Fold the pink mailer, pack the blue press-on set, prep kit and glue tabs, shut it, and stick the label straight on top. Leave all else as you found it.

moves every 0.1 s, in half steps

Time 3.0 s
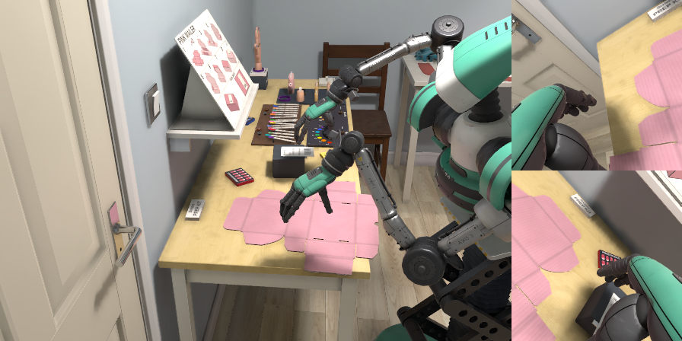C528 R548672620501600500401501488096t515488623i521606624m504606625r487607622l472604602e649597646 L531679522500600500599500514096t515512623i521394624m504394625r487393622l472396602e598692488

hold
R502492499e505508509 L500492500e504494507
R503476500e508512522 L503474500e512480518
R501462502e507502528 L503460500e520464525
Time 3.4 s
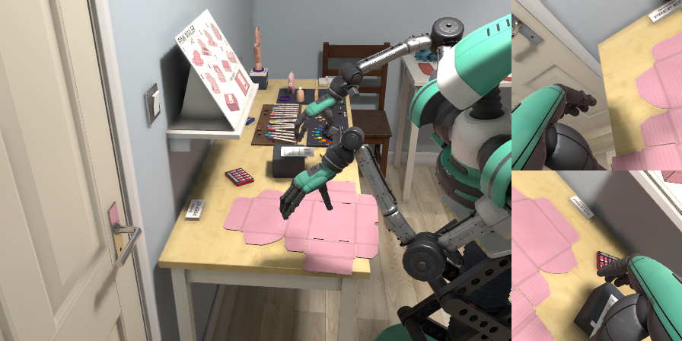C528 R548668620501600500401501488096t515488623i521606624m504606625r487607622l472604602e650599648 L531675522500600501599500514096t515512623i521394624m504394625r487393622l472396602e599690490

R501460502e500490526 L501460502e523458522
R502472499500500500500e497490518 L500472500e524466519
R499490498e495498512 Le519486520
L497502500
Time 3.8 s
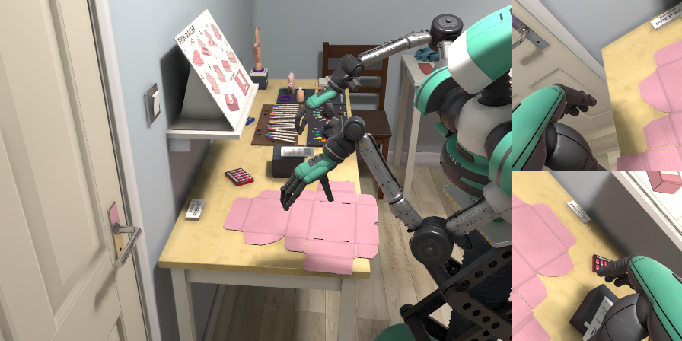C528 R548664620501600500401501488096t515488623i521606624m504606625r487607622l472604602e649597653 L531670522500600501599500514096t515512623i521394624m504394625r487393622l472396602e604683495

L497504500
hold
hold
hold
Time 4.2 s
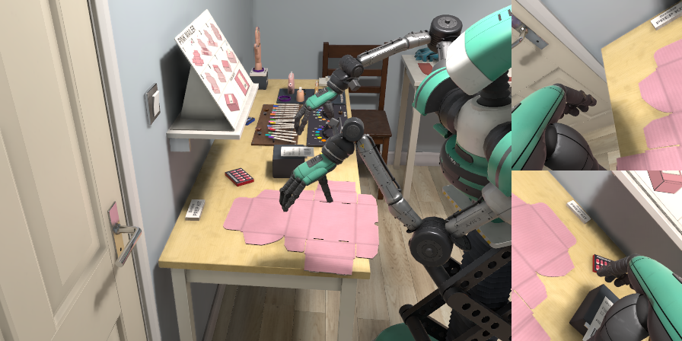C528 R548664620501600500401501488096t515488623i521606624m504606625r487607622l472604602e649598652 L531670522500600500599500514096t515512623i521394624m504394625r487393622l472396602e604683495

R500498500 B494499496
B483496486
B470492475
B459490466
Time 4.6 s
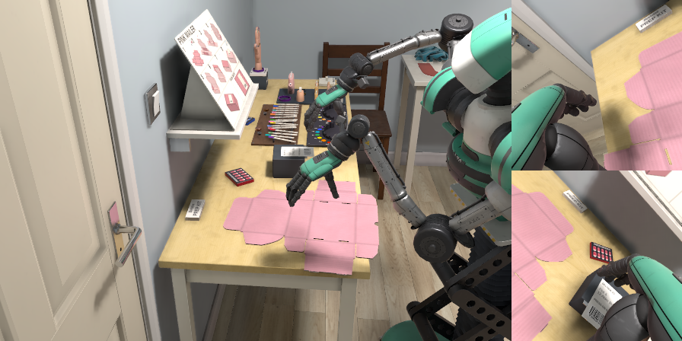C528 R560664628501600500400501493096t515488623i521606624m504606625r487607622l472604602e660598655 L538671531501600501600499508096t515512623i521394624m504394625r487393622l472396602e608683500

B450489460
B445488456
B445488455
L500500497 B449489458
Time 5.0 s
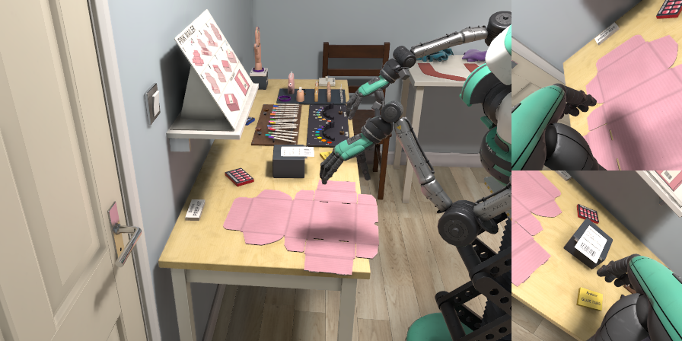C528 R597664648500600500400500506096t515488623i521606624m504606625r487607622l472604602e698598661 L563670555500600500600500495096t515512623i521394624m504394625r487393622l472396602e627683513

B456490463
B466492472
B479495482
hold
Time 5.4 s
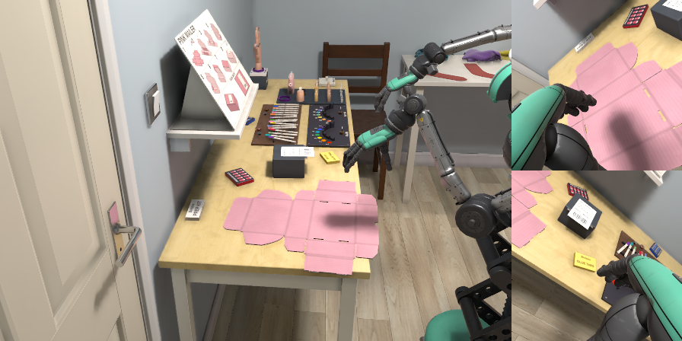C528 R619663656500600499401500513096t515488623i521606624m504606625r487607622l472604602e724598662 L577670566500600500599500488096t515512623i521394624m504394625r487393622l472396602e640683521

hold
hold
hold
hold
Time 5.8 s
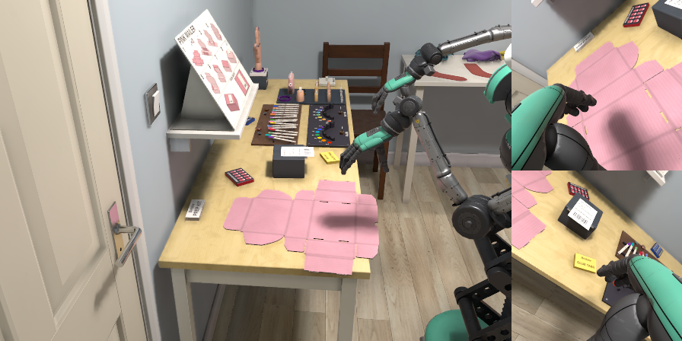C528 R617664656501600500401501513096t515488623i521606624m504606625r487607622l472604602e724598662 L576671566500600500599500488096t515512623i521394624m504394625r487393622l472396602e640683521

hold
hold
hold
hold
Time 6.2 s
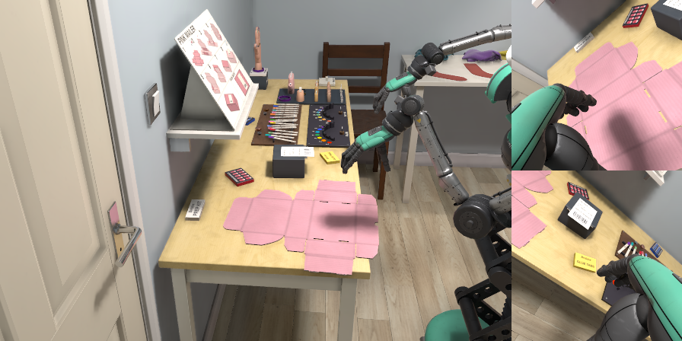C528 R618664656501600500401501513096t515488623i521606624m504606625r487607622l472604602e724598662 L576670566500600500599500488096t515512623i521394624m504394625r487393622l472396602e640683521

hold
Rt500503501i500497501m500497500r500497500l500498501 L469514471502504512500t500497501i500503501m500503500r500503500l500502501e485514447
Rt500508501i500492501m500491500r500491500l500494503 L434528443505508522500t500492501i500508501m500509500r500509500l500506503e475524391
Rt500512501i500489501m500488500r500488500l500492504 L422536427508510525500t500488501i500511501m500512500r500512500l500508504e477520366
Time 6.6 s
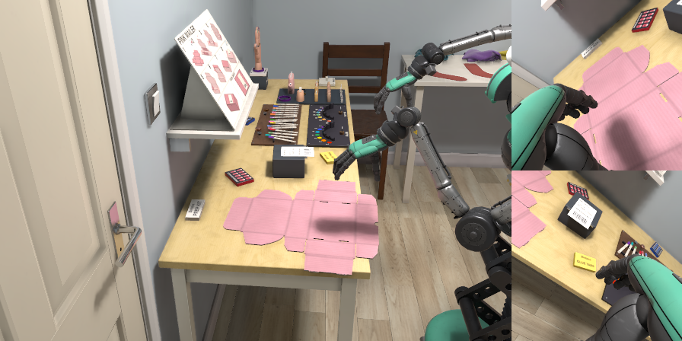C528 R618664656500600499401501513091t515494624i521599626m504600625r488600622l472600604e724598662 L567674558490599502598510484091t515506624i521401626m504400625r488400622l472400604e637686510

Rt500511500i500488500m500488500r500488500 L422534427509510526500t500488500i500512500m500512500r500512500e485508362
Rt500511500i500489500m500488500r500488500l501495502 L424536430507510528500t500489500i500511500m500512500r500512500l500505502e499504373
Rt500512500i500489500m500488500r500488500l501493503 L424536433507510528500t500488500i500511500m500512500r500512500l501507503e518508402
Rt500508500i500495500m500493500r500494500l500490503 L423536432507510528500t500497500i500501500m500503500r500506500l501508503
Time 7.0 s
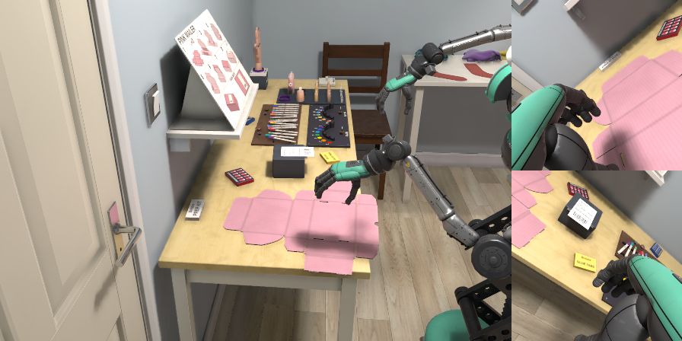C528 R618664656501600500401501513061t515508624i521585626m504585625r488585622l473592608e724598662 L549681544471595509593530478061t515491624i521415626m504415625r488415622l472408608e636687485

Rt500511500i500496500m500498500r500496500l500490502 L421536430507510528500t500488500i500504500m500501500r500504500l500510502
Rt500501500m500498500r500498500l500497500 L421536430507510528500t500499500i500502500m500502500r500502500l500503501
Rt500502500i500496500m500496500r500496500l500497500 L421536430507510528500t500496500i500504500m500505500r500504500l500503500
Rt501510499i500494500l500497500 L421538430507512528500i500504500m500505500l500503499
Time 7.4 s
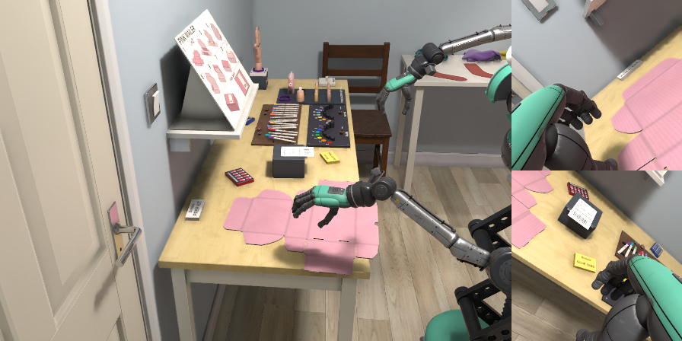C528 R618664656501600500401501513053t515513624i521581626m504581625r488581622l472584609e724598662 L532689529454587516583549473054t515487625i521418626m504418625r488419622l473415610e641687473

Rt500501500i500499500m500498500l500498500 L427536433506510526500t500491499i500505500m500502500l500504499
Rt500506499i500496499m500497499l500499500 L451524453505506519500t501478496i500511499m500505499
Rt499496500i500501500m500499500 L475510476503502510500t500497500i500502500m500502500
Lt500508501i500498500
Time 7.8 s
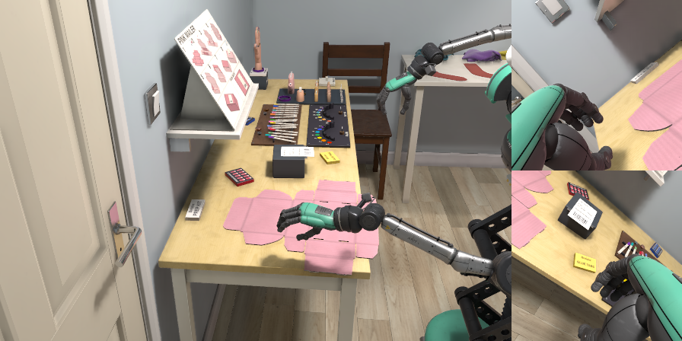C528 R617664656501600500401501513046t515517624i521578625m504579625r488580622l472582609e724598662 L522693521445581521576559471038t515476623i521424625m504422625r488420622l472418609e641685467

Li500495500m500499500
L500500500m500499500
hold
hold
R497502500
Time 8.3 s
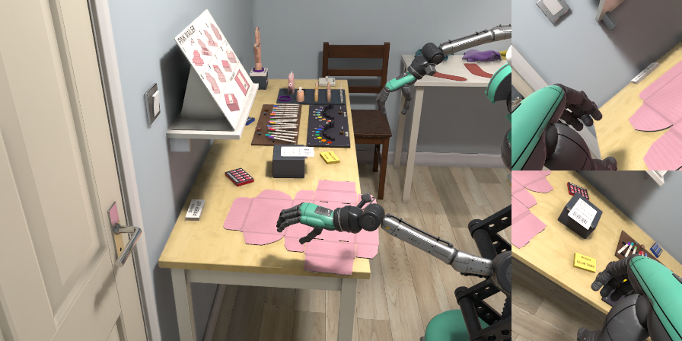C528 R617664656501600500401501513049t515515624i521580626m504579625r488580622l472582609e724598662 L522693521445581521576559471050t515485624i521421625m504421625r488420622l472418609e641685467

R493508501e492510509
R484514500503498500500e486520517
R474522500504498502500e479532525
R466530500505498503500e467542530
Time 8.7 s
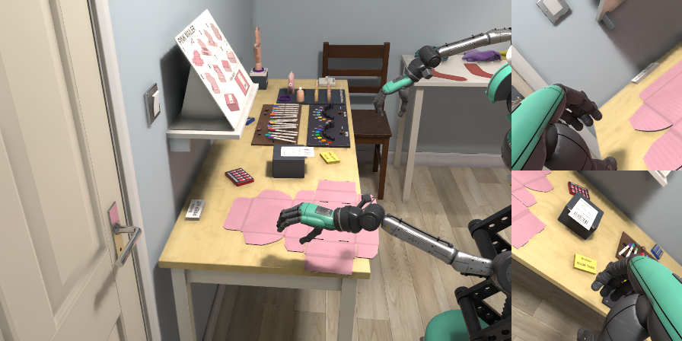C528 R615666656500600501401500512050t515515624i521580626m504579625r488580622l472582609e721602665 L522693521445581521576559471050t515485624i521421625m504421625r488420622l472418609e641685467

R455536496508496506500e460550533
R446540488509496508500e451560535
R437542480509496511500e441566533
R427542472511496514500e429570527
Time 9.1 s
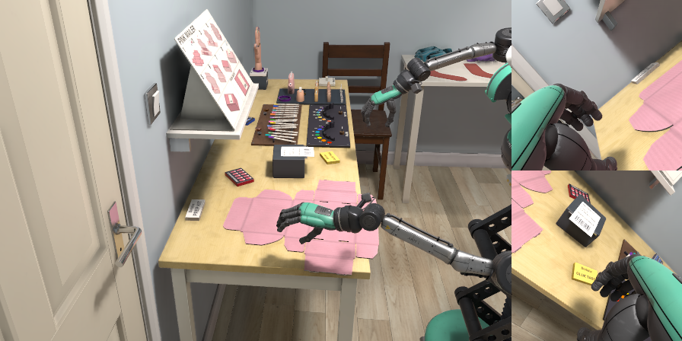C528 R604674655496600506401495510050t515515624i521580626m504579625r488580622l472582609e710615672 L522693521445581521576559471050t515485624i521421625m504421625r488420622l472418609e641685467

R420540463511496517500e423578522
R415534451509496521500
R414526436509496524500
R415520425507496528500
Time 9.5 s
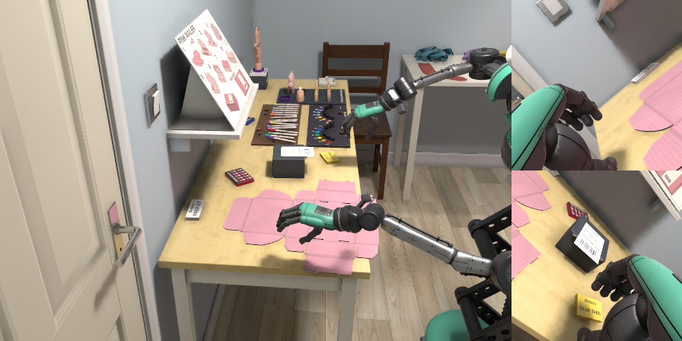C528 R584683644480597514402480505050t515515624i521580626m504579625r488580622l472582609e693632676 L522693521445581521576559471050t515485624i521421625m504421625r488420622l472418609e641685467

R418510417506494529500e418570485
R426500413504494530500e424560480
R435490411503496532500e430554475
R447486414500496528500e437550471
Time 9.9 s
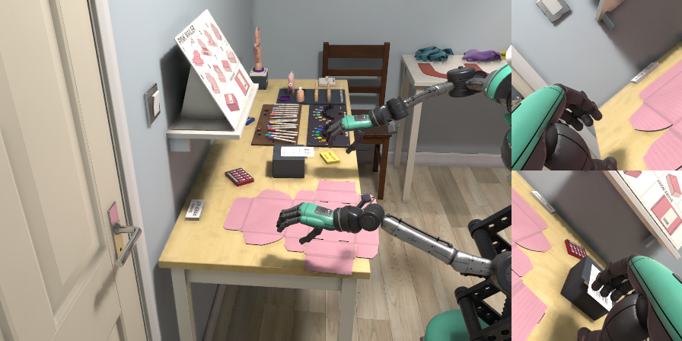C528 R567683626459590516409459501050t515515624i521580626m504579625r488580622l472582609e676646671 L522693521445581521576559471050t515485624i521421625m504421625r488420622l472418609e641685467

R456482422499496527500e447540471
R466484434499496521500
R478484448498496517500
R488490466499498511500
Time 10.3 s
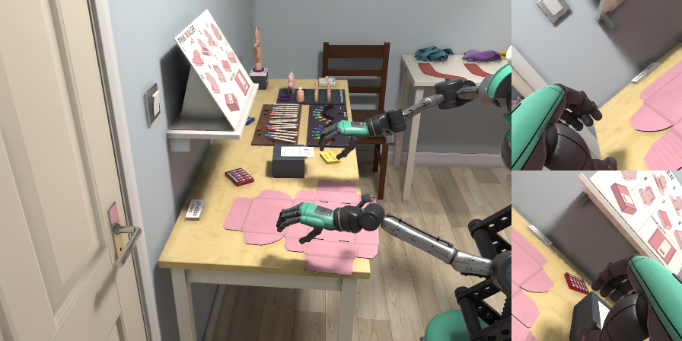C528 R558680611445583513417445499050t515515624i521580626m504579625r488580622l472582609e666653666 L522693521445581521576559471050t515485624i521421625m504421625r488420622l472418609e641685467

R494494484
hold
hold
hold
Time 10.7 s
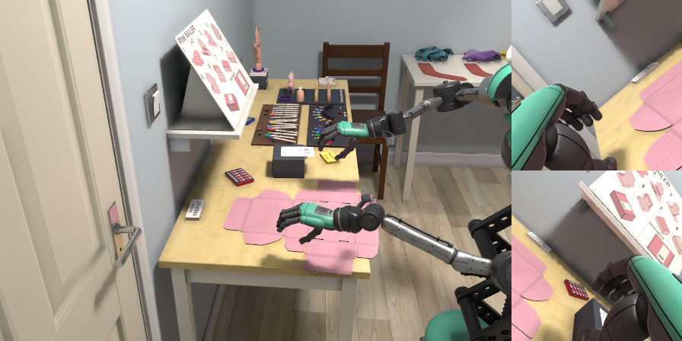C528 R557679609443581513418443498050t515515624i521580626m504579625r488580622l472582609e665654665 L522693521445581521576559471050t515485624i521421625m504421625r488420622l472418609e641685467

R466530510498498501500 L514486499
R433560516e472522476 L523478497
R422576515e462528467 L504496499
R426568511 L481520502
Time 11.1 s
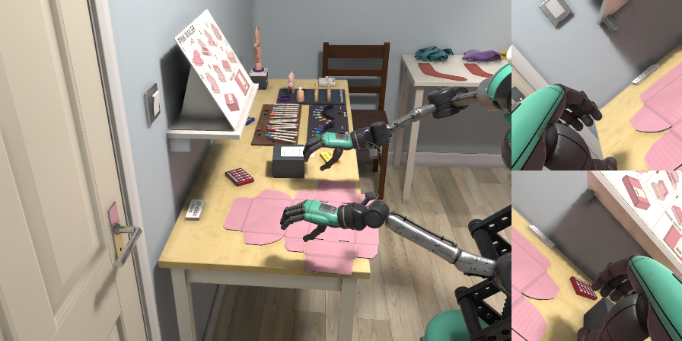C528 R544691612443581512418443498050t515515624i521580626m504579625r488580622l472582609e660658660 L524692521445581521576559471050t515485624i521421625m504421625r488420622l472418609e642685466

R455544506 L481518502
R486514501
L502498499
hold
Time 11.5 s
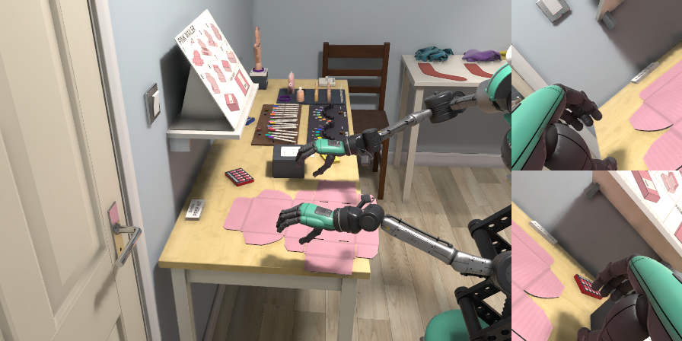C528 R541695613443581512418442498050t515515624i521580626m504579625r488580622l472582609e657661657 L522693521445581521576559471050t515485624i521421625m504421625r488420622l472418609e641685467

hold
R498500501
R498500501
R498498501
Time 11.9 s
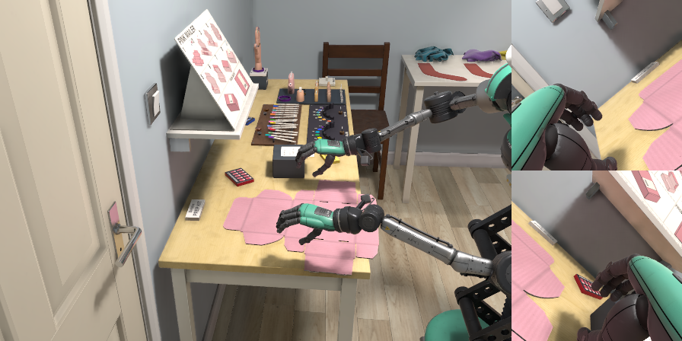C528 R540695613443581512418442498050t515515624i521580626m504579625r488580622l472582609e657661657 L522693521445581521576559471050t515485624i521421625m504421625r488420622l472418609e641685467

R498498501
hold
hold
R494528499 L494528502
R488554502 L490554503
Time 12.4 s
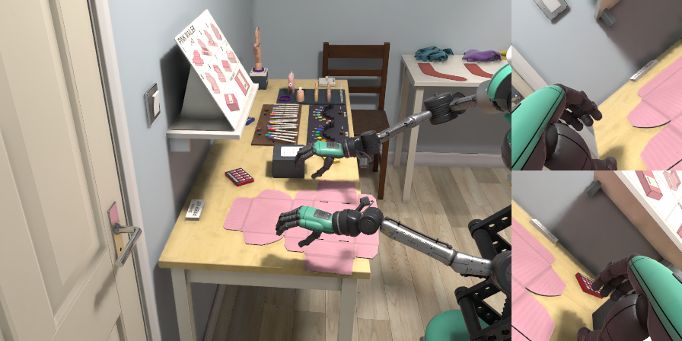C528 R539699613443581512418442498050t515515624i521580626m504579625r488580622l472582609e657662656 L521697521445581521576559471050t515485624i521421625m504421625r488420622l472418609e641685467

R490554500 L491552502500502500500
R493536501 L497534500
R499524498500500500500 L500522500
R502518499 L501516502
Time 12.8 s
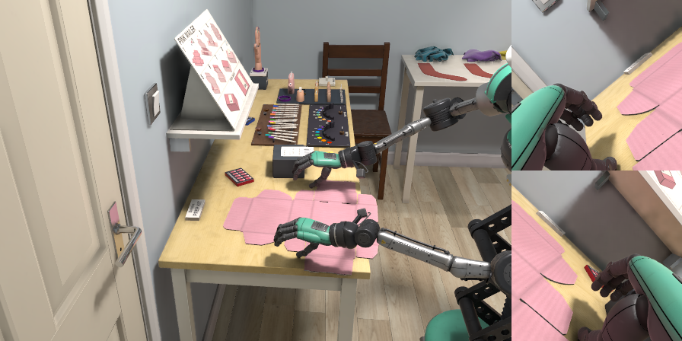C528 R538706613443581512418442498049t514516624i521580626m504579625r488580622l472582609e656666653 L521705521445581521575559471050t515485624i521421625m504421625r488420622l472418609e641686468

L500508500
Rt501497501 L500504500
R498508501
Rt502495501
hold
Rt502494501 Lt499502500
Rt502493501
R498508501 L496502501
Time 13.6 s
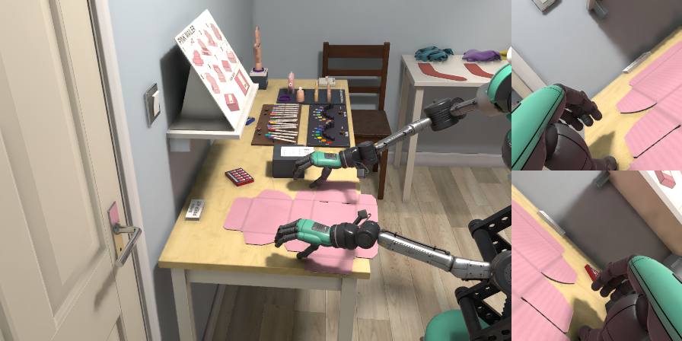C528 R538706613443581512418443498047t514517624i521580626m504579625r488580622l472582609e656666653 L521705521445581521575559471049t515485624i521421625m504421625r488420622l472418609e641686469

Rt503492500
Lt500503500
Rt503491500
hold
R503508500t502491501 L502504499
R509504498t502490501 L507506499
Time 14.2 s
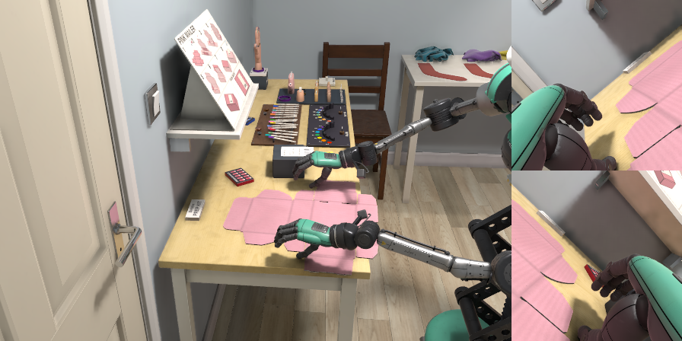C528 R538706613443581512418442498047t515517624i521580626m504579625r488580622l472582609e657666653 L521705521445581521575559471048t515484624i521421625m504421625r488420622l472418609e641686469

R520502496e509494511 L525506495500498500500
R535504492500496500500t502489500 L548506489500496500500
R546504490499494498500 L565504485500494500500t500506501
R549506488500494497500t501490500 L570504484499492498500t499507501
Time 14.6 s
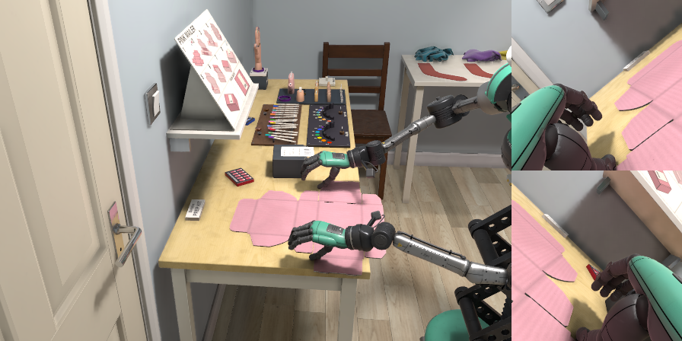C528 R544706611442581511418442496050t516515624i521580626m504579625r488580622l472582609e660665656 L530706519444581520576559473047t515482624i521421625m504421625r488420622l472418609e650690467

R545506489502494499500 L561504486499492498500t499508501
R536506491500494500500t501491500 L549504488500494500500
R525506495 L535506492t500508500
R515506496 L520506496t500509500
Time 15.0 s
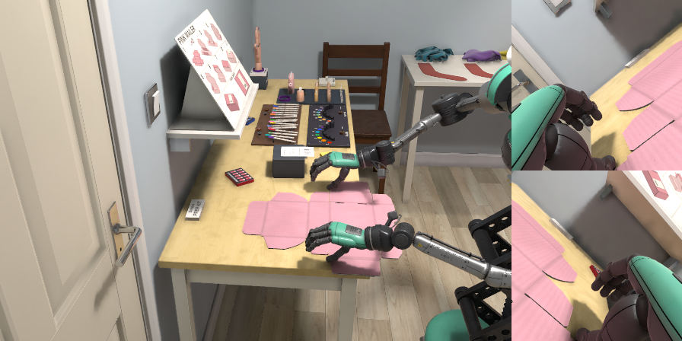C528 R552706610442581509419442493051t516514624i521580626m504579625r488580622l472582609e665664659 L540705517443580518577559476047t514483625i521421625m504421625r488420622l472418609e661694466

Rt500491500 L509506495500498497500
R504508499
Rt500492500 Lt500510500
Lt500511500
hold
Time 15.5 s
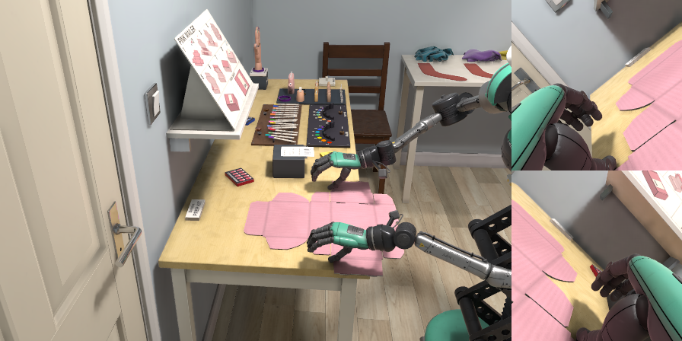C528 R553706609442581509419442493050t515514624i521580626m504579625r488580622l472582609e666665660 L542705516444581517577559476048t515484624i521421625m504421625r488420622l472418609e662694466

R496504501t500485499i500506500m500506500r500506500l500506500 L496504501t500511500
R486498501t500477498i500511500m500512500r500512500l501508499 L486498501
R481482502502498499500t500470497i500515500m500516500r500516500l501510497 L481480502t500510500
R484456500502496499500t500472496i500512500m500512500r500512500l500508497 L484454503
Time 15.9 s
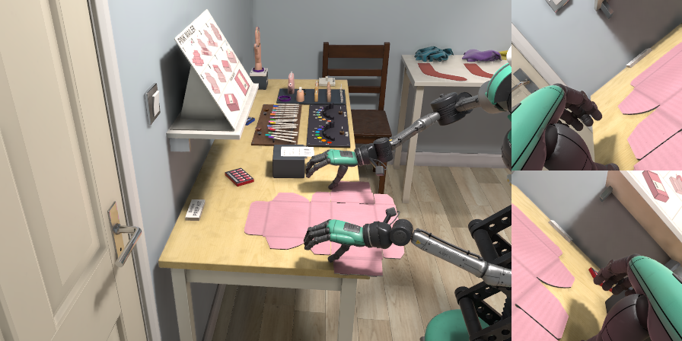C528 R550703609443581509418443492086t516492624i521593626m504593626r488594622l473592608e664664659 L539702517444581517578558476058t515494624i521421625m504421625r488420622l472418609e660694467

R499454486508482494500t500479495 L513446513501504502500t500497500
R518474462518456488500t500502500e491444523 L558468530505508503500t500492500
R529500445527438483500t499512503m500501500e485434523 L588494541510510502500t500492500
R533508439530432480500t499514504e472426516 L598502546510510502500
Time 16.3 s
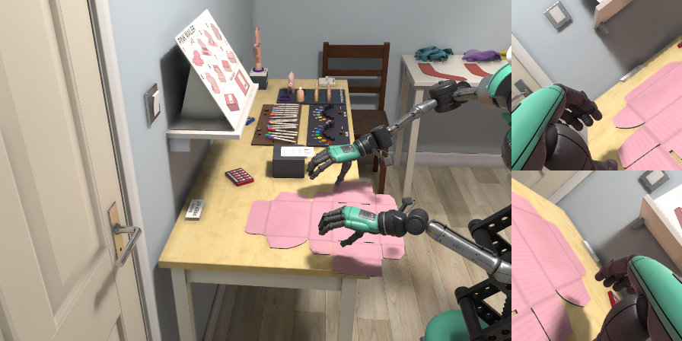C528 R553699602448585504420453463095t515488623i521597626m504597625r488598622l472596606e662653663 L549697523444580523576560475052t515488624i521421625m504421625r488420622l472418609e665695465

R531512440529434481500l500501500e460420505 L593504543508508501500
R526512447524440482500t500504501 L582502539506506501500
R525510451523446484500l500502499 L575500534504506502500
R522508458520452486500 L568500529504504502500
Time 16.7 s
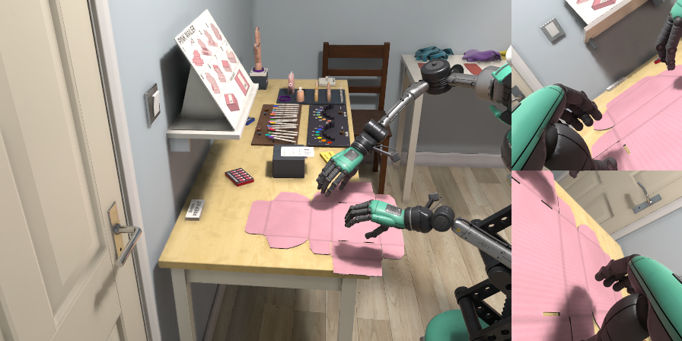C528 R560702590458591500442473423086t515496625i521597626m504597625r488598622l472597606e652636662 L568697532444578529574562474051t515486624i521421625m504421625r488420622l472418609e681697467

R518506465518460488500e452430467 L559500524504504499500
R516506469518464488500e468478474 L555502522503504500500
R519510463518460488500e479516481 L557504525503504500500
R524512454520452486500 L574508533507508502500
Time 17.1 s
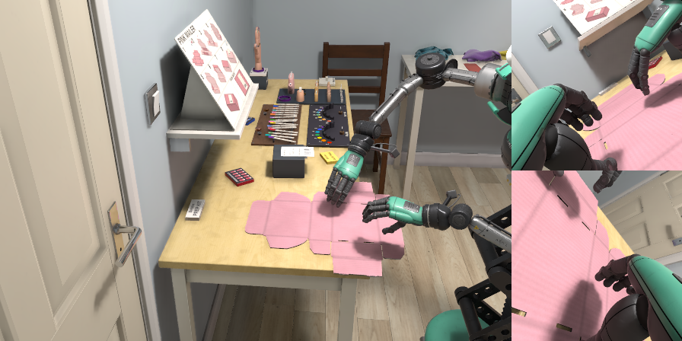C528 R563704583467594501465489407086t515496625i521597626m504597625r488598622l473595607e644629657 L581697537445577532573563473051t515486624i521421625m504421625r488420622l472418609e693696469

R525516451520450483500 L590514537510512502500
R517524468512468490500 L588516534511512501500
R507532489 L571514527511510501500
R498536501 L541508518506508501500
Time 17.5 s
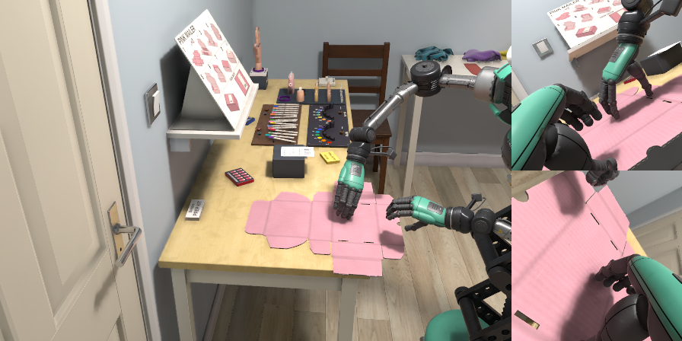C528 R567710576473596503488500401086t515496625i521598626m504597625r488598622l473595607e639633651 L600700545447573543569567473051t515486624i521421625m504421625r488420622l472418609e709690468

R498534501500500500500
R501528502
hold
Rt501506501i502497501m500499500
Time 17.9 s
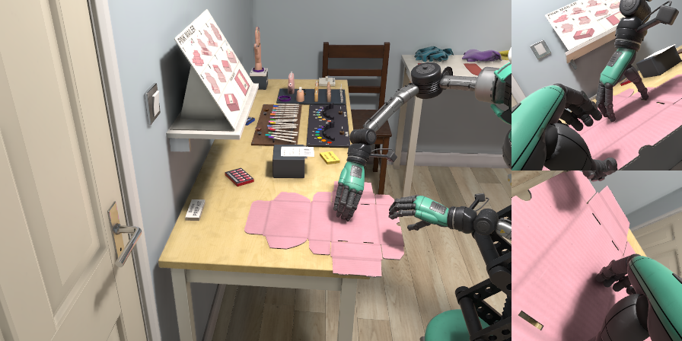C528 R567710576472596501488498401087t514495624i519598626m504597625r488598622l473595607e639635651 L601700545447573544569567472051t515486624i521421625m504421625r488420622l472418609e710690467

R498526504t502509502i502496501m500498500
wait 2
L494502499
Rt502510501m500499500
Rt502511501i502495501
L494500499
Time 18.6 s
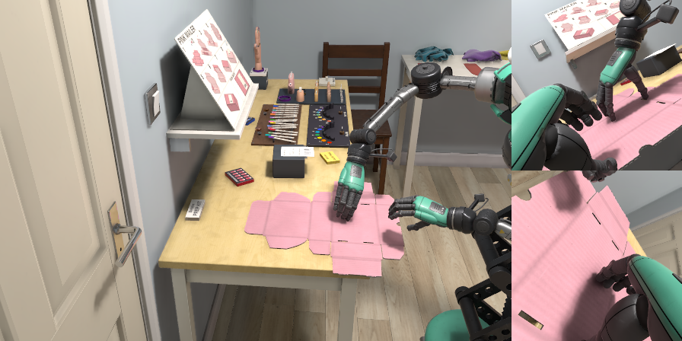C528 R567710576472596502488498401085t514496625i519598626m504595625r488598622l473596607e639635651 L601700545447573544569567472051t515486624i521421625m504421625r488420622l472418609e709690467

hold
Rt501508501i502496501
R498530501t501506501m500501500 L496512498
R498536501t501505501i501497501 L499528496
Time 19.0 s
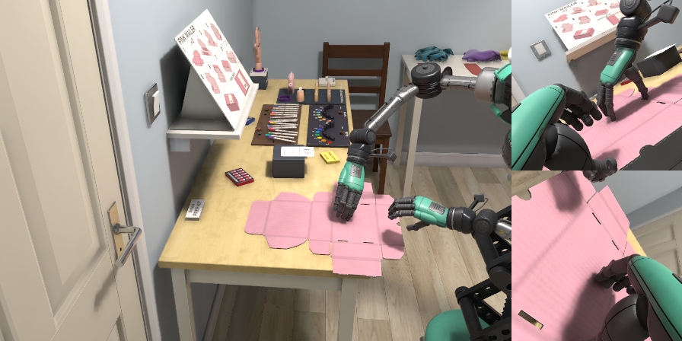C528 R567710576472596502488498401085t513497624i519598626m504595625r488598622l473596607e639635651 L600701545447573544569567472051t515486624i521421625m504421625r488420622l472418609e709690467

R500538503t502504501i501498500 L499538493500502500500
R498538504t502504501m500501500 L498542494
Rt503505501 L489534496502502499500
L482520500
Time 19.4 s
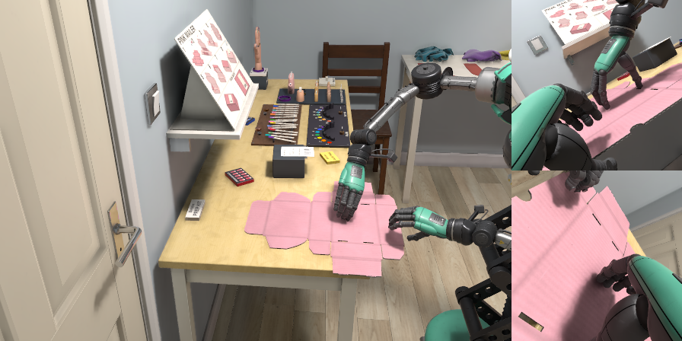C528 R567710575472596501488498401086t513495624i518597625m504596626r488598622l473596607e639636651 L601708544448573544568567471051t515486624i521421625m504421625r488420622l472418609e709689466

Rt503504501 L476510502
L475506505
L478496502
Rt502503501i502500501 L483476501
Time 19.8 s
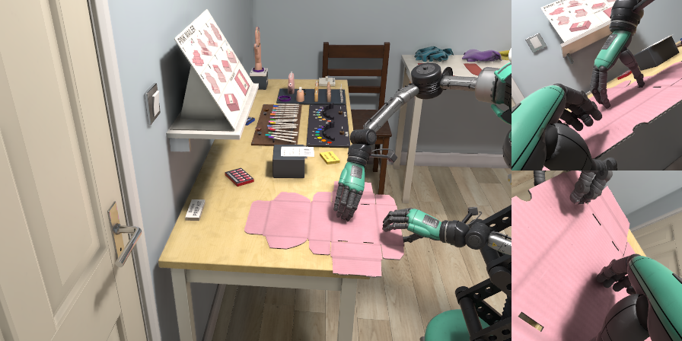C528 R567710575472596501488498401086t513495624i518597625m504596626r488598622l473596606e639636651 L597709544448572545568567471051t515486624i521421625m504421625r488420622l472418609e705691466

Rm500501500 L481460502498498494500
L471452503493494485500
Rt503506501i503498500m500499500 L458452506491490476500t500496500
Rt503510501i503496501m500498500 L450456508489486471500t500493500
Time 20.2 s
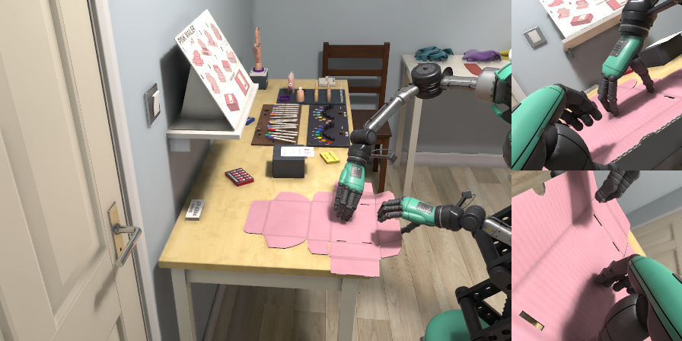C528 R567710575472596502488498401086t513496625i517597626m504597626r488598622l473596606e639635651 L593702545452578541574561471057t515492624i521421625m504421625r488420622l472418609e698695469

Rt502512501i503495501 L441464510489486468500t500490500
Rt502511501 L436476511490486466500t501488499e387528555
Rt502508501i503496501e495506494 L431490510490486466500t501487499e373512532
Rt502506501m500501500 L430502509492486468500t501487499e372494515
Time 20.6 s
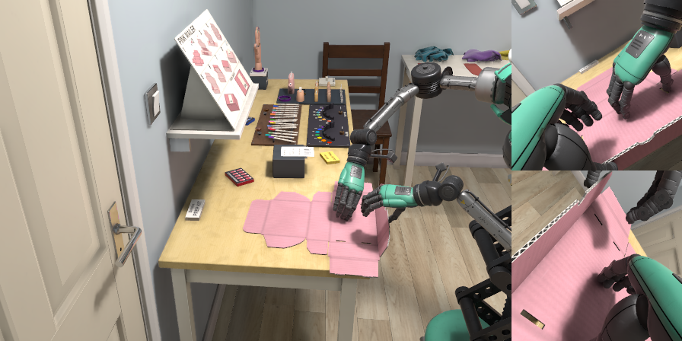C528 R567710576471596502487499401085t513497624i517598625m504595626r488598622l473597606e639635651 L583695546468590530589539476055t514491624i521421625m504421625r488420622l472418609e675700480

Rt502504501i504497501 L431514508493486469500t501488499e388486515
L435528507495488468500t501489500e404480512
Rt502503501m500501500 L447534505494490474500e431482508
Ri504498501 L466534502496494485500t501494500e467488504
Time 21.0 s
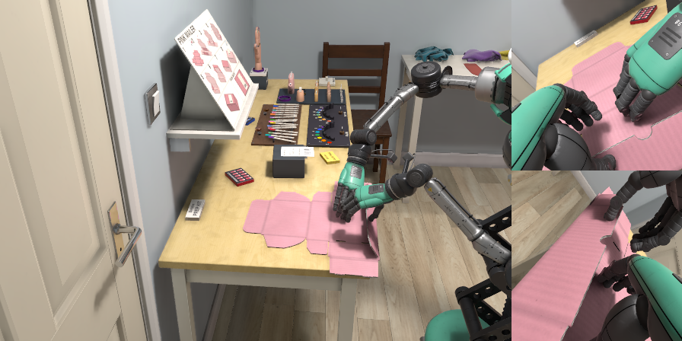C528 R567710576471596502487498401086t513496624i517598625m504596626r488598622l473597606e638634651 L571698547487596524597517483047t515483624i521421625m504421625r488420622l472418609e655697482

Rt502502501m500501500 L483526501498496494500
Ri504499500 Lt500499500
Rt502504501i504498501 L493514501
Rt502507501i504496501m500499500 Lt499501500
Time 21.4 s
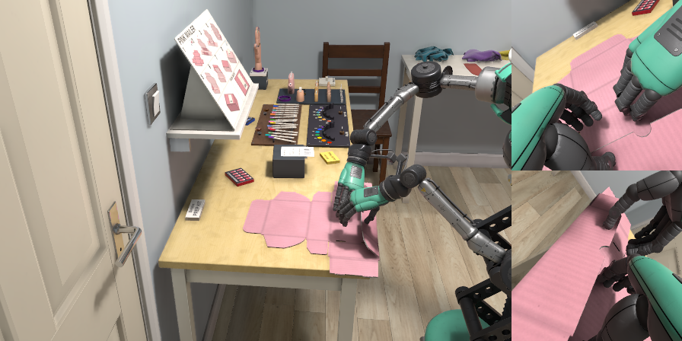C528 R567710575471596502487498401086t513496625i517597625m504596626r488598622l473597606e638634651 L569701547491597522598512485045t516480624i521421625m504421625r488420622l472418609e653696483

Rt502508501 Lt499502500
Rt502509501 Lt499503501
Lt499503501
Rt502507501
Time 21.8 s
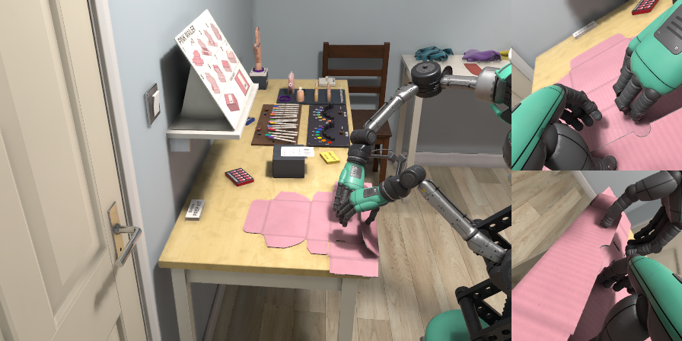C528 R567710576471596502487499401085t513496624i517598625m504596626r488598622l473597606e638634651 L569701547491597522598512485049t515484625i521421625m504421625r488420622l472418609e653696483

Rt502506501i504497501 L502498499501502504500t499501500
Rt502504501m500501500 L514482499502506512500t499501500
R499528506t502503501i504498501 L527476496504508520500
R499514506 L542478494506510526500
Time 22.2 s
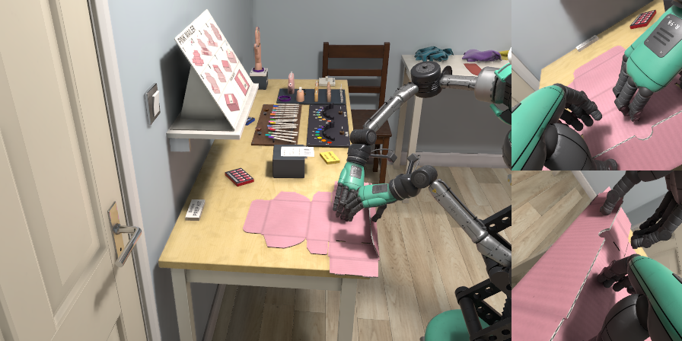C528 R567710576472596503487499401085t513497625i518598625m504596626r488598622l473597606e638634651 L574697547482595525595523481052t515488625i521421625m504421625r488420622l472418609e657697479

R503498503502502496500 L547474495506512526500
R507480496500508497500t502504501i503496501 L546462493506512523500
R514476486502520499500t501505501i502495501m500499500 L539466481500514513500t500497499
R521486478502536499500t500497499i500501499m500501500 L529486460491520502500t500499499
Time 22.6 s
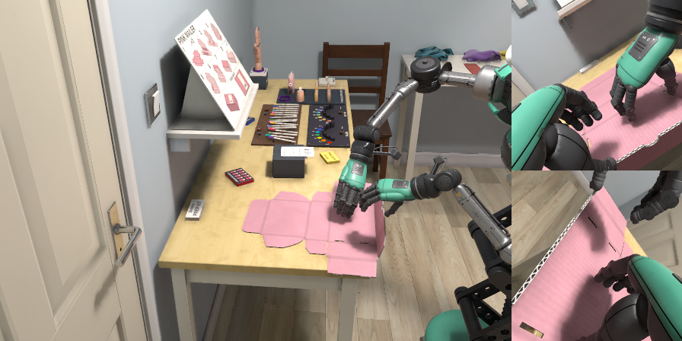C528 R569707574474596506476500403079t515502626i521594626m504596626r488598622l473597606e639630651 L582690544472592528589536472049t515485624i521421625m504421625r488420622l472418609e667697470

R524498472500540497500e494470492 L522502451489522496500
R513500481499526498500 L510504468492514496500t500501500
Ri500501500 L502502490
hold
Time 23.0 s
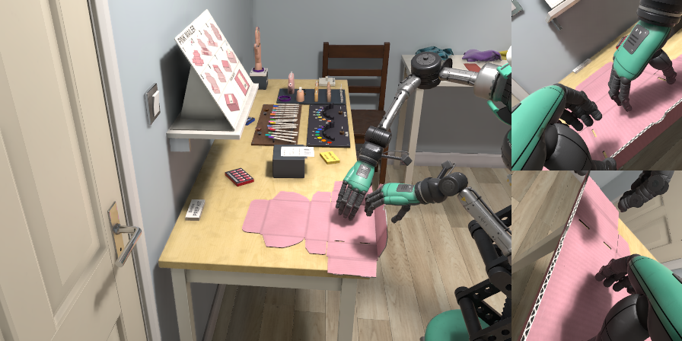C528 R571707571477597510461500408086t515496624i521597625m504597626r488598622l473597606e638626650 L584691538476593526587533463050t515486624i521421625m504421625r488420622l472418609e668693461

R501502502
hold
hold
R489500512501480502500 L493498524507490502500
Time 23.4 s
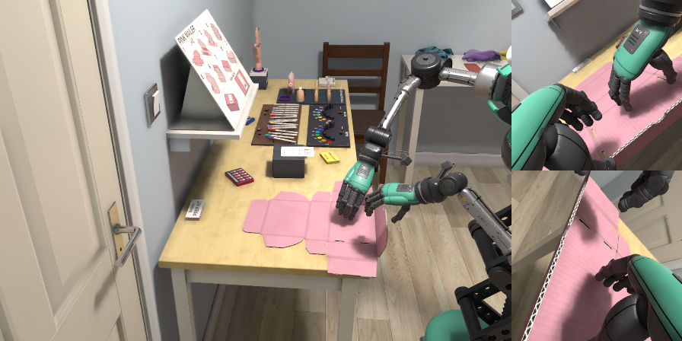C528 R572707571476597510463500407086t515496624i521597625m504597626r488598622l473597606e638626650 L584691538475593526587533464050t515486624i521421625m504421625r488420622l472418609e668693461

R479500525503460503500 L487498547512480505500
R486500517500476503500e508532509 L493498532
R506502492499512498500e503514503 L507500486496506498500
R523502471500538497500e499506498 L518502449488522495500
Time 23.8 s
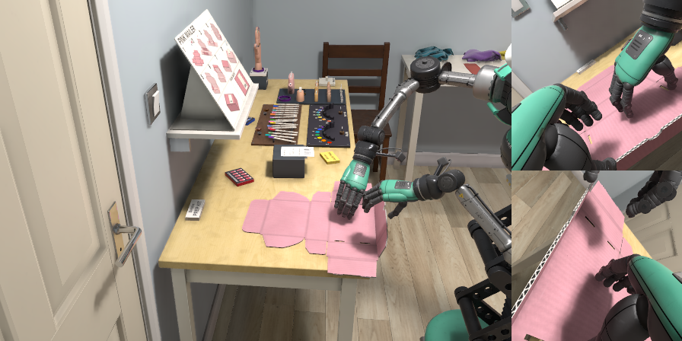C528 R570708574475597507472500404086t515496624i521597625m504597626r488598622l473597606e639630651 L583690543473592528589535470050t515486624i521421625m504421625r488420622l472418609e668696466

R528500461500548497500e500524497 L525504430484530493500
R529508466499552498500e498540494 L528510415480536491500
R521514475497546500500e495538488 L532512404474542488500
R510526487498526501500e494528489 L535512401471546487500
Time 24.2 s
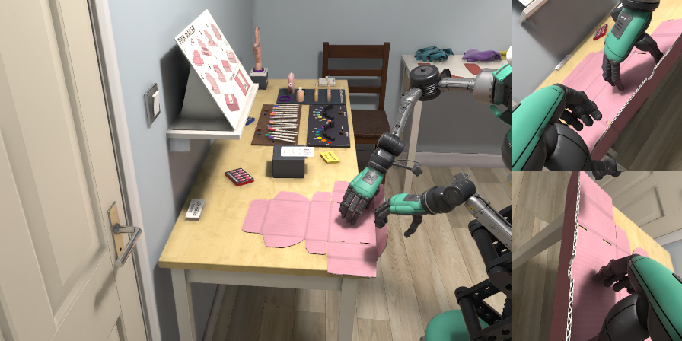C528 R576709566481597515439500421086t515496624i521597625m504597626r488598622l473597606e638637650 L591692522487598516576521439050t515486624i521421625m504421625r488420622l472418609e669683444

R502528496e496518493 L530508411475542489500
R501530502502500499500 L522506438482530491500
R501532504t501500500 L510504465489516493500
L500506484
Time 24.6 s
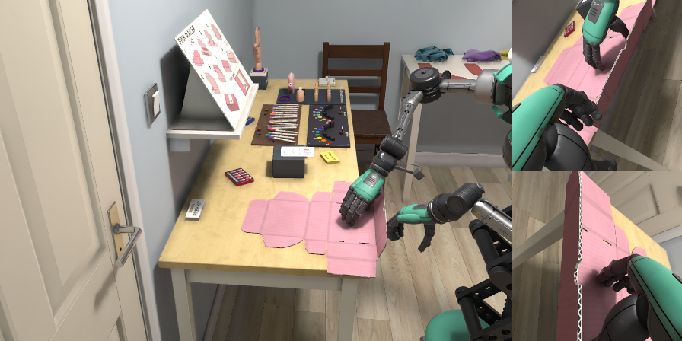C528 R576710566479597515438498422087t513495624i518597625m504597626r488598622l473597606e638638649 L596693510494600507564509424050t515486624i521421625m504421625r488420622l472418609e672670433

L495504497499502498500
Rt503501501
Rt504501501i504501500 L496500501
Rt504502501 L492510499501500502500
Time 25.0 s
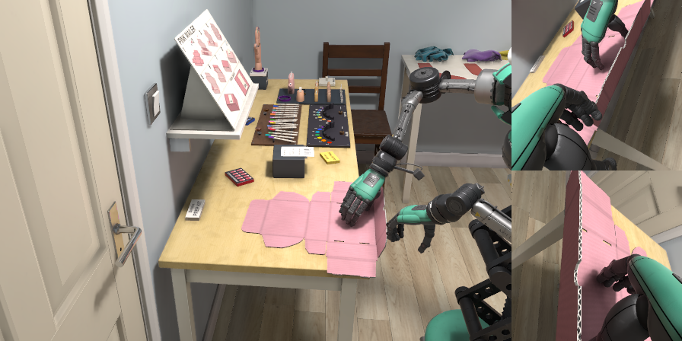C528 R576710566479597515438498422087t513495624i518596625m504597626r488598622l473597606e638638649 L596693510494600507563509423050t515486624i521421625m504421625r488420622l472418609e672670433

Ri505502501 L477534498505500503500
Rt505502501 L470556499509496505500
Rt505502500i506502500 L476560502513492510500
Ri506502499 L477548503513488513500
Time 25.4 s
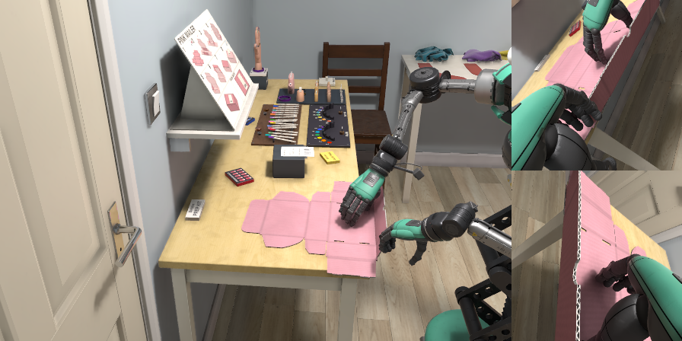C528 R576710566479597514438498422086t514496625i519596626m504597626r488598622l473597606e638638649 L591703510489598513565517426050t515486624i521421625m504421625r488420622l472418609e677674435

Ri506502499 L464522507509482511500
Ri506502500 L453512515505478503500e487540537
Rt505502501i507501500 L449500529499476496500m500496501e460544546
L455484540492472491500m501497501
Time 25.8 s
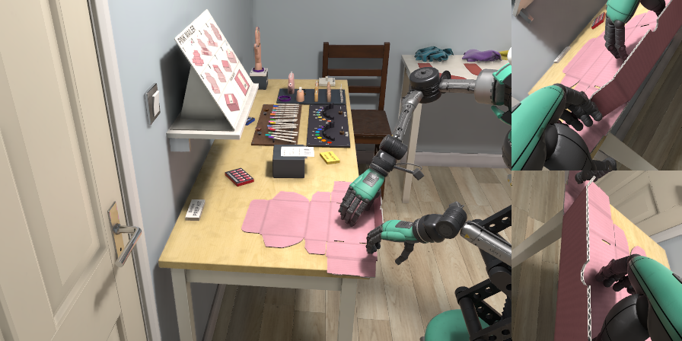C528 R575710566479597515438498422087t515495624i521597625m504597626r488598622l473597606e638638649 L582704514482597515576523440050t515486624i521422625m503420625r488420622l472418609e676682443

Rt505503501 L468474550490470488500m501498501
Ri506502500 L482472554491468486500
L492476556491466486500i500498500m500501499
Rt504503501 L503484557494466489500m500502499
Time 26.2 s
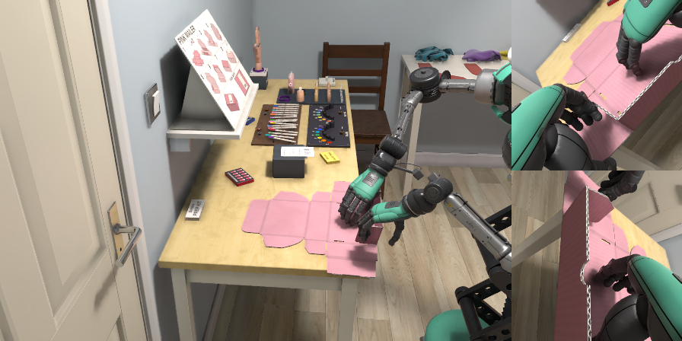C528 R575710566479597515437498422087t515496624i521597625m504597626r488598622l473597606e638638649 L580699525490599505591512460050t515486624i521421625m504420625r488420622l472418609e662689456

L510492556496466495500
L514498548499470498500
L511500535500478500500
L507502521500488500500
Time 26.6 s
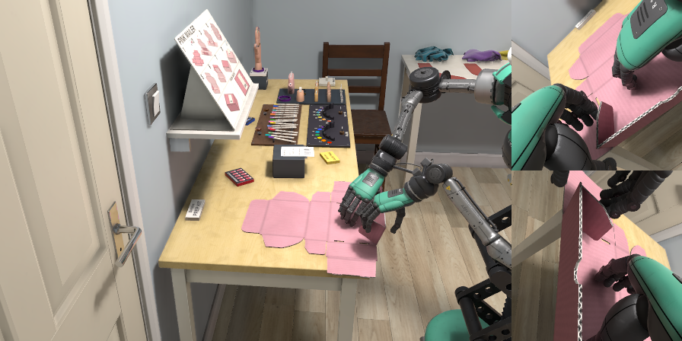C528 R575710566479597515437498422086t515496625i521597625m504597626r488598622l473597606e638638649 L583698533490599502597510477050t515486624i521420625m504421625r488420622l472418609e657694468

Rt504503500 Li501499500
Ri505502500 Li501499500
L497502500499500498500i501499501
Rt504504501 Li501500501
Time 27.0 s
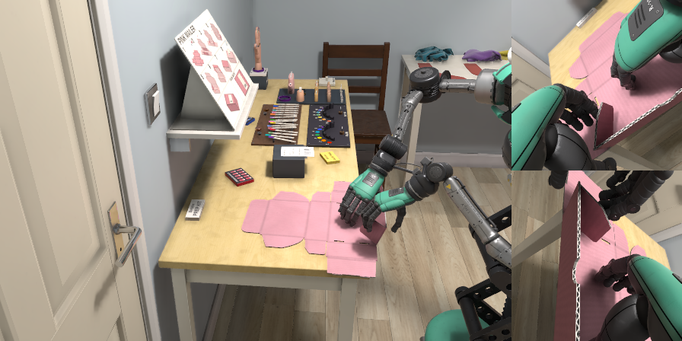C528 R575710566479597515437498422087t515496624i521597625m504597626r488598622l473597606e638638649 L583698534490599502597510479051t515486624i521419625m504421625r488420622l472418609e657694470

hold
Li500501500
Li500501500
Rt503504501
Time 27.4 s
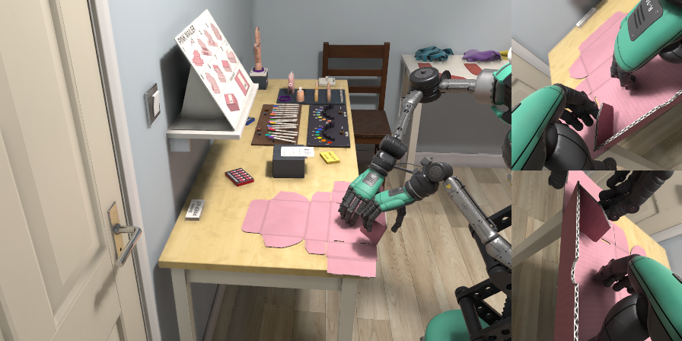C528 R575710566479597515437498422086t515496624i521597625m504597626r488598622l473597606e638638649 L583698534490599502597510479051t515486624i521420626m504421625r488420622l472418609e657694470

Li500502499
L494504502t500494500i500501499m500505500r500506500l500507500
L493508511500498497500t500489500m500511500r500511500l500512500
L493510516500496497500t500488500m500512500r500512500l500513500
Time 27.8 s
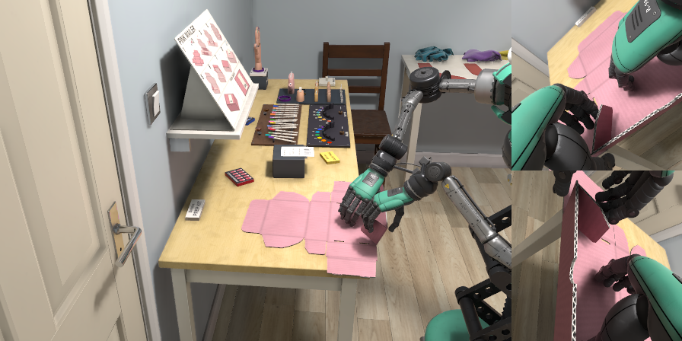C528 R575710566479597515437498422086t515496624i521597625m504597626r488598622l473597606e638638649 L583699536491600502598509480039t515479624i521421625m504428625r488428622l472427609e657694471

L493510516500496497500t500490500m500512500r500512500l500512500
L491510515499496496500t500491500m500510500l500505500
L493508514t500503500m500505500r500505500l500505500
L493506511t501501500i500501500m500499500r500498500l500497500
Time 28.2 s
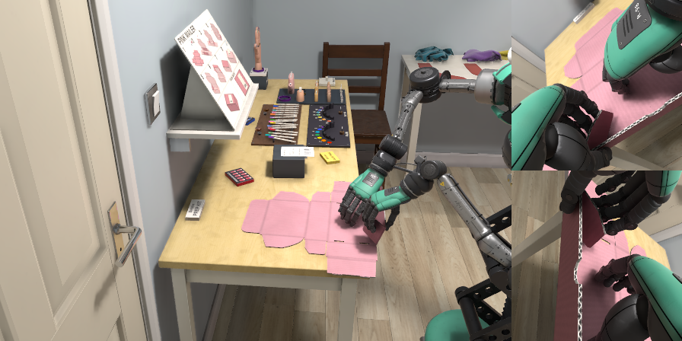C528 R575710566479597515437498422086t515496624i521597625m504597626r488598622l473597606e638638649 L582701539493600501598507483029t514474624i521421625m504438625r488438622l472436609e655695474

Lt502487496i499508500m500501499
Lt503474491i499514498m500505497
Rt503505501 Lt502478493i500511498
Lt501490497i500504499m500506497r500499500
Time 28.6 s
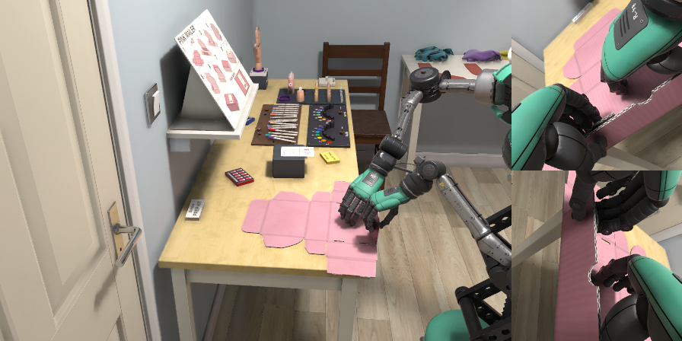C528 R575710566479597515437498422086t515496624i521597625m504597626r488598622l473597606e638638649 L582701539493600501598507482007t516458620i521433623m504439624r488434622l472432609e655695475

Lt500499501i500500501m500508498r500501500l500501500
Lt500497500i500502500m500509498r500503500l500503500
Lt500498500i500501500m500506499
Lt501494499i500503500m500506499r500504500l500504500
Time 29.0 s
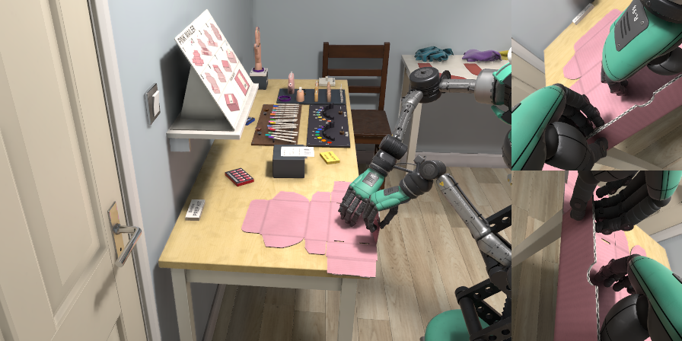C528 R575710566479597515437498422086t515496624i521597625m504597626r488598622l473597606e638638649 L582701539493600501598507482007t515461622i521434624m504444624r488437622l472435609e655695475

Lr500503500l500504500
Lr500503500
Li500501500m501507498r500503500l500503500
Lt500493498i500501500m501507497
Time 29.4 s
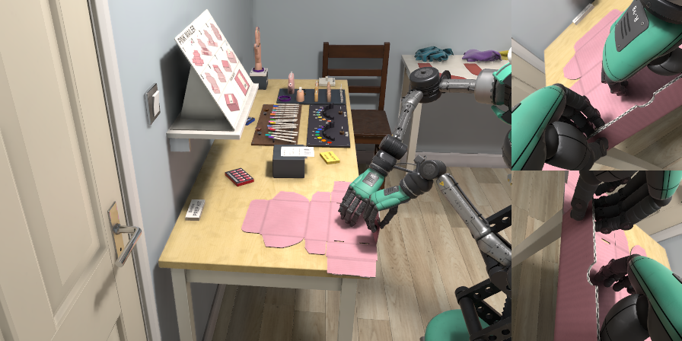C528 R575710566479597515437499422086t515496624i521597625m504597626r488598622l473597606e638638649 L582701539493600501598508482005t515461623i521436624m504444625r488441622l472439609e655695475

R504528502 Lt500491497i500502499m501508496r500502500
R504518502 Lt500490497i500502499l501501500
R506512501502496496500 L500504500500496497500m500508497
R508512501502492496500t503503501i504500501 L511504501500492497500i500501500
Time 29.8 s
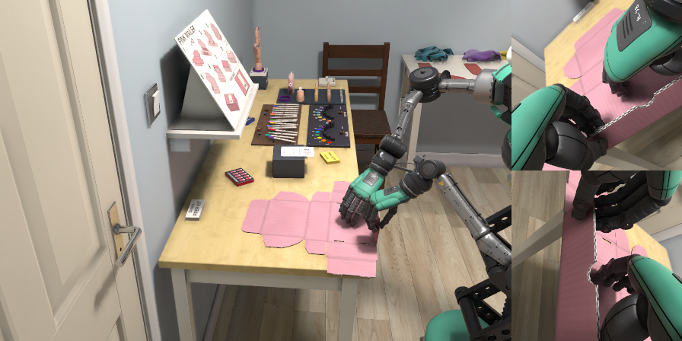C528 R576710566480597515438499421086t515498625i523600625m504597626r488598622l473597606e638638650 L582701539493600501599507484004t515460623i521438623m504444625r488442622l473440609e655695475

R513512500502492496500 L517504502500492500500t500492497l500501500
R516512500502492499500i502497501 L518504503500494500500t501493498i500500501m501507497r500501500
R514518501502492499500t503500500i502496501 L513504503t501495499i500498501
R508528501i501495501 Lt500496499i500497501m501506498
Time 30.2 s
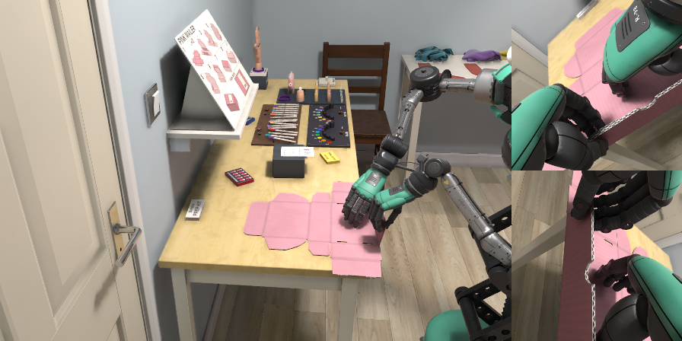C528 R577710566479597514442499419085t514499625i522601625m504597626r488598622l473597606e639638651 L585701539493600501599507488006t515462624i521437624m504444625r488443622l473441609e657696476

R505532503t504499500i501494501 Lt500498499m500505498
Rt505500500i502494501 Lt500498499i500497500
R505532506t507500500 Lt500499499
Rt507499500i503493501 Li500498500
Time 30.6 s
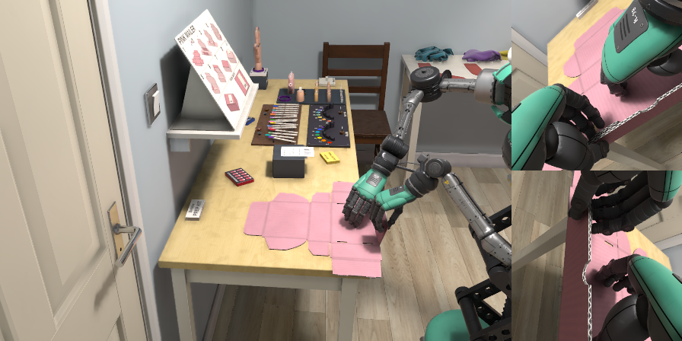C528 R578710566478597514442498418086t512497624i521600625m504597626r488598622l473597606e639638650 L586701539493600501599507488009t514464624i521434624m504446625r488443622l473441609e657696476

Rt508500500i503493501 Lt501495499i500500501m500505498
Rt508499500i503492501 L498502501500498500500t501490498i500503500
R504534507t509499500 Lt501494499i500502500m500503499
R505536509i503491502 Lt500500499i500499500m501500500
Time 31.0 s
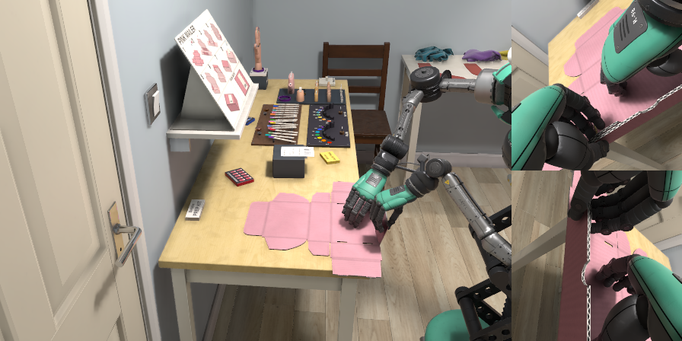C528 R577710565478597513443498418087t512496624i521599625m504597626r488598622l473597606e639638650 L586701539493600501599507488008t514463624i521436625m504446625r488443622l473441609e657696476

R505538509t510500501 L491490502t500502500i500497500m500499500r500499500l500499500
Ri503491502 L483464501499502498500t500503500i500496500m500499500r500498500l500498500
Rt511501501 L469444497501508502500t500502500i500497500m500498500r500497500l500497500
Ri503491502 L455442490505518506500t500501499i500497500m500498499r500496500l500497500
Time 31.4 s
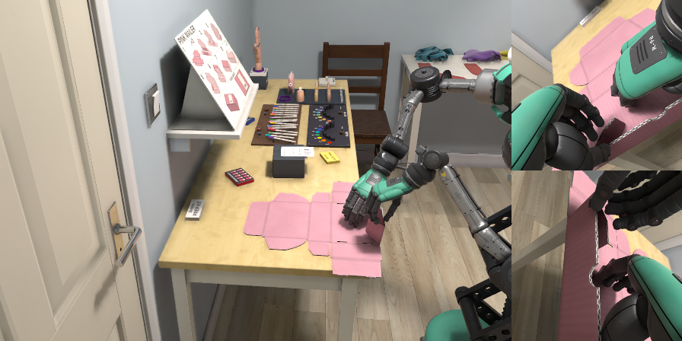C528 R577710565478597513443498418087t513496624i521599625m504597626r488598622l473597606e639638650 L583694539492600501599508486016t514468624i521432625m504444625r488441622l473439609e652695478

Rt512501501 L438454481510532512500t500508499i500491500m500488499r500489500l499488500
Ri503490502 L419472471517548520500t500514500i500485501m500485500r500483500l500485500
Rt512501500i503490501 L407492460520560525500t501516501i500485501m500482501l500484500
L404514452521566529500i500492500m500487501r500489500l501489500
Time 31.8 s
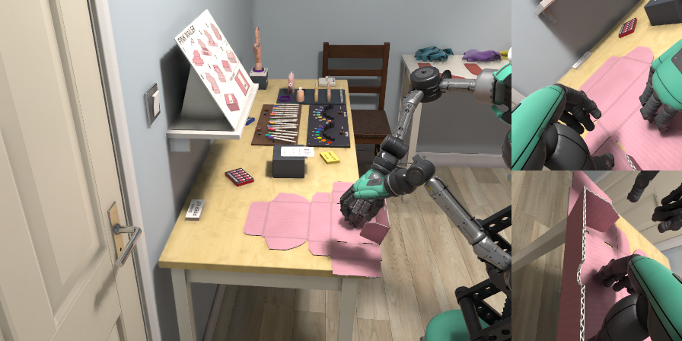C528 R577710565478597513443498418087t513496625i521599625m504597626r488598622l473597606e639638650 L567687534482597516587523456043t514480624i521417626m504428625r488425622l472424609e649690468

R506538511503502497500t513501500i503490501 L402526451523566531500i500498499
R509538511504502502500i503489502 L402532451523560528500i500502500l500498500
R509538511505502512500 L404534452520552525500i500503500e456476503
R509540511506500523500t514502501 L410540460518544522500i500504500
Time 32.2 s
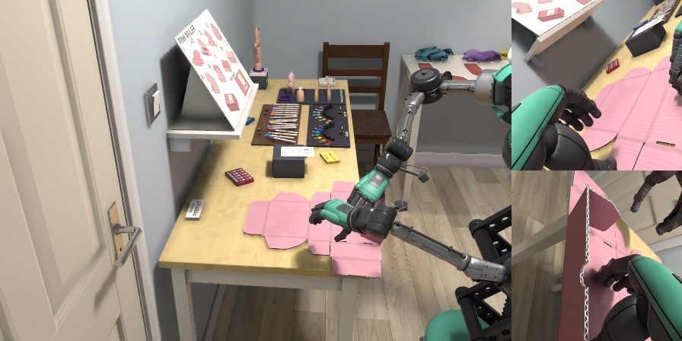C528 R577710565469594516443495418088t513495624i522598625m504597626r488598622l473597606e640640651 L544693523476588542549548427052t515486625i521417625m504421625r488420622l472418609e644684461

R509538511505500525500t514503501i502489502 L430548478514534517500i500504500
R506538513501502514500t514504501 L458560496506518511500
Rt515504501 L479560507
L491538505
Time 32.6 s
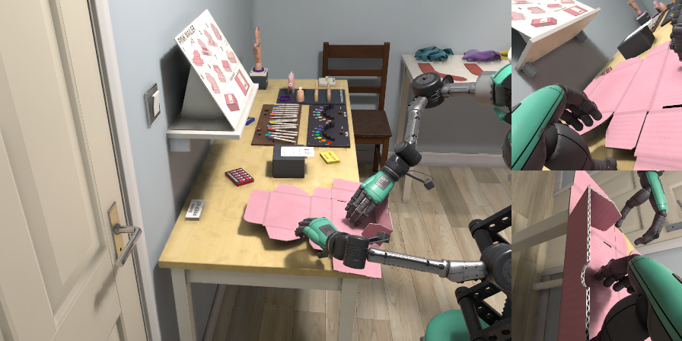C528 R578710565459590517443490418088t513495624i522598625m504597626r488598622l473597606e642644652 L537703522476584549537555425050t515486625i521421625m504421625r488420622l472418609e636682469

Rt515504501
Rt516504500i501489502
Rt516505500
hold
Rt517505500i501488501
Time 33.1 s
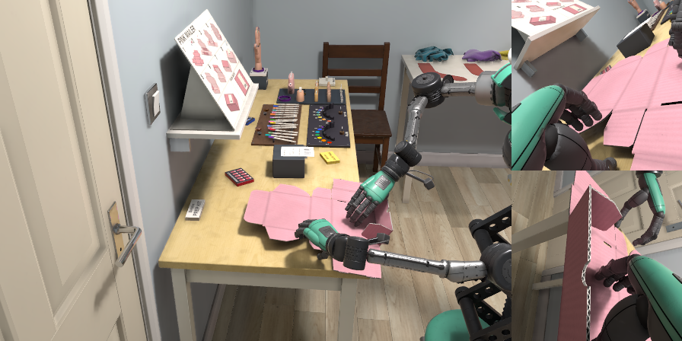C528 R578710565459590518444490418088t513495624i522598626m504597626r488598622l473597606e642644652 L537704522476584549537554425050t515486625i521421625m504421625r488420622l472418609e636682469

L497504503
hold
Rt517506501
Rt518506501i500487502 L494504502
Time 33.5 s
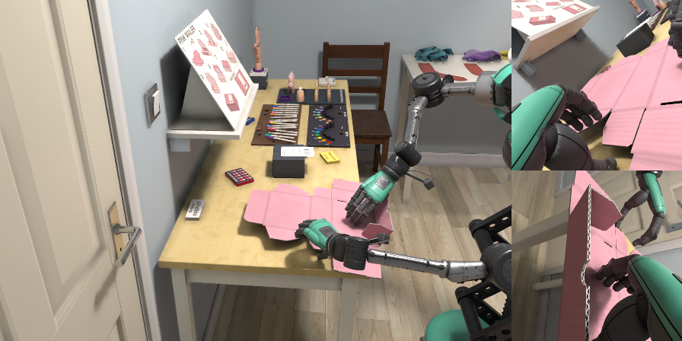C528 R578710565459590517444490418088t514495624i522599625m504597626r488598622l473597606e642644652 L537705522476584549537554425050t515486625i521421625m504421625r488420622l472418609e636682469

hold
Ri500486502
L499504511
Rt519507501 L501504523
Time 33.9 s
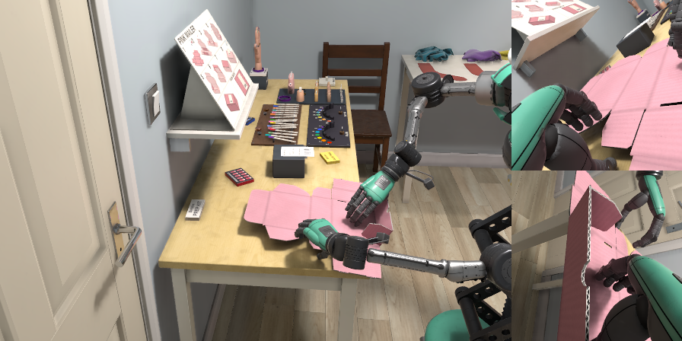C528 R578710565459590517444491418088t514495624i521598625m504597626r488598622l473597606e642644652 L537705524476584549537554425050t515486625i521421625m504421625r488420622l472418609e636682469

L501504530
R500538513499502496500 L501502533
R499540511497502484500t520508501 L501490538493506495500
R497540513495504468500i501486502 L500474547481514490500
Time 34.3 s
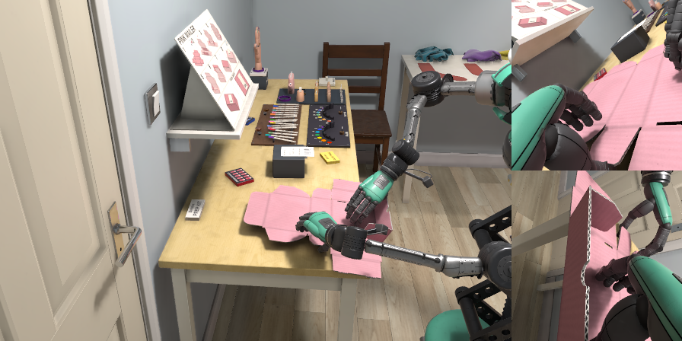C528 R578710565465592517444493417088t514495624i520598625m504597626r488598622l473597606e641643652 L538703531479586546536551422053t514488624i521421625m504421625r488420622l472418609e635683471

R497540513495504463500 L499468552473518489500
R500540513495502465500e484482487 L502472558471518487500t502497500
R503540513497502477500t520509501i502486502e491494492 L504482559471516490500t502497500
Ri502485502e498510494 L506494560472516492500
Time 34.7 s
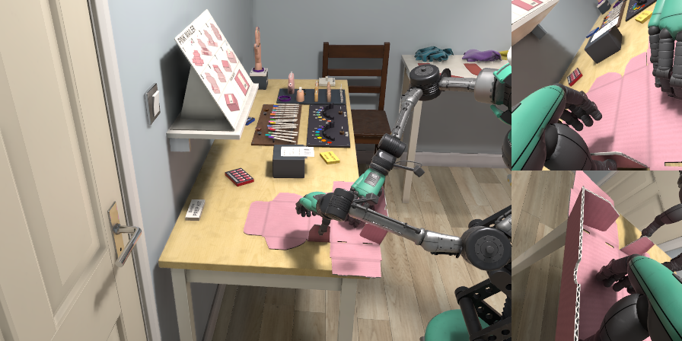C528 R577710565481597513444500417087t518496625i520598625m504597626r488598622l473597606e638636650 L540698543491595528528530409051t514487625i521421625m504421625r488420622l472418609e625674476

R508542509502504493500t516508500 L506508560472516492500t501496500
Rt515508500i502484502 L506518557474516493500
Rt514508500 L504530549478514495500
L502536540487508497500t501497499
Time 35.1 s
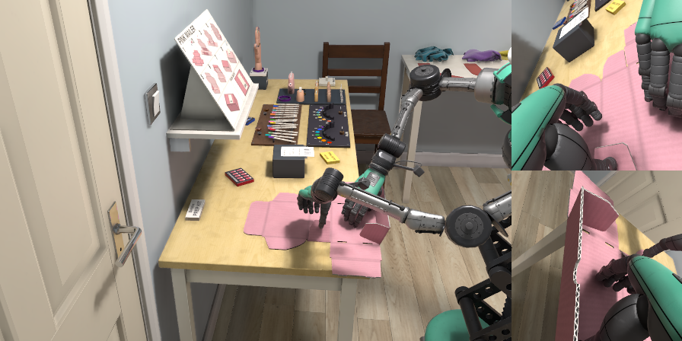C528 R577710565481597512444500417087t518496624i520598625m504597626r488598622l473597606e638637650 L542702552498599513519513403050t515485625i521421625m504421625r488420622l472418609e618667486

R508542509t513509501 L502536527494504499500
Rt512509501 L500528516
Ri503484502 L498516507t501500500
Rt511509501i503483502
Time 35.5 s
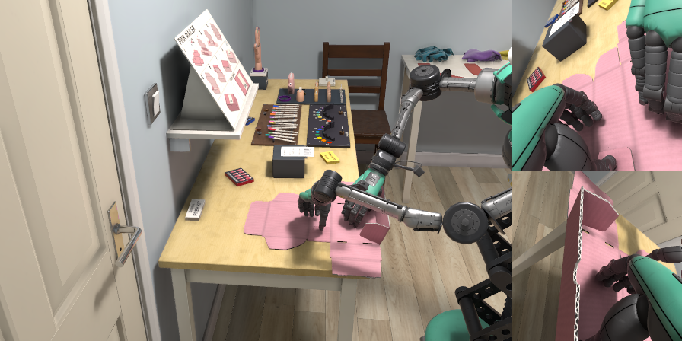C528 R577710565481597512443499418087t518496624i520598625m504597626r488598622l473597606e638637650 L542707556498599510517510402048t515484624i521421625m504421625r488420622l472418609e617667490

Lt500501501
Rt511509501
Rt510509501
Lt500502500
Rt509509501
Ri503482501
Rt509510501 Lt500499500i500502500m500502500r500502500l500501500
L494500492502498499500t500496500i500505500m500505500r500505500l500504500
Rt508510502i503482502 L492490484504498499500m500505500r500505500l500504500
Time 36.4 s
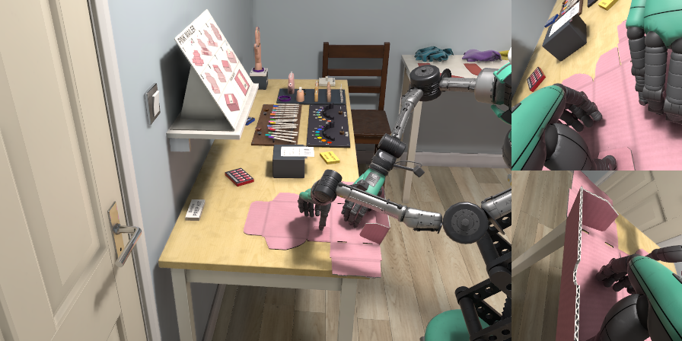C528 R577710565481597512443499418088t517495624i521598625m504597626r488598622l473597606e638637650 L542707556498599510518510402045t515483624i521423625m504423625r488422622l472419609e617667490

L488480479506498501500t500496500i500505500m500505500r500505500l500504500
Rt507511502 L488478479506496501500t499497500i500505500m500505500r500506500l500504500
Ri503481502 L490480482504500502500t499497500i500505500m500505500r500506500l500505500
Rt507511501 L492484481503504503500t500497500i500505500m500505500r500506500l500505500
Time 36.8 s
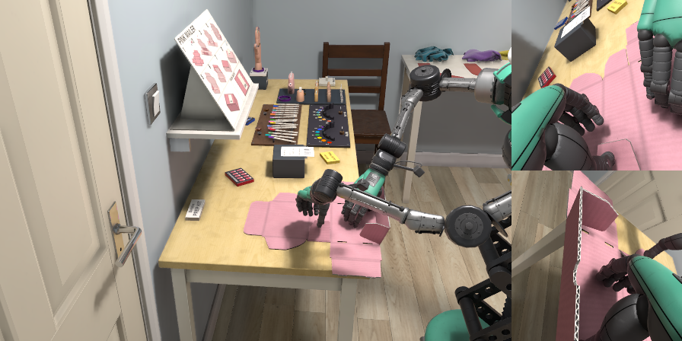C528 R577710565481597512443499418087t517496625i521598625m504597626r488598622l473597606e638637650 L541702551497599514519514403034t515479624i521429625m504430625r488429622l472425609e618667486

L493490482498512507500t500497500i500505500m500505500r500506500l500505500
Rt506511501 L492500484495522512500t500496500i500505500m500505500r500506500l500505500
Ri504481503 L493504485491528515500t500496500i500505500m500505500r500506500l500505500
Ri504480503 L494504484490528516500t500496500i500505500m500505500r500506500l500505500
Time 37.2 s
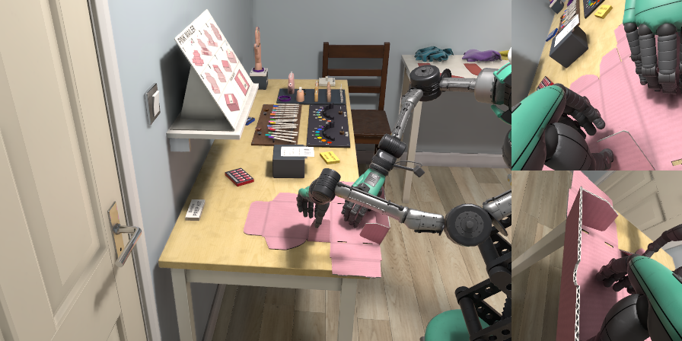C528 R577710565481597512443499418087t516496624i521598625m504597626r488598622l473597606e638637650 L540700547490599512504512401024t515475624i521435625m504436626r488437622l472432609e616665485

L494504484489528515500t500496500i500505500m500506500r500506500l500505500
Rt505511502 L493504482489528515500t500496500i500505500m500506500r500506500l500506500
L494504484491528515500t500496500i500505500m500506500r500506499l500506500
L494506484491528515500t500495500i500505500m500506500r500506499l500506500
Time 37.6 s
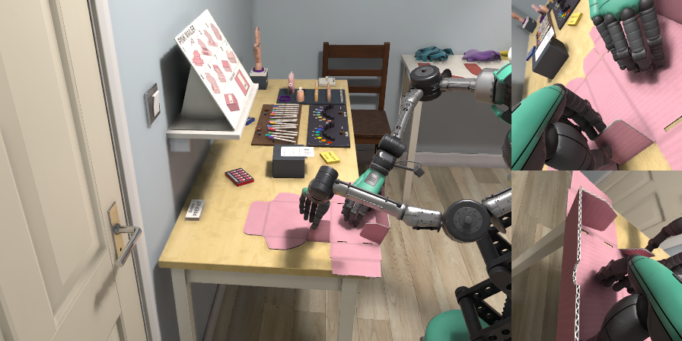C528 R577710565481597512442499418087t516496624i521598626m504597626r488598622l473597606e638637650 L539701544480598507482504402013t515470624i521442626m504443626r488445622l472439609e615663485

Rt504512501i503480501 L494504484489528515500t500495500i500505500m500506500r500505500l501506500
L493504482489528515500t500495500i500506500l501506500
L493506482490528513500t500495500i500505500r500501500
L494506484491526515500t500495500l500503500
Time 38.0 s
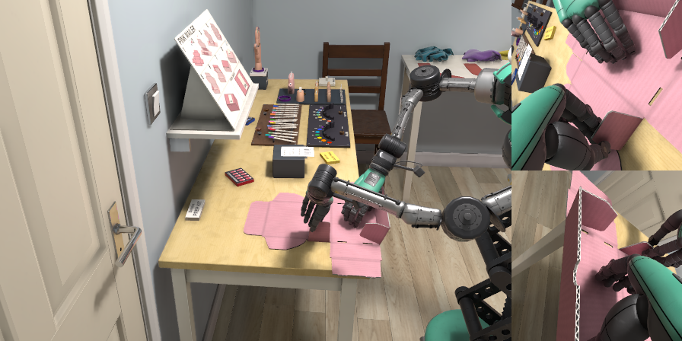C528 R577710565481597512442499418087t516495624i521598625m504597626r488598622l473597606e638637650 L538701540470595505462493408002t516465625i521447626m504449626r488449622l473446609e614661484

Rt504512502 L495504491495516509500t500498499i500503499m500501499r500503500l500504500
L495504497497506503500t500493497i500507497m500503498r500504500l500505500
Rt503512502 Lt500488495i499509496m500504498
Lt500486495i499510496
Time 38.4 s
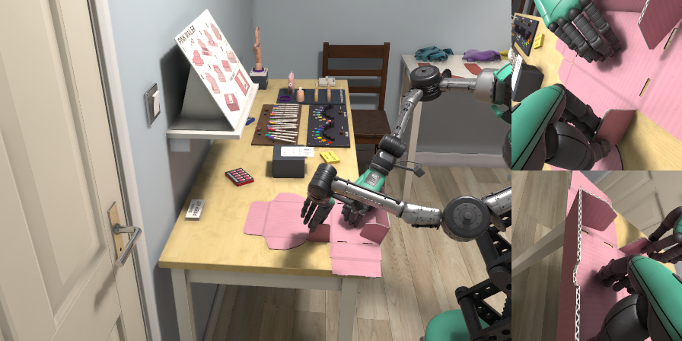C528 R577710565481597512442499419087t516495624i521598625m504597626r488598622l473597606e638637650 L538701538466594505455489411000t517463624i521447626m504452624r487453622l472451610e614660484

Rt503513502
L497502500
Ri504479502 L506496498501500504500t499490497
L519488498502500512500
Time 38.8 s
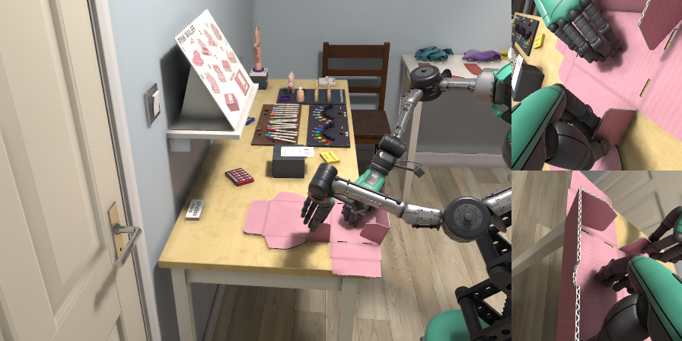C528 R577710565481597512442499419087t516495624i521598625m504597626r488598622l473597606e638637650 L538700538465594505456488411000t516463624i521447626m504452624r488453622l473452609e615661482

L527486496501500517500
Rt502513502 L533486496502500519500t499490497
Ri503479501 L536490496504500517500
Ri502480501 L537496495503502516500i500509497e535524448
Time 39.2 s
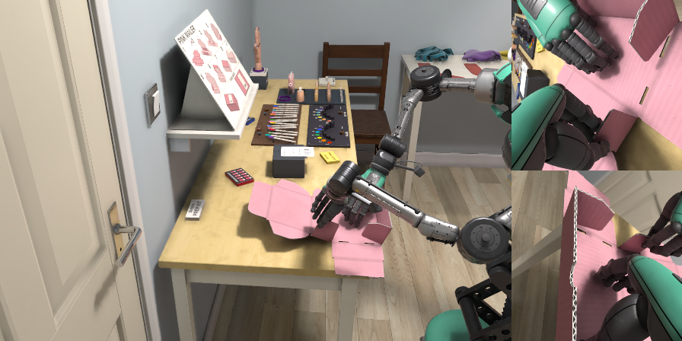C528 R577710565481598511442498418086t516496625i522597626m504597626r488598622l473597606e639637650 L544697537453588506458484411000t515464624i521447626m504453624r488453622l473452609e622669472

Ri501480501 L537504495503502516500
Rt502511501 L539510497503500516500
Rt503511501 L539514497503500516500
Ri500482501 L539520497503502516500t502488496i499508497
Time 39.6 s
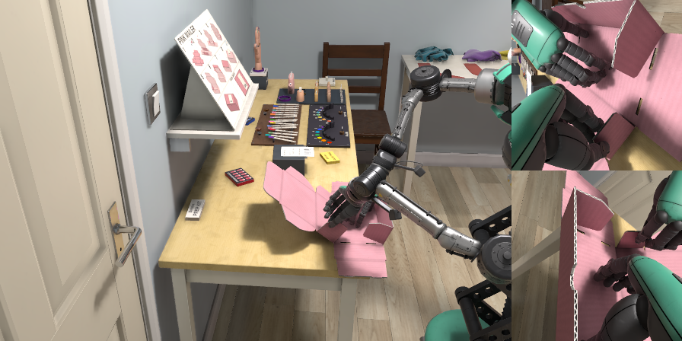C528 R578710565481598511443498418085t514497625i523596626m504597626r488598622l473597606e639637650 L552696536440580509461480410000t514465624i522448626m504453624r488453622l473452609e630673462

L536526496500502513500
Ri499483501 L533530496499500508500
L529534497500500503500
L523538497
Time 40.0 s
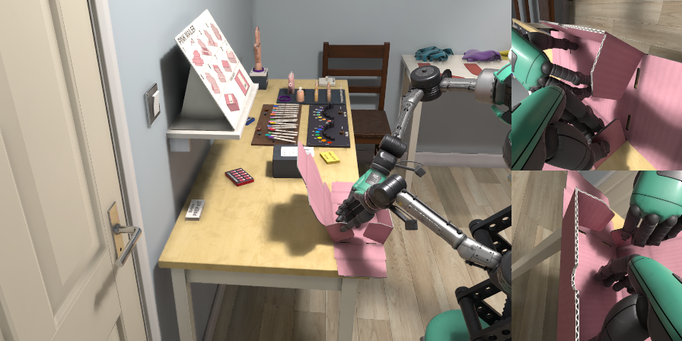C528 R578710565481598511443498418085t513497624i522596625m504597626r488598622l473597606e638637650 L560700535433574509462477410000t515465624i521448626m504453624r488453622l473452609e638676456

Rt505509502i500483502 L516534497
Rt505509501 L507526499
L500518500
Rt506508501i500484502
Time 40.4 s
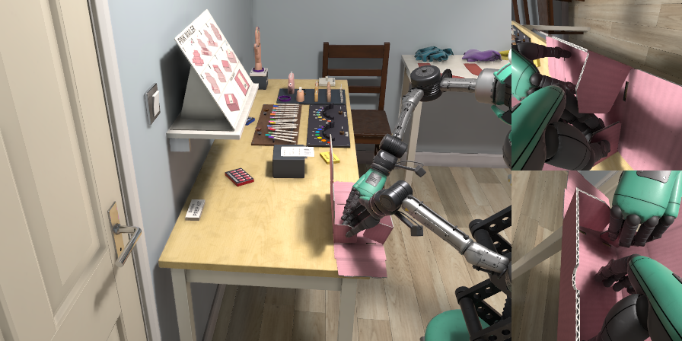C528 R578710565481598511443498418084t513497624i521596626m504597626r488598622l473597606e639637650 L563704535433574509462477410000t516464624i521448626m504453624r488453622l473452609e640677454

L496512501
hold
Rt507508501i500484501
Rt507507501
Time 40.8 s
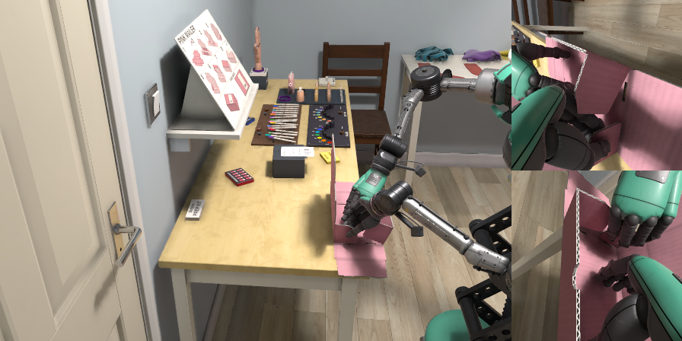C528 R578710565481598511443498418084t514497624i521596626m504597626r488598622l473597606e639637650 L563704535434574509462477410000t516464624i521448626m504453624r488453622l473452609e641677454

Ri500485501 L496512501504492492500
L497512503510480484500
Rt508508502 L498514504515472480500
L498514504515470477500
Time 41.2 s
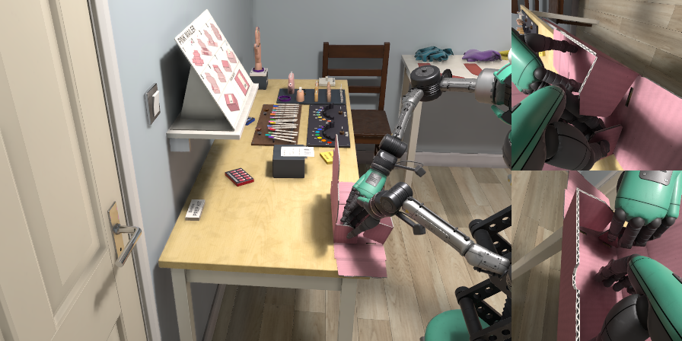C528 R578710565481598511444498417085t514497624i521596626m504597626r488598622l473597606e638637650 L563705535439579507472486405000t515464624i521448626m504452624r488453622l473452609e642679455

Ri500486501 L498514501516470476500t502490497
Rt508508501 L498514501516472476500
L498520501508480472500t505490497i499505498m501504498r501503499
L496526501502490467500
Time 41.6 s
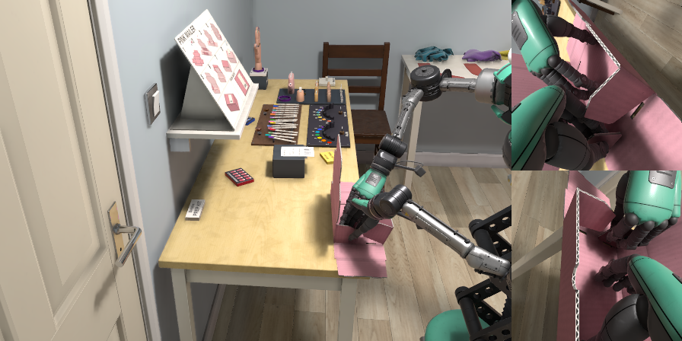C528 R578710565481598511444498417085t514497625i521596625m504597626r488598622l473597606e638637650 L564706535451587505489500401000t513464624i521451625m504451625r487451623l472451610e642680456

Ri500486502 L490530500496496464500
Rt508507501 L487532500496500464500t504488496i500502499r501504498
R499530514 L489530499497500468500
R500512513t509507501i500486501 L492526499497498474500
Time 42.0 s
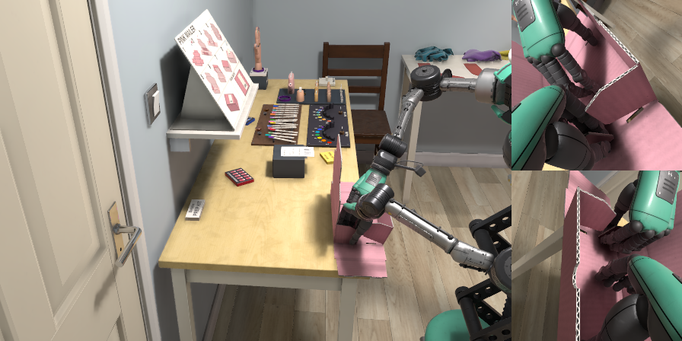C528 R578710565481598512444499417084t514499625i522598626m504597626r488598622l473597606e638637650 L564709535472596504490501401000t516465624i520451624m504451624r488452622l472451610e636679462

R499498511t508505501 L493528498496498483500
R498486507e498482501 Lt500488497i500503499m500501500r500502499
R497484503t497496500i500496501e497482500
Rt494493499i500509500
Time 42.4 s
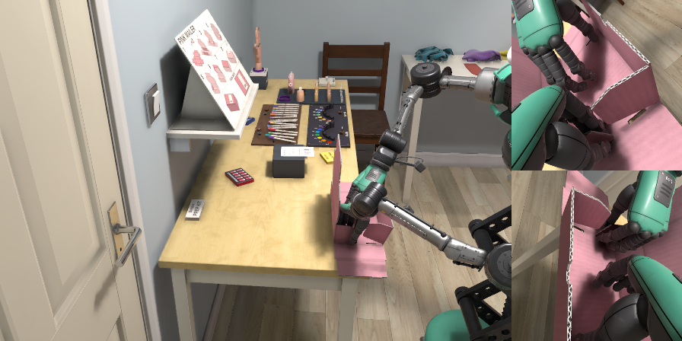C528 R579707567483598514443502418073t521503626i521584627m504597626r488598622l473597606e638634651 L564709535478598502490500400000t516465624i520452624m504451625r487452622l474452609e634678464

Rt494494499i500512499
Rt496496499i500510498
hold
R497502500
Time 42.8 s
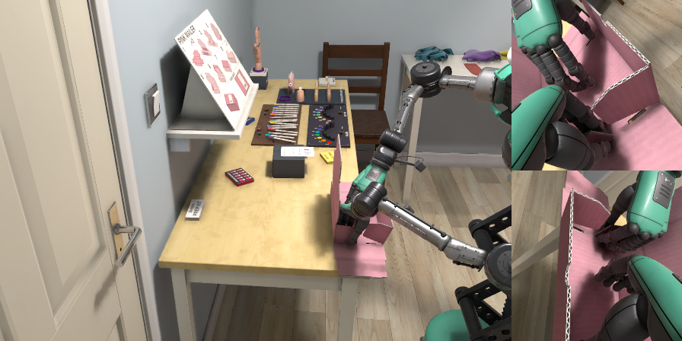C528 R579707566483598514443502418085t515497625i521596625m504597626r488598622l473597606e638634651 L564709535478598502490500400000t516465624i520452624m504451625r487452622l474452609e634678464

R497494500t500503500i500497500m500497500r500497500l500496502
R497468503499502498500t500509500i500491500m500491500r500491500l500491503
R497450513492510496500t500511500i500487500m500488500r500489500l500489503
R502456537477532491500t500511500i500488500m500488500r500489500l500492501
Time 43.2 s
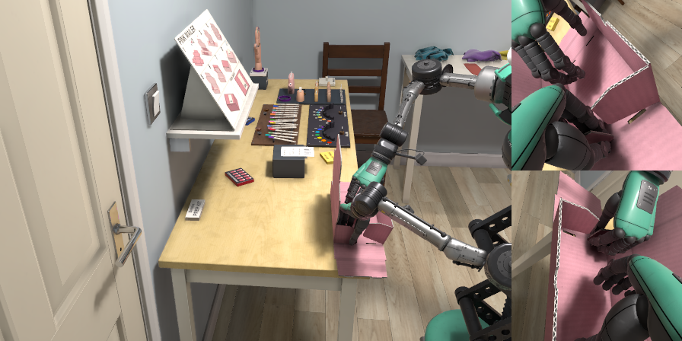C528 R579702567484598513441501419073t515503625i521590625m504591626r488592622l473589609e640632653 L564709535478598502490500400000t516465624i520452624m504451625r487452622l474452609e634678464

R506468560464552485500t500510500i500495500m500494500r500490500l499500499
R509476570458560483500t500503500i500496500m500495500r500495500l499503498e574506558
R510478572456562482500t500503500m500496500r500497500l499504498
R510478572456562482500t500502500m500498500l499500498
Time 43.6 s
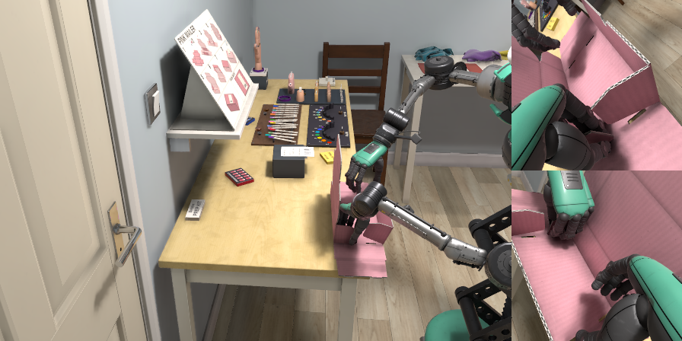C528 R581694579495599490415490448054t515512625i521581625m504582626r488581622l473582611e655633665 L564709535478598502490500400000t516465624i521452624m504451625r487452622l474452609e634678464

R509480573456562482500t500499500m500499500l499501498
R501480574455562483500t500501500i500499500m500499500l499502498
R494484575455562483500t500509499i500495500m500497499l500500499
R483490576456562482500t499500500i500499500m500499500l500499500
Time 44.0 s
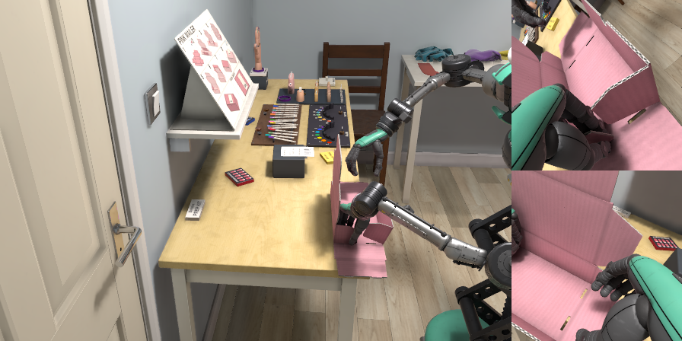C528 R583688596494590456400494502049t515515625i521578625m504579625r488580622l472583609e673634672 L564709535478598502490500400000t516465624i521452624m504451625r487452622l474452609e634678464

R468502568456562482500t500499500i500501500m500501500
R451532548456564482500t500497500
R445550527460556483500e475518492
R464536509477532491500
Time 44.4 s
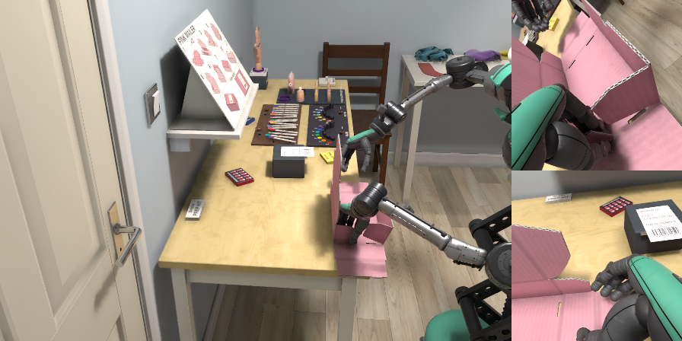C528 R574693606480574435412515544050t515514624i521579625m504580625r488580622l472582609e674636673 L564709535478598502490500400000t516465624i521452624m504451625r487452622l474452609e634678464

R486512501493512498500
hold
hold
R460518502502494499500
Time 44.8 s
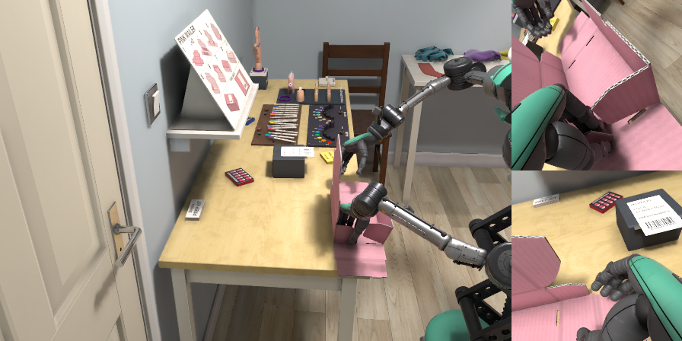C528 R573694606477572434414517549050t515514624i521579625m504580625r488580622l472582609e674637672 L564709535478598502490500400000t516465624i521452624m504451625r487452622l474452609e634678464

R428534500502488499500
R430536485502488499500
R456528469501492502500
R485518460
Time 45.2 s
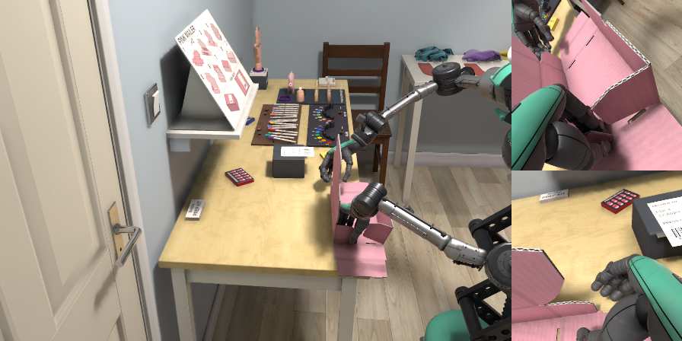C528 R561700603482572433411516542050t515514624i521579625m504580625r488580622l472582609e662640667 L564709535478598502490500400000t516465624i521452624m504451625r487452622l474452609e634678464

R511512463
R530506473e509500505
R541502484
R544504481500502497500
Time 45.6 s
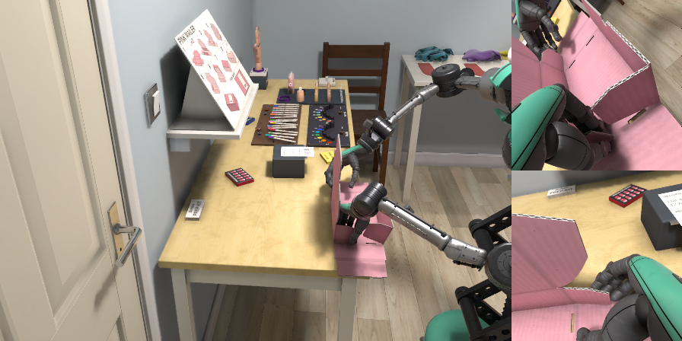C528 R566701598481572433411516542050t515514624i521579625m504580625r488580622l472582609e664641668 L564709535478598502490500400000t516465624i521452624m504451625r487452622l474452609e634678464

R541506474500504497500m500498500
R533506462499508498500
R524506454500514500500m500499500
R512506449500518500500
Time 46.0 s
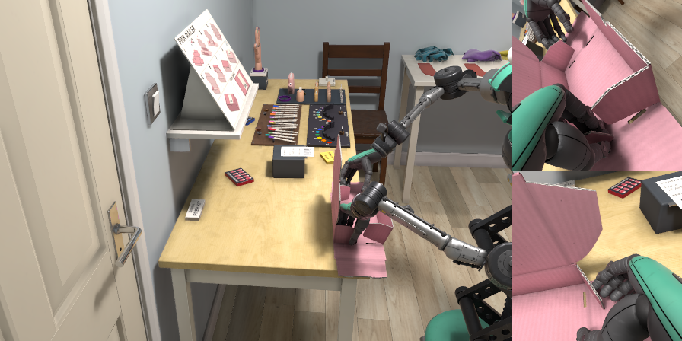C528 R574702591478572434413516546051t515515624i521581625m504579626r488580622l472582609e665644668 L564709535478598502490500400000t516465624i521452624m504451625r487452622l474452609e634678464

R502502446500522500500i500497500
R491502445499526498500e452528467
R482502447499528498500i500497500e444526458
R472502453500526500500
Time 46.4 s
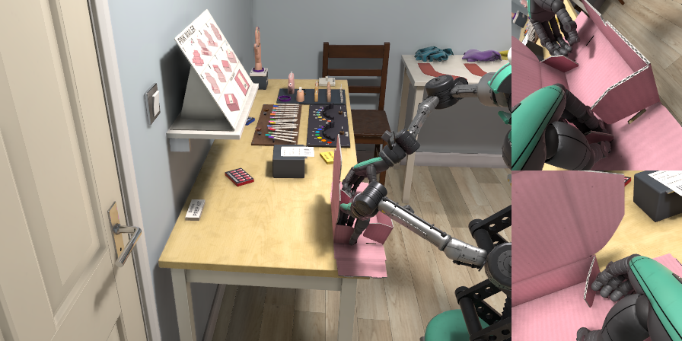C528 R575702580467572439423516561050t515515624i521580625m504579626r488580622l472582609e656650661 L564709535478598502490500400000t516465624i521452624m504451625r487452622l474452609e634678464

R464500460500524500500i500498500
R463500471500518500500i500499500
R468502480502510499500
R478502489502504499500 L497528497
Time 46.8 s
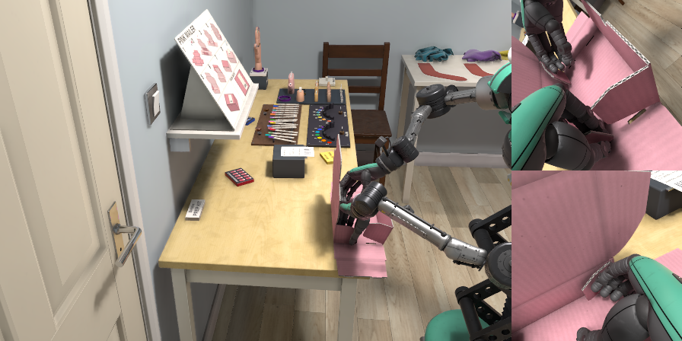C528 R567701573458572446434516573049t515515624i521577625m504579626r488580622l472582609e647654653 L564709535478598502490500400000t516465624i521452624m504451625r487452622l474452609e634678464

Ri500501500
hold
Ri501502500
Ri501503500
hold
R498500504i501504500
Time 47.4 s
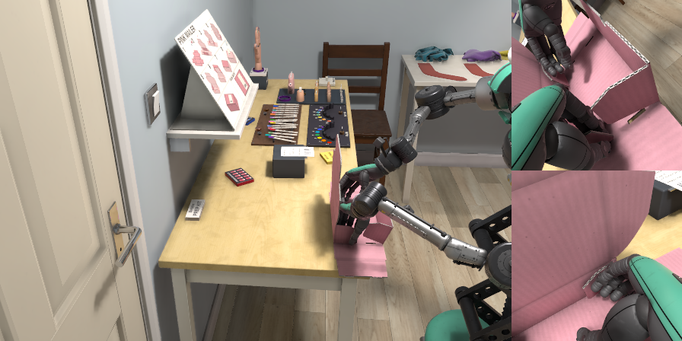C528 R567701572457572446434516573049t515515624i521578625m504579626r488580622l472582609e646655652 L564709535478598502491500400000t516465624i520452624m504451625r487452622l474452609e634678464

R514496517500496500500
R532488533500492500500
R539474535499488498500
R535462530502482499500e541460547
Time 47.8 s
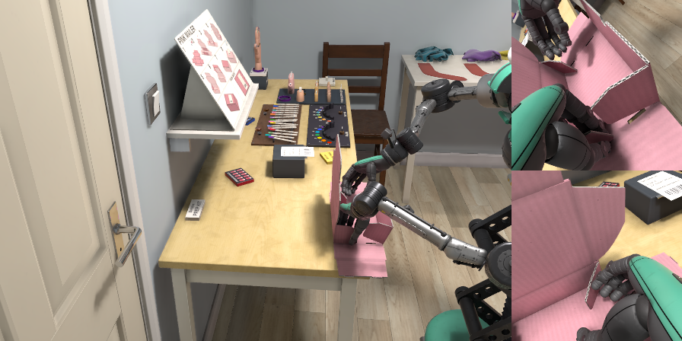C528 R574697579461572443429516569051t515515624i522581625m504579626r488580622l472582609e653652659 L564709535478598502491500400000t516465624i520452624m504451625r487452622l474452609e634678464

R533462527510470502500i500499500
R533472527518460503500
R537486532529448507500
R542500535539438509500i499499500
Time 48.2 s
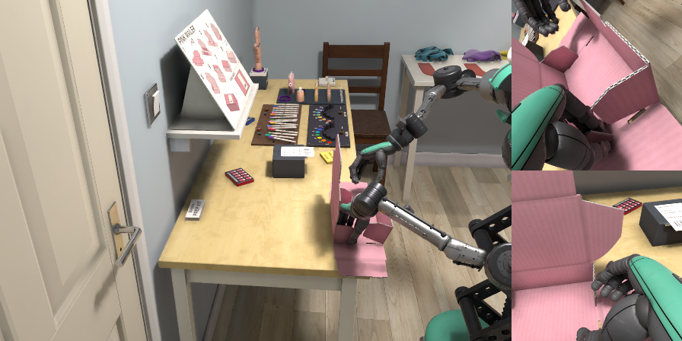C528 R583692585477581446410503543050t515515624i522580625m504579626r488580622l472582609e664642668 L564709535478598502491500400000t516465624i520452624m504451625r487452622l474452609e634678464

R545508538542434510500
R545510536542434510500
R545508536543434511500
R545508536543434511500
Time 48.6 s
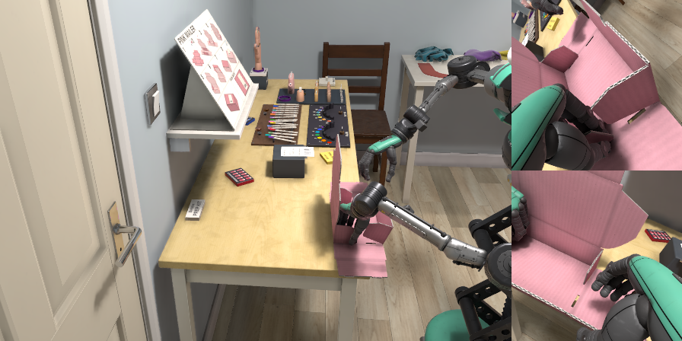C528 R593693593490592463401490500050t515515624i521579625m504579626r488580622l472582609e677636673 L564709535478598502491500400000t516465624i520452624m504451625r487452622l474452609e634678464

R546510534542434510500
R546510534542434510500
R541510531537440511500
R533508524530452509500
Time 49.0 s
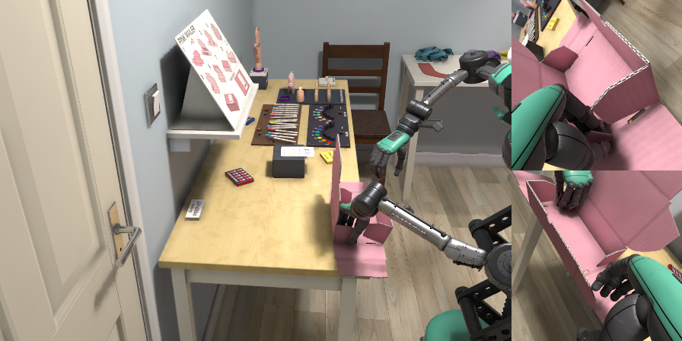C528 R605695602493599490415489448050t515515624i521579625m504579626r488580622l472582609e687632675 L564709535478598502491500400000t516465624i520452624m504451625r487452622l474452609e634678464

R519506513518472503500
hold
R497502500502498499500
hold
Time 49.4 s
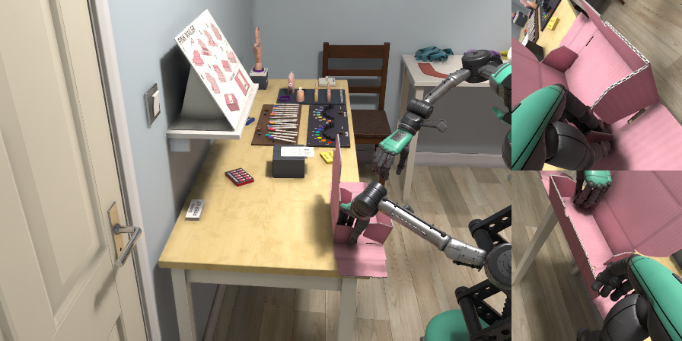C528 R607696603493600495420492440050t515515624i521579625m504579626r488580622l472582609e689632675 L564709535478598502491500400000t516465624i520452624m504451625r487452622l474452609e634678464

R496506501500500500500
R493530501495504507500
R491556502490508513500
R484556503489512515500
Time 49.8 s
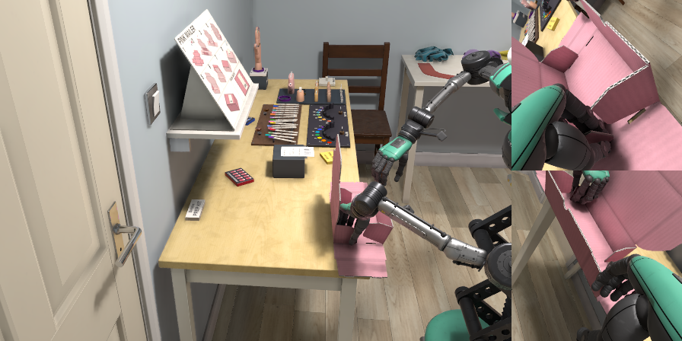C528 R606703603486599491419483444049t515515624i521579625m504578625r488580622l472582609e690633675 L564709535478598502491500400000t516465624i520452624m504451625r487452622l474452609e634678464

R476540499490514513500
R462524498494518508500m500503501
R449516495498522501500m500503501e455512496
R445504483502528493500m500500501
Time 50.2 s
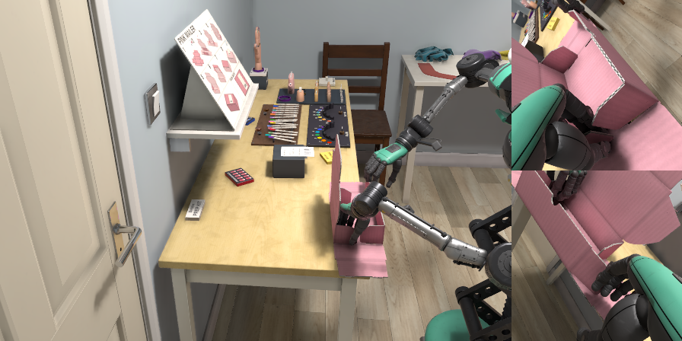C528 R598705602478597489413475457050t515515624i521579625m504579625r488580622l472582609e686635675 L564709535478598502491500400000t515465625i521452624m504451625r487452622l473452609e634678464

R449484470505530488500
R463476458506532485500
R473476452506532485500
R481480446504534486500
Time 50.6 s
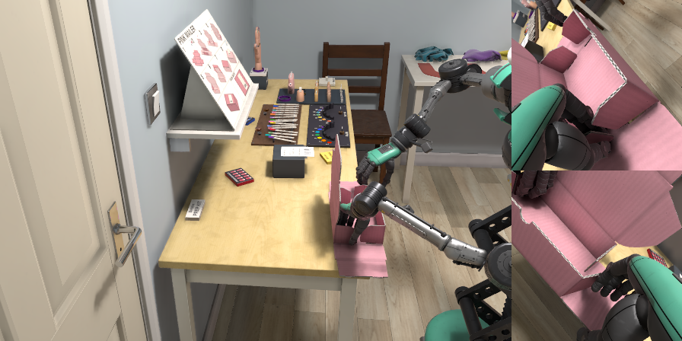C528 R591701594486599497403486479050t515515624i520578625m504580626r488580622l472582609e670638671 L564709535478598502491500400000t515465625i521452624m504451625r487452622l473452609e634678464

R488486442502534490500i501502500
R499494439501534494500m500499499
R505498444500534497500
R503500463500522500500
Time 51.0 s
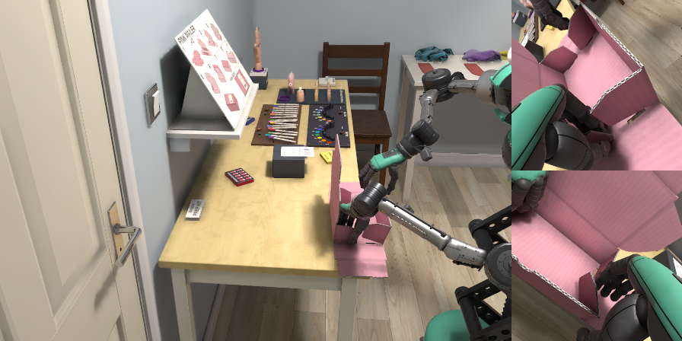C528 R591699582489599500401489504050t515515624i521580625m504579625r488580622l472582609e653643662 L564709535478598502491500400000t515465625i521452624m504451625r487452622l473452609e634678464

hold
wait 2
Ri500500501
hold
R496504498
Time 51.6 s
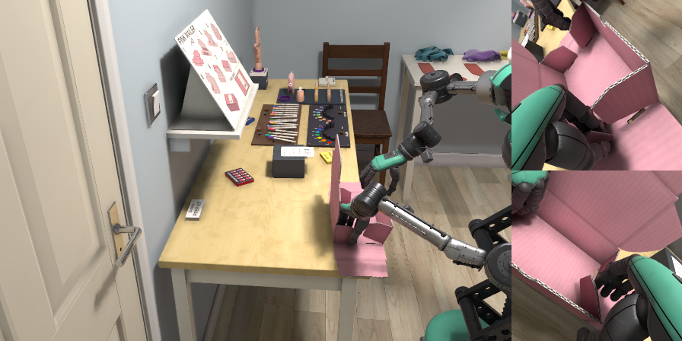C528 R592699581489599501401489505050t515515624i521580626m504579625r488580622l472582609e651644660 L564709535478598502491500400000t515465625i521452624m504451625r487452622l473452609e634678464

R496506498
R496506498
hold
Ri500499499
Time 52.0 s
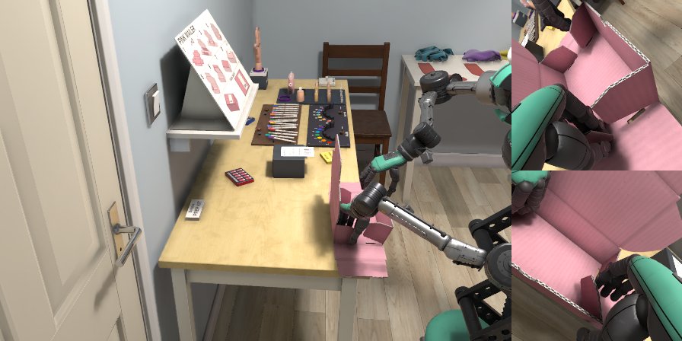C528 R591700581489599501401489505050t515515624i521580626m504579625r488580622l472582609e651644660 L564709535478598502491500400000t515465625i521452624m504451625r487452622l473452609e634678464

hold
R495504497500500497500t500506500m500495500r500494500l500495500e493496495
R491506489500502497500t500511500m500490500r500489500l500489500e485496489
R489508486500504497500t500512500m500489500r500487500l500488500
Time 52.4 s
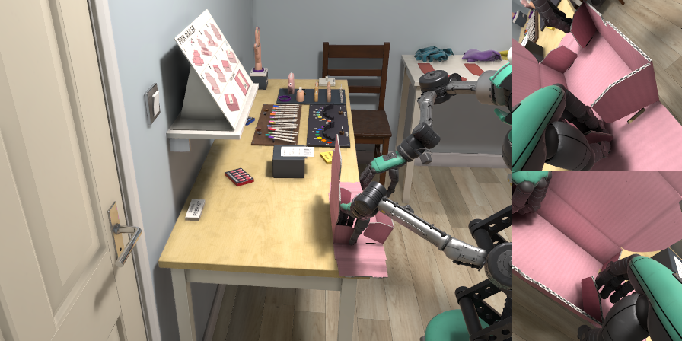C528 R591700581490599501401490505045t515517624i521579625m504576625r488577622l472579609e649644659 L564709535478598502491500400000t515465625i521452624m504451625r487452622l473452609e634678464

R487510485499504496500t500511500m500489500r500487500l500488500
R489512486499502496500t500510500m500489500r500494500
R490510488500502497500t501506498i500494500m500501500r500503499l500503500
R491508489500502497500t502512496i500491500m500502499
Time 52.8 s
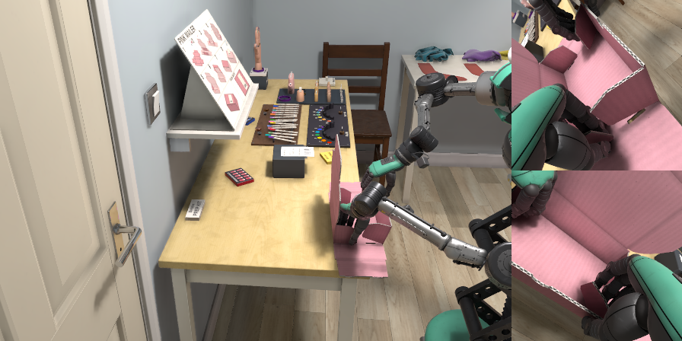C528 R589702577492600501401492508026t515530625i521578625m504563625r488565622l472566609e646645656 L564709535478598502491500400000t515465625i521452624m504451625r487452622l473452609e634678464

R493504495i500492499m500502499
Rt501511496i500494499
Rt501510497i500492498m500495499l500499500
Rt501508498i500493499r500496500l500495500
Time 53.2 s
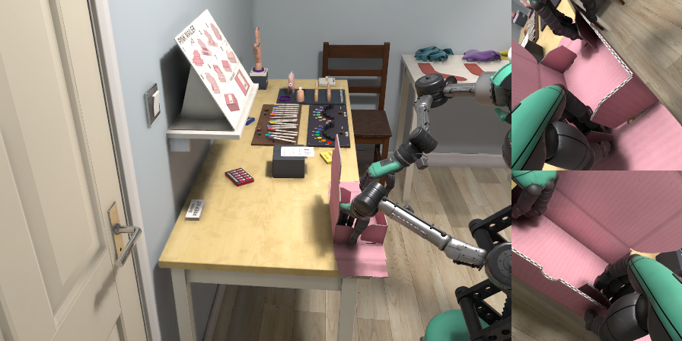C528 R589702577493600501401493508016t516537622i521571625m504565624r488569621l472571609e646646655 L564709535478598502491500400000t515465625i521452624m504451625r487452622l473452609e634678464

Rr500495500
Rt501508498i500496500m500497500l500496500
Rt501511496i500496499m500496499
Rt502514494i500494498m501495498
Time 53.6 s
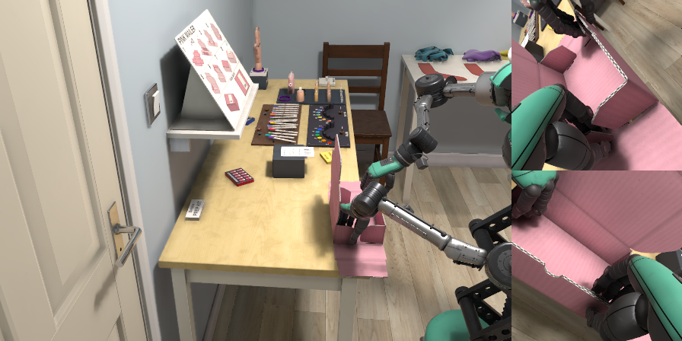C528 R589702577493600501401493508007t516541621i521565624m504561624r488564621l472566609e646646655 L564709535478598502491500400000t515465625i521452624m504451625r487452622l473452609e634678464

Rt501511495
Rt501509497i500496499m500494498r500496500l501497500
Rt501512496i499494499m500493498
hold
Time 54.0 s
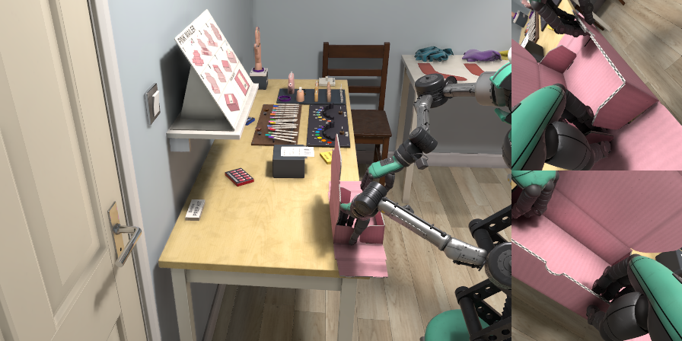C528 R589702577493600501401493508003t516543621i521562623m504560624r488561621l473563609e646646655 L564709535478598502491500400000t515465625i521452624m504451625r487452622l473452609e634678464

Rm501492497r500498500l500498500
Rt501511496l500498500
R494500499t501509497i500495499m500492498r500498500
Rt501508497i500496499m500493498l500499500
Rt501507497l500499500
Rt501506498i500498499r500499500l500498500
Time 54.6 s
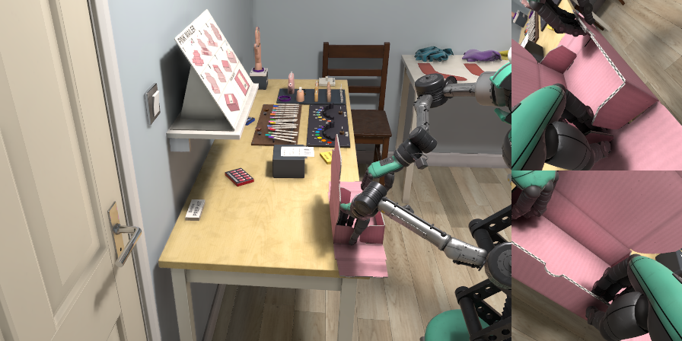C528 R589702577493600501401493508003t515542622i520561624m504559625r488558621l473561609e646645655 L564709535478598502491500400000t515465625i521452624m504451625r487452622l473452609e634678464

Rt500505499i501499500
Rt500503499i501500500m500495498 L497528497501500502500
Rt500503499i500501500 L502532496518498524500
R494502499i500501500r500499500 L506534495532494549500
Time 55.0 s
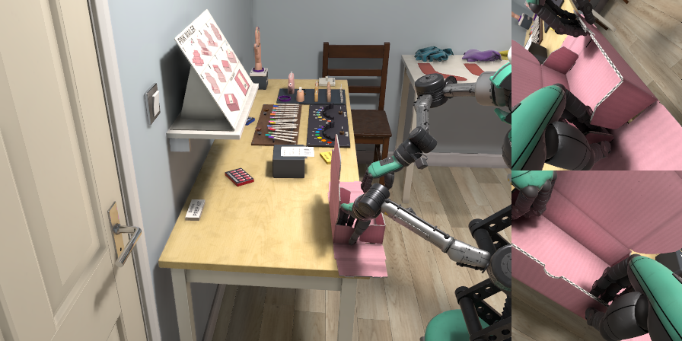C528 R589702577493600501401493508005t515540623i521561624m504558625r488558621l473559609e646645655 L563709535470595507491505401000t515465624i521452624m504451625r487452622l473451610e638679461

Rt500502500i500502501m500497499 L509534495526496551500
Rt501501500i500502501m500498499 L506536495516500544500
Rt501502499 L503534497511500538500
Rt501501500m500498500 L505534496507500533500
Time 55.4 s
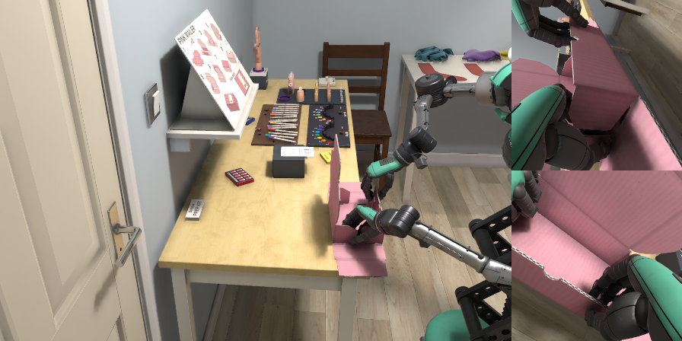C528 R589702577493600500401493508007t515539624i521564625m504558625r488557621l473559609e646645655 L564709535442579520488516402000t514466625i520453624m504451625r487451623l471449610e654684453

L502532496502500522500
L500532497500500510500
Rl500499500 L497530497
hold
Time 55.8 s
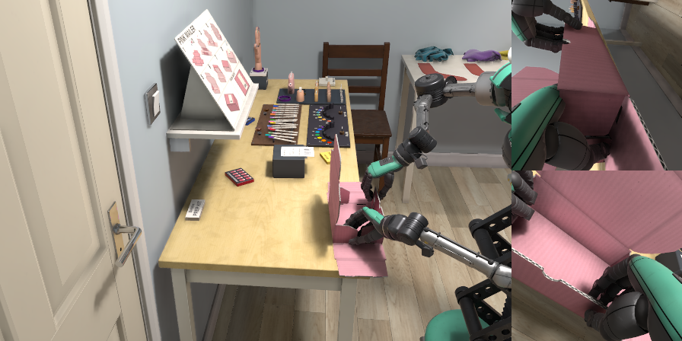C528 R589702577493600501401493508008t515538624i521564625m504557625r488557621l473559609e645645655 L565709536431569522486517402000t514467625i520453624m504451625r487451623l471449610e658685452

hold
Rm500498499r500499500
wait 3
R502502496500504500500t501501500 L497530497498502501500
R506502495500506500500 L500530497498504501500
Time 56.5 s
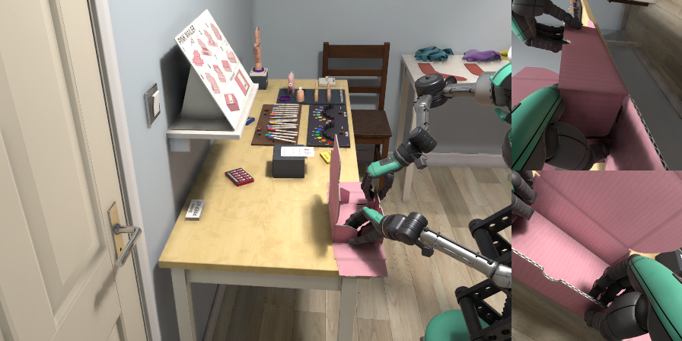C528 R589702577493600501401493509008t515538624i521564625m504557625r488556621l473558609e645646655 L565709536431569522485517403000t514466625i520453624m504451625r487451623l471449610e658685452

R508502494500506500500 L500530497498506501500
R508502494502504499500i500501501m500499500 L500530497498506501500
R508502494502504499500t500500499 L500530497500504500500
R505502493499504498500t500499500 L502530496500504500500
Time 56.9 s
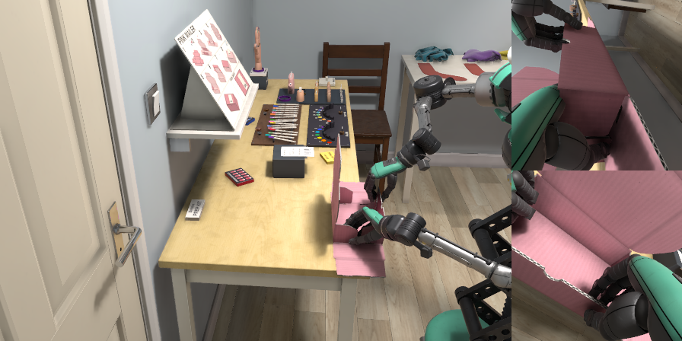C528 R591702576493600501401493513008t515538624i521565625m504558626r488556621l473558609e644647653 L565709536432569525481517403000t514466625i520453624m504451625r487451623l471449611e657684451

R502502496
R500502497500502500500
Rt500497501i500495500m500502500r500503500l500504500
Rr500504500
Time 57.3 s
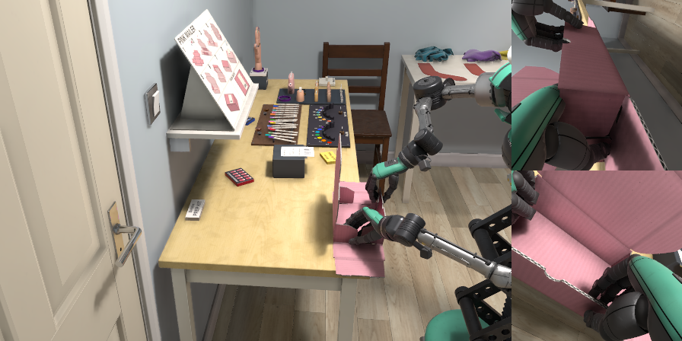C528 R592702575493600501401493514010t515536624i521564626m504558626r488557621l473559609e644647653 L565709536432569526480517403000t514466625i520453624m504451625r487451623l471448611e657684451

Rt500498500m501502499r500504500
Rr500502500
Ri500497500m500499500
Ri500497499 L497502500500500500500
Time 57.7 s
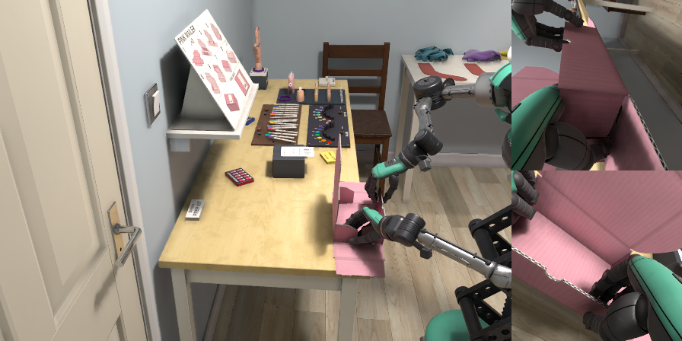C528 R592702575493600501401493514011t515534624i521561626m504560625r488560621l473562609e644647653 L565709536432569526480517403000t514466625i520453624m504451625r487451623l471449611e657684451

Ri500497499
hold
L499504498i500506498m500502499
hold
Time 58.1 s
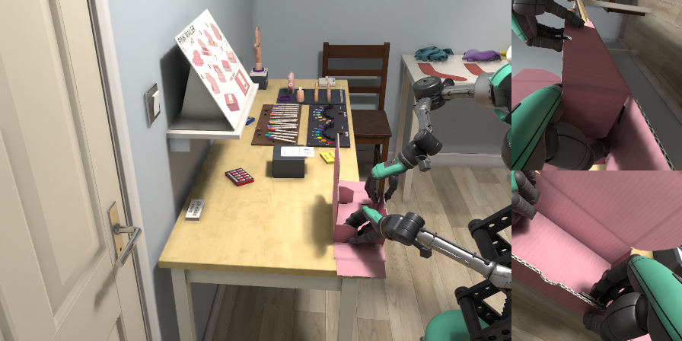C528 R591702575493600501401493514010t515534624i521559625m504559625r488560621l473562609e644647653 L565708536433569526480517403000t514465625i521451625m504451625r487451622l471449610e656684451

L499510498
R498498504500498500500 L502524496501496502500
R499496506 L502534493500494503500
R501498502 L503534495498498501500i499504498
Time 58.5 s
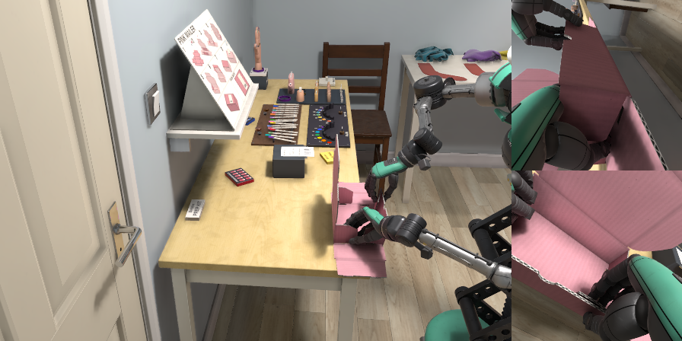C528 R591702576493600501401493513010t515534624i521559625m504559625r488560621l473562609e645646654 L565709536431568525481517403000t514465625i521452625m504451625r487451623l471449610e658684451

R503502497500502500500 L502534496499502498500
hold
hold
hold
hold
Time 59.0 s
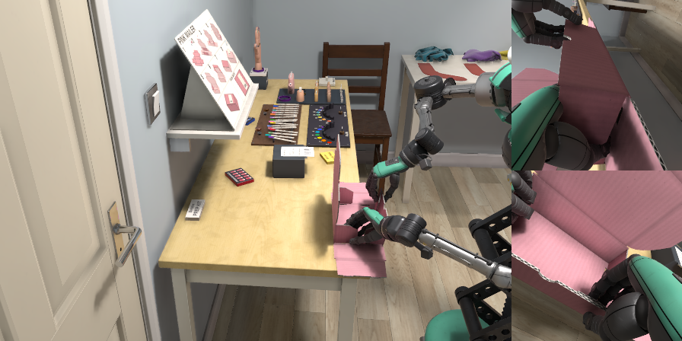C528 R592702576492600501401492514010t515534624i521559625m504559625r488560621l473562609e645647654 L565709536432568525481517403000t514465625i520451625m504451625r487451623l471449610e657684451

L498532494497500487500
L496530495495500475500
R494500499 L496530495
R489500499 L499532496498500491500
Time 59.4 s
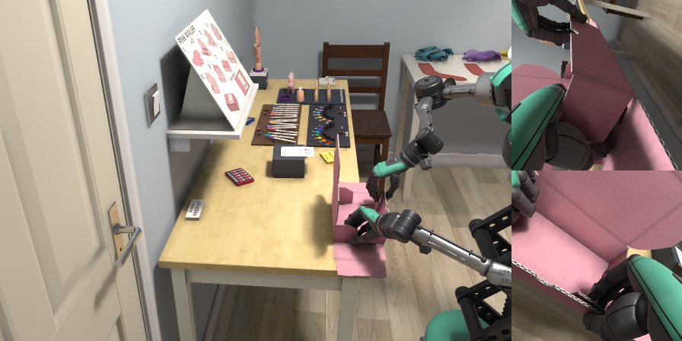C528 R592702576493600501401492514010t515534624i521559625m504559625r488560621l473562609e645647654 L565709536438575525483518403000t513465625i520451625m504451625r487451622l472449610e654683452

R486500499
R484500500
R484502500t500502500
R486502501t500503500 L499532496497500497500
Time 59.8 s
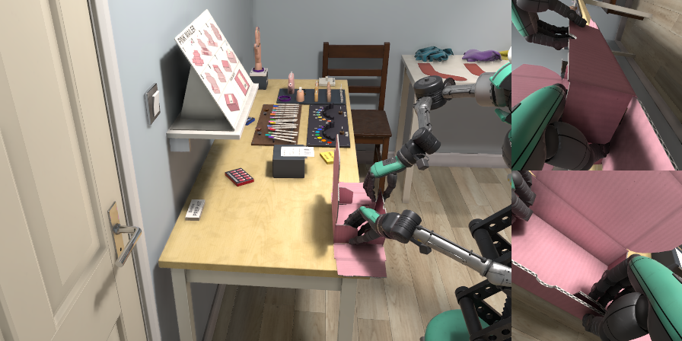C528 R590701576492600501401492514012t515532625i521559625m504559625r488560621l473562609e644647653 L565709536438575525482518403000t513465625i520451625m504451625r487451622l472449610e654683452

R490502500 L502534496499500506500
Rt501505499 L503534495500500516500
Ri501500500 L503534495499500511500
hold
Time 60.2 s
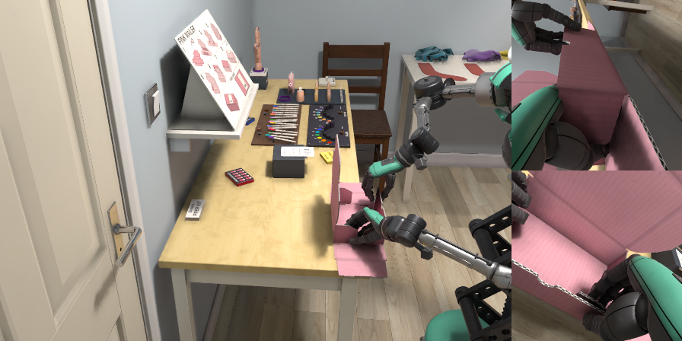C528 R589701576492600501401492514011t514533625i521559625m504559625r488560621l473562609e644647653 L565709535432568526481517403000t514465625i520451625m504451625r487451622l471449610e657684451

Rt501504499
Ri499500500 L500532497499500498500
Rt501502499i499502500m500502500r500502500l500502500
Rt501495499i499509500m500508500r500507500l500508500
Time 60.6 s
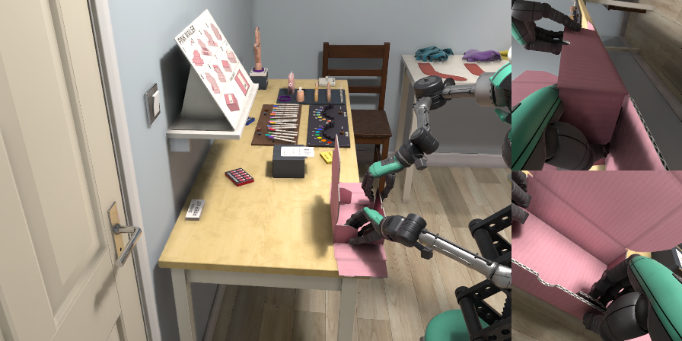C528 R589702576492600501401492514011t515534625i521560625m504559625r488561621l473562609e644647653 L565709535432569525481517403000t514465625i520451625m504451625r487451622l471449610e657684451

Rt501488499i499516499m500513500r500510500l500512500
Rt501480499i499521499m500516500r500511500l499515500
Rt500480500i500521499m500516500r500516501l500515500
Rt499485501i501511500m500513500r500514501l500513500
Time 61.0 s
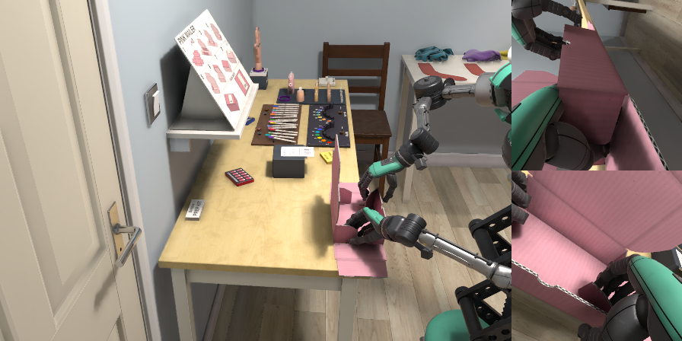C528 R589702576492600501401492514050t516516624i520583625m504577626r487575622l472580610e644647653 L565709535432569525481517403000t514465625i520451625m504451625r487451622l471449610e657684451

Rt499493501i501503501r500511500
hold
hold
Ri500498500
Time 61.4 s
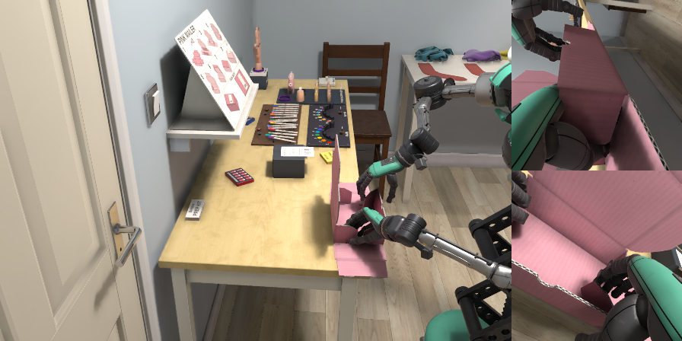C528 R589702576492600501401492514062t515508625i521586626m504585625r487586622l472587610e644647653 L565709535432569525481517403000t514465625i520451625m504451625r487451622l471449610e657684451

R497496500
R494474502500496497500
R491448508500490500500
R492442522497478505500
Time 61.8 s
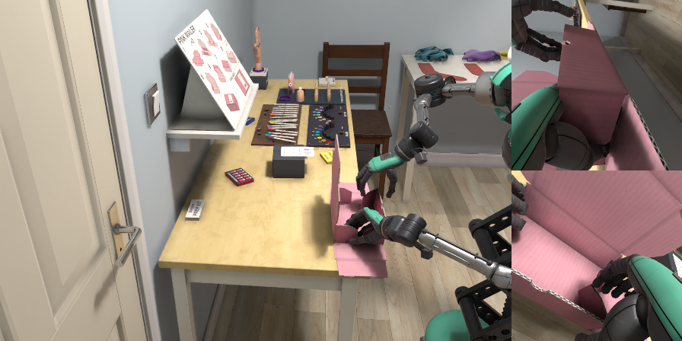C528 R589698577493600501401493512062t515508625i521585625m504585625r487586622l472587610e645644655 L565709535432569525481517403000t514465625i520451625m504451625r487451622l471449610e657684451

R496454539494464508500
R500470562489446515500e616462583
R504482574485436520500e644460581
R508488566487444519500
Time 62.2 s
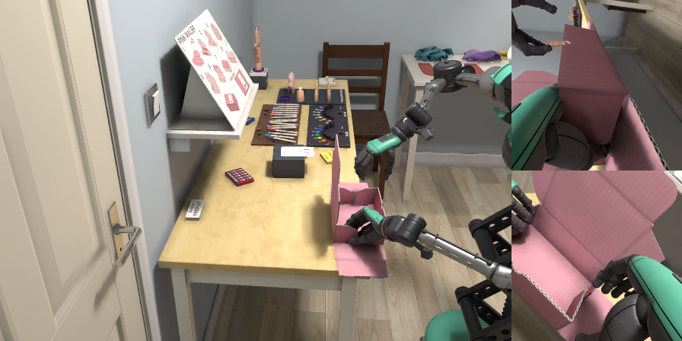C528 R589688588484598489405482476062t515508625i521585625m504585625r487586622l472587610e667637670 L565709535432569525481517403000t514465625i520451625m504451625r487451622l471449610e657684451

R506494552490456516500
R504500543492462512500
R503500541492464512500
R501502538493468511500
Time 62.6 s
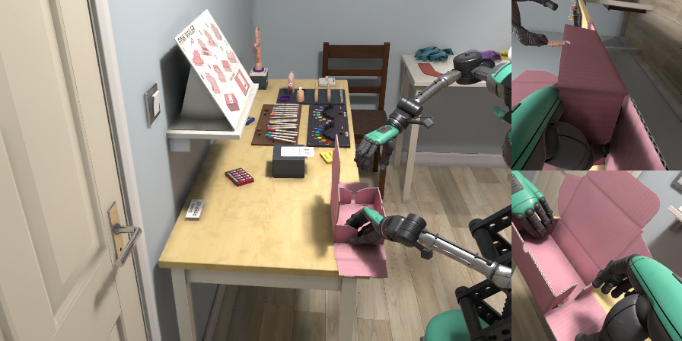C528 R591687597479595478417471452062t515508625i521585625m504585625r487586622l472587610e683632675 L565709535432569525481517403000t514465625i520451625m504451625r487451622l471449610e657684451

R501506533494472508500
R501510530494474508500
R501512530494474508500
R500510528494474508500
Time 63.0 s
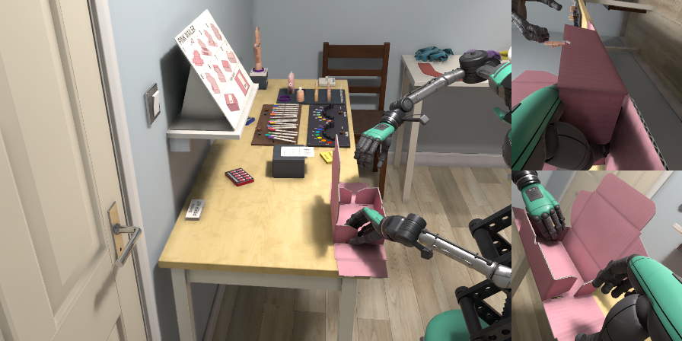C528 R592688605478592468432462437062t515508625i521585625m504585625r487586622l472587610e688632675 L565709535432569525481517403000t514465625i520451625m504451625r487451622l471449610e657684451

R500514531495470509500
R496530539492460512500
R493542548489452515500e465536492
R490540547488456517500
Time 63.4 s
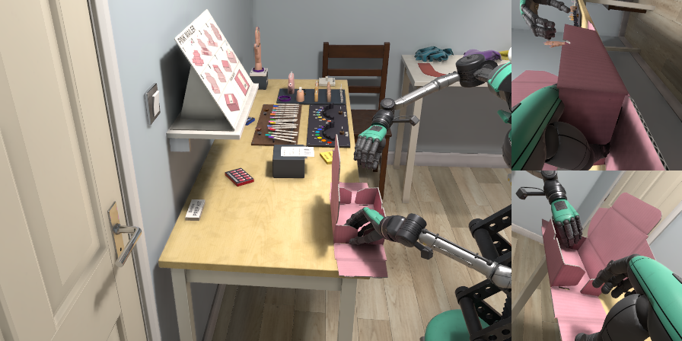C528 R592693612480589458452454425062t515508625i521585625m504585625r487586622l472587610e684636675 L565709535432569525481517403000t514465625i520451625m504451625r487451622l471449610e657684451

R492530535492468512500
R494518518495480507500
R497510505
hold
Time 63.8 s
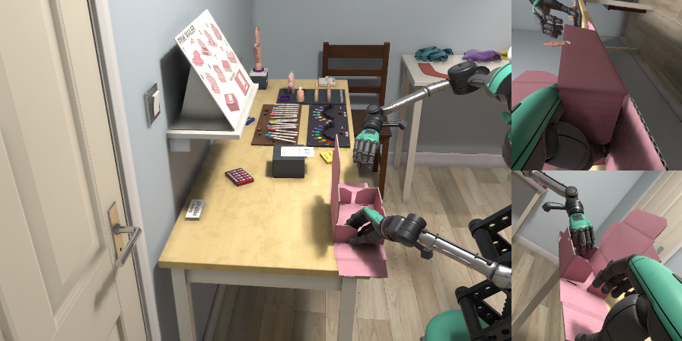C528 R591698618483584449472446420062t515508625i521585625m504585625r487586622l472587610e679641673 L565709535432569525481517403000t514465625i520451625m504451625r487451622l471449610e657684451

hold
R494540492503500500500e489524493
R489572486504500499500e483546486
R486566480e484546484
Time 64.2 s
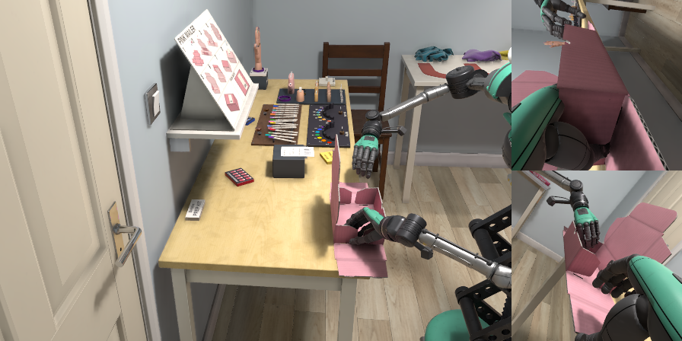C528 R590706617483585450473448419062t515508625i521585625m504585625r487586622l472587610e677646671 L565709535432569525481517403000t514465625i520451625m504451625r487451622l471449610e657684451

R484536477e486536486
R484520474e488528489
R484510474e491522489
R488492482500500500500
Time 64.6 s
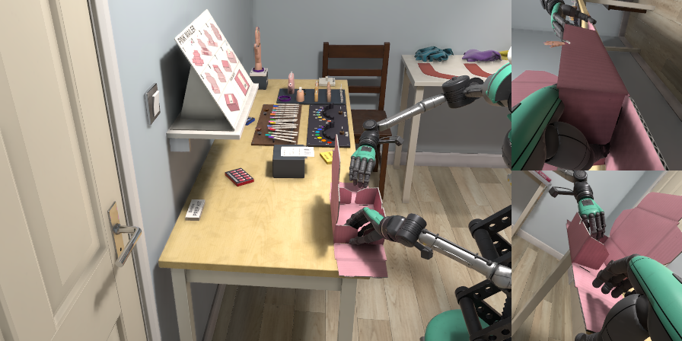C528 R588711612483585451472448419062t515508625i521585625m504585625r487586622l472587610e674652669 L565709535432569525481517403000t514465625i520451625m504451625r487451622l471449610e657684451

R491474489500498500500
R490460490502490499500
R484450487504482499500
R484440477506484498500
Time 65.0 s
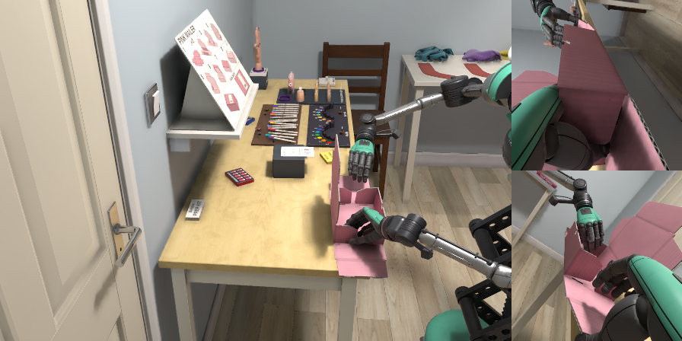C528 R586704610485586451476449418062t515508625i521585625m504585625r487586622l472587610e672651668 L565709535432568525481517403000t514465625i520451625m504451625r487451622l471449610e657684451

R489434468506488498500
R493436457506490498500t500501499
R494440448506492498500t500502499
R494448440506492498500
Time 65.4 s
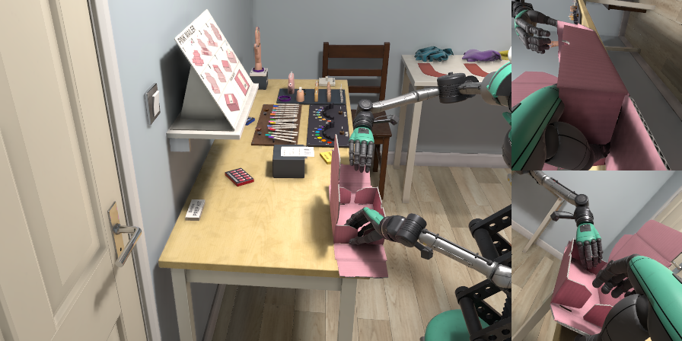C528 R585689601491588454484453413063t515507624i521585625m504585625r487586622l472587610e667648668 L565709535432568525481517403000t514465625i520451625m504451625r487451622l471449610e657684451

R492456434506492498500e470486491
R493466428504492499500t500503500e463488487
R493476425506492501500
R493486428504494499500
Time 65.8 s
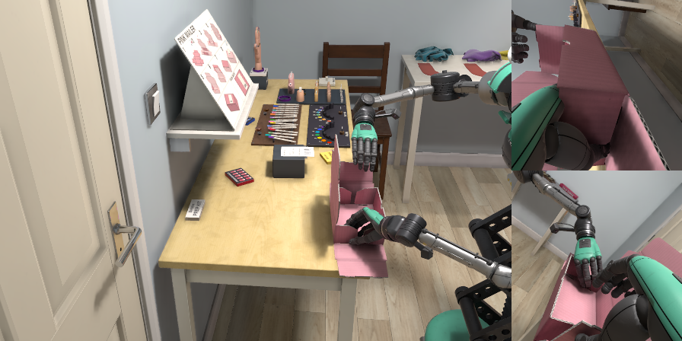C528 R584681587495590458489457410062t515508624i521585625m504585625r487586622l472587610e660646665 L565709535432569525481517403000t514465625i520451625m504451625r487451622l471449610e657684451

R492496437504494499500t500502501
R494504448504496499500
R495506468503496500500
R498506520
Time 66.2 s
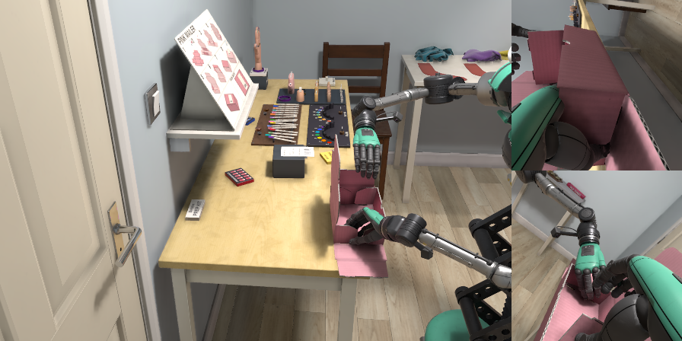C528 R583681576496592461492460408062t515508625i521585625m504585625r487586622l472587610e653646661 L565709535432569525481517403000t514465625i520451625m504451625r487451622l471449610e657684451

R502504568
R504502593e539486528
R505504597502500499500t499501500
R505506600503500497500
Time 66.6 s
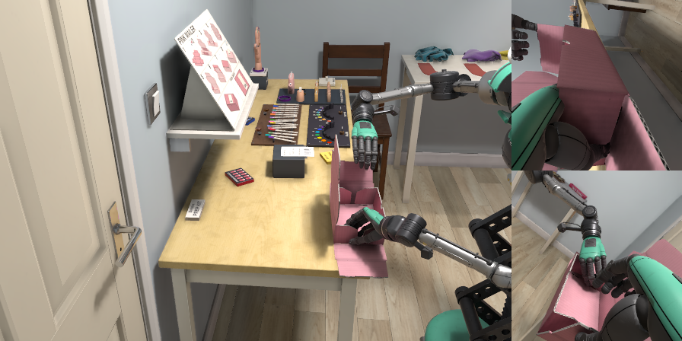C528 R585681594496592461493461408061t515509625i521585625m504585625r487586622l472587610e661644666 L565709535432569525481517403000t514465625i520451625m504451625r487451622l471449610e657684451

R504510606503500497500t500499500
R499510605504500499500
R492512597505502503500
R468518581503504510500e498494501
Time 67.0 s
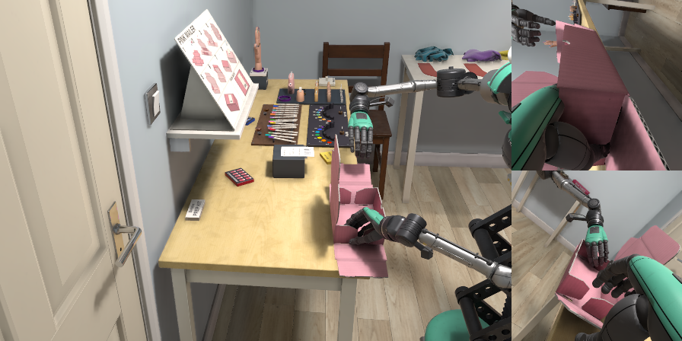C528 R585683616495593463492463407061t515509625i521585625m504585625r487586622l472587610e667643669 L565709535432569525481517403000t514465625i520451625m504451625r487451622l471449610e657684451

R444522561503506516500
R434522549502508519500
R439520543504508517500
R462512526
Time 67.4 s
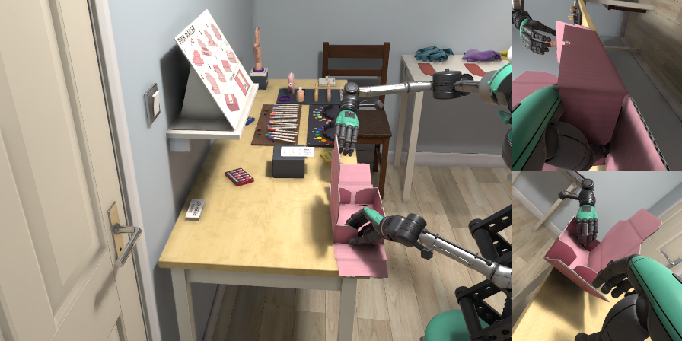C528 R573687628482592465492463407062t515508625i521585625m504585625r487586622l472587610e662645666 L565709535432569525481517403000t514465625i520451625m504451625r487451622l471449610e657684451

R485506507501502504500
hold
hold
R490530482503500497500
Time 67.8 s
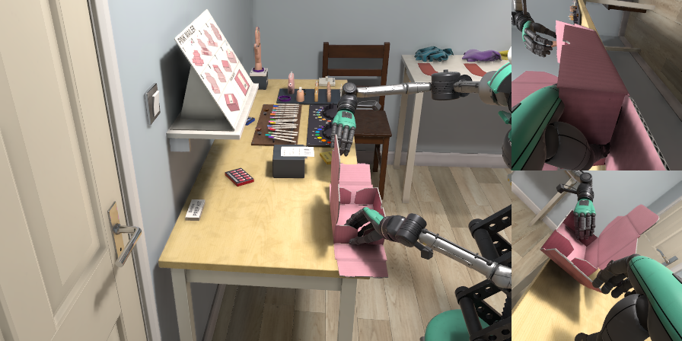C528 R572688629479592465492463407062t515508625i521585625m504585625r487586622l472587610e661645666 L565709535432569525481517403000t514465625i520451625m504451625r487451622l471449610e657684451

R486556465503498497500
R487550453497498500500
R490524454491500505500
R497500446490504510500
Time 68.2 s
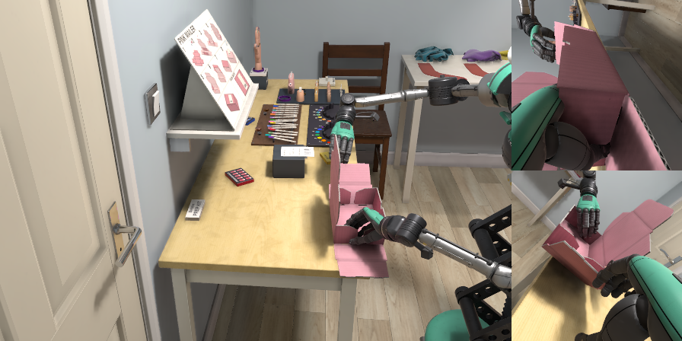C528 R570695622478590463493461408059t515508625i521585626m503579624r487586622l472587610e659649663 L565709535432569525481517403000t514466625i520452624m504451625r487452622l471450610e657684451

R498488434493508516500i500501500m501507501e527500514
R498478434493510524500m501506501
R501478435495514528500
R502486433496516529500
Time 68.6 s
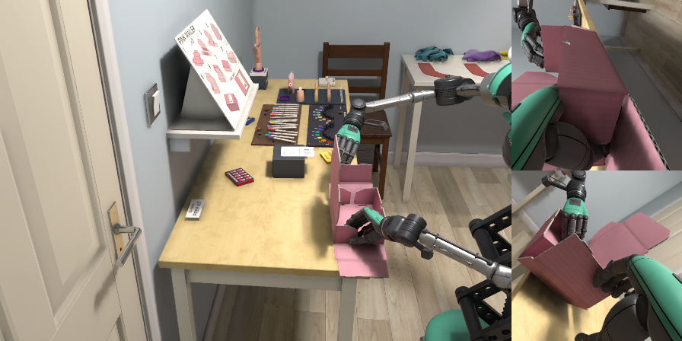C528 R569691608461583460493454411063t515508625i521585626m504587626r487586622l472587610e666650666 L565709535432569525481517403000t514466625i520451624m504451625r487452622l471450610e657684451

R498490432496514529500m501501500
R497500430496512527500m501500500
R497510430497512521500m500499500e505518496
R496526436495508512500m499498500e494524489
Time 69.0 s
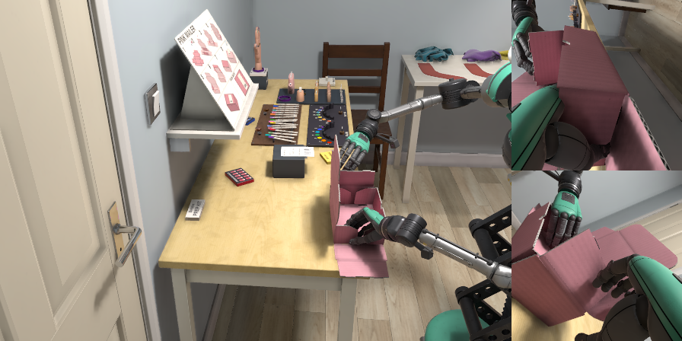C528 R569690594442572463493451413063t515508625i521585625m505587626r487586622l472587610e670653667 L565709535432568525481517403000t514466625i520451624m504451625r487452622l471450610e657684451

R493538444494502505500 L500532497
R493534451493500501500
R492526460i501503500
R493516472497500500500
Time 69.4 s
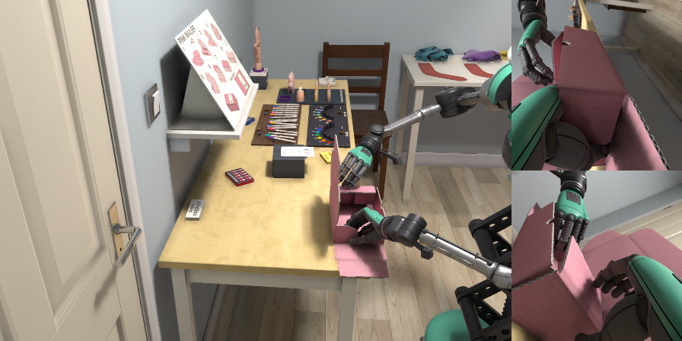C528 R568696583439569461493447416062t515508625i521585625m504586626r487586622l472587610e667660663 L565709535432569525481517403000t514465625i520451624m504451625r487452622l471450610e657684451

R493510482
hold
hold
Rt500503500i500498500m500499500r500495500l500496500
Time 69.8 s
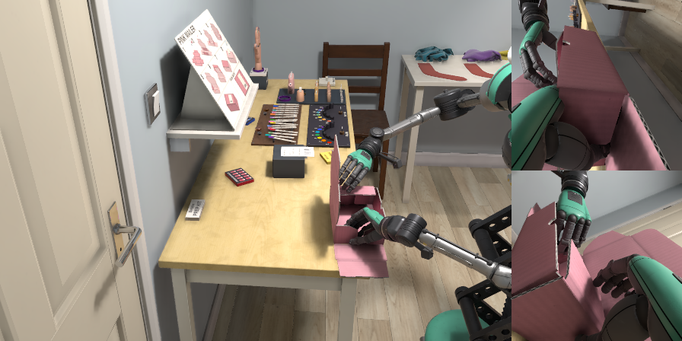C528 R567697581439569461493446416064t515507625i521586625m504586626r487586622l472587610e666661662 L565709535432569525481517403000t514465625i520451624m504451625r487452622l471450610e657684451

Rt501508500i500496500m500498499l500495500
R497504497502498499500t501514499i500493500m500496499
R495510494514498499500t502525497i500486499m500493499r500498500
R492516491526496497500t503538492i500480498m500491499
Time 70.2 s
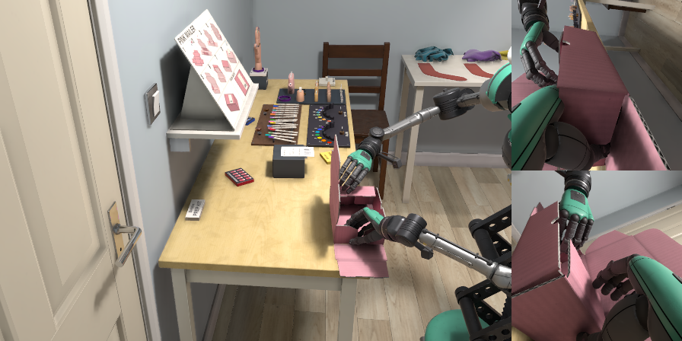C528 R567698581440571463493450414054t513512624i521581625m504581625r488581622l472582610e665659662 L565709535432569525481517403000t514466625i520452624m504451625r487452622l471450610e657684451

R491518489532498497500t504534492i500485498
R495520488532498497500t506536489i500484496m500489498r500497500l500497500e461442503
R500520487530498496500t507533489i500483496m500489498r500492500l500492500e463444499
R500520487529498497500t508532490i500483497m501491499r500489500l500489500e465452495
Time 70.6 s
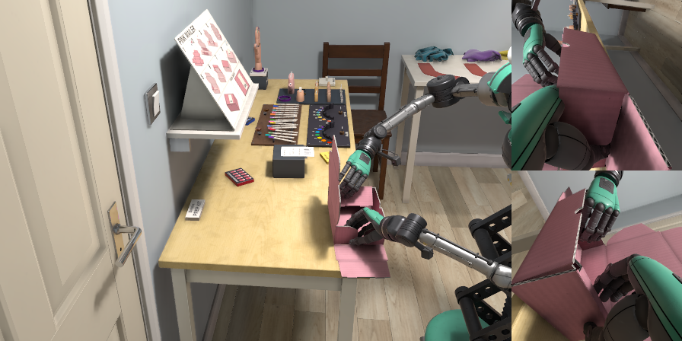C528 R566701583441578480493471405028t511526622i521568623m504569623r488577622l472579610e658648663 L565709535431569524482516403000t514466625i520452624m504452625r487452622l472451610e657684451

R500522484523498497500t509530490i500487497e467462491
R500522487520498496500t508529490m500498500
R500522487515498496500
R500522487510498497500t508525491
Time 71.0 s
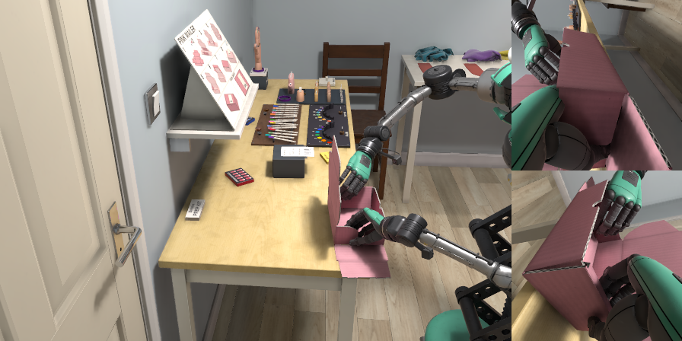C528 R566703584441581493493486401015t509532621i521560622m504564623r488569622l472571610e654640663 L565709535431568524482516403000t514466625i520453624m504452625r487453622l472451610e657684450

R501522489507498496500
R500520490506498495500
R500520490508498491500t510528489i500490497m500494499r500499500l500499500
R499522493510498484500i499489497m500493499r500493500l500493500
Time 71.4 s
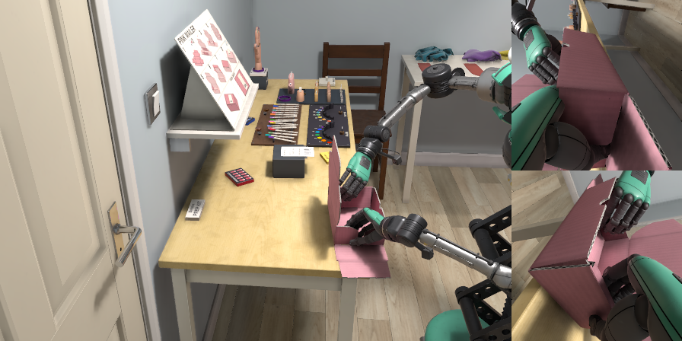C528 R567705584442581497493491401013t508534620i521560622m504564622r488569622l472571610e652639662 L565709535431568524482516403000t514466625i520453624m504452625r487453622l472451610e657684450

R498522494513498481500
R498526494515498480500
R497528497513498479500
R497530500513498479500
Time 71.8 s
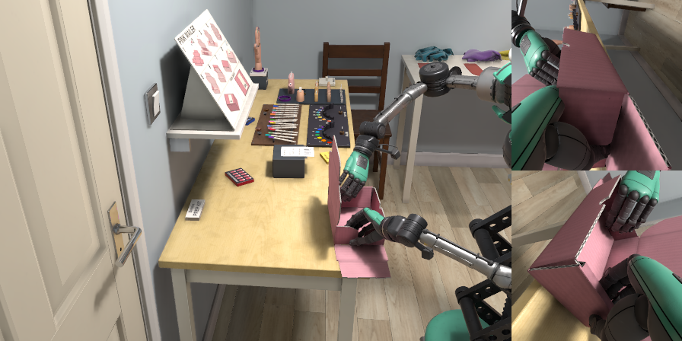C528 R567705584452588504493501400011t508535621i519560623m504560622r488562622l472564610e648637659 L565709535431568524482516403000t514466625i520452624m504452625r487453622l472451610e657684451

R497532503516500479500
R497530503515500480500t509528488i501486496m501495499
Ri501487496m501494499r500497500l501497500
R500516497t507525489i500487496r500496500
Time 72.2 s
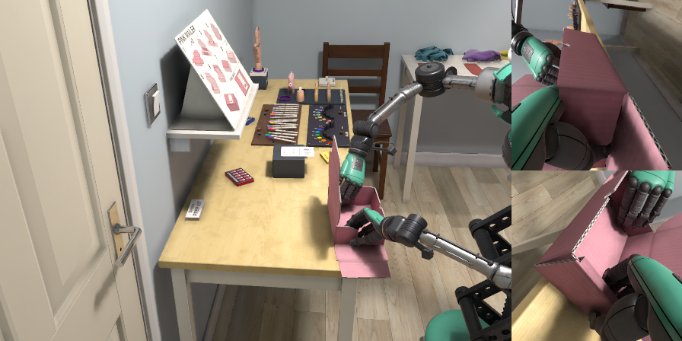C528 R566707586462592512493510401004t512539620i521558623m505559623r488561622l472563610e644636656 L565709535431568524482517403000t514466625i520452624m504452625r487453622l472451610e657684450

R500518497502500496500m500494498l500497500
hold
Rt506526488i500487495
Rr501495498
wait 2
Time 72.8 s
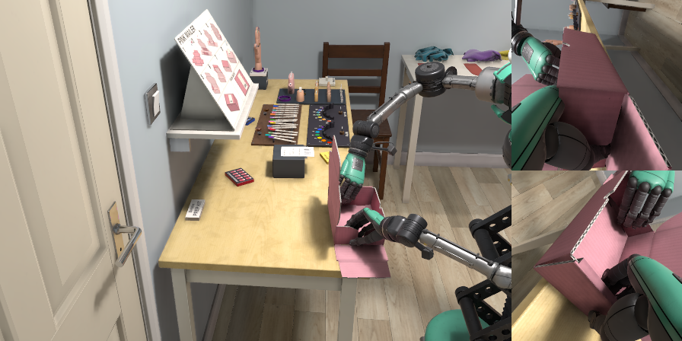C528 R567707586462592512493510401004t511539621i521557623m504558623r488558621l472560610e644636656 L565709535431568524482516403000t514466625i520452624m504452625r487453622l472451610e657684451

R501520502491496508500t505520492i499491497m500496499r500497499 L496536498500498490500t501493498i500501499r500501500
R503522503480494519500t504515495i500493498m500498500r500498499 L492538496498494481500t500501500i500501500m500501500r500501500l500501500
R504522505474496524500t504512497i500495499m500499500 L491540495496494480500i500499500m500499500r500499500l500499500
R503522503474496524500t504509498i500496499r500498499 L486542493496494480500t501502500i500498500m500498500r500498500l499498500
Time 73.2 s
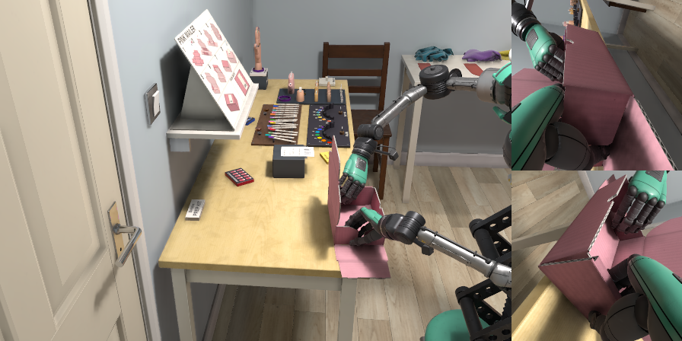C528 R567708586451587500495497400005t510538621i521557624m504559624r488559622l472560610e650640660 L565709535436574522486518403000t513467625i519452624m504452625r487452622l472450610e656684451

R500520503478496523500t504507498i500497499m500499499r500498499 L488544492497496484500t501503500i501497500m500497500r500497500l500497500
R498520501484498521500t504506498i500498499r500498499l501499499 Lt501504500i501497500m500497500r500497500
R498518501491498520500i500499500m500499500 Lt502509501i501488501m500489500r501492500l501489500
R498518501497500518500t503505499r500498499 Lt503510501i502485502r500488500l501488499
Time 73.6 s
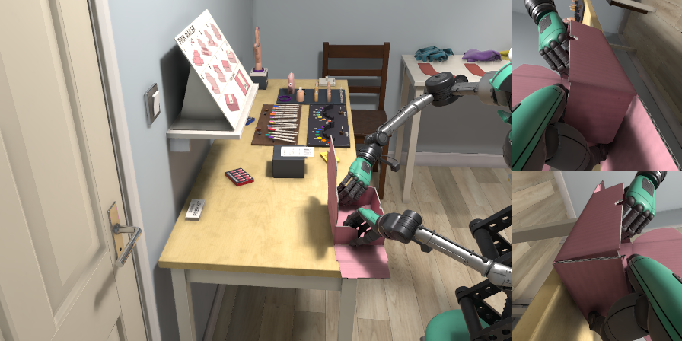C528 R567709585436576488499484401006t511537622i521557624m504559623r487560622l472562609e657648663 L564709534439576522489519402003t512466623i519449623m504446625r487447622l472445610e655684452

R498518501500500518500m500499500r500499500 Lt504511501i502484502m500492500l500491499
R500522500502500519500t502505499i500500499l501499500 Lt505513503i502484504m500497501l500495499
R501524502501500517500t504507498i500498499m500499500r500498499l500499500 Lt505515503i503484504l500498500
R503526503501498517500i500498500 Lt503509503i502488504
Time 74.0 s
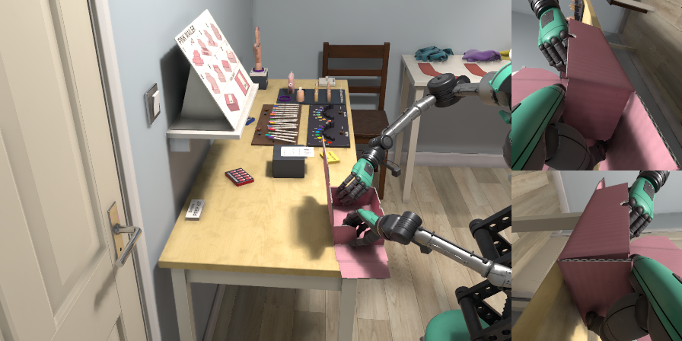C528 R567709585429570489499484401007t514536623i521557623m504559624r487560622l473562609e659649664 L564710533439576522489519402007t513463621i520444621m504438625r487437622l472435609e654684452

R503528503 Lt503503502i501491503m500501499r500500499
Rt501507498 Lt503499501i501494503m500502499
R503530500 Lt503497500i501496503m500502499
hold
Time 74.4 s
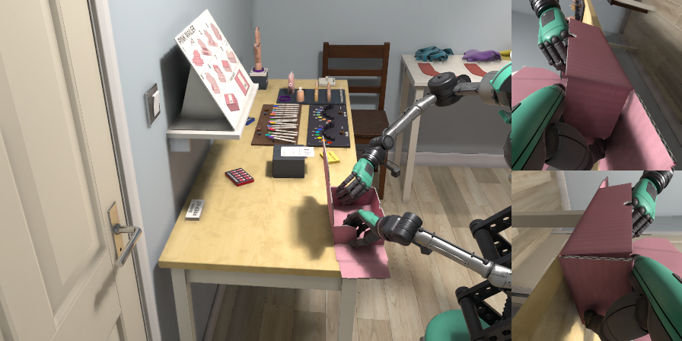C528 R566708586427567491501487401007t516537623i521557624m504559624r487560622l473562609e659647664 L564710533439576522489519402005t512461622i520442622m504439625r487437621l473435609e655684452

Lt503498500i501498502
L491506505499500498500m500501500r500504500l500505500
Rr501499500
L489508506t501500500i501501500r500499500l500499500
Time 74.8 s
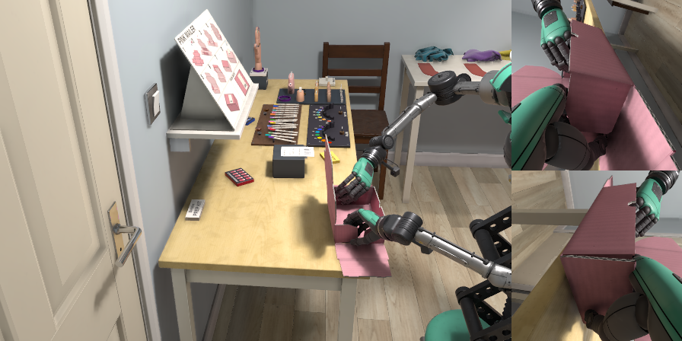C528 R566709587426567492501490401006t515537622i521558624m504559624r487560621l473561609e659647664 L564709534439576523489520403003t515458621i520439624m504441624r487440621l472438609e654684452

Lt501499500m500502500r500502500l500501500
Lm500499500r500497500l500498500
Lm500499500
L496502501500500500500m500502500r500503500l500501500
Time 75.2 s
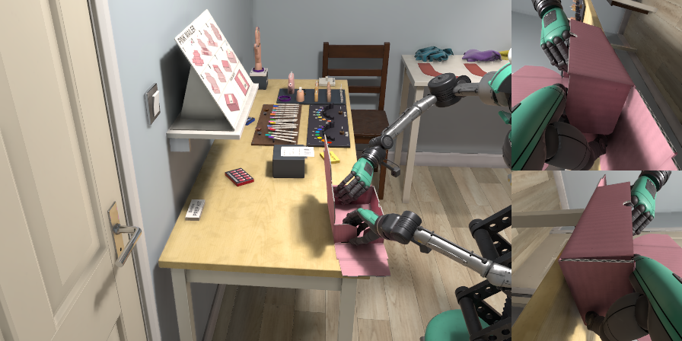C528 R566709587428569491499485401007t513536623i521557624m504559624r488560622l473562609e660649664 L564709534439576522489520403002t516458621i521440623m504441624r487439621l473437609e654684452

Li500501501l500501500
hold
Lt500498500i500502500r500503500l500501500
Lm500502499
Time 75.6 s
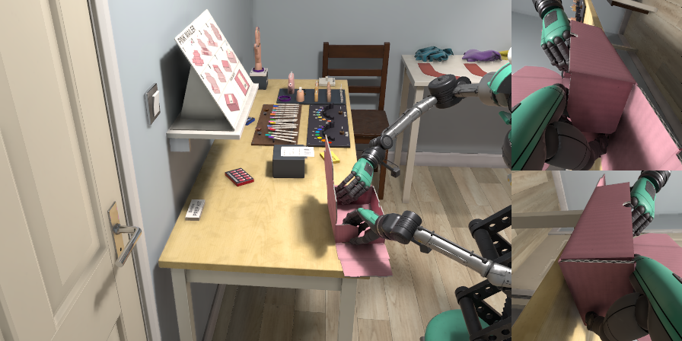C528 R566709587427568489500484401007t513536623i521556624m504558624r488560622l473562609e661650664 L564709534439576522489520403001t516458622i521441624m504442625r487443622l473438609e655684452

R504526489503498503500 Lm500501500r500501500
R503522487505500491500 Lt500500499i500499500r500500499l500499500
R500518487509502477500e459460488 Lt500501500m500499500r500499500
R495510491511504470500e456456484 Lt500502500i500498500m500498500r500497500l500497500
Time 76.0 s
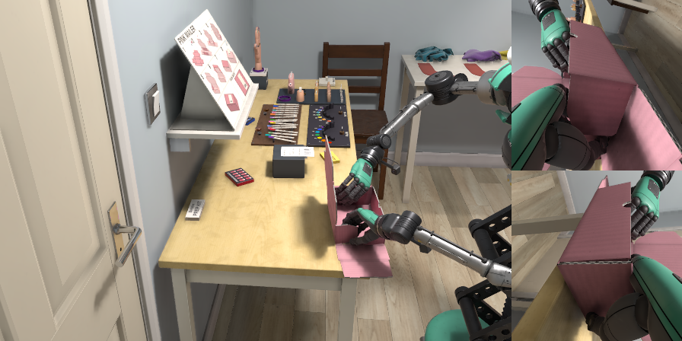C528 R567710586433574491499487401007t512535623i521556624m504558624r488559622l473561609e656644663 L564709534439576522489519403001t516458622i521441624m504443625r487443621l473438609e655684452

R496506495510504468500r500499500e461468481 L499510498499500498500t500503500i500497500m500497500r500496500l500497500
R497508497510504471500t503508498 L500524497496500495500t500504500i500496500m500496500r500496500l500497500
R497514497511502475500 L499530496494500489500t500506501i500495501m500496500r500497500l500496500
R497520497510500481500t502508498r500499499 L498518494493500482500t501507501i501494501r500498500
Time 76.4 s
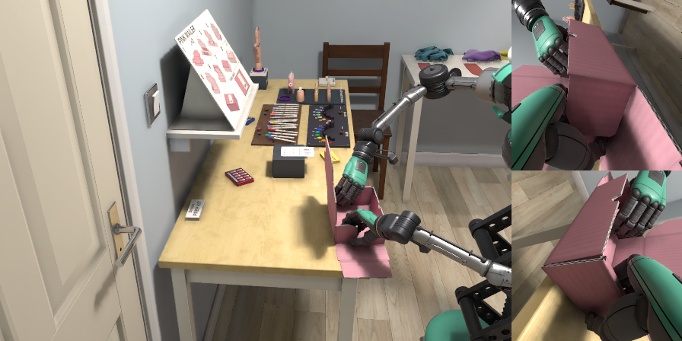C528 R566710585452588500494496400007t513535623i520557624m504558624r488558622l473561609e649639659 L564710534440577521489519402005t515459620i520439623m504438625r487438622l473434609e654683452

R497526497509500485500 L496506495495500478500t501508502i501494502
L497498500498500481500t502507502
R501526502503500495500 L497496500498500488500i501496501
R503526503 L496498501t503505502i501501500
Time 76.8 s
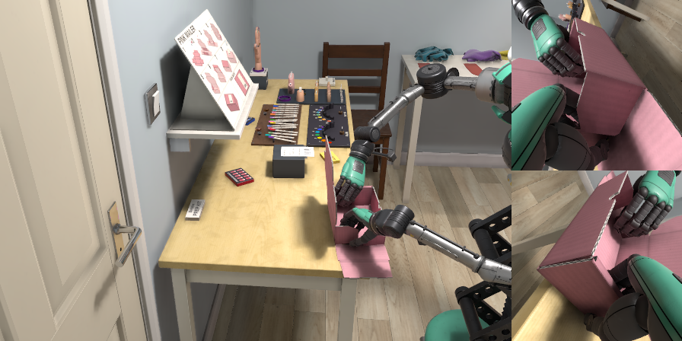C528 R566710585457590502494499400008t514534623i520555623m504558624r488557621l473561609e647638658 L564709533450584520492518402015t516465622i521433625m504437625r487437621l473432609e650682453

Li500504500
L497502500
Lt501501501
L497494500t500507501i500497500m500495500r500493500l500496500
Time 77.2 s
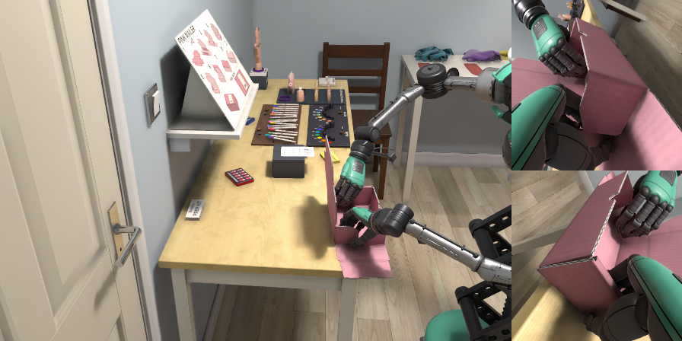C528 R566710585457590502493499400008t514534623i520555623m504558624r488557621l473561609e647638658 L564708533450585519492518402014t517466623i521437625m504437625r487437621l473432609e649682453

L500468500t500517501i500490500m500489500r500489500l500490500
L502444499t499520501i500484500m500485500r500483500l500488500
L503434500t499519500i500482500m500483500r501484500l500487500
L505442491503500495500t499511500r501488500
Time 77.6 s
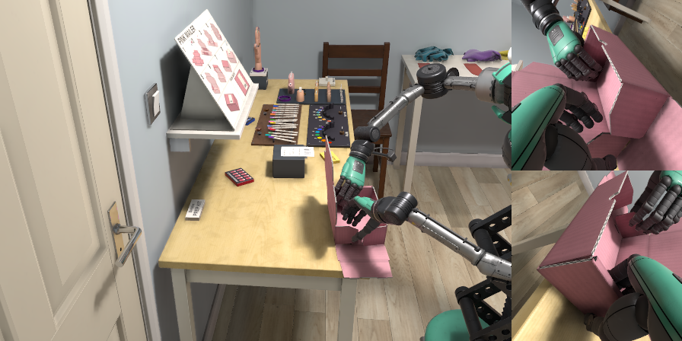C528 R566710585457590502493499400008t514534623i520555623m504558624r488557621l473561609e647638658 L565698533450585520492518402050t516486624i521421625m504421625r487420622l473419610e647679451

L512466461513498484500
L521490431521496472500r500498500l500497500
L527510407528496464500
L530518398533496462500
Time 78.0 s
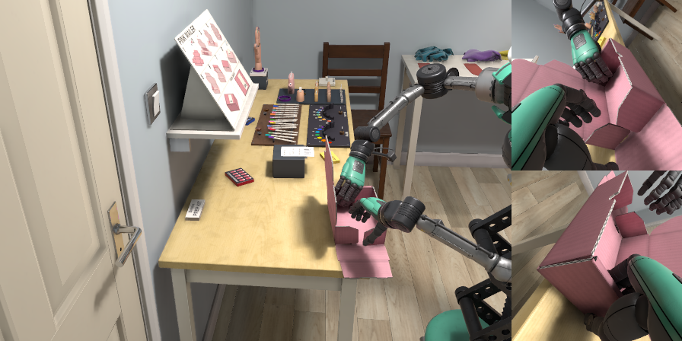C528 R566710585457590502493499400008t514534623i520555623m504558624r488557621l473561609e647638658 L570694520465588531498532405061t515491624i521415625m504415625r488414622l473412610e654676444

L533522395534494459500e558504476
L529522401531494462500e548506486
L522520423524496470500e532502492
L514514447516498479500
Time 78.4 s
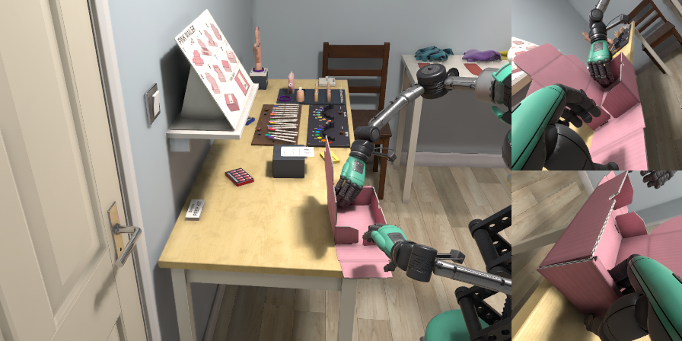C528 R566710585457590502493499400008t514534623i520555623m504558624r488557621l473561609e647638658 L577697502484586548511550414061t515491624i521415625m504415625r488414622l473412610e664677440

L505510475
L501504494502500496500
L498504501
hold
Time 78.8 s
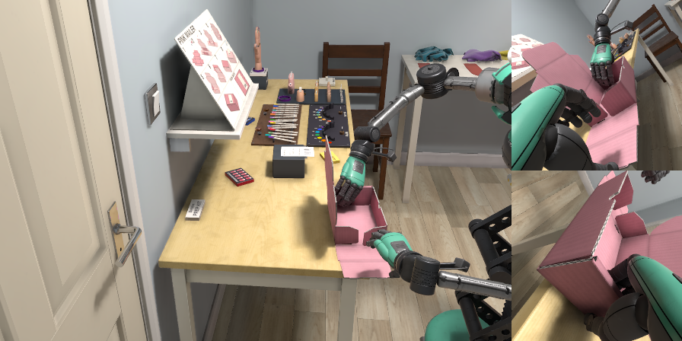C528 R566710585457590502493499400008t514534623i520555623m504558624r488557621l473561609e647638658 L579698498489584553515554417061t515491624i521415625m504415625r488414622l473412610e665677440

hold
L502540509499496498500
L508572516497492497500
L503562523
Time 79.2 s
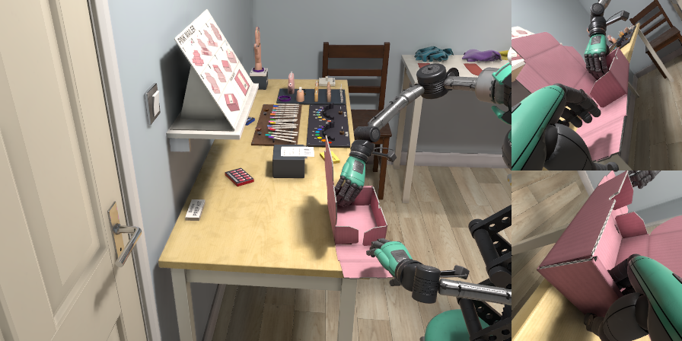C528 R566710585457590502493499400008t514534623i520555623m504558624r488557621l473561609e647638658 L580707500489585552518553417061t515491624i521415625m504415625r488414622l473412610e668679441

L493534526
L487518529
L488510526
L488492517500498500500
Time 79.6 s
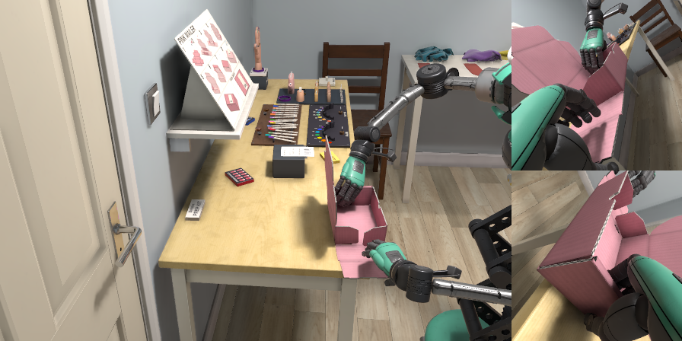C528 R566710585457590502493499400008t514534623i520555623m504558624r488557621l473561609e647638658 L579710505489585552519553417061t515491624i521415625m504415625r488414622l473412610e666682444

L492474509499500498500
L492458509497510500500
L491450515497518500500
L492442522494516499500
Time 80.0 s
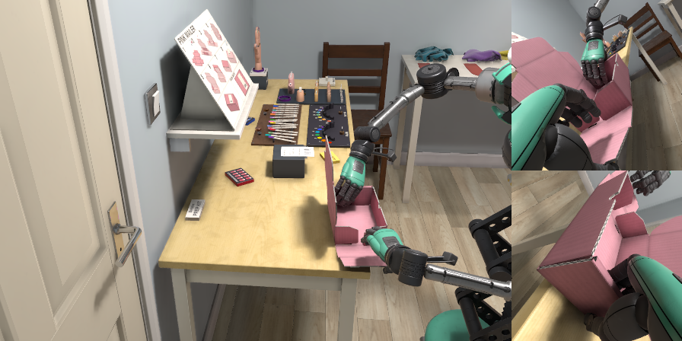C528 R566710585457590502493499400008t514534624i520555623m504558624r488557621l473561609e647638658 L578701508493586551512551415062t516492624i521415625m504415625r488414622l473412610e661680444

L496436532493512498500t499500501e461476491
L497434544493510498500
L498440551494508499500
L499448558494508499500t499497500
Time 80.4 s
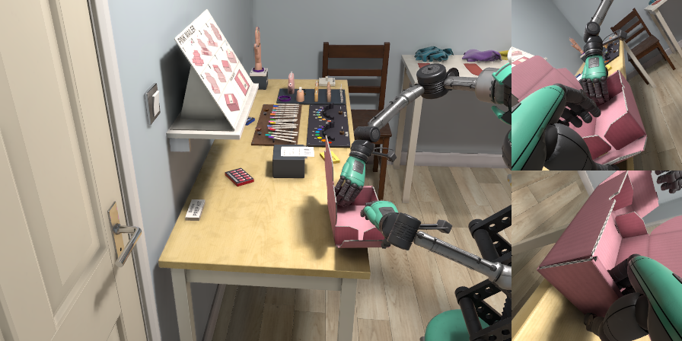C528 R566710585457590502493499400008t514534624i520555623m504558624r488557621l473561609e647638658 L578687517497589546506546412064t515494625i521415625m504415625r488414622l473412610e653675443

L499456565494508499500
L499466571494508499500t499496500
L500476572494506499500
L500486570497506500500t500497500
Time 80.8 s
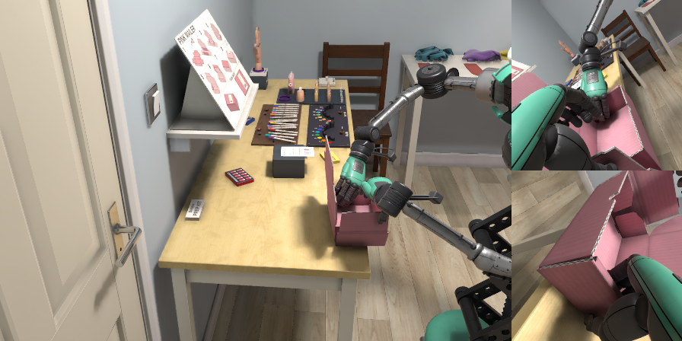C528 R566710585457590502493499400008t514534624i520555623m504558624r488557621l473561609e647638658 L579681530499591542502542409062t514492625i521415625m504415625r488414622l473412610e643675449

L500496562497506500500
L498504551497504500500
L497506531497504500500t501498500
L498506481
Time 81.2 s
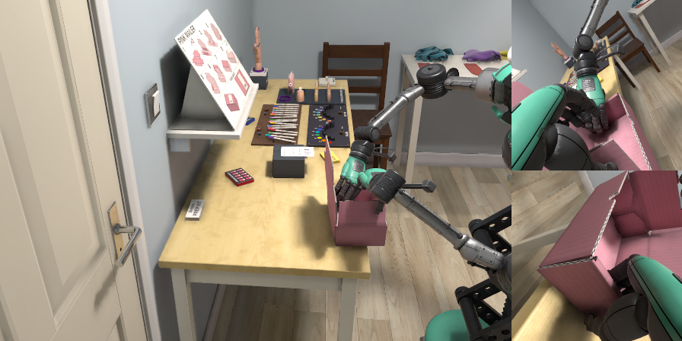C528 R566710585457590502493499400008t514534623i520555623m504558624r488557621l473561609e647638658 L579680541501592540498540408061t514491624i521415625m504415625r488414622l473412610e638675455

L495504431t501499500
L495504406
L494504401t501500500
L494508399497500500500
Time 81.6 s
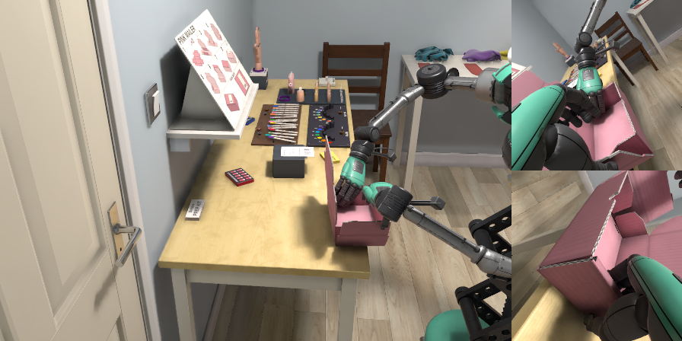C528 R566710585457590502493499400008t514534623i520555623m504558624r488557621l473561609e647638658 L579681521501592540498540408060t515490624i521415625m504415625r488414622l473412610e644673447

L493510394494500499500t500501500
L490512394494500499500
L483514400497498503500e521476469
L459518419498496510500
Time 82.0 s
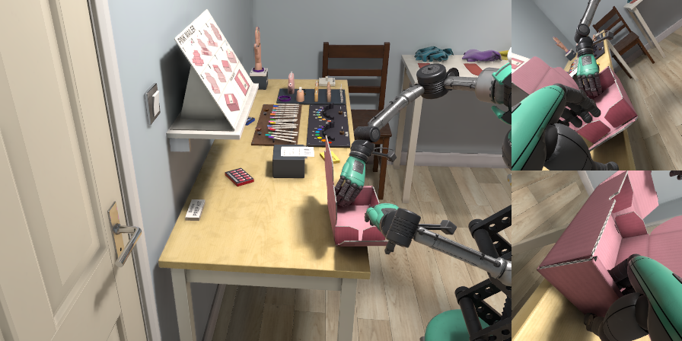C528 R566710585457590502493499400008t514534623i520555623m504558624r488557621l473561609e647638658 L576683499498593538498538407061t515491624i521415625m504415625r488414622l473412610e650668439

L439522442497494515500
L430524456500492518500
L435522463500492518500
L460514476
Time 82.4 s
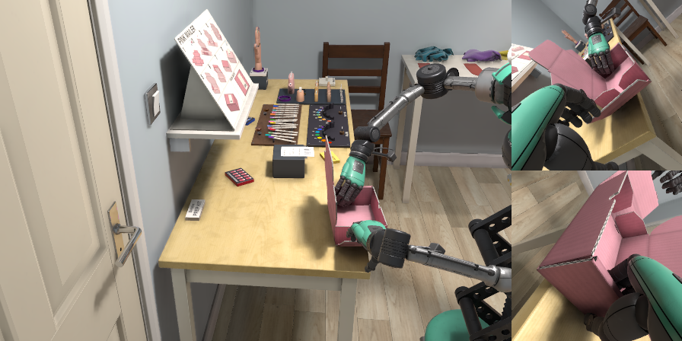C528 R566710585457590502493499400008t514534624i520555623m504558624r488557621l473561609e647638658 L563688489484591537498537407061t515491624i521415625m504415625r488414622l473412610e646668441

hold
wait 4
L496502501500500500500
hold
hold
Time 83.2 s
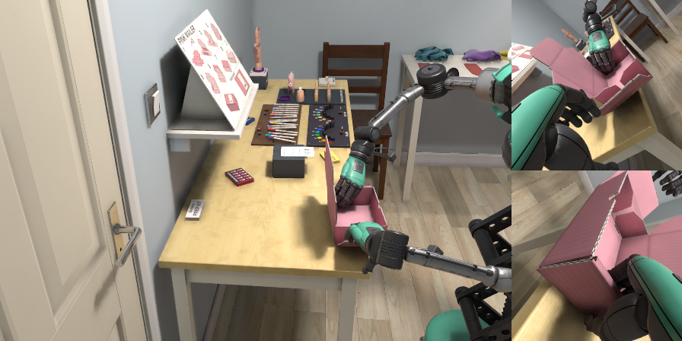C528 R566710585457590502493499400008t514534624i520555623m504558624r488557621l473561609e647638658 L562688489484592537498537407061t515491624i521415625m504415625r488414622l473412610e646668441

hold
L500530516497500500500
L501556533
L500548541503500500500
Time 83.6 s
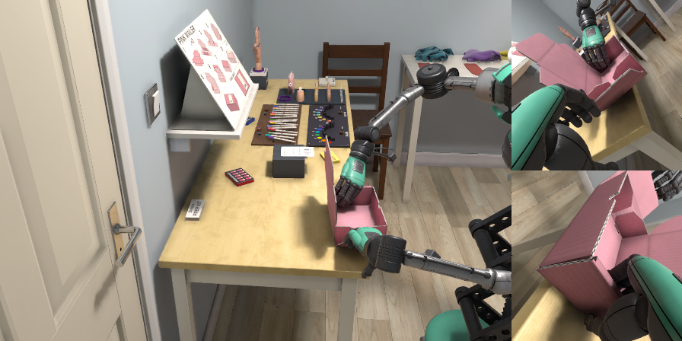C528 R566710585457590502493499400008t514534624i520555623m504558624r488557621l473561609e647638658 L563695493484592536498536407061t515491624i521415625m504415625r488414622l473412610e646670443

L499520545508498504500
L501496554510496510500m500497501
L503486563510492515500m500494502
L502478566509488524500m500495501
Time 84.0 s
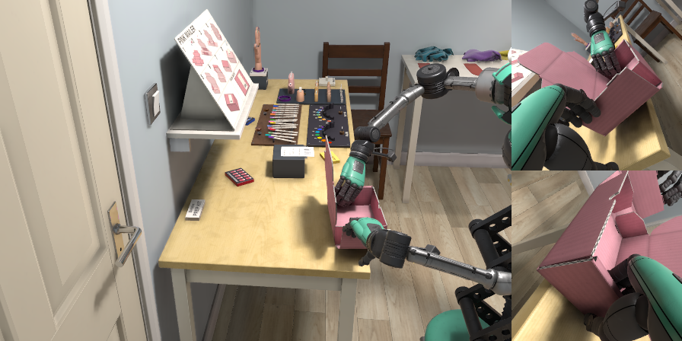C528 R566710585457590502493499400008t514534624i520555623m504558624r488557621l473561609e647638658 L563692504473586543499544410061t515491625i521415625m504415625r488414622l473412610e650675445

L505478566510486528500m500497501e540524501
L506486567509484529500
L505494569506484529500
L503502570505486525500m501500500
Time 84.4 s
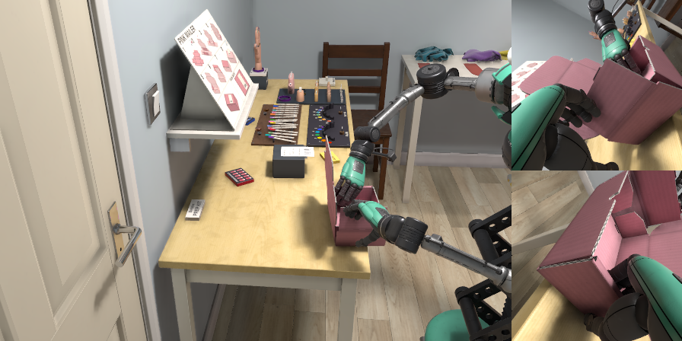C528 R566710585457590502493499400008t514534624i520555623m504558624r488557621l473561609e647638658 L563689517453577543499548412062t515491625i521415625m504413626r488414622l473412610e658681446

L504510567504490520500m501501500
L501524564506494513500m500502499
L499536558507498505500
L498532548507500499500i501497501
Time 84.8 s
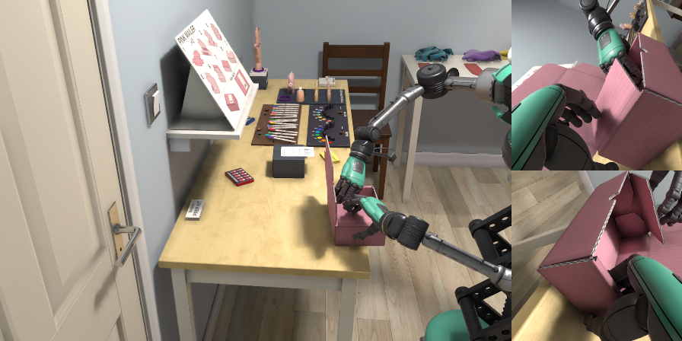C528 R566710585457590502493499400008t514534624i520555623m504558624r488557621l473561609e646638658 L564694532443570544498552415061t515491625i520417625m504415625r488414622l473412610e661687453

L496524539504500499500
L495516528503500500500i501498501
L496508517
L496504508
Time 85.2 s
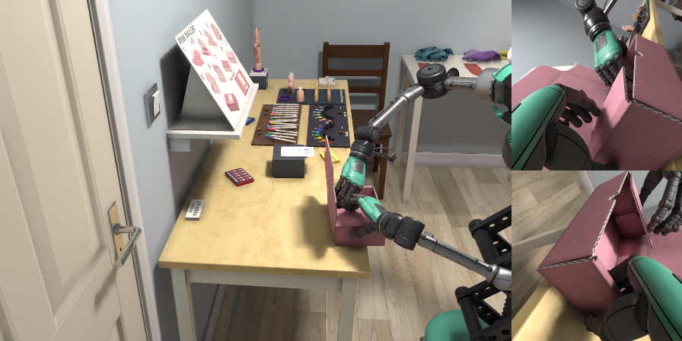C528 R566710585457590502493499400008t514534624i520555623m504558624r488557621l473561609e647638658 L564696537443569546498554416062t515491625i521413626m504415625r488414622l473412610e660689457

hold
Li501501499
Lt500497500i500499499m500501500
L498504501499500498500t500490500i500502500m500503500r500504500l500504500
L497510503486500499500t501477497i500510500m500507499r500505500l500505500
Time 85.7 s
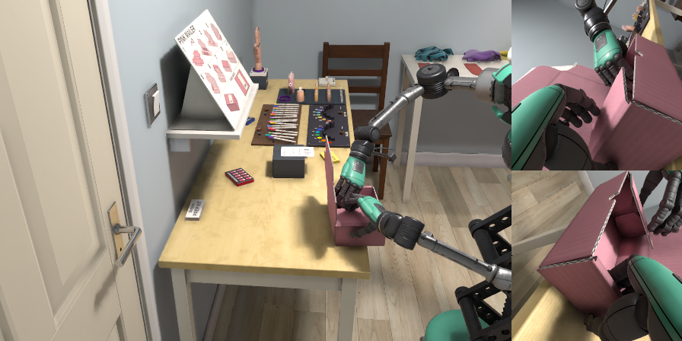C528 R566710585457590502493499400008t514534624i520555623m504558624r488557621l473561609e647638658 L564696537443569545498554416060t515490625i521413625m504416625r488415622l473414610e660689457

L495516507473502499500t501482498i500509500m500505499
L496520508467502501500t502482497i500510499m500505499r500504500l499503499
L498522510467502501500m500504500r500504500l499504500
L496524508469500500500t503487498
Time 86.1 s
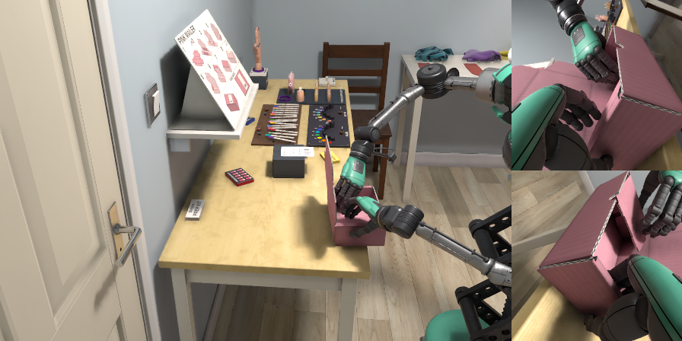C528 R566710585457590502493500400008t514534624i520555623m504558624r488557621l473561609e646638658 L564699536443577530498535406044t512480623i521420625m504423624r488421622l472419609e655686454

L496524508473500499500
L497524505476502499500t505484498i500508500m500505500r500502500l500502500
L497522503480502498500t505483498i500507500r500505500l500504500
L498520501486500499500t505482497i500507500m500505500r500506500l500505500
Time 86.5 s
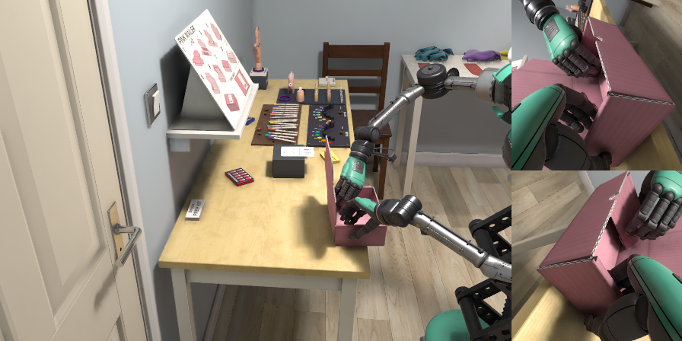C528 R566710585457590502493500400008t514534624i520555623m504558624r488557621l473561609e646638658 L564703536443580516497517402034t513476623i520426625m504428624r488424622l472423610e651684454

L498520501489500499500t505481496i500508499m500505500r500506500l500505500
L498518501492500499500t505480495i500509498m500505499r500505500l500505500
L498516501493500498500t506479494i500509498m500505499r500504500l500504500
L497514503491502492500t506479494i500508498m500505499r500503500l500504500
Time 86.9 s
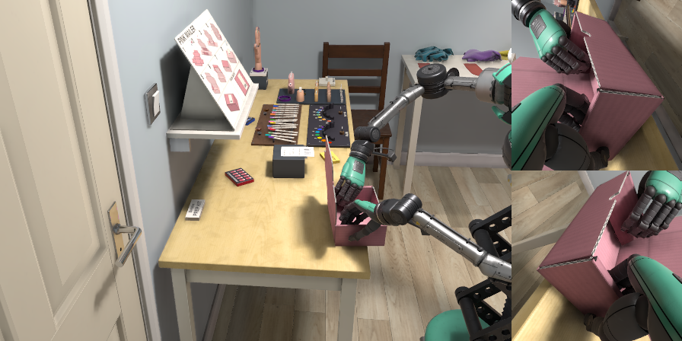C528 R566710585457590502493500400008t514534624i520555623m504558624r488557621l473561609e646638658 L564705534442581510498510401022t512470622i520432624m504434624r488431622l472429610e650684454

L496514501489502486500t507479494i500508499r500503500
L497514503486500483500t506479494i500508499m500504500r500503500l500503500
L497516503485500481500t506479493i500510498m500505499
L496518501485500481500t507477492i500512497m500507499r500503500l500503500
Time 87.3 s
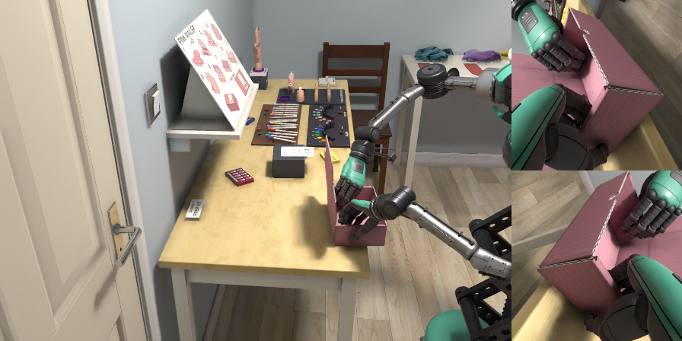C528 R566710585456590502493499400008t514534624i520555623m504558624r488557621l473561609e646638658 L563705534450587502498501400018t513467623i520433624m504435624r488435622l472432610e645682457

L496522498485500481500t507476491i500513497m500508498
L496524495485500481500t507475490i500513496
L496528493483500483500t505473489i500514496m501508498
L496528493487500487500
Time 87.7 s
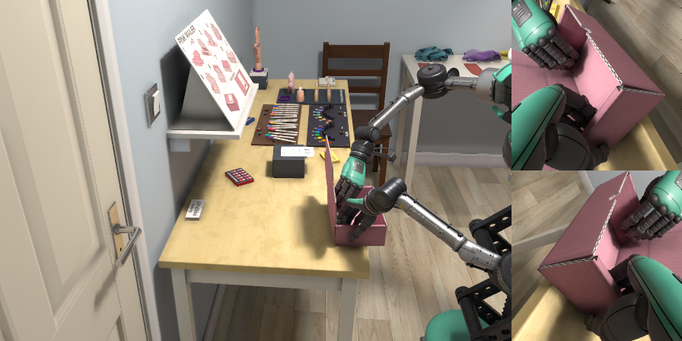C528 R566710585456590502493499400008t514534623i520556623m504558624r488557621l473561609e646638658 L563705534459591494498493400017t513467623i520433624m503435624r488437622l472434610e639680460

L496528493492500491500t505472488i500514496
Lt505471487i500515496m501509497
L499528493t505470486
Lt506469485i501516495m501510497
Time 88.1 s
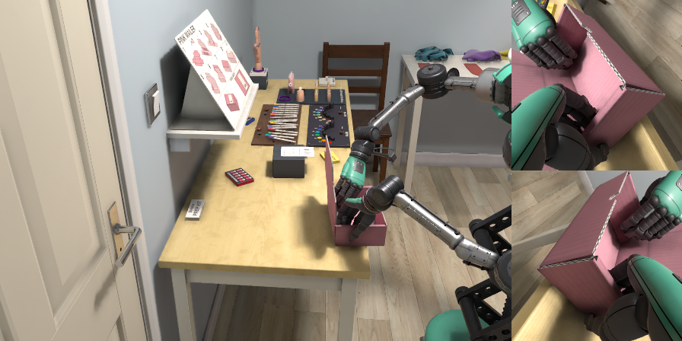C528 R566710585456590502493499400008t514534623i520556623m504558624r488558621l473561609e646638658 L563705534461592493498492400017t513466623i519433624m503434624r488437622l472434610e638679460

hold
hold
hold
hold
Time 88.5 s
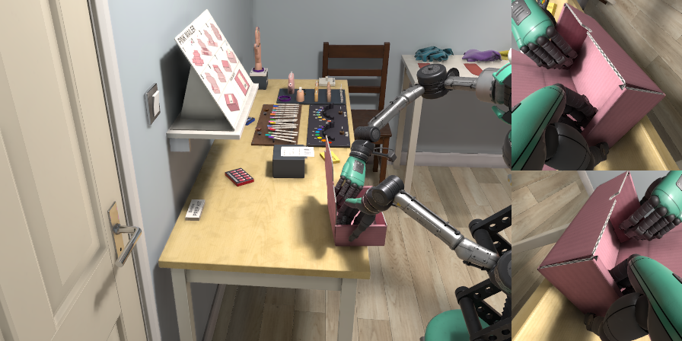C528 R566710585456590502493499400008t514534623i520556623m504558624r488558621l473561609e646638658 L563705533461592493498492400017t514465623i520433624m504434624r488437622l472434610e638679460

R498518501503496495500 L499528493503500497500
R494512502502494493500 L497530490510500500500
R485508494 L489528486510502500500
R474504488502498496500 L476528481504504499500t506472487r500505498
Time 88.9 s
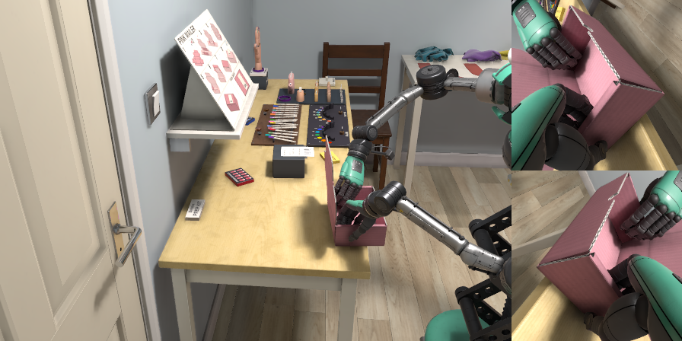C528 R566710585459591502496500400008t515534624i521556624m504558624r488558621l473561609e645639657 L563705533459591501497499400012t514463621i521434624m504436624r488437622l472434610e641680458

R460504476500500497500 L456528474502504499500
R452504467499504498500r500501500 L442526470499504498500
R452504464500506500500t501510497 L440518472499506498500t504477489i499512497m500508498l500503500
R454504463500506500500 L443516472497506497500
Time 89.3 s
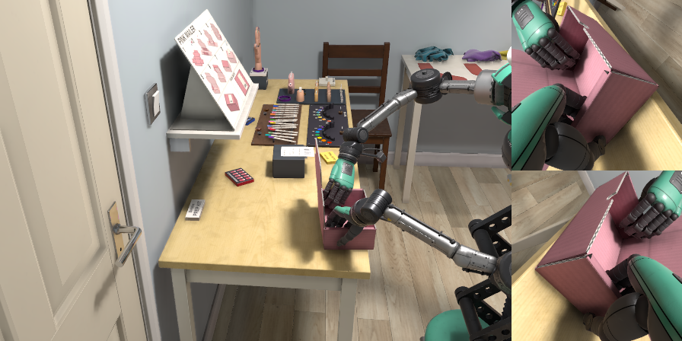C528 R557710581460591503493500400008t515534624i521555624m504558624r488558621l473561609e639640650 L553707527458591503494501400004t514457620i521439623m504439624r488439621l472435610e637678460

R452504464500504500500 L440516472497506497500
R451504463500504500500e465502451 L440518472499506498500i500513496
R451504463500506500500e466500450 L440518472499504498500
R456504466e472504453 L444518473499504498500
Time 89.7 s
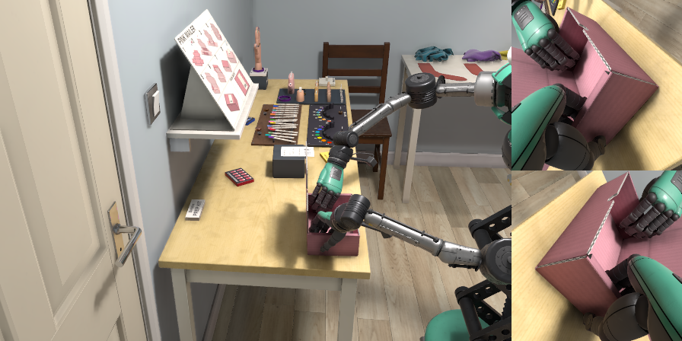C528 R548710575460591505490501400008t515534624i521555624m504558624r488558621l473561609e632641640 L542707522459591505490500401003t514458620i521439624m504439624r488439621l472437610e629674464

R472504476 L465518482
R489504486500502500500r500501500
hold
L496518501
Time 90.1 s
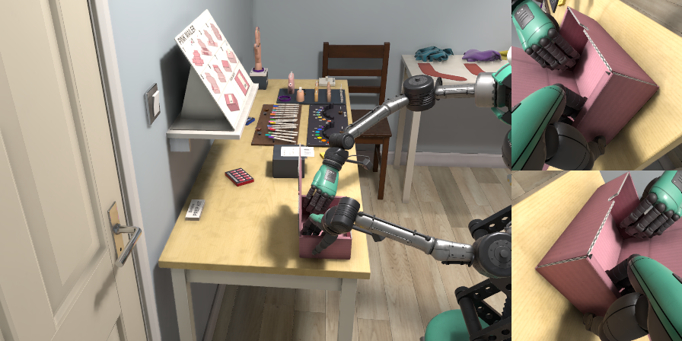C528 R544710572460591506488501401008t515534624i521555624m504558624r488559621l473561609e630641637 L537707519459591505488500401003t514458620i521439624m504439624r488439621l472437610e627672466

hold
R498504494497498500500t500508498 L497518500502500499500t503482492i499509497m501506498
R496500498491496505500t500503499 L501516502507498502500t501494498i500503499m500502499r500501500
R496496501485494507500t500499500i500501500m500501500l500501500 L505514503513494503500t500501500i500499500m500499500r500499500l500499500
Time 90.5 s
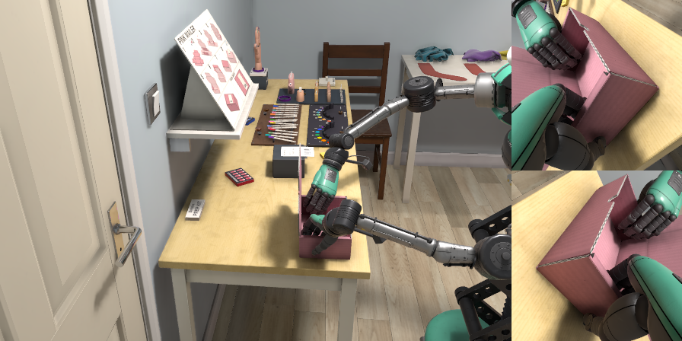C528 R544710572458591502490497401009t515533624i521556624m504558624r488559621l473561609e631642638 L537707519458590508489504401005t513459621i521439624m504439624r487439621l472437610e628673465

R496496501489496506500t500499500i500502500m500502500r500502500l500502500 L505514503510496502500r500499500l500498500
Rt500499500i500502500m500503500r500503500l500503500 L503508503504498502500t501501499i500498500m500498500r500498500l500497500
R502498499t500499500i500503500m500503500r500503500l500503500 Li500497500m500497500r500497500l500497500
R503496500t500496500i500507501m500506501r500506500l500507500 L500498500t501507501i500493501m500494500r500494500l500493500
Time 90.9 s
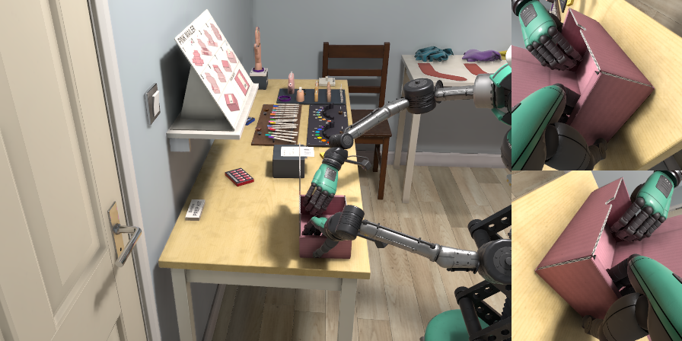C528 R543709572456590498491494401015t514530624i521558624m504561624r488563621l473564609e632644639 L537708519457590510491507401011t514462620i521436624m504436624r487436621l472434610e630675464

R500488500499500498500t501488500i500514501m500512501r500511501l500513500 L500488500t501519503i500487501m500488501r500489500l500489500
R500478500500500497500t501483500i500518501m500516501r500512501l499516500 L502478499500500497500t501524503i500484501m500486501r500488501l500487500
R506462501502500496500t500482500i500520501m500518501r500513501l500517500 L506462498499500496500t501517502i500489501r500489501l500489499
R514448499502500493500t500483500i500519501m500518501r500515501l500517498 L513448500495500494500i500496500
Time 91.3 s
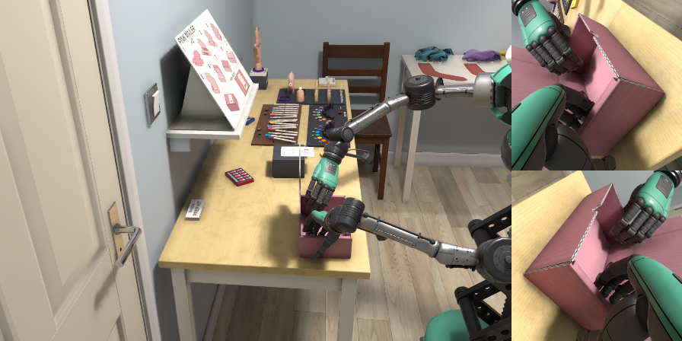C528 R544704572458591499491494401049t515514624i521578625m504578625r488576622l472582610e632641640 L538704519458590510491507401047t515484624i521421625m504422625r487423622l473420610e629674464

R526440497505500491500t500483500i500518500m500518500r500517501l500515496 L524438498494500492500r500497500l500498500
R533438496507500489500i500513500m500513500r500517499l500510497e504448515 L532436497492500491500i500501500
R533442496507500489500 L532444497492500491500
R526454497505500491500 L526454497492500491500
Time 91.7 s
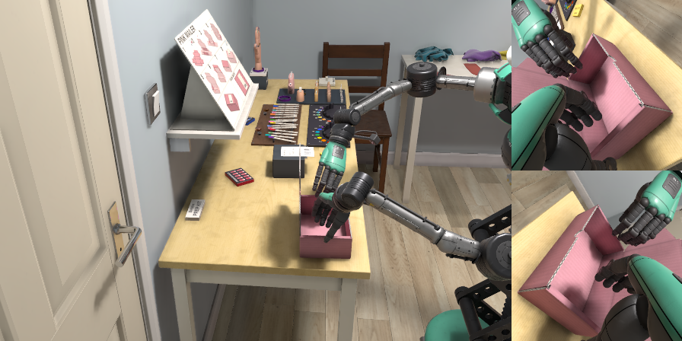C528 R551690571465593503491499400085t515497624i521597626m504596626r488597622l472598606e633632643 L545689519465593504491501400050t515486624i521421625m504421625r487420622l473418609e628669461

R516476497 L516476500
L506492501
L500500500
hold
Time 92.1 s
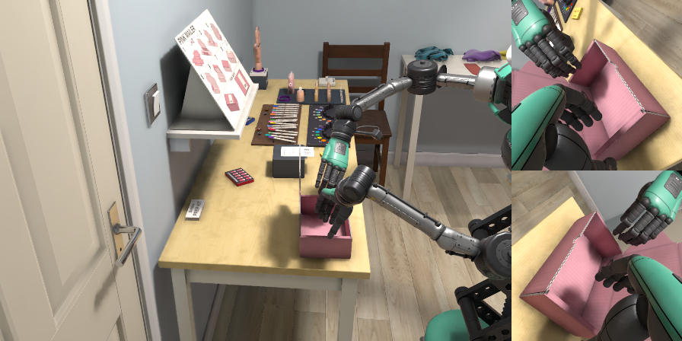C528 R552688571466594503490500400085t515497624i521597626m504597626r488597621l472598606e633630644 L546687519466594503491500400050t515486624i521421625m504421625r487420622l473418609e627668460

hold
R500500500
L503498500
hold
L503498500
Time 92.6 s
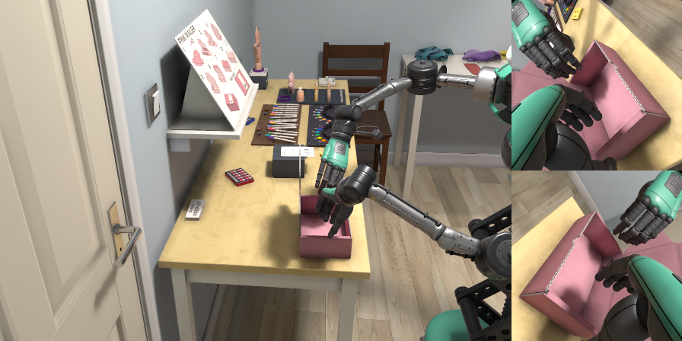C528 R552688571466594503491500400085t515497624i521597626m504597626r488597621l472598606e633630644 L546687519466594503491500400050t515486624i521421625m504421625r487420622l473418609e627668460

hold
hold
R511496545500514500500 L532490466516476492500t500498500i500502500m500502500r500502500
R521492589501528502500e551478564 L565482434532450482500t500495500i500505500m500505500r500505500l500506500
R528488606500534503500e564474571 L580476421539440478500r500505500l500509500
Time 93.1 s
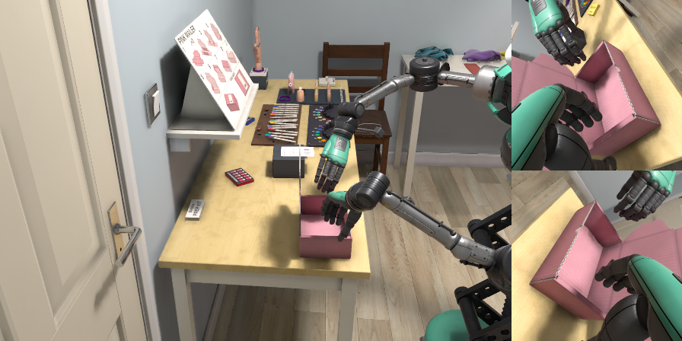C528 R554688581466594507480500402085t515497624i521597626m504597626r488597621l472598606e638628651 L553685512471595508509512401046t515484624i521423625m504423625r487422622l473420610e636671452

R530488605498534501500 L581476423539440478500t500496500i500505500m500505500r500505500l500503500
R527490605500534500500 L578478422539440478500t500496500i500505500m500504500r500505500l500503500e629516440
R525494606501536502500 L572482430535444479500e623520463
R525492606501536502500 L544490456523466487500t500497500m500502500e578512485
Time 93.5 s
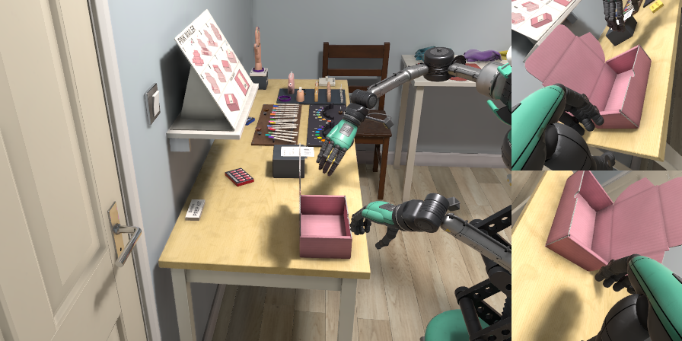C528 R560686604468593516456500410085t515497624i521597626m504597626r488597621l472598606e653625664 L570680497478594525552533421035t515479624i521429625m504429625r487429622l473426610e663675439

R525490606498534501500 L516496484508488494500t500496500i500502500e527502496
R527494605500532500500 Lt499500500i501500500
R527496605500530500500 Lt500497500i500502500m500501500
R530496605501528502500 Lt499500500i500499500m500500501
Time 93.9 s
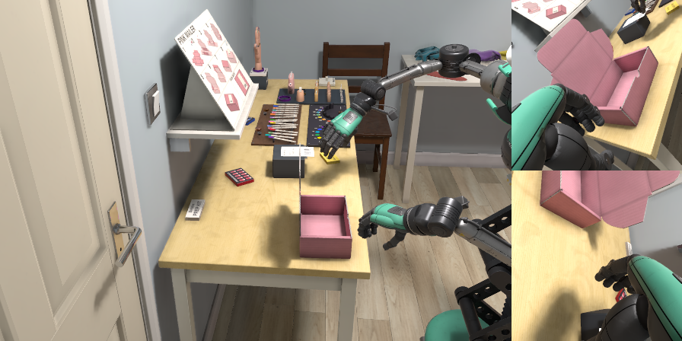C528 R566684627471593522435498424085t515497624i521597626m504597626r488597621l472598606e669625671 L572680495479594527557534425032t515477624i521431625m504430625r487429622l473427610e666675438

R533496603501528502500 Lm500499500
R533498603500528500500 Lt500501500
R533498603500526500500
R530500605500524500500
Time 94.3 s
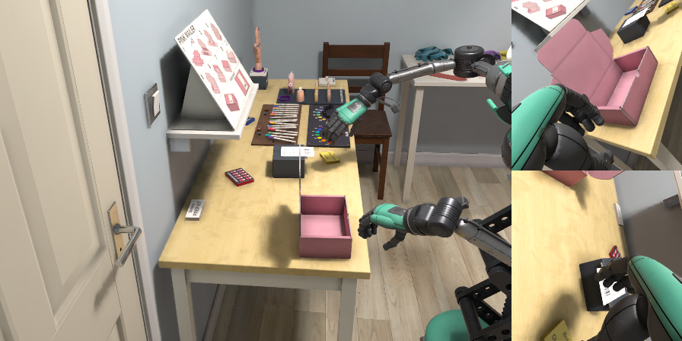C528 R573683650476593528421498439085t515497624i521597626m504597626r488597621l472598606e683627675 L572680495479594527557534425032t515477624i521430625m504429625r487429622l473427610e666675438

R530502605501522502500 Lm500501500
R530504605501518502500
R528506606500516500500
R527506605500516500500
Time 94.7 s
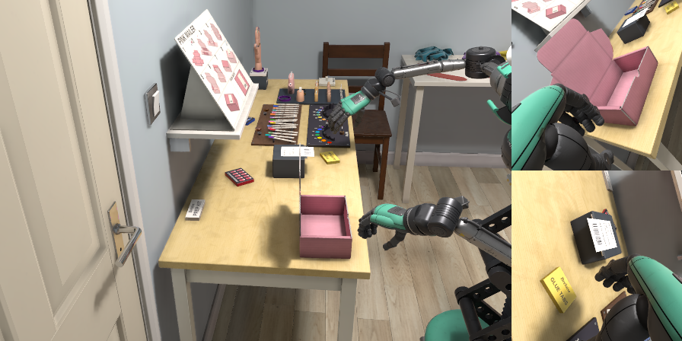C528 R580684673479593531413497451085t515497624i521597626m504597626r488597621l472598606e692628676 L572680495479594527557534425032t515477624i521430625m504430625r487429622l473427610e666675438

R527506605501516502500
R527506605501516502500
R527506602500516500500
R522504583500512500500
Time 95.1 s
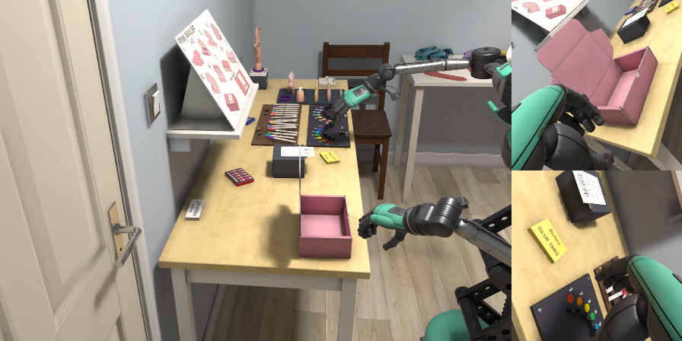C528 R585685693482593533408496460085t515497624i521597626m504597626r488597621l472598606e697629676 L572680495479594527557534425032t515477624i521430625m504430625r487429622l473427610e666675438

R517504561500508500500
R508502532
hold
hold
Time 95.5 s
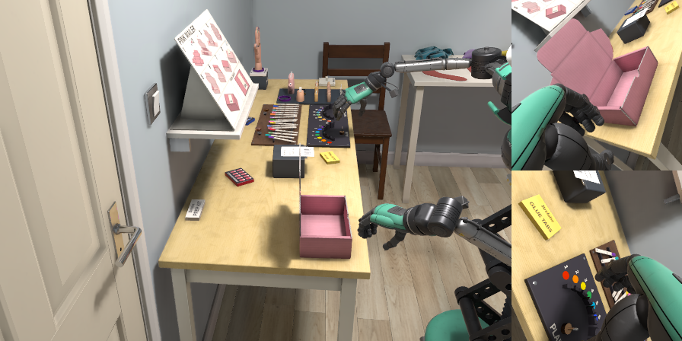C528 R588686704484593534406496465085t515497624i521597626m504597626r488597621l472598606e697629676 L572680495479594527557534425032t515477624i521430625m504430625r487429622l473427610e666675438

R500498500500502500500
hold
R500500500 B500499500
B500496502
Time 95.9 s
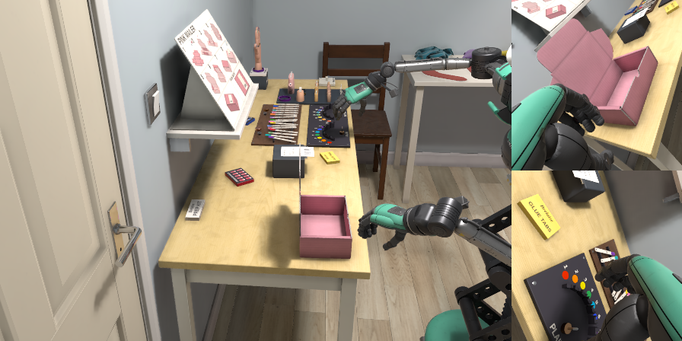C528 R588686704484593534406496466085t515497624i521597626m504597626r488597621l472598606e697629676 L572680495479594527557534425032t515477624i521430625m504430625r487429622l473427610e666675438

B499491504
B498487507
B498483510
B498479513
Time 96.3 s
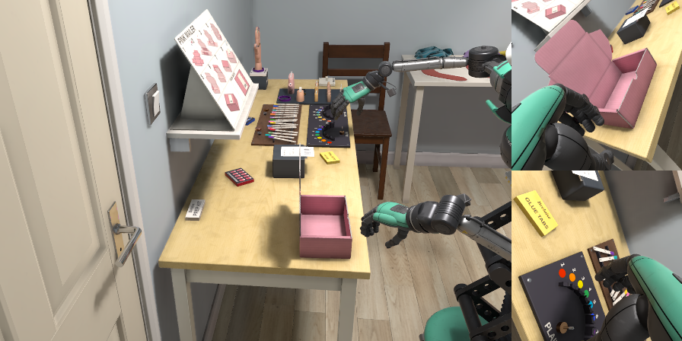C528 R587686706484593534407496464085t515497624i521597626m504597626r488597621l472598606e696629681 L574680497479594526558534426032t515477624i521430625m504430625r487429622l473427610e670675443

B498475515
B498471517
B497467519
B497464522
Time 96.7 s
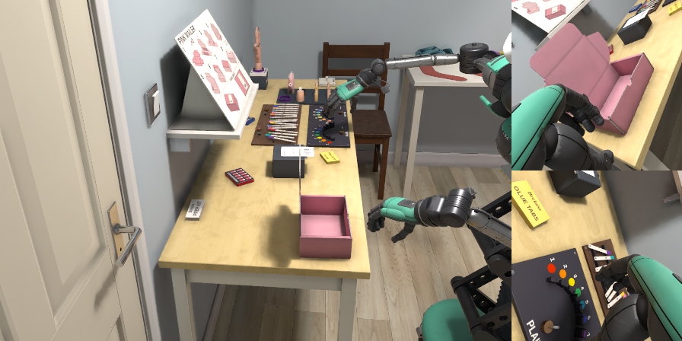C528 R581686713482593533409497459085t515497624i521597626m504597626r488597621l472598606e691629692 L579680503477594525562534429032t515477624i521430625m504430625r487429622l473427610e677675453

B497461524
B496458526
B496454527
B496451529
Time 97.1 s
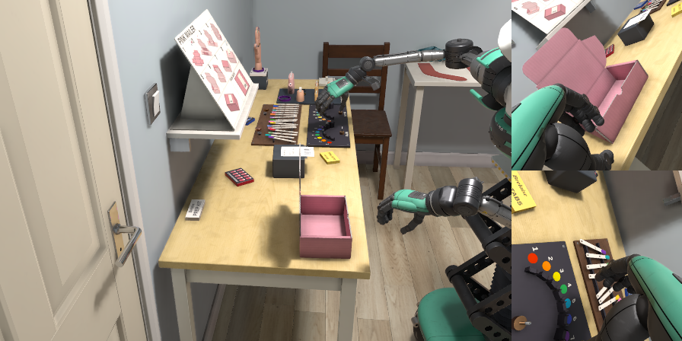C528 R572686721479593531412496452085t515497624i521597626m504597626r488597621l472598606e684629709 L587680512476594523568534435032t515477624i521430625m504430625r487429622l473427610e688675470

B496449530
B496448531
B496446532
B496444534
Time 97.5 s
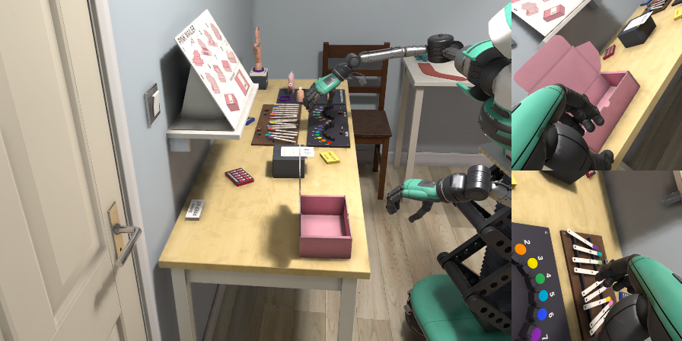C528 R560686731476593529417496444085t515497624i521597626m504597626r488597621l472598606e673629730 L595680524473594521573534441032t515477624i521430625m504430625r487429622l473427610e700675492

B496443534
B496442535
B495441535
B495441535
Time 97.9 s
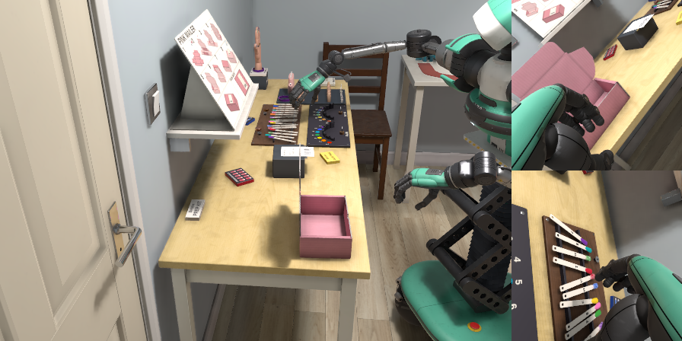C528 R546686740474593526423496436085t515497624i521597626m504597626r488597621l472598606e658629751 L602680538471594518579534449032t515477624i521430625m504430625r487429622l473427610e710675517

B496441535
B496441535
B496442534
B496444534
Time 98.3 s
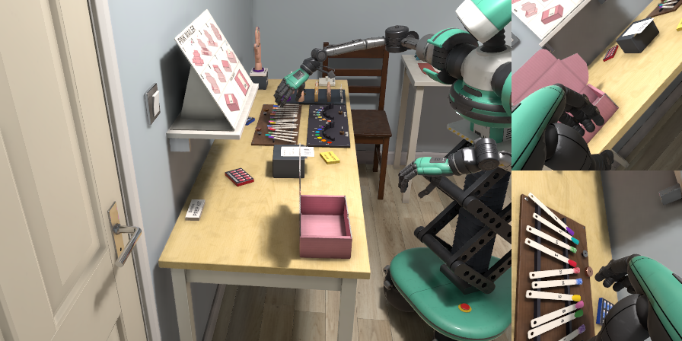C528 R531686748471593523431496428085t515497624i521597626m504597626r488597621l472598606e641629771 L608680553470594515584534458032t515477624i521430625m504430625r487429622l473427610e718675544

B496445533
B495446532
B496448531
B496451530
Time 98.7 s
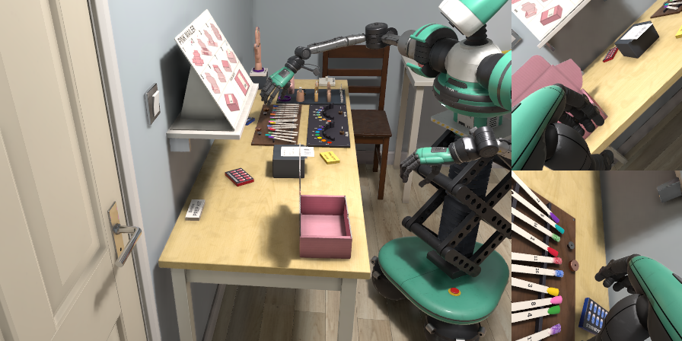C528 R516686754469593520438496422085t515497624i521597626m504597626r488597621l472598606e624629787 L613680568468594512588534466032t515477624i521430625m504430625r487429622l473427610e722675569

B496453528
B496456526
B497459524
B497462522
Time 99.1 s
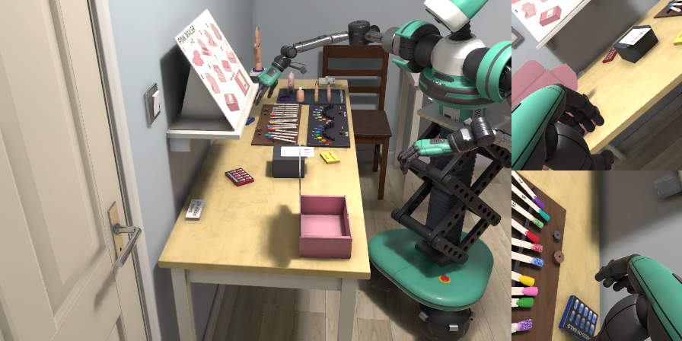C528 R504686758467593518445496417085t515497624i521597626m504597626r488597621l472598606e608629799 L615680580467594509590534474032t515477624i521430625m504430625r487429622l473427610e724675590

B497465521
B497469519
B497474516
B498478513
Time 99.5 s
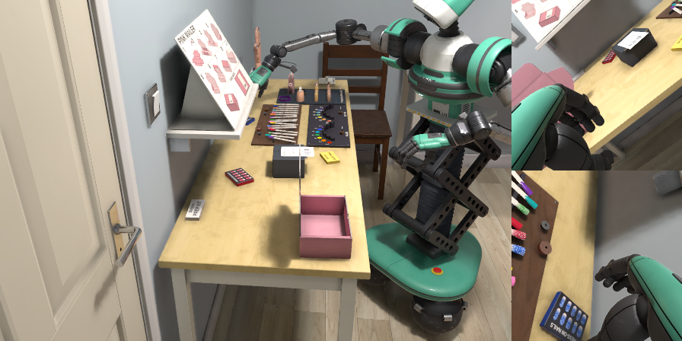C528 R496686760466593516449496414085t515497624i521597626m504597626r488597621l472598606e597629807 L616680588467594507592534478032t515477624i521430625m504430625r487429622l473427610e725675605

B498481511
B499485509
B499489507
B499494504
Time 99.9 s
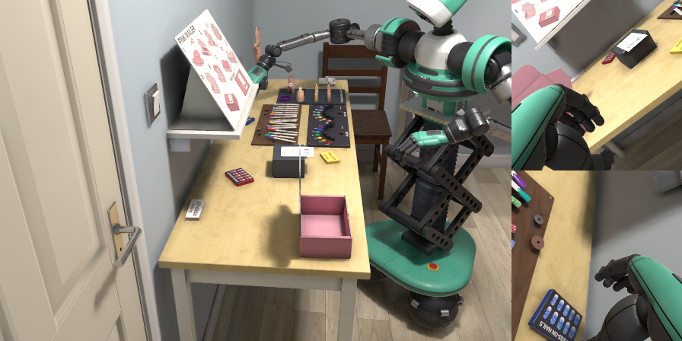C528 R490686761466593515452496412085t515497624i521597626m504597626r488597621l472598606e591629811 L616680593467594506592534481032t515477624i521430625m504430625r487429622l473427610e724675612

hold
hold
hold
hold
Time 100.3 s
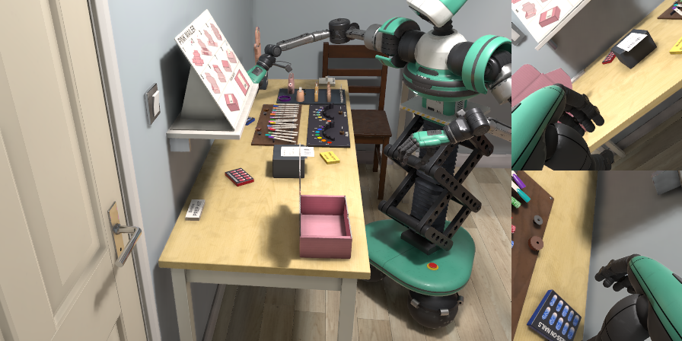C528 R491686760466593515452496412085t515497624i521597626m504597626r488597621l472598606e591629811 L617680592467594506592534482032t515477624i521430625m504430625r487429622l473427610e725675612

hold
hold
hold
hold
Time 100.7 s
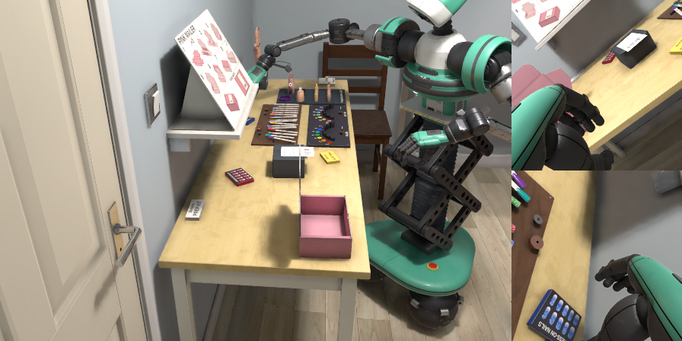C528 R490686761466593515452496412085t515497624i521597626m504597626r488597621l472598606e591629811 L616680593467594506592534482032t515477624i521430625m504430625r487429622l473427610e725675612

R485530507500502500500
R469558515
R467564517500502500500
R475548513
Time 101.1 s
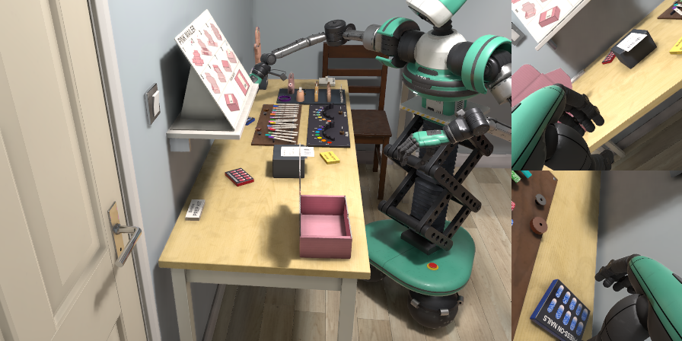C528 R485697763466593515451496413085t515497624i521597626m504597626r488597621l472598606e587630807 L616680593467594506592534482032t515477624i521430625m504430625r487429622l473427610e725675613

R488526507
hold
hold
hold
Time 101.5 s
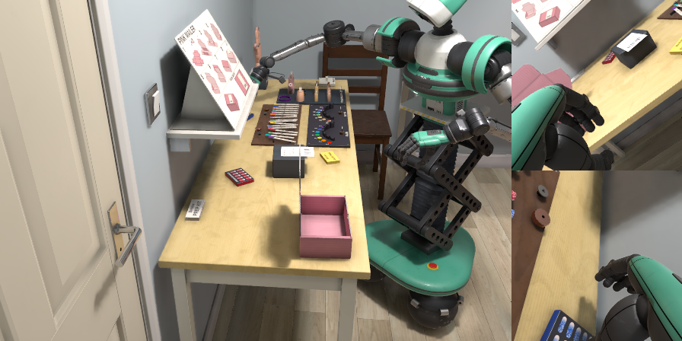C528 R484699764466593515451496413085t515497624i521597626m504597626r488597621l472598606e585630806 L616680593467594506592534482032t515477624i521430625m504430625r487429622l473427610e725675612

hold
R500500500500502500500
R497502518498500501500
R490504550498498501500
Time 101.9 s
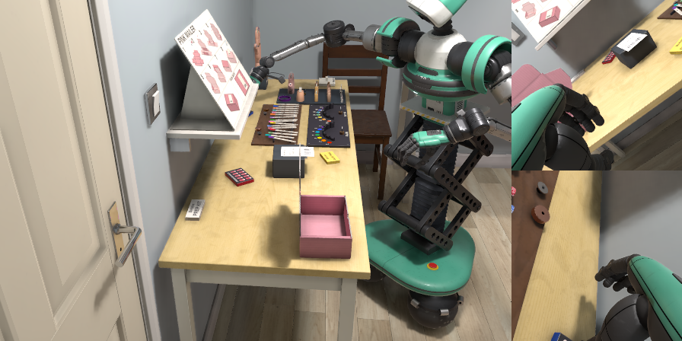C528 R483699767465593515451496413085t515497624i521597626m504597626r488597621l472598606e585631806 L616680593467594506592534482032t515477624i521430625m504430625r487429622l473427610e725675613

R486504568500496500500
R488504564500496500500
R492502543
R498502520
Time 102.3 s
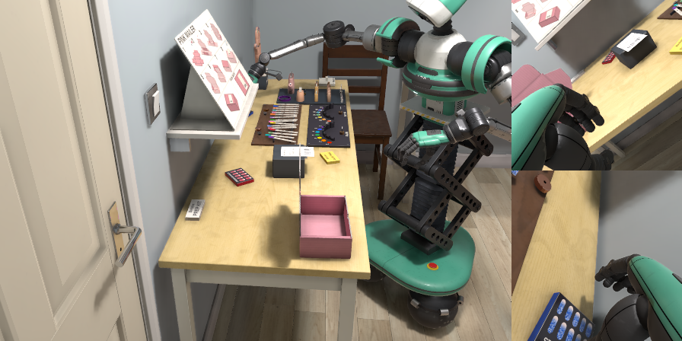C528 R481700778465593514453495412085t515497624i521597626m504597626r488597621l472598606e585631806 L616680593467594506592534482032t515477624i521430625m504430625r487429622l473427610e725675613

hold
R500498500
hold
R497500513
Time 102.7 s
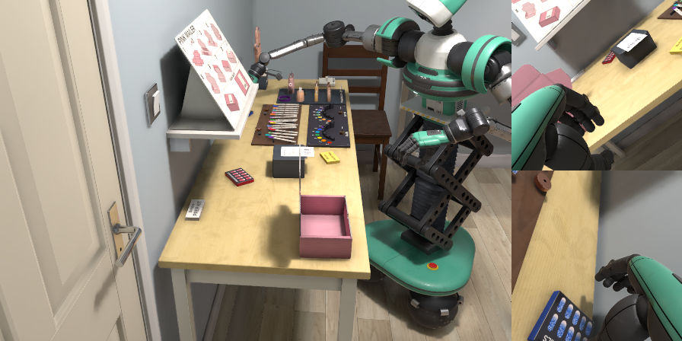C528 R481700778465593514452496412085t515497624i521597626m504597626r488597621l472598606e585631806 L616680593467594506592534482032t515477624i521430625m504430625r487429622l473427610e725675612

R495500535
R496498539500502500500
R499498521
R499500506
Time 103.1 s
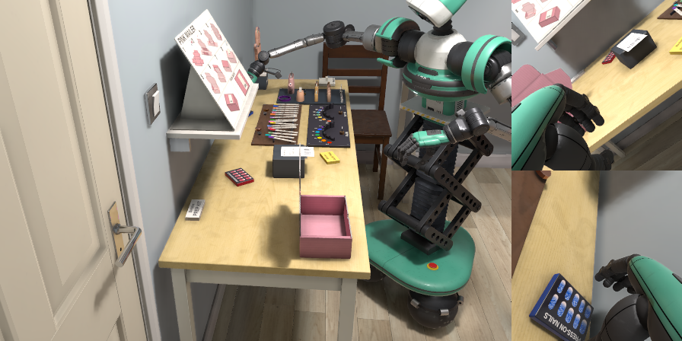C528 R480700785465593514452496412085t515497624i521597626m504597626r488597621l472598606e586631806 L616680593467594506592534482032t515477624i521430625m504430625r487429622l473427610e725675612

hold
hold
R500498500
R500502500
R504522499
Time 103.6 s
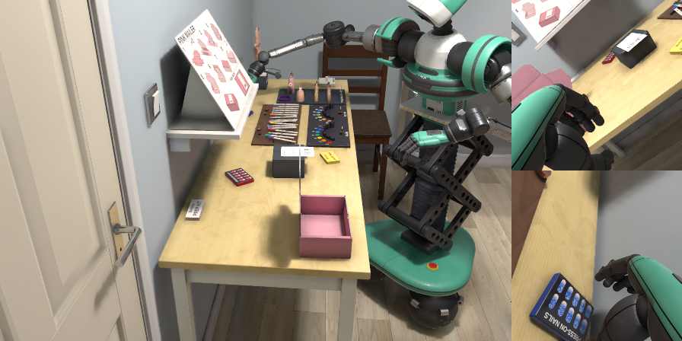C528 R480701785465593514452496412085t515497624i521597626m504597626r488597621l472598606e585631806 L616680593467594506592534482032t515477624i521430625m504430625r487429622l473427610e725675612

R509542495502498499500
R507546496
R502538499
R500522500
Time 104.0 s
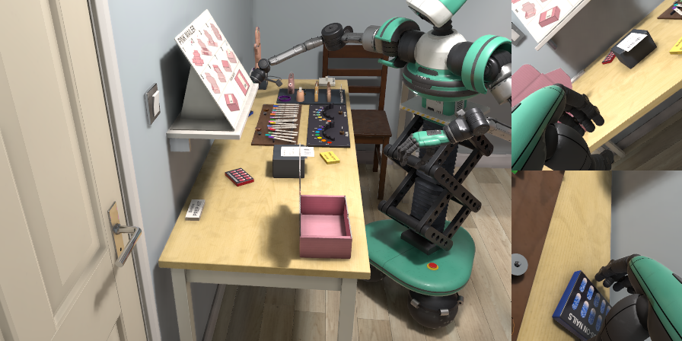C528 R481710784466593515453497412085t515497624i521597626m504597626r488597621l472598606e584633805 L616680593467594506592534482032t515477624i521430625m504430625r487429622l473427610e725675612

hold
hold
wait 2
R501498502
R503496503
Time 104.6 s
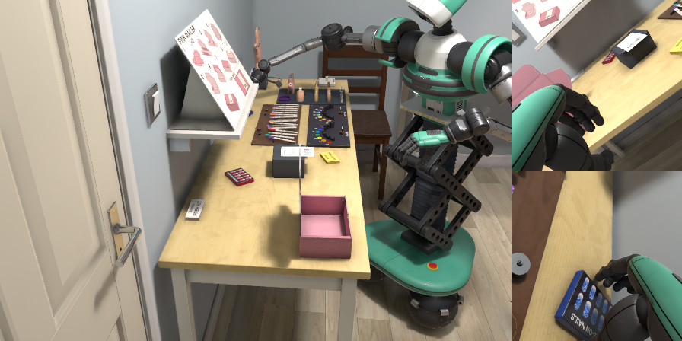C528 R482710784466593515453497412085t515497624i521597626m504597626r488597621l472598606e584634804 L616680593467594506592534482032t515477624i521430625m504430625r487429622l473427610e725675612

hold
hold
hold
R499502498t500505500i500496500m500496500r500494500l500497501
R499504496497500500500t500511500i500491500m500490500r500489500l500493503
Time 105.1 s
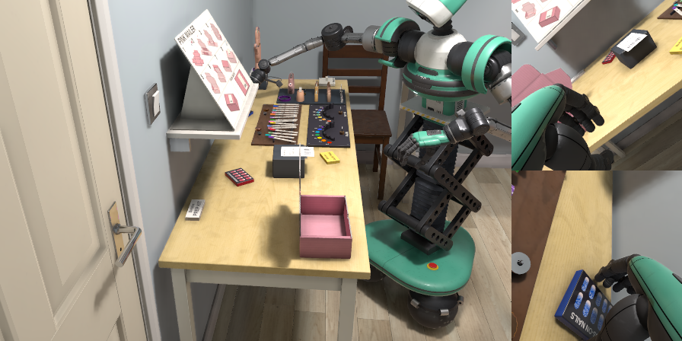C528 R482710784466593515453496412080t515500625i521594626m504594626r488594621l473595607e584634805 L616680593467594506592534482032t515477624i521430625m504430625r487429622l473427610e725675612

Rt500512500i500489500m500489500r500487500l500493503
Rt500511500i500490500m500489500r500487500l500490502
Rt500510500i500490500r500495500l500493501
Rt501500500i500501500m500500499r500498500l500495500
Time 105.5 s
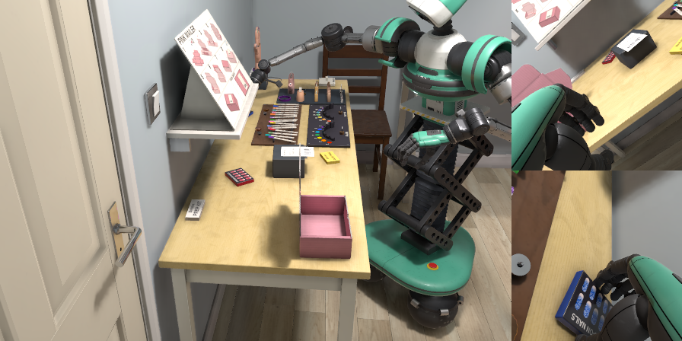C528 R482710784466593514452496412062t514507624i521585626m504584626r488581621l473585610e584634804 L616680593467594506592534482032t515477624i521430625m504430625r487429622l473427610e725675612

Rt501506500i500500499m500500499
Rt501512500i500497500m500498499
Rt501515500i500494500m500496500
Ri500493500
R500496500t502514499i500491500m500493500r500498500l500498500
R507478499m500493499
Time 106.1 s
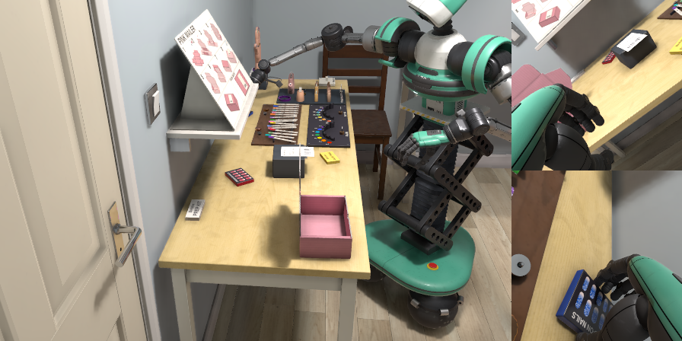C528 R482710784466593514453496412061t515510625i521586626m504585626r488581621l473583609e584634804 L616680593467594506592534482032t515477624i521430625m504430625r487429622l473427610e725675613

R517456499
R527438498m500496499
R535436492
R545448470500498500500
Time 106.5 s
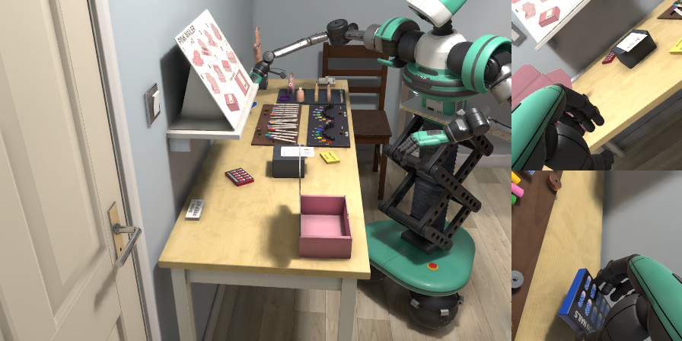C528 R486700783466593514452495412059t515511625i522586626m504583625r488579621l473581609e591630811 L616680593467594506592534482032t515477624i521430625m504430625r487429622l473427610e725675612

R556466449500494500500
R562480431500492500500e536496525
R566490420500490500500t500513499i499490499m501498500e529498520
R569492414499490498500e523498515
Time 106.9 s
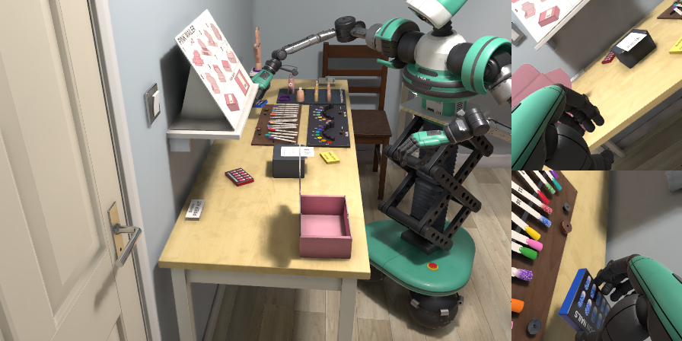C528 R498694771464593513456496410059t515511625i522586626m504583625r488579621l473581609e599628817 L616680593467594506592534482032t515477624i521430625m504430625r487429622l473427610e725676612

R569490414499490498500e520496512
R569494414499490498500
R569494414499490498500
R568494416502490499500
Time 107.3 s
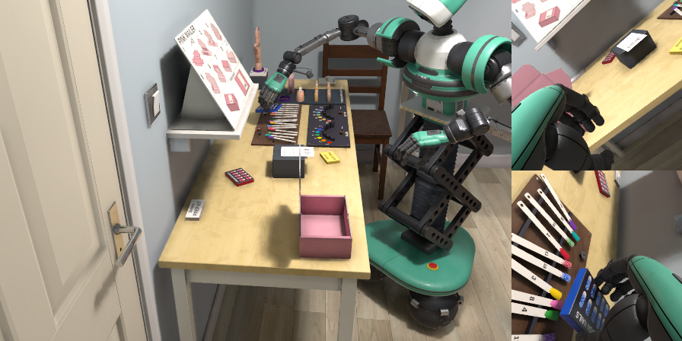C528 R513692752464593509463495407059t515511625i522586625m504583625r488579621l473581609e603627819 L616680593467594506592534482032t515477624i521430625m504430625r487429622l473427610e725675612

R568492416500490500500
R569492414499490498500
R569492414499490498500
R569494414500490500500
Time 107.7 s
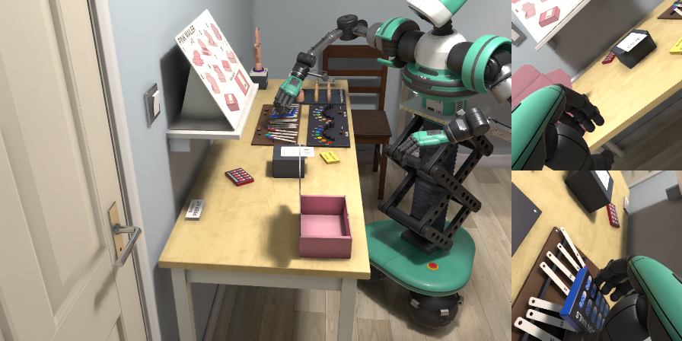C528 R530690731463593507471496404059t515511625i522586625m504583625r488579621l473581609e601627818 L616680593467594506592534482032t515477624i521430625m504430625r487429622l473427610e725675612

R568492413500490500500
R568492416499490498500
R568492416499490498500
R569492414500490500500
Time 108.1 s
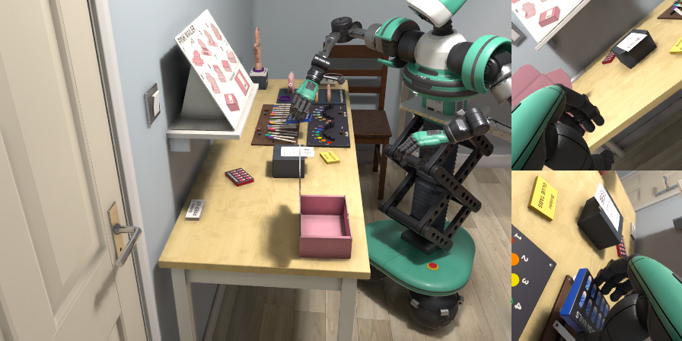C528 R545689712463593504478495402059t515511625i522586625m504583625r488579621l473581609e593629813 L616680593467594506592534482032t515477624i521430625m504430625r487429622l473427610e725675612

R569492414500488500500
R569492414500488500500e443510446
R568492416500490500500
R568492416500490500500
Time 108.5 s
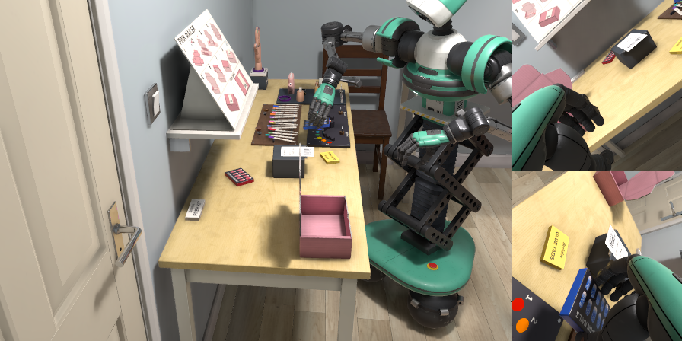C528 R559687694463593501486496401059t515511625i521586625m504583625r488579621l473581609e580631801 L616680593467594506592534482032t515477624i521430625m504430625r487429622l473427610e725675612

R566494420499490498500
R550494441
R527496467498496501500
R510498487
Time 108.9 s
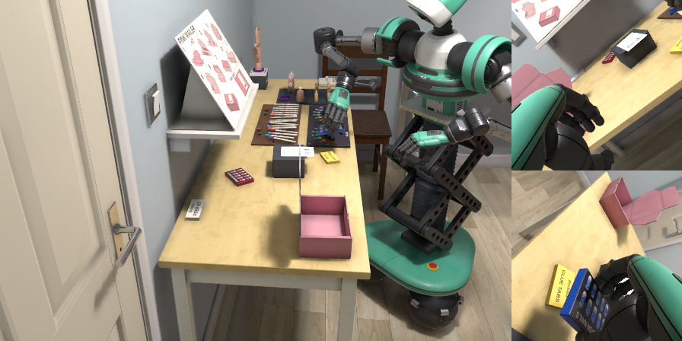C528 R570686681463593499491495400059t515511625i521586625m504583625r488579621l473581609e572634788 L616680592467594506592534482032t515477624i521430625m504430625r487429622l473427610e725675612

R503498497
hold
hold
hold
B502502500
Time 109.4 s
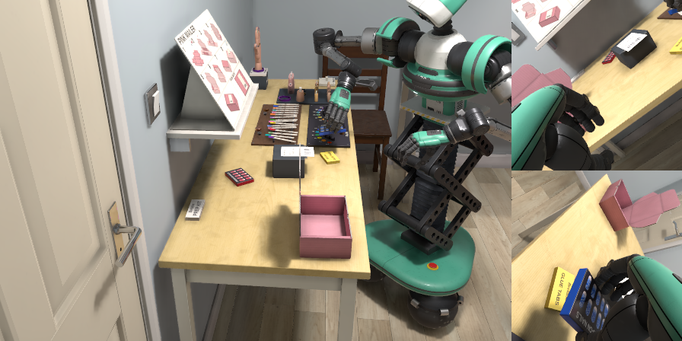C528 R570686680463593498492495400059t515511625i521586625m504583625r488579621l473581609e572634788 L616680593467594506592534482032t515477624i521430625m504430625r487429622l473427610e725675613

B506507500
B511512500
R501500494502500499500 B515517501
B520521501
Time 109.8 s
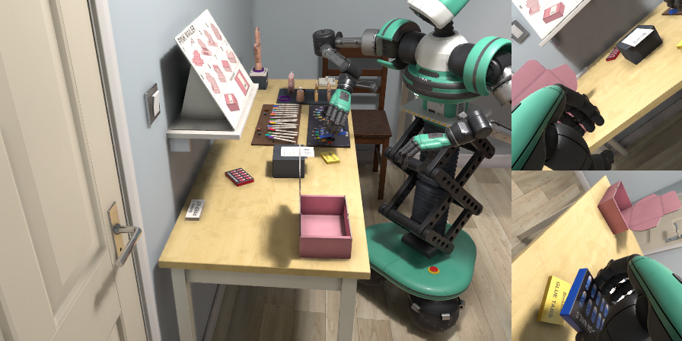C528 R570686674463593498492495400059t515511625i521586625m504583625r488579621l473581609e571634781 L616679587467594506592534482032t515477624i521430625m504430625r487429622l473427610e724675606

B524525501
R499500498 B527529501
B530533501
R500500497 B533536501
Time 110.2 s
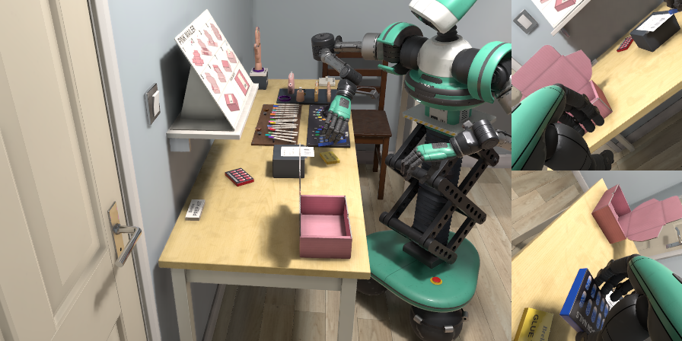C528 R567686654463593498492495400059t515511625i521586625m504583625r488579621l473581609e568634764 L613679567467594506592534482032t515477624i521430625m504430625r487429622l473427610e722675590

B536539501
B538542501
B540544501
B542545501
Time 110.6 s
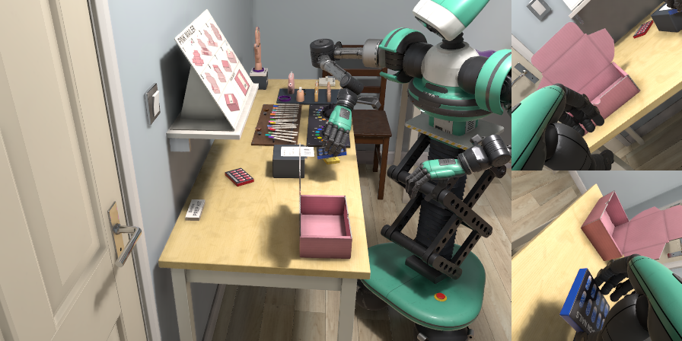C528 R564686632463593498492495400059t515511625i521586625m504583625r488579621l473581609e564634740 L610680545467594506592534482032t515477624i521430625m504430625r487429622l473427610e718675566

B543546502
B544547502
B544548501
B543547501
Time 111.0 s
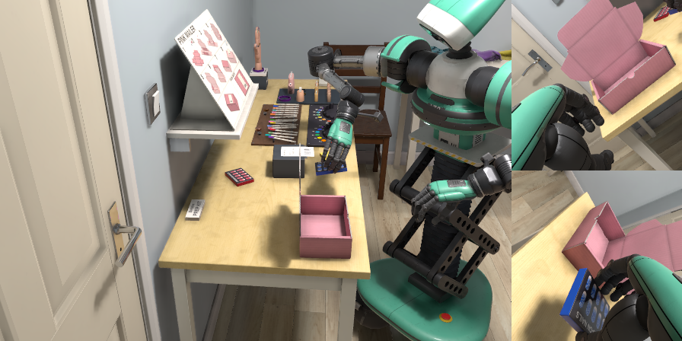C528 R559686601463593498493495400059t515511625i521586625m504583625r488579621l473581609e560634712 L606680514467594506593534483032t515477624i521430625m504430625r487429622l473427610e715675538

B542546502
B541545502
B540543501
B537540501
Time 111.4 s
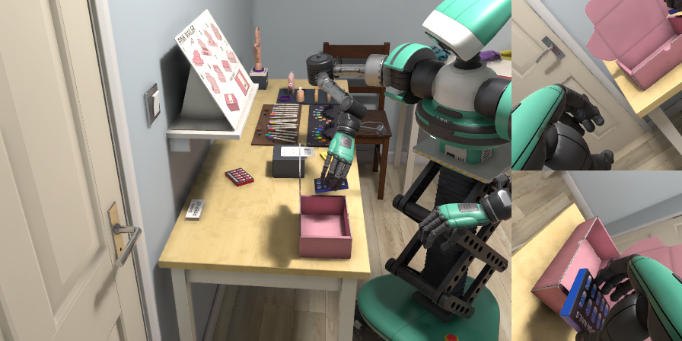C528 R556686574463593498493495400059t515511625i521586625m504583625r488579621l473581609e556634685 L603680487467594506593534483032t515477624i521430625m504430625r487429622l473427610e712675512

B535538501
B532535501
B529531501
B525527501
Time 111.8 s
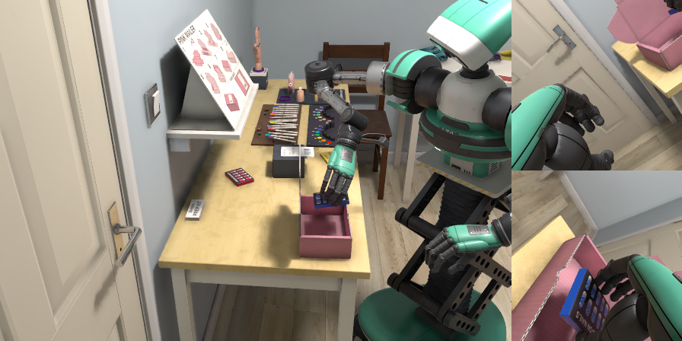C528 R553686554463593498494496400059t515511625i521586625m504583625r488579621l473581609e553634664 L601680467467594506593534484032t515477624i521430625m504430625r487429622l473427610e709675492

B521523501
B517519501
B513514500
B508509500
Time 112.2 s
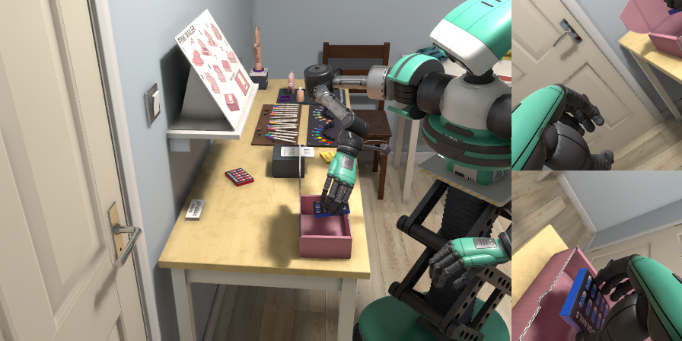C528 R552686544463593498494496400059t515511625i521586625m504583625r488579621l473581609e551634652 L600680458467594506593534484032t515477624i521430625m504430625r487429622l473427610e708675480

B504504500
hold
hold
hold
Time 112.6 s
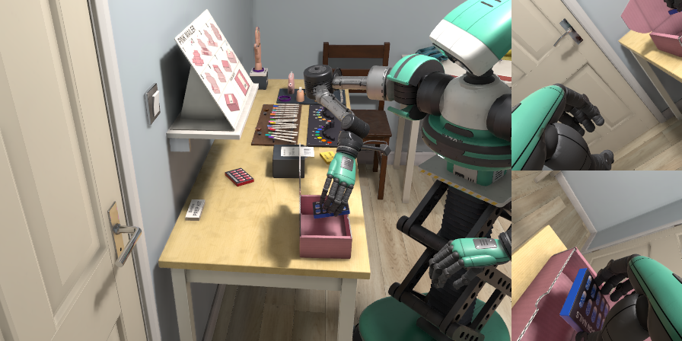C528 R552686543463593498494495400059t515511625i521586625m504583625r488579621l473581609e551634651 L600680457467594506593534484032t515477624i521430625m504430625r487429622l473427610e707675479

hold
R488510505
R476520512500502500500
R472526516
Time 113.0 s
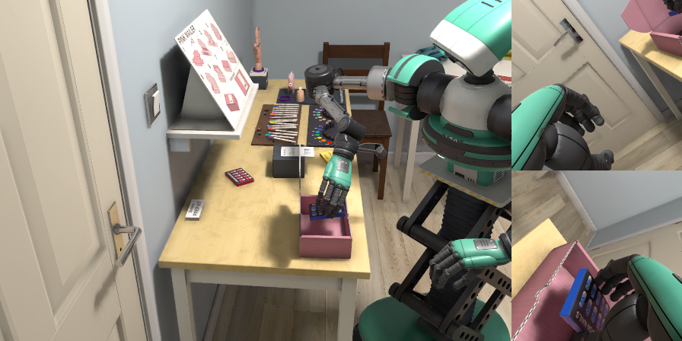C528 R548689545463593498493495400059t515511625i521586625m504583625r488579621l473581609e552634652 L600680457467594506593534484032t515477624i521430625m504430625r487429622l473427610e707675479

R475528513501502502500
R484536508
R494546502i498490500
R500548500
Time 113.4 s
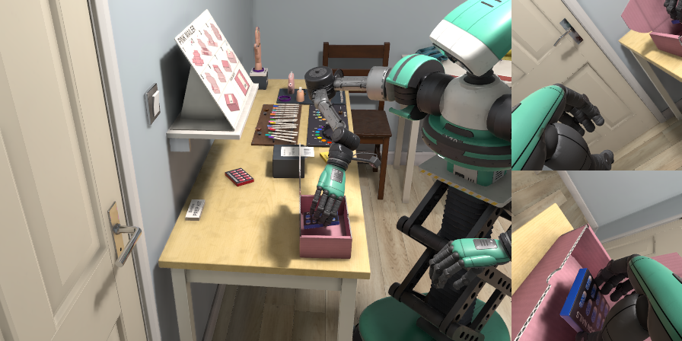C528 R546696546463593499492496400059t515511625i521586625m504583625r488579621l473581609e553637653 L600680457467594506593534484032t515477624i521430625m504430625r487429622l473427610e707675479

R500548500
R500546500
R500540500
R500530500
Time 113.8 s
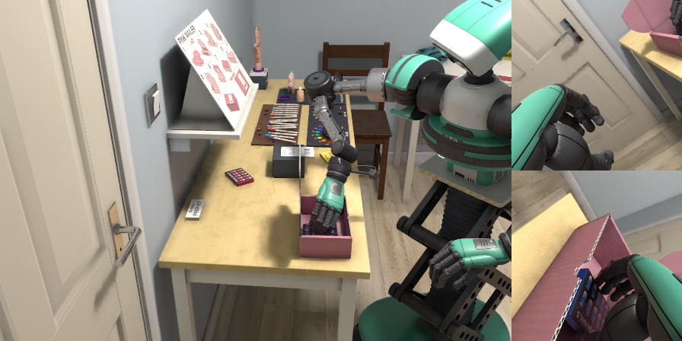C528 R546707546463593499492496400059t515511625i520587625m504583625r488579621l473581609e552640652 L600680457467594506593534484032t515477624i521430625m504430625r487429622l473427610e707675479

R500522500
R501516502
R501510502
R500510500
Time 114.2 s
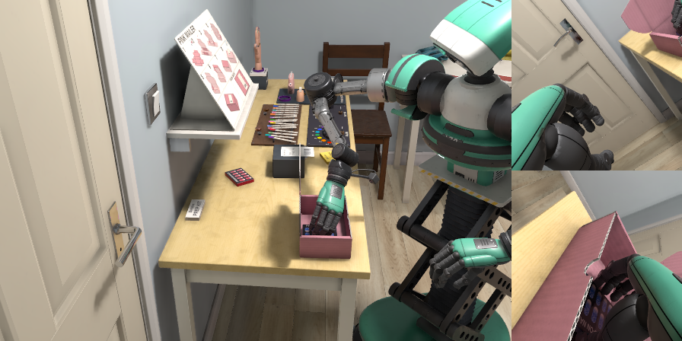C528 R546709546462592498493495400059t515511625i520586625m504583624r488579621l473581609e553642652 L600680457467594506593534484032t515477624i521430625m504430625r487429622l473427610e707675479

hold
hold
R499500498500500500500t500513499m501499502
hold
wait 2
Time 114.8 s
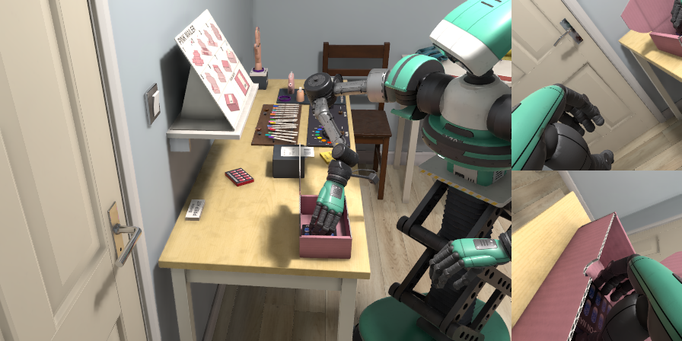C528 R545709546461592497493494400059t514510625i520586626m504582625r488579621l473581609e553642652 L600680457467594506593534484032t515477624i521430625m504430625r487429622l473427610e707675479

hold
R500500500500500500500
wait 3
R500500500500500500500
hold
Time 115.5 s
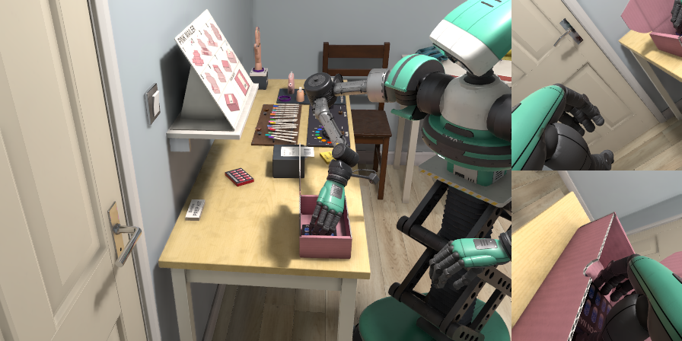C528 R545708546461592497492494400059t514510625i520586626m504583626r488579621l473581609e553642652 L600680457467594506593534484032t515477624i521430625m504430625r487429622l473427610e707675479

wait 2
Rt500511499i500491500
Rt500504500i500496500
Rt500499500i500501500m500501500
Rt500499500r500501500l500501500
Rt500498500i500502500m500503500r500503500l500503500
Rt500498500i500502500m500504500r500504500l500503500
Rt500495500i500504500m500506500r500506500l500505500
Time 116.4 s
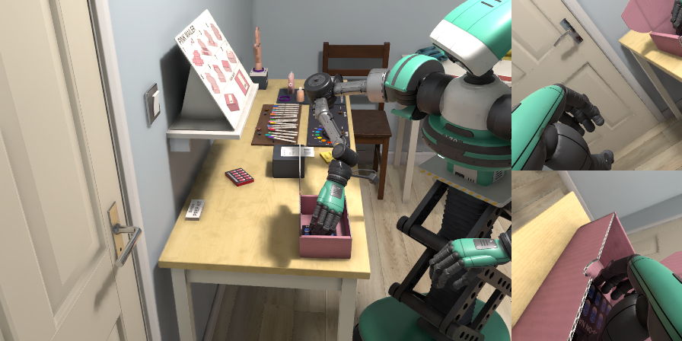C528 R545709546461592497492494400065t514507625i520589626m504586626r488583621l473585609e553642652 L600680457467594506593534484032t515477624i521430625m504430625r487429622l473427610e707675479

Rt501492500i500508500m500510500r500512500l500511498
Ri500505500m500508500
Ri501501500m500504500
hold
hold
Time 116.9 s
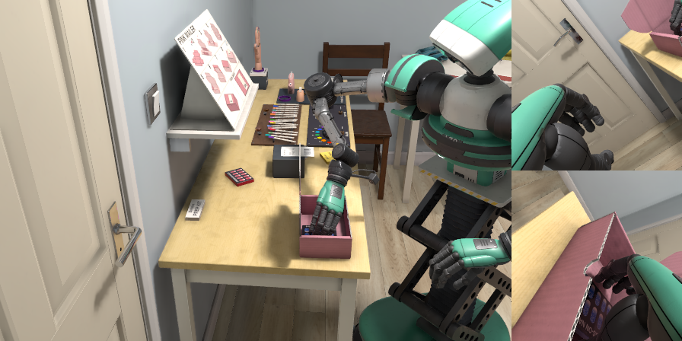C528 R545709546461592497493494400079t515500625i521594626m504594626r488594621l473595607e553642652 L600680457467594506593534484032t515477624i521430625m504430625r487429622l473427610e707675479

R502466506503498495500t500503500i500497500m500496500r500495500l500499501
R506434513505494493500t500504500i500496500l500494502
R504418536504486489500m500496500r500495500l500496501
R504420559503478482500t500504500i500496500m500495500r500496500l500496501
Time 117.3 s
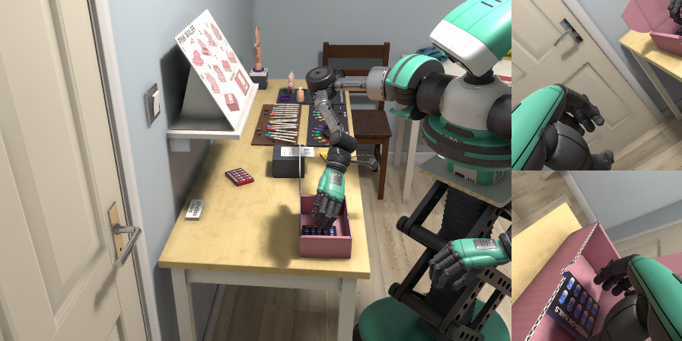C528 R546698549466594498498497400072t515503625i521590626m504590626r488589621l473588610e555636657 L600680457467594506593534484032t515477624i521430625m504430625r487429622l473427610e707675479

R504434577499478480500t500504500i500496500
R505456591498482481500i500496500m500497500
R504476603496490483500i500499500
R507490609497494484500t501510500i500496500m500496499
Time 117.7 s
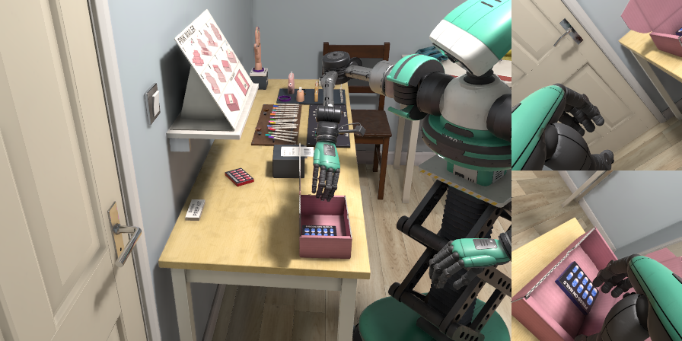C528 R548687568479598492510494401065t515507625i521586626m504586626r488586621l474584610e571628676 L600680457467594506593534484032t515477624i521430625m504430625r487429622l473427610e707675479

R508496613499496486500t500501500i500500499m500499500e608482564
R506496611499498486500t500507500i500496500m500498500e607486554
R500498607496502485500t500496500i500501500m500501500e600494539
R489500600494508484500t500497500m500501500e584498526
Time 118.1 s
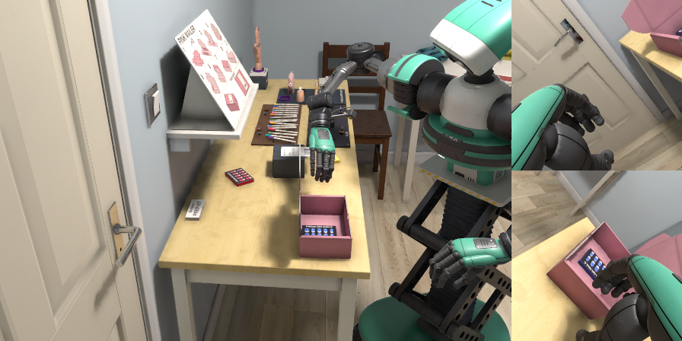C528 R549686591489599489510490401057t515512625i521584625m504584626r488586621l474584610e594625688 L600679457466594505593534484032t515477624i521430625m504430625r487429622l473427610e707675479

R466512585492520484500
R437514565490532485500
R416522549489544483500
R403528539487552485500
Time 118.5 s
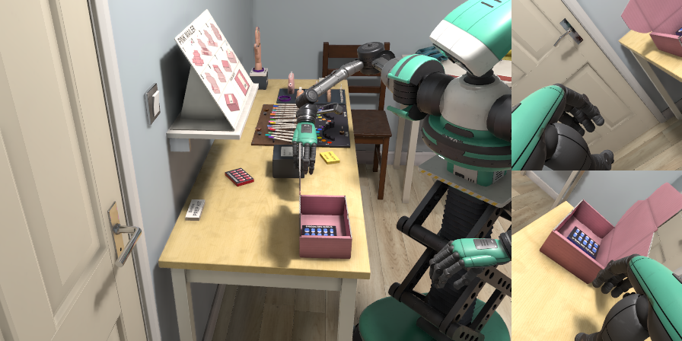C528 R541688605497599484492483402062t515509625i521585625m504585626r488586621l474584610e601626690 L600680457467594506593534484032t515477624i521430625m504430625r487429622l473427610e707675479

R399526529485556489500
R397524517485558491500
R398524502486560493500
R401522491487560497500
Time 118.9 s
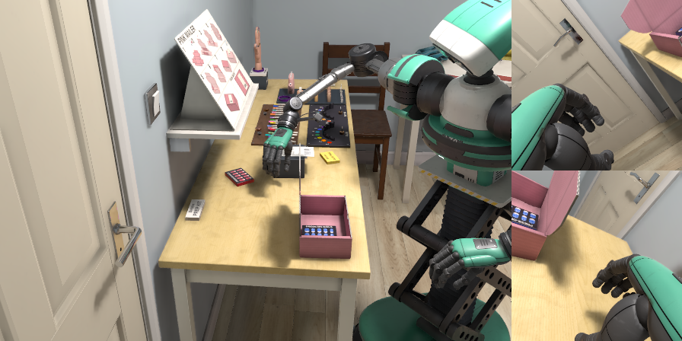C528 R516695609496596473446475420062t515509625i521585625m504585626r488586621l474584610e593627688 L600680457467594506593534484032t515477624i521430625m504430625r487429622l473427610e707675479

R430516488491544502500
R460508489494526502500
R472504492497520503500
R474504493497518503500
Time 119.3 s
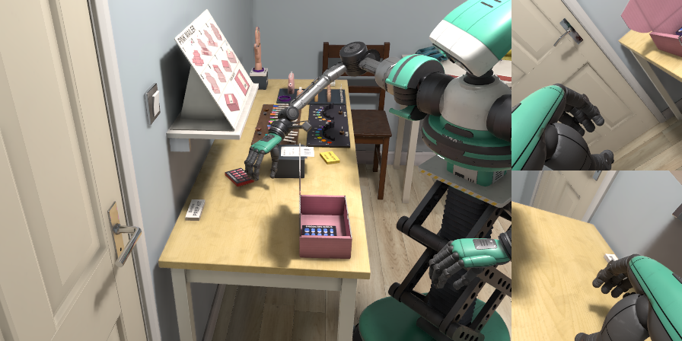C528 R504697607489595470428472437062t515509625i521585625m504585626r488586621l474584610e586624685 L600680457467594506593534484032t515477624i521430625m504430625r487429622l473427610e707675479

R474504493498516501500
R475506492497516500500
R475506492496516501500
R472504492496518501500
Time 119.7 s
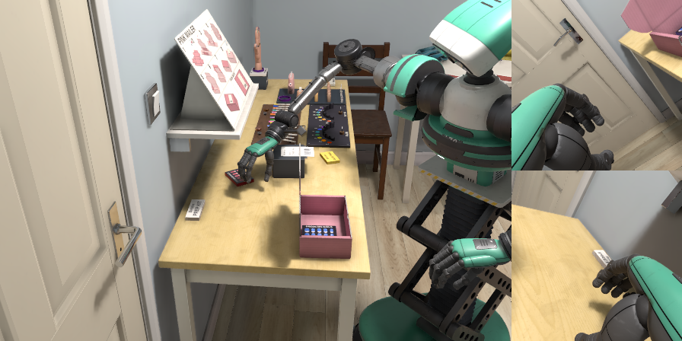C528 R498699605485594470421470446062t515509625i521585625m504585626r488586621l474584610e581622682 L600680457467594506593534484032t515477624i521430625m504430625r487429622l473427610e707675479

R467504491496522501500
R461504488494524502500
R460504486495526504500
R459504485497526503500
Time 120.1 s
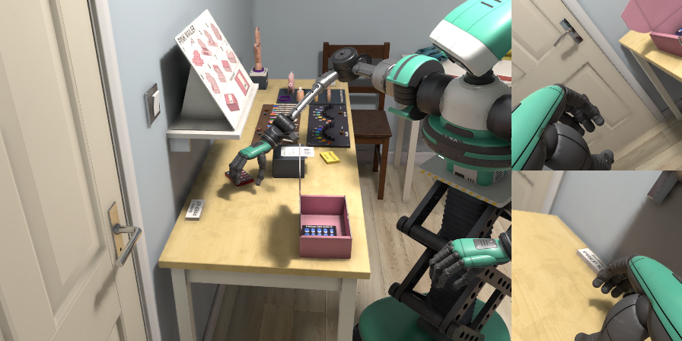C528 R492700603480593469414468459062t515509625i521585625m504585626r488586621l474584610e577629680 L600680457467594506593534484032t515477624i521430625m504430625r487429622l473427610e707675479

R448506478495534504500
R434510467495544507500
R428506461496548511500
R436506460496546511500
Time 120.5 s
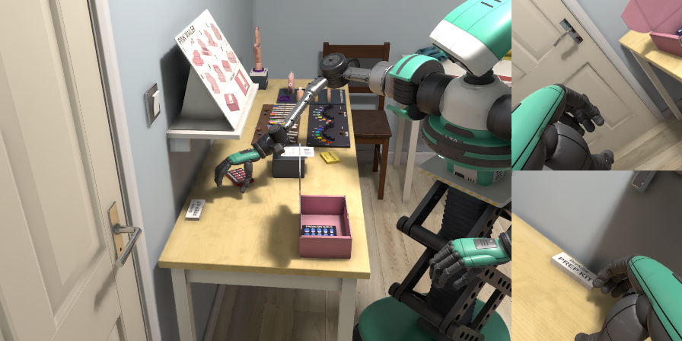C528 R477702597466591475408463489062t515509625i521585625m504585626r488586621l474584610e565631671 L600680457467594506593534484032t515477624i521430625m504430625r487429622l473427610e707675479

R456504472496532508500
R481502487498514504500
hold
R503500500
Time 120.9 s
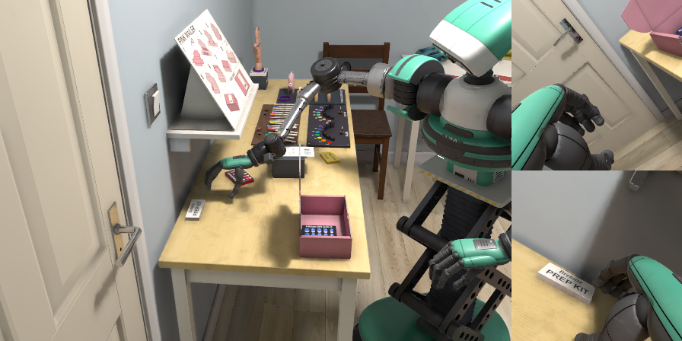C528 R470702593460589478409459503062t515509625i521585625m504585626r488586621l474584610e559633664 L600680457467594506593534484032t515477624i521430625m504430625r487429622l473427610e707675479

hold
hold
hold
hold
hold
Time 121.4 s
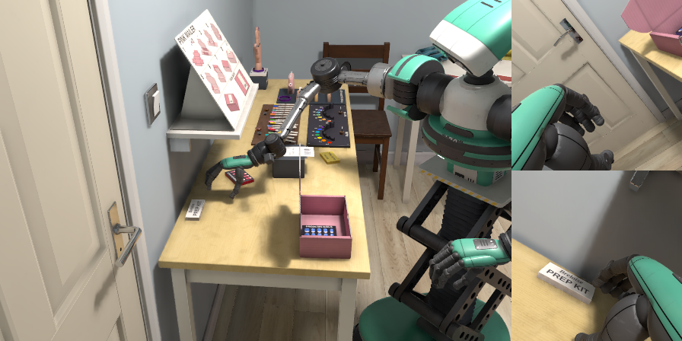C528 R471702593460589479409459503062t515509625i521585625m504585626r488586621l474584610e559633664 L600680457467594506593534484032t515477624i521430625m504430625r487429622l473427610e707675479

R480506488501502494500e482496476
R457510476498504488500e467492454
R448510468497504487500
R447512471497504487500
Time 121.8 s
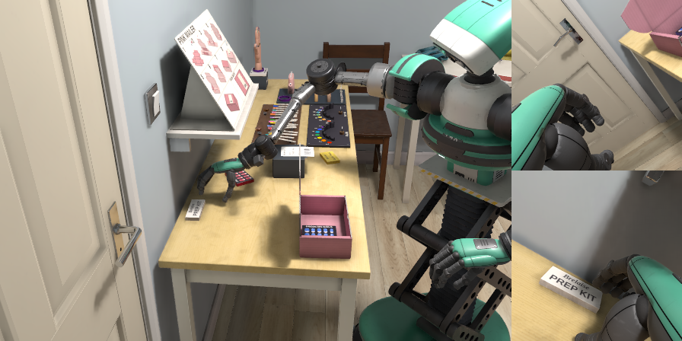C528 R463705589465591478406466505062t515509625i521585625m504585626r488586621l474584610e553632656 L600680457467594506593534484032t515477624i521430625m504430625r487429622l473427610e707675479

R447510471497504487500
R451510473496504485500
R460512476495504481500
R468514483495504478500
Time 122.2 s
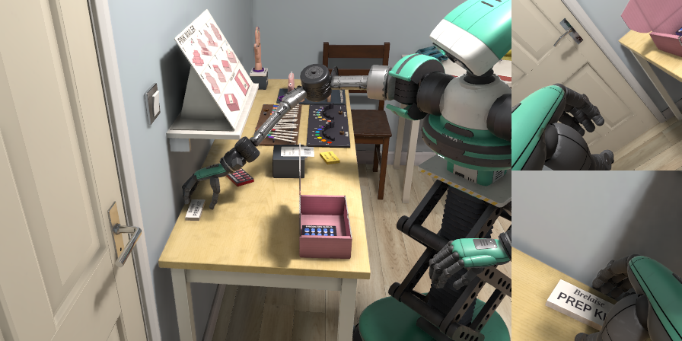C528 R454707584474594476403476508062t515509625i521585625m504585626r488586621l474584610e547632643 L600680457467594506593534484032t515477624i521430625m504430625r487429622l473427610e707675479

R480514491495502478500
R491512495498502481500
R497506500498500488500
hold
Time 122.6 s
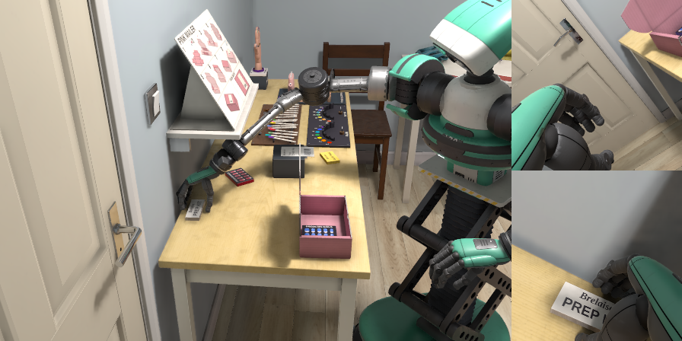C528 R451710581489596474401491510062t515509625i521585625m504585626r488586621l474584610e545632636 L600680457467594506593534484032t515477624i521430625m504430625r487429622l473427610e707675479

hold
hold
Rt500505500i500495500m500494500r500494500l499501499
Rt500510500i500489500m500489500r500489500l499495499
Rt500511500i500488500m500488500r500488500
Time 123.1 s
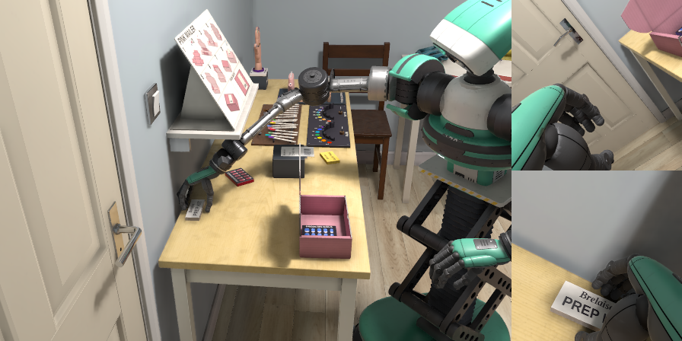C528 R451710582489596474401492510053t516512625i521580625m504579626r488580621l474582611e545633636 L600680457467594506593534484032t515477624i521430625m504430625r487429622l473427610e707675479

Rt499511500i500488500m500488500r500488500l499496498
Rt499510500i500495500m500494500r500495500l499494499
Rt499500500i500499500m500499500r500495500l499490500
R500500500t500506498i500498499m500499498r499500500
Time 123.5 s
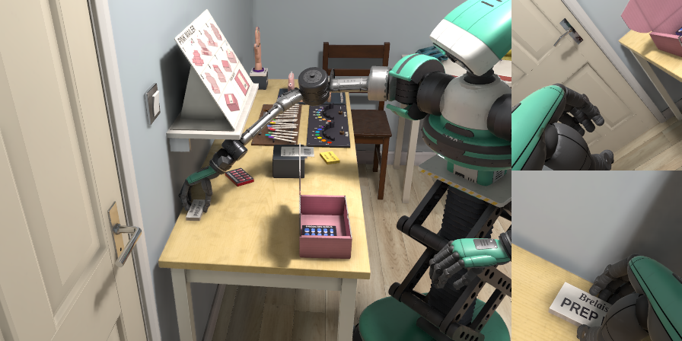C528 R451710582489596474401492510039t516518625i521572626m504572626r488571622l472573609e545633636 L600680457467594506593534484032t515477624i521430625m504430625r487429622l473427610e707675479

Rt500511497i500495498m500497498r500499500
Rt500515497i500493499m500496499r500498500
Rm500496499
Rt500514498i500492499m500494499r500497499l500498500
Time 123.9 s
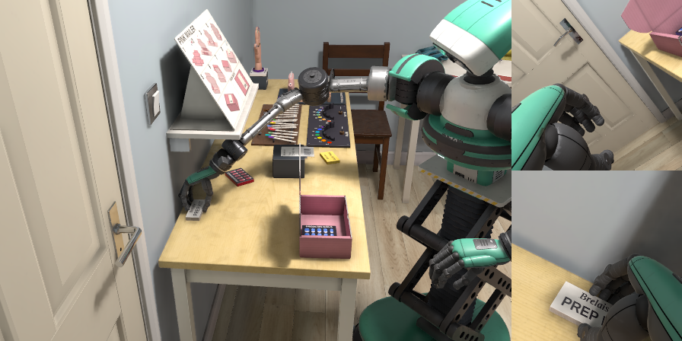C528 R451710582489596474401491510037t516519624i521571625m504572625r488571622l472569610e545633636 L600680457467594506593534484032t515477624i521430625m504430625r487429622l473427610e707675479

hold
hold
hold
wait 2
R514496501501500504500
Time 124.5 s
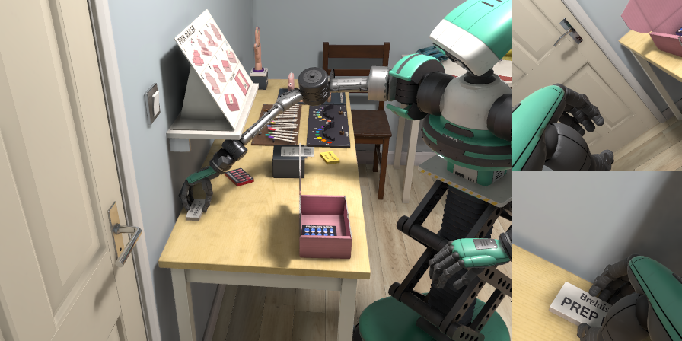C528 R451710582489596474401491510037t516519625i521570625m504571626r487570622l472567610e545633636 L600680457467594506593534484032t515477624i521430625m504430625r487429622l473427610e707675479

R531492503500500510500
R552490509500496510500e519482557
R571490514502494506500t498514497i499497499m501494498
R586484520500490500500
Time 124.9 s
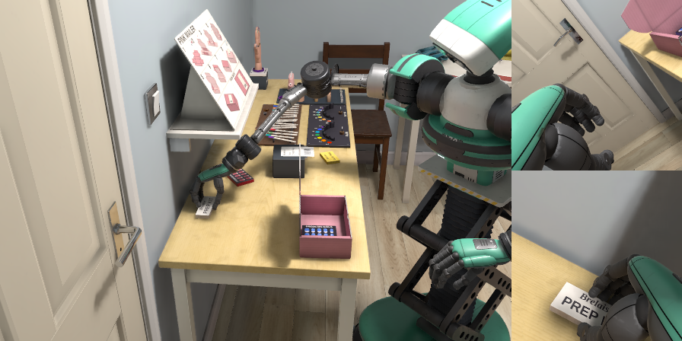C528 R459708583484595474401485508035t517520625i521568625m503572626r487571621l472567610e549630647 L600680457467594506593534484032t515477624i521430625m504430625r487429622l473427610e707675479

R594478526499484496500
R592468530501480494500
R588454531501478494500
R582438531499476493500
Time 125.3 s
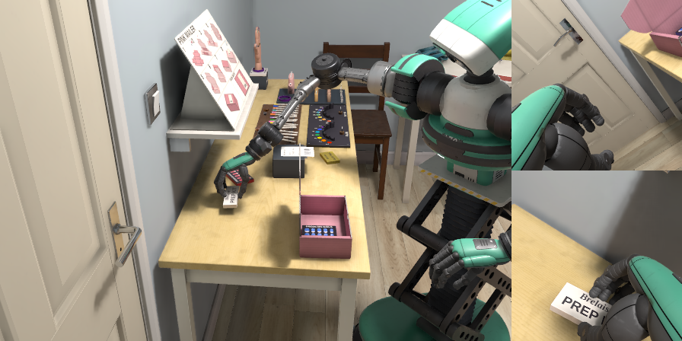C528 R479703588488596473401487497034t517520624i521568625m504572626r487571621l472567610e561629666 L600680457467594506593534484032t515477624i521430625m504430625r487429622l473427610e707675479

R575428531499476493500
R576422533501474494500
R572424531502474496500t497512498e575520553
R547450519502482496500e544516528
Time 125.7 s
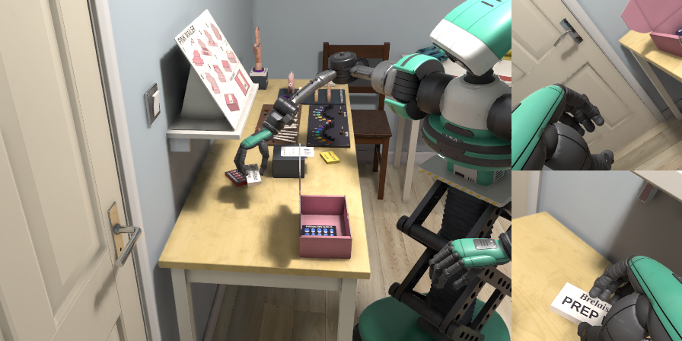C528 R498685596497596472403490478035t516520624i521568625m504572626r487571621l472567610e577631680 L600680457467594506593534484032t515477624i521430625m504430625r487429622l473427610e707675479

R518482506e514508507
Re500500500
hold
hold
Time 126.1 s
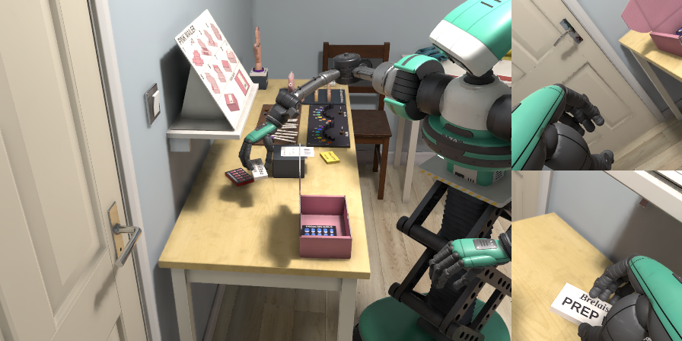C528 R500683596499596472404491474035t516520625i521567625m504572626r487571621l472567610e579632681 L600680457467594506593534484032t515477624i521430625m504430625r487429622l473427610e707675479

hold
hold
R498498501
hold
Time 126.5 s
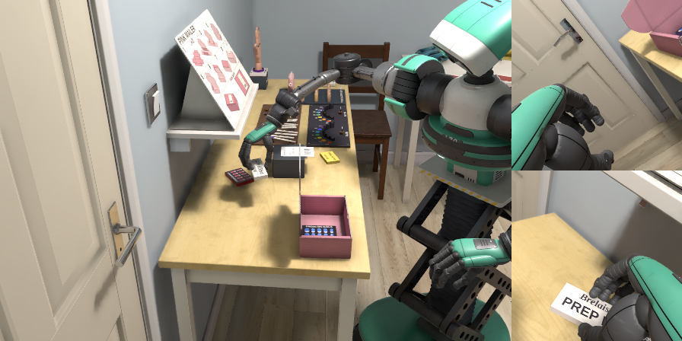C528 R500683597499596472404491474035t516520625i521567625m504572626r487571621l472567610e579632681 L600680457467594506593534484032t515477624i521430625m504430625r487429622l473427610e707675479

hold
R500498500
hold
Rt498513497i500498500r501497499
B500501497
B499506489
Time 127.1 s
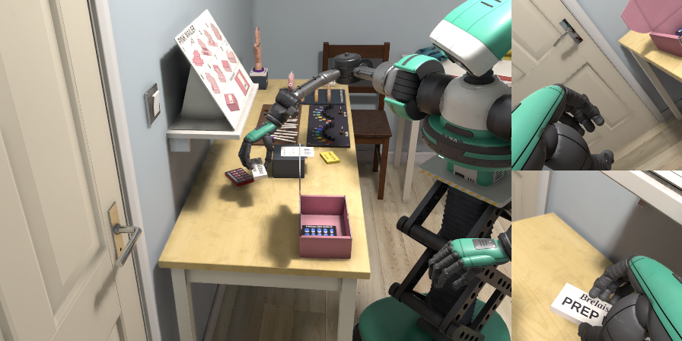C528 R500683597499596472404491475035t516520624i521568625m504572626r488571621l472567610e579632681 L599680457467594506593534483032t515477624i521430625m504430625r487429622l473427610e707675479

B498513476
B497519464
B496525453
B495530443
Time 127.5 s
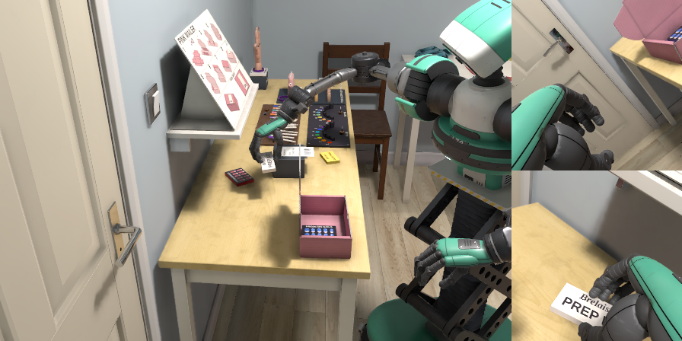C528 R507683607496596472402492484034t516520624i521567625m504572626r488571621l472567610e595632683 L592680458468594509591534474032t515477624i521430625m504430625r487429622l473427610e702675469

B495534435
B495537429
B495539425
B495540423
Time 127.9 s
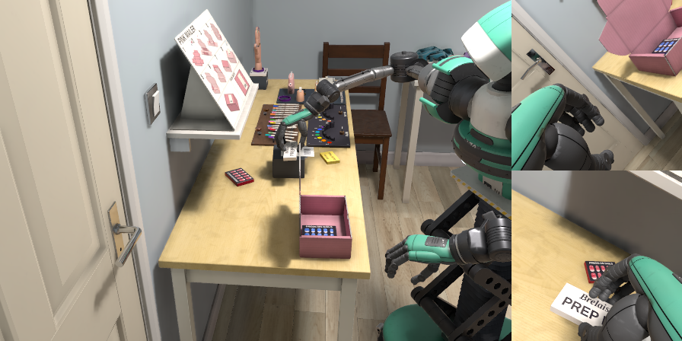C528 R527683626490596474401491505034t516520624i521567625m504572626r488571621l472567610e629632682 L579680462470594516583534456032t515477624i521430625m504430625r487429622l473427610e688675450

B496540424
B496538426
B495535431
B495532438
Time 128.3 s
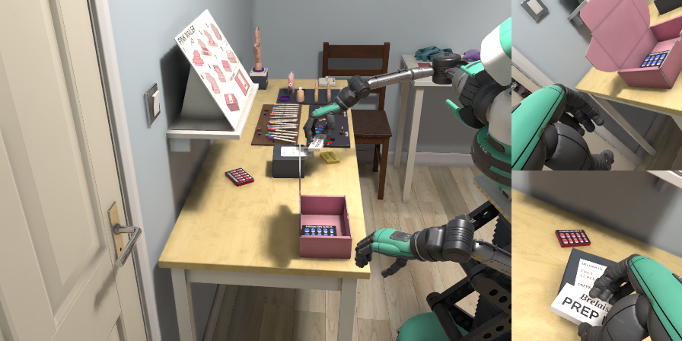C528 R554683643484596477405491530034t516520624i521567625m504572626r488571621l472567610e663632673 L564680471475594523570534437032t515477624i521430625m504430625r487429622l473427610e669675434

B496528447
B497522457
B497516468
B498510480
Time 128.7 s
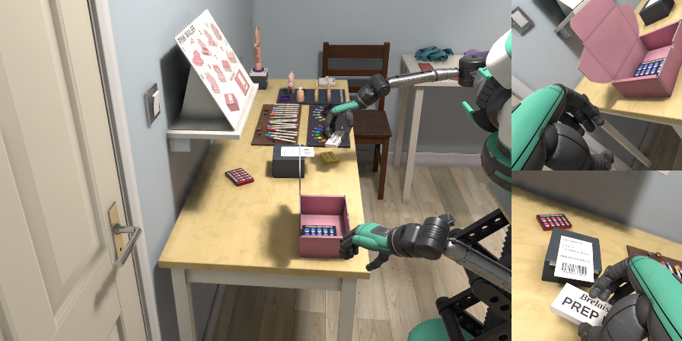C528 R568682648481596479409491541034t516520624i521567625m504572626r488571621l472567610e682632664 L558680476478594525562534429032t515477624i521430625m504430625r487429622l473427610e656675426

hold
hold
hold
hold
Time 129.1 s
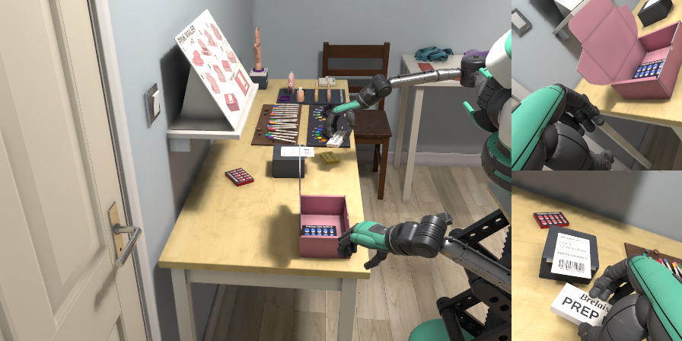C528 R569683649481596479409492541034t516520624i521567625m504572626r488571621l472567610e684632664 L557680477478594525561534428032t515477624i521430625m504430625r487429622l473427610e655675426

hold
R498498491
R489502455500494500500
R480504416500488500500
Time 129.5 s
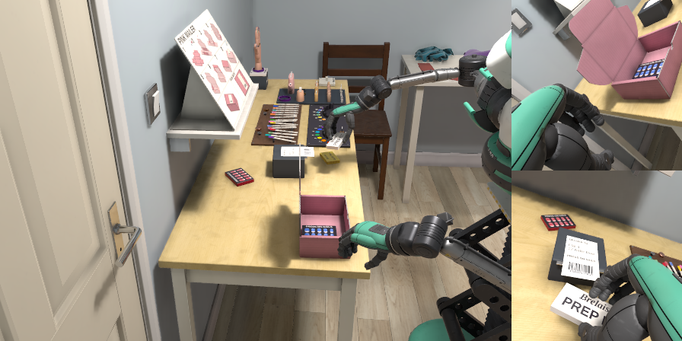C528 R567683642482596478408491539034t516520624i521567625m504572626r488571621l472567610e682632664 L557680477478594525561534428032t515477624i521430625m504430625r487429622l473427610e655675426

R476504395500486500500
R473504392500486500500
R473504392500486500500
R475504391500486500500
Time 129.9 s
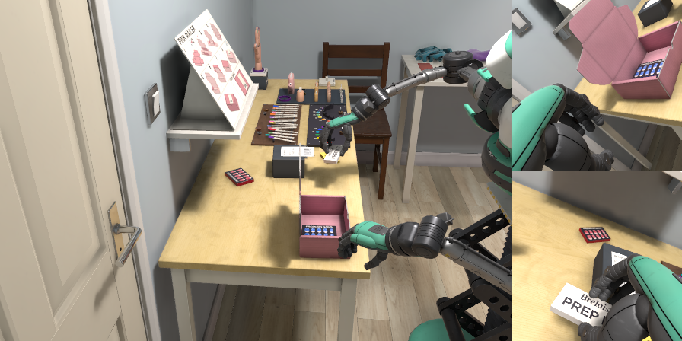C528 R562684619485596477405492529034t516520624i521567625m504572626r488571621l472567610e669629664 L557680477478594525561534428032t515477624i521430625m504430625r487429622l473427610e655675426

R476504393498486501500
R475504394498486501500e416480484
R475504394500486500500e415478479
R476502395500486500500e413482470
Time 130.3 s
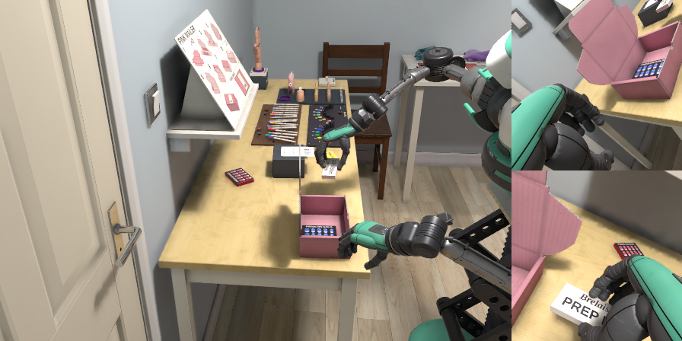C528 R556685595487596475402492518034t516520624i521567625m504572626r488571621l472567610e651625661 L557680477478594525561534428032t515477624i521430625m504430625r487429622l473427610e655675426

R477506397498488501500e417488465
R480504400498492501500
R485506403500494500500
R488506406500496500500
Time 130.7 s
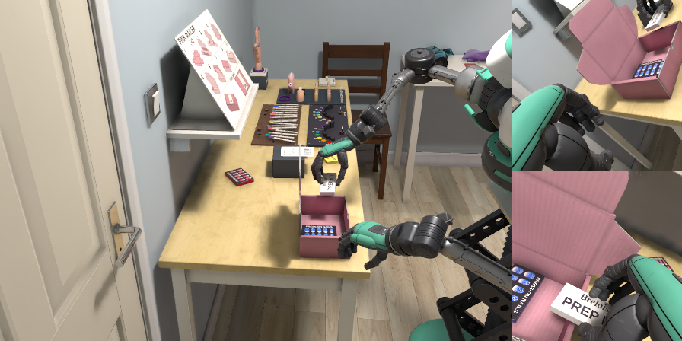C528 R552687574489596474401492512034t516520624i521567625m504572626r488571621l472567610e633623652 L557680477478594525561534428032t515477624i521430625m504430625r487429622l473427610e655675426

R489506408498496501500e431498445
R490508410e436496444
R490508410500498500500t497512498i501499500m500493498l499500500
R491508414500498500500
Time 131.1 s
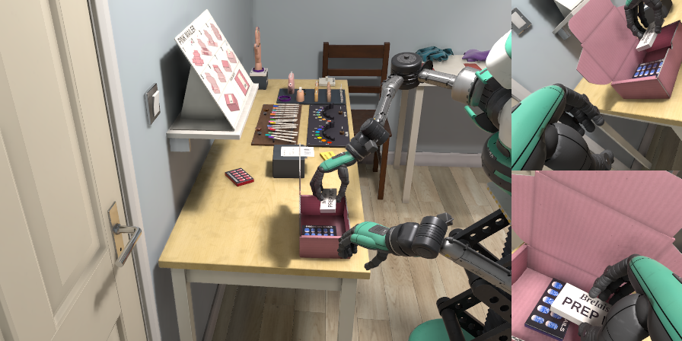C528 R550688556489596474401492511035t516520624i521568625m504572626r488571621l472567610e618623640 L557680477478594525561534428032t515477624i521430625m504430625r487429622l473427610e655675426

R492502431
R496504451500498500500
R498500476
hold
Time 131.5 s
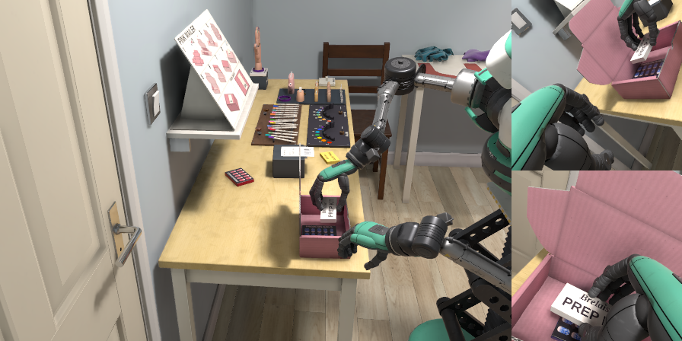C528 R549689545490596474401492509035t515520624i521568625m504572626r488571621l471567610e612624632 L557680477478594525561534428032t515477624i521430625m504430625r487429622l473427610e655675426

hold
R501500502
hold
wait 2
R500500503
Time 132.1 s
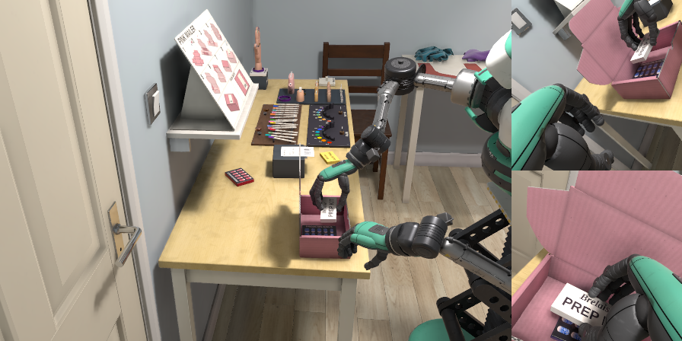C528 R549689545490596474401492509035t515520624i521568625m504572626r488571621l471567610e612625632 L557680477478594525561534428032t515477624i521430625m504430625r487429622l473427610e655675426

hold
R500500500
Rt499512497m501493497l501500499e500494500
hold
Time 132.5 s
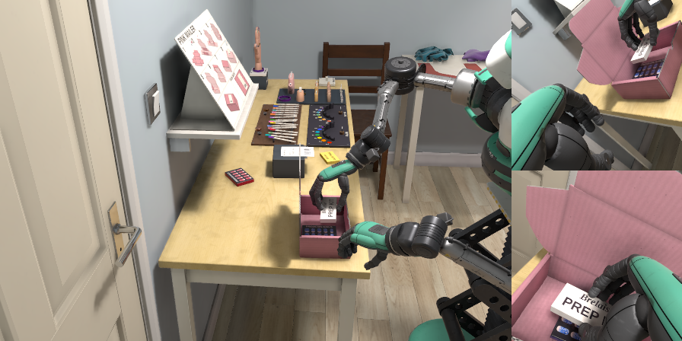C528 R549689545490596474401492509035t515520624i522568625m504572625r488571621l472567609e612624632 L557680477478594525561534428032t515477624i521430625m504430625r487429622l473427610e655675426

R499510498
R497530497498500501500
R493544495
R492550496498500501500e493524488
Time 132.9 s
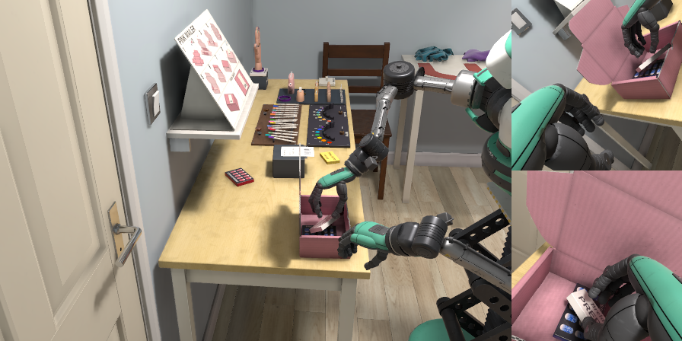C528 R548696545489596473401491509022t514530622i521567625m505566623r488568621l472567609e611627631 L557680477478594525561534428032t515477624i521430625m504430625r487429622l473427610e655675426

R493546495t502508499i499493499m500497501r500500501l500502501
R496536498498500501500
R499524498t500492503i500502501m499503502r499499501l500502500
R500510500t499492503m500503501
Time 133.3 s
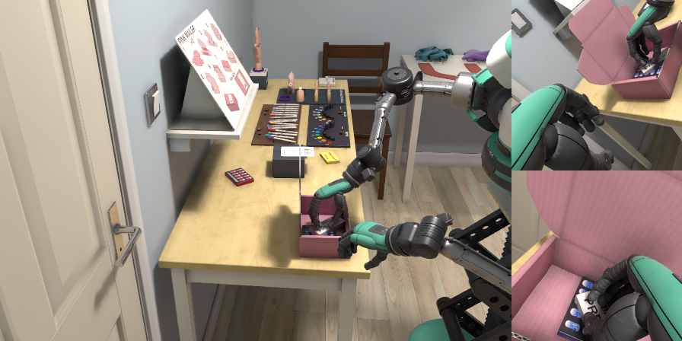C528 R547703544489595472401491509020t515530623i521564625m504566625r488568622l472570609e610632629 L557680477478594525561534428032t515477624i521430625m504430625r487429622l473427610e655675426

Rm500502501
R500500500i500502500m500501500
R501494502506522495500t500494500i500507500m500507500r500506500l500506500
R503486503515552487500t500488500i500512500m500512500r501508500l501510500
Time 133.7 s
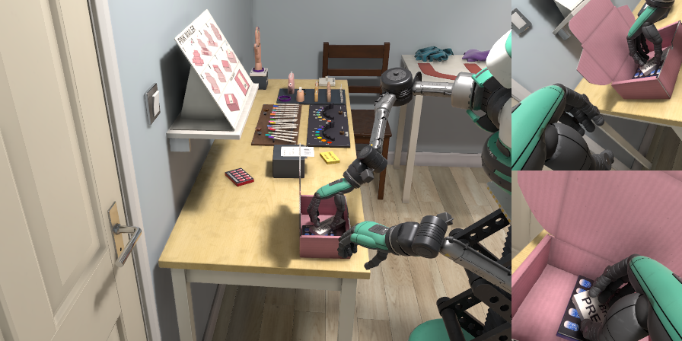C528 R547703545488596476402493521033t515524625i521571626m504571625r487571622l472573609e609632628 L557680477478594525561534428032t515477624i521430625m504430625r487429622l473427610e655675426

R502486506519570482500t500484500i500516500m500517500r501513500l500515500e462492423 L500500500
R502494506517574480500t500487500i500512500r500513500l501509500e466496414 L500500500
R502500509516574482500
R502500512514572483500l500502500
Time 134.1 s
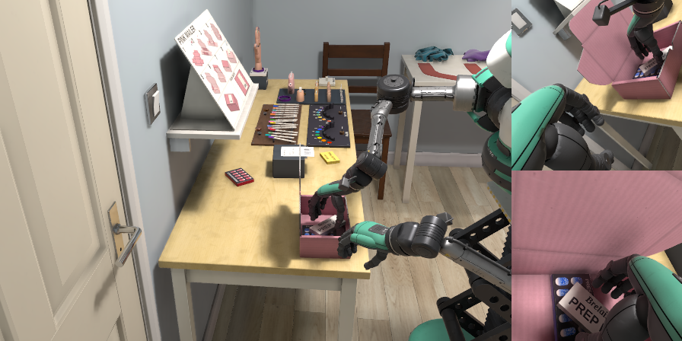C528 R547702547493599492422499563061t514509625i521585626m504585625r488585622l473585609e602632611 L557680477478594525561534428032t515477624i521430625m504430625r487429622l473427610e655675426

R504500507510550487500
Rl499502500
R500498500502504499500
Rl500501500
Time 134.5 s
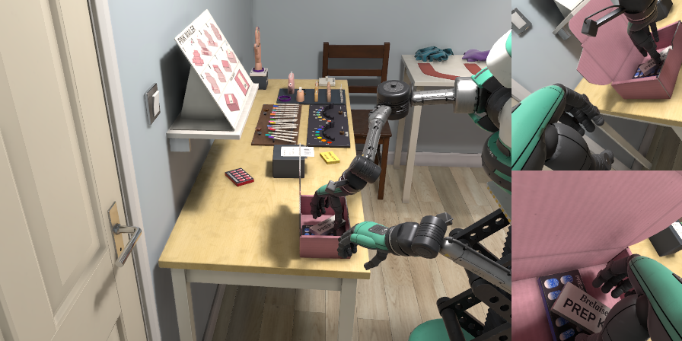C528 R548702548498600498438500578062t515508625i521585626m504586625r487586622l472587609e601634604 L557680477478594525561534428032t515477624i521430625m504430625r487429622l473427610e655675426

R500504500
R500510500
R500516500
R500518500e499502496
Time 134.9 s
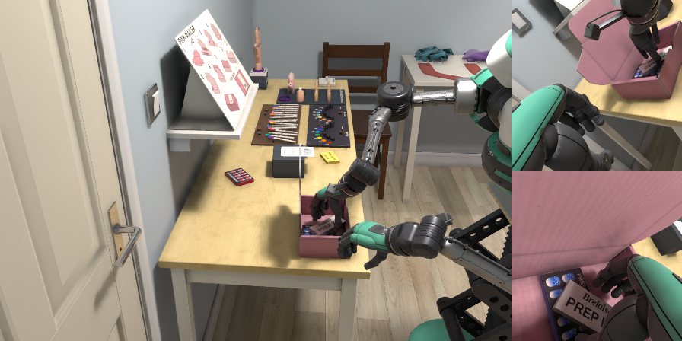C528 R548704548498600498438500578062t515508625i521585626m504586625r487586622l473588609e601635603 L557680477478594525561534428032t515477624i521430625m504430625r487429622l473427610e655675426

R500516500
R500510500
R500506500
hold
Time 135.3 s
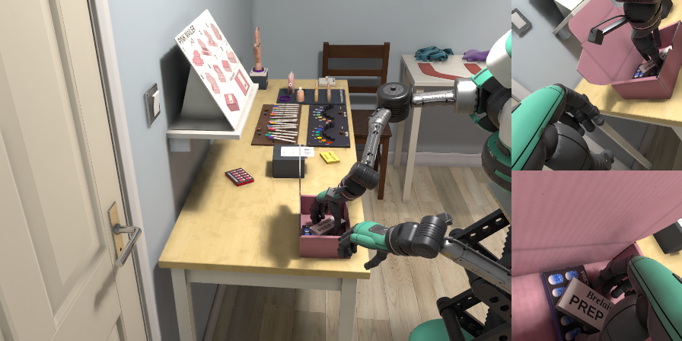C528 R548707548498600498438500578062t515508625i521585626m504586625r487586622l473588609e601635603 L557680477478594525561534428032t515477624i521430625m504430625r487429622l473427610e655675426

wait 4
L502498499
hold
hold
R501500502m500499500r500499500l500499500 L500500500
R501502502501500502500t500505500i500496500m500495500r500495500l500495500
Rl500495500
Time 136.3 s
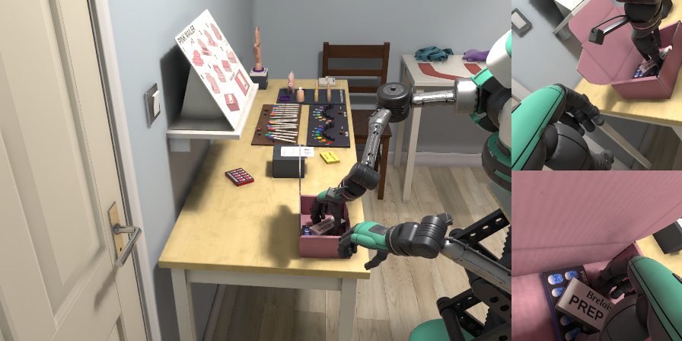C528 R548707548497600498438500578059t514509625i521583626m504583625r488583622l473584609e601635603 L557680477478594525561534428032t515477624i521430625m504430625r487429622l473427610e655675426

Ri500496500m500495500r500495500l500495500
Rt501504500i500496500m500495500r500495500l500495500
Rt500504500i500495500m500495500r500495500l500495500
Rt500504500i500495500m500495500r500495500l500495500
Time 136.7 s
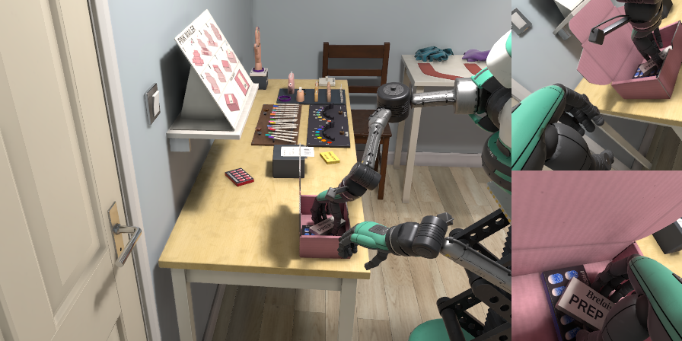C528 R548707548497600498438500578051t515512625i521578626m504577625r488577622l473579609e601635603 L557680477478594525561534428032t515477624i521430625m504430625r487429622l473427610e655675426

Rt500505500i500494500m500495500r500494500l500495500
Rt500505500i500494500m500495500r500494500l500495500
Rt500505500i500494500m500495500r500494500l500495500
R500502500500496500500t500501500i500493500m500495500r500499500l499495500
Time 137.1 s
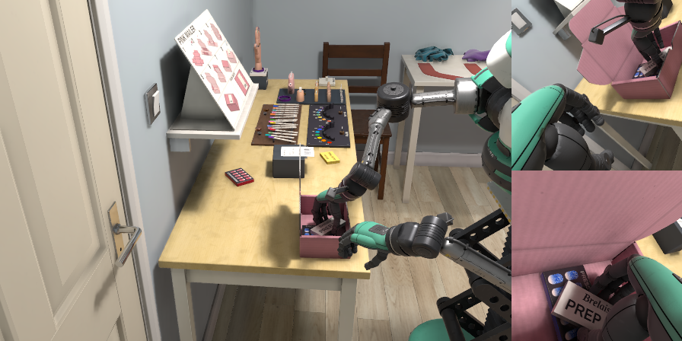C528 R548707548497600498438500578041t515515625i521570626m504571625r487571622l473572609e601635603 L557680477478594525561534428032t515477624i521430625m504430625r487429622l473427610e655675426

R498496494500480500500i500493500m499500500l499495500
R497492487500458500500t500504499i500498499m500500499r500498499l500495500
R496492485501440502500t501512498i500497498m500498499
R496496485501428502500t501517497i500494498m500497499r500498499e509478545
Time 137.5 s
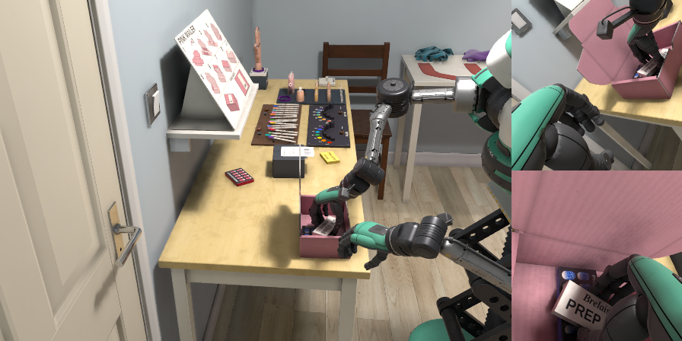C528 R547706545498600497415499552039t515516624i521569625m504570625r487571622l473566609e602633608 L557680477478594526561534429032t515477624i521430625m504430625r487429622l473427610e655675426

R497498484500422500500t501517497i499492498m500496499e511478548
R499500486500426500500i499491498e514484545
R500502490500448500500t500515498
R499506496500472500500
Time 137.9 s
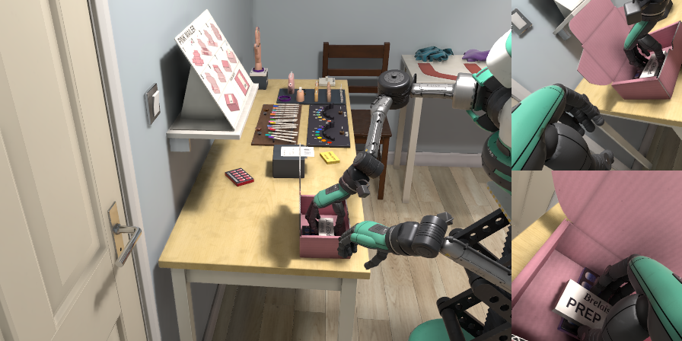C528 R547706543499600497400500509038t515517624i521569625m504570625r487571621l473566609e604630616 L557680477478594525561534428032t515477624i521430625m504430625r487429622l473427610e655675426

Rm500495499
R500502500498498501500
R500500500
hold
Rt500511499i500493499m501497500r500499500
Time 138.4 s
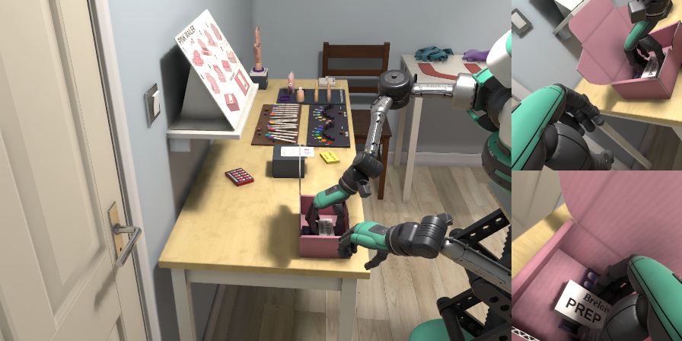C528 R547707543499600497400499506038t515517624i521569625m504570625r487570621l473566609e604630617 L557680477478594525561534428032t515477624i521430625m504430625r487429622l473427610e655675426

Rt500504500i500498500m500499500
Rt500499500i500501500m500501500r500501500l500501500
Rt500499500i500501500l500502500
Rt500498500i500502500m500502500r500502500l500503500
Rt500498500i500502500m500503500r500503500l500503500
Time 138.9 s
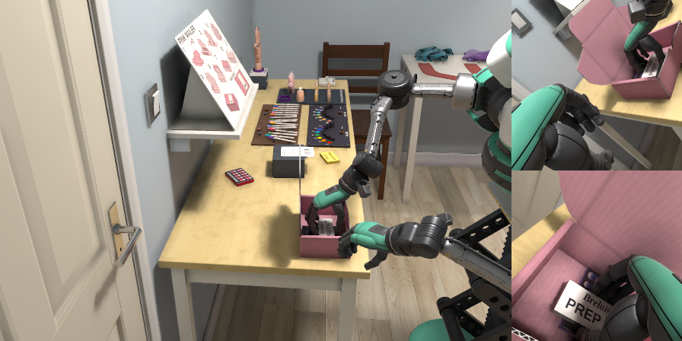C528 R547707543499600496400499506042t515515624i521571626m504571625r487572621l473568609e604630617 L557680477478594525561534428032t515477624i521430625m504430625r487429622l473427610e655675426

Rt500495500i500508500m500508500r500508500l500507500
Rt500493500i500512500m500513500r500511500l500513500
Rt500496500m500513500l500515500
R500500500t500499500m500510500
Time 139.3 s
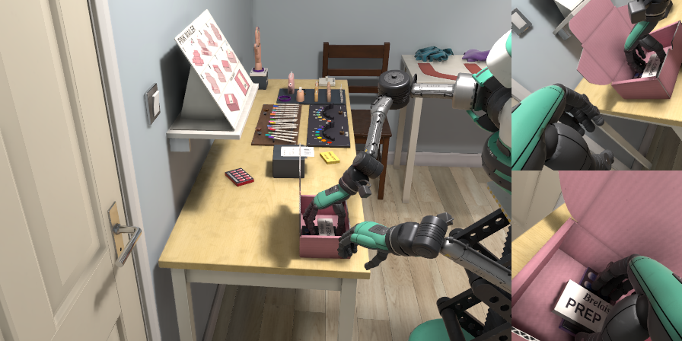C528 R547707543499600496400499506057t515509625i521581626m504581625r487581621l473578609e604630617 L557680477478594525561534428032t515477624i521430625m504430625r487429622l473427610e655675426

Rt500501500m501506500
hold
Rt500501500m501501500
Rm500499500
Rm500498500
R502494499t500496500i500504500m500502500r500505500l500505500
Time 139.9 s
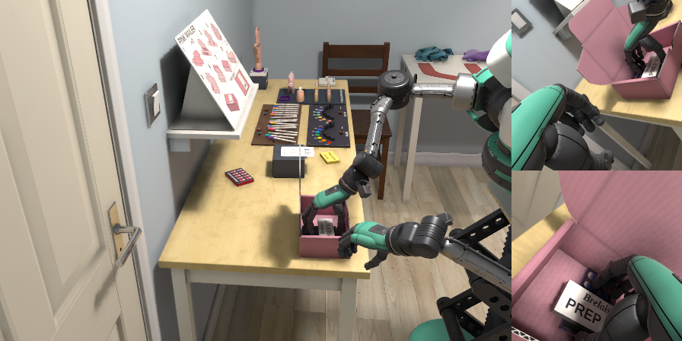C528 R547707543499600496400499506061t515510624i521584626m504588625r487584621l473585609e604630617 L557680477478594525561534428032t515477624i521430625m504430625r487429622l473427610e655675426

R507462499t500493500i500507500m500506500r500508500l500506499
R511426501m500504500l500505499
R513416510m500501500e509454521
R516428523l500501500
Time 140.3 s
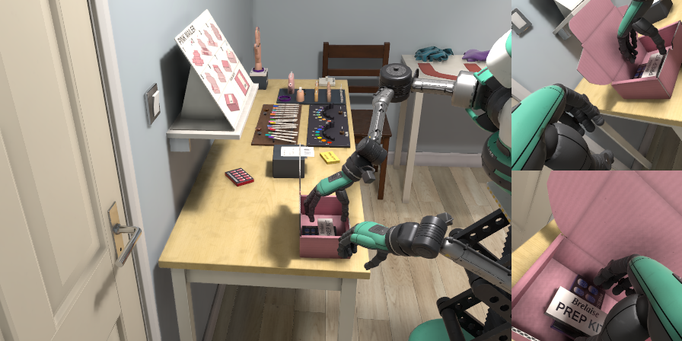C528 R548694543499600496400499506073t515504624i521590626m504592625r487591621l473592608e606624620 L557680477478594526561534428032t515477624i521430625m504430625r487429622l473427610e655675426

R517454556
R520478587502502499500m500499500
R521490604e553490580
R522494609502502499500e563494583
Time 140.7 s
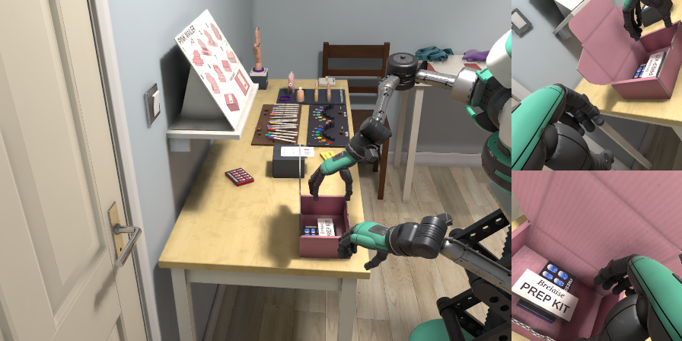C528 R552688557499600497400499507073t515503624i521590626m504591625r487591621l473592608e614620635 L557680477478594526561534429032t515477624i521430625m504430625r487429622l473427610e655675426

R522496609502504499500e569498578
R521498607e577504574
R521498607502502499500e580506566
R521502607502504499500e581510557
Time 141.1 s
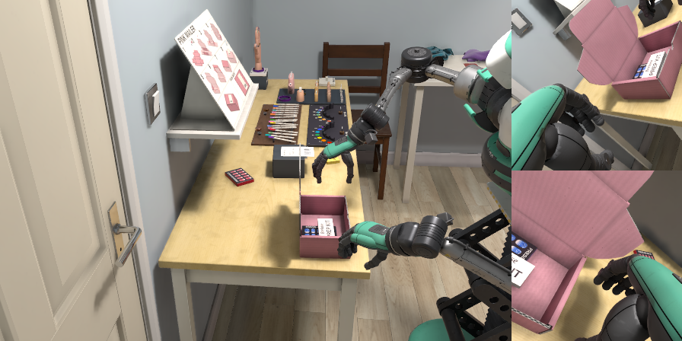C528 R557687580499600497400499509073t515503624i521590626m504591625r487591621l473592608e631621651 L557680477478594526561534429032t515477624i521430625m504430625r487429622l473427610e655675426

R520506608502506499500e582510549
R520508608
R518510607502504499500
R518512607502506499500
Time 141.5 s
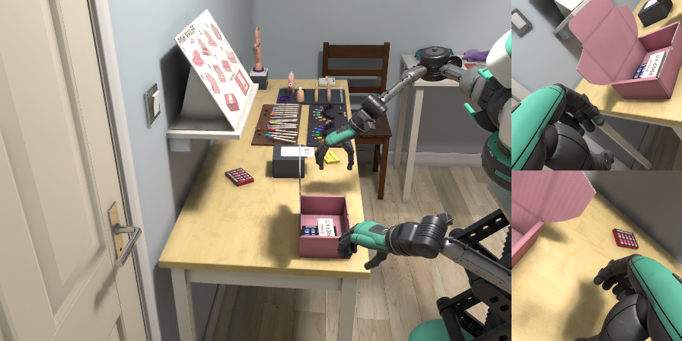C528 R562689607499600498401500513073t515503624i521590626m504591625r487591621l473592608e649624661 L557680477478594526561534428032t515477624i521430625m504430625r487429622l473427610e655675426

R517512608502506499500
R520512608502506499500
R520512608503506500500
R517512608501506502500
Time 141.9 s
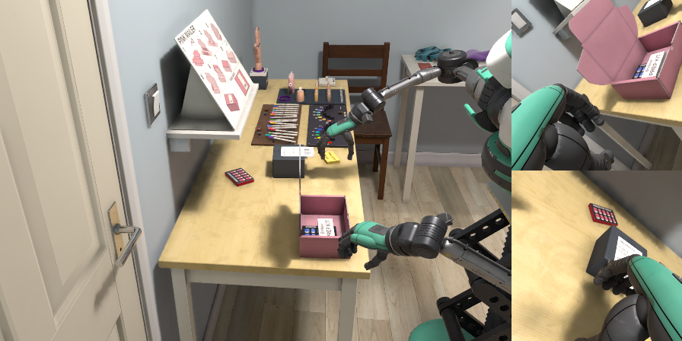C528 R566691630500600499401500517073t515503624i521590626m504591625r487591621l473592608e666628664 L557680477478594526561534429032t515477624i521430625m504430625r487429622l473427610e655675426

R513514604500498500500
R511518598502488499500
R504522590502474499500
R496526583502460499500
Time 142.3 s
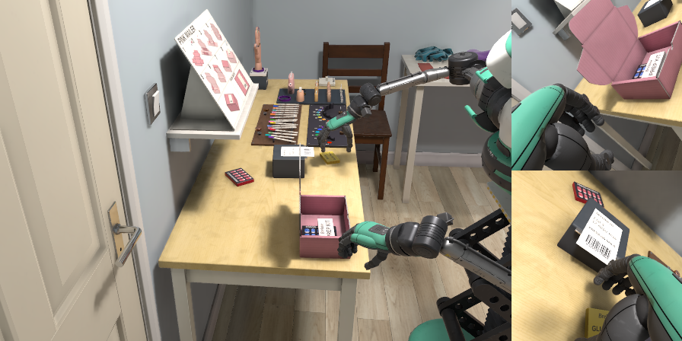C528 R568696651500600499400501508073t515503624i521590626m504591625r487591621l473592608e674630664 L557680477478594526561534429032t515477624i521430625m504430625r487429622l473427610e655675426

R491526577501450502500
R491524567501450502500
R493512542501468502500
R497502513501488502500
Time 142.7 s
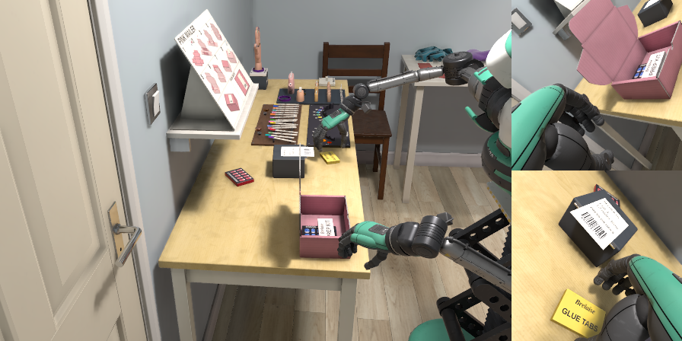C528 R566700665500600500403500477073t515503624i521590626m504591625r487591621l473592608e669629664 L557680477478594525561534428032t515477624i521430625m504430625r487429622l473427610e655675426

hold
hold
hold
hold
hold
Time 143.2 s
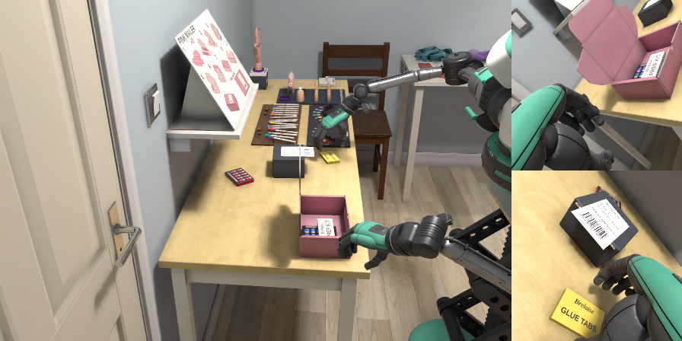C528 R566700665500600500403500476073t515503624i521590626m504591625r487591621l473592608e670629664 L557680477478594525561534428032t515477624i521430625m504430625r487429622l473427610e655675426

hold
R500500497
hold
R500500500
hold
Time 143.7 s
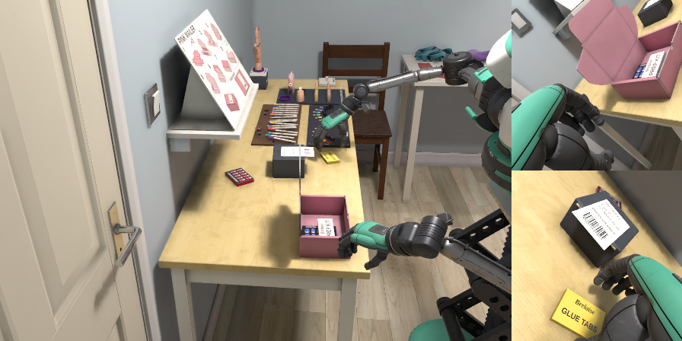C528 R566700665500600500403500476073t515503624i521590626m504591625r487591621l473592608e670629664 L557680477478594525561534428032t515477624i521430625m504430625r487429622l473427610e655675426

R498512501
R496534501
R496546501
R497544500
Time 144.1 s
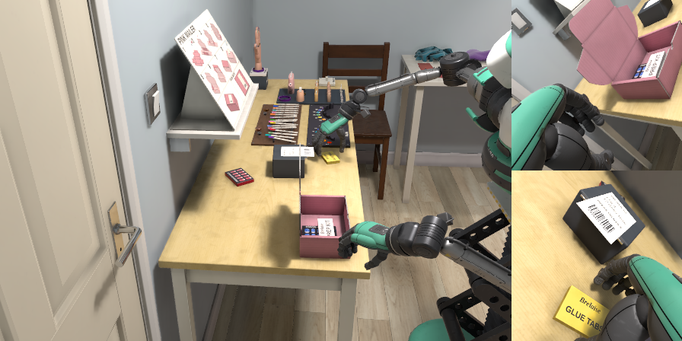C528 R566706665500600500403500476073t515503624i521590626m504591625r487591621l473592608e667630664 L557680477478594525561534428032t515477624i521430625m504430625r487429622l473427610e655675426

R499532498
R500514500500500500500
R501504502
hold
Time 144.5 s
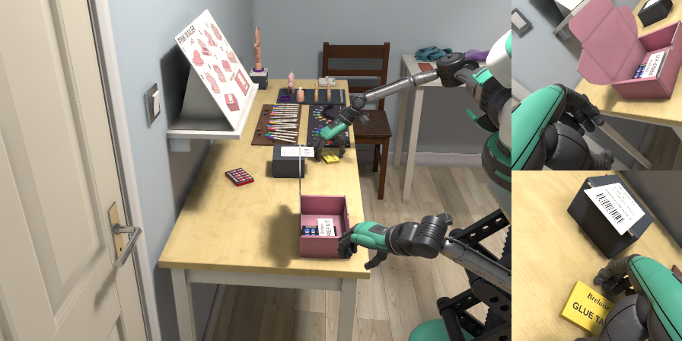C528 R566711665500600500403500476073t515503624i521590626m504591625r487591621l473592608e665631664 L557680477478594525561534428032t515477624i521430625m504430625r487429622l473427610e655675426

hold
Rt500503500i500499500m500497500r500497500l499497501
Rt500505500i500497500m500495500r500494500l499495501
Rl500495500
Rt500505500i500497500m500495500r500495500l500499499
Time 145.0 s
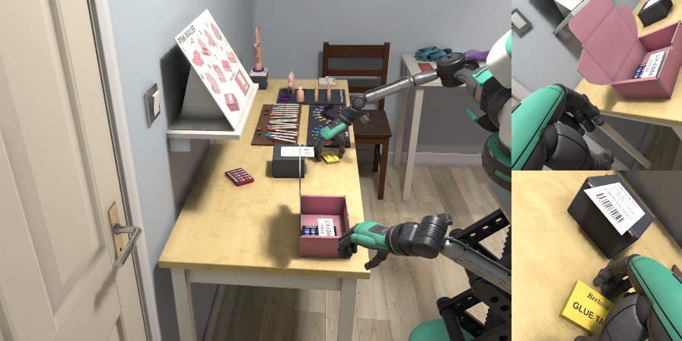C528 R566711665500600500403500476067t515506624i521588626m504587625r487586621l473584611e665631664 L557680477478594525561534428032t515477624i521430625m504430625r487429622l473427610e655675426

Rt500505500i500497500m500495500r500495500l499502499
Rt500505500i500497500m500495500r500495500l499503498
Rt500505500i500497500m499495500r500495500l499503498
Rt500505500i500496500m499495500r500495500l499503498
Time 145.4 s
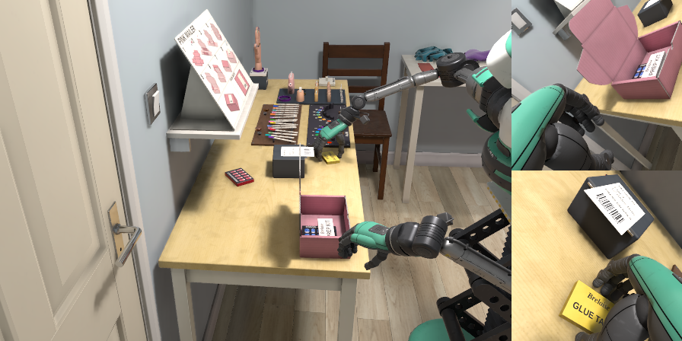C528 R566711665500600500403500476059t515509624i521586626m504582625r487581621l473583611e665631664 L557680477478594525561534428032t515477624i521430625m504430625r487429622l473427610e655675426

Rt500505500m500495500r500495500l499508498
Rt500505500i500496500m500495500r500495500
Rt500505500i500496500m500495500r500495500
Ri500496500m500495500r500495500
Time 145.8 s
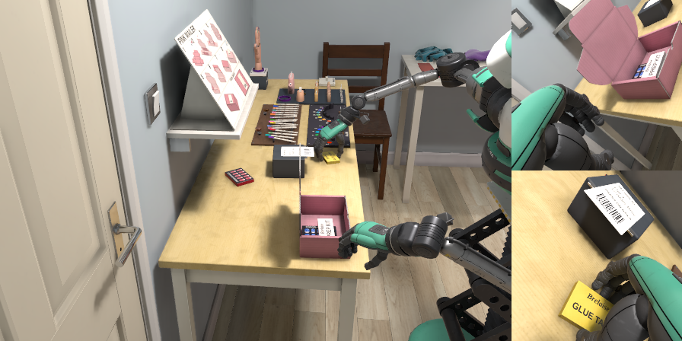C528 R566711665500600500403500476051t515513624i521582626m504576625r487575621l473589609e665631664 L557680477478594525561534428032t515477624i521430625m504430625r487429622l473427610e655675426

Rt500499500i500495500m500501500r501500500
Ri500495500r500501500
Ri500495500
Rt500501500i500494500
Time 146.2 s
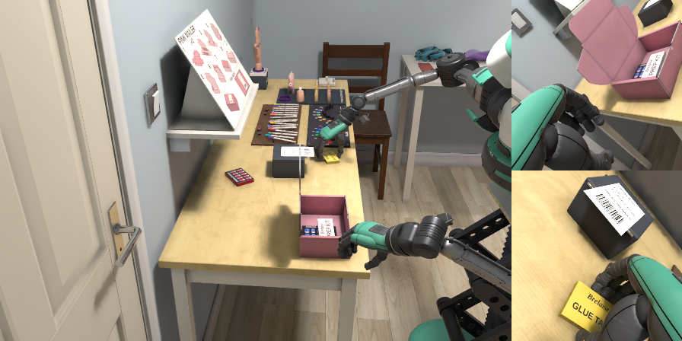C528 R566711665500600500403500476049t515512624i521577626m504576625r487575622l472590609e665631664 L557680477478594525561534428032t515477624i521430625m504430625r487429622l473427610e655675426

Ri500494500
Rt500501500i500493500
Rt500506500i500497499m500499500r500499500
Rt501512499i500495499m500497500
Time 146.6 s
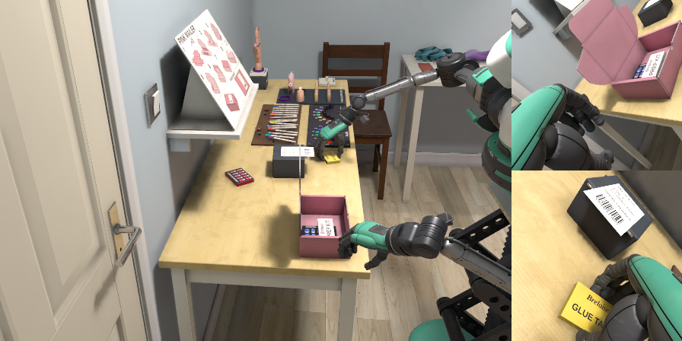C528 R566711665500600500403500476048t515512624i521574626m504576625r487575622l472590609e665631664 L557680477478594525561534428032t515477624i521430625m504430625r487429622l473427610e655675426

Rt501517498i500493498m500496499r500498500
Rt501515498i500492498
Rt501515498i500489498m500495499r500497500
hold
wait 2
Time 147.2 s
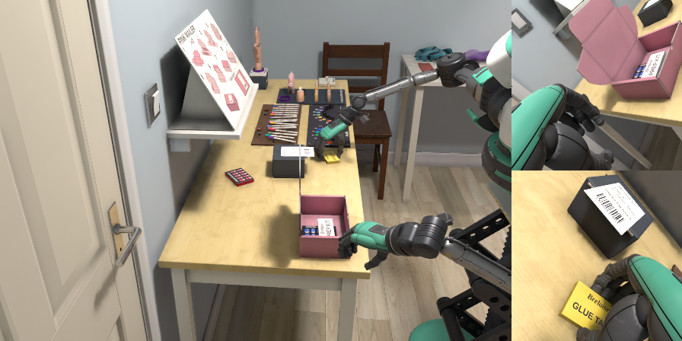C528 R566711665500600500403500476044t515515624i521573625m504574625r487573622l472590609e665631664 L557680477478594525561534428032t515477624i521430625m504430625r487429622l473427610e655675426

R504486483500508500500
R510472465500516500500
R516462448500528500500
R519462435500536500500
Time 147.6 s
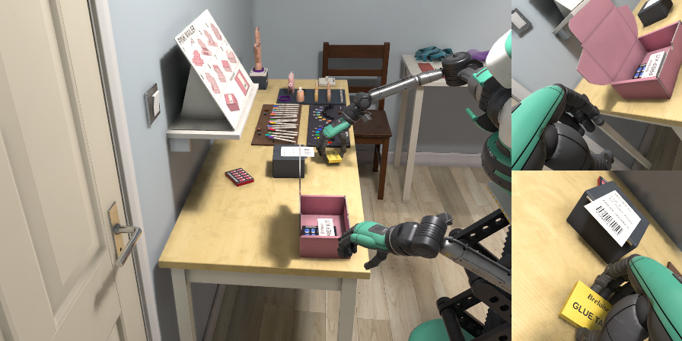C528 R568706659501600500401501488044t515515624i521573625m504573625r487573622l472590609e671630664 L557680477478594525561534428032t515477624i521430625m504430625r487429622l473427610e655675426

R511470426500546500500
R504476424500552500500r500497499
R499478418498558501500
R499474408498568501500
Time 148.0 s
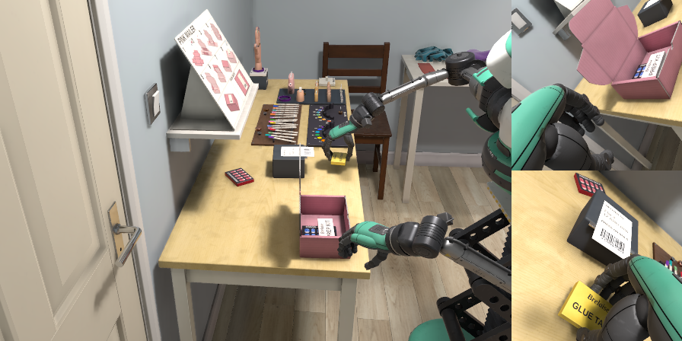C528 R570700642500600500403500525044t516515624i521573625m504573625r487572622l472590609e671630664 L557680477478594525561534428032t515477624i521430625m504430625r487429622l473427610e655675426

R498472398500576500500
R500472393500576500500e377484477
R500472391500566500500e369482463
R500472393500544500500t499516497i500491498m501497499r501498500e382484455
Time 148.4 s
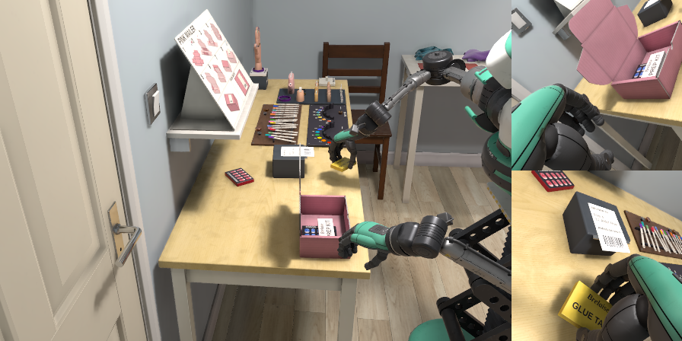C528 R570694619499600500429499571044t516515624i521573625m504573625r487572621l472590609e648627660 L557680477478594525561534428032t515477624i521430625m504430625r487429622l473427610e655675426

R503478391499512498500
R503480391500474497500
R503484391500448497500
R499484392499436498500e467490476
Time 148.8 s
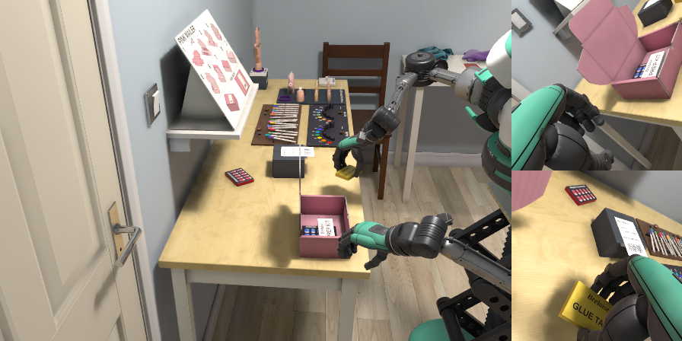C528 R570690599499600501425499566044t515515624i521573625m504574625r488573622l472590609e633626653 L557680477478594525561534428032t515477624i521430625m504430625r487429622l473427610e655675426

R494486396499436498500e467486476
R487488399500442500500e463490474
R479494406500448500500e458496465
R467494410500458500500e454494457
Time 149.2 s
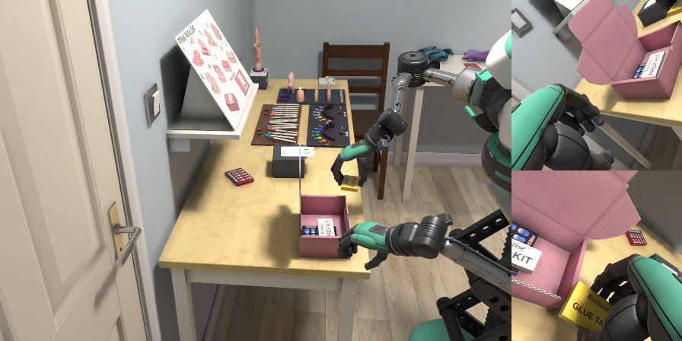C528 R567687574500600501403500522044t515515624i521573625m504574625r488573622l472590609e624624646 L557680477478594525561534428032t515477624i521430625m504430625r487429622l473427610e655675426

R461496415497466500500e453496453
R457500419497474500500t501515498r500497499e454500450
R452502423500478500500e453504443
R448500424498480501500e456502438
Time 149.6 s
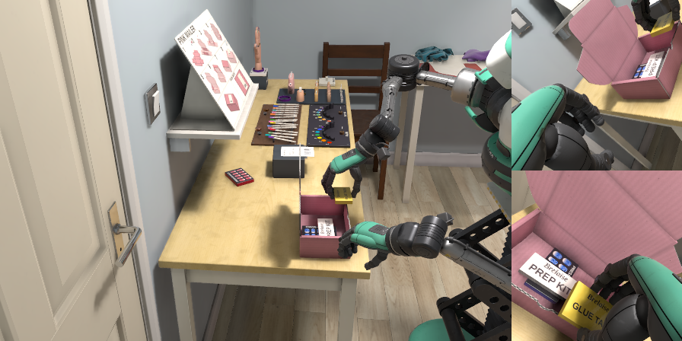C528 R558687556500600501400500501044t515515624i521573625m504573625r488573622l472590609e614623634 L557680477478594525561534428032t515477624i521430625m504430625r487429622l473427610e655675426

R452502433498482501500
R466502453498486501500
R480502473498492501500
R491500489
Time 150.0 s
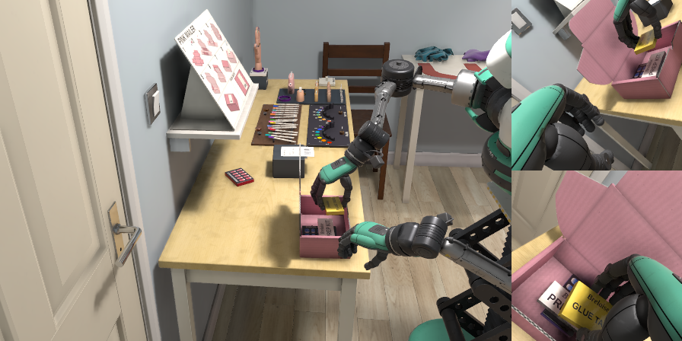C528 R550688545500600500400500490044t515515624i521573625m504573625r488573621l472590609e608624625 L557680477478594525561534428032t515477624i521430625m504430625r487429622l473427610e655675426

hold
hold
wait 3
R500500503
hold
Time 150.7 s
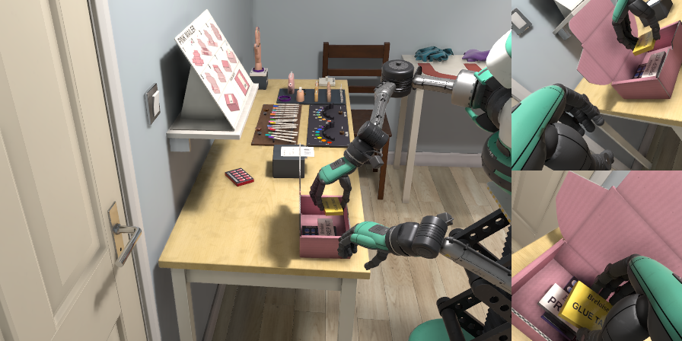C528 R550688545500600500400500491044t515515624i521573625m504573625r488573621l472590609e608624625 L557680477478594525561534428032t515477624i521430625m504430625r487429622l473427610e655675426

hold
hold
R496518498500504500500
R489540496500510500500
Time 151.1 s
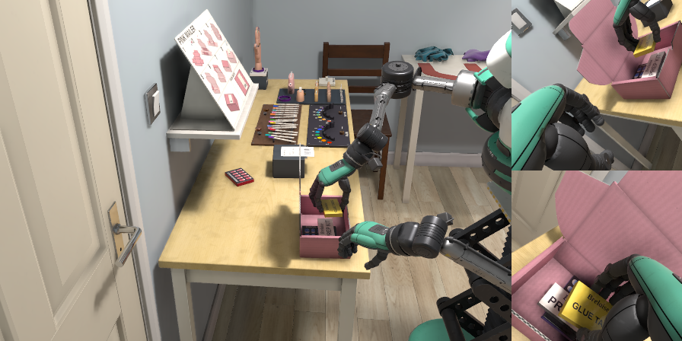C528 R549690545500600500400500493044t515515624i521573625m504573625r488573621l472590609e608625625 L557680477478594525561534428032t515477624i521430625m504430625r487429622l473427610e655675426

R486548496500512500500
R486546496500512500500e489518478
R490538498500510500500
R494530499500506500500
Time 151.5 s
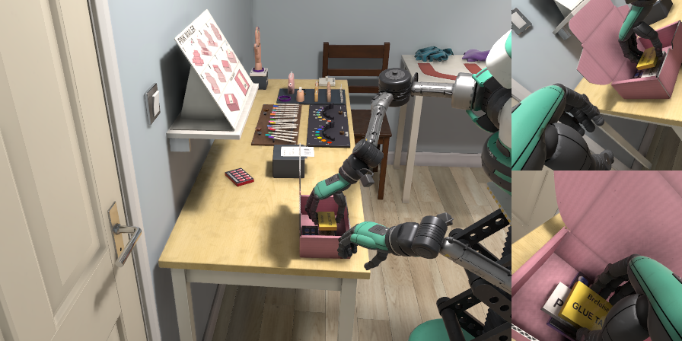C528 R547699544500600500400500500044t515515624i521573625m504573625r488573621l472590609e606630621 L557680477478594525561534428032t515477624i521430625m504430625r487429622l473427610e655675426

R497524500500504500500
R500520500
R500512500
R498504501
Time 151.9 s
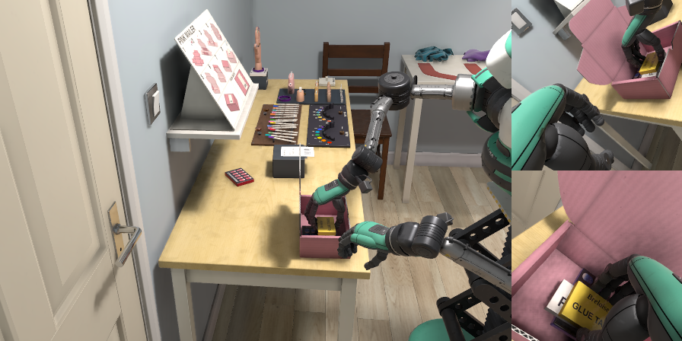C528 R547704544500600500400500502044t515515624i521573625m504573625r488573621l472590609e605632619 L557680477478594525561534428032t515477624i521430625m504430625r487429622l473427610e655675426

hold
R500500500
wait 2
Rt501512499i499493499m500498500r500498500
Rt500504500i500498500m500499500r500499500
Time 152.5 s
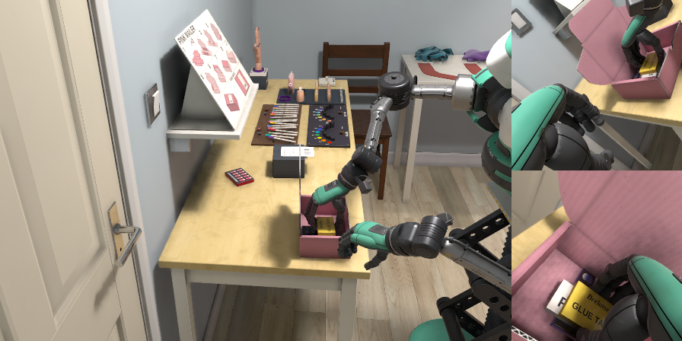C528 R546704544500600500400500502044t516514624i521573625m504574625r488573622l472590609e605632619 L557680477478594525561534428032t515477624i521430625m504430625r487429622l473427610e655675426

Rt500499500i500501500m500501500r500501500
Rt500499500i500501500m500501500r500501500l500501499
Rt500499500i500502500m500502500r500502500l500502499
Rt500498500i500502500m500503500r500503500l500504499
Rt500495500i500507500m500507500r500507500l499507497
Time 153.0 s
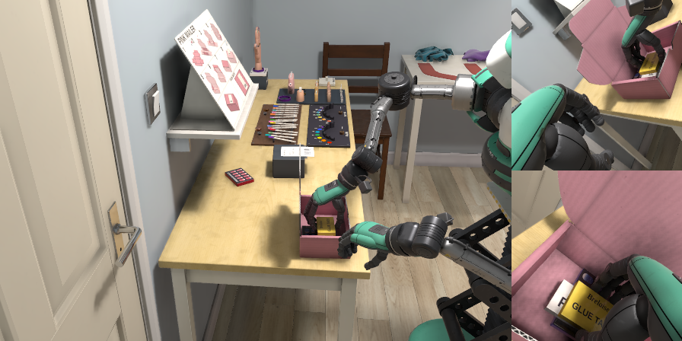C528 R546704544500600500400500502049t516512624i521576626m504576625r488575622l473590609e605632619 L557680477478594525561534428032t515477624i521430625m504430625r487429622l473427610e655675426

Rt500493500i500510500m500510500r500511500l499508497
Rt500496500l500504498
Rt499500500l500501500
Rr500502500l500498501
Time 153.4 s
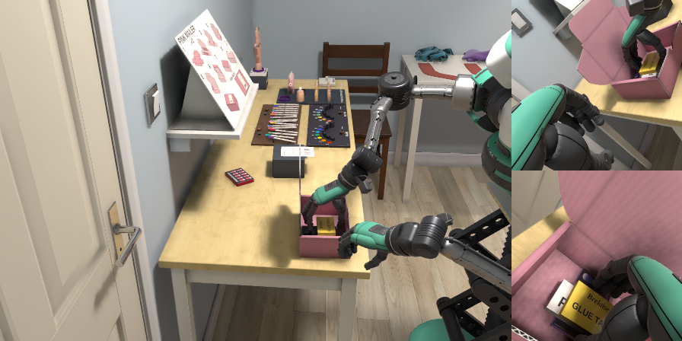C528 R546704544500600500400500502064t515507624i521586626m504586625r488586622l472597606e605632619 L557680477478594525561534428032t515477624i521430625m504430625r487429622l473427610e655675426

Rt500501500l500497501
Rl500496502
Rl500496501
Rl500496502
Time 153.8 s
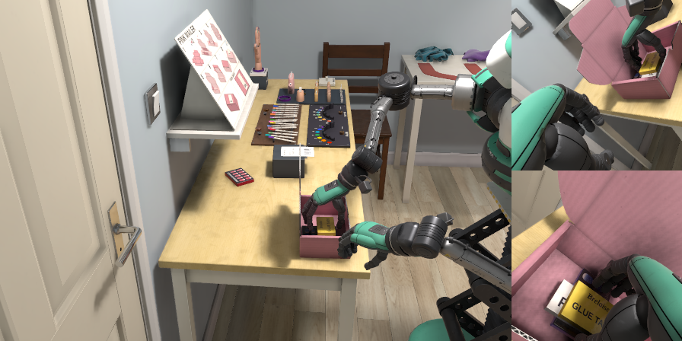C528 R546704544500600500400500502063t515508624i521586626m504586625r488586622l472593608e605632619 L557680477478594525561534428032t515477624i521430625m504430625r487429622l473427610e655675426

R501494502t500503500i500498500m500497500r500497500l500494501 L501498507498502501500
R501460502t500505500i500495500m500495500r500495500l500492501 L501494546494508505500
R503426503498502501500r500495500e505462512 L503488588489514509500
R511420520491502502500t500504500i500496500m500496500r500496500l500496500 L505486610486516509500
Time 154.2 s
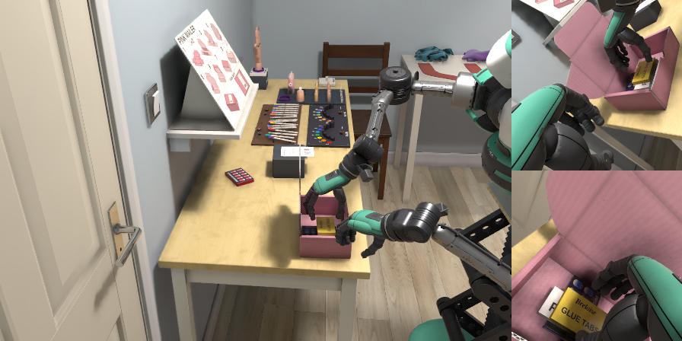C528 R547693544499600499400499503054t515512624i521581626m504581625r488581622l472583609e606628621 L558678489476595522555532422032t515477624i521430625m504430625r487429622l473427610e651674426

R523430543482502500500t500507500i500497500 L506486614488516510500
R536446572470502499500t500501500i500498500 L506488614486516511500
R547456588462502501500t500504500i500497500m500498500 L506486614486518511500
R552462597457502502500t500498500i500500499m499500500e619506622 L505486616486518511500
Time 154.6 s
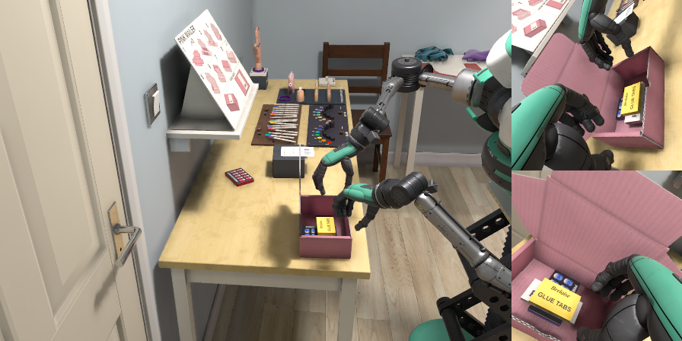C528 R555682559498597475400500505047t515516624i521578626m504579625r488580622l472582609e619626641 L558676513471595515542527413032t515477624i521430625m504430625r487429622l473427610e636675432

R549464597457502502500i500501500e632506606 L503488614486520511500
R529474595457500502500m500501500e629510580 L504490611485522513500
R504486593459500500500 L504492611483524514500
R470500589460502499500 L501494611481524515500
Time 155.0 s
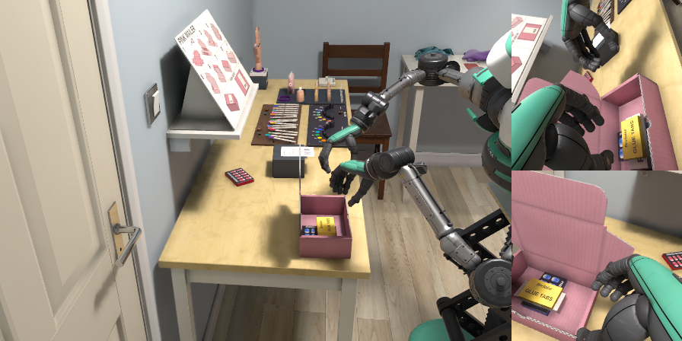C528 R560677576497587450400500505050t515514624i521580626m504579625r488580622l472582609e646628659 L559674535465593509527519406032t515477624i521430625m504430625r487429622l473427610e620676448

R443514588463502499500 L501500608481524515500
R429518587464502501500 L499512599481524515500
R425518582464502501500 L499528589483522514500
R422516562467502501500 L497544578485522513500
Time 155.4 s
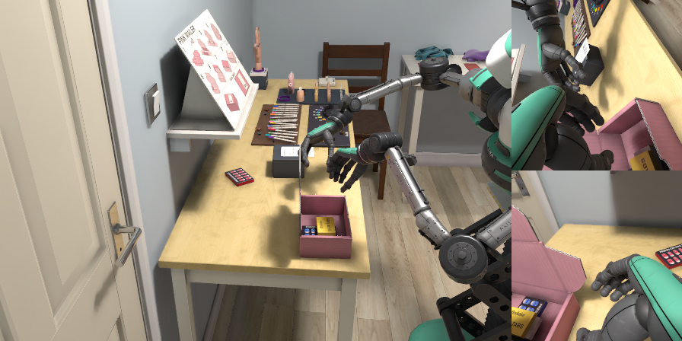C528 R544680596496568426400502507051t515514624i521580626m504579625r488580622l472582609e649632660 L558678559455589502507506400032t515477624i521430625m504430625r487429622l473427610e609673464

R417512535471504503500 L496558568485522513500
R409508497476502502500 L494564559486520511500
R411506470482500500500 L494564552488516510500
R434504467488502502500 L493560532492510506500
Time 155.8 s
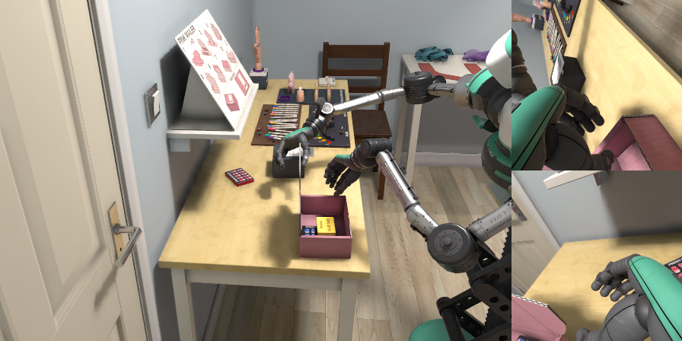C528 R527681596495555417400502508051t515514624i521580626m504579625r488580622l472582609e635641652 L557690570449586499494495400032t515477624i521430625m504430625r487429622l473427610e607673474

R464500478494502502500 L490554510
R488498489 L490548500
L492542499
R502500496 L494526499
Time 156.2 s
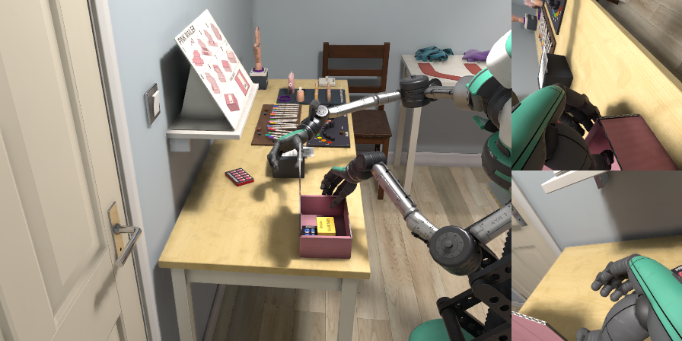C528 R522682593494553416400502509051t515514624i521580626m504579625r488580622l472582609e631643649 L555702572448586499492494400032t515477624i521430625m504430625r487429622l473427610e609676475

L497510500
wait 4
R500498500
hold
hold
R502498499
hold
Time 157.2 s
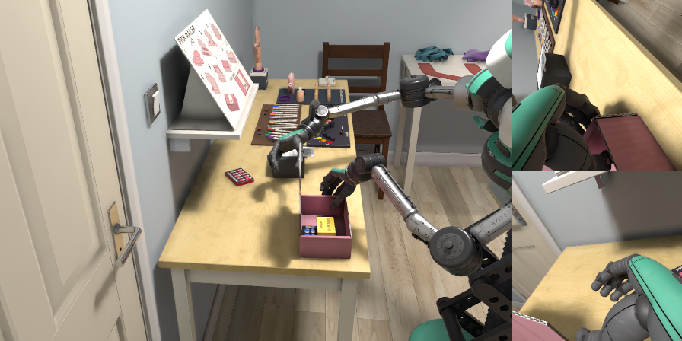C528 R522681593494553416400502509051t515514624i521580626m504579625r488580622l472582609e631643649 L554702572448586499493494400032t515477624i521430625m504430625r487429622l473427610e610676475

hold
R488500489499500498500 L503498500t500496500i500505500m500505500r500505500l500504500
R479500481499498498500 L504498502502502499500
R483500483 Lt500496500i500505500m500505500r500506500l500504500
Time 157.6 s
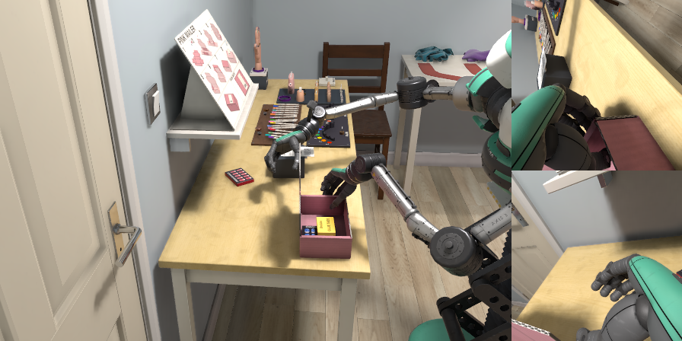C528 R520681591495553415400502508051t515514624i521580626m504579625r488580622l472582609e628644647 L555702572449586500492495400026t515474624i521433625m504434625r487433622l473430610e610676475

R494500489 Lt500496500i500505500m500505500r500506500l500505500
R501500492 L500498500i500505500m500505500r500506500l500505500
R502498490 Lt500496500i500505500m500505500r500506500l500506500
R502498490 Lt500496500i500505500m500505500r500506500l500506500
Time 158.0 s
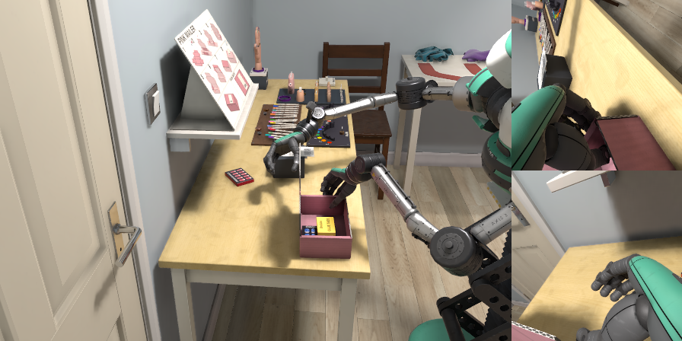C528 R519681589495553415400502508051t515514624i521580626m504579625r488580622l472582609e627644646 L555702572449586500492495400014t515469624i521440625m504440625r487441622l473437610e610676475

R501500492 Lt500496500i500505500m500505500r500506500l500506500
R502500493 Lt500496500i500505500m500505500r500506500l500506500
R504498492 Lt500496500i500506500m500505500r500505500l500506500
R502498493 L500508500t500501500m500503500r500501499l500506500
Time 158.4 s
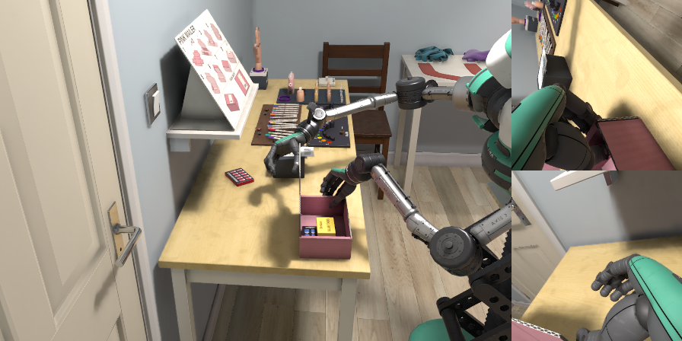C528 R519681587495553415400502508051t515514624i521580626m504579625r488580622l472582609e627644646 L555702572449586500492495400007t515467625i521444626m504445626r487446623l473443610e610676475

R501500492 L502516499t501486495i499507497m500503498r501504498
R501500492 L502522499t503471488i499512493m501505496r501504498
R505500491 L500520500t505462481i499517491m501508495
R522502492 L500522500t506464482
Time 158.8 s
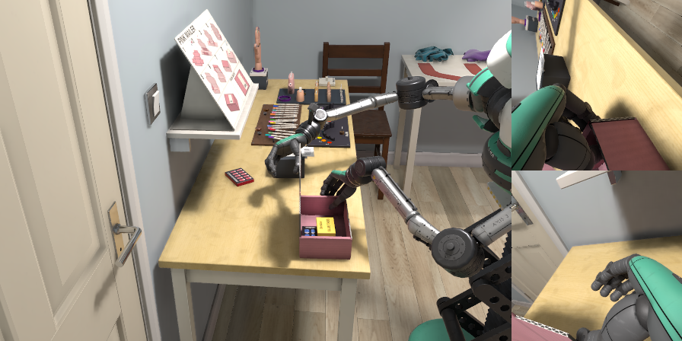C528 R521681585495553415400502508051t515514624i521580626m504579625r488580622l472582609e627644646 L555704572448585501492496400003t513465624i519447624m505447624r488447622l473447610e610677475

R540504495 L500522500r501504498l500501500
R549508496 Lt506465483i501518492m500508496r501505498
R547512495
R545514489
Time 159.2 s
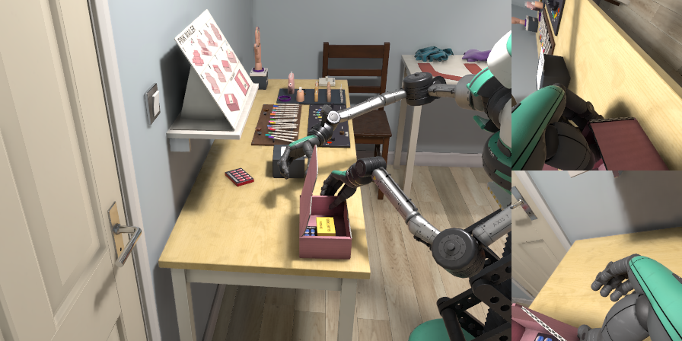C528 R531683584494553415400502508047t516518624i521580626m504579625r488580622l472582609e634642652 L555704572448585501492496400003t513465624i524447625m504447624r488447622l473448610e610677475

R542514478
R527506467t499495500e505482506 L500520500499500498500
R510496458t498493500e487476497
R491486455t499492500e475478489
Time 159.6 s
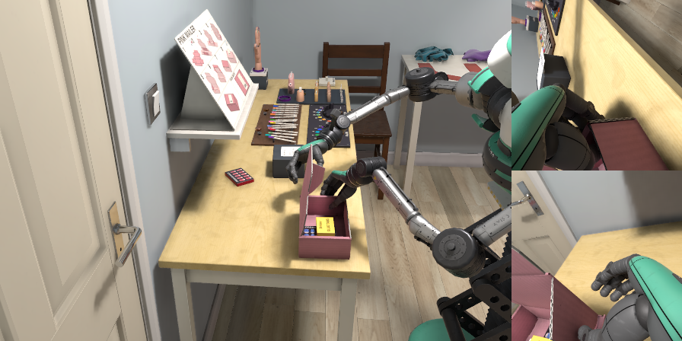C528 R536683578494553415400502508048t514517624i521580626m504579625r488580622l472582609e636639653 L555704572447585501492496400003t513465624i524447625m504447624r488447622l473448610e611677475

R480484454e468482483
R473484458t501495501e464484478
R471490465e465488477
R479494481t502500501e476494484
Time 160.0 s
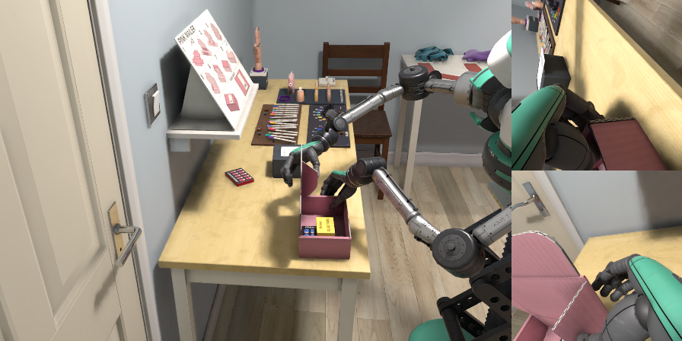C528 R531680568495553415400502507055t513509625i521580626m504579625r488580622l472582609e629636649 L555704572447585501492496400003t513465624i524447625m504447624r488447622l473448610e611677475

R491498492t503502500e493496495
Re500498500
R497500503t504503500
Rt504503500
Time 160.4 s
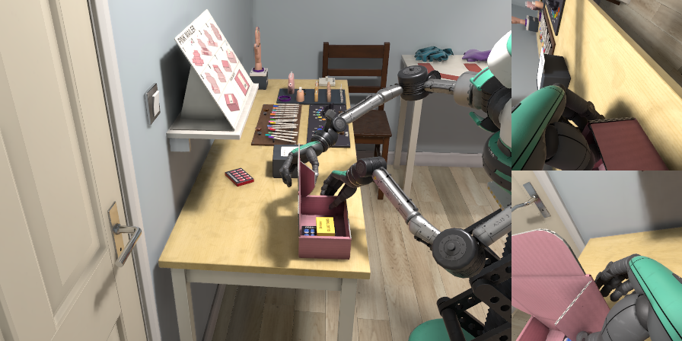C528 R531680568495553415400502507054t514511625i521580626m504579625r488580622l472582609e628636649 L555704572447585501492496400003t513465624i524447625m504447624r488447622l473448610e611677475

Rt502500500i500497500m500497500r500497500l500497500
R499502498t501500500i500495500m500495500r500495500l500495500
R499502496i500495500m500495500r500495500l500495500
R499502496i500495500m500495500r500495500l500495500
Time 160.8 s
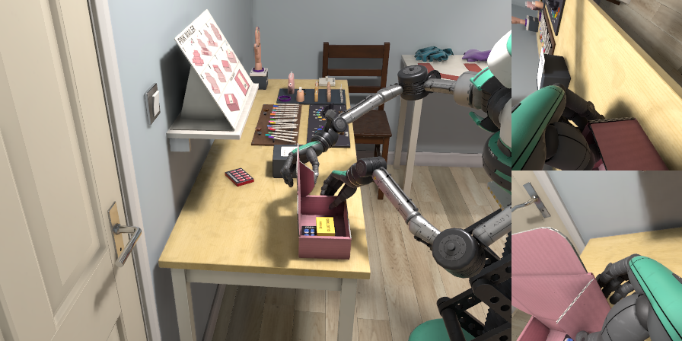C528 R531680567495553415400502508049t515511624i521575626m504575625r488575622l472577609e628636649 L555704572447585501492496400003t513465624i524447625m504447624r488447622l473448610e611677475

R499502496i500494500m500495500r500495500l500495500
R501502494i500494500m500495500r500495500l500495500
R501502494i500494500m500495500r500495500l500495500
R498504494i500494500m500495500r500495500l500495500
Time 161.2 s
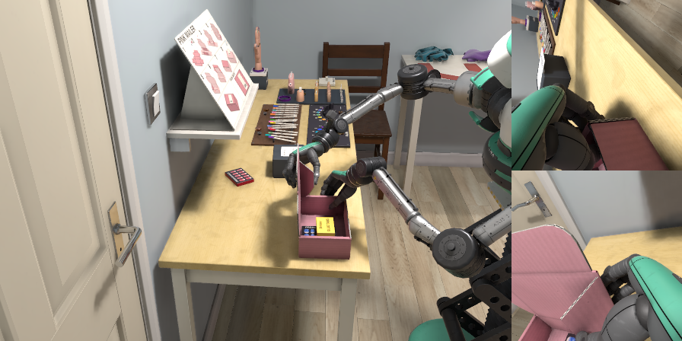C528 R532680566495553415400502508042t515511624i521567626m504568625r488568622l472570609e628635648 L555704572447585501492496400003t513465624i524447625m504447624r488447622l473448610e611677475

R496504493i500494500m500495500r500495500l500495500
R496504493i500494500m500495500r500495500l500495500
R496504493i500494500m500495500r500495500l500495500
R495504491i500494500m500495500r500495500l500494500
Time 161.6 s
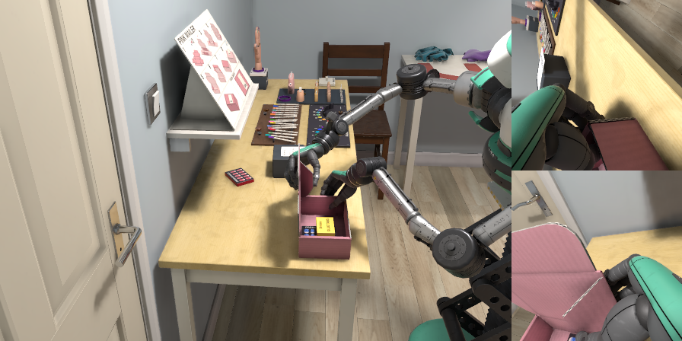C528 R531681564495553415400502508036t515511624i521560626m504562625r488562622l472564609e627635648 L555704572447585501492496400003t513465624i524447625m504447624r488447622l473448610e611677475

R494502492i500498500m500495500r500495500l500494500
R493502495t500501500m500495500r500495500l501494500
R493504495m500495500r500495500l501494500
R493504495m500495500r500495500l500494500
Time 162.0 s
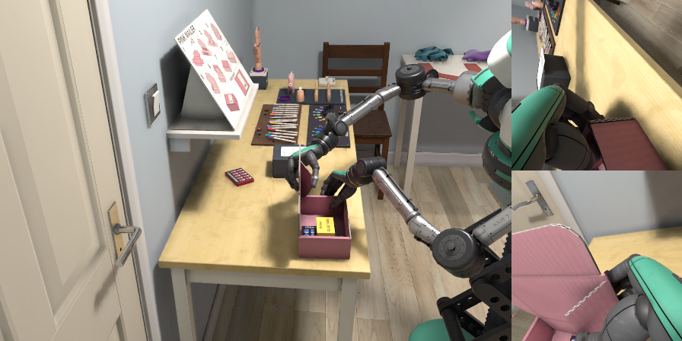C528 R530681563495553415400502508032t514510624i521559626m504556626r488556622l473556609e625634647 L555704572447585501492496400003t513465624i524447625m504447624r488447622l473448610e611677475

Rt501513499i500495498m500499499r500495500l500497500
R496502498t502528495i499488495m500497497
Rt503540489i499482492m500493495r501495498
Rt503534489i499484493m500492496r501492496
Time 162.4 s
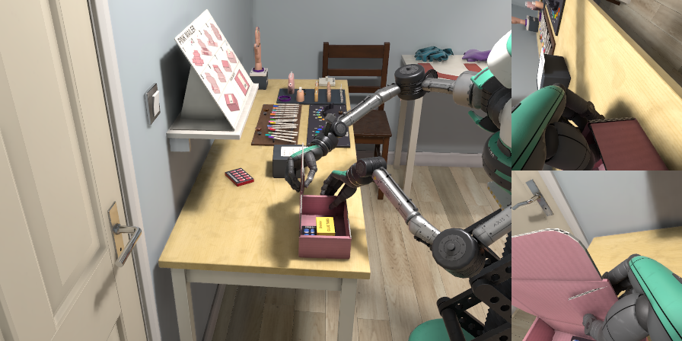C528 R530681562495553415400502508005t516532622i521551623m504553623r488552622l472554609e625634646 L555704572447585501492496400003t513465624i524447625m504447624r488447622l473448610e611677475

Rt502517495i499486495m500492498r501492496l500498500
Rt501515496r501493497l500495500
Rt502520493i497485493m501492497r501493497
Rt502525490i496485492
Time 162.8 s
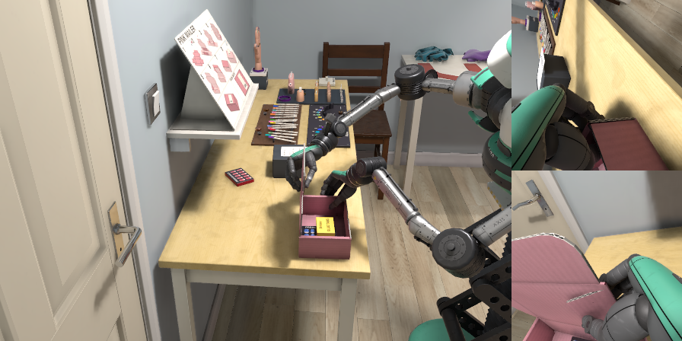C528 R530681562495553415400502508004t515530623i522548623m504550624r488550621l472550610e625634646 L555704572447585501492496400003t513465624i524447625m504447624r488447622l473448610e611677475

Rt503527489i496484492m501492496r501494497l501497499
Rt503531487i498480491m501488495l502497499
Ri498479490m501487495
hold
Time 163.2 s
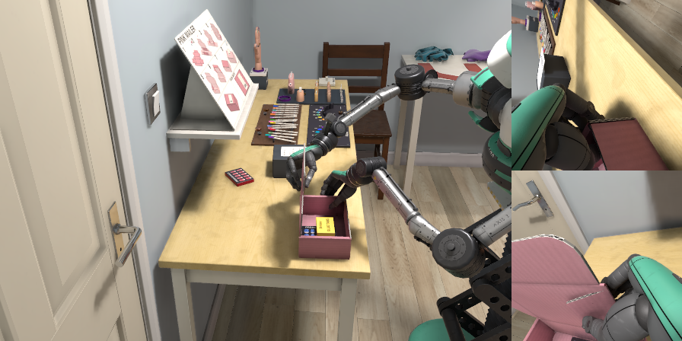C528 R530681562495553415400502508003t515529623i521547624m505548625r488549621l472549610e625635646 L555704572447585501492496400003t513465624i524447625m504447624r488447622l473448610e611677475

hold
Rt502526492i498485493m499491496r500497498l501499499
Rt501509498i499495498m500497499r500499500l500499500
Rt500500499i500501500m501501500r500501500l500501500
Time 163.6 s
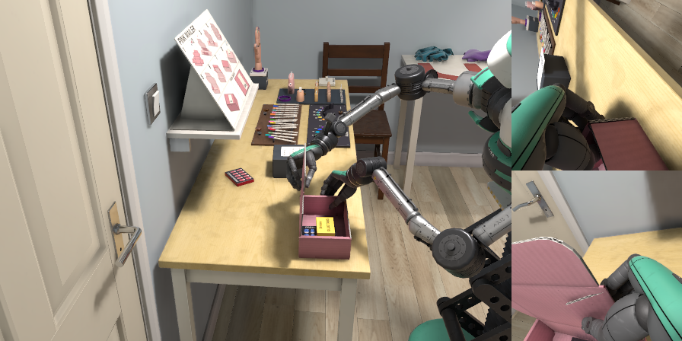C528 R530680562494553415400502508005t515528624i521547624m504548626r488549621l472549610e625635646 L555704572447585501492496400003t513465624i524447625m504447624r488447622l473448610e611677475

Rt500500499i500503500m502502499r500502500l500502500
Rt500499499i500503500m501502499r500502500l499502500
Rt500499500m501502500r500503500l500502500
Rt500496500i500508500m501508500r500508500l500505500
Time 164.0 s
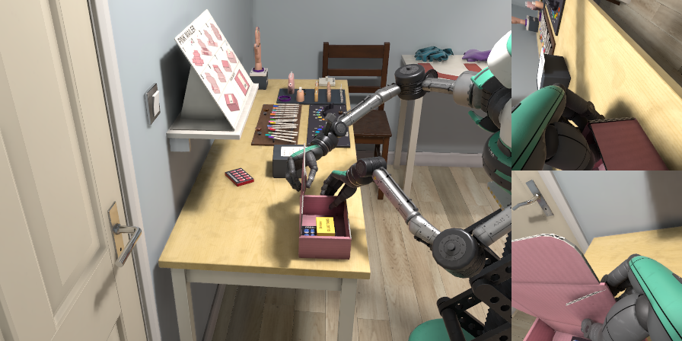C528 R530681562495553415400502508010t515525623i521550625m506551625r488552621l472551609e625634646 L555704572447585501492496400003t513465624i524447625m504447624r488447622l473448610e611677475

Rt501491501i500517501m500517501r500513500l500518500
Rt501490501i500522500m499519500
Rt501492501i500514500m498512500r500511501l500511500
Ri500505500r499508501l500507500
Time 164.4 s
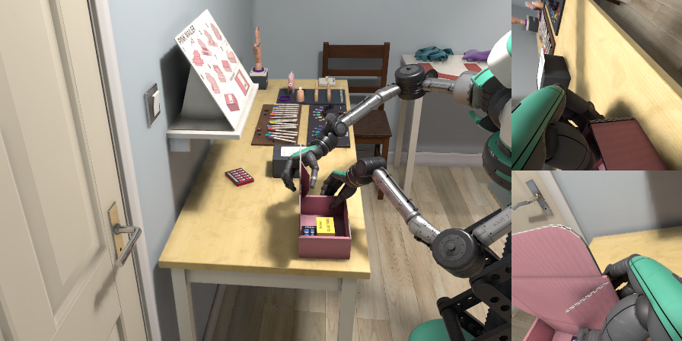C528 R530681562495553415400502508042t515514624i521571625m505570625r488567621l472569610e625634646 L555704572447585501492496400003t513465624i524447625m504447624r488447622l473448610e611677475

hold
R497502503t501501500
R498502510t501502500r500501500
R501502520t501503500
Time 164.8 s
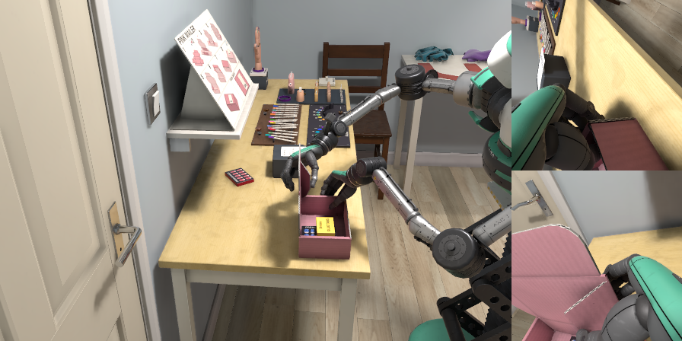C528 R530681563495553415400502508042t515513624i521571625m504570625r487571622l472572610e625635646 L555704572447585501492496400003t513465624i524447625m504447624r488447622l473448610e611677475

R505502532t500504500
R507500543t500504500
R512498555t500504500
R518496568t500504500
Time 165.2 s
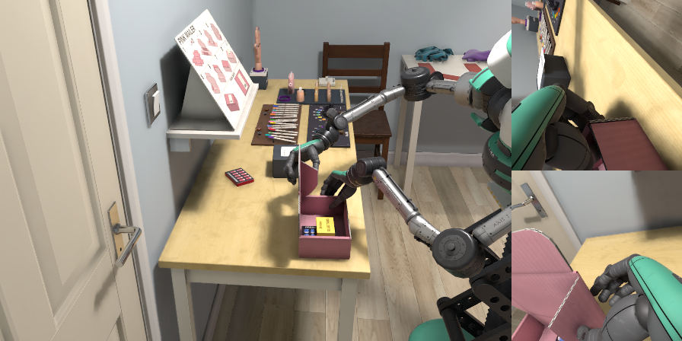C528 R533680573494553415400502508038t516517624i521571625m504570625r487571622l472572610e631638651 L555704572447585501492496400003t513465624i524447625m504447624r488447622l473448610e611677475

R528496581t499502500
R535496590t499502500
R539496587t500502500
R533496574t500503500e550490523
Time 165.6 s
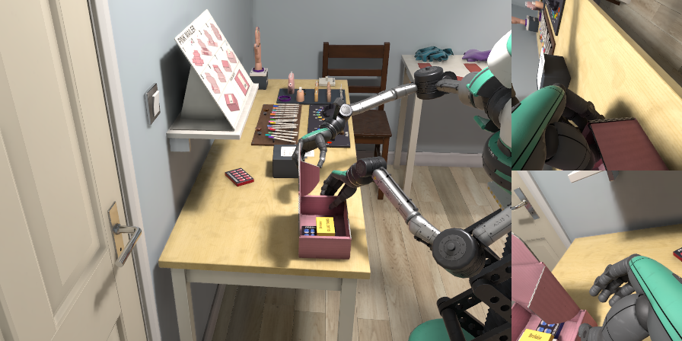C528 R541679592494553415400502508036t515520624i521571625m504570625r487571622l472572610e644639658 L555704572447585501492496400003t513465624i524447625m504447624r488447622l473448610e611677475

R520500543t500504500e529490513
R504500515t500503500
hold
hold
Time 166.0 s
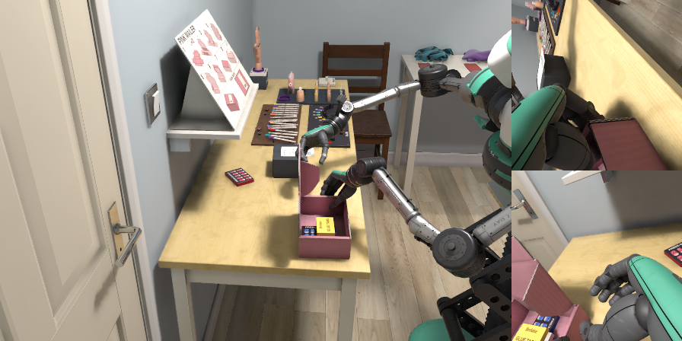C528 R543679595495553415400502508033t515523624i521571625m504570625r487571622l472572610e648638659 L555704572447585501492496400003t513465624i524447625m504447624r488447622l473448610e611677475

hold
hold
R496504501
R494506502
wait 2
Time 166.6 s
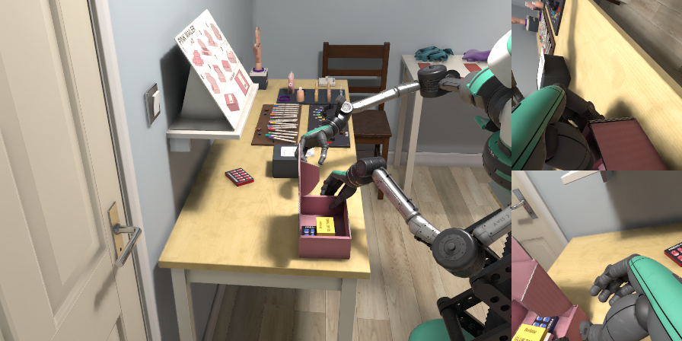C528 R542679595495553415400502508032t515523624i521571625m504570625r487571622l472572610e648638659 L555704572447585501492496400003t513465624i524447625m504447624r488447622l473448610e611677475

hold
L499516498t503479492i497510496m500505498r500503499
L499514498t500498500i500501500m500501500r500501500
L500510500t500501500i500499500m500499500r500499500l500499500
L499506498t500501500i501499500m500498500r500498500l500498500
L499500498t501501499i500498499m500497499r500497500l500497500
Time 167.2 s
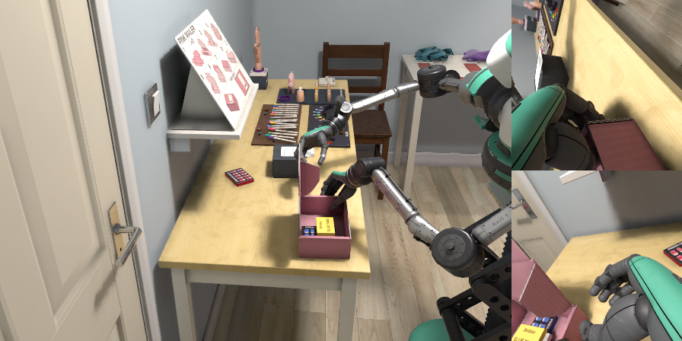C528 R542680596495553415400502508032t515523624i521571625m504570625r487571622l472572610e648638659 L555705572448585500492495400007t513468624i524446625m504446624r488446622l473447610e611677475

L499494498t501501500i500498500m500497500r500497500l500496500
L504482499t501507500i501490500m500491501r500489500l500489500
R506498501504498502500 L507470499t501511500i499484500m500486501r500484500l500483500
R532494497521480516500 L512454498t501515500i498482500m500483501r500481500l500480500
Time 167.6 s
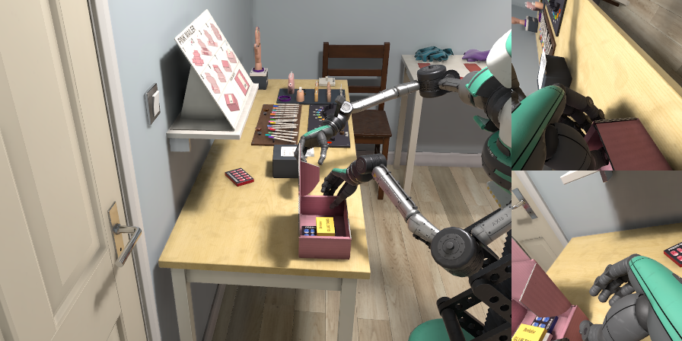C528 R542679595495554416400502507032t515523624i521571625m504570625r487571622l472572610e648638659 L555701572448586500492495400024t514474624i525435625m504436625r488435622l473436610e610676475

R558488491538462531500 L515440496500498500500t501512500i497485500m500485500l500485500
R563486476546456537500 L517438483505494493500r500491500l500489499
R560484456546456537500 L518446465511488485500i498496500l500495499
R547484425542458535500 L519458432521476475500i499499500
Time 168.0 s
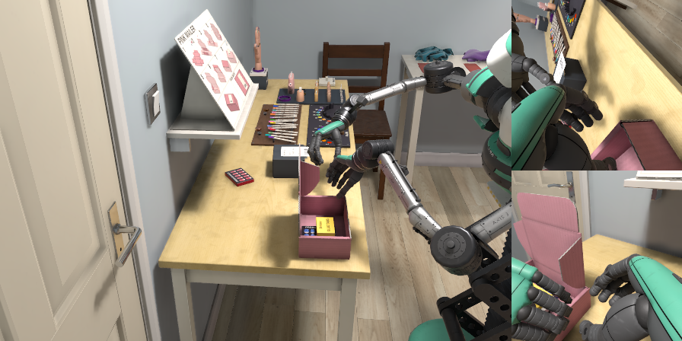C528 R553678593501574433404482479032t515523624i521571625m504570625r487571622l472572610e653635661 L558690570451587501495498400049t515486624i522421625m504422625r488421622l473419609e609674472

R538486401540460532500 L519470407530464465500e544532430
R535486388540462532500 L507482393535458458500
R535486388540462532500e449492482 L493488391538458455500
R535484391540462532500e438486476 L479490393539456453500
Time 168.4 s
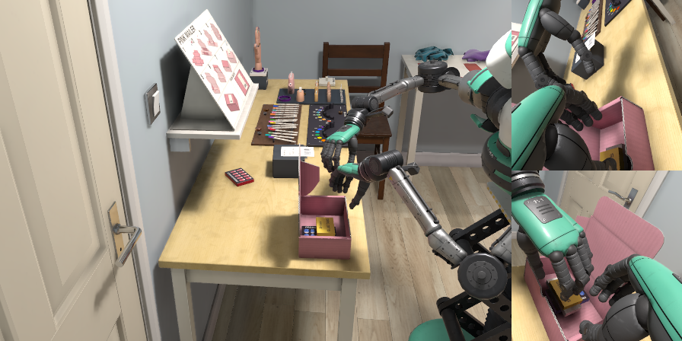C528 R563675569495592462425471441032t515523624i521571625m504570625r487571622l472572610e645634659 L562684547477596515527521406051t515486624i521421625m504421625r488420622l472418609e620680456

R536486390540462532500e429486468 L471496392540454451500
R536488390540462532500 L465498392540452451500
R531490394537464532500 L464498390540452451500
R516502404534466529500 L465500392540454451500
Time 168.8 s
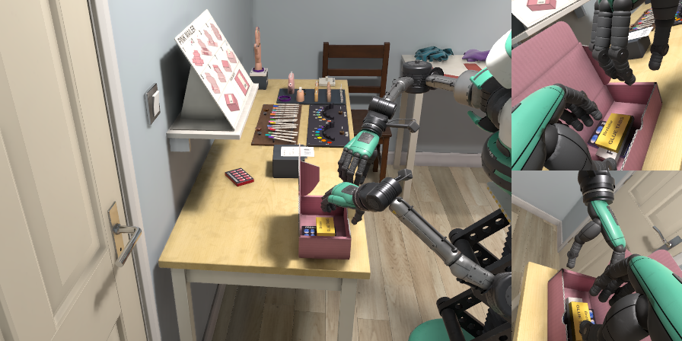C528 R569673550482597484448476418032t515523624i521571625m504570625r487571622l472572610e629632650 L556682527500593538562530427051t515486624i521421625m504421625r488420622l472418609e632683445

R498518413532470526500 L468500392540454451500
R474536428526474522500e433498428 L468500392540452451500
R457546439522476521500e443500431 L469502393539454453500e535508489
R453550443521478519500 L467502400538456455500
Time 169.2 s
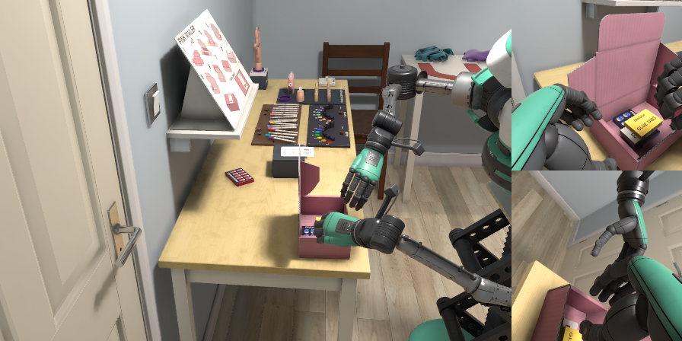C528 R564679531464593501474490404032t515523624i521571625m504570625r487571622l472572610e613631634 L549681502512571570593516468051t515486624i521421625m504421625r488420622l472418609e641684440

R451554444520480517500 L462502417535460458500
R450552445520480517500 L444500458523472471500
R455552452520482517500 L423502501511486485500
R466552471512488511500 L410500533503494495500
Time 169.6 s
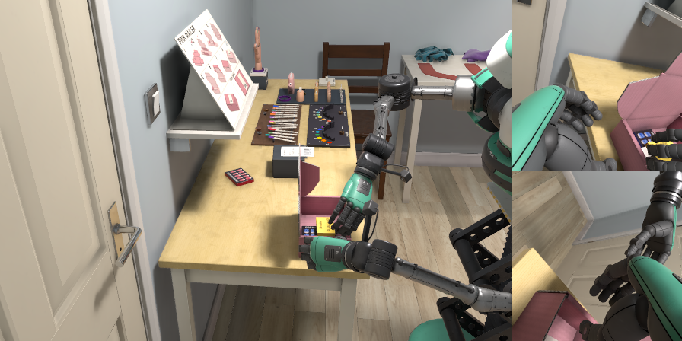C528 R555689520453588508487502401032t515523624i521571625m504570625r487571622l472572610e605634618 L539681491510554584599499489051t515486624i521421625m504421625r488420622l472418609e636683442

R477552491504494505500 L403500549
R484552503 L399500557
R488548505 L405498555
R494530502 L441498536
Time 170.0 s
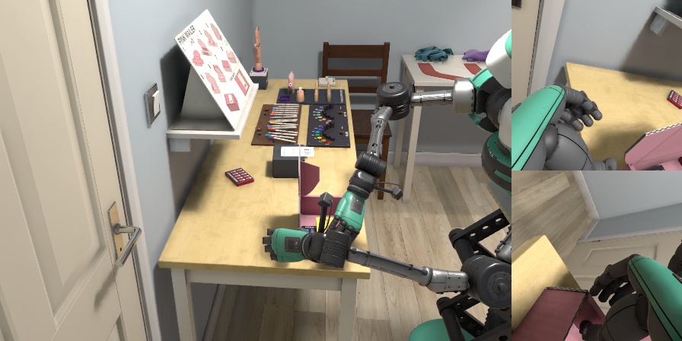C528 R550701518450586509491506401032t515523624i521571625m504570625r487571622l472572610e604639614 L516681502510552585600497491051t515486624i521421625m504421625r488420622l472418609e617677454

L479498515
hold
hold
hold
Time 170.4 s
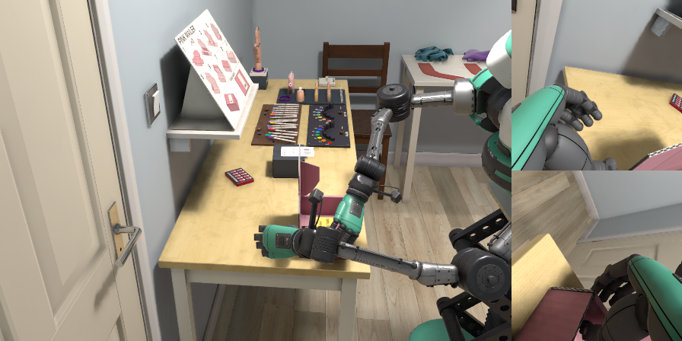C528 R550703518450586509491505401032t515523624i521571625m504570625r487571622l472572610e604640614 L513681504509552585600497491050t515486624i521421625m504421625r488420622l472418609e615675456

hold
R500498500 L500502500
hold
L500500500
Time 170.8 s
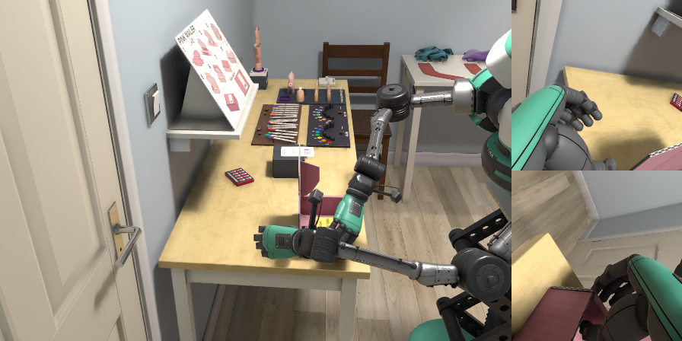C528 R550702518450586509491505401032t515523624i521571625m504570625r487571622l472572610e604640614 L513681504509553585600498491050t515486624i521421625m504421625r488420622l472418609e615675456

hold
hold
hold
R504498502t500505500i500496500m500495500r500495500l500495499 L493498511
R505498503 L489496522
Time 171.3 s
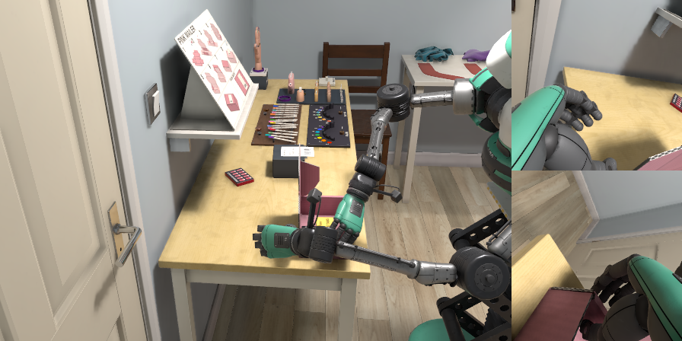C528 R550702518450586509491505401030t515524624i521570625m504569625r487570622l472571609e604640614 L512681505509553585600498491050t515486624i521421625m504421625r488420622l472418609e614675456

R503500503500500503500t500505500i500496500m500495500r500495500l500495500e500494503 L492496519
R501500502t500504500i500496500m500495500r500495500l500495500 L499498511
R503500500500500500500t500504500i500496500m500495500r500495500l500495500 L504500507
Rt500504500i500496500m500495500r500495500l500495500 L504500507
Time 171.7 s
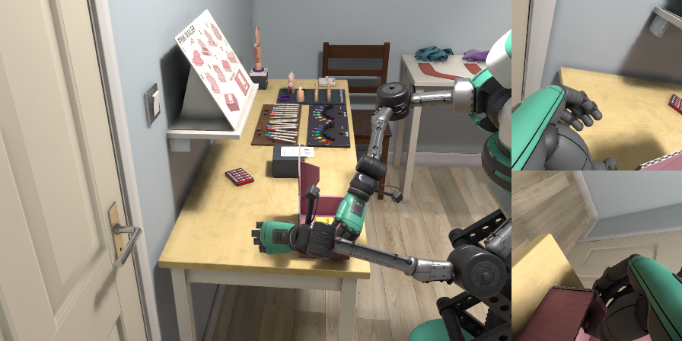C528 R550702519449585509491505401017t515531624i521564625m504562625r487562622l472563609e604639615 L512681508509553585600498491050t515486624i521421625m504421625r488420622l472418609e613675458

Rt500504500i500496500m500495500r500495500l500495500 L504498507
Rt499500500i500496500m500495500r500495500l500495500 L504498507
Rt500499500i500496500m500495500r500495500l500495500 L504498507
Ri500495500m500495500r500495500l500495500 L502498506
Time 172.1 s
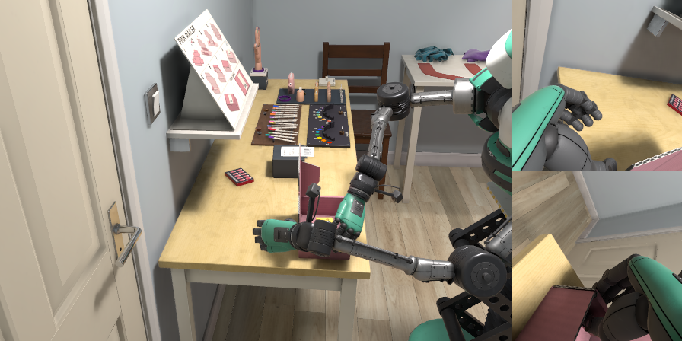C528 R550702519449585509491505401011t515532625i521559625m504556625r487556622l472557609e604639615 L512681510509553585600497491050t515486624i521421625m504421625r488420622l472418609e614675458

R500508500i500495500m500495500r500495500l500495500 L502500506
R500516500i500495500m500500499r500496500 L504500507
R500520500i500495500m500501500 L502498509
R500518500t500508498i500497499m500497499l500497500 L506498508
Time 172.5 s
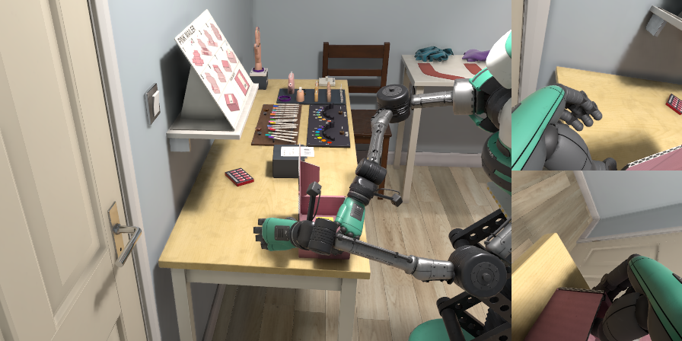C528 R550706518449585509491505401009t515530625i521553626m504555625r487552622l472553609e604640614 L513681511509553585600498491050t515486624i521421625m504421625r488420622l472418609e614676458

R500512500t502523493i500491496m500493498r501497498 L524500504
R501508502t504535485i499485492m501490495r501495498 L543504498
Rt505537482i499483491m501490495r501494497 L551506496
Rt505537482i498482492m501489495r501495498l501498499 L551510499
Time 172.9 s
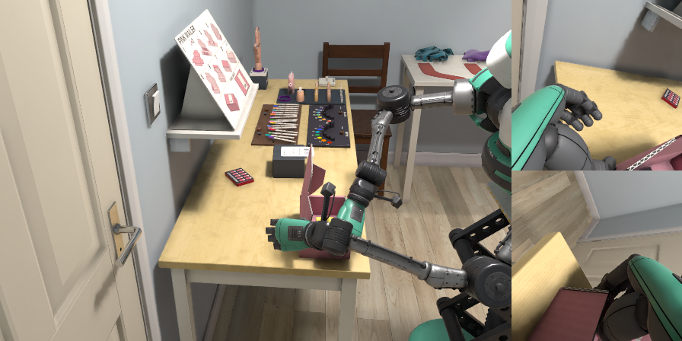C528 R550706519449585509492505400003t514534624i519552624m505552625r487552622l472551609e604641614 L521682511508553584600498492048t515483624i521421625m504421625r488420622l472418609e620680455

R500504500i500482492 L549514506t500501501
L547514516t500504501
L533504527
L519494539t499508501
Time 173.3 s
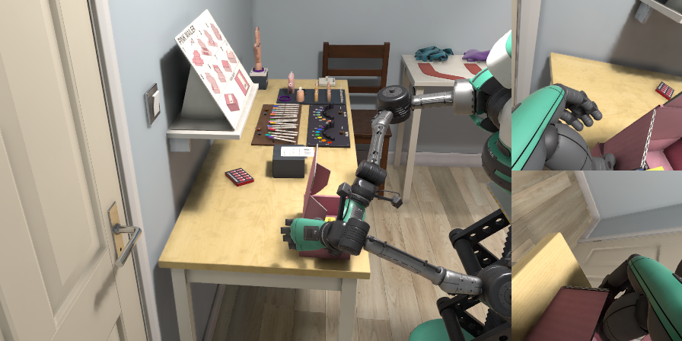C528 R551706519449585509492505400003t514534624i518552625m505552625r488551621l472550609e604641614 L529684514508553584600498492045t516481624i521421625m504421625r488420622l472418609e628685453

L503484547
Ri501479490m500489494 L488482549t500507500
Rt503534483i502477488r500499500 L480484545
L481490539
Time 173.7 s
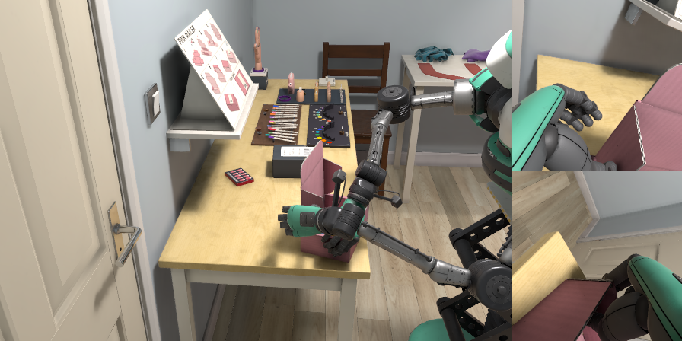C528 R550706519449585509491505401003t518536624i520555626m507551625r488548621l473549608e604641614 L528680525509553584600497491054t513490624i521421625m504421625r488420622l472418609e624684457

L488494526t502500500
Lt503498500
Lt503497500
Rt501534483m498488493 Lt503496500
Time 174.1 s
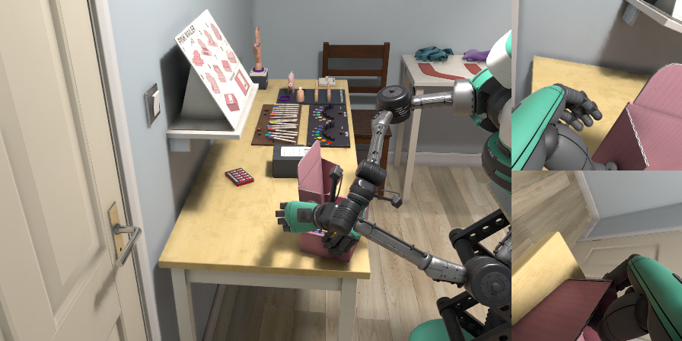C528 R550706519448585509491505401003t518536624i520555626m506552625r488548621l473549608e604641614 L527680527509553584600498491054t514490624i521421625m504421625r488420622l472418609e622684459

Li500503500m500502500r500503500l500504500
L500500503t502494500i500505500m500504500r500505500l500506500
Rm503491494 L501500504t501494500i500505500m500504500r500505500l500506500
L502500506t501494500i500505500m500504500r500506500l500506500
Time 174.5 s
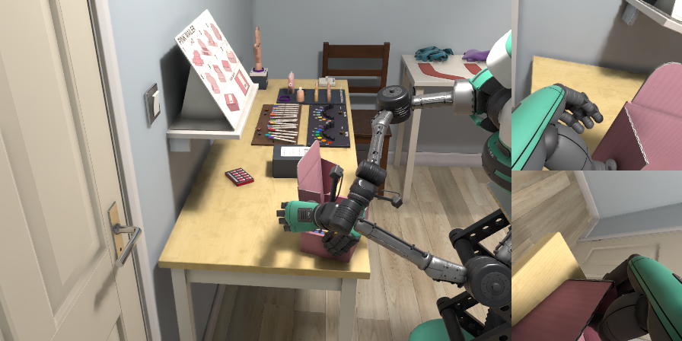C528 R550706519449585509491505401002t517536624i519555626m503551625r488548621l473549608e604641614 L527680527509553584600498491047t514487624i521426625m504425625r488425622l472425609e622684459

Rt501533483 L502500506t501495500i500505500m500504500r500506500l500506500
L502502506t501495500i500504500m500504500r500506500l500505500
L502502506t501495500i500504500m500504500r500506500l500505500
Rt500533484i500476488m501489494 L501502507t501494500i500504500m500504500r500506500l500505500
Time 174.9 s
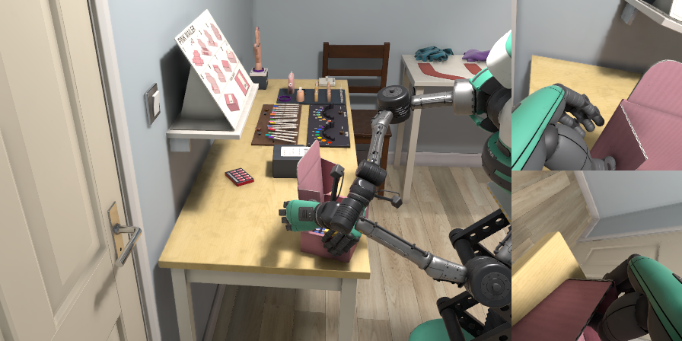C528 R550706519449585509491505401002t517536623i519555626m504551625r488548621l473549608e604641614 L528680528509553584600498491039t514484624i521430625m504429625r488432622l472431609e623684459

L499502508t501494500i500504500m500504500r500506499l500505500
L499502508t501494500i500504500m500504500r500506499l500505500
L499502508t501493500i500504500m500504500r500506500l500505500
L498502510t501493499i500504500m500504500l500505500
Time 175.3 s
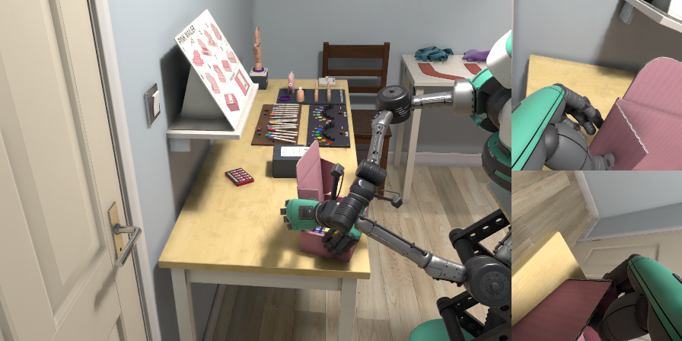C528 R550706519449585509491505401002t517536624i520555626m504551625r488548621l473549608e604641614 L528680530509553584600498491029t514479625i521436625m504435625r488440622l472438609e622684460

Rt499533484 L498502510t501492499i500505500m500504500r500505500l500505500
L496502508t501493499i500505500m500504500r500505500l500505500
L495502507t500494500i500505500m500504500r500505500l500505500
L494502505t500499500i500505500m500504500r500505500l500505500
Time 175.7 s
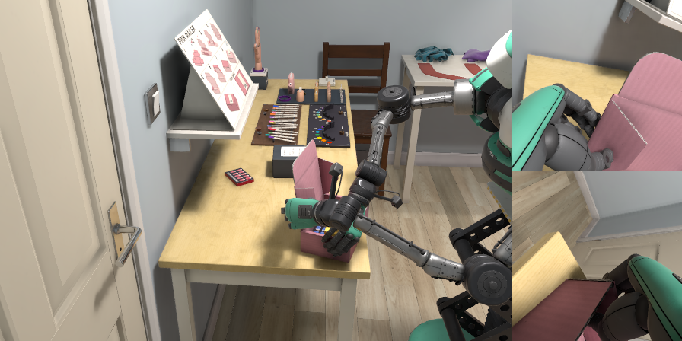C528 R550706519449585509491505401002t517536624i520555626m504551625r488548621l473549608e604641614 L527680532509553585600497491019t515475625i521442625m504440625r488446622l472444609e622684461

L494502505i500505500m500504500
Rt498533484 Li500505500m500504500
Lt500499500i500506500m500505500
Li500501500
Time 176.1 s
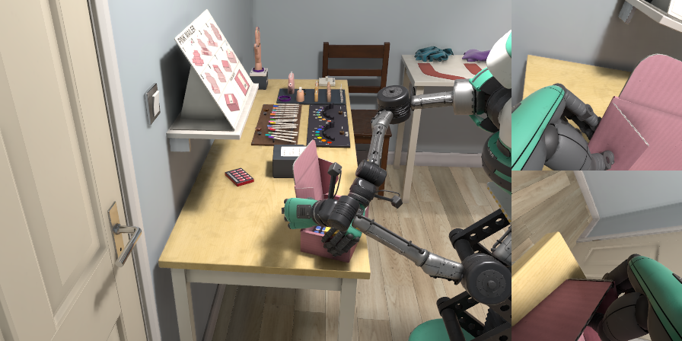C528 R550706519449585509491505401002t517536624i520555626m504551625r488548621l473549608e604641614 L527680532509553584600498491017t515478625i521446627m504445625r488449622l472447609e621684462

Rr499500500 Li500500499m500505500
Lt501486497i499507497m500501499l500504500
Lt503470492i499512495m500503497r500502499
Rt497532484 Lt505459484i498517492m501506496r501504498
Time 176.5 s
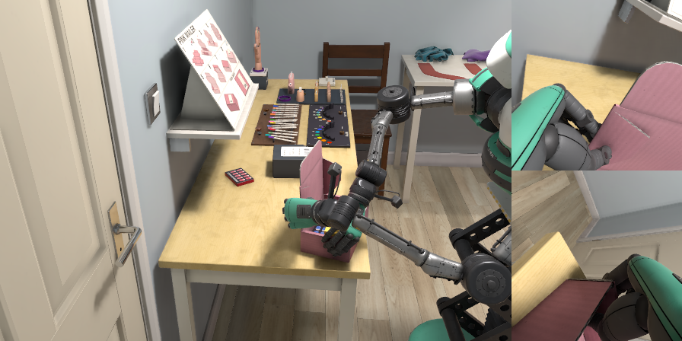C528 R550706519449585509491505401003t517536624i520555626m504551625r487549621l473549608e604641614 L527681532509553584600497491003t515470624i521454624m504449623r488450621l472450609e621684462

Lt504471489i499510495m500504498
Lt504472489i498511494
Lt504471488i497515492m500504498
Lt504469486i496517491m501506497r500505498
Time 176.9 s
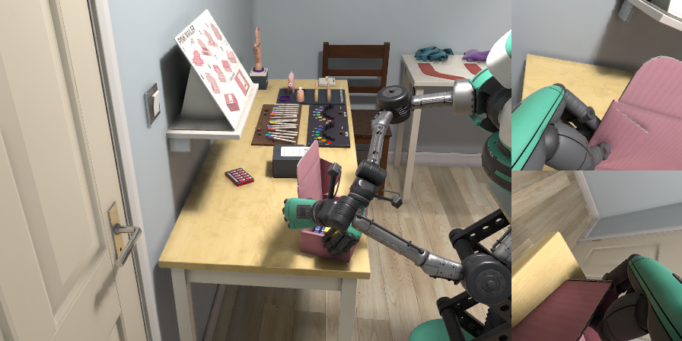C528 R550706519449585509491505401003t516536624i520555626m504551625r487549621l473549608e604641614 L527681532509553584600497491001t515467623i523453624m504450623r488449621l472451609e621684462

Li496516491
Lt503474490i497515493m500507497r501504498
Rt496532484i499475487m501488493 Lt501491498i500505498m500502499r501501499
Lt501501500i501500500m500499500r501499500l500499500
Lt501501500i501499500m500498500r500499500l500498500
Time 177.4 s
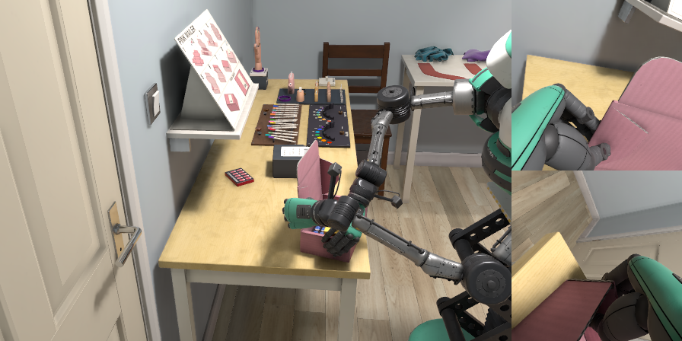C528 R550706519449585509491505401002t516536624i521555626m501551625r487549621l473549608e604641614 L527681532509553584600498491003t515468624i522452625m504449623r488449621l472451609e621684462

Lt500501500i501498500m500498500r500498500l500497500
Lt500501500i501497500m500497500r500497500l500497500
Lt501504499i502489501m500492500r500493500l499493500
Lt501511500i500487499m500486501r500487500l499484500
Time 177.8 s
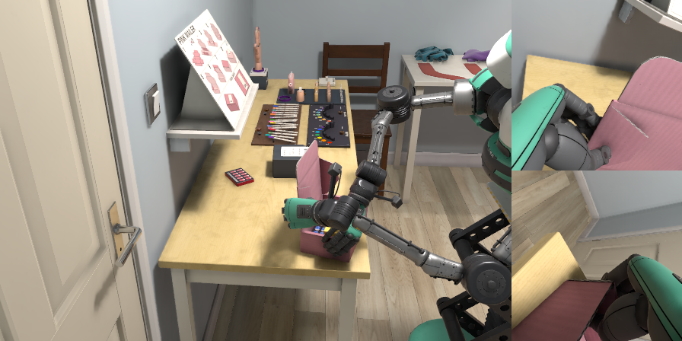C528 R550706519449585509491505401002t516536624i521555626m502551625r487549621l473549608e604641614 L527680532509553585600498491008t514471624i523449625m504446623r488446621l472447609e621684462

Lt501513500i500484500m500486501l500483500
Rt495532484i498476487 Lt501511500i498488500m500490501r500490500
Lt501506501m500495501r500493500l501493500
hold
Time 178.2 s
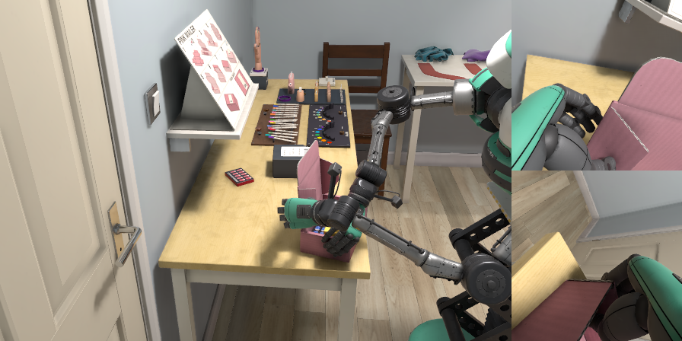C528 R550706519449585509491505401002t516536624i521555626m502551625r487549621l473549608e605641614 L527681532509553584600498491040t514486624i522431625m504430625r488431621l472429609e621684462

L500500500t502500501
L501500492t502498500i499500500
Rt494532485m504488493r500500501 L502500483t502497500
L501500470t501496500
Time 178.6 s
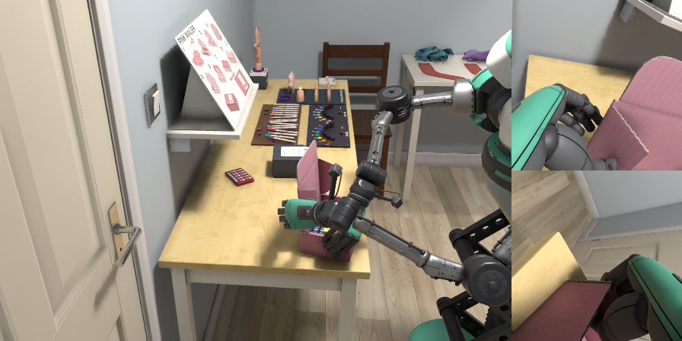C528 R550706519449585509491505401003t516535624i521555625m501551625r487549621l473549608e605641614 L527681531509553584600497491041t515486624i521430625m504430625r488429621l473427609e622684461

L502500459t501496500
Rt495533484i498477488m504487492r501497499 L505498444t500496500
Rt497535483i498480490 L508494431t500497500
L515494415t499498500
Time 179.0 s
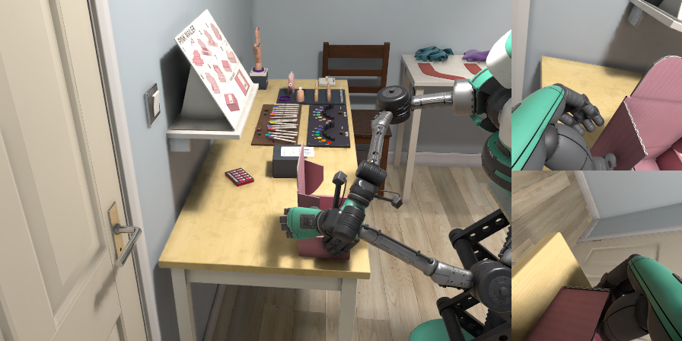C528 R550706519449585509491505401003t513533624i521552624m502551625r487550623l473549608e604641614 L528680521509553584600498491036t516481624i521430625m504430625r488429621l473427609e625684455

L522496407t499497500
L524494410t499497500
L523496421t500497500
L513498453t500498500
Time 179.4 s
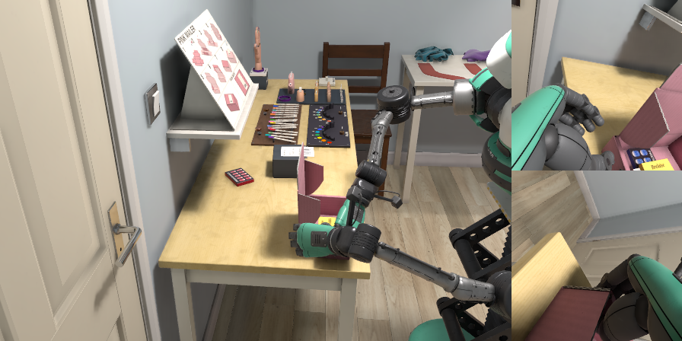C528 R550706519449585509491505401003t513534624i521552625m502551625r487550623l473549608e604641614 L533679500508553584600498491033t515478624i521430625m504430625r488429621l473427609e632683445

L503500485
Rt499535483m503487493r501495498l499500500
hold
Rt498527489i499485493m503490494r501496498
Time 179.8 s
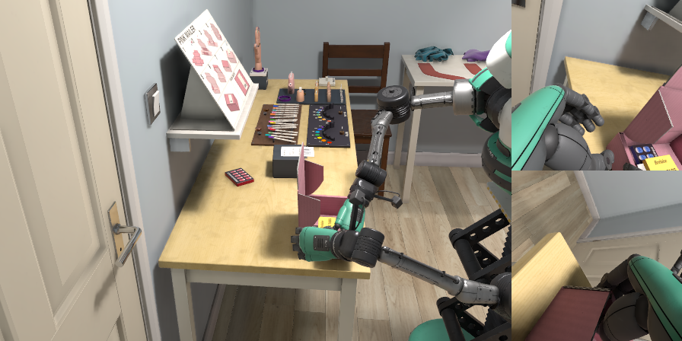C528 R550706519449585509491505401003t513534624i520552625m502551625r487550623l472549609e604641614 L534679498509553584600498491032t515477624i521430625m504430625r488429621l473427609e632683445

R500500500t499510497i500495498m502496498r500499500
R500496500t500499500i501500500m500501500r500501500l501500500
R498492501t500499500i501501500m499501500r500502500l501502500
R500490500t500499500i500502500m499502500r500502500
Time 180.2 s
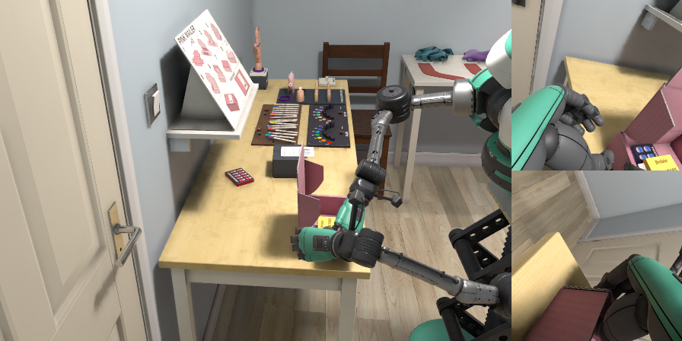C528 R550706519449585509491505401007t514531625i520554625m503553625r487551623l473550609e604641614 L533679498509553584600498491032t515477624i521430625m504430625r488429621l473427609e632683445

R500490500t499499500i500502500m499502500r500503500l500503500
R502492499t500496500i500506500m499507500r500507499l500506500
R504484499t501491499i501511500m500512499r501513500l499516501
R507470499i501512501m501513500r501516500l499516501
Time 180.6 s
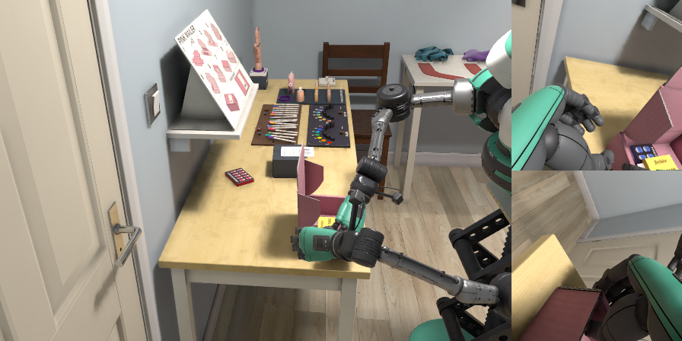C528 R551703519449585509491505401023t514525624i521563625m502562625r487562623l472562609e604640615 L533679498509553584600498491032t515477624i521430625m504430625r488429621l473427609e632683445

R510452500t501497500m502509501r500511499
R514440501i500504500r500505499l501507500 L504498502497504503500
R517436512m501502500 L520492517484520521500
R521440529e511462535 L536488535469538538500
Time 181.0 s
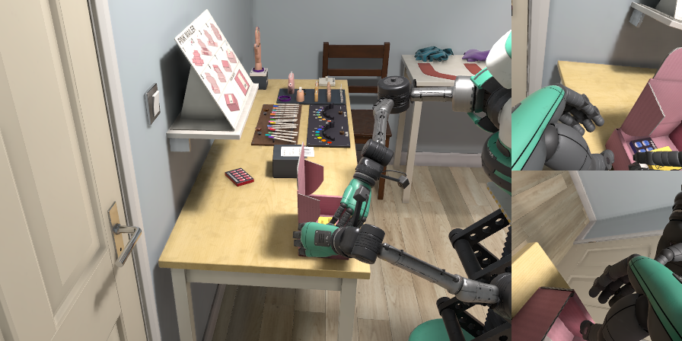C528 R554690520449585509491505400030t515524624i521569625m504569625r488570622l473572609e605635618 L536678500511561579598507481032t515477624i521430625m504430625r488429621l473427609e632682444

R526448559 L544486544463546546500
R529454585 L546486543463548549500
R532458598 L545490538461550550500
R532458598 L542494532460550549500
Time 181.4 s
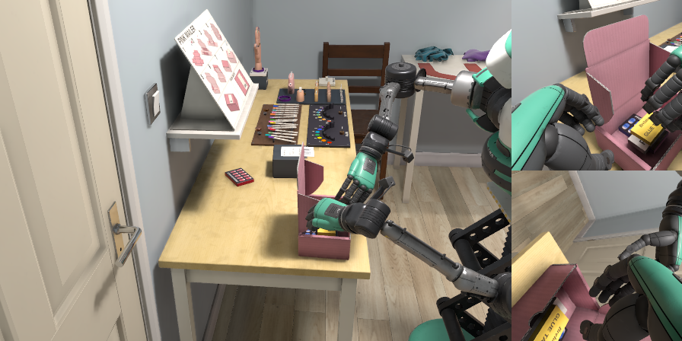C528 R560680538448585508491505400031t515524624i521569625m504569625r488570622l473572609e613628634 L546677508508585553577528442032t515477624i521430625m504430625r488429621l473427609e630680442

R527454592496504498500e568476579 L539498522461548547500
R519448583488512495500 L537506513464548548500
R505432563473524489500 L536510506463548549500
R490416545457536486500 L535514505461548547500
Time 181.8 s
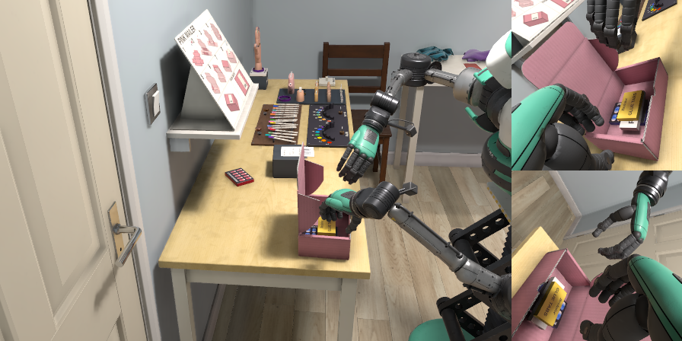C528 R563667554453588502479491403031t515524624i521569625m504569625r488570622l473572609e628625649 L553679510489596526539528412032t515477624i521430625m504430625r488429621l473427609e630677439

R481408534448546484500 L528520508461548547500
R477408529443550482500 L516528516463548549500
R476406528441550482500e538490521 L500540528461548547500
R473410527441548482500 L485552538464546545500
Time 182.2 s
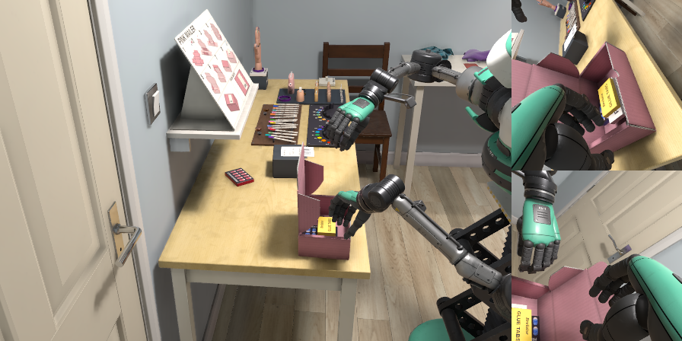C528 R559647559462590479443459429031t515524624i521569625m504569625r488570622l473572609e637624655 L554686514460591507498507400032t515477624i521430625m504430625r488429621l473427609e629675438

R464428525442548483500 L480554535474534534500
R450458521442550483500 L484556524484522521500
R428490510441550482500 L486550511492510509500
R412518503442548483500 L487548503
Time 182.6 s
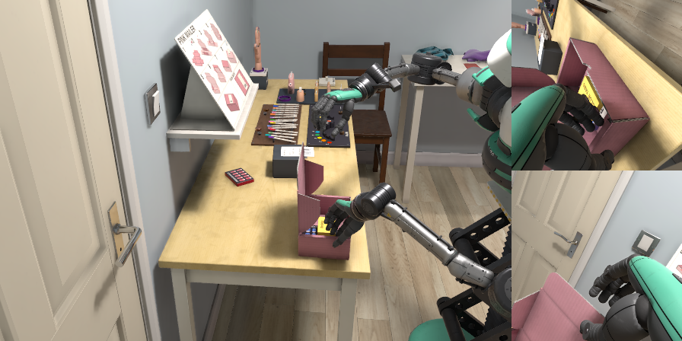C528 R546639562461580455419447476031t515524624i521569625m504570625r488570622l473572609e638626656 L550698518449586504484494402032t515477624i521430625m504430625r488429621l473427609e628676441

R412532500449544485500 L490536500
R428530500459536488500e463544474 L496522501501500502500
R460518499475522492500e476524484 L500510500
R489506499
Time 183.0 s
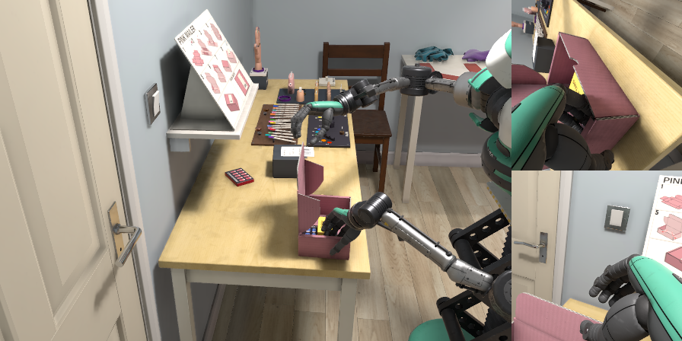C528 R533644562456571445413452507031t515524624i521569625m504570625r488570622l473572609e631635651 L549702518449586504484495401032t515477624i521430625m504430625r488429621l473427609e628678442

R500500500498502501500
hold
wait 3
R502500499
hold
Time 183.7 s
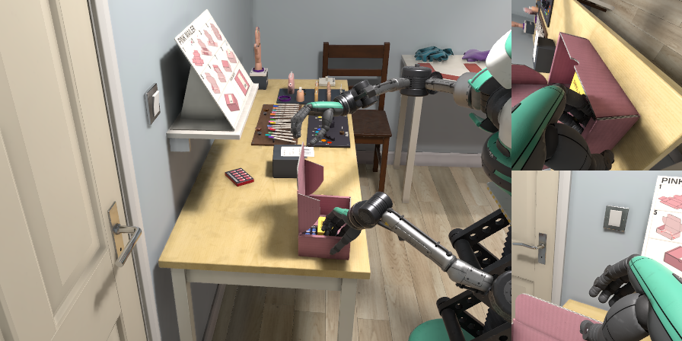C528 R533644562456571445413451508031t515524624i521569625m504570625r488570622l473572609e630635651 L549702518448586504484495401032t515477624i521430625m504430625r488429621l473427609e628678442

L500498500
hold
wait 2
R496524498502500506500t500506500i500496500m500495500r500495500l500495500 L501500502t500495500i500504500m500505500r500504500l500505500
R492546499503500510500 L503500503
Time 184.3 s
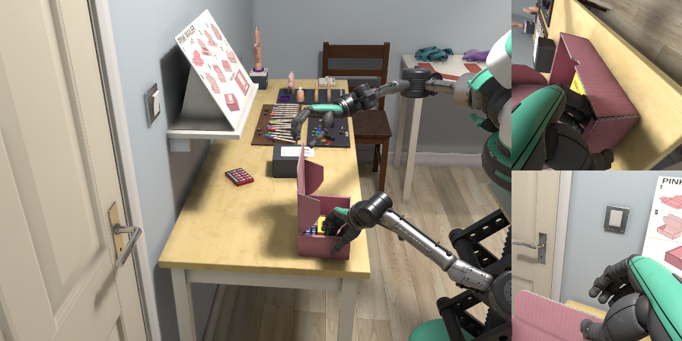C528 R533648561454570445414449507026t515527625i521567625m504567625r488567622l473569609e630636650 L549702518448586504484495401027t515474624i521432625m504432625r488431621l472430609e628678442

R492546499502500509500t500506500i500496500m500495500r500495500l500495500 Lt500495500i500504500m500505500r500504500l500505500
R494530499502500506500t500505500i500495500m500495500r500495500l500495500 Lt500495500i500504500m500505500r500504500l500505500
R498514501t500504500m500495500r500495500l500495500 Lt500496500i500504500m500505500r500504500l500505500
Rt500505500i500495500m500495500r500495500l500495500 Lt500496500i500504500m500505500r500504500l500505500
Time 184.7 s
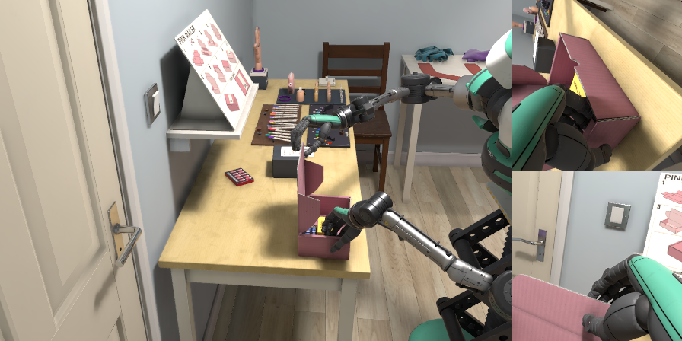C528 R531653561451569446416446506014t515533625i521562625m504561625r488561622l473563609e631641650 L549702519448586504484495401016t515469624i521437625m504439625r488436621l472436609e628678442

R502500499498500501500t500505500i500495500m500495500r500495500l500494500 Lt500496500i500504500m500505500r500504500l500505500
R502500499t500505500i500495500m500495500r500495500l500494500 Lt500496500i500504500m500505500r500504500l500505500
Rt500505500i500495500m500495500r500495500l500494500 Lt499495500i500504500m500501500r500504500l500505500
Rt500500499i500499500m500495500r500495500l500494500 L500500500t499495500i500505500m500499500r500504500l500505500
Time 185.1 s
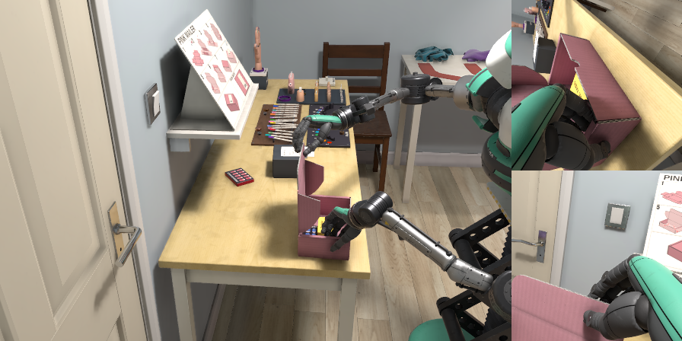C528 R532653561451568446416445507005t515536625i521558626m504555625r488555622l473557610e631642650 L549702519448586504484495401008t515465625i521441625m504442626r488440621l472442609e628678442

Rt501507497i500495498m500498499r500495500 L500508500t499500500i500505500r500504500l500505500
Rt502521491i499488495m501496497 L500516500t501487495i500506497m500505498r500506500l500502500
Rt504533484i499482492m501494496 L500520500t504473488i499513494m500509496
Rt504535482i499479491m501493496 L500520500t506463480i499518491m501511495r500505498
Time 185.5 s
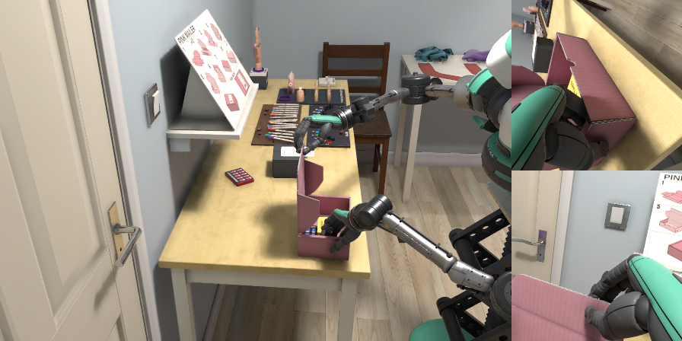C528 R532653561451569446416446507000t517542623i521557625m505552624r488551622l473553610e631642650 L549704519448585504484495401004t514463624i520444625m504444625r487444622l472445609e629679442

Rt503532483i498479490 L503520500t506465481i499517492r501506497
Rt502529484i500478490m500492496 L503520500r501507497l501503499
Rm500491495 Lt507466482r501506497
L502520499m500509496l501502499
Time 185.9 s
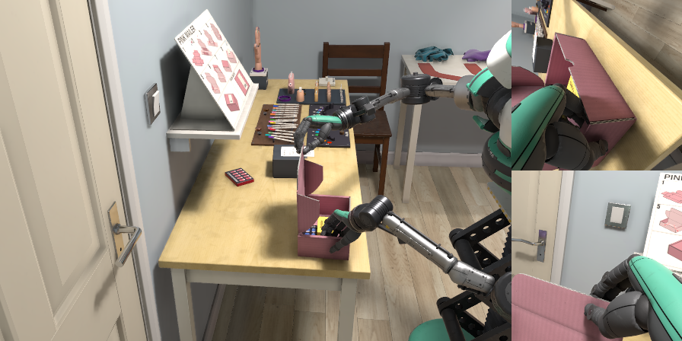C528 R532653561451569446416446507000t518544622i520557625m505552624r488551622l473552610e631642650 L549704519447585505484495401003t513462624i519444624m505444624r488445621l472446609e629679442

hold
Lt506465482m500509496r501504498l501501500
R498498501501500504500t500528485
R510500500505500525500e518542500
R523504499508500548500
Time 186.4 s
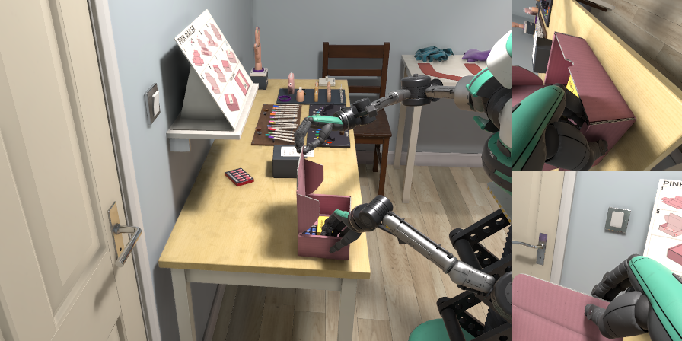C528 R532653561449567446418443506000t518544623i519557625m505552624r488551622l473552610e632645650 L549704519447585505484495401003t513462624i519444624m504444624r488444621l472446609e629679442

R528508500509500558500t499528485i500477489
R527508496507500556500
R526510494508500553500
R527514496506500545500t496528485e548584471
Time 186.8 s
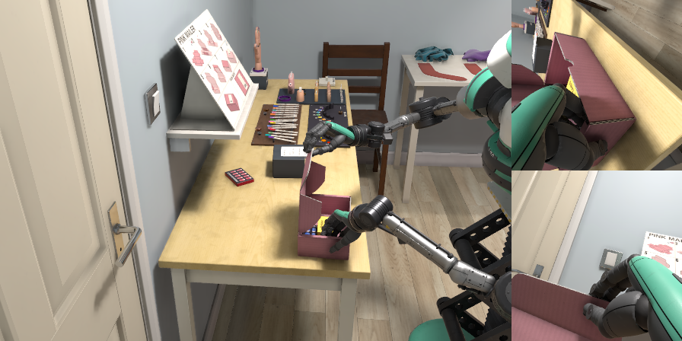C528 R539654560425543450450413500000t520543623i522558626m505551624r488551622l473552610e642665647 L549704519447585505484495401003t513462623i519444624m504444624r488444621l472446609e629679442

R526518497504500533500e544566472
R523520494503500523500
R519526495501500514500
R513534494502500512500t494527486
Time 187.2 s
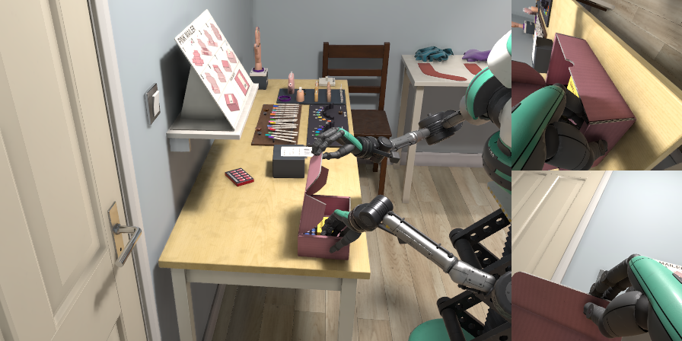C528 R544657560418531451466406498000t519544622i522558626m505552624r488551622l473552610e651675642 L549704519447585504484495401003t513462623i519444624m504444625r488444621l472446609e629679442

R506544495503500513500 L500520500
R499552498504500517500t494523487i497475488m500489493e502508493
R496554498505500522500m500487493r501494497e487496500
R492548499506500526500t496525486i497478489m501486492r502491496l500498499e480494498
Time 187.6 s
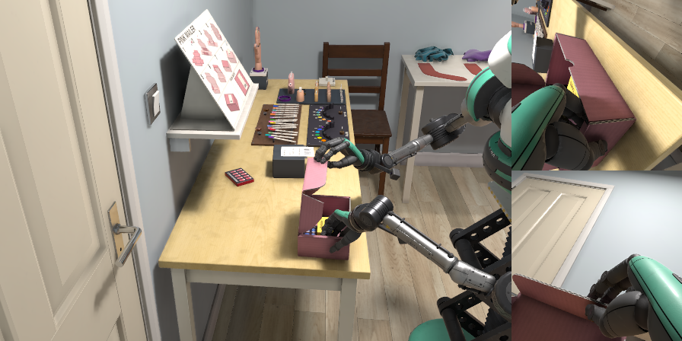C528 R546663559414520452479402496000t517544623i522556625m503555625r487554623l473553610e652678641 L549704519447585504484495401003t513462623i519444624m504444625r488444621l472446609e629679442

R492542499505498525500i498481491r502490495e478498492
R493530501501498514500t498529484i498484492m502487493l501498499
hold
hold
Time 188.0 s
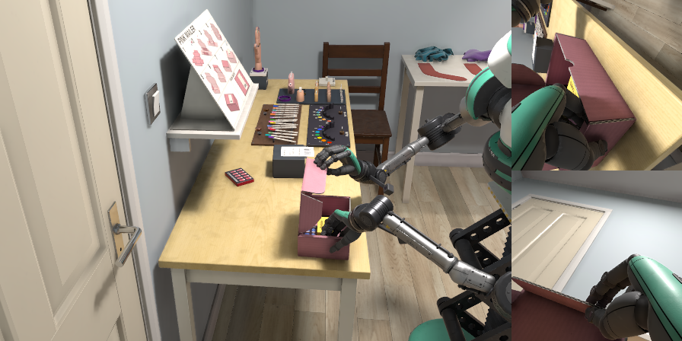C528 R546667559412507453496400493000t515541623i521553624m505554624r487554623l472553609e649677640 L549704519447585504484495401003t513462623i519444624m504444625r488444621l472446609e629679442

hold
R493502501496500480500 L500516500t503481493i501509497m500505498r500502499l501500500
R494488502493500464500 L500512500t500499500i500501500m500501500r500501500l500500501
R497484503491500458500i498485494m500488494l502498499 L500508500t500501500i500499500m500499500r500499500l500499500
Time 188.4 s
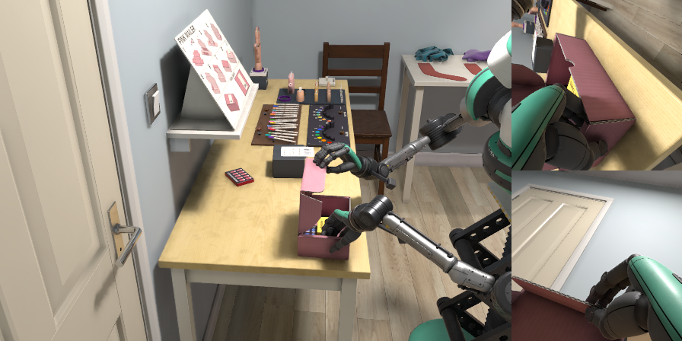C528 R545666559413513453488401494000t515541623i521553624m505554624r487554623l472553609e651678640 L549704519448585504484495401004t513463624i519444624m504444625r488444621l472446610e629679442

R498482501492500460500 L499506498t500501500i499498500m500498500r500498500l500498500
R500482500493498467500 L499502498t500501500i500498500m500498500r500497500l500498499
R502484499493498472500t498530485i501484492 L499500498t500502500i500498500m500497500r500497500l500498500
R500492500496500480500 L502490499t501509500i501490500m500491500r500491500l501488500
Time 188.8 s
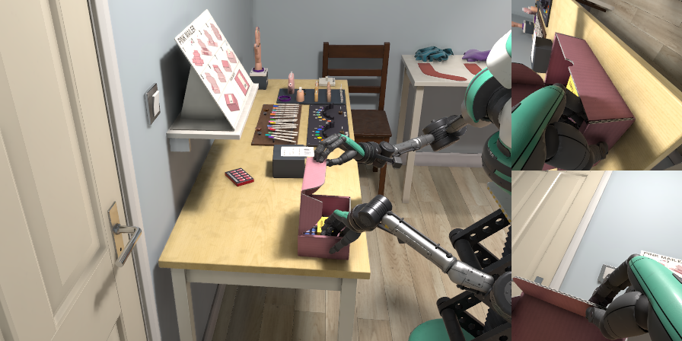C528 R546661559420534451462408499000t514541623i517553624m505553624r487552622l474552609e653678641 L549704519449586504484495401010t512465624i518440625m504440625r488441621l471443609e629679442

R500500500i503483492l499500500 L506476498t502514500i501482500m500486500r500487500l501482500
L510456500t502517500i502477500m500485500r500484500l500482500
R502506499497500497500 L512442498t501518500i502481500m500484500r500482500l499483500
L510438487t501518500i501484500m500483500r500483500l501485499
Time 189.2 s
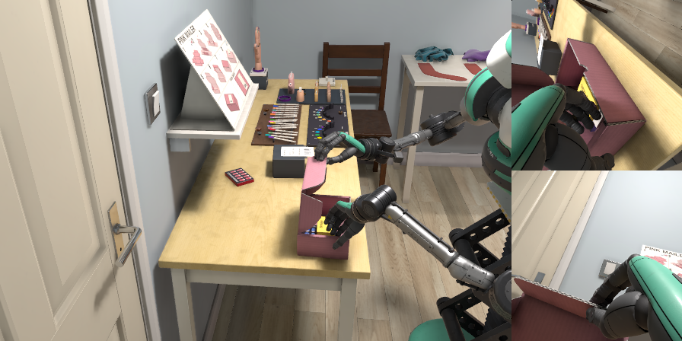C528 R546660559421537451458409499000t514541624i517553624m505553624r487552622l473552609e652676643 L551696518448585504484495401049t514483624i520417625m504423625r488422622l471421610e628677441

L507444471t501513500i501492500m500487500r500487500l502489499
R513510497501500504500 L503454443i500498500
R533514493502500512500 L494466414l501498500
R546518490501500517500e550534482 L491476414l500497499
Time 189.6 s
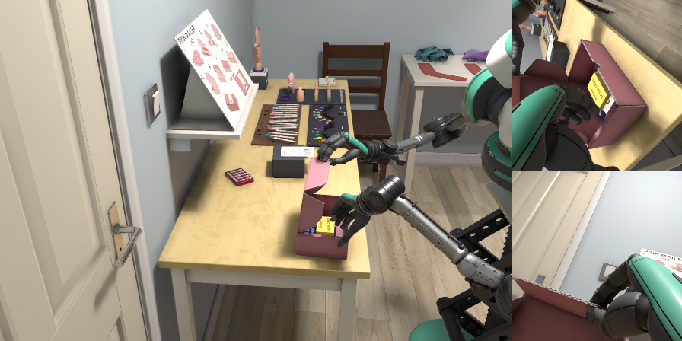C528 R549661559419534451462407498000t514541624i517553624m505553624r487552622l473552609e656678642 L552685507448585504484495401071t515496624i521410625m504410625r488410622l473410609e630671433

R549522490502500519500 L494482433
R546528490502500519500 L497490461
R544534490502500519500 L497496487
R541538490501498517500
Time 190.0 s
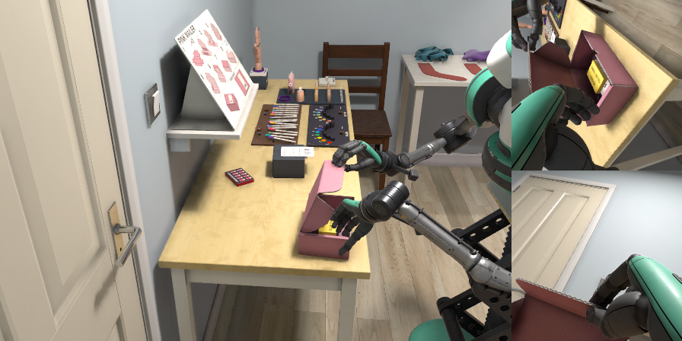C528 R559665557415522453477403496000t514541624i517553624m505553624r487552622l473552609e665681641 L551683497448585504484495402072t515497624i521410625m504410625r488410622l473407608e632668429

R538540492500498516500
R535544492501500514500 L500502500
R533548493501500514500
R529552494501498514500
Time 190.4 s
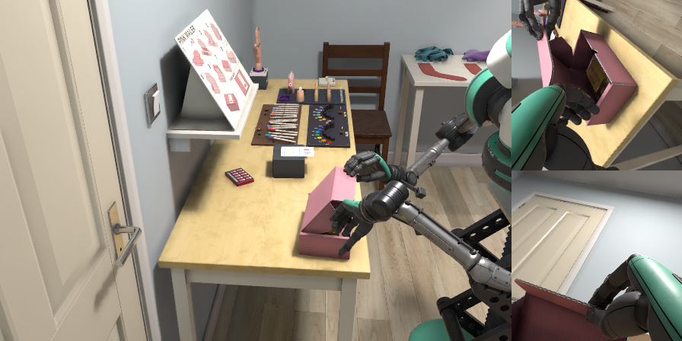C528 R567672556412511453490401494000t513540624i517552624m505553624r487553622l472552609e666680642 L551683497448585504484495401072t515497624i521410625m504410625r488410622l473407608e632668429

R526552494502498512500t501531484l500499500 L498498501500500497500
R516538494501498507500 L489484515503484485500
R507520496 L473462533507464468500
L460448546510450455500
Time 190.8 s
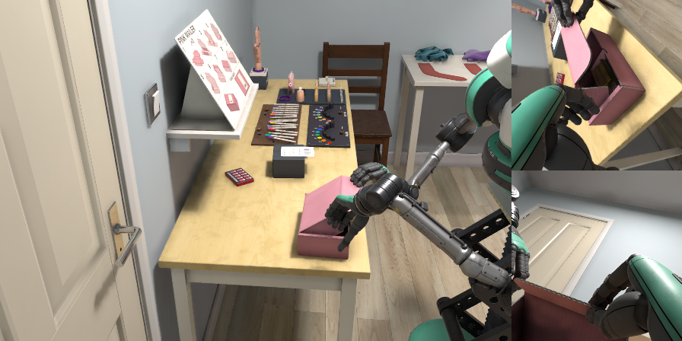C528 R571679555412506452498400492000t513540624i517552624m505553624r487552622l472552609e666680642 L548679500459591501496499400072t515497624i521410625m504410625r488410622l473407608e626668433

R500504500499500498500 L457446551510444450500
L460454552512442449500
L460466549512442449500
L459480547512442449500
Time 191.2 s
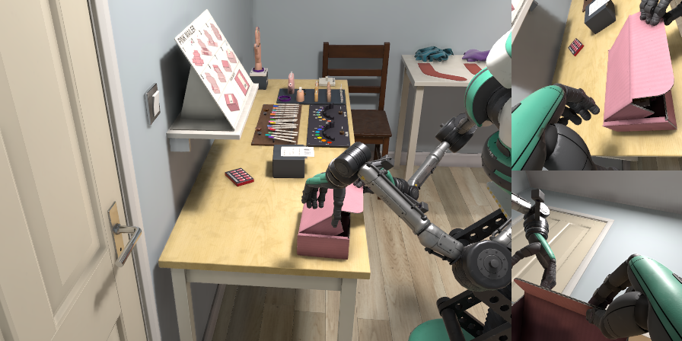C528 R571679555412506452498400492000t513540624i517552624m505553624r487552622l472552609e666680642 L542671509492600499533501406072t515497624i521410625m504410625r488410622l473407608e609662448

L459492547512442449500
Rt502531484r501491495l499499500 L459502547512442449500
L460506546510442450500
L462516545510442450500
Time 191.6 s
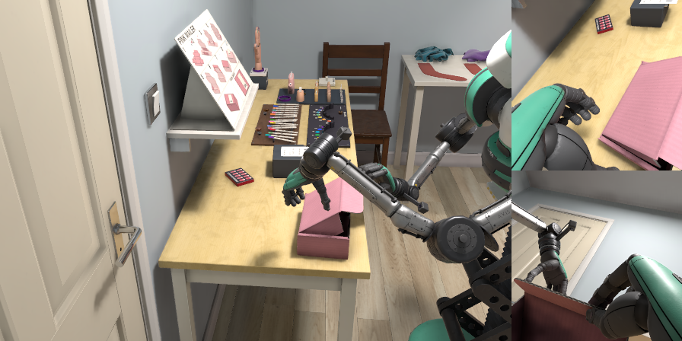C528 R571679555412506452498400492000t513540624i517552624m505553624r487552622l471551609e666680642 L533669521534593515571485431072t515496624i521410625m504410625r488410622l473407608e600657462

L460528543513442450500
L460542543513442450500
L463554543513440453500
L469554538512442461500
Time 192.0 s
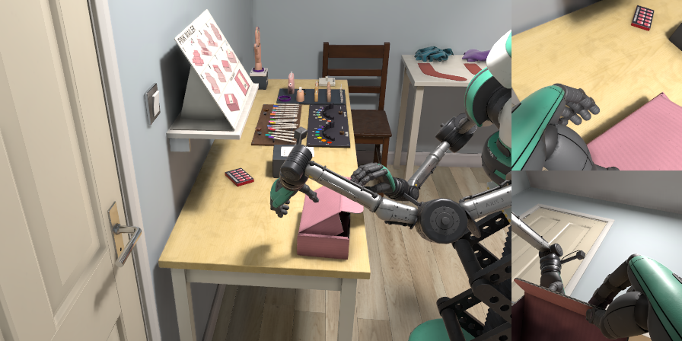C528 R571679555412506452498400492000t513540624i517552624m505553624r486552621l471551609e666680642 L526677532554573543584460463072t515496624i521410625m504410625r488410622l473407608e596654474

L476546530511450473500
L486530517507466486500
L495512507
L497502500500496500500
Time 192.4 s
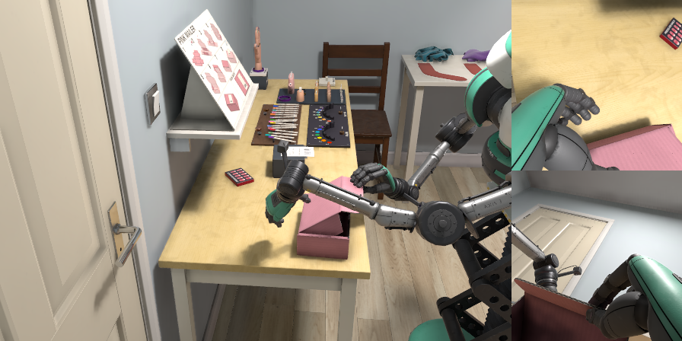C528 R571680555412506452498400492000t513540624i517552624m505553624r486552621l471551609e666680642 L522683537550563560585450482072t515496624i521410625m504410625r488410622l473407608e598657476

hold
L500500500
L512510508500504497500
L527522517501508494500
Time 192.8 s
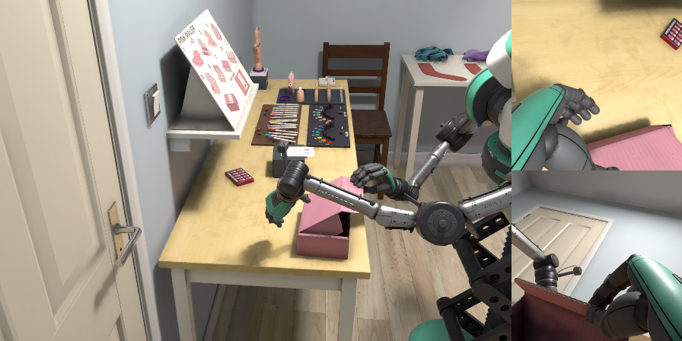C528 R571680555412506452497400492000t513540624i517552624m505553624r486552621l471551609e666680642 L523684538551562560584449482072t515496624i521410625m504410625r488410622l473407608e598658477

L535528520499510493500
R497502500 L535528518499508493500
L527524511
L518516503
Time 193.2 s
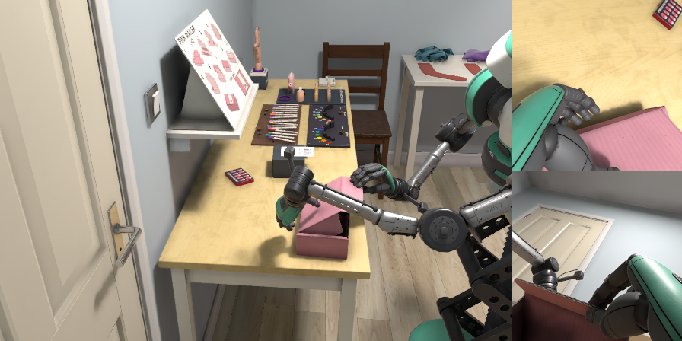C528 R571680555412506452497400492000t513540624i517552624m505553624r486552621l471551609e666680642 L530690541556560557581445478072t515496624i521410625m504410625r488410622l473407608e600663477

L510508500500502500500
Rt503531484i503485493r502492496 L504504499
Lt498502500
Ri501486493 Lt497502500
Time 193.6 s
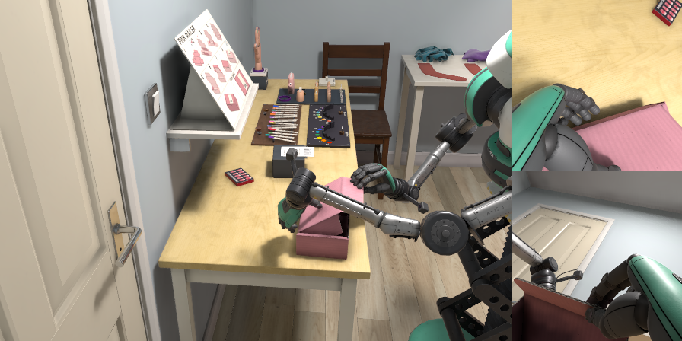C528 R571680555412506452497400492000t514540624i520552624m505552624r487552621l471551609e666680642 L531690541557560556581445477070t517495624i521410625m504410625r488410622l473407608e601663476

Rt502528486i499491496m500490495r502493496
Rt501513495i500496498m500495498r501497498
Rt500499500i502500500m501500500r499500500 Lt496503500
Rt500499500i501501500m500501500r499501500l500501500
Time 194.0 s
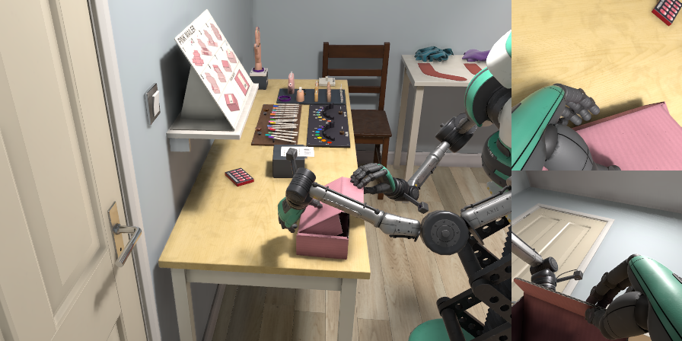C528 R571680555412506452497400492000t515539624i521553624m505553624r487553621l471551609e666680642 L531690541557560556580445477071t517495625i521410625m504410625r488410622l473407608e601663476

Rt500499500i500501500m500502500r500502500l500502500 Lt496503500
Rt500499500i500502500m500503500r500502500l500503500
Rt500497500i500504500m500504500r500504500l500505500
Rt500492500i500509501m500509501r500509500l500512500
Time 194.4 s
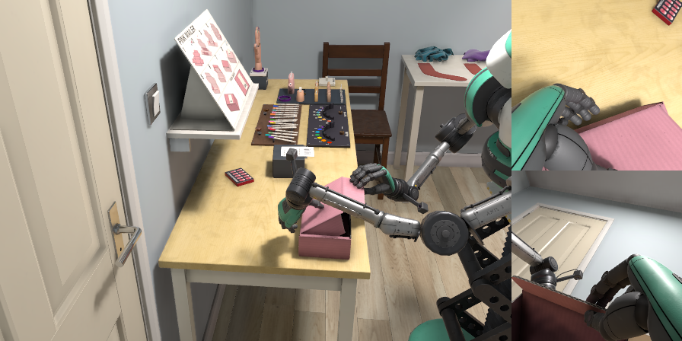C528 R571680555412506452497400493005t514537624i521556624m505556624r486555621l472554609e666681642 L531691541557560556580445477074t515499625i521410625m504410625r488410622l473407608e601664476

Rm499507501r501509500l500510500
Rm499505501l500508500 Lt498498499
Ri500502500l501504500
Rr500501500
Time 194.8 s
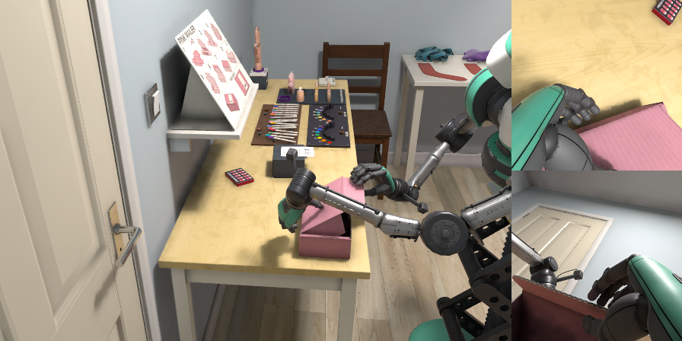C528 R571680555412506452497400493019t514530624i521563625m504563625r487564621l472566609e666681641 L531691541557560556580445477074t515499624i521410625m504410625r488410622l473407608e601664476

Rt501500500 Lt498497500
Rm500501500
Lt498497500
hold
Lt498496501
R516500497
R536500493
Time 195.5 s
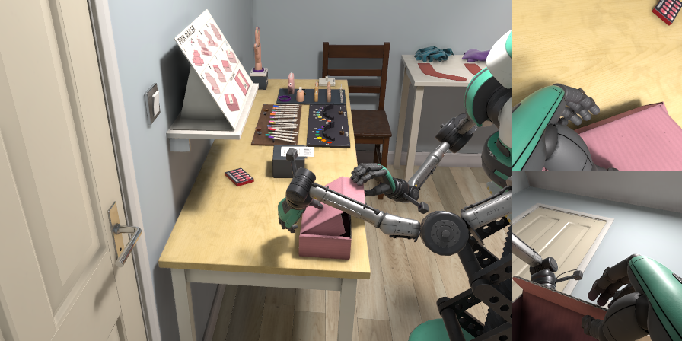C528 R571680555412506452497400493020t515530624i521564625m504565625r487565621l473567609e667680642 L531690541557560556580445477073t515498624i521410625m504410625r488410622l473407608e601664476

R546500490500500497500
R545498486501502494500
R530498470502510480500e543518483 Lt498497500
R511498454505518462500e565546447 Lt498497500
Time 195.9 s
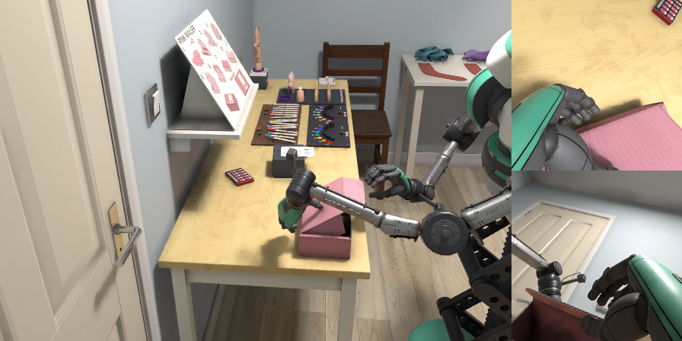C528 R580680552412510454493401492020t515530624i521564625m504565625r487565621l473567609e674681641 L531690541557560556580445477072t515497625i521410625m504410625r488410622l473407608e601664476

R502498446506522451500e589564403
R500500450507520452500e587560382
R501500457506518456500e545544401
R501504460504518458500e495534431
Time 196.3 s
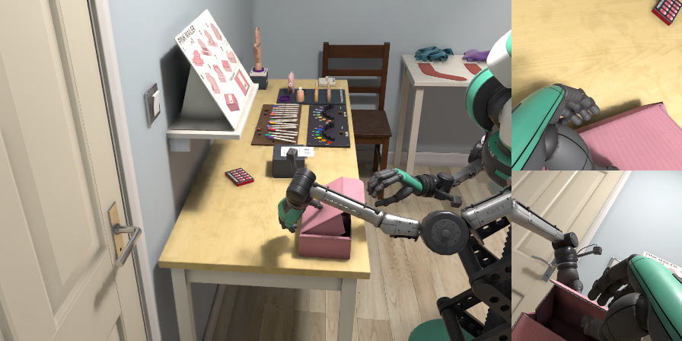C528 R581681541416545470455411493020t515530624i521564625m504565625r487565621l473567609e688693620 L532690541557560556580445477070t515495625i521410625m504410625r488410622l473407608e601663476

R497506459508522450500e465536423
R493508457510528437500e447538388
R494502458511528429500e410530375
R493498467510528427500e371512381 Lt499499499
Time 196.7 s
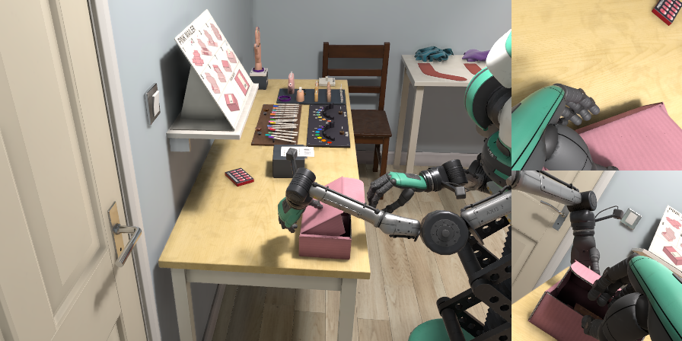C528 R580684533439578488421439501020t515530624i521564625m504565625r487565621l473567609e676700599 L531690541557560556580445477070t515495625i521410625m504410625r488410622l473407608e601663476

R490494475511530426500e359490380
R488494479513530425500e356464383
R493492485510522443500e394460422 Lt498500500
R499496496504512473500e450478468
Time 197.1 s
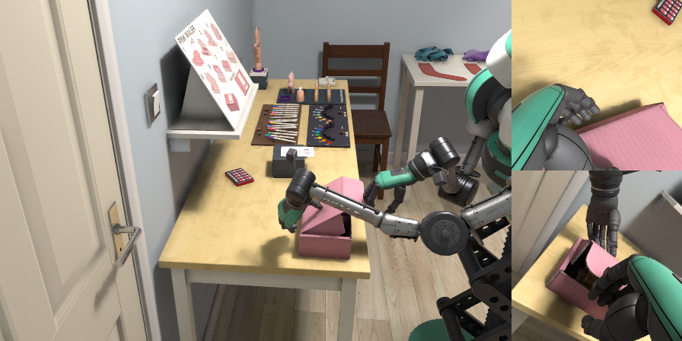C528 R580683529480598502403480514020t515530624i521564625m504564625r487565621l473567609e648695577 L531691541557560556580445477071t515496624i521410625m504410625r488410622l473407608e601664476

R501498502 Lt498499501
hold
R501500502500500500500
hold
hold
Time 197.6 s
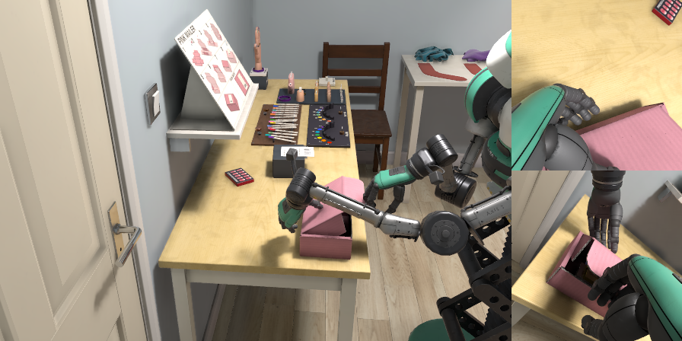C528 R580683529486599503403486517020t515530624i521564625m504564625r487565621l473567609e647695576 L531691541557560556580445477071t515496625i521410625m504410625r488410622l473407608e601664476

R498502501
Rm499500501 Lt498500500
hold
hold
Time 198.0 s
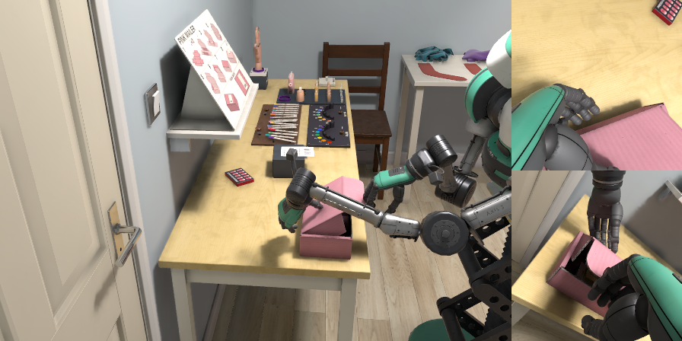C528 R580684529486599503403486517019t515530624i521564625m504564626r487565621l473567609e647695576 L531691541557560556580445477072t515496625i521410625m504410625r488410622l473407608e601664476

R500500503m500501500
R491502508500496500500e493500514
R483508511501494502500e489500527
R480522511502496509500m500503501e492504543 Lt497500499
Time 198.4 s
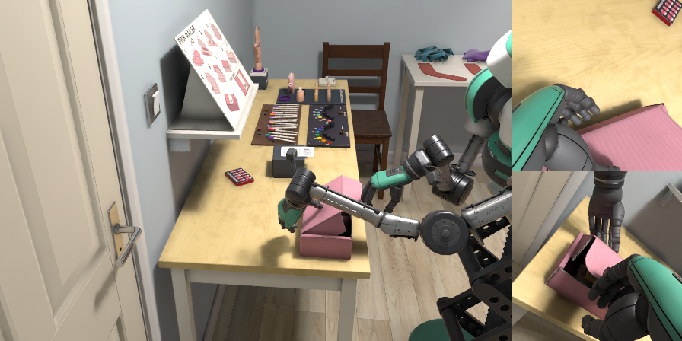C528 R578685530485599503402485515018t515530624i521564625m504561624r487565621l473567609e646695579 L531690541557560556580445477071t516496625i521410625m504410625r488410622l473407608e601663476

R482532507502498519500m500505501e504510551
R481528505503500529500m500506501e514512551 Lt496501499
R481520505504500536500m500507502e515508550
R480516504505500537500m500508502
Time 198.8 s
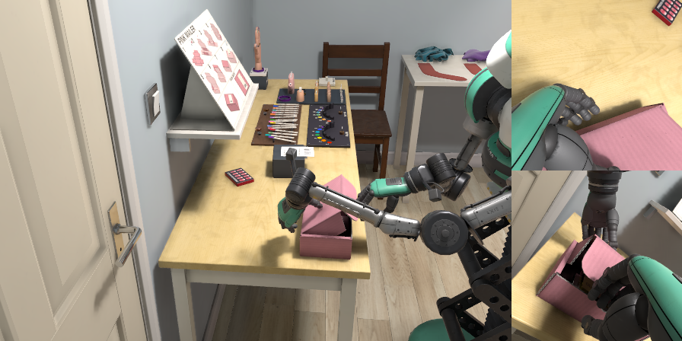C528 R574690531464593506408463513019t515530624i521564625m504562625r487565621l473567609e648697590 L531690541557560556580445477071t516496624i521410625m504410625r488410622l473407608e601663476

R477514503506500539500m500508502 Lt495501500
R474510503506500539500m500506501
R471506506503500539500m500506502
R468510505503500539500
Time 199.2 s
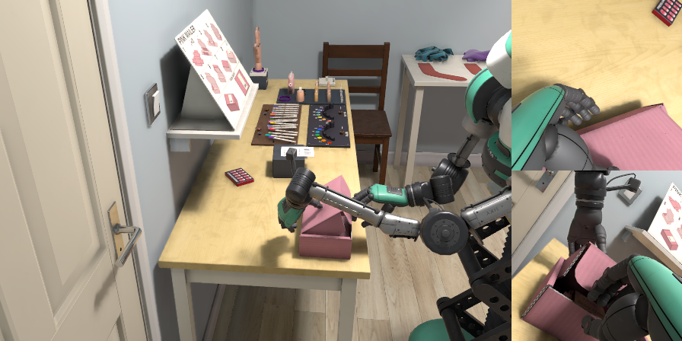C528 R568692532442581509420441512019t515530624i521563625m504563624r487565621l473567609e649697598 L531690541557560556581445477071t516496624i521410625m504410625r488410622l473407608e601663476

R470514504507500536500i500502501
R480508504503498523500m499507503
Ri500501500 Lt495502500
hold
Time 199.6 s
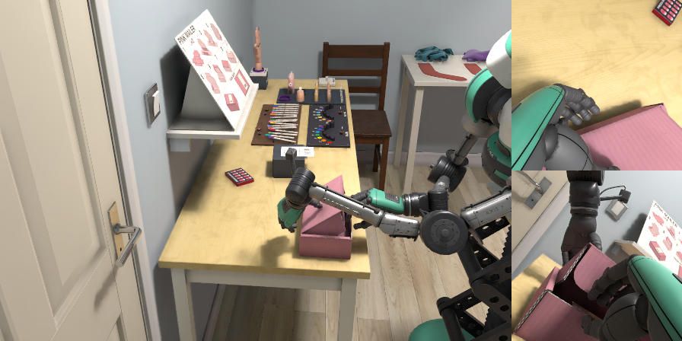C528 R564693533429570511431428510020t515530624i521564625m504565626r487565621l473567609e649696602 L531690541557560556580445477071t516496624i521410625m504410625r488410622l473407608e600663476

hold
R503506500500500503500 L507506499501498507500
R507512499499500506500 L513508494500498516500
R507510499501500504500 L516510492500498518500t494502499
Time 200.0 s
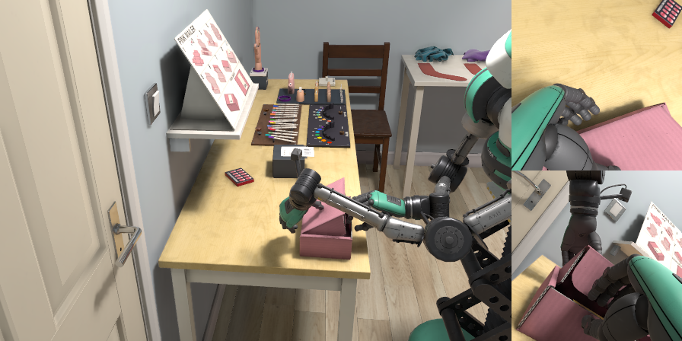C528 R565695533427568510433426510020t515530624i521564625m504565626r487565621l473567609e650697603 L532691540552564557584450478071t517496625i521410625m504410625r488410622l473407608e602666474

R503506500m500505501 L515508493501498520500
R498502501501502502500e494496502 L515510496502500524500t493503499
L516514497503500529500t492505499
R500500500501500504500m500507501 L513514500502500522500t491505499
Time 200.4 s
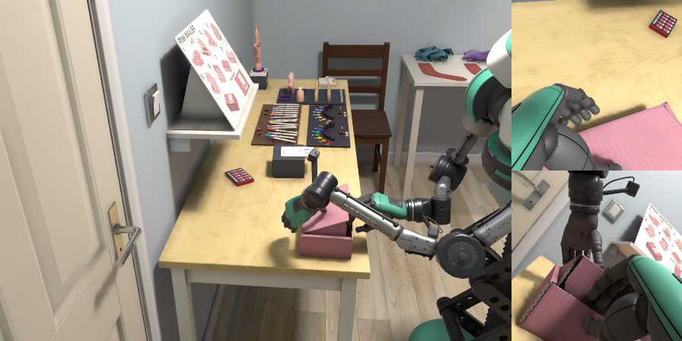C528 R566696532426566512434425509018t515530624i521564625m504560624r487565621l473567609e650696603 L534691539540571558591466479069t519494624i521410625m504410625r488410622l473407608e608673468

R503502500501500507500m500510502 L510514500499502511500t490506499
R501500502m500511503 Lt489507499
Rm500512503 Lt488508499
Rm500512503 L506510501t487508498
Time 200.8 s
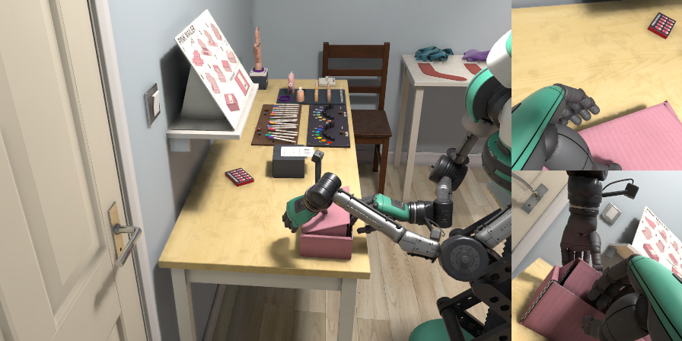C528 R567696532424564512436423509018t515530624i521564625m504561624r487565621l473567609e651696603 L534692539539572558592468478069t518494625i521410625m504410625r488410622l473407608e609674467

R497494500m500513503 L506512501501500504500t487509498
R514484499 L510516500501500517500t486509498
R533472496500500503500m500513503 L516520497503502532500t487509498
R545460494502500509500m499507502 L516518497506502539500t489507498
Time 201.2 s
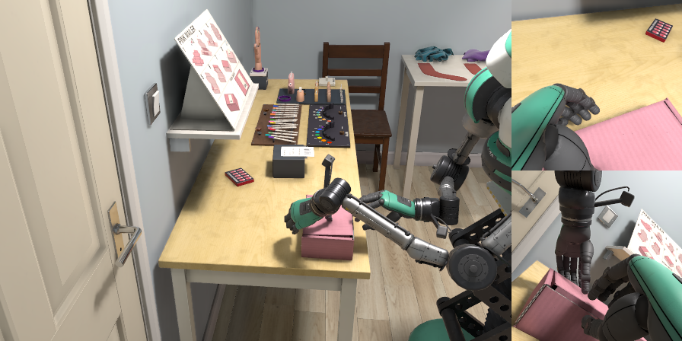C528 R570693532424563512437423509024t515530624i521564625m504572627r487565621l473567609e652697603 L535694539531575558595478478076t509501623i521410625m504410625r488410622l473407608e614678464

R546456493503500516500m500495499 L512512498508500538500t496502499
R530470496502500512500m500491498 L507510499507500528500t499499500
L504516502503500516500t499497500
Lt498496501
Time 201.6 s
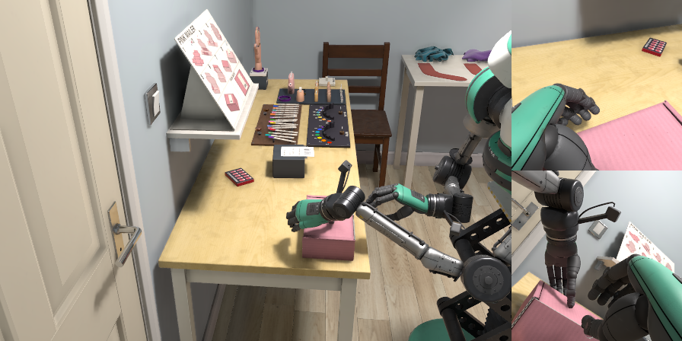C528 R577687531419557512443418508020t515530624i521564625m504565625r487565621l473567609e654697604 L536694538516577561597498477079t513504623i521410625m504410625r488410622l473407608e620682460

L502520506t498494501
Lt496493501
Lt495491501
Lt495490501
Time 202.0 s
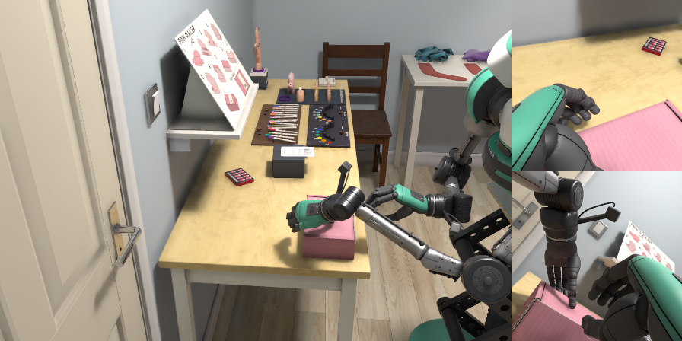C528 R577687531419557512443418508020t515530624i521564625m504565625r487565621l473567609e653697604 L536694538517577561597497477078t515503624i521410625m504410625r488410622l473407608e620682460

Lt495489500
Lt495488500
R496498501 Lt494488500
Lt493488500
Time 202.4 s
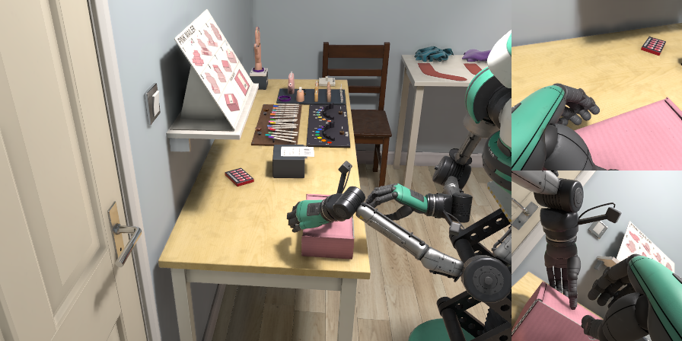C528 R577687531419557512443418508020t515530624i521564625m504565625r487565621l473567609e653697604 L537694539517577561597497477075t517500624i521410625m504410625r488410622l473407608e620682460

hold
Lt492488500
hold
R495502525t500498500i500502500m500501500r500502500l500502500 L498502504t497489500i500507500m500506500r500506500l500505501
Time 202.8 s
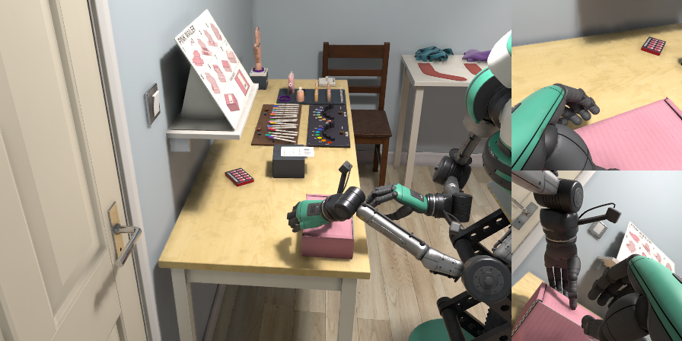C528 R576686531419557512443418508020t515530624i521564625m504565625r487565621l473567609e653697604 L537694538517577561597498477074t517499624i521410625m504410625r488410622l473407608e621682460

R490508570500498503500e507484575 L498480504t498485500i500513500m500511500r500511500l500511501
R486510602500496503500l500502500e512470609 L497462503499504506500t499486500i500513500m500512500r500512500l500512501
R485508614500496503500m500501500e521460613 L497452500498512510500t500489500i500512500m500498500r500512500l500512500
R488508611501498504500e527450608 L498462491493528514500t500490500i500505500r500511500l500510500
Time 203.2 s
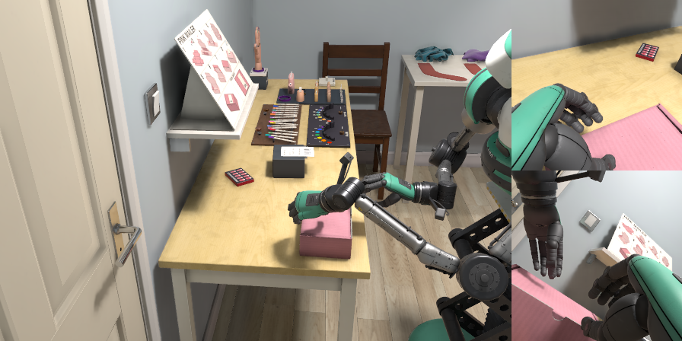C528 R573688553418556510445417507024t515528624i521566625m504566625r487567621l473569609e656692623 L536687539517579559596501470044t515481624i521426625m504417625r488425622l473423609e618681460

R488510608501498504500e527440602 L496478483487548521500t500497500i500504500r500505500l500504500
R485510608500498503500e529432595 L495490478482564528500t500498500i500504500r500503500l500503500
R484510609500498503500e529426588 L495496478479570531500t500502500i500499500m500501500r500497500l500497500
R481510609501498504500e525422578 L495494478480570532500t501492499i500503500m500504500
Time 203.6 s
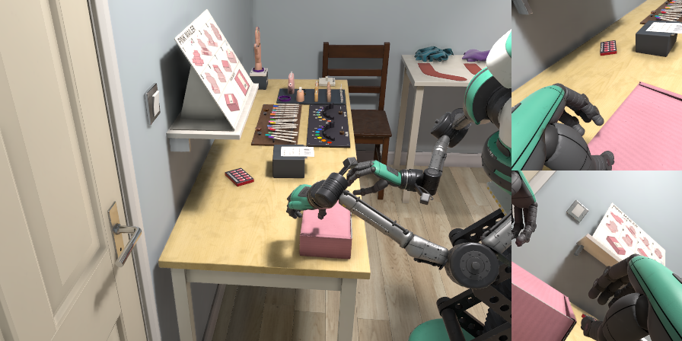C528 R571690573416554509446416506024t515528624i521566625m504566625r487567621l473569609e662677644 L536685534522589540575511435042t515478624i521429625m504414625r488429622l473427609e611673459

R478510609501498504500 L498494478481570531500t500499500i500501500m500502500r500502500l500502500
R477508607500498503500 L497494477480570529500t500499500m500506500
R474508607500498503500 L498496476479570531500m500511500r500503500l500503500
R474510607500498503500 L499496477480570532500m500512500
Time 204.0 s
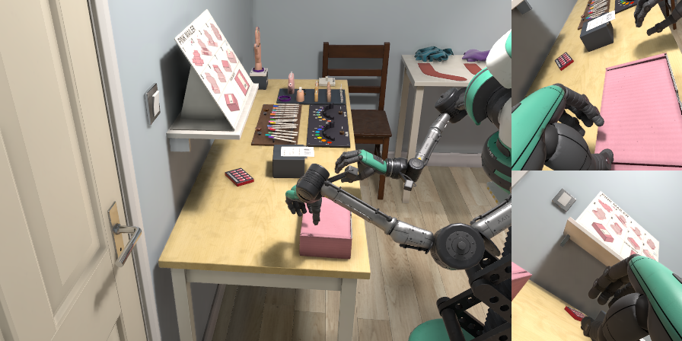C528 R566692597415552507448414504024t515528624i521566625m504566625r487567621l473569609e667660657 L535685528516598516529511405035t515476624i521430625m504421625r488430622l473428609e603663463

R477508607 L499496477480570532500t500496500i500502500m501500500
R477506607501500502500 L499496480484556524500t501482496i500510498m500500499
R480504607501500502500 L501498489489534515500t500501500i501500500m500504500
R480504607 L501500494495516507500t500495499i500503500m500506500
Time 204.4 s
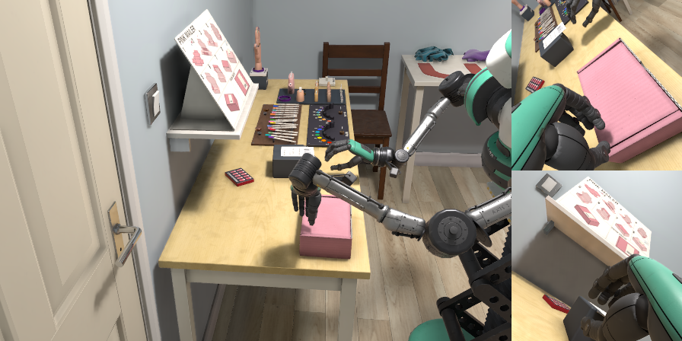C528 R560694623414550506450414503024t515528624i521566625m504566625r487567621l473569609e670647662 L534684524500600500487500401023t515469623i521434625m504428625r488430622l473428609e599657466

R480504607498500501500 Lt499510502i500495501m500505500
R482504595 Lm500502500
R487502575
R493500548
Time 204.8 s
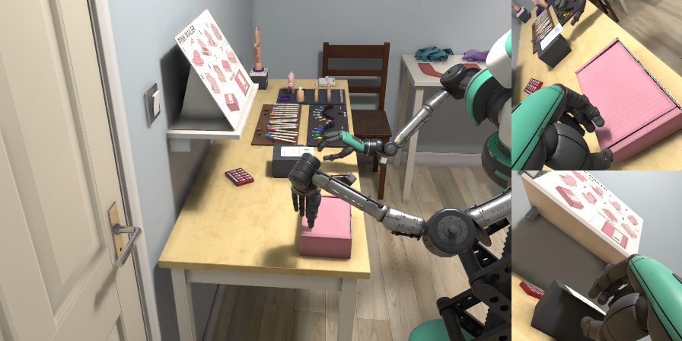C528 R556695642414550505450413504024t515528624i521566625m504566625r487567621l473569609e671641663 L534684523500600500486500401029t515475624i521431625m504431625r488430622l473428609e599657466

R497500521
R500500503
hold
hold
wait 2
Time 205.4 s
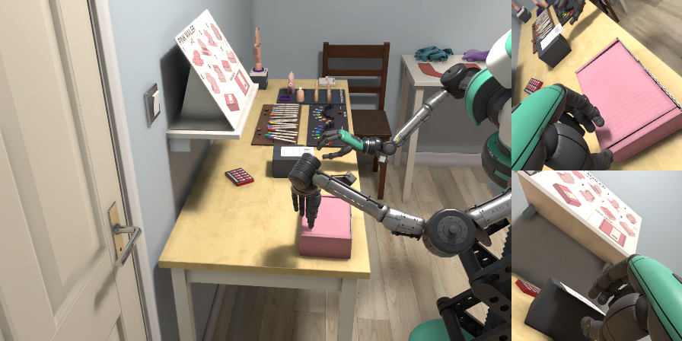C528 R556695643414550506450413504024t515528624i521566625m504566625r487567621l473569609e671640663 L534684523500600500486500401030t514476624i521431625m504431625r488430622l473428609e599657466

R503500497
hold
hold
hold
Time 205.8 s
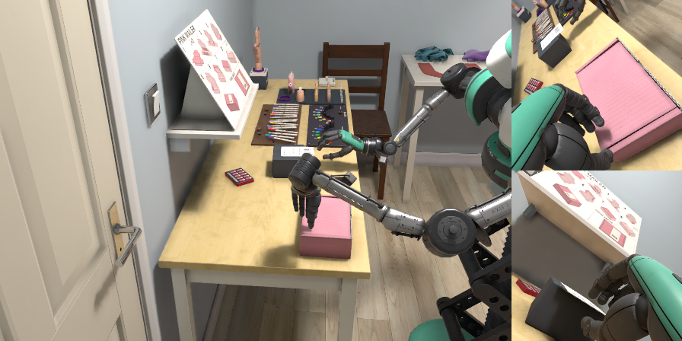C528 R557695643414550506450414504024t515528624i521566625m504566625r487567621l473569609e671640663 L534684523500600500486500401030t514476624i521431625m504431625r488430622l473428609e599657466

R478498502501500502500
R459496503
R456498503
R463498502
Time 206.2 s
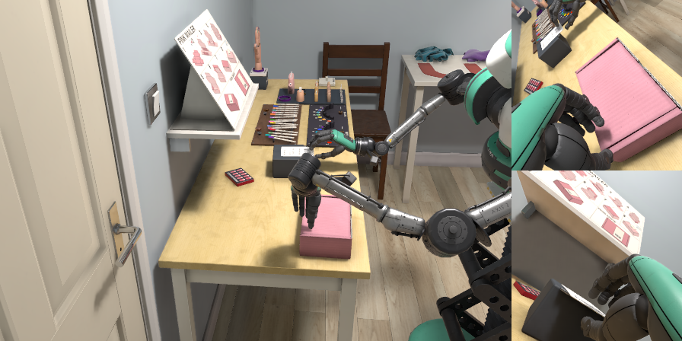C528 R549695644413550506450413504024t515528624i521566625m504566625r487567621l473569609e669645662 L534684523500600500486500401030t514476624i521431625m504431625r488430622l473428609e599657466

R468498503502500499500
R473498502e483510496
R484498500e490504498
hold
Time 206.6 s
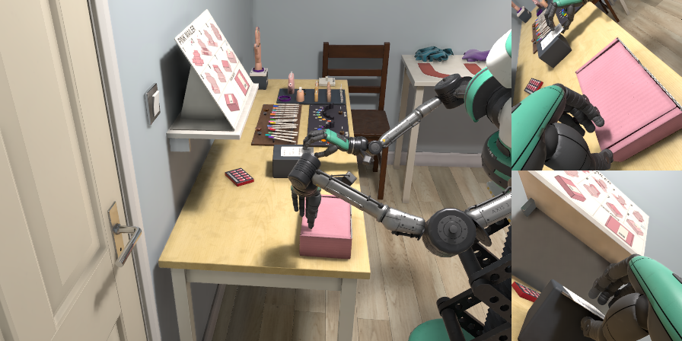C528 R544695644414550506450413503024t515528624i521566625m504566625r487567621l473569609e666648661 L534684523500600500486500401030t514476624i521431625m504431625r488430622l473428609e599657466

hold
hold
Rt500503500i500498500m500497500r500498500l500497500
Rt500505500i500496500m500495500r500496500l500495500
Ri500496500m500495500r500496500l500495500
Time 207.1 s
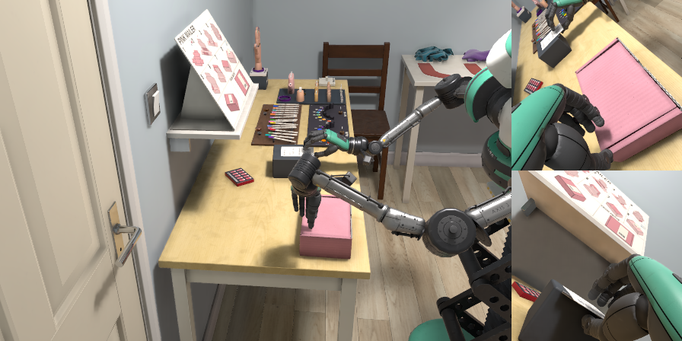C528 R544695644414550506450413503017t515531624i521564625m504563625r487564621l473565609e667649661 L534684523500600500486500401030t514476624i521431625m504431625r488430622l473428609e599657466

Rt500504500i500496500m500495500r500496500l500495500
Rt500504500i500496500m500495500r500496500l500495500
Rt500504500i500496500m500495500r500496500l500495500
Rt500504500i500495500m500495500r500495500l500495500
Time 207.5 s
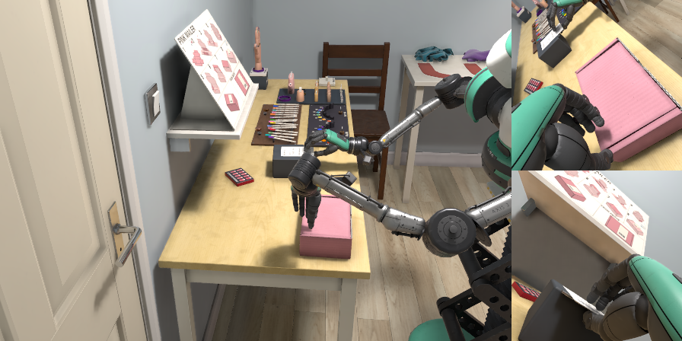C528 R544695644414550506450413503007t515536624i521559625m504557625r487559621l473559609e667649661 L534684523500600500486500401030t514476624i521431625m504431625r488430622l473428609e599657466

Rt500504500i500495500m500495500r500495500l500495500
Rt500504500i500495500m500495500r500495500l500495500
Rt500504500i500495500m500499500r500495500l500496500
Rt500502499i500499499m500498499r500494500l500496500
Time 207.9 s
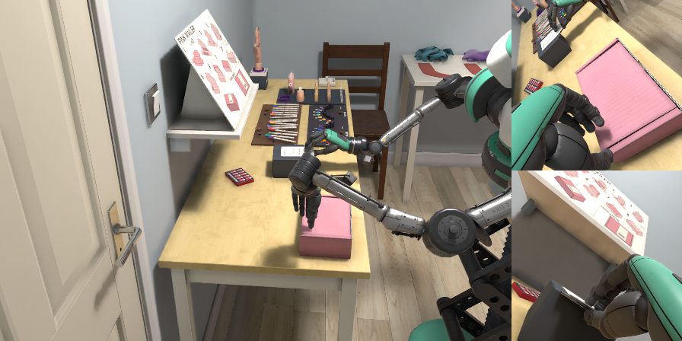C528 R544694644414550506450413503001t515539625i521554626m504555626r487553622l473553609e667648661 L534684523500600500486500401030t514476624i521431625m504431625r488430622l473428609e599657466

Rt501507497i500497498m500496498l500497500
Rt501512495i499494497m500495497r501498499
Rt501514495m500495497r501497499
hold
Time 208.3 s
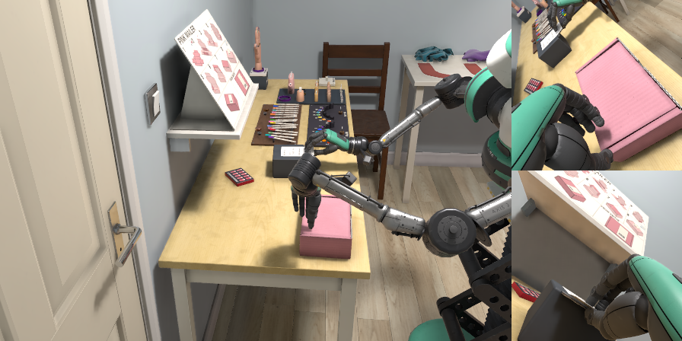C528 R544694644414550506450413503000t515540624i521554625m504554625r487552622l473551609e667648661 L534684523500600500486500401030t514476624i521431625m504431625r488430622l473428609e599657466

Rt501512496i500494498r500498499
Rm501495498r501497498
Rr501496498
Rr501497499
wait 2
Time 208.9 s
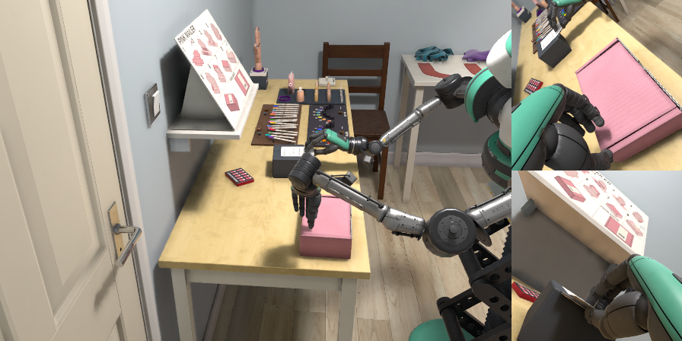C528 R544694644414550506450413503000t515541624i521554625m504554626r488552622l473551609e667648661 L534684523500600500486500401030t514476624i521431625m504431625r488430622l473428609e599657466

R501484502
R503464500497500500500
R506442501
R510426500
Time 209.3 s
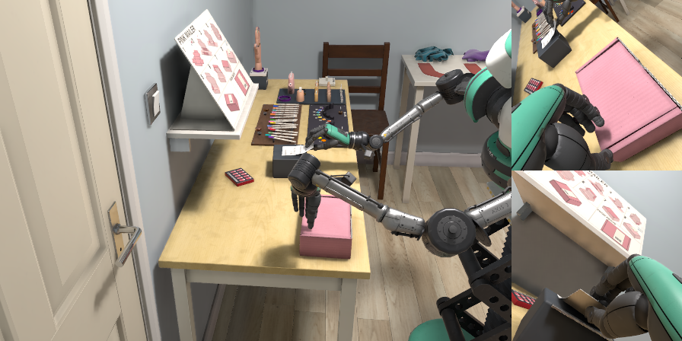C528 R545688644414550506450413504000t516542623i521553625m504553625r488549621l473551609e668644663 L534685523500600500486500401030t514476624i521431625m504431625r488430622l473428609e599657466

R512422495
R510428487
R508444462
R509466436
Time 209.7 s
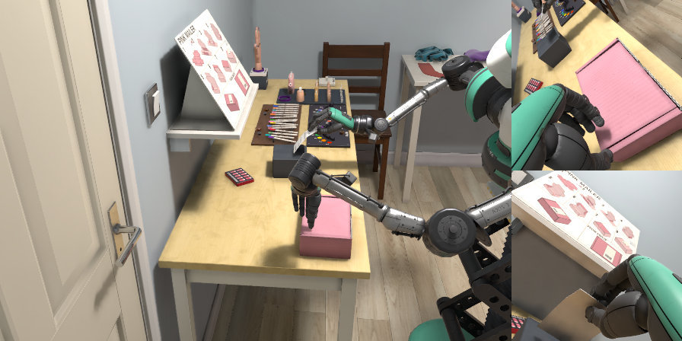C528 R547673640414550506450413504000t516542623i521553625m504553625r488549621l473551609e671633664 L534684523500600500486500401030t514476624i521431625m504431625r488430622l473428609e599657466

R507486411500502500500
R504496395
R505500390501502502500
R505502390501502502500
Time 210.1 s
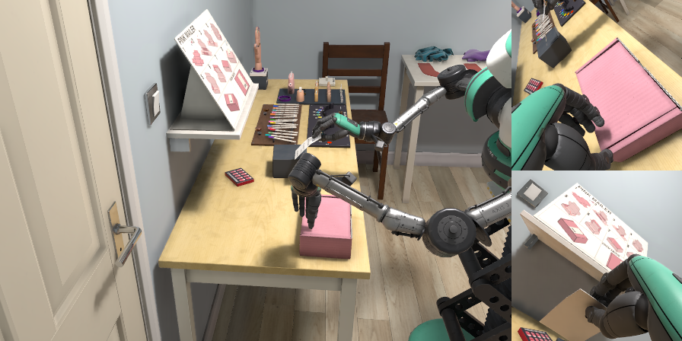C528 R548671619414550507450413504000t516542623i521553625m504553625r488549621l473551609e667643663 L534684523500600500486500401030t514476624i521431625m504431625r488430622l473428609e599657466

R505502390500502500500e459578472
R506500388500502500500e452578464
R506502388500502500500e451582453
R506502388500502500500e450584443
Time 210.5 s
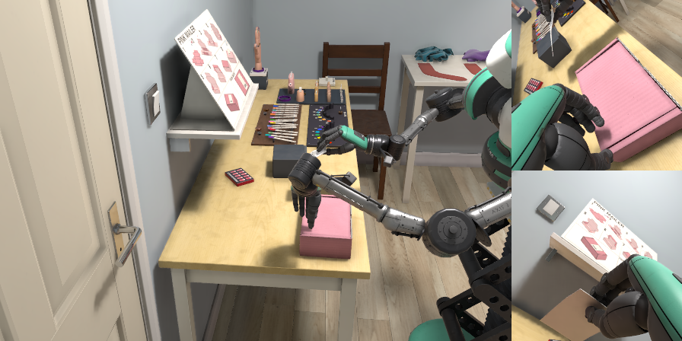C528 R549671595414550509450413505000t516542623i521553625m504553625r488549621l473551609e658661655 L534684523500600500486500401030t514476624i521431625m504431625r488430622l473428609e599657466

R505502390500502500500e448578434
R505502390500502500500e448572424
R506502388500502500500e450566417
R508502390e452558410
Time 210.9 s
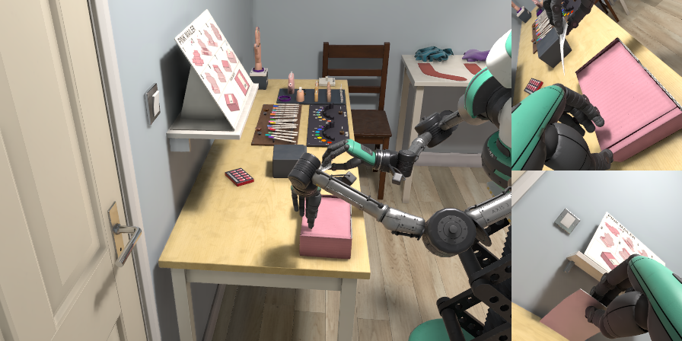C528 R550672574414550511451413506000t516542623i521553625m504553625r488549621l473551609e646677639 L534684523500600500486500401030t514476624i521431625m504431625r488430622l473428609e599657466

R507502393500502500500e456548409
R507504401500502500500e463536411
R506518435e481522443
R507532474500500500500
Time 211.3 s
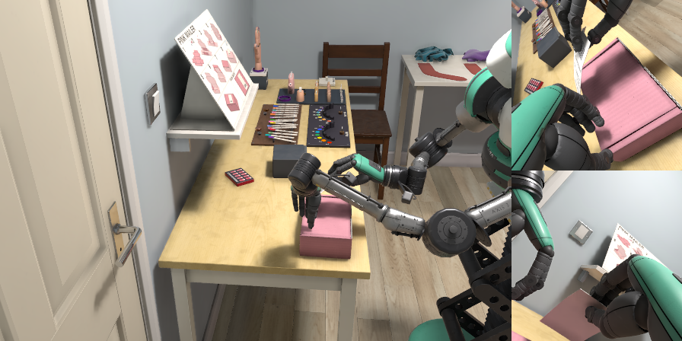C528 R552674551414550512451413507000t516542623i521553625m504553625r488549621l473551609e639685621 L534684523500600500486500401030t514476624i521431625m504431625r488430622l473428609e599657466

R509534495
R513530500
R514528499
R516524497i499493497m500496498l500499500
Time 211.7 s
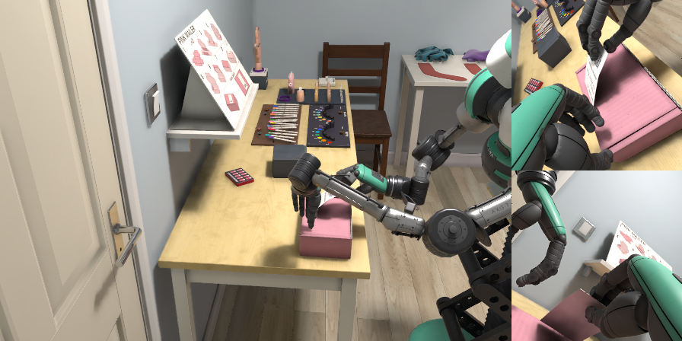C528 R554681550414550512451413507000t516542623i521553625m504553625r488549621l473551609e641687621 L534684523500600500486500401030t514476624i521431625m504431625r488430622l473428609e599657466

R514518499
R510514500
R506508501
hold
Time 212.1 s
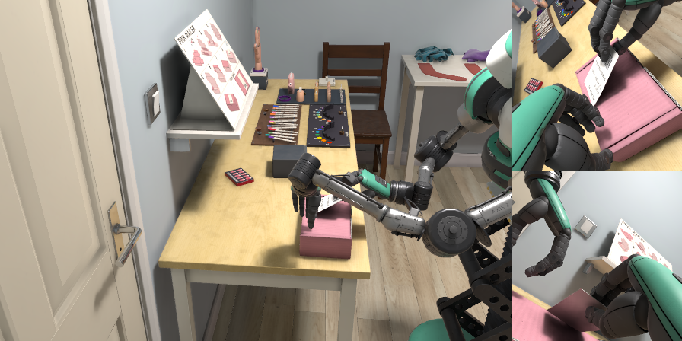C528 R556684550414550512451413507000t515542623i520553625m504552625r488549621l473550609e643688621 L534684523500600500486500401030t514476624i521431625m504431625r488430622l473428609e599657466

hold
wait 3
R500498500
hold
hold
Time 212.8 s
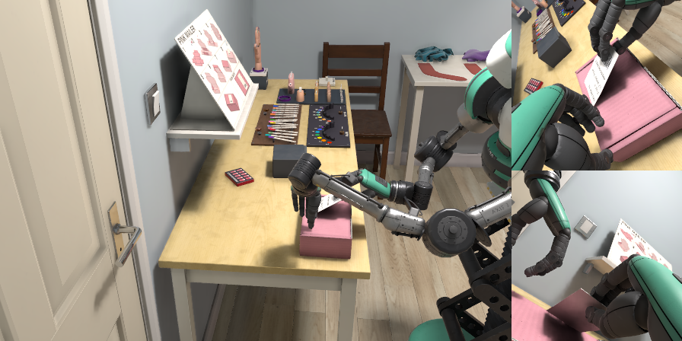C528 R556684550414550512451413507000t515542623i520553625m504552625r488549621l473550609e643688621 L534684523500600500486500401030t514476624i521431625m504431625r488430622l473428609e599657466

hold
R498504504 L506504539
R497510505 L514508577
R502518506 L517512590498502501500
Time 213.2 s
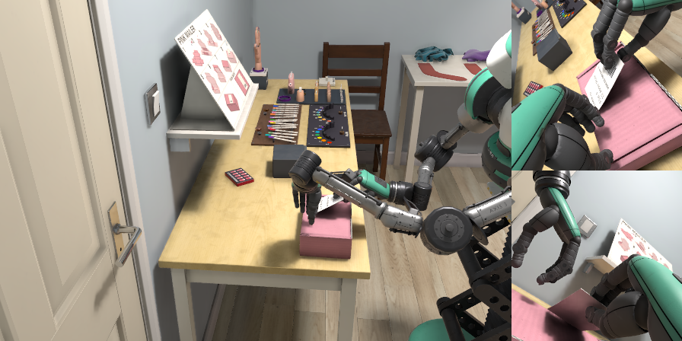C528 R556685550414550512451413507000t515542623i520553625m504552625r488549621l473550609e644688622 L535685531500600500486500401030t514476624i521431625m504431625r488430622l473428609e598657470

R507522502 L516514585
R509524498 L517516574
R506524498 L515520563
R504518499 L514524551
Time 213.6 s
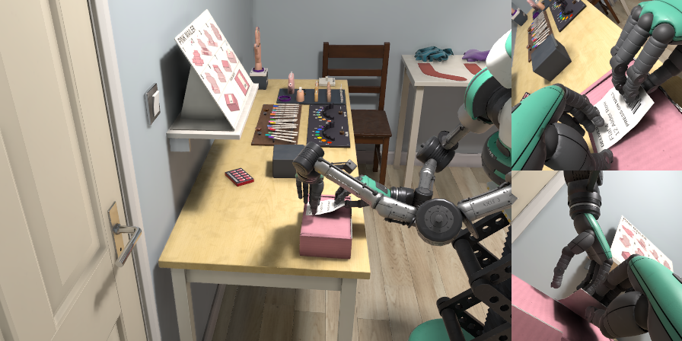C528 R557690551414550512451413507000t515542623i520553625m504552625r488549621l473550609e645689622 L539689548500600500485500401030t514476624i521431625m504431625r488430622l473428609e598659479

R502510499 L510524541
R500502500 L506522523
L504520507
L502514499
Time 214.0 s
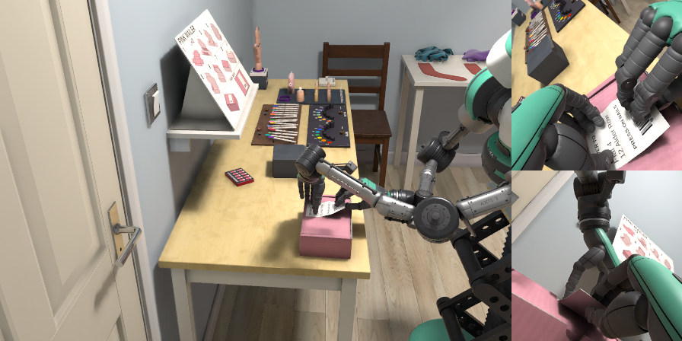C528 R557691551414550512451413507000t515542623i520553625m504553625r488549621l473550609e646689621 L540693554500600500485500401030t515476624i521431625m504431625r488430622l473428609e599660482

L500516497
Lt501499500
hold
Lm500499501
Li500499501
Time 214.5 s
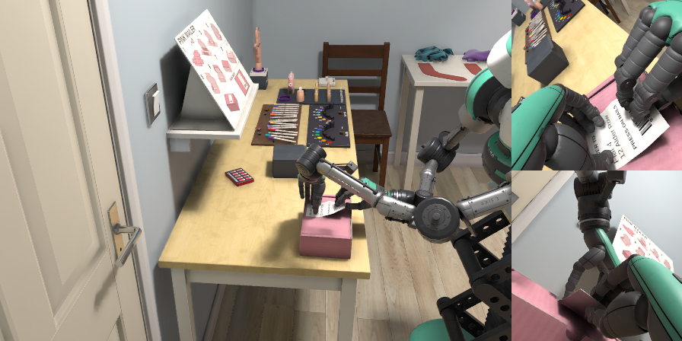C528 R558691550414550512451413507000t515542623i520553625m504553625r488549621l473550609e646689621 L540693554499600500485500401030t515477624i521431625m504431625r488430622l473428609e599660482

Rt501507497i500495498m500497498 Lt501498501m500498501
R500496500t500502499i500498499m500499499e494496502
R503492500t500499500i500501500m500501500r500501500l500501500
R506492501t500499500i500502500m500502500r500502500l500502500 Lt501498500
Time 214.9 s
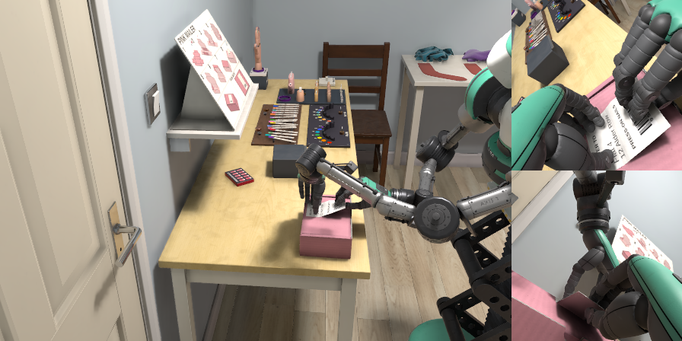C528 R558690551414550512451413507000t516539624i521553625m504553625r488549621l473550609e645688622 L540693554499600500485500401030t515476625i521431626m504431625r488430622l473428609e599660482

R509492498t500499499i500503500m500503500r500503500l500503500
R513494497t500499499i500503500m500503500r500503500l500503500 Li500498500
R517494496t500496499i500506500m500507500r500507500l500506500
R520494496t500495500i500506501m500507501r500509500l500510500 Lt499498499
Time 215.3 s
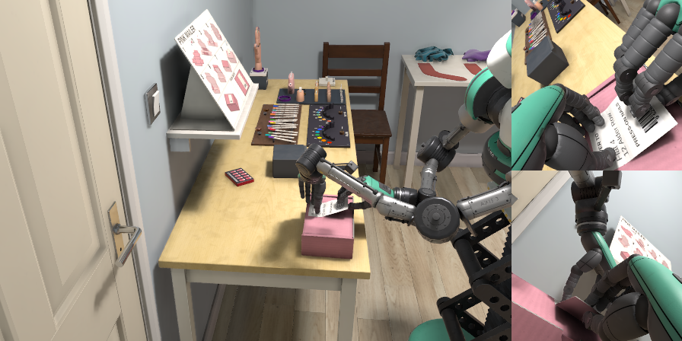C528 R560689550414550513451413507011t516533624i521558624m504559625r488555621l473556609e646688622 L541693554500600500485500401029t518475625i521430626m504430625r488430622l473428609e599660482

R522496495t499495500r500509501l500508500 Lt497499500
R533496493m500502500l500507500 Lt496499500i500499500
R545494491i500501500r499503501 Lt495500500
R545494491 Lt494502500
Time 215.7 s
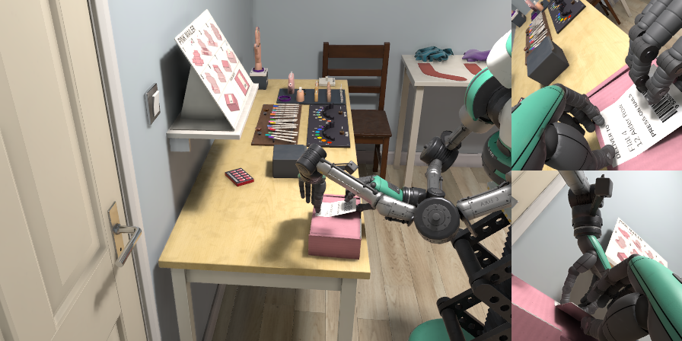C528 R566689550414549512451413507019t515528625i521562625m504562625r488563622l473564609e648689623 L541693554500600500485500401027t519472624i522430625m504430626r488430622l473428609e599660482

R538494492 Lt493503500i500500499
R523496494t500502499 Lt496503500i500499500m500501500
hold
Rt501502499 Lt498504501i500499501
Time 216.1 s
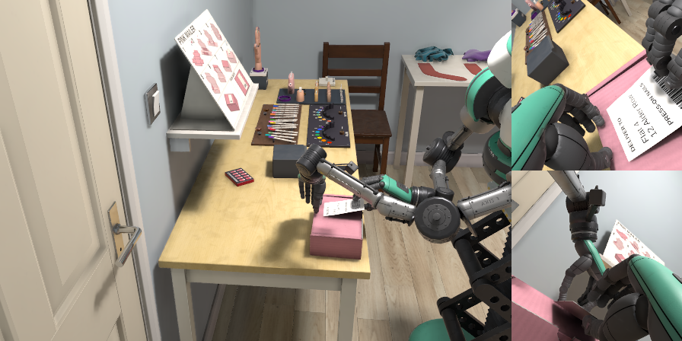C528 R571688548414550512451413507017t514530624i521562625m504562625r487563622l473565609e651690622 L541693554500600500485500401027t515473624i521431625m504431626r488430622l473428609e599660482

Rt501501500
L496516495t498504501
Lt498505501
R496502501
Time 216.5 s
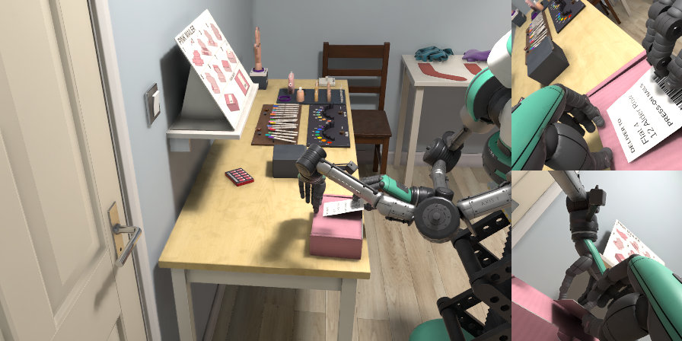C528 R571688549414550512451413507016t515531624i521562625m504562625r487563622l473565609e650690622 L541693554500600500485500401027t515474624i521432625m504431626r488430622l473428609e599660483

R496504501 Li499497501
Lt498506501
Rt500500501
hold
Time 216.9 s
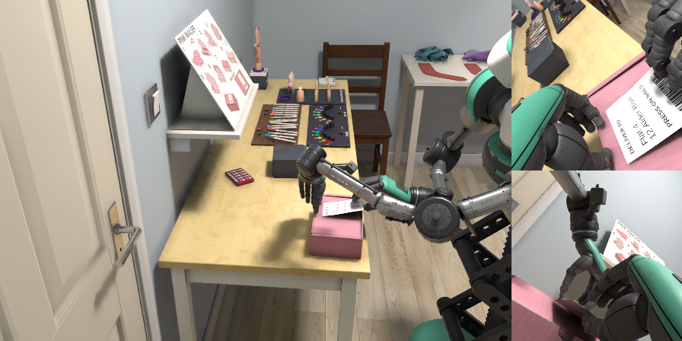C528 R570688549414550512451413507016t515531624i521562625m504562625r487563622l473565609e650690622 L541693554500600500485500401027t514474624i521432625m504431626r488430622l473428609e599660483

Lt499507501
Li500496501
R493502501t500501500i500496500m500496500r500495500l499496500
R486504501i500495500r500494500l499495500e488496502 Lt499508502i500495502
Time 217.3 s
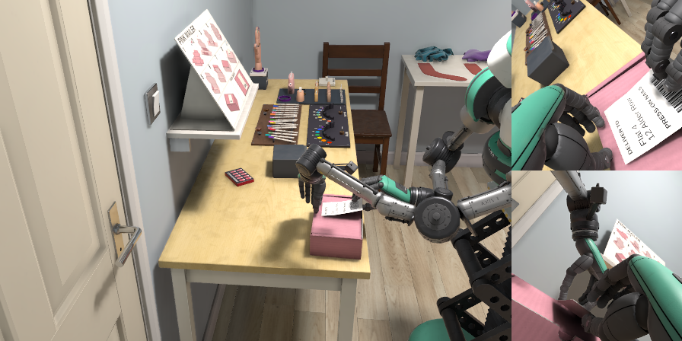C528 R570688549414550512451413507014t515531625i521560625m504560625r487560622l472563609e650690623 L541693554500600500485500401028t514474624i521432625m504431626r488430622l473428609e599660483

R484504503i500495500m500495500r500494500l500495500
R490504500i500495500m500495500r500494500l500495500 Lt499508501
Ri500495500m500495500r500494500l500495500 Li500494501
Ri500495500m500495500l500495500
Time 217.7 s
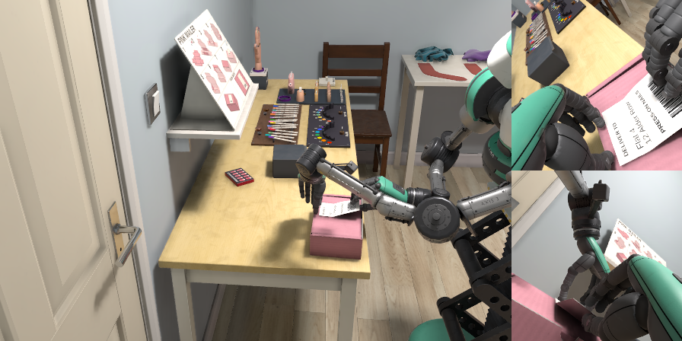C528 R568689549414550512451413507007t515532625i521554626m504554625r487553622l472556609e649690623 L541693554500600501485500401031t514477625i521432626m504431626r488430622l473428609e599660483

Rt500503499i500499500m501500500r500496499l500494500 Lt500505500
Rt500508498i500498499m500500499l500496500 Li500493501
Rt501512497i500496498m500500499
Rt501513496i500494497m500498499 Lt500503501
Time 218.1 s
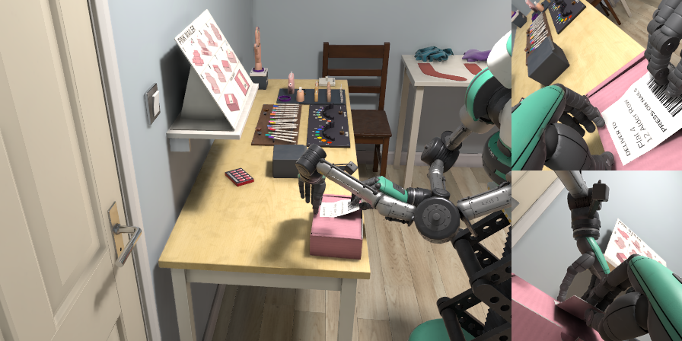C528 R568689549414550512451413507000t515539623i521551625m504553624r487550621l472551609e649690623 L541693554500600501485501401032t514479624i521432626m504431626r488430622l473428609e599660482

Lt501502501i500493501
Rt501509497i499494498m500496499r500498500l500499500 Li500493500
Lt501502500
R497498503l500499500 L497510497t501501500
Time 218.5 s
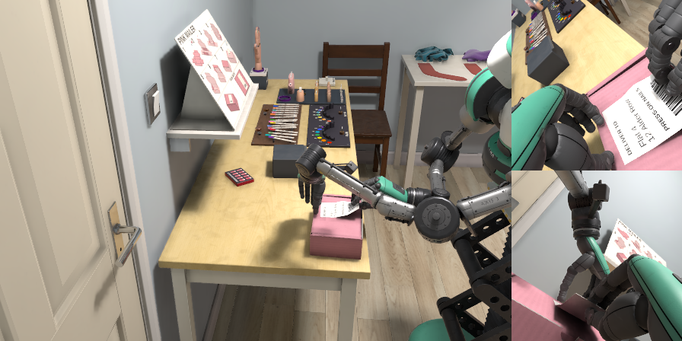C528 R568689549414550512451413507000t515540623i520551625m504552625r487548621l472551609e649690623 L540693554500600500485500401033t515478625i521429625m504431626r488430622l473428609e599660483

R496488501t501509497i500493497l500499500 L496492495
R493482501500502500500t501510497l500499500 L495474481t500498499i500498500
R490482500500506500500r500499500 L498468450500502500500t500492498i500505499m500502499
R489484499500510500500 L503476422t501488498i500508499m500503499e506500441
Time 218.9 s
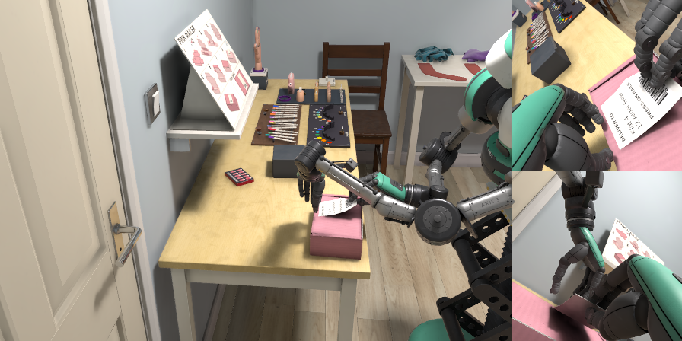C528 R566686549415550515451413509000t515540623i521551625m504552625r487548621l472550609e648690622 L540688547500600499484499401028t515473623i521429625m504432625r488430622l473428609e598659479

R486488499500512500500 L503484409500504500500t500501501i500503500m500499500
R486492499500512500500i499492497m501496498l500499500 L501486413m500498500
L501488426502502499500
R498498501 L502490449t500502500
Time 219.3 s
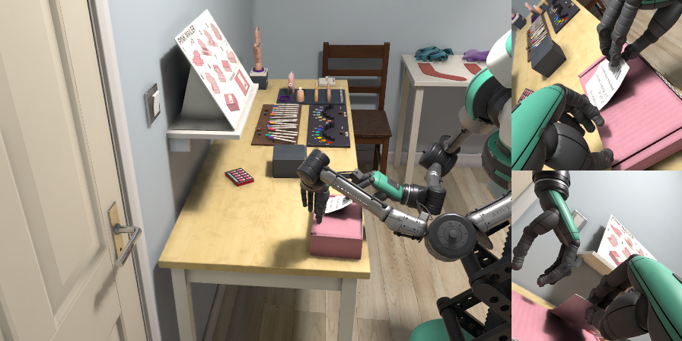C528 R564684549416550520452413512000t516540623i521551625m505552625r487547621l472549609e646691617 L540685529499600500483500402030t515476625i521431625m504431625r488430622l473428609e600660466

L501494476
hold
L500502500
hold
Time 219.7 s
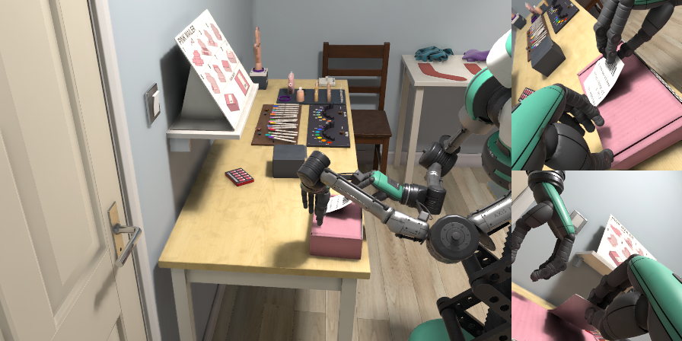C528 R564684550416550520452413512000t516540623i521551625m505552625r487547621l472549609e646691617 L540685527500600500482500402030t515476624i521430625m504430625r488430622l473428609e601660465

hold
R500500500
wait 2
R506504501500494500500 L512502537
R513512500500486500500 L521506573
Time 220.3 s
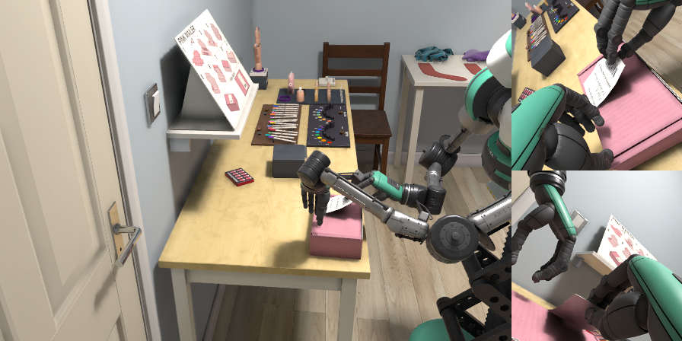C528 R564684549415550519451413511000t516540623i521551625m505552625r487547621l472549609e646690618 L541685530500600500483500402030t515476624i521430625m504430625r488430622l473428609e601660466

R513518500 L525512583
R510522500500496500500 L521516576
R507526499 L520522569500502500500
R504526499 L517524558
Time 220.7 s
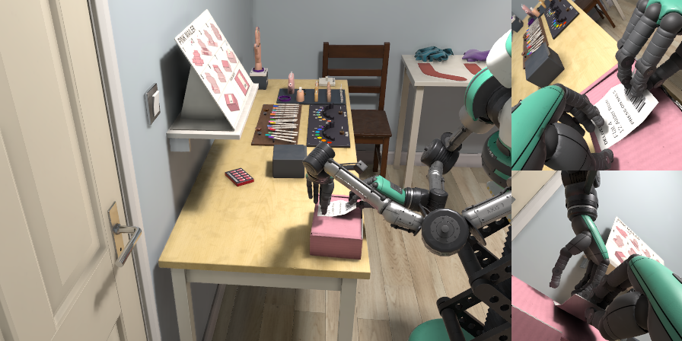C528 R567689549415550515451413509000t516540623i521551625m505552625r487547621l472549609e649690621 L546689547500600500482500402030t515476624i521430625m504430625r488430622l473428609e600662475

R502516499 L513524541500500500500
R502506499m500496498r501498499 L508522522
L505520509
L501516502
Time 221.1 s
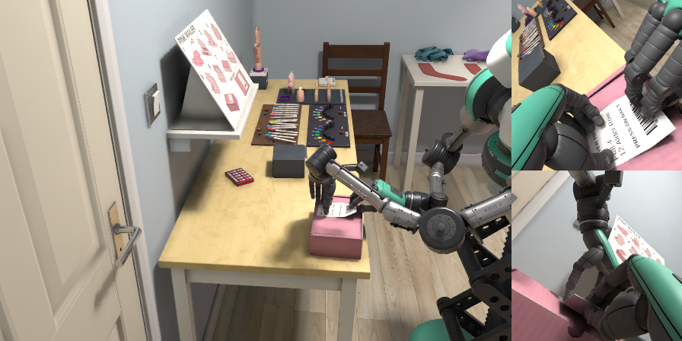C528 R567691549415550515451413509000t516540623i521551625m505552624r487547621l472549609e649690621 L548693553500600500482500402029t515476624i521431625m504431624r488430622l473428609e601664478

L500516500m500499501
hold
hold
Lt501494499i500501500m500500501
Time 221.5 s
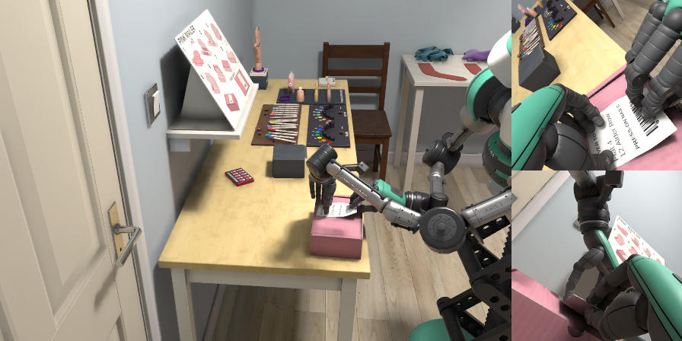C528 R567691549415550515451413509000t516540623i521551625m505551624r488547621l472549609e649690621 L548693553499600500482500402030t515477624i521432625m504432625r488430622l473428609e601664478

L499514498t501492499i500502500
L499508498
R498500501 L497500497
R501500504500498500500 L499498496t500499500m500499500
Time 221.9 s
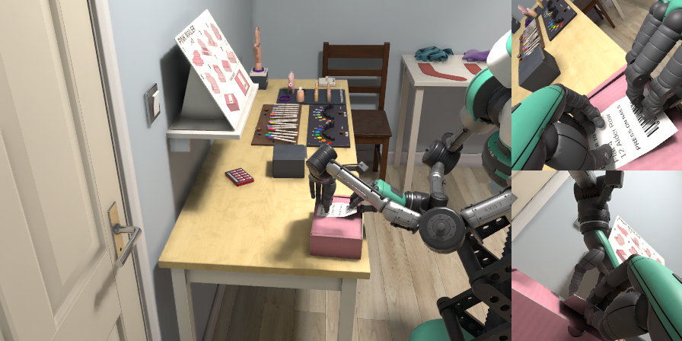C528 R567691549415550515451413509000t516540623i521551625m505551624r488547621l472549609e650691621 L548693554500600500482500402022t516470623i521433625m504433625r488430622l473428609e601664478

R502500509 Lt499506501i500497501m500498501
R502500506500498500500 Lm500498501
hold
Lm500498500
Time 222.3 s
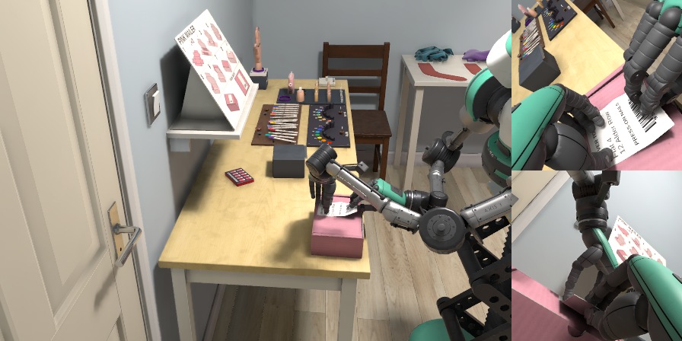C528 R568691550414550513451413508000t516540623i521551625m505551624r488547621l472549609e650690622 L548693553500600500482500402029t515475624i521431626m504431625r488430622l473428609e601664478

hold
L499494486
Rr500499500 L497484468
L495486450500498500500m500501500
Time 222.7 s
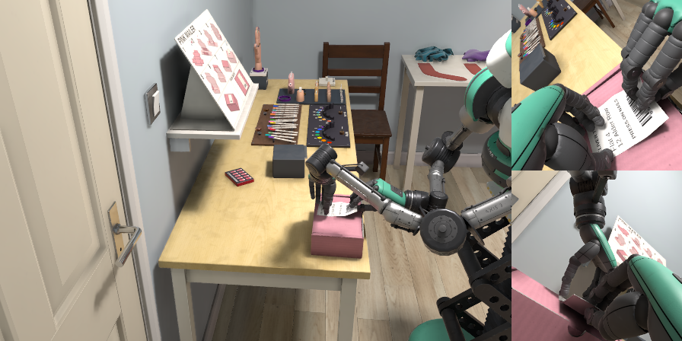C528 R568691550414550513451413508000t516540623i521551625m505551624r488547621l472549609e650690622 L547692550500600500482500402030t515475624i521430626m504429625r488430622l473428609e601664476

L493496435
L493502428502498499500
L493504428
L495508447500498500500
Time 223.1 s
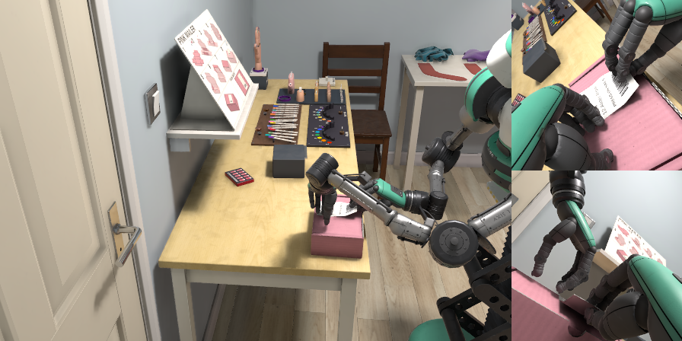C528 R568691550414550513451413508000t516540623i521551625m505551624r487547622l472549609e650690622 L546691535500600501483501401030t515475624i521430626m504431625r488430622l473428609e603665466

L498516473
R500494500 L500516490
R498488501 L499512498
R496482501500498500500 L500512500499500498500i500501500
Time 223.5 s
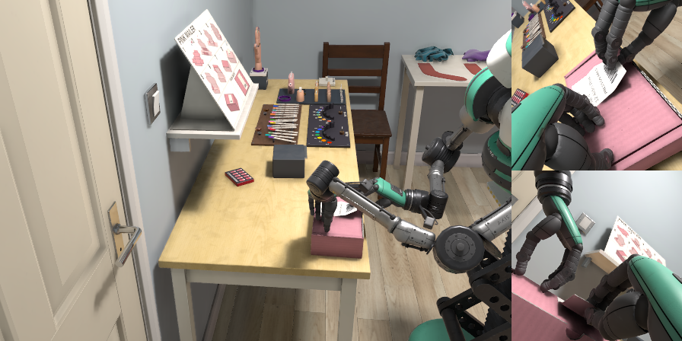C528 R568690550414550513451413508000t516540623i521551625m505551624r488546621l472549609e650690622 L546693532499600501484501401030t515475624i521430626m504431625r488430622l473428609e605666464

R494476502
R491474502500498500500
R488474502
R488476502 Li500501499
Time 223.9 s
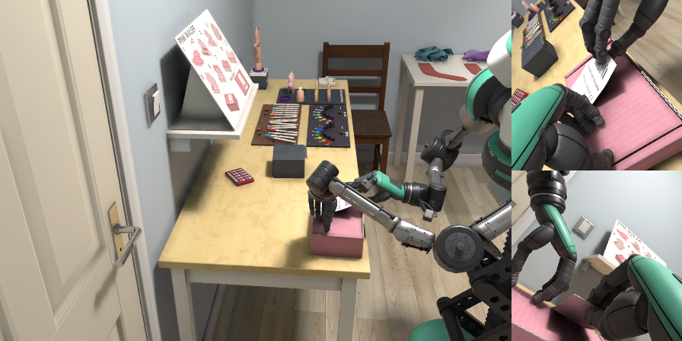C528 R566685550414550512451413507000t516540623i521551625m505551624r488546621l472549609e649689623 L546693532500600501484501401030t515476624i521431626m504431625r488430622l473428609e605666464

R486476501
R486476501
R486480501 Li500499500
R486482501 Lm500500501
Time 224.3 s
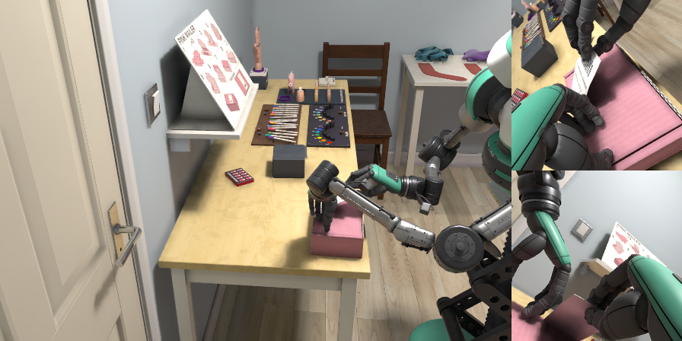C528 R563680551414550512451413507000t516540623i521551625m505551624r488546621l472549609e647688623 L546693532500600500484500401029t515475624i521431625m504431625r488430622l473428609e605666464

R487484500
R490484500
R493484501
R497496500e493494504
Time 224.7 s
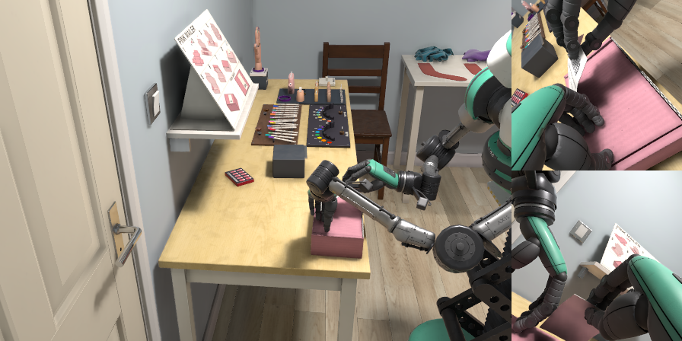C528 R561676551414550512451413507000t516540623i521551625m505551624r488546621l472549609e645688622 L546693532500600501484500401030t515476624i521431625m504431625r488430622l473428609e605666464

R503510500e498496504 Lt500501501m500499501
R506516501
R509518498
R507514499 Lt500501500
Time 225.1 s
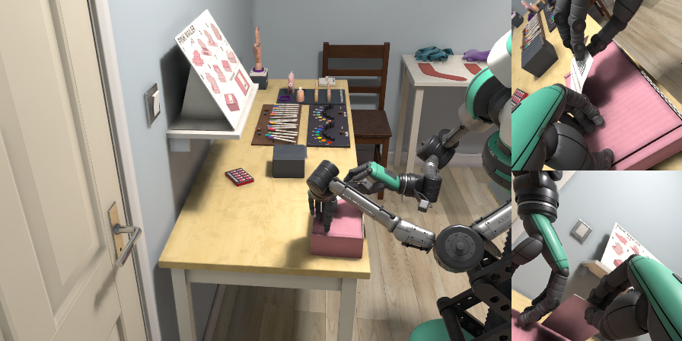C528 R562678551414550512451413507000t516540623i521551625m505551624r488546621l472549609e646688623 L546693532499600500484500401030t515475625i521431625m504431625r488430622l473428609e605666464

R503508500
hold
hold
R497496500500496500500
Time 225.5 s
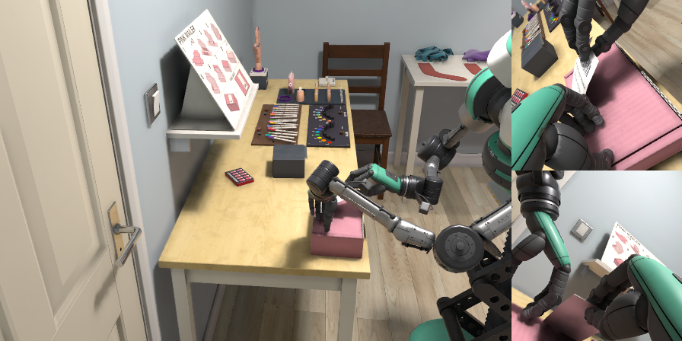C528 R563680551414550512451413507000t516540623i521551625m505551624r488546621l472549609e646688623 L546693532499600500484500401030t515476624i521431625m504431625r488430622l473428609e605666464

R496494501500494500500
R498502501
R503512500500498500500 Lm500498501
R502514499
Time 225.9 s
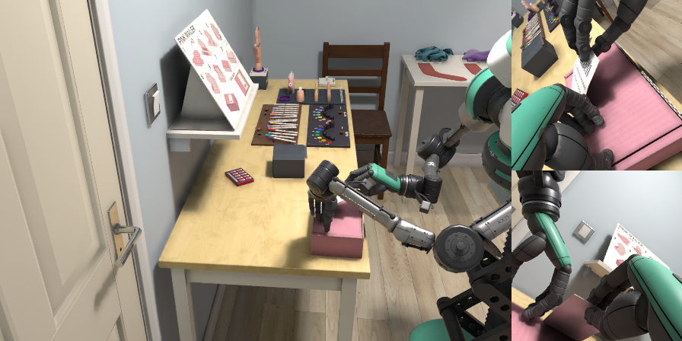C528 R563680551414550510451413506000t516540623i521551625m505551624r488546621l472549609e647687625 L546693532499600501484500401030t515476624i521431625m504431625r488430622l473428609e605666464

R502508499
hold
hold
hold
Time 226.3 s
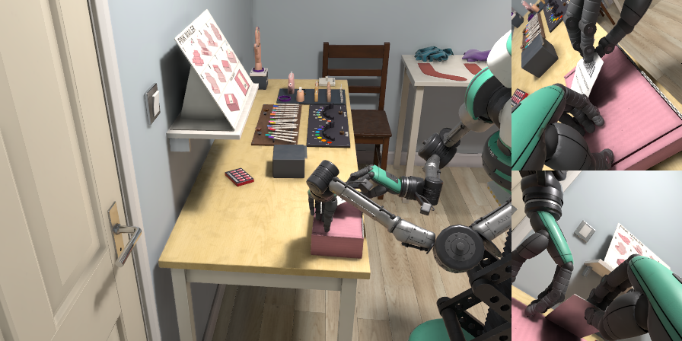C528 R564681551414549509451413505000t516540623i521551625m505551624r488546621l472549609e647687625 L546693532499600501484500401030t515476624i521431625m504431625r488430622l473428609e605666464

R504510499
R510518497
R512522498
R510522500 L499508498
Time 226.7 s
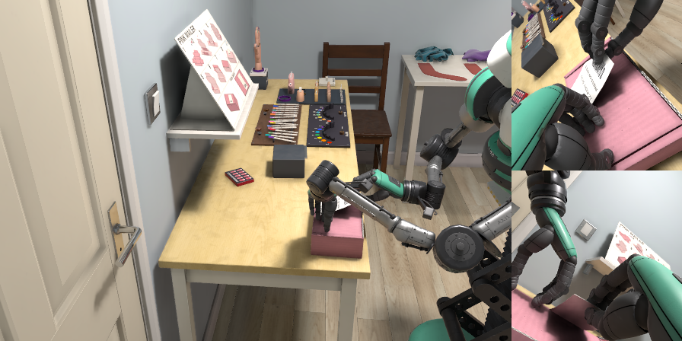C528 R566685550414550509451413505000t516540623i521551625m505551624r488546621l472549609e649688625 L546693532499600501484500401030t515475624i521431625m504431625r488430622l473428609e605666464

R507524499 L500494500
R506524498 L501478507m499498501
R506522498 L503478532
R507516499 L506488557m500501500
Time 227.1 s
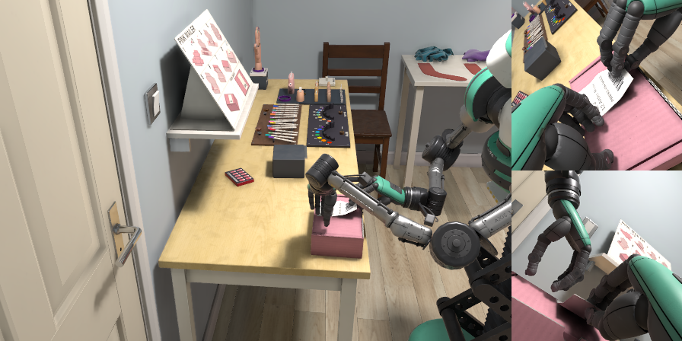C528 R567690550414550509451413505000t516540623i521551625m505551624r488546621l472549609e651689625 L546690536500600500484500401031t515476625i521431625m503429626r488430622l473428609e603665466

R506510501 L509500570m501502499
L507502575
L508504569
L506504557
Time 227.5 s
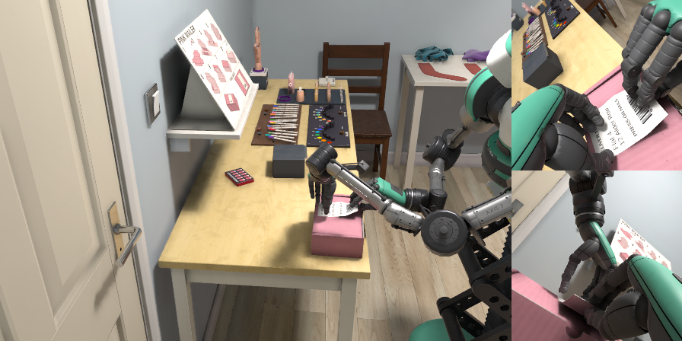C528 R568691550414550509451413505000t516540623i521551625m505551624r487546621l472549609e651689625 L547691551501600500484500401030t515476625i521431625m504431625r488430622l473428609e601664476

L504512533
L502518512t500499500
L500520500
L500516500
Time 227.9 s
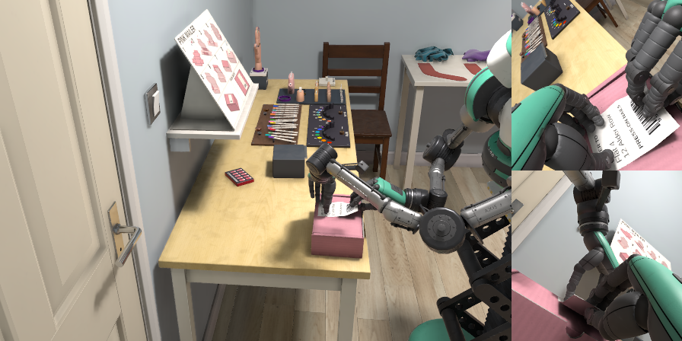C528 R568691550414550510451413505000t516540623i521551625m505551624r487546621l472549609e651689625 L548693554500600500484500401030t515476625i521431625m504431625r488430622l473428609e601664479

L500518500
hold
Lm499499501
hold
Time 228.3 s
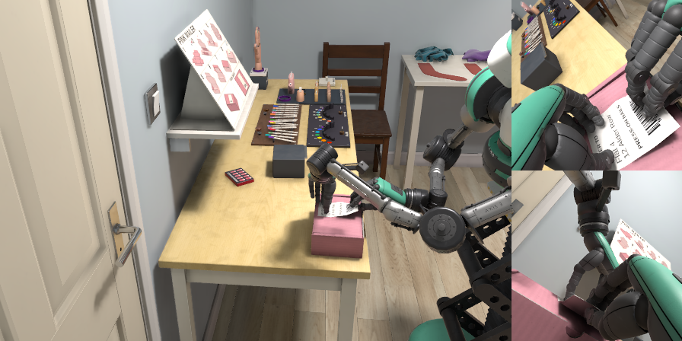C528 R568691550414549509451413505000t516540623i521551625m505551624r487546621l472549609e651689625 L548693554500600500484500401031t515477625i521431625m504431625r488430622l473428609e601664479

Rt500508497i500495498m500498499
Rt500503499i500498499m500499500 Lm500498501
Rt500499500i500501500m500501500r500501500l500501500
Rt500499500i500501500m500501500r500502500l500502500 Lt499498499
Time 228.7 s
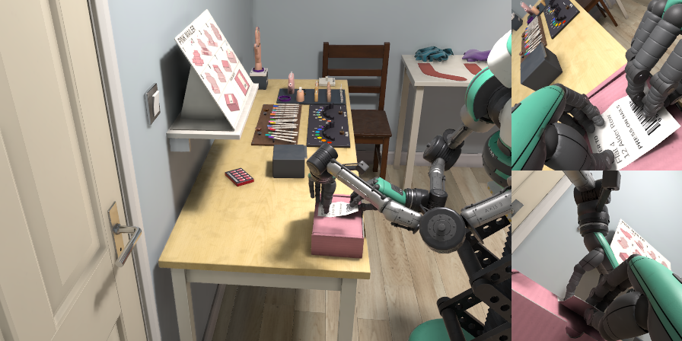C528 R568691550414549509451413505000t516539624i521552625m504552625r488546621l472549609e651689625 L548693554500600500484500401031t515477625i521431625m504432625r488430622l473428609e601664479

Rt500498500i500502500m500502500r500503500l500503500 Lt499497499
Rt500498500i500503500m500503500r500503500l500503500 Lm500497501
Rt500494500i500508500m500508500r500507500l499507500 Li500500501
Rt500491500i500509500m500509500r500512500l499511500
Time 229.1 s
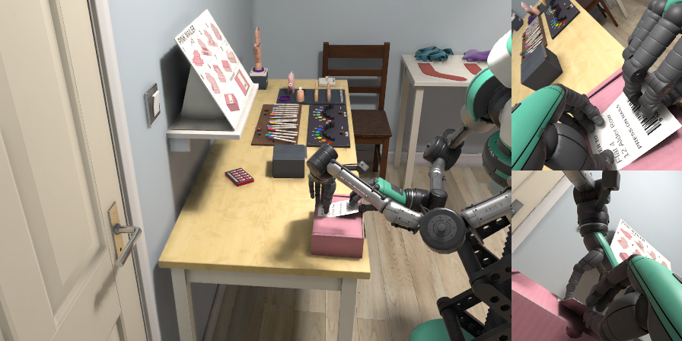C528 R568691550414550509451413505009t515534624i521557625m504558624r488553621l472555609e651689625 L548693554500600500484500401031t515477624i521431625m504431625r488430622l473428609e601665479

Rt500490500r500510500l500509500 Lm500497502
Rt500492501i500504501m500504501r500509500l500507500 Lt499497500
Rl500505500
Rt499497500i500501500 Lt499497500
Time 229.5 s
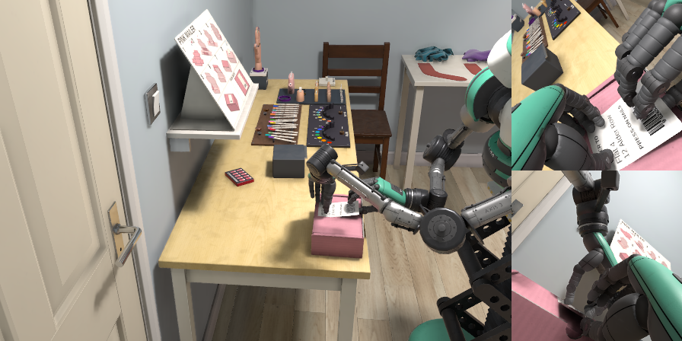C528 R568691550414549509451413505022t515526624i521563626m504563625r488563621l472565609e651689625 L548693554500600501484501401030t515476624i521431626m504431625r488430622l473428609e601665479

hold
R498500501
R498498501t499498500 Lm500496501
R498496501
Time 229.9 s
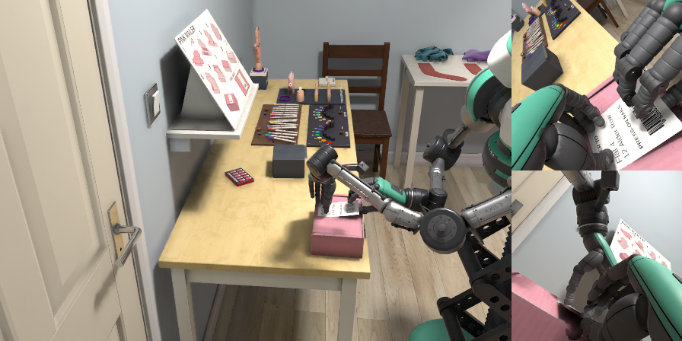C528 R568690550414550509451413505023t515526624i521563625m504563625r487564621l472566609e651689625 L548693554500600501484501401029t515476624i521431626m504431625r488430622l473428609e601665479

R498496501t499500500
Lm500497502
Rt499501500
Rt500503500
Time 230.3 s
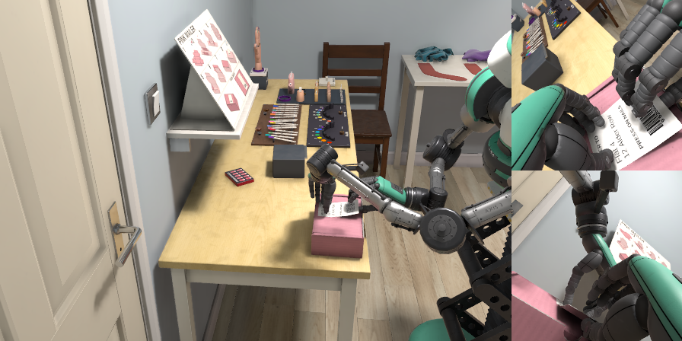C528 R568690550414549509451413505023t514526624i521563625m504563625r487564621l472566609e651689625 L548693554500600501484501401030t515476624i521431626m504431625r488430622l473428609e601665479

Rt501504500
hold
Li500499499
Lt499498500
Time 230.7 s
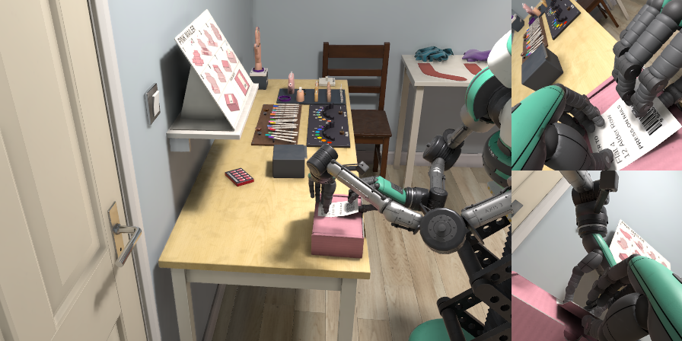C528 R568690550414549509451413505019t515530624i521563625m504563625r487564621l472566609e651689625 L548693554500600501484501401029t515475624i521431625m504431625r488430622l473428609e601665479

R496502501
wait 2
Li500500501m500496502
hold
R500500500
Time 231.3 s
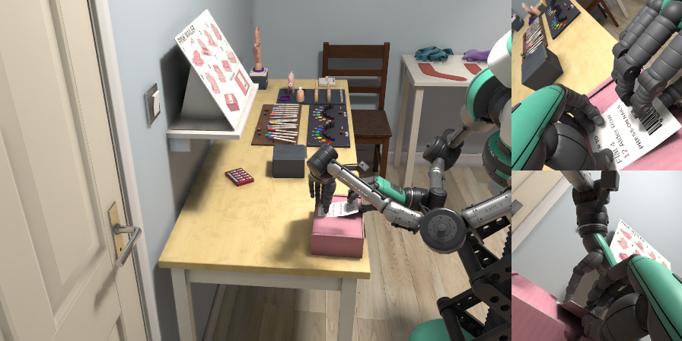C528 R568690550414549509451413505019t515530624i521563625m504563625r487564621l472566609e651689625 L548693554499600501484501401030t515475624i521430626m504431625r488430622l473428609e601665479

R504500499 Li500501500
R510498500e498498504 Lt499499500
R510498500
R509498498
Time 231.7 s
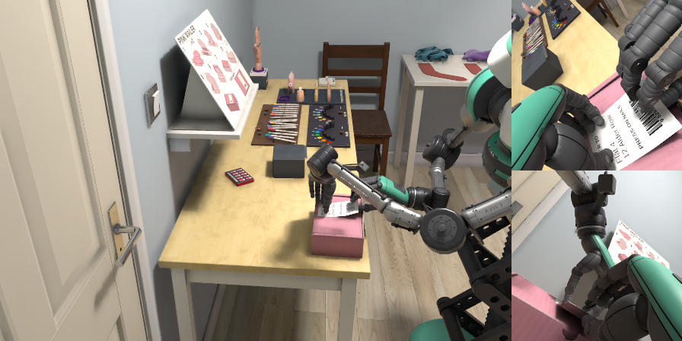C528 R570689550414549509451413505019t515530624i521563625m504563625r487564621l472566609e651689625 L548693554500600501484501401029t515475624i521430626m504431625r488430622l473428609e601665479

R509500498 Lm499496501
R509500498
R507500499 Lt500499500
hold
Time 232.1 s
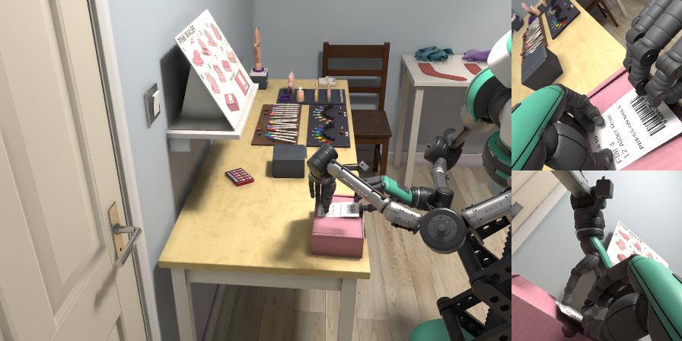C528 R572689549414549509451413505019t515530624i521563625m504563625r487564621l472566609e652689625 L548693554500600501484501401030t515475624i521430626m504430625r488430622l473428609e601665479

hold
R498500501 Lt501500500m500496502
Lt501500500
hold
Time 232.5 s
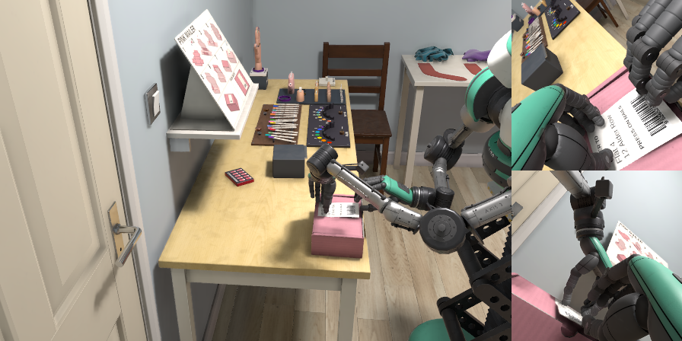C528 R572689549414549509451413505019t515530624i521563625m504563625r487564621l472566609e652689625 L548693554500600501484501401030t515475624i521431626m504431625r488430622l473428609e601665479

Li500501499
hold
R507500502 L500510497m500496502
R529494504 L500494497i500499501
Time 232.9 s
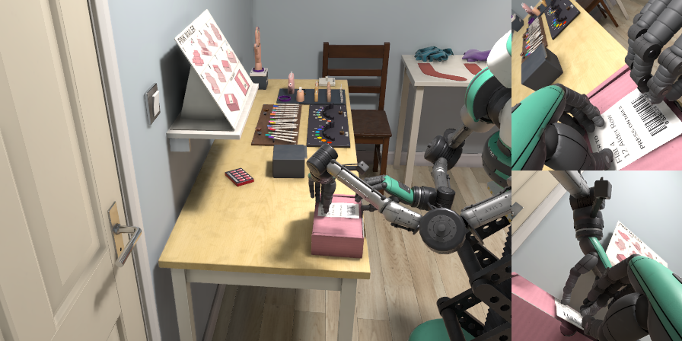C528 R573689550414550509451413505019t515530624i521563625m504563625r487564621l472566609e652689625 L548693554500600501484500401029t515475624i521432625m504430625r488430622l473428609e601665479

R545490510 L510484497t500501500
R540490527 L530484496
R525492546 L545494494m500503499
R506494570500500500500e516456567 L542502494
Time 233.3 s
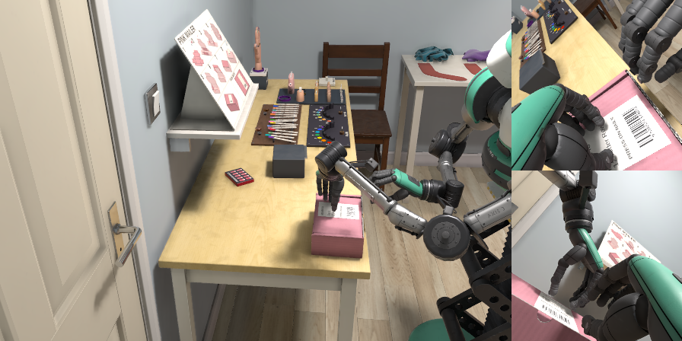C528 R581687557414550509451413505019t515530624i521563625m504563625r487564621l472566609e658687632 L554691553500600500484500401031t515476624i521431626m504429626r488430622l473428609e603667475

R493498586e517440577 L530508496
R486498592e521432576 L513514497m500501499
R486496592e523428569 L504518499
R487496591e524424563 L500518500
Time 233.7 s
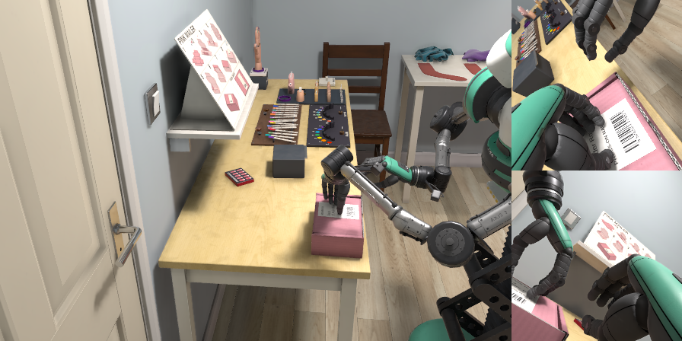C528 R578686577414550509450413505019t515530624i521563625m504563625r487564621l472566609e662672648 L557693553500600500484500401030t515476624i521431626m504431625r488430622l473428609e605670473

R489496590 L500514500
R489496590
R488498580 L499508498
R491498555 L499492498
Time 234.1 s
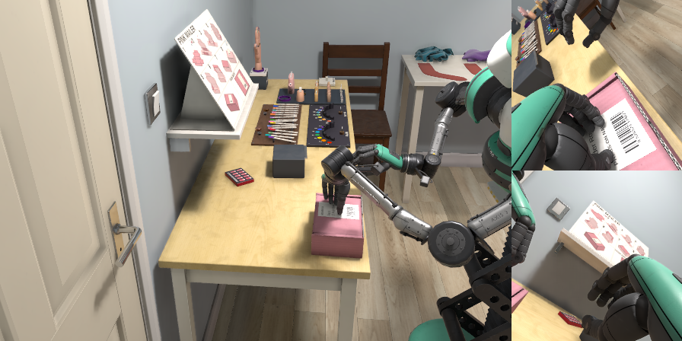C528 R576686595414550509450413505019t515530624i521563625m504563625r487564621l472566609e668655659 L557693553500600500484500401030t515476624i521431626m504431625r488430622l473428609e605670473

R495498528 L509480498
L529482494
L542496491
R502500499 L536506493
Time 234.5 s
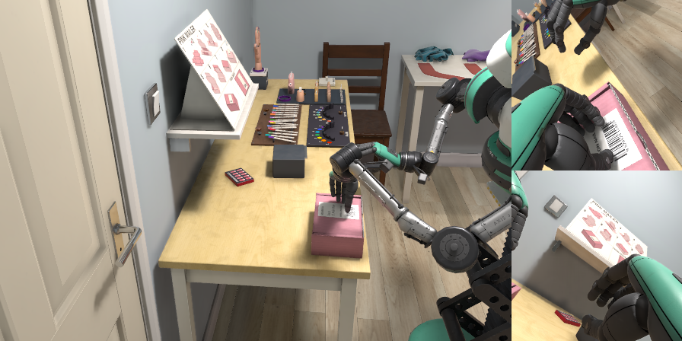C528 R575685597414550509450413505019t515530624i521563625m504563625r487564621l472566609e669652660 L563691551500600500484500401030t515476624i521431626m504430625r488430622l473428609e607671470

L523514497e509508482
L510522500
L502520499
L500512500
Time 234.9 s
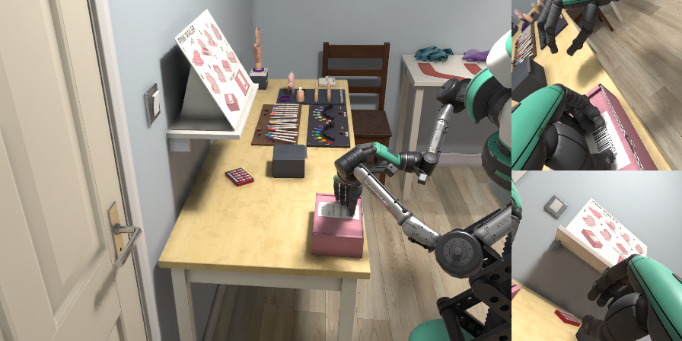C528 R575685597414550509450413505019t515530624i521563625m504563625r487564621l472566609e669652660 L565694551500600501484501401030t515476624i521431626m504431625r488430622l473428609e608673468

hold
hold
Rt500498500i500503500m500503500r500503500l500503500 L499488498
Rt500492500i500508500m500508500r500508500l500508500 L498466491
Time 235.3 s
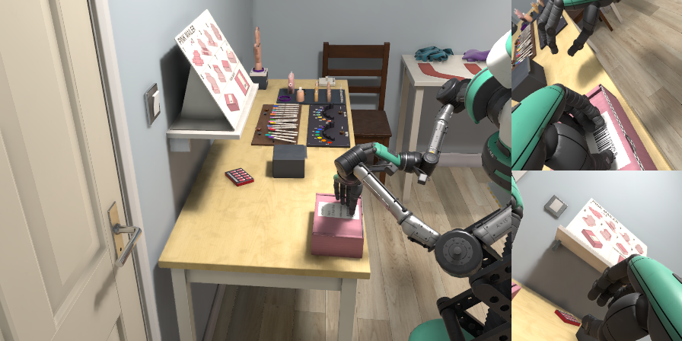C528 R575686597414550509450413505020t515529624i521564625m504564625r487565621l472566609e669652660 L565693551500600500484500401030t515476624i521431626m504431625r488430622l473428609e608672468

Rt500488500i500512500m500512500r500511500l500512500 L497450459
Ri500510500r500510500 L498452422
L498456403
L497458399
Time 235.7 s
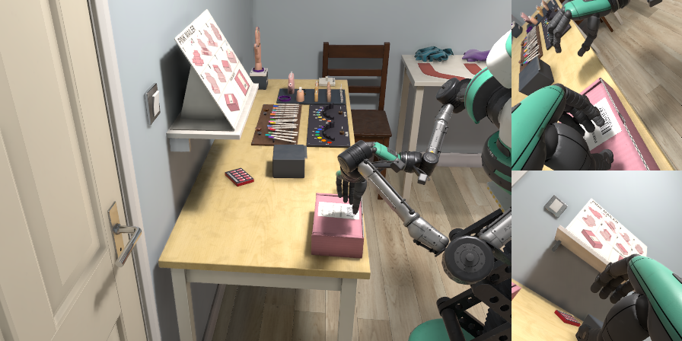C528 R575685597414550509450413505043t515518624i521576625m504576625r487577621l472578609e669652660 L565682535500600500484500401030t515476624i521431626m504430625r488430622l473428609e608670459

L497456399
L497458402
L496466420
L498476444
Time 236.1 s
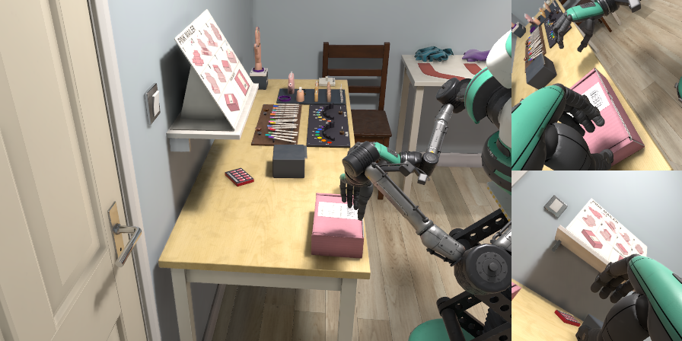C528 R575685597414550509450413505044t515518624i521576625m504576625r487577621l472578609e669652660 L564674516500600501484500401030t515476624i521431626m504430625r488430622l473428609e612666447

L500488472
L500496490
hold
hold
hold
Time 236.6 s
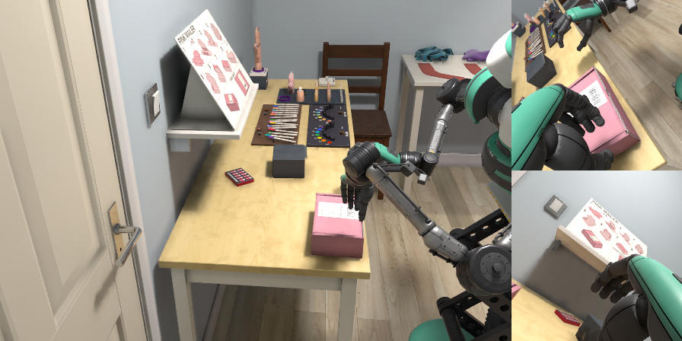C528 R575685597414550509450413505044t515518624i521576625m504576625r487577621l472578609e669652660 L564673513500600500484500401030t515476624i521431626m504430625r488430622l473428609e613665445

hold
hold
R503498500
hold
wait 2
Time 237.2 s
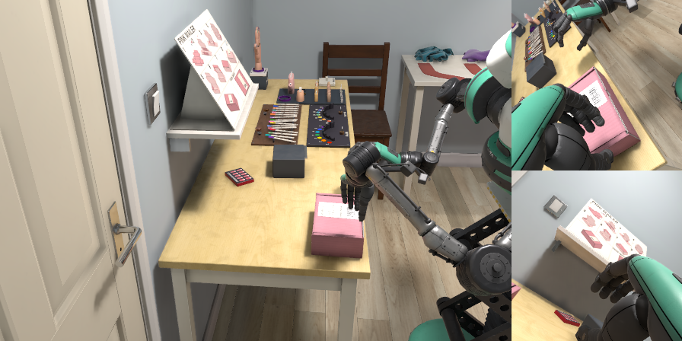C528 R576685597414550509450413505044t515518624i521576625m504576625r487577621l472578609e669652660 L564673513500600500484500401030t515476624i521431626m504430625r488430622l473428609e612665445

hold
hold
hold
hold
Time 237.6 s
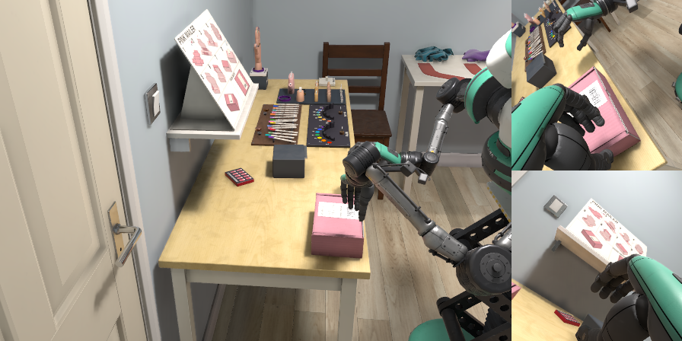C528 R576685597414550509450413505044t515518624i521576625m504576625r487577621l472578609e669652660 L564673513500600500484500401030t515476624i521431626m504430625r488430622l473428609e612665445

hold
hold
hold
hold
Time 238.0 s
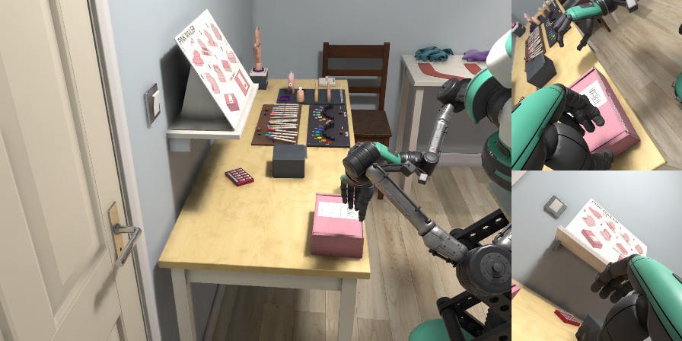C528 R576685597414550509450413505044t515518624i521576625m504576625r487577621l472578609e669652660 L564673513500600500484500401030t515476624i521431626m504430625r488430622l473428609e612665445

done
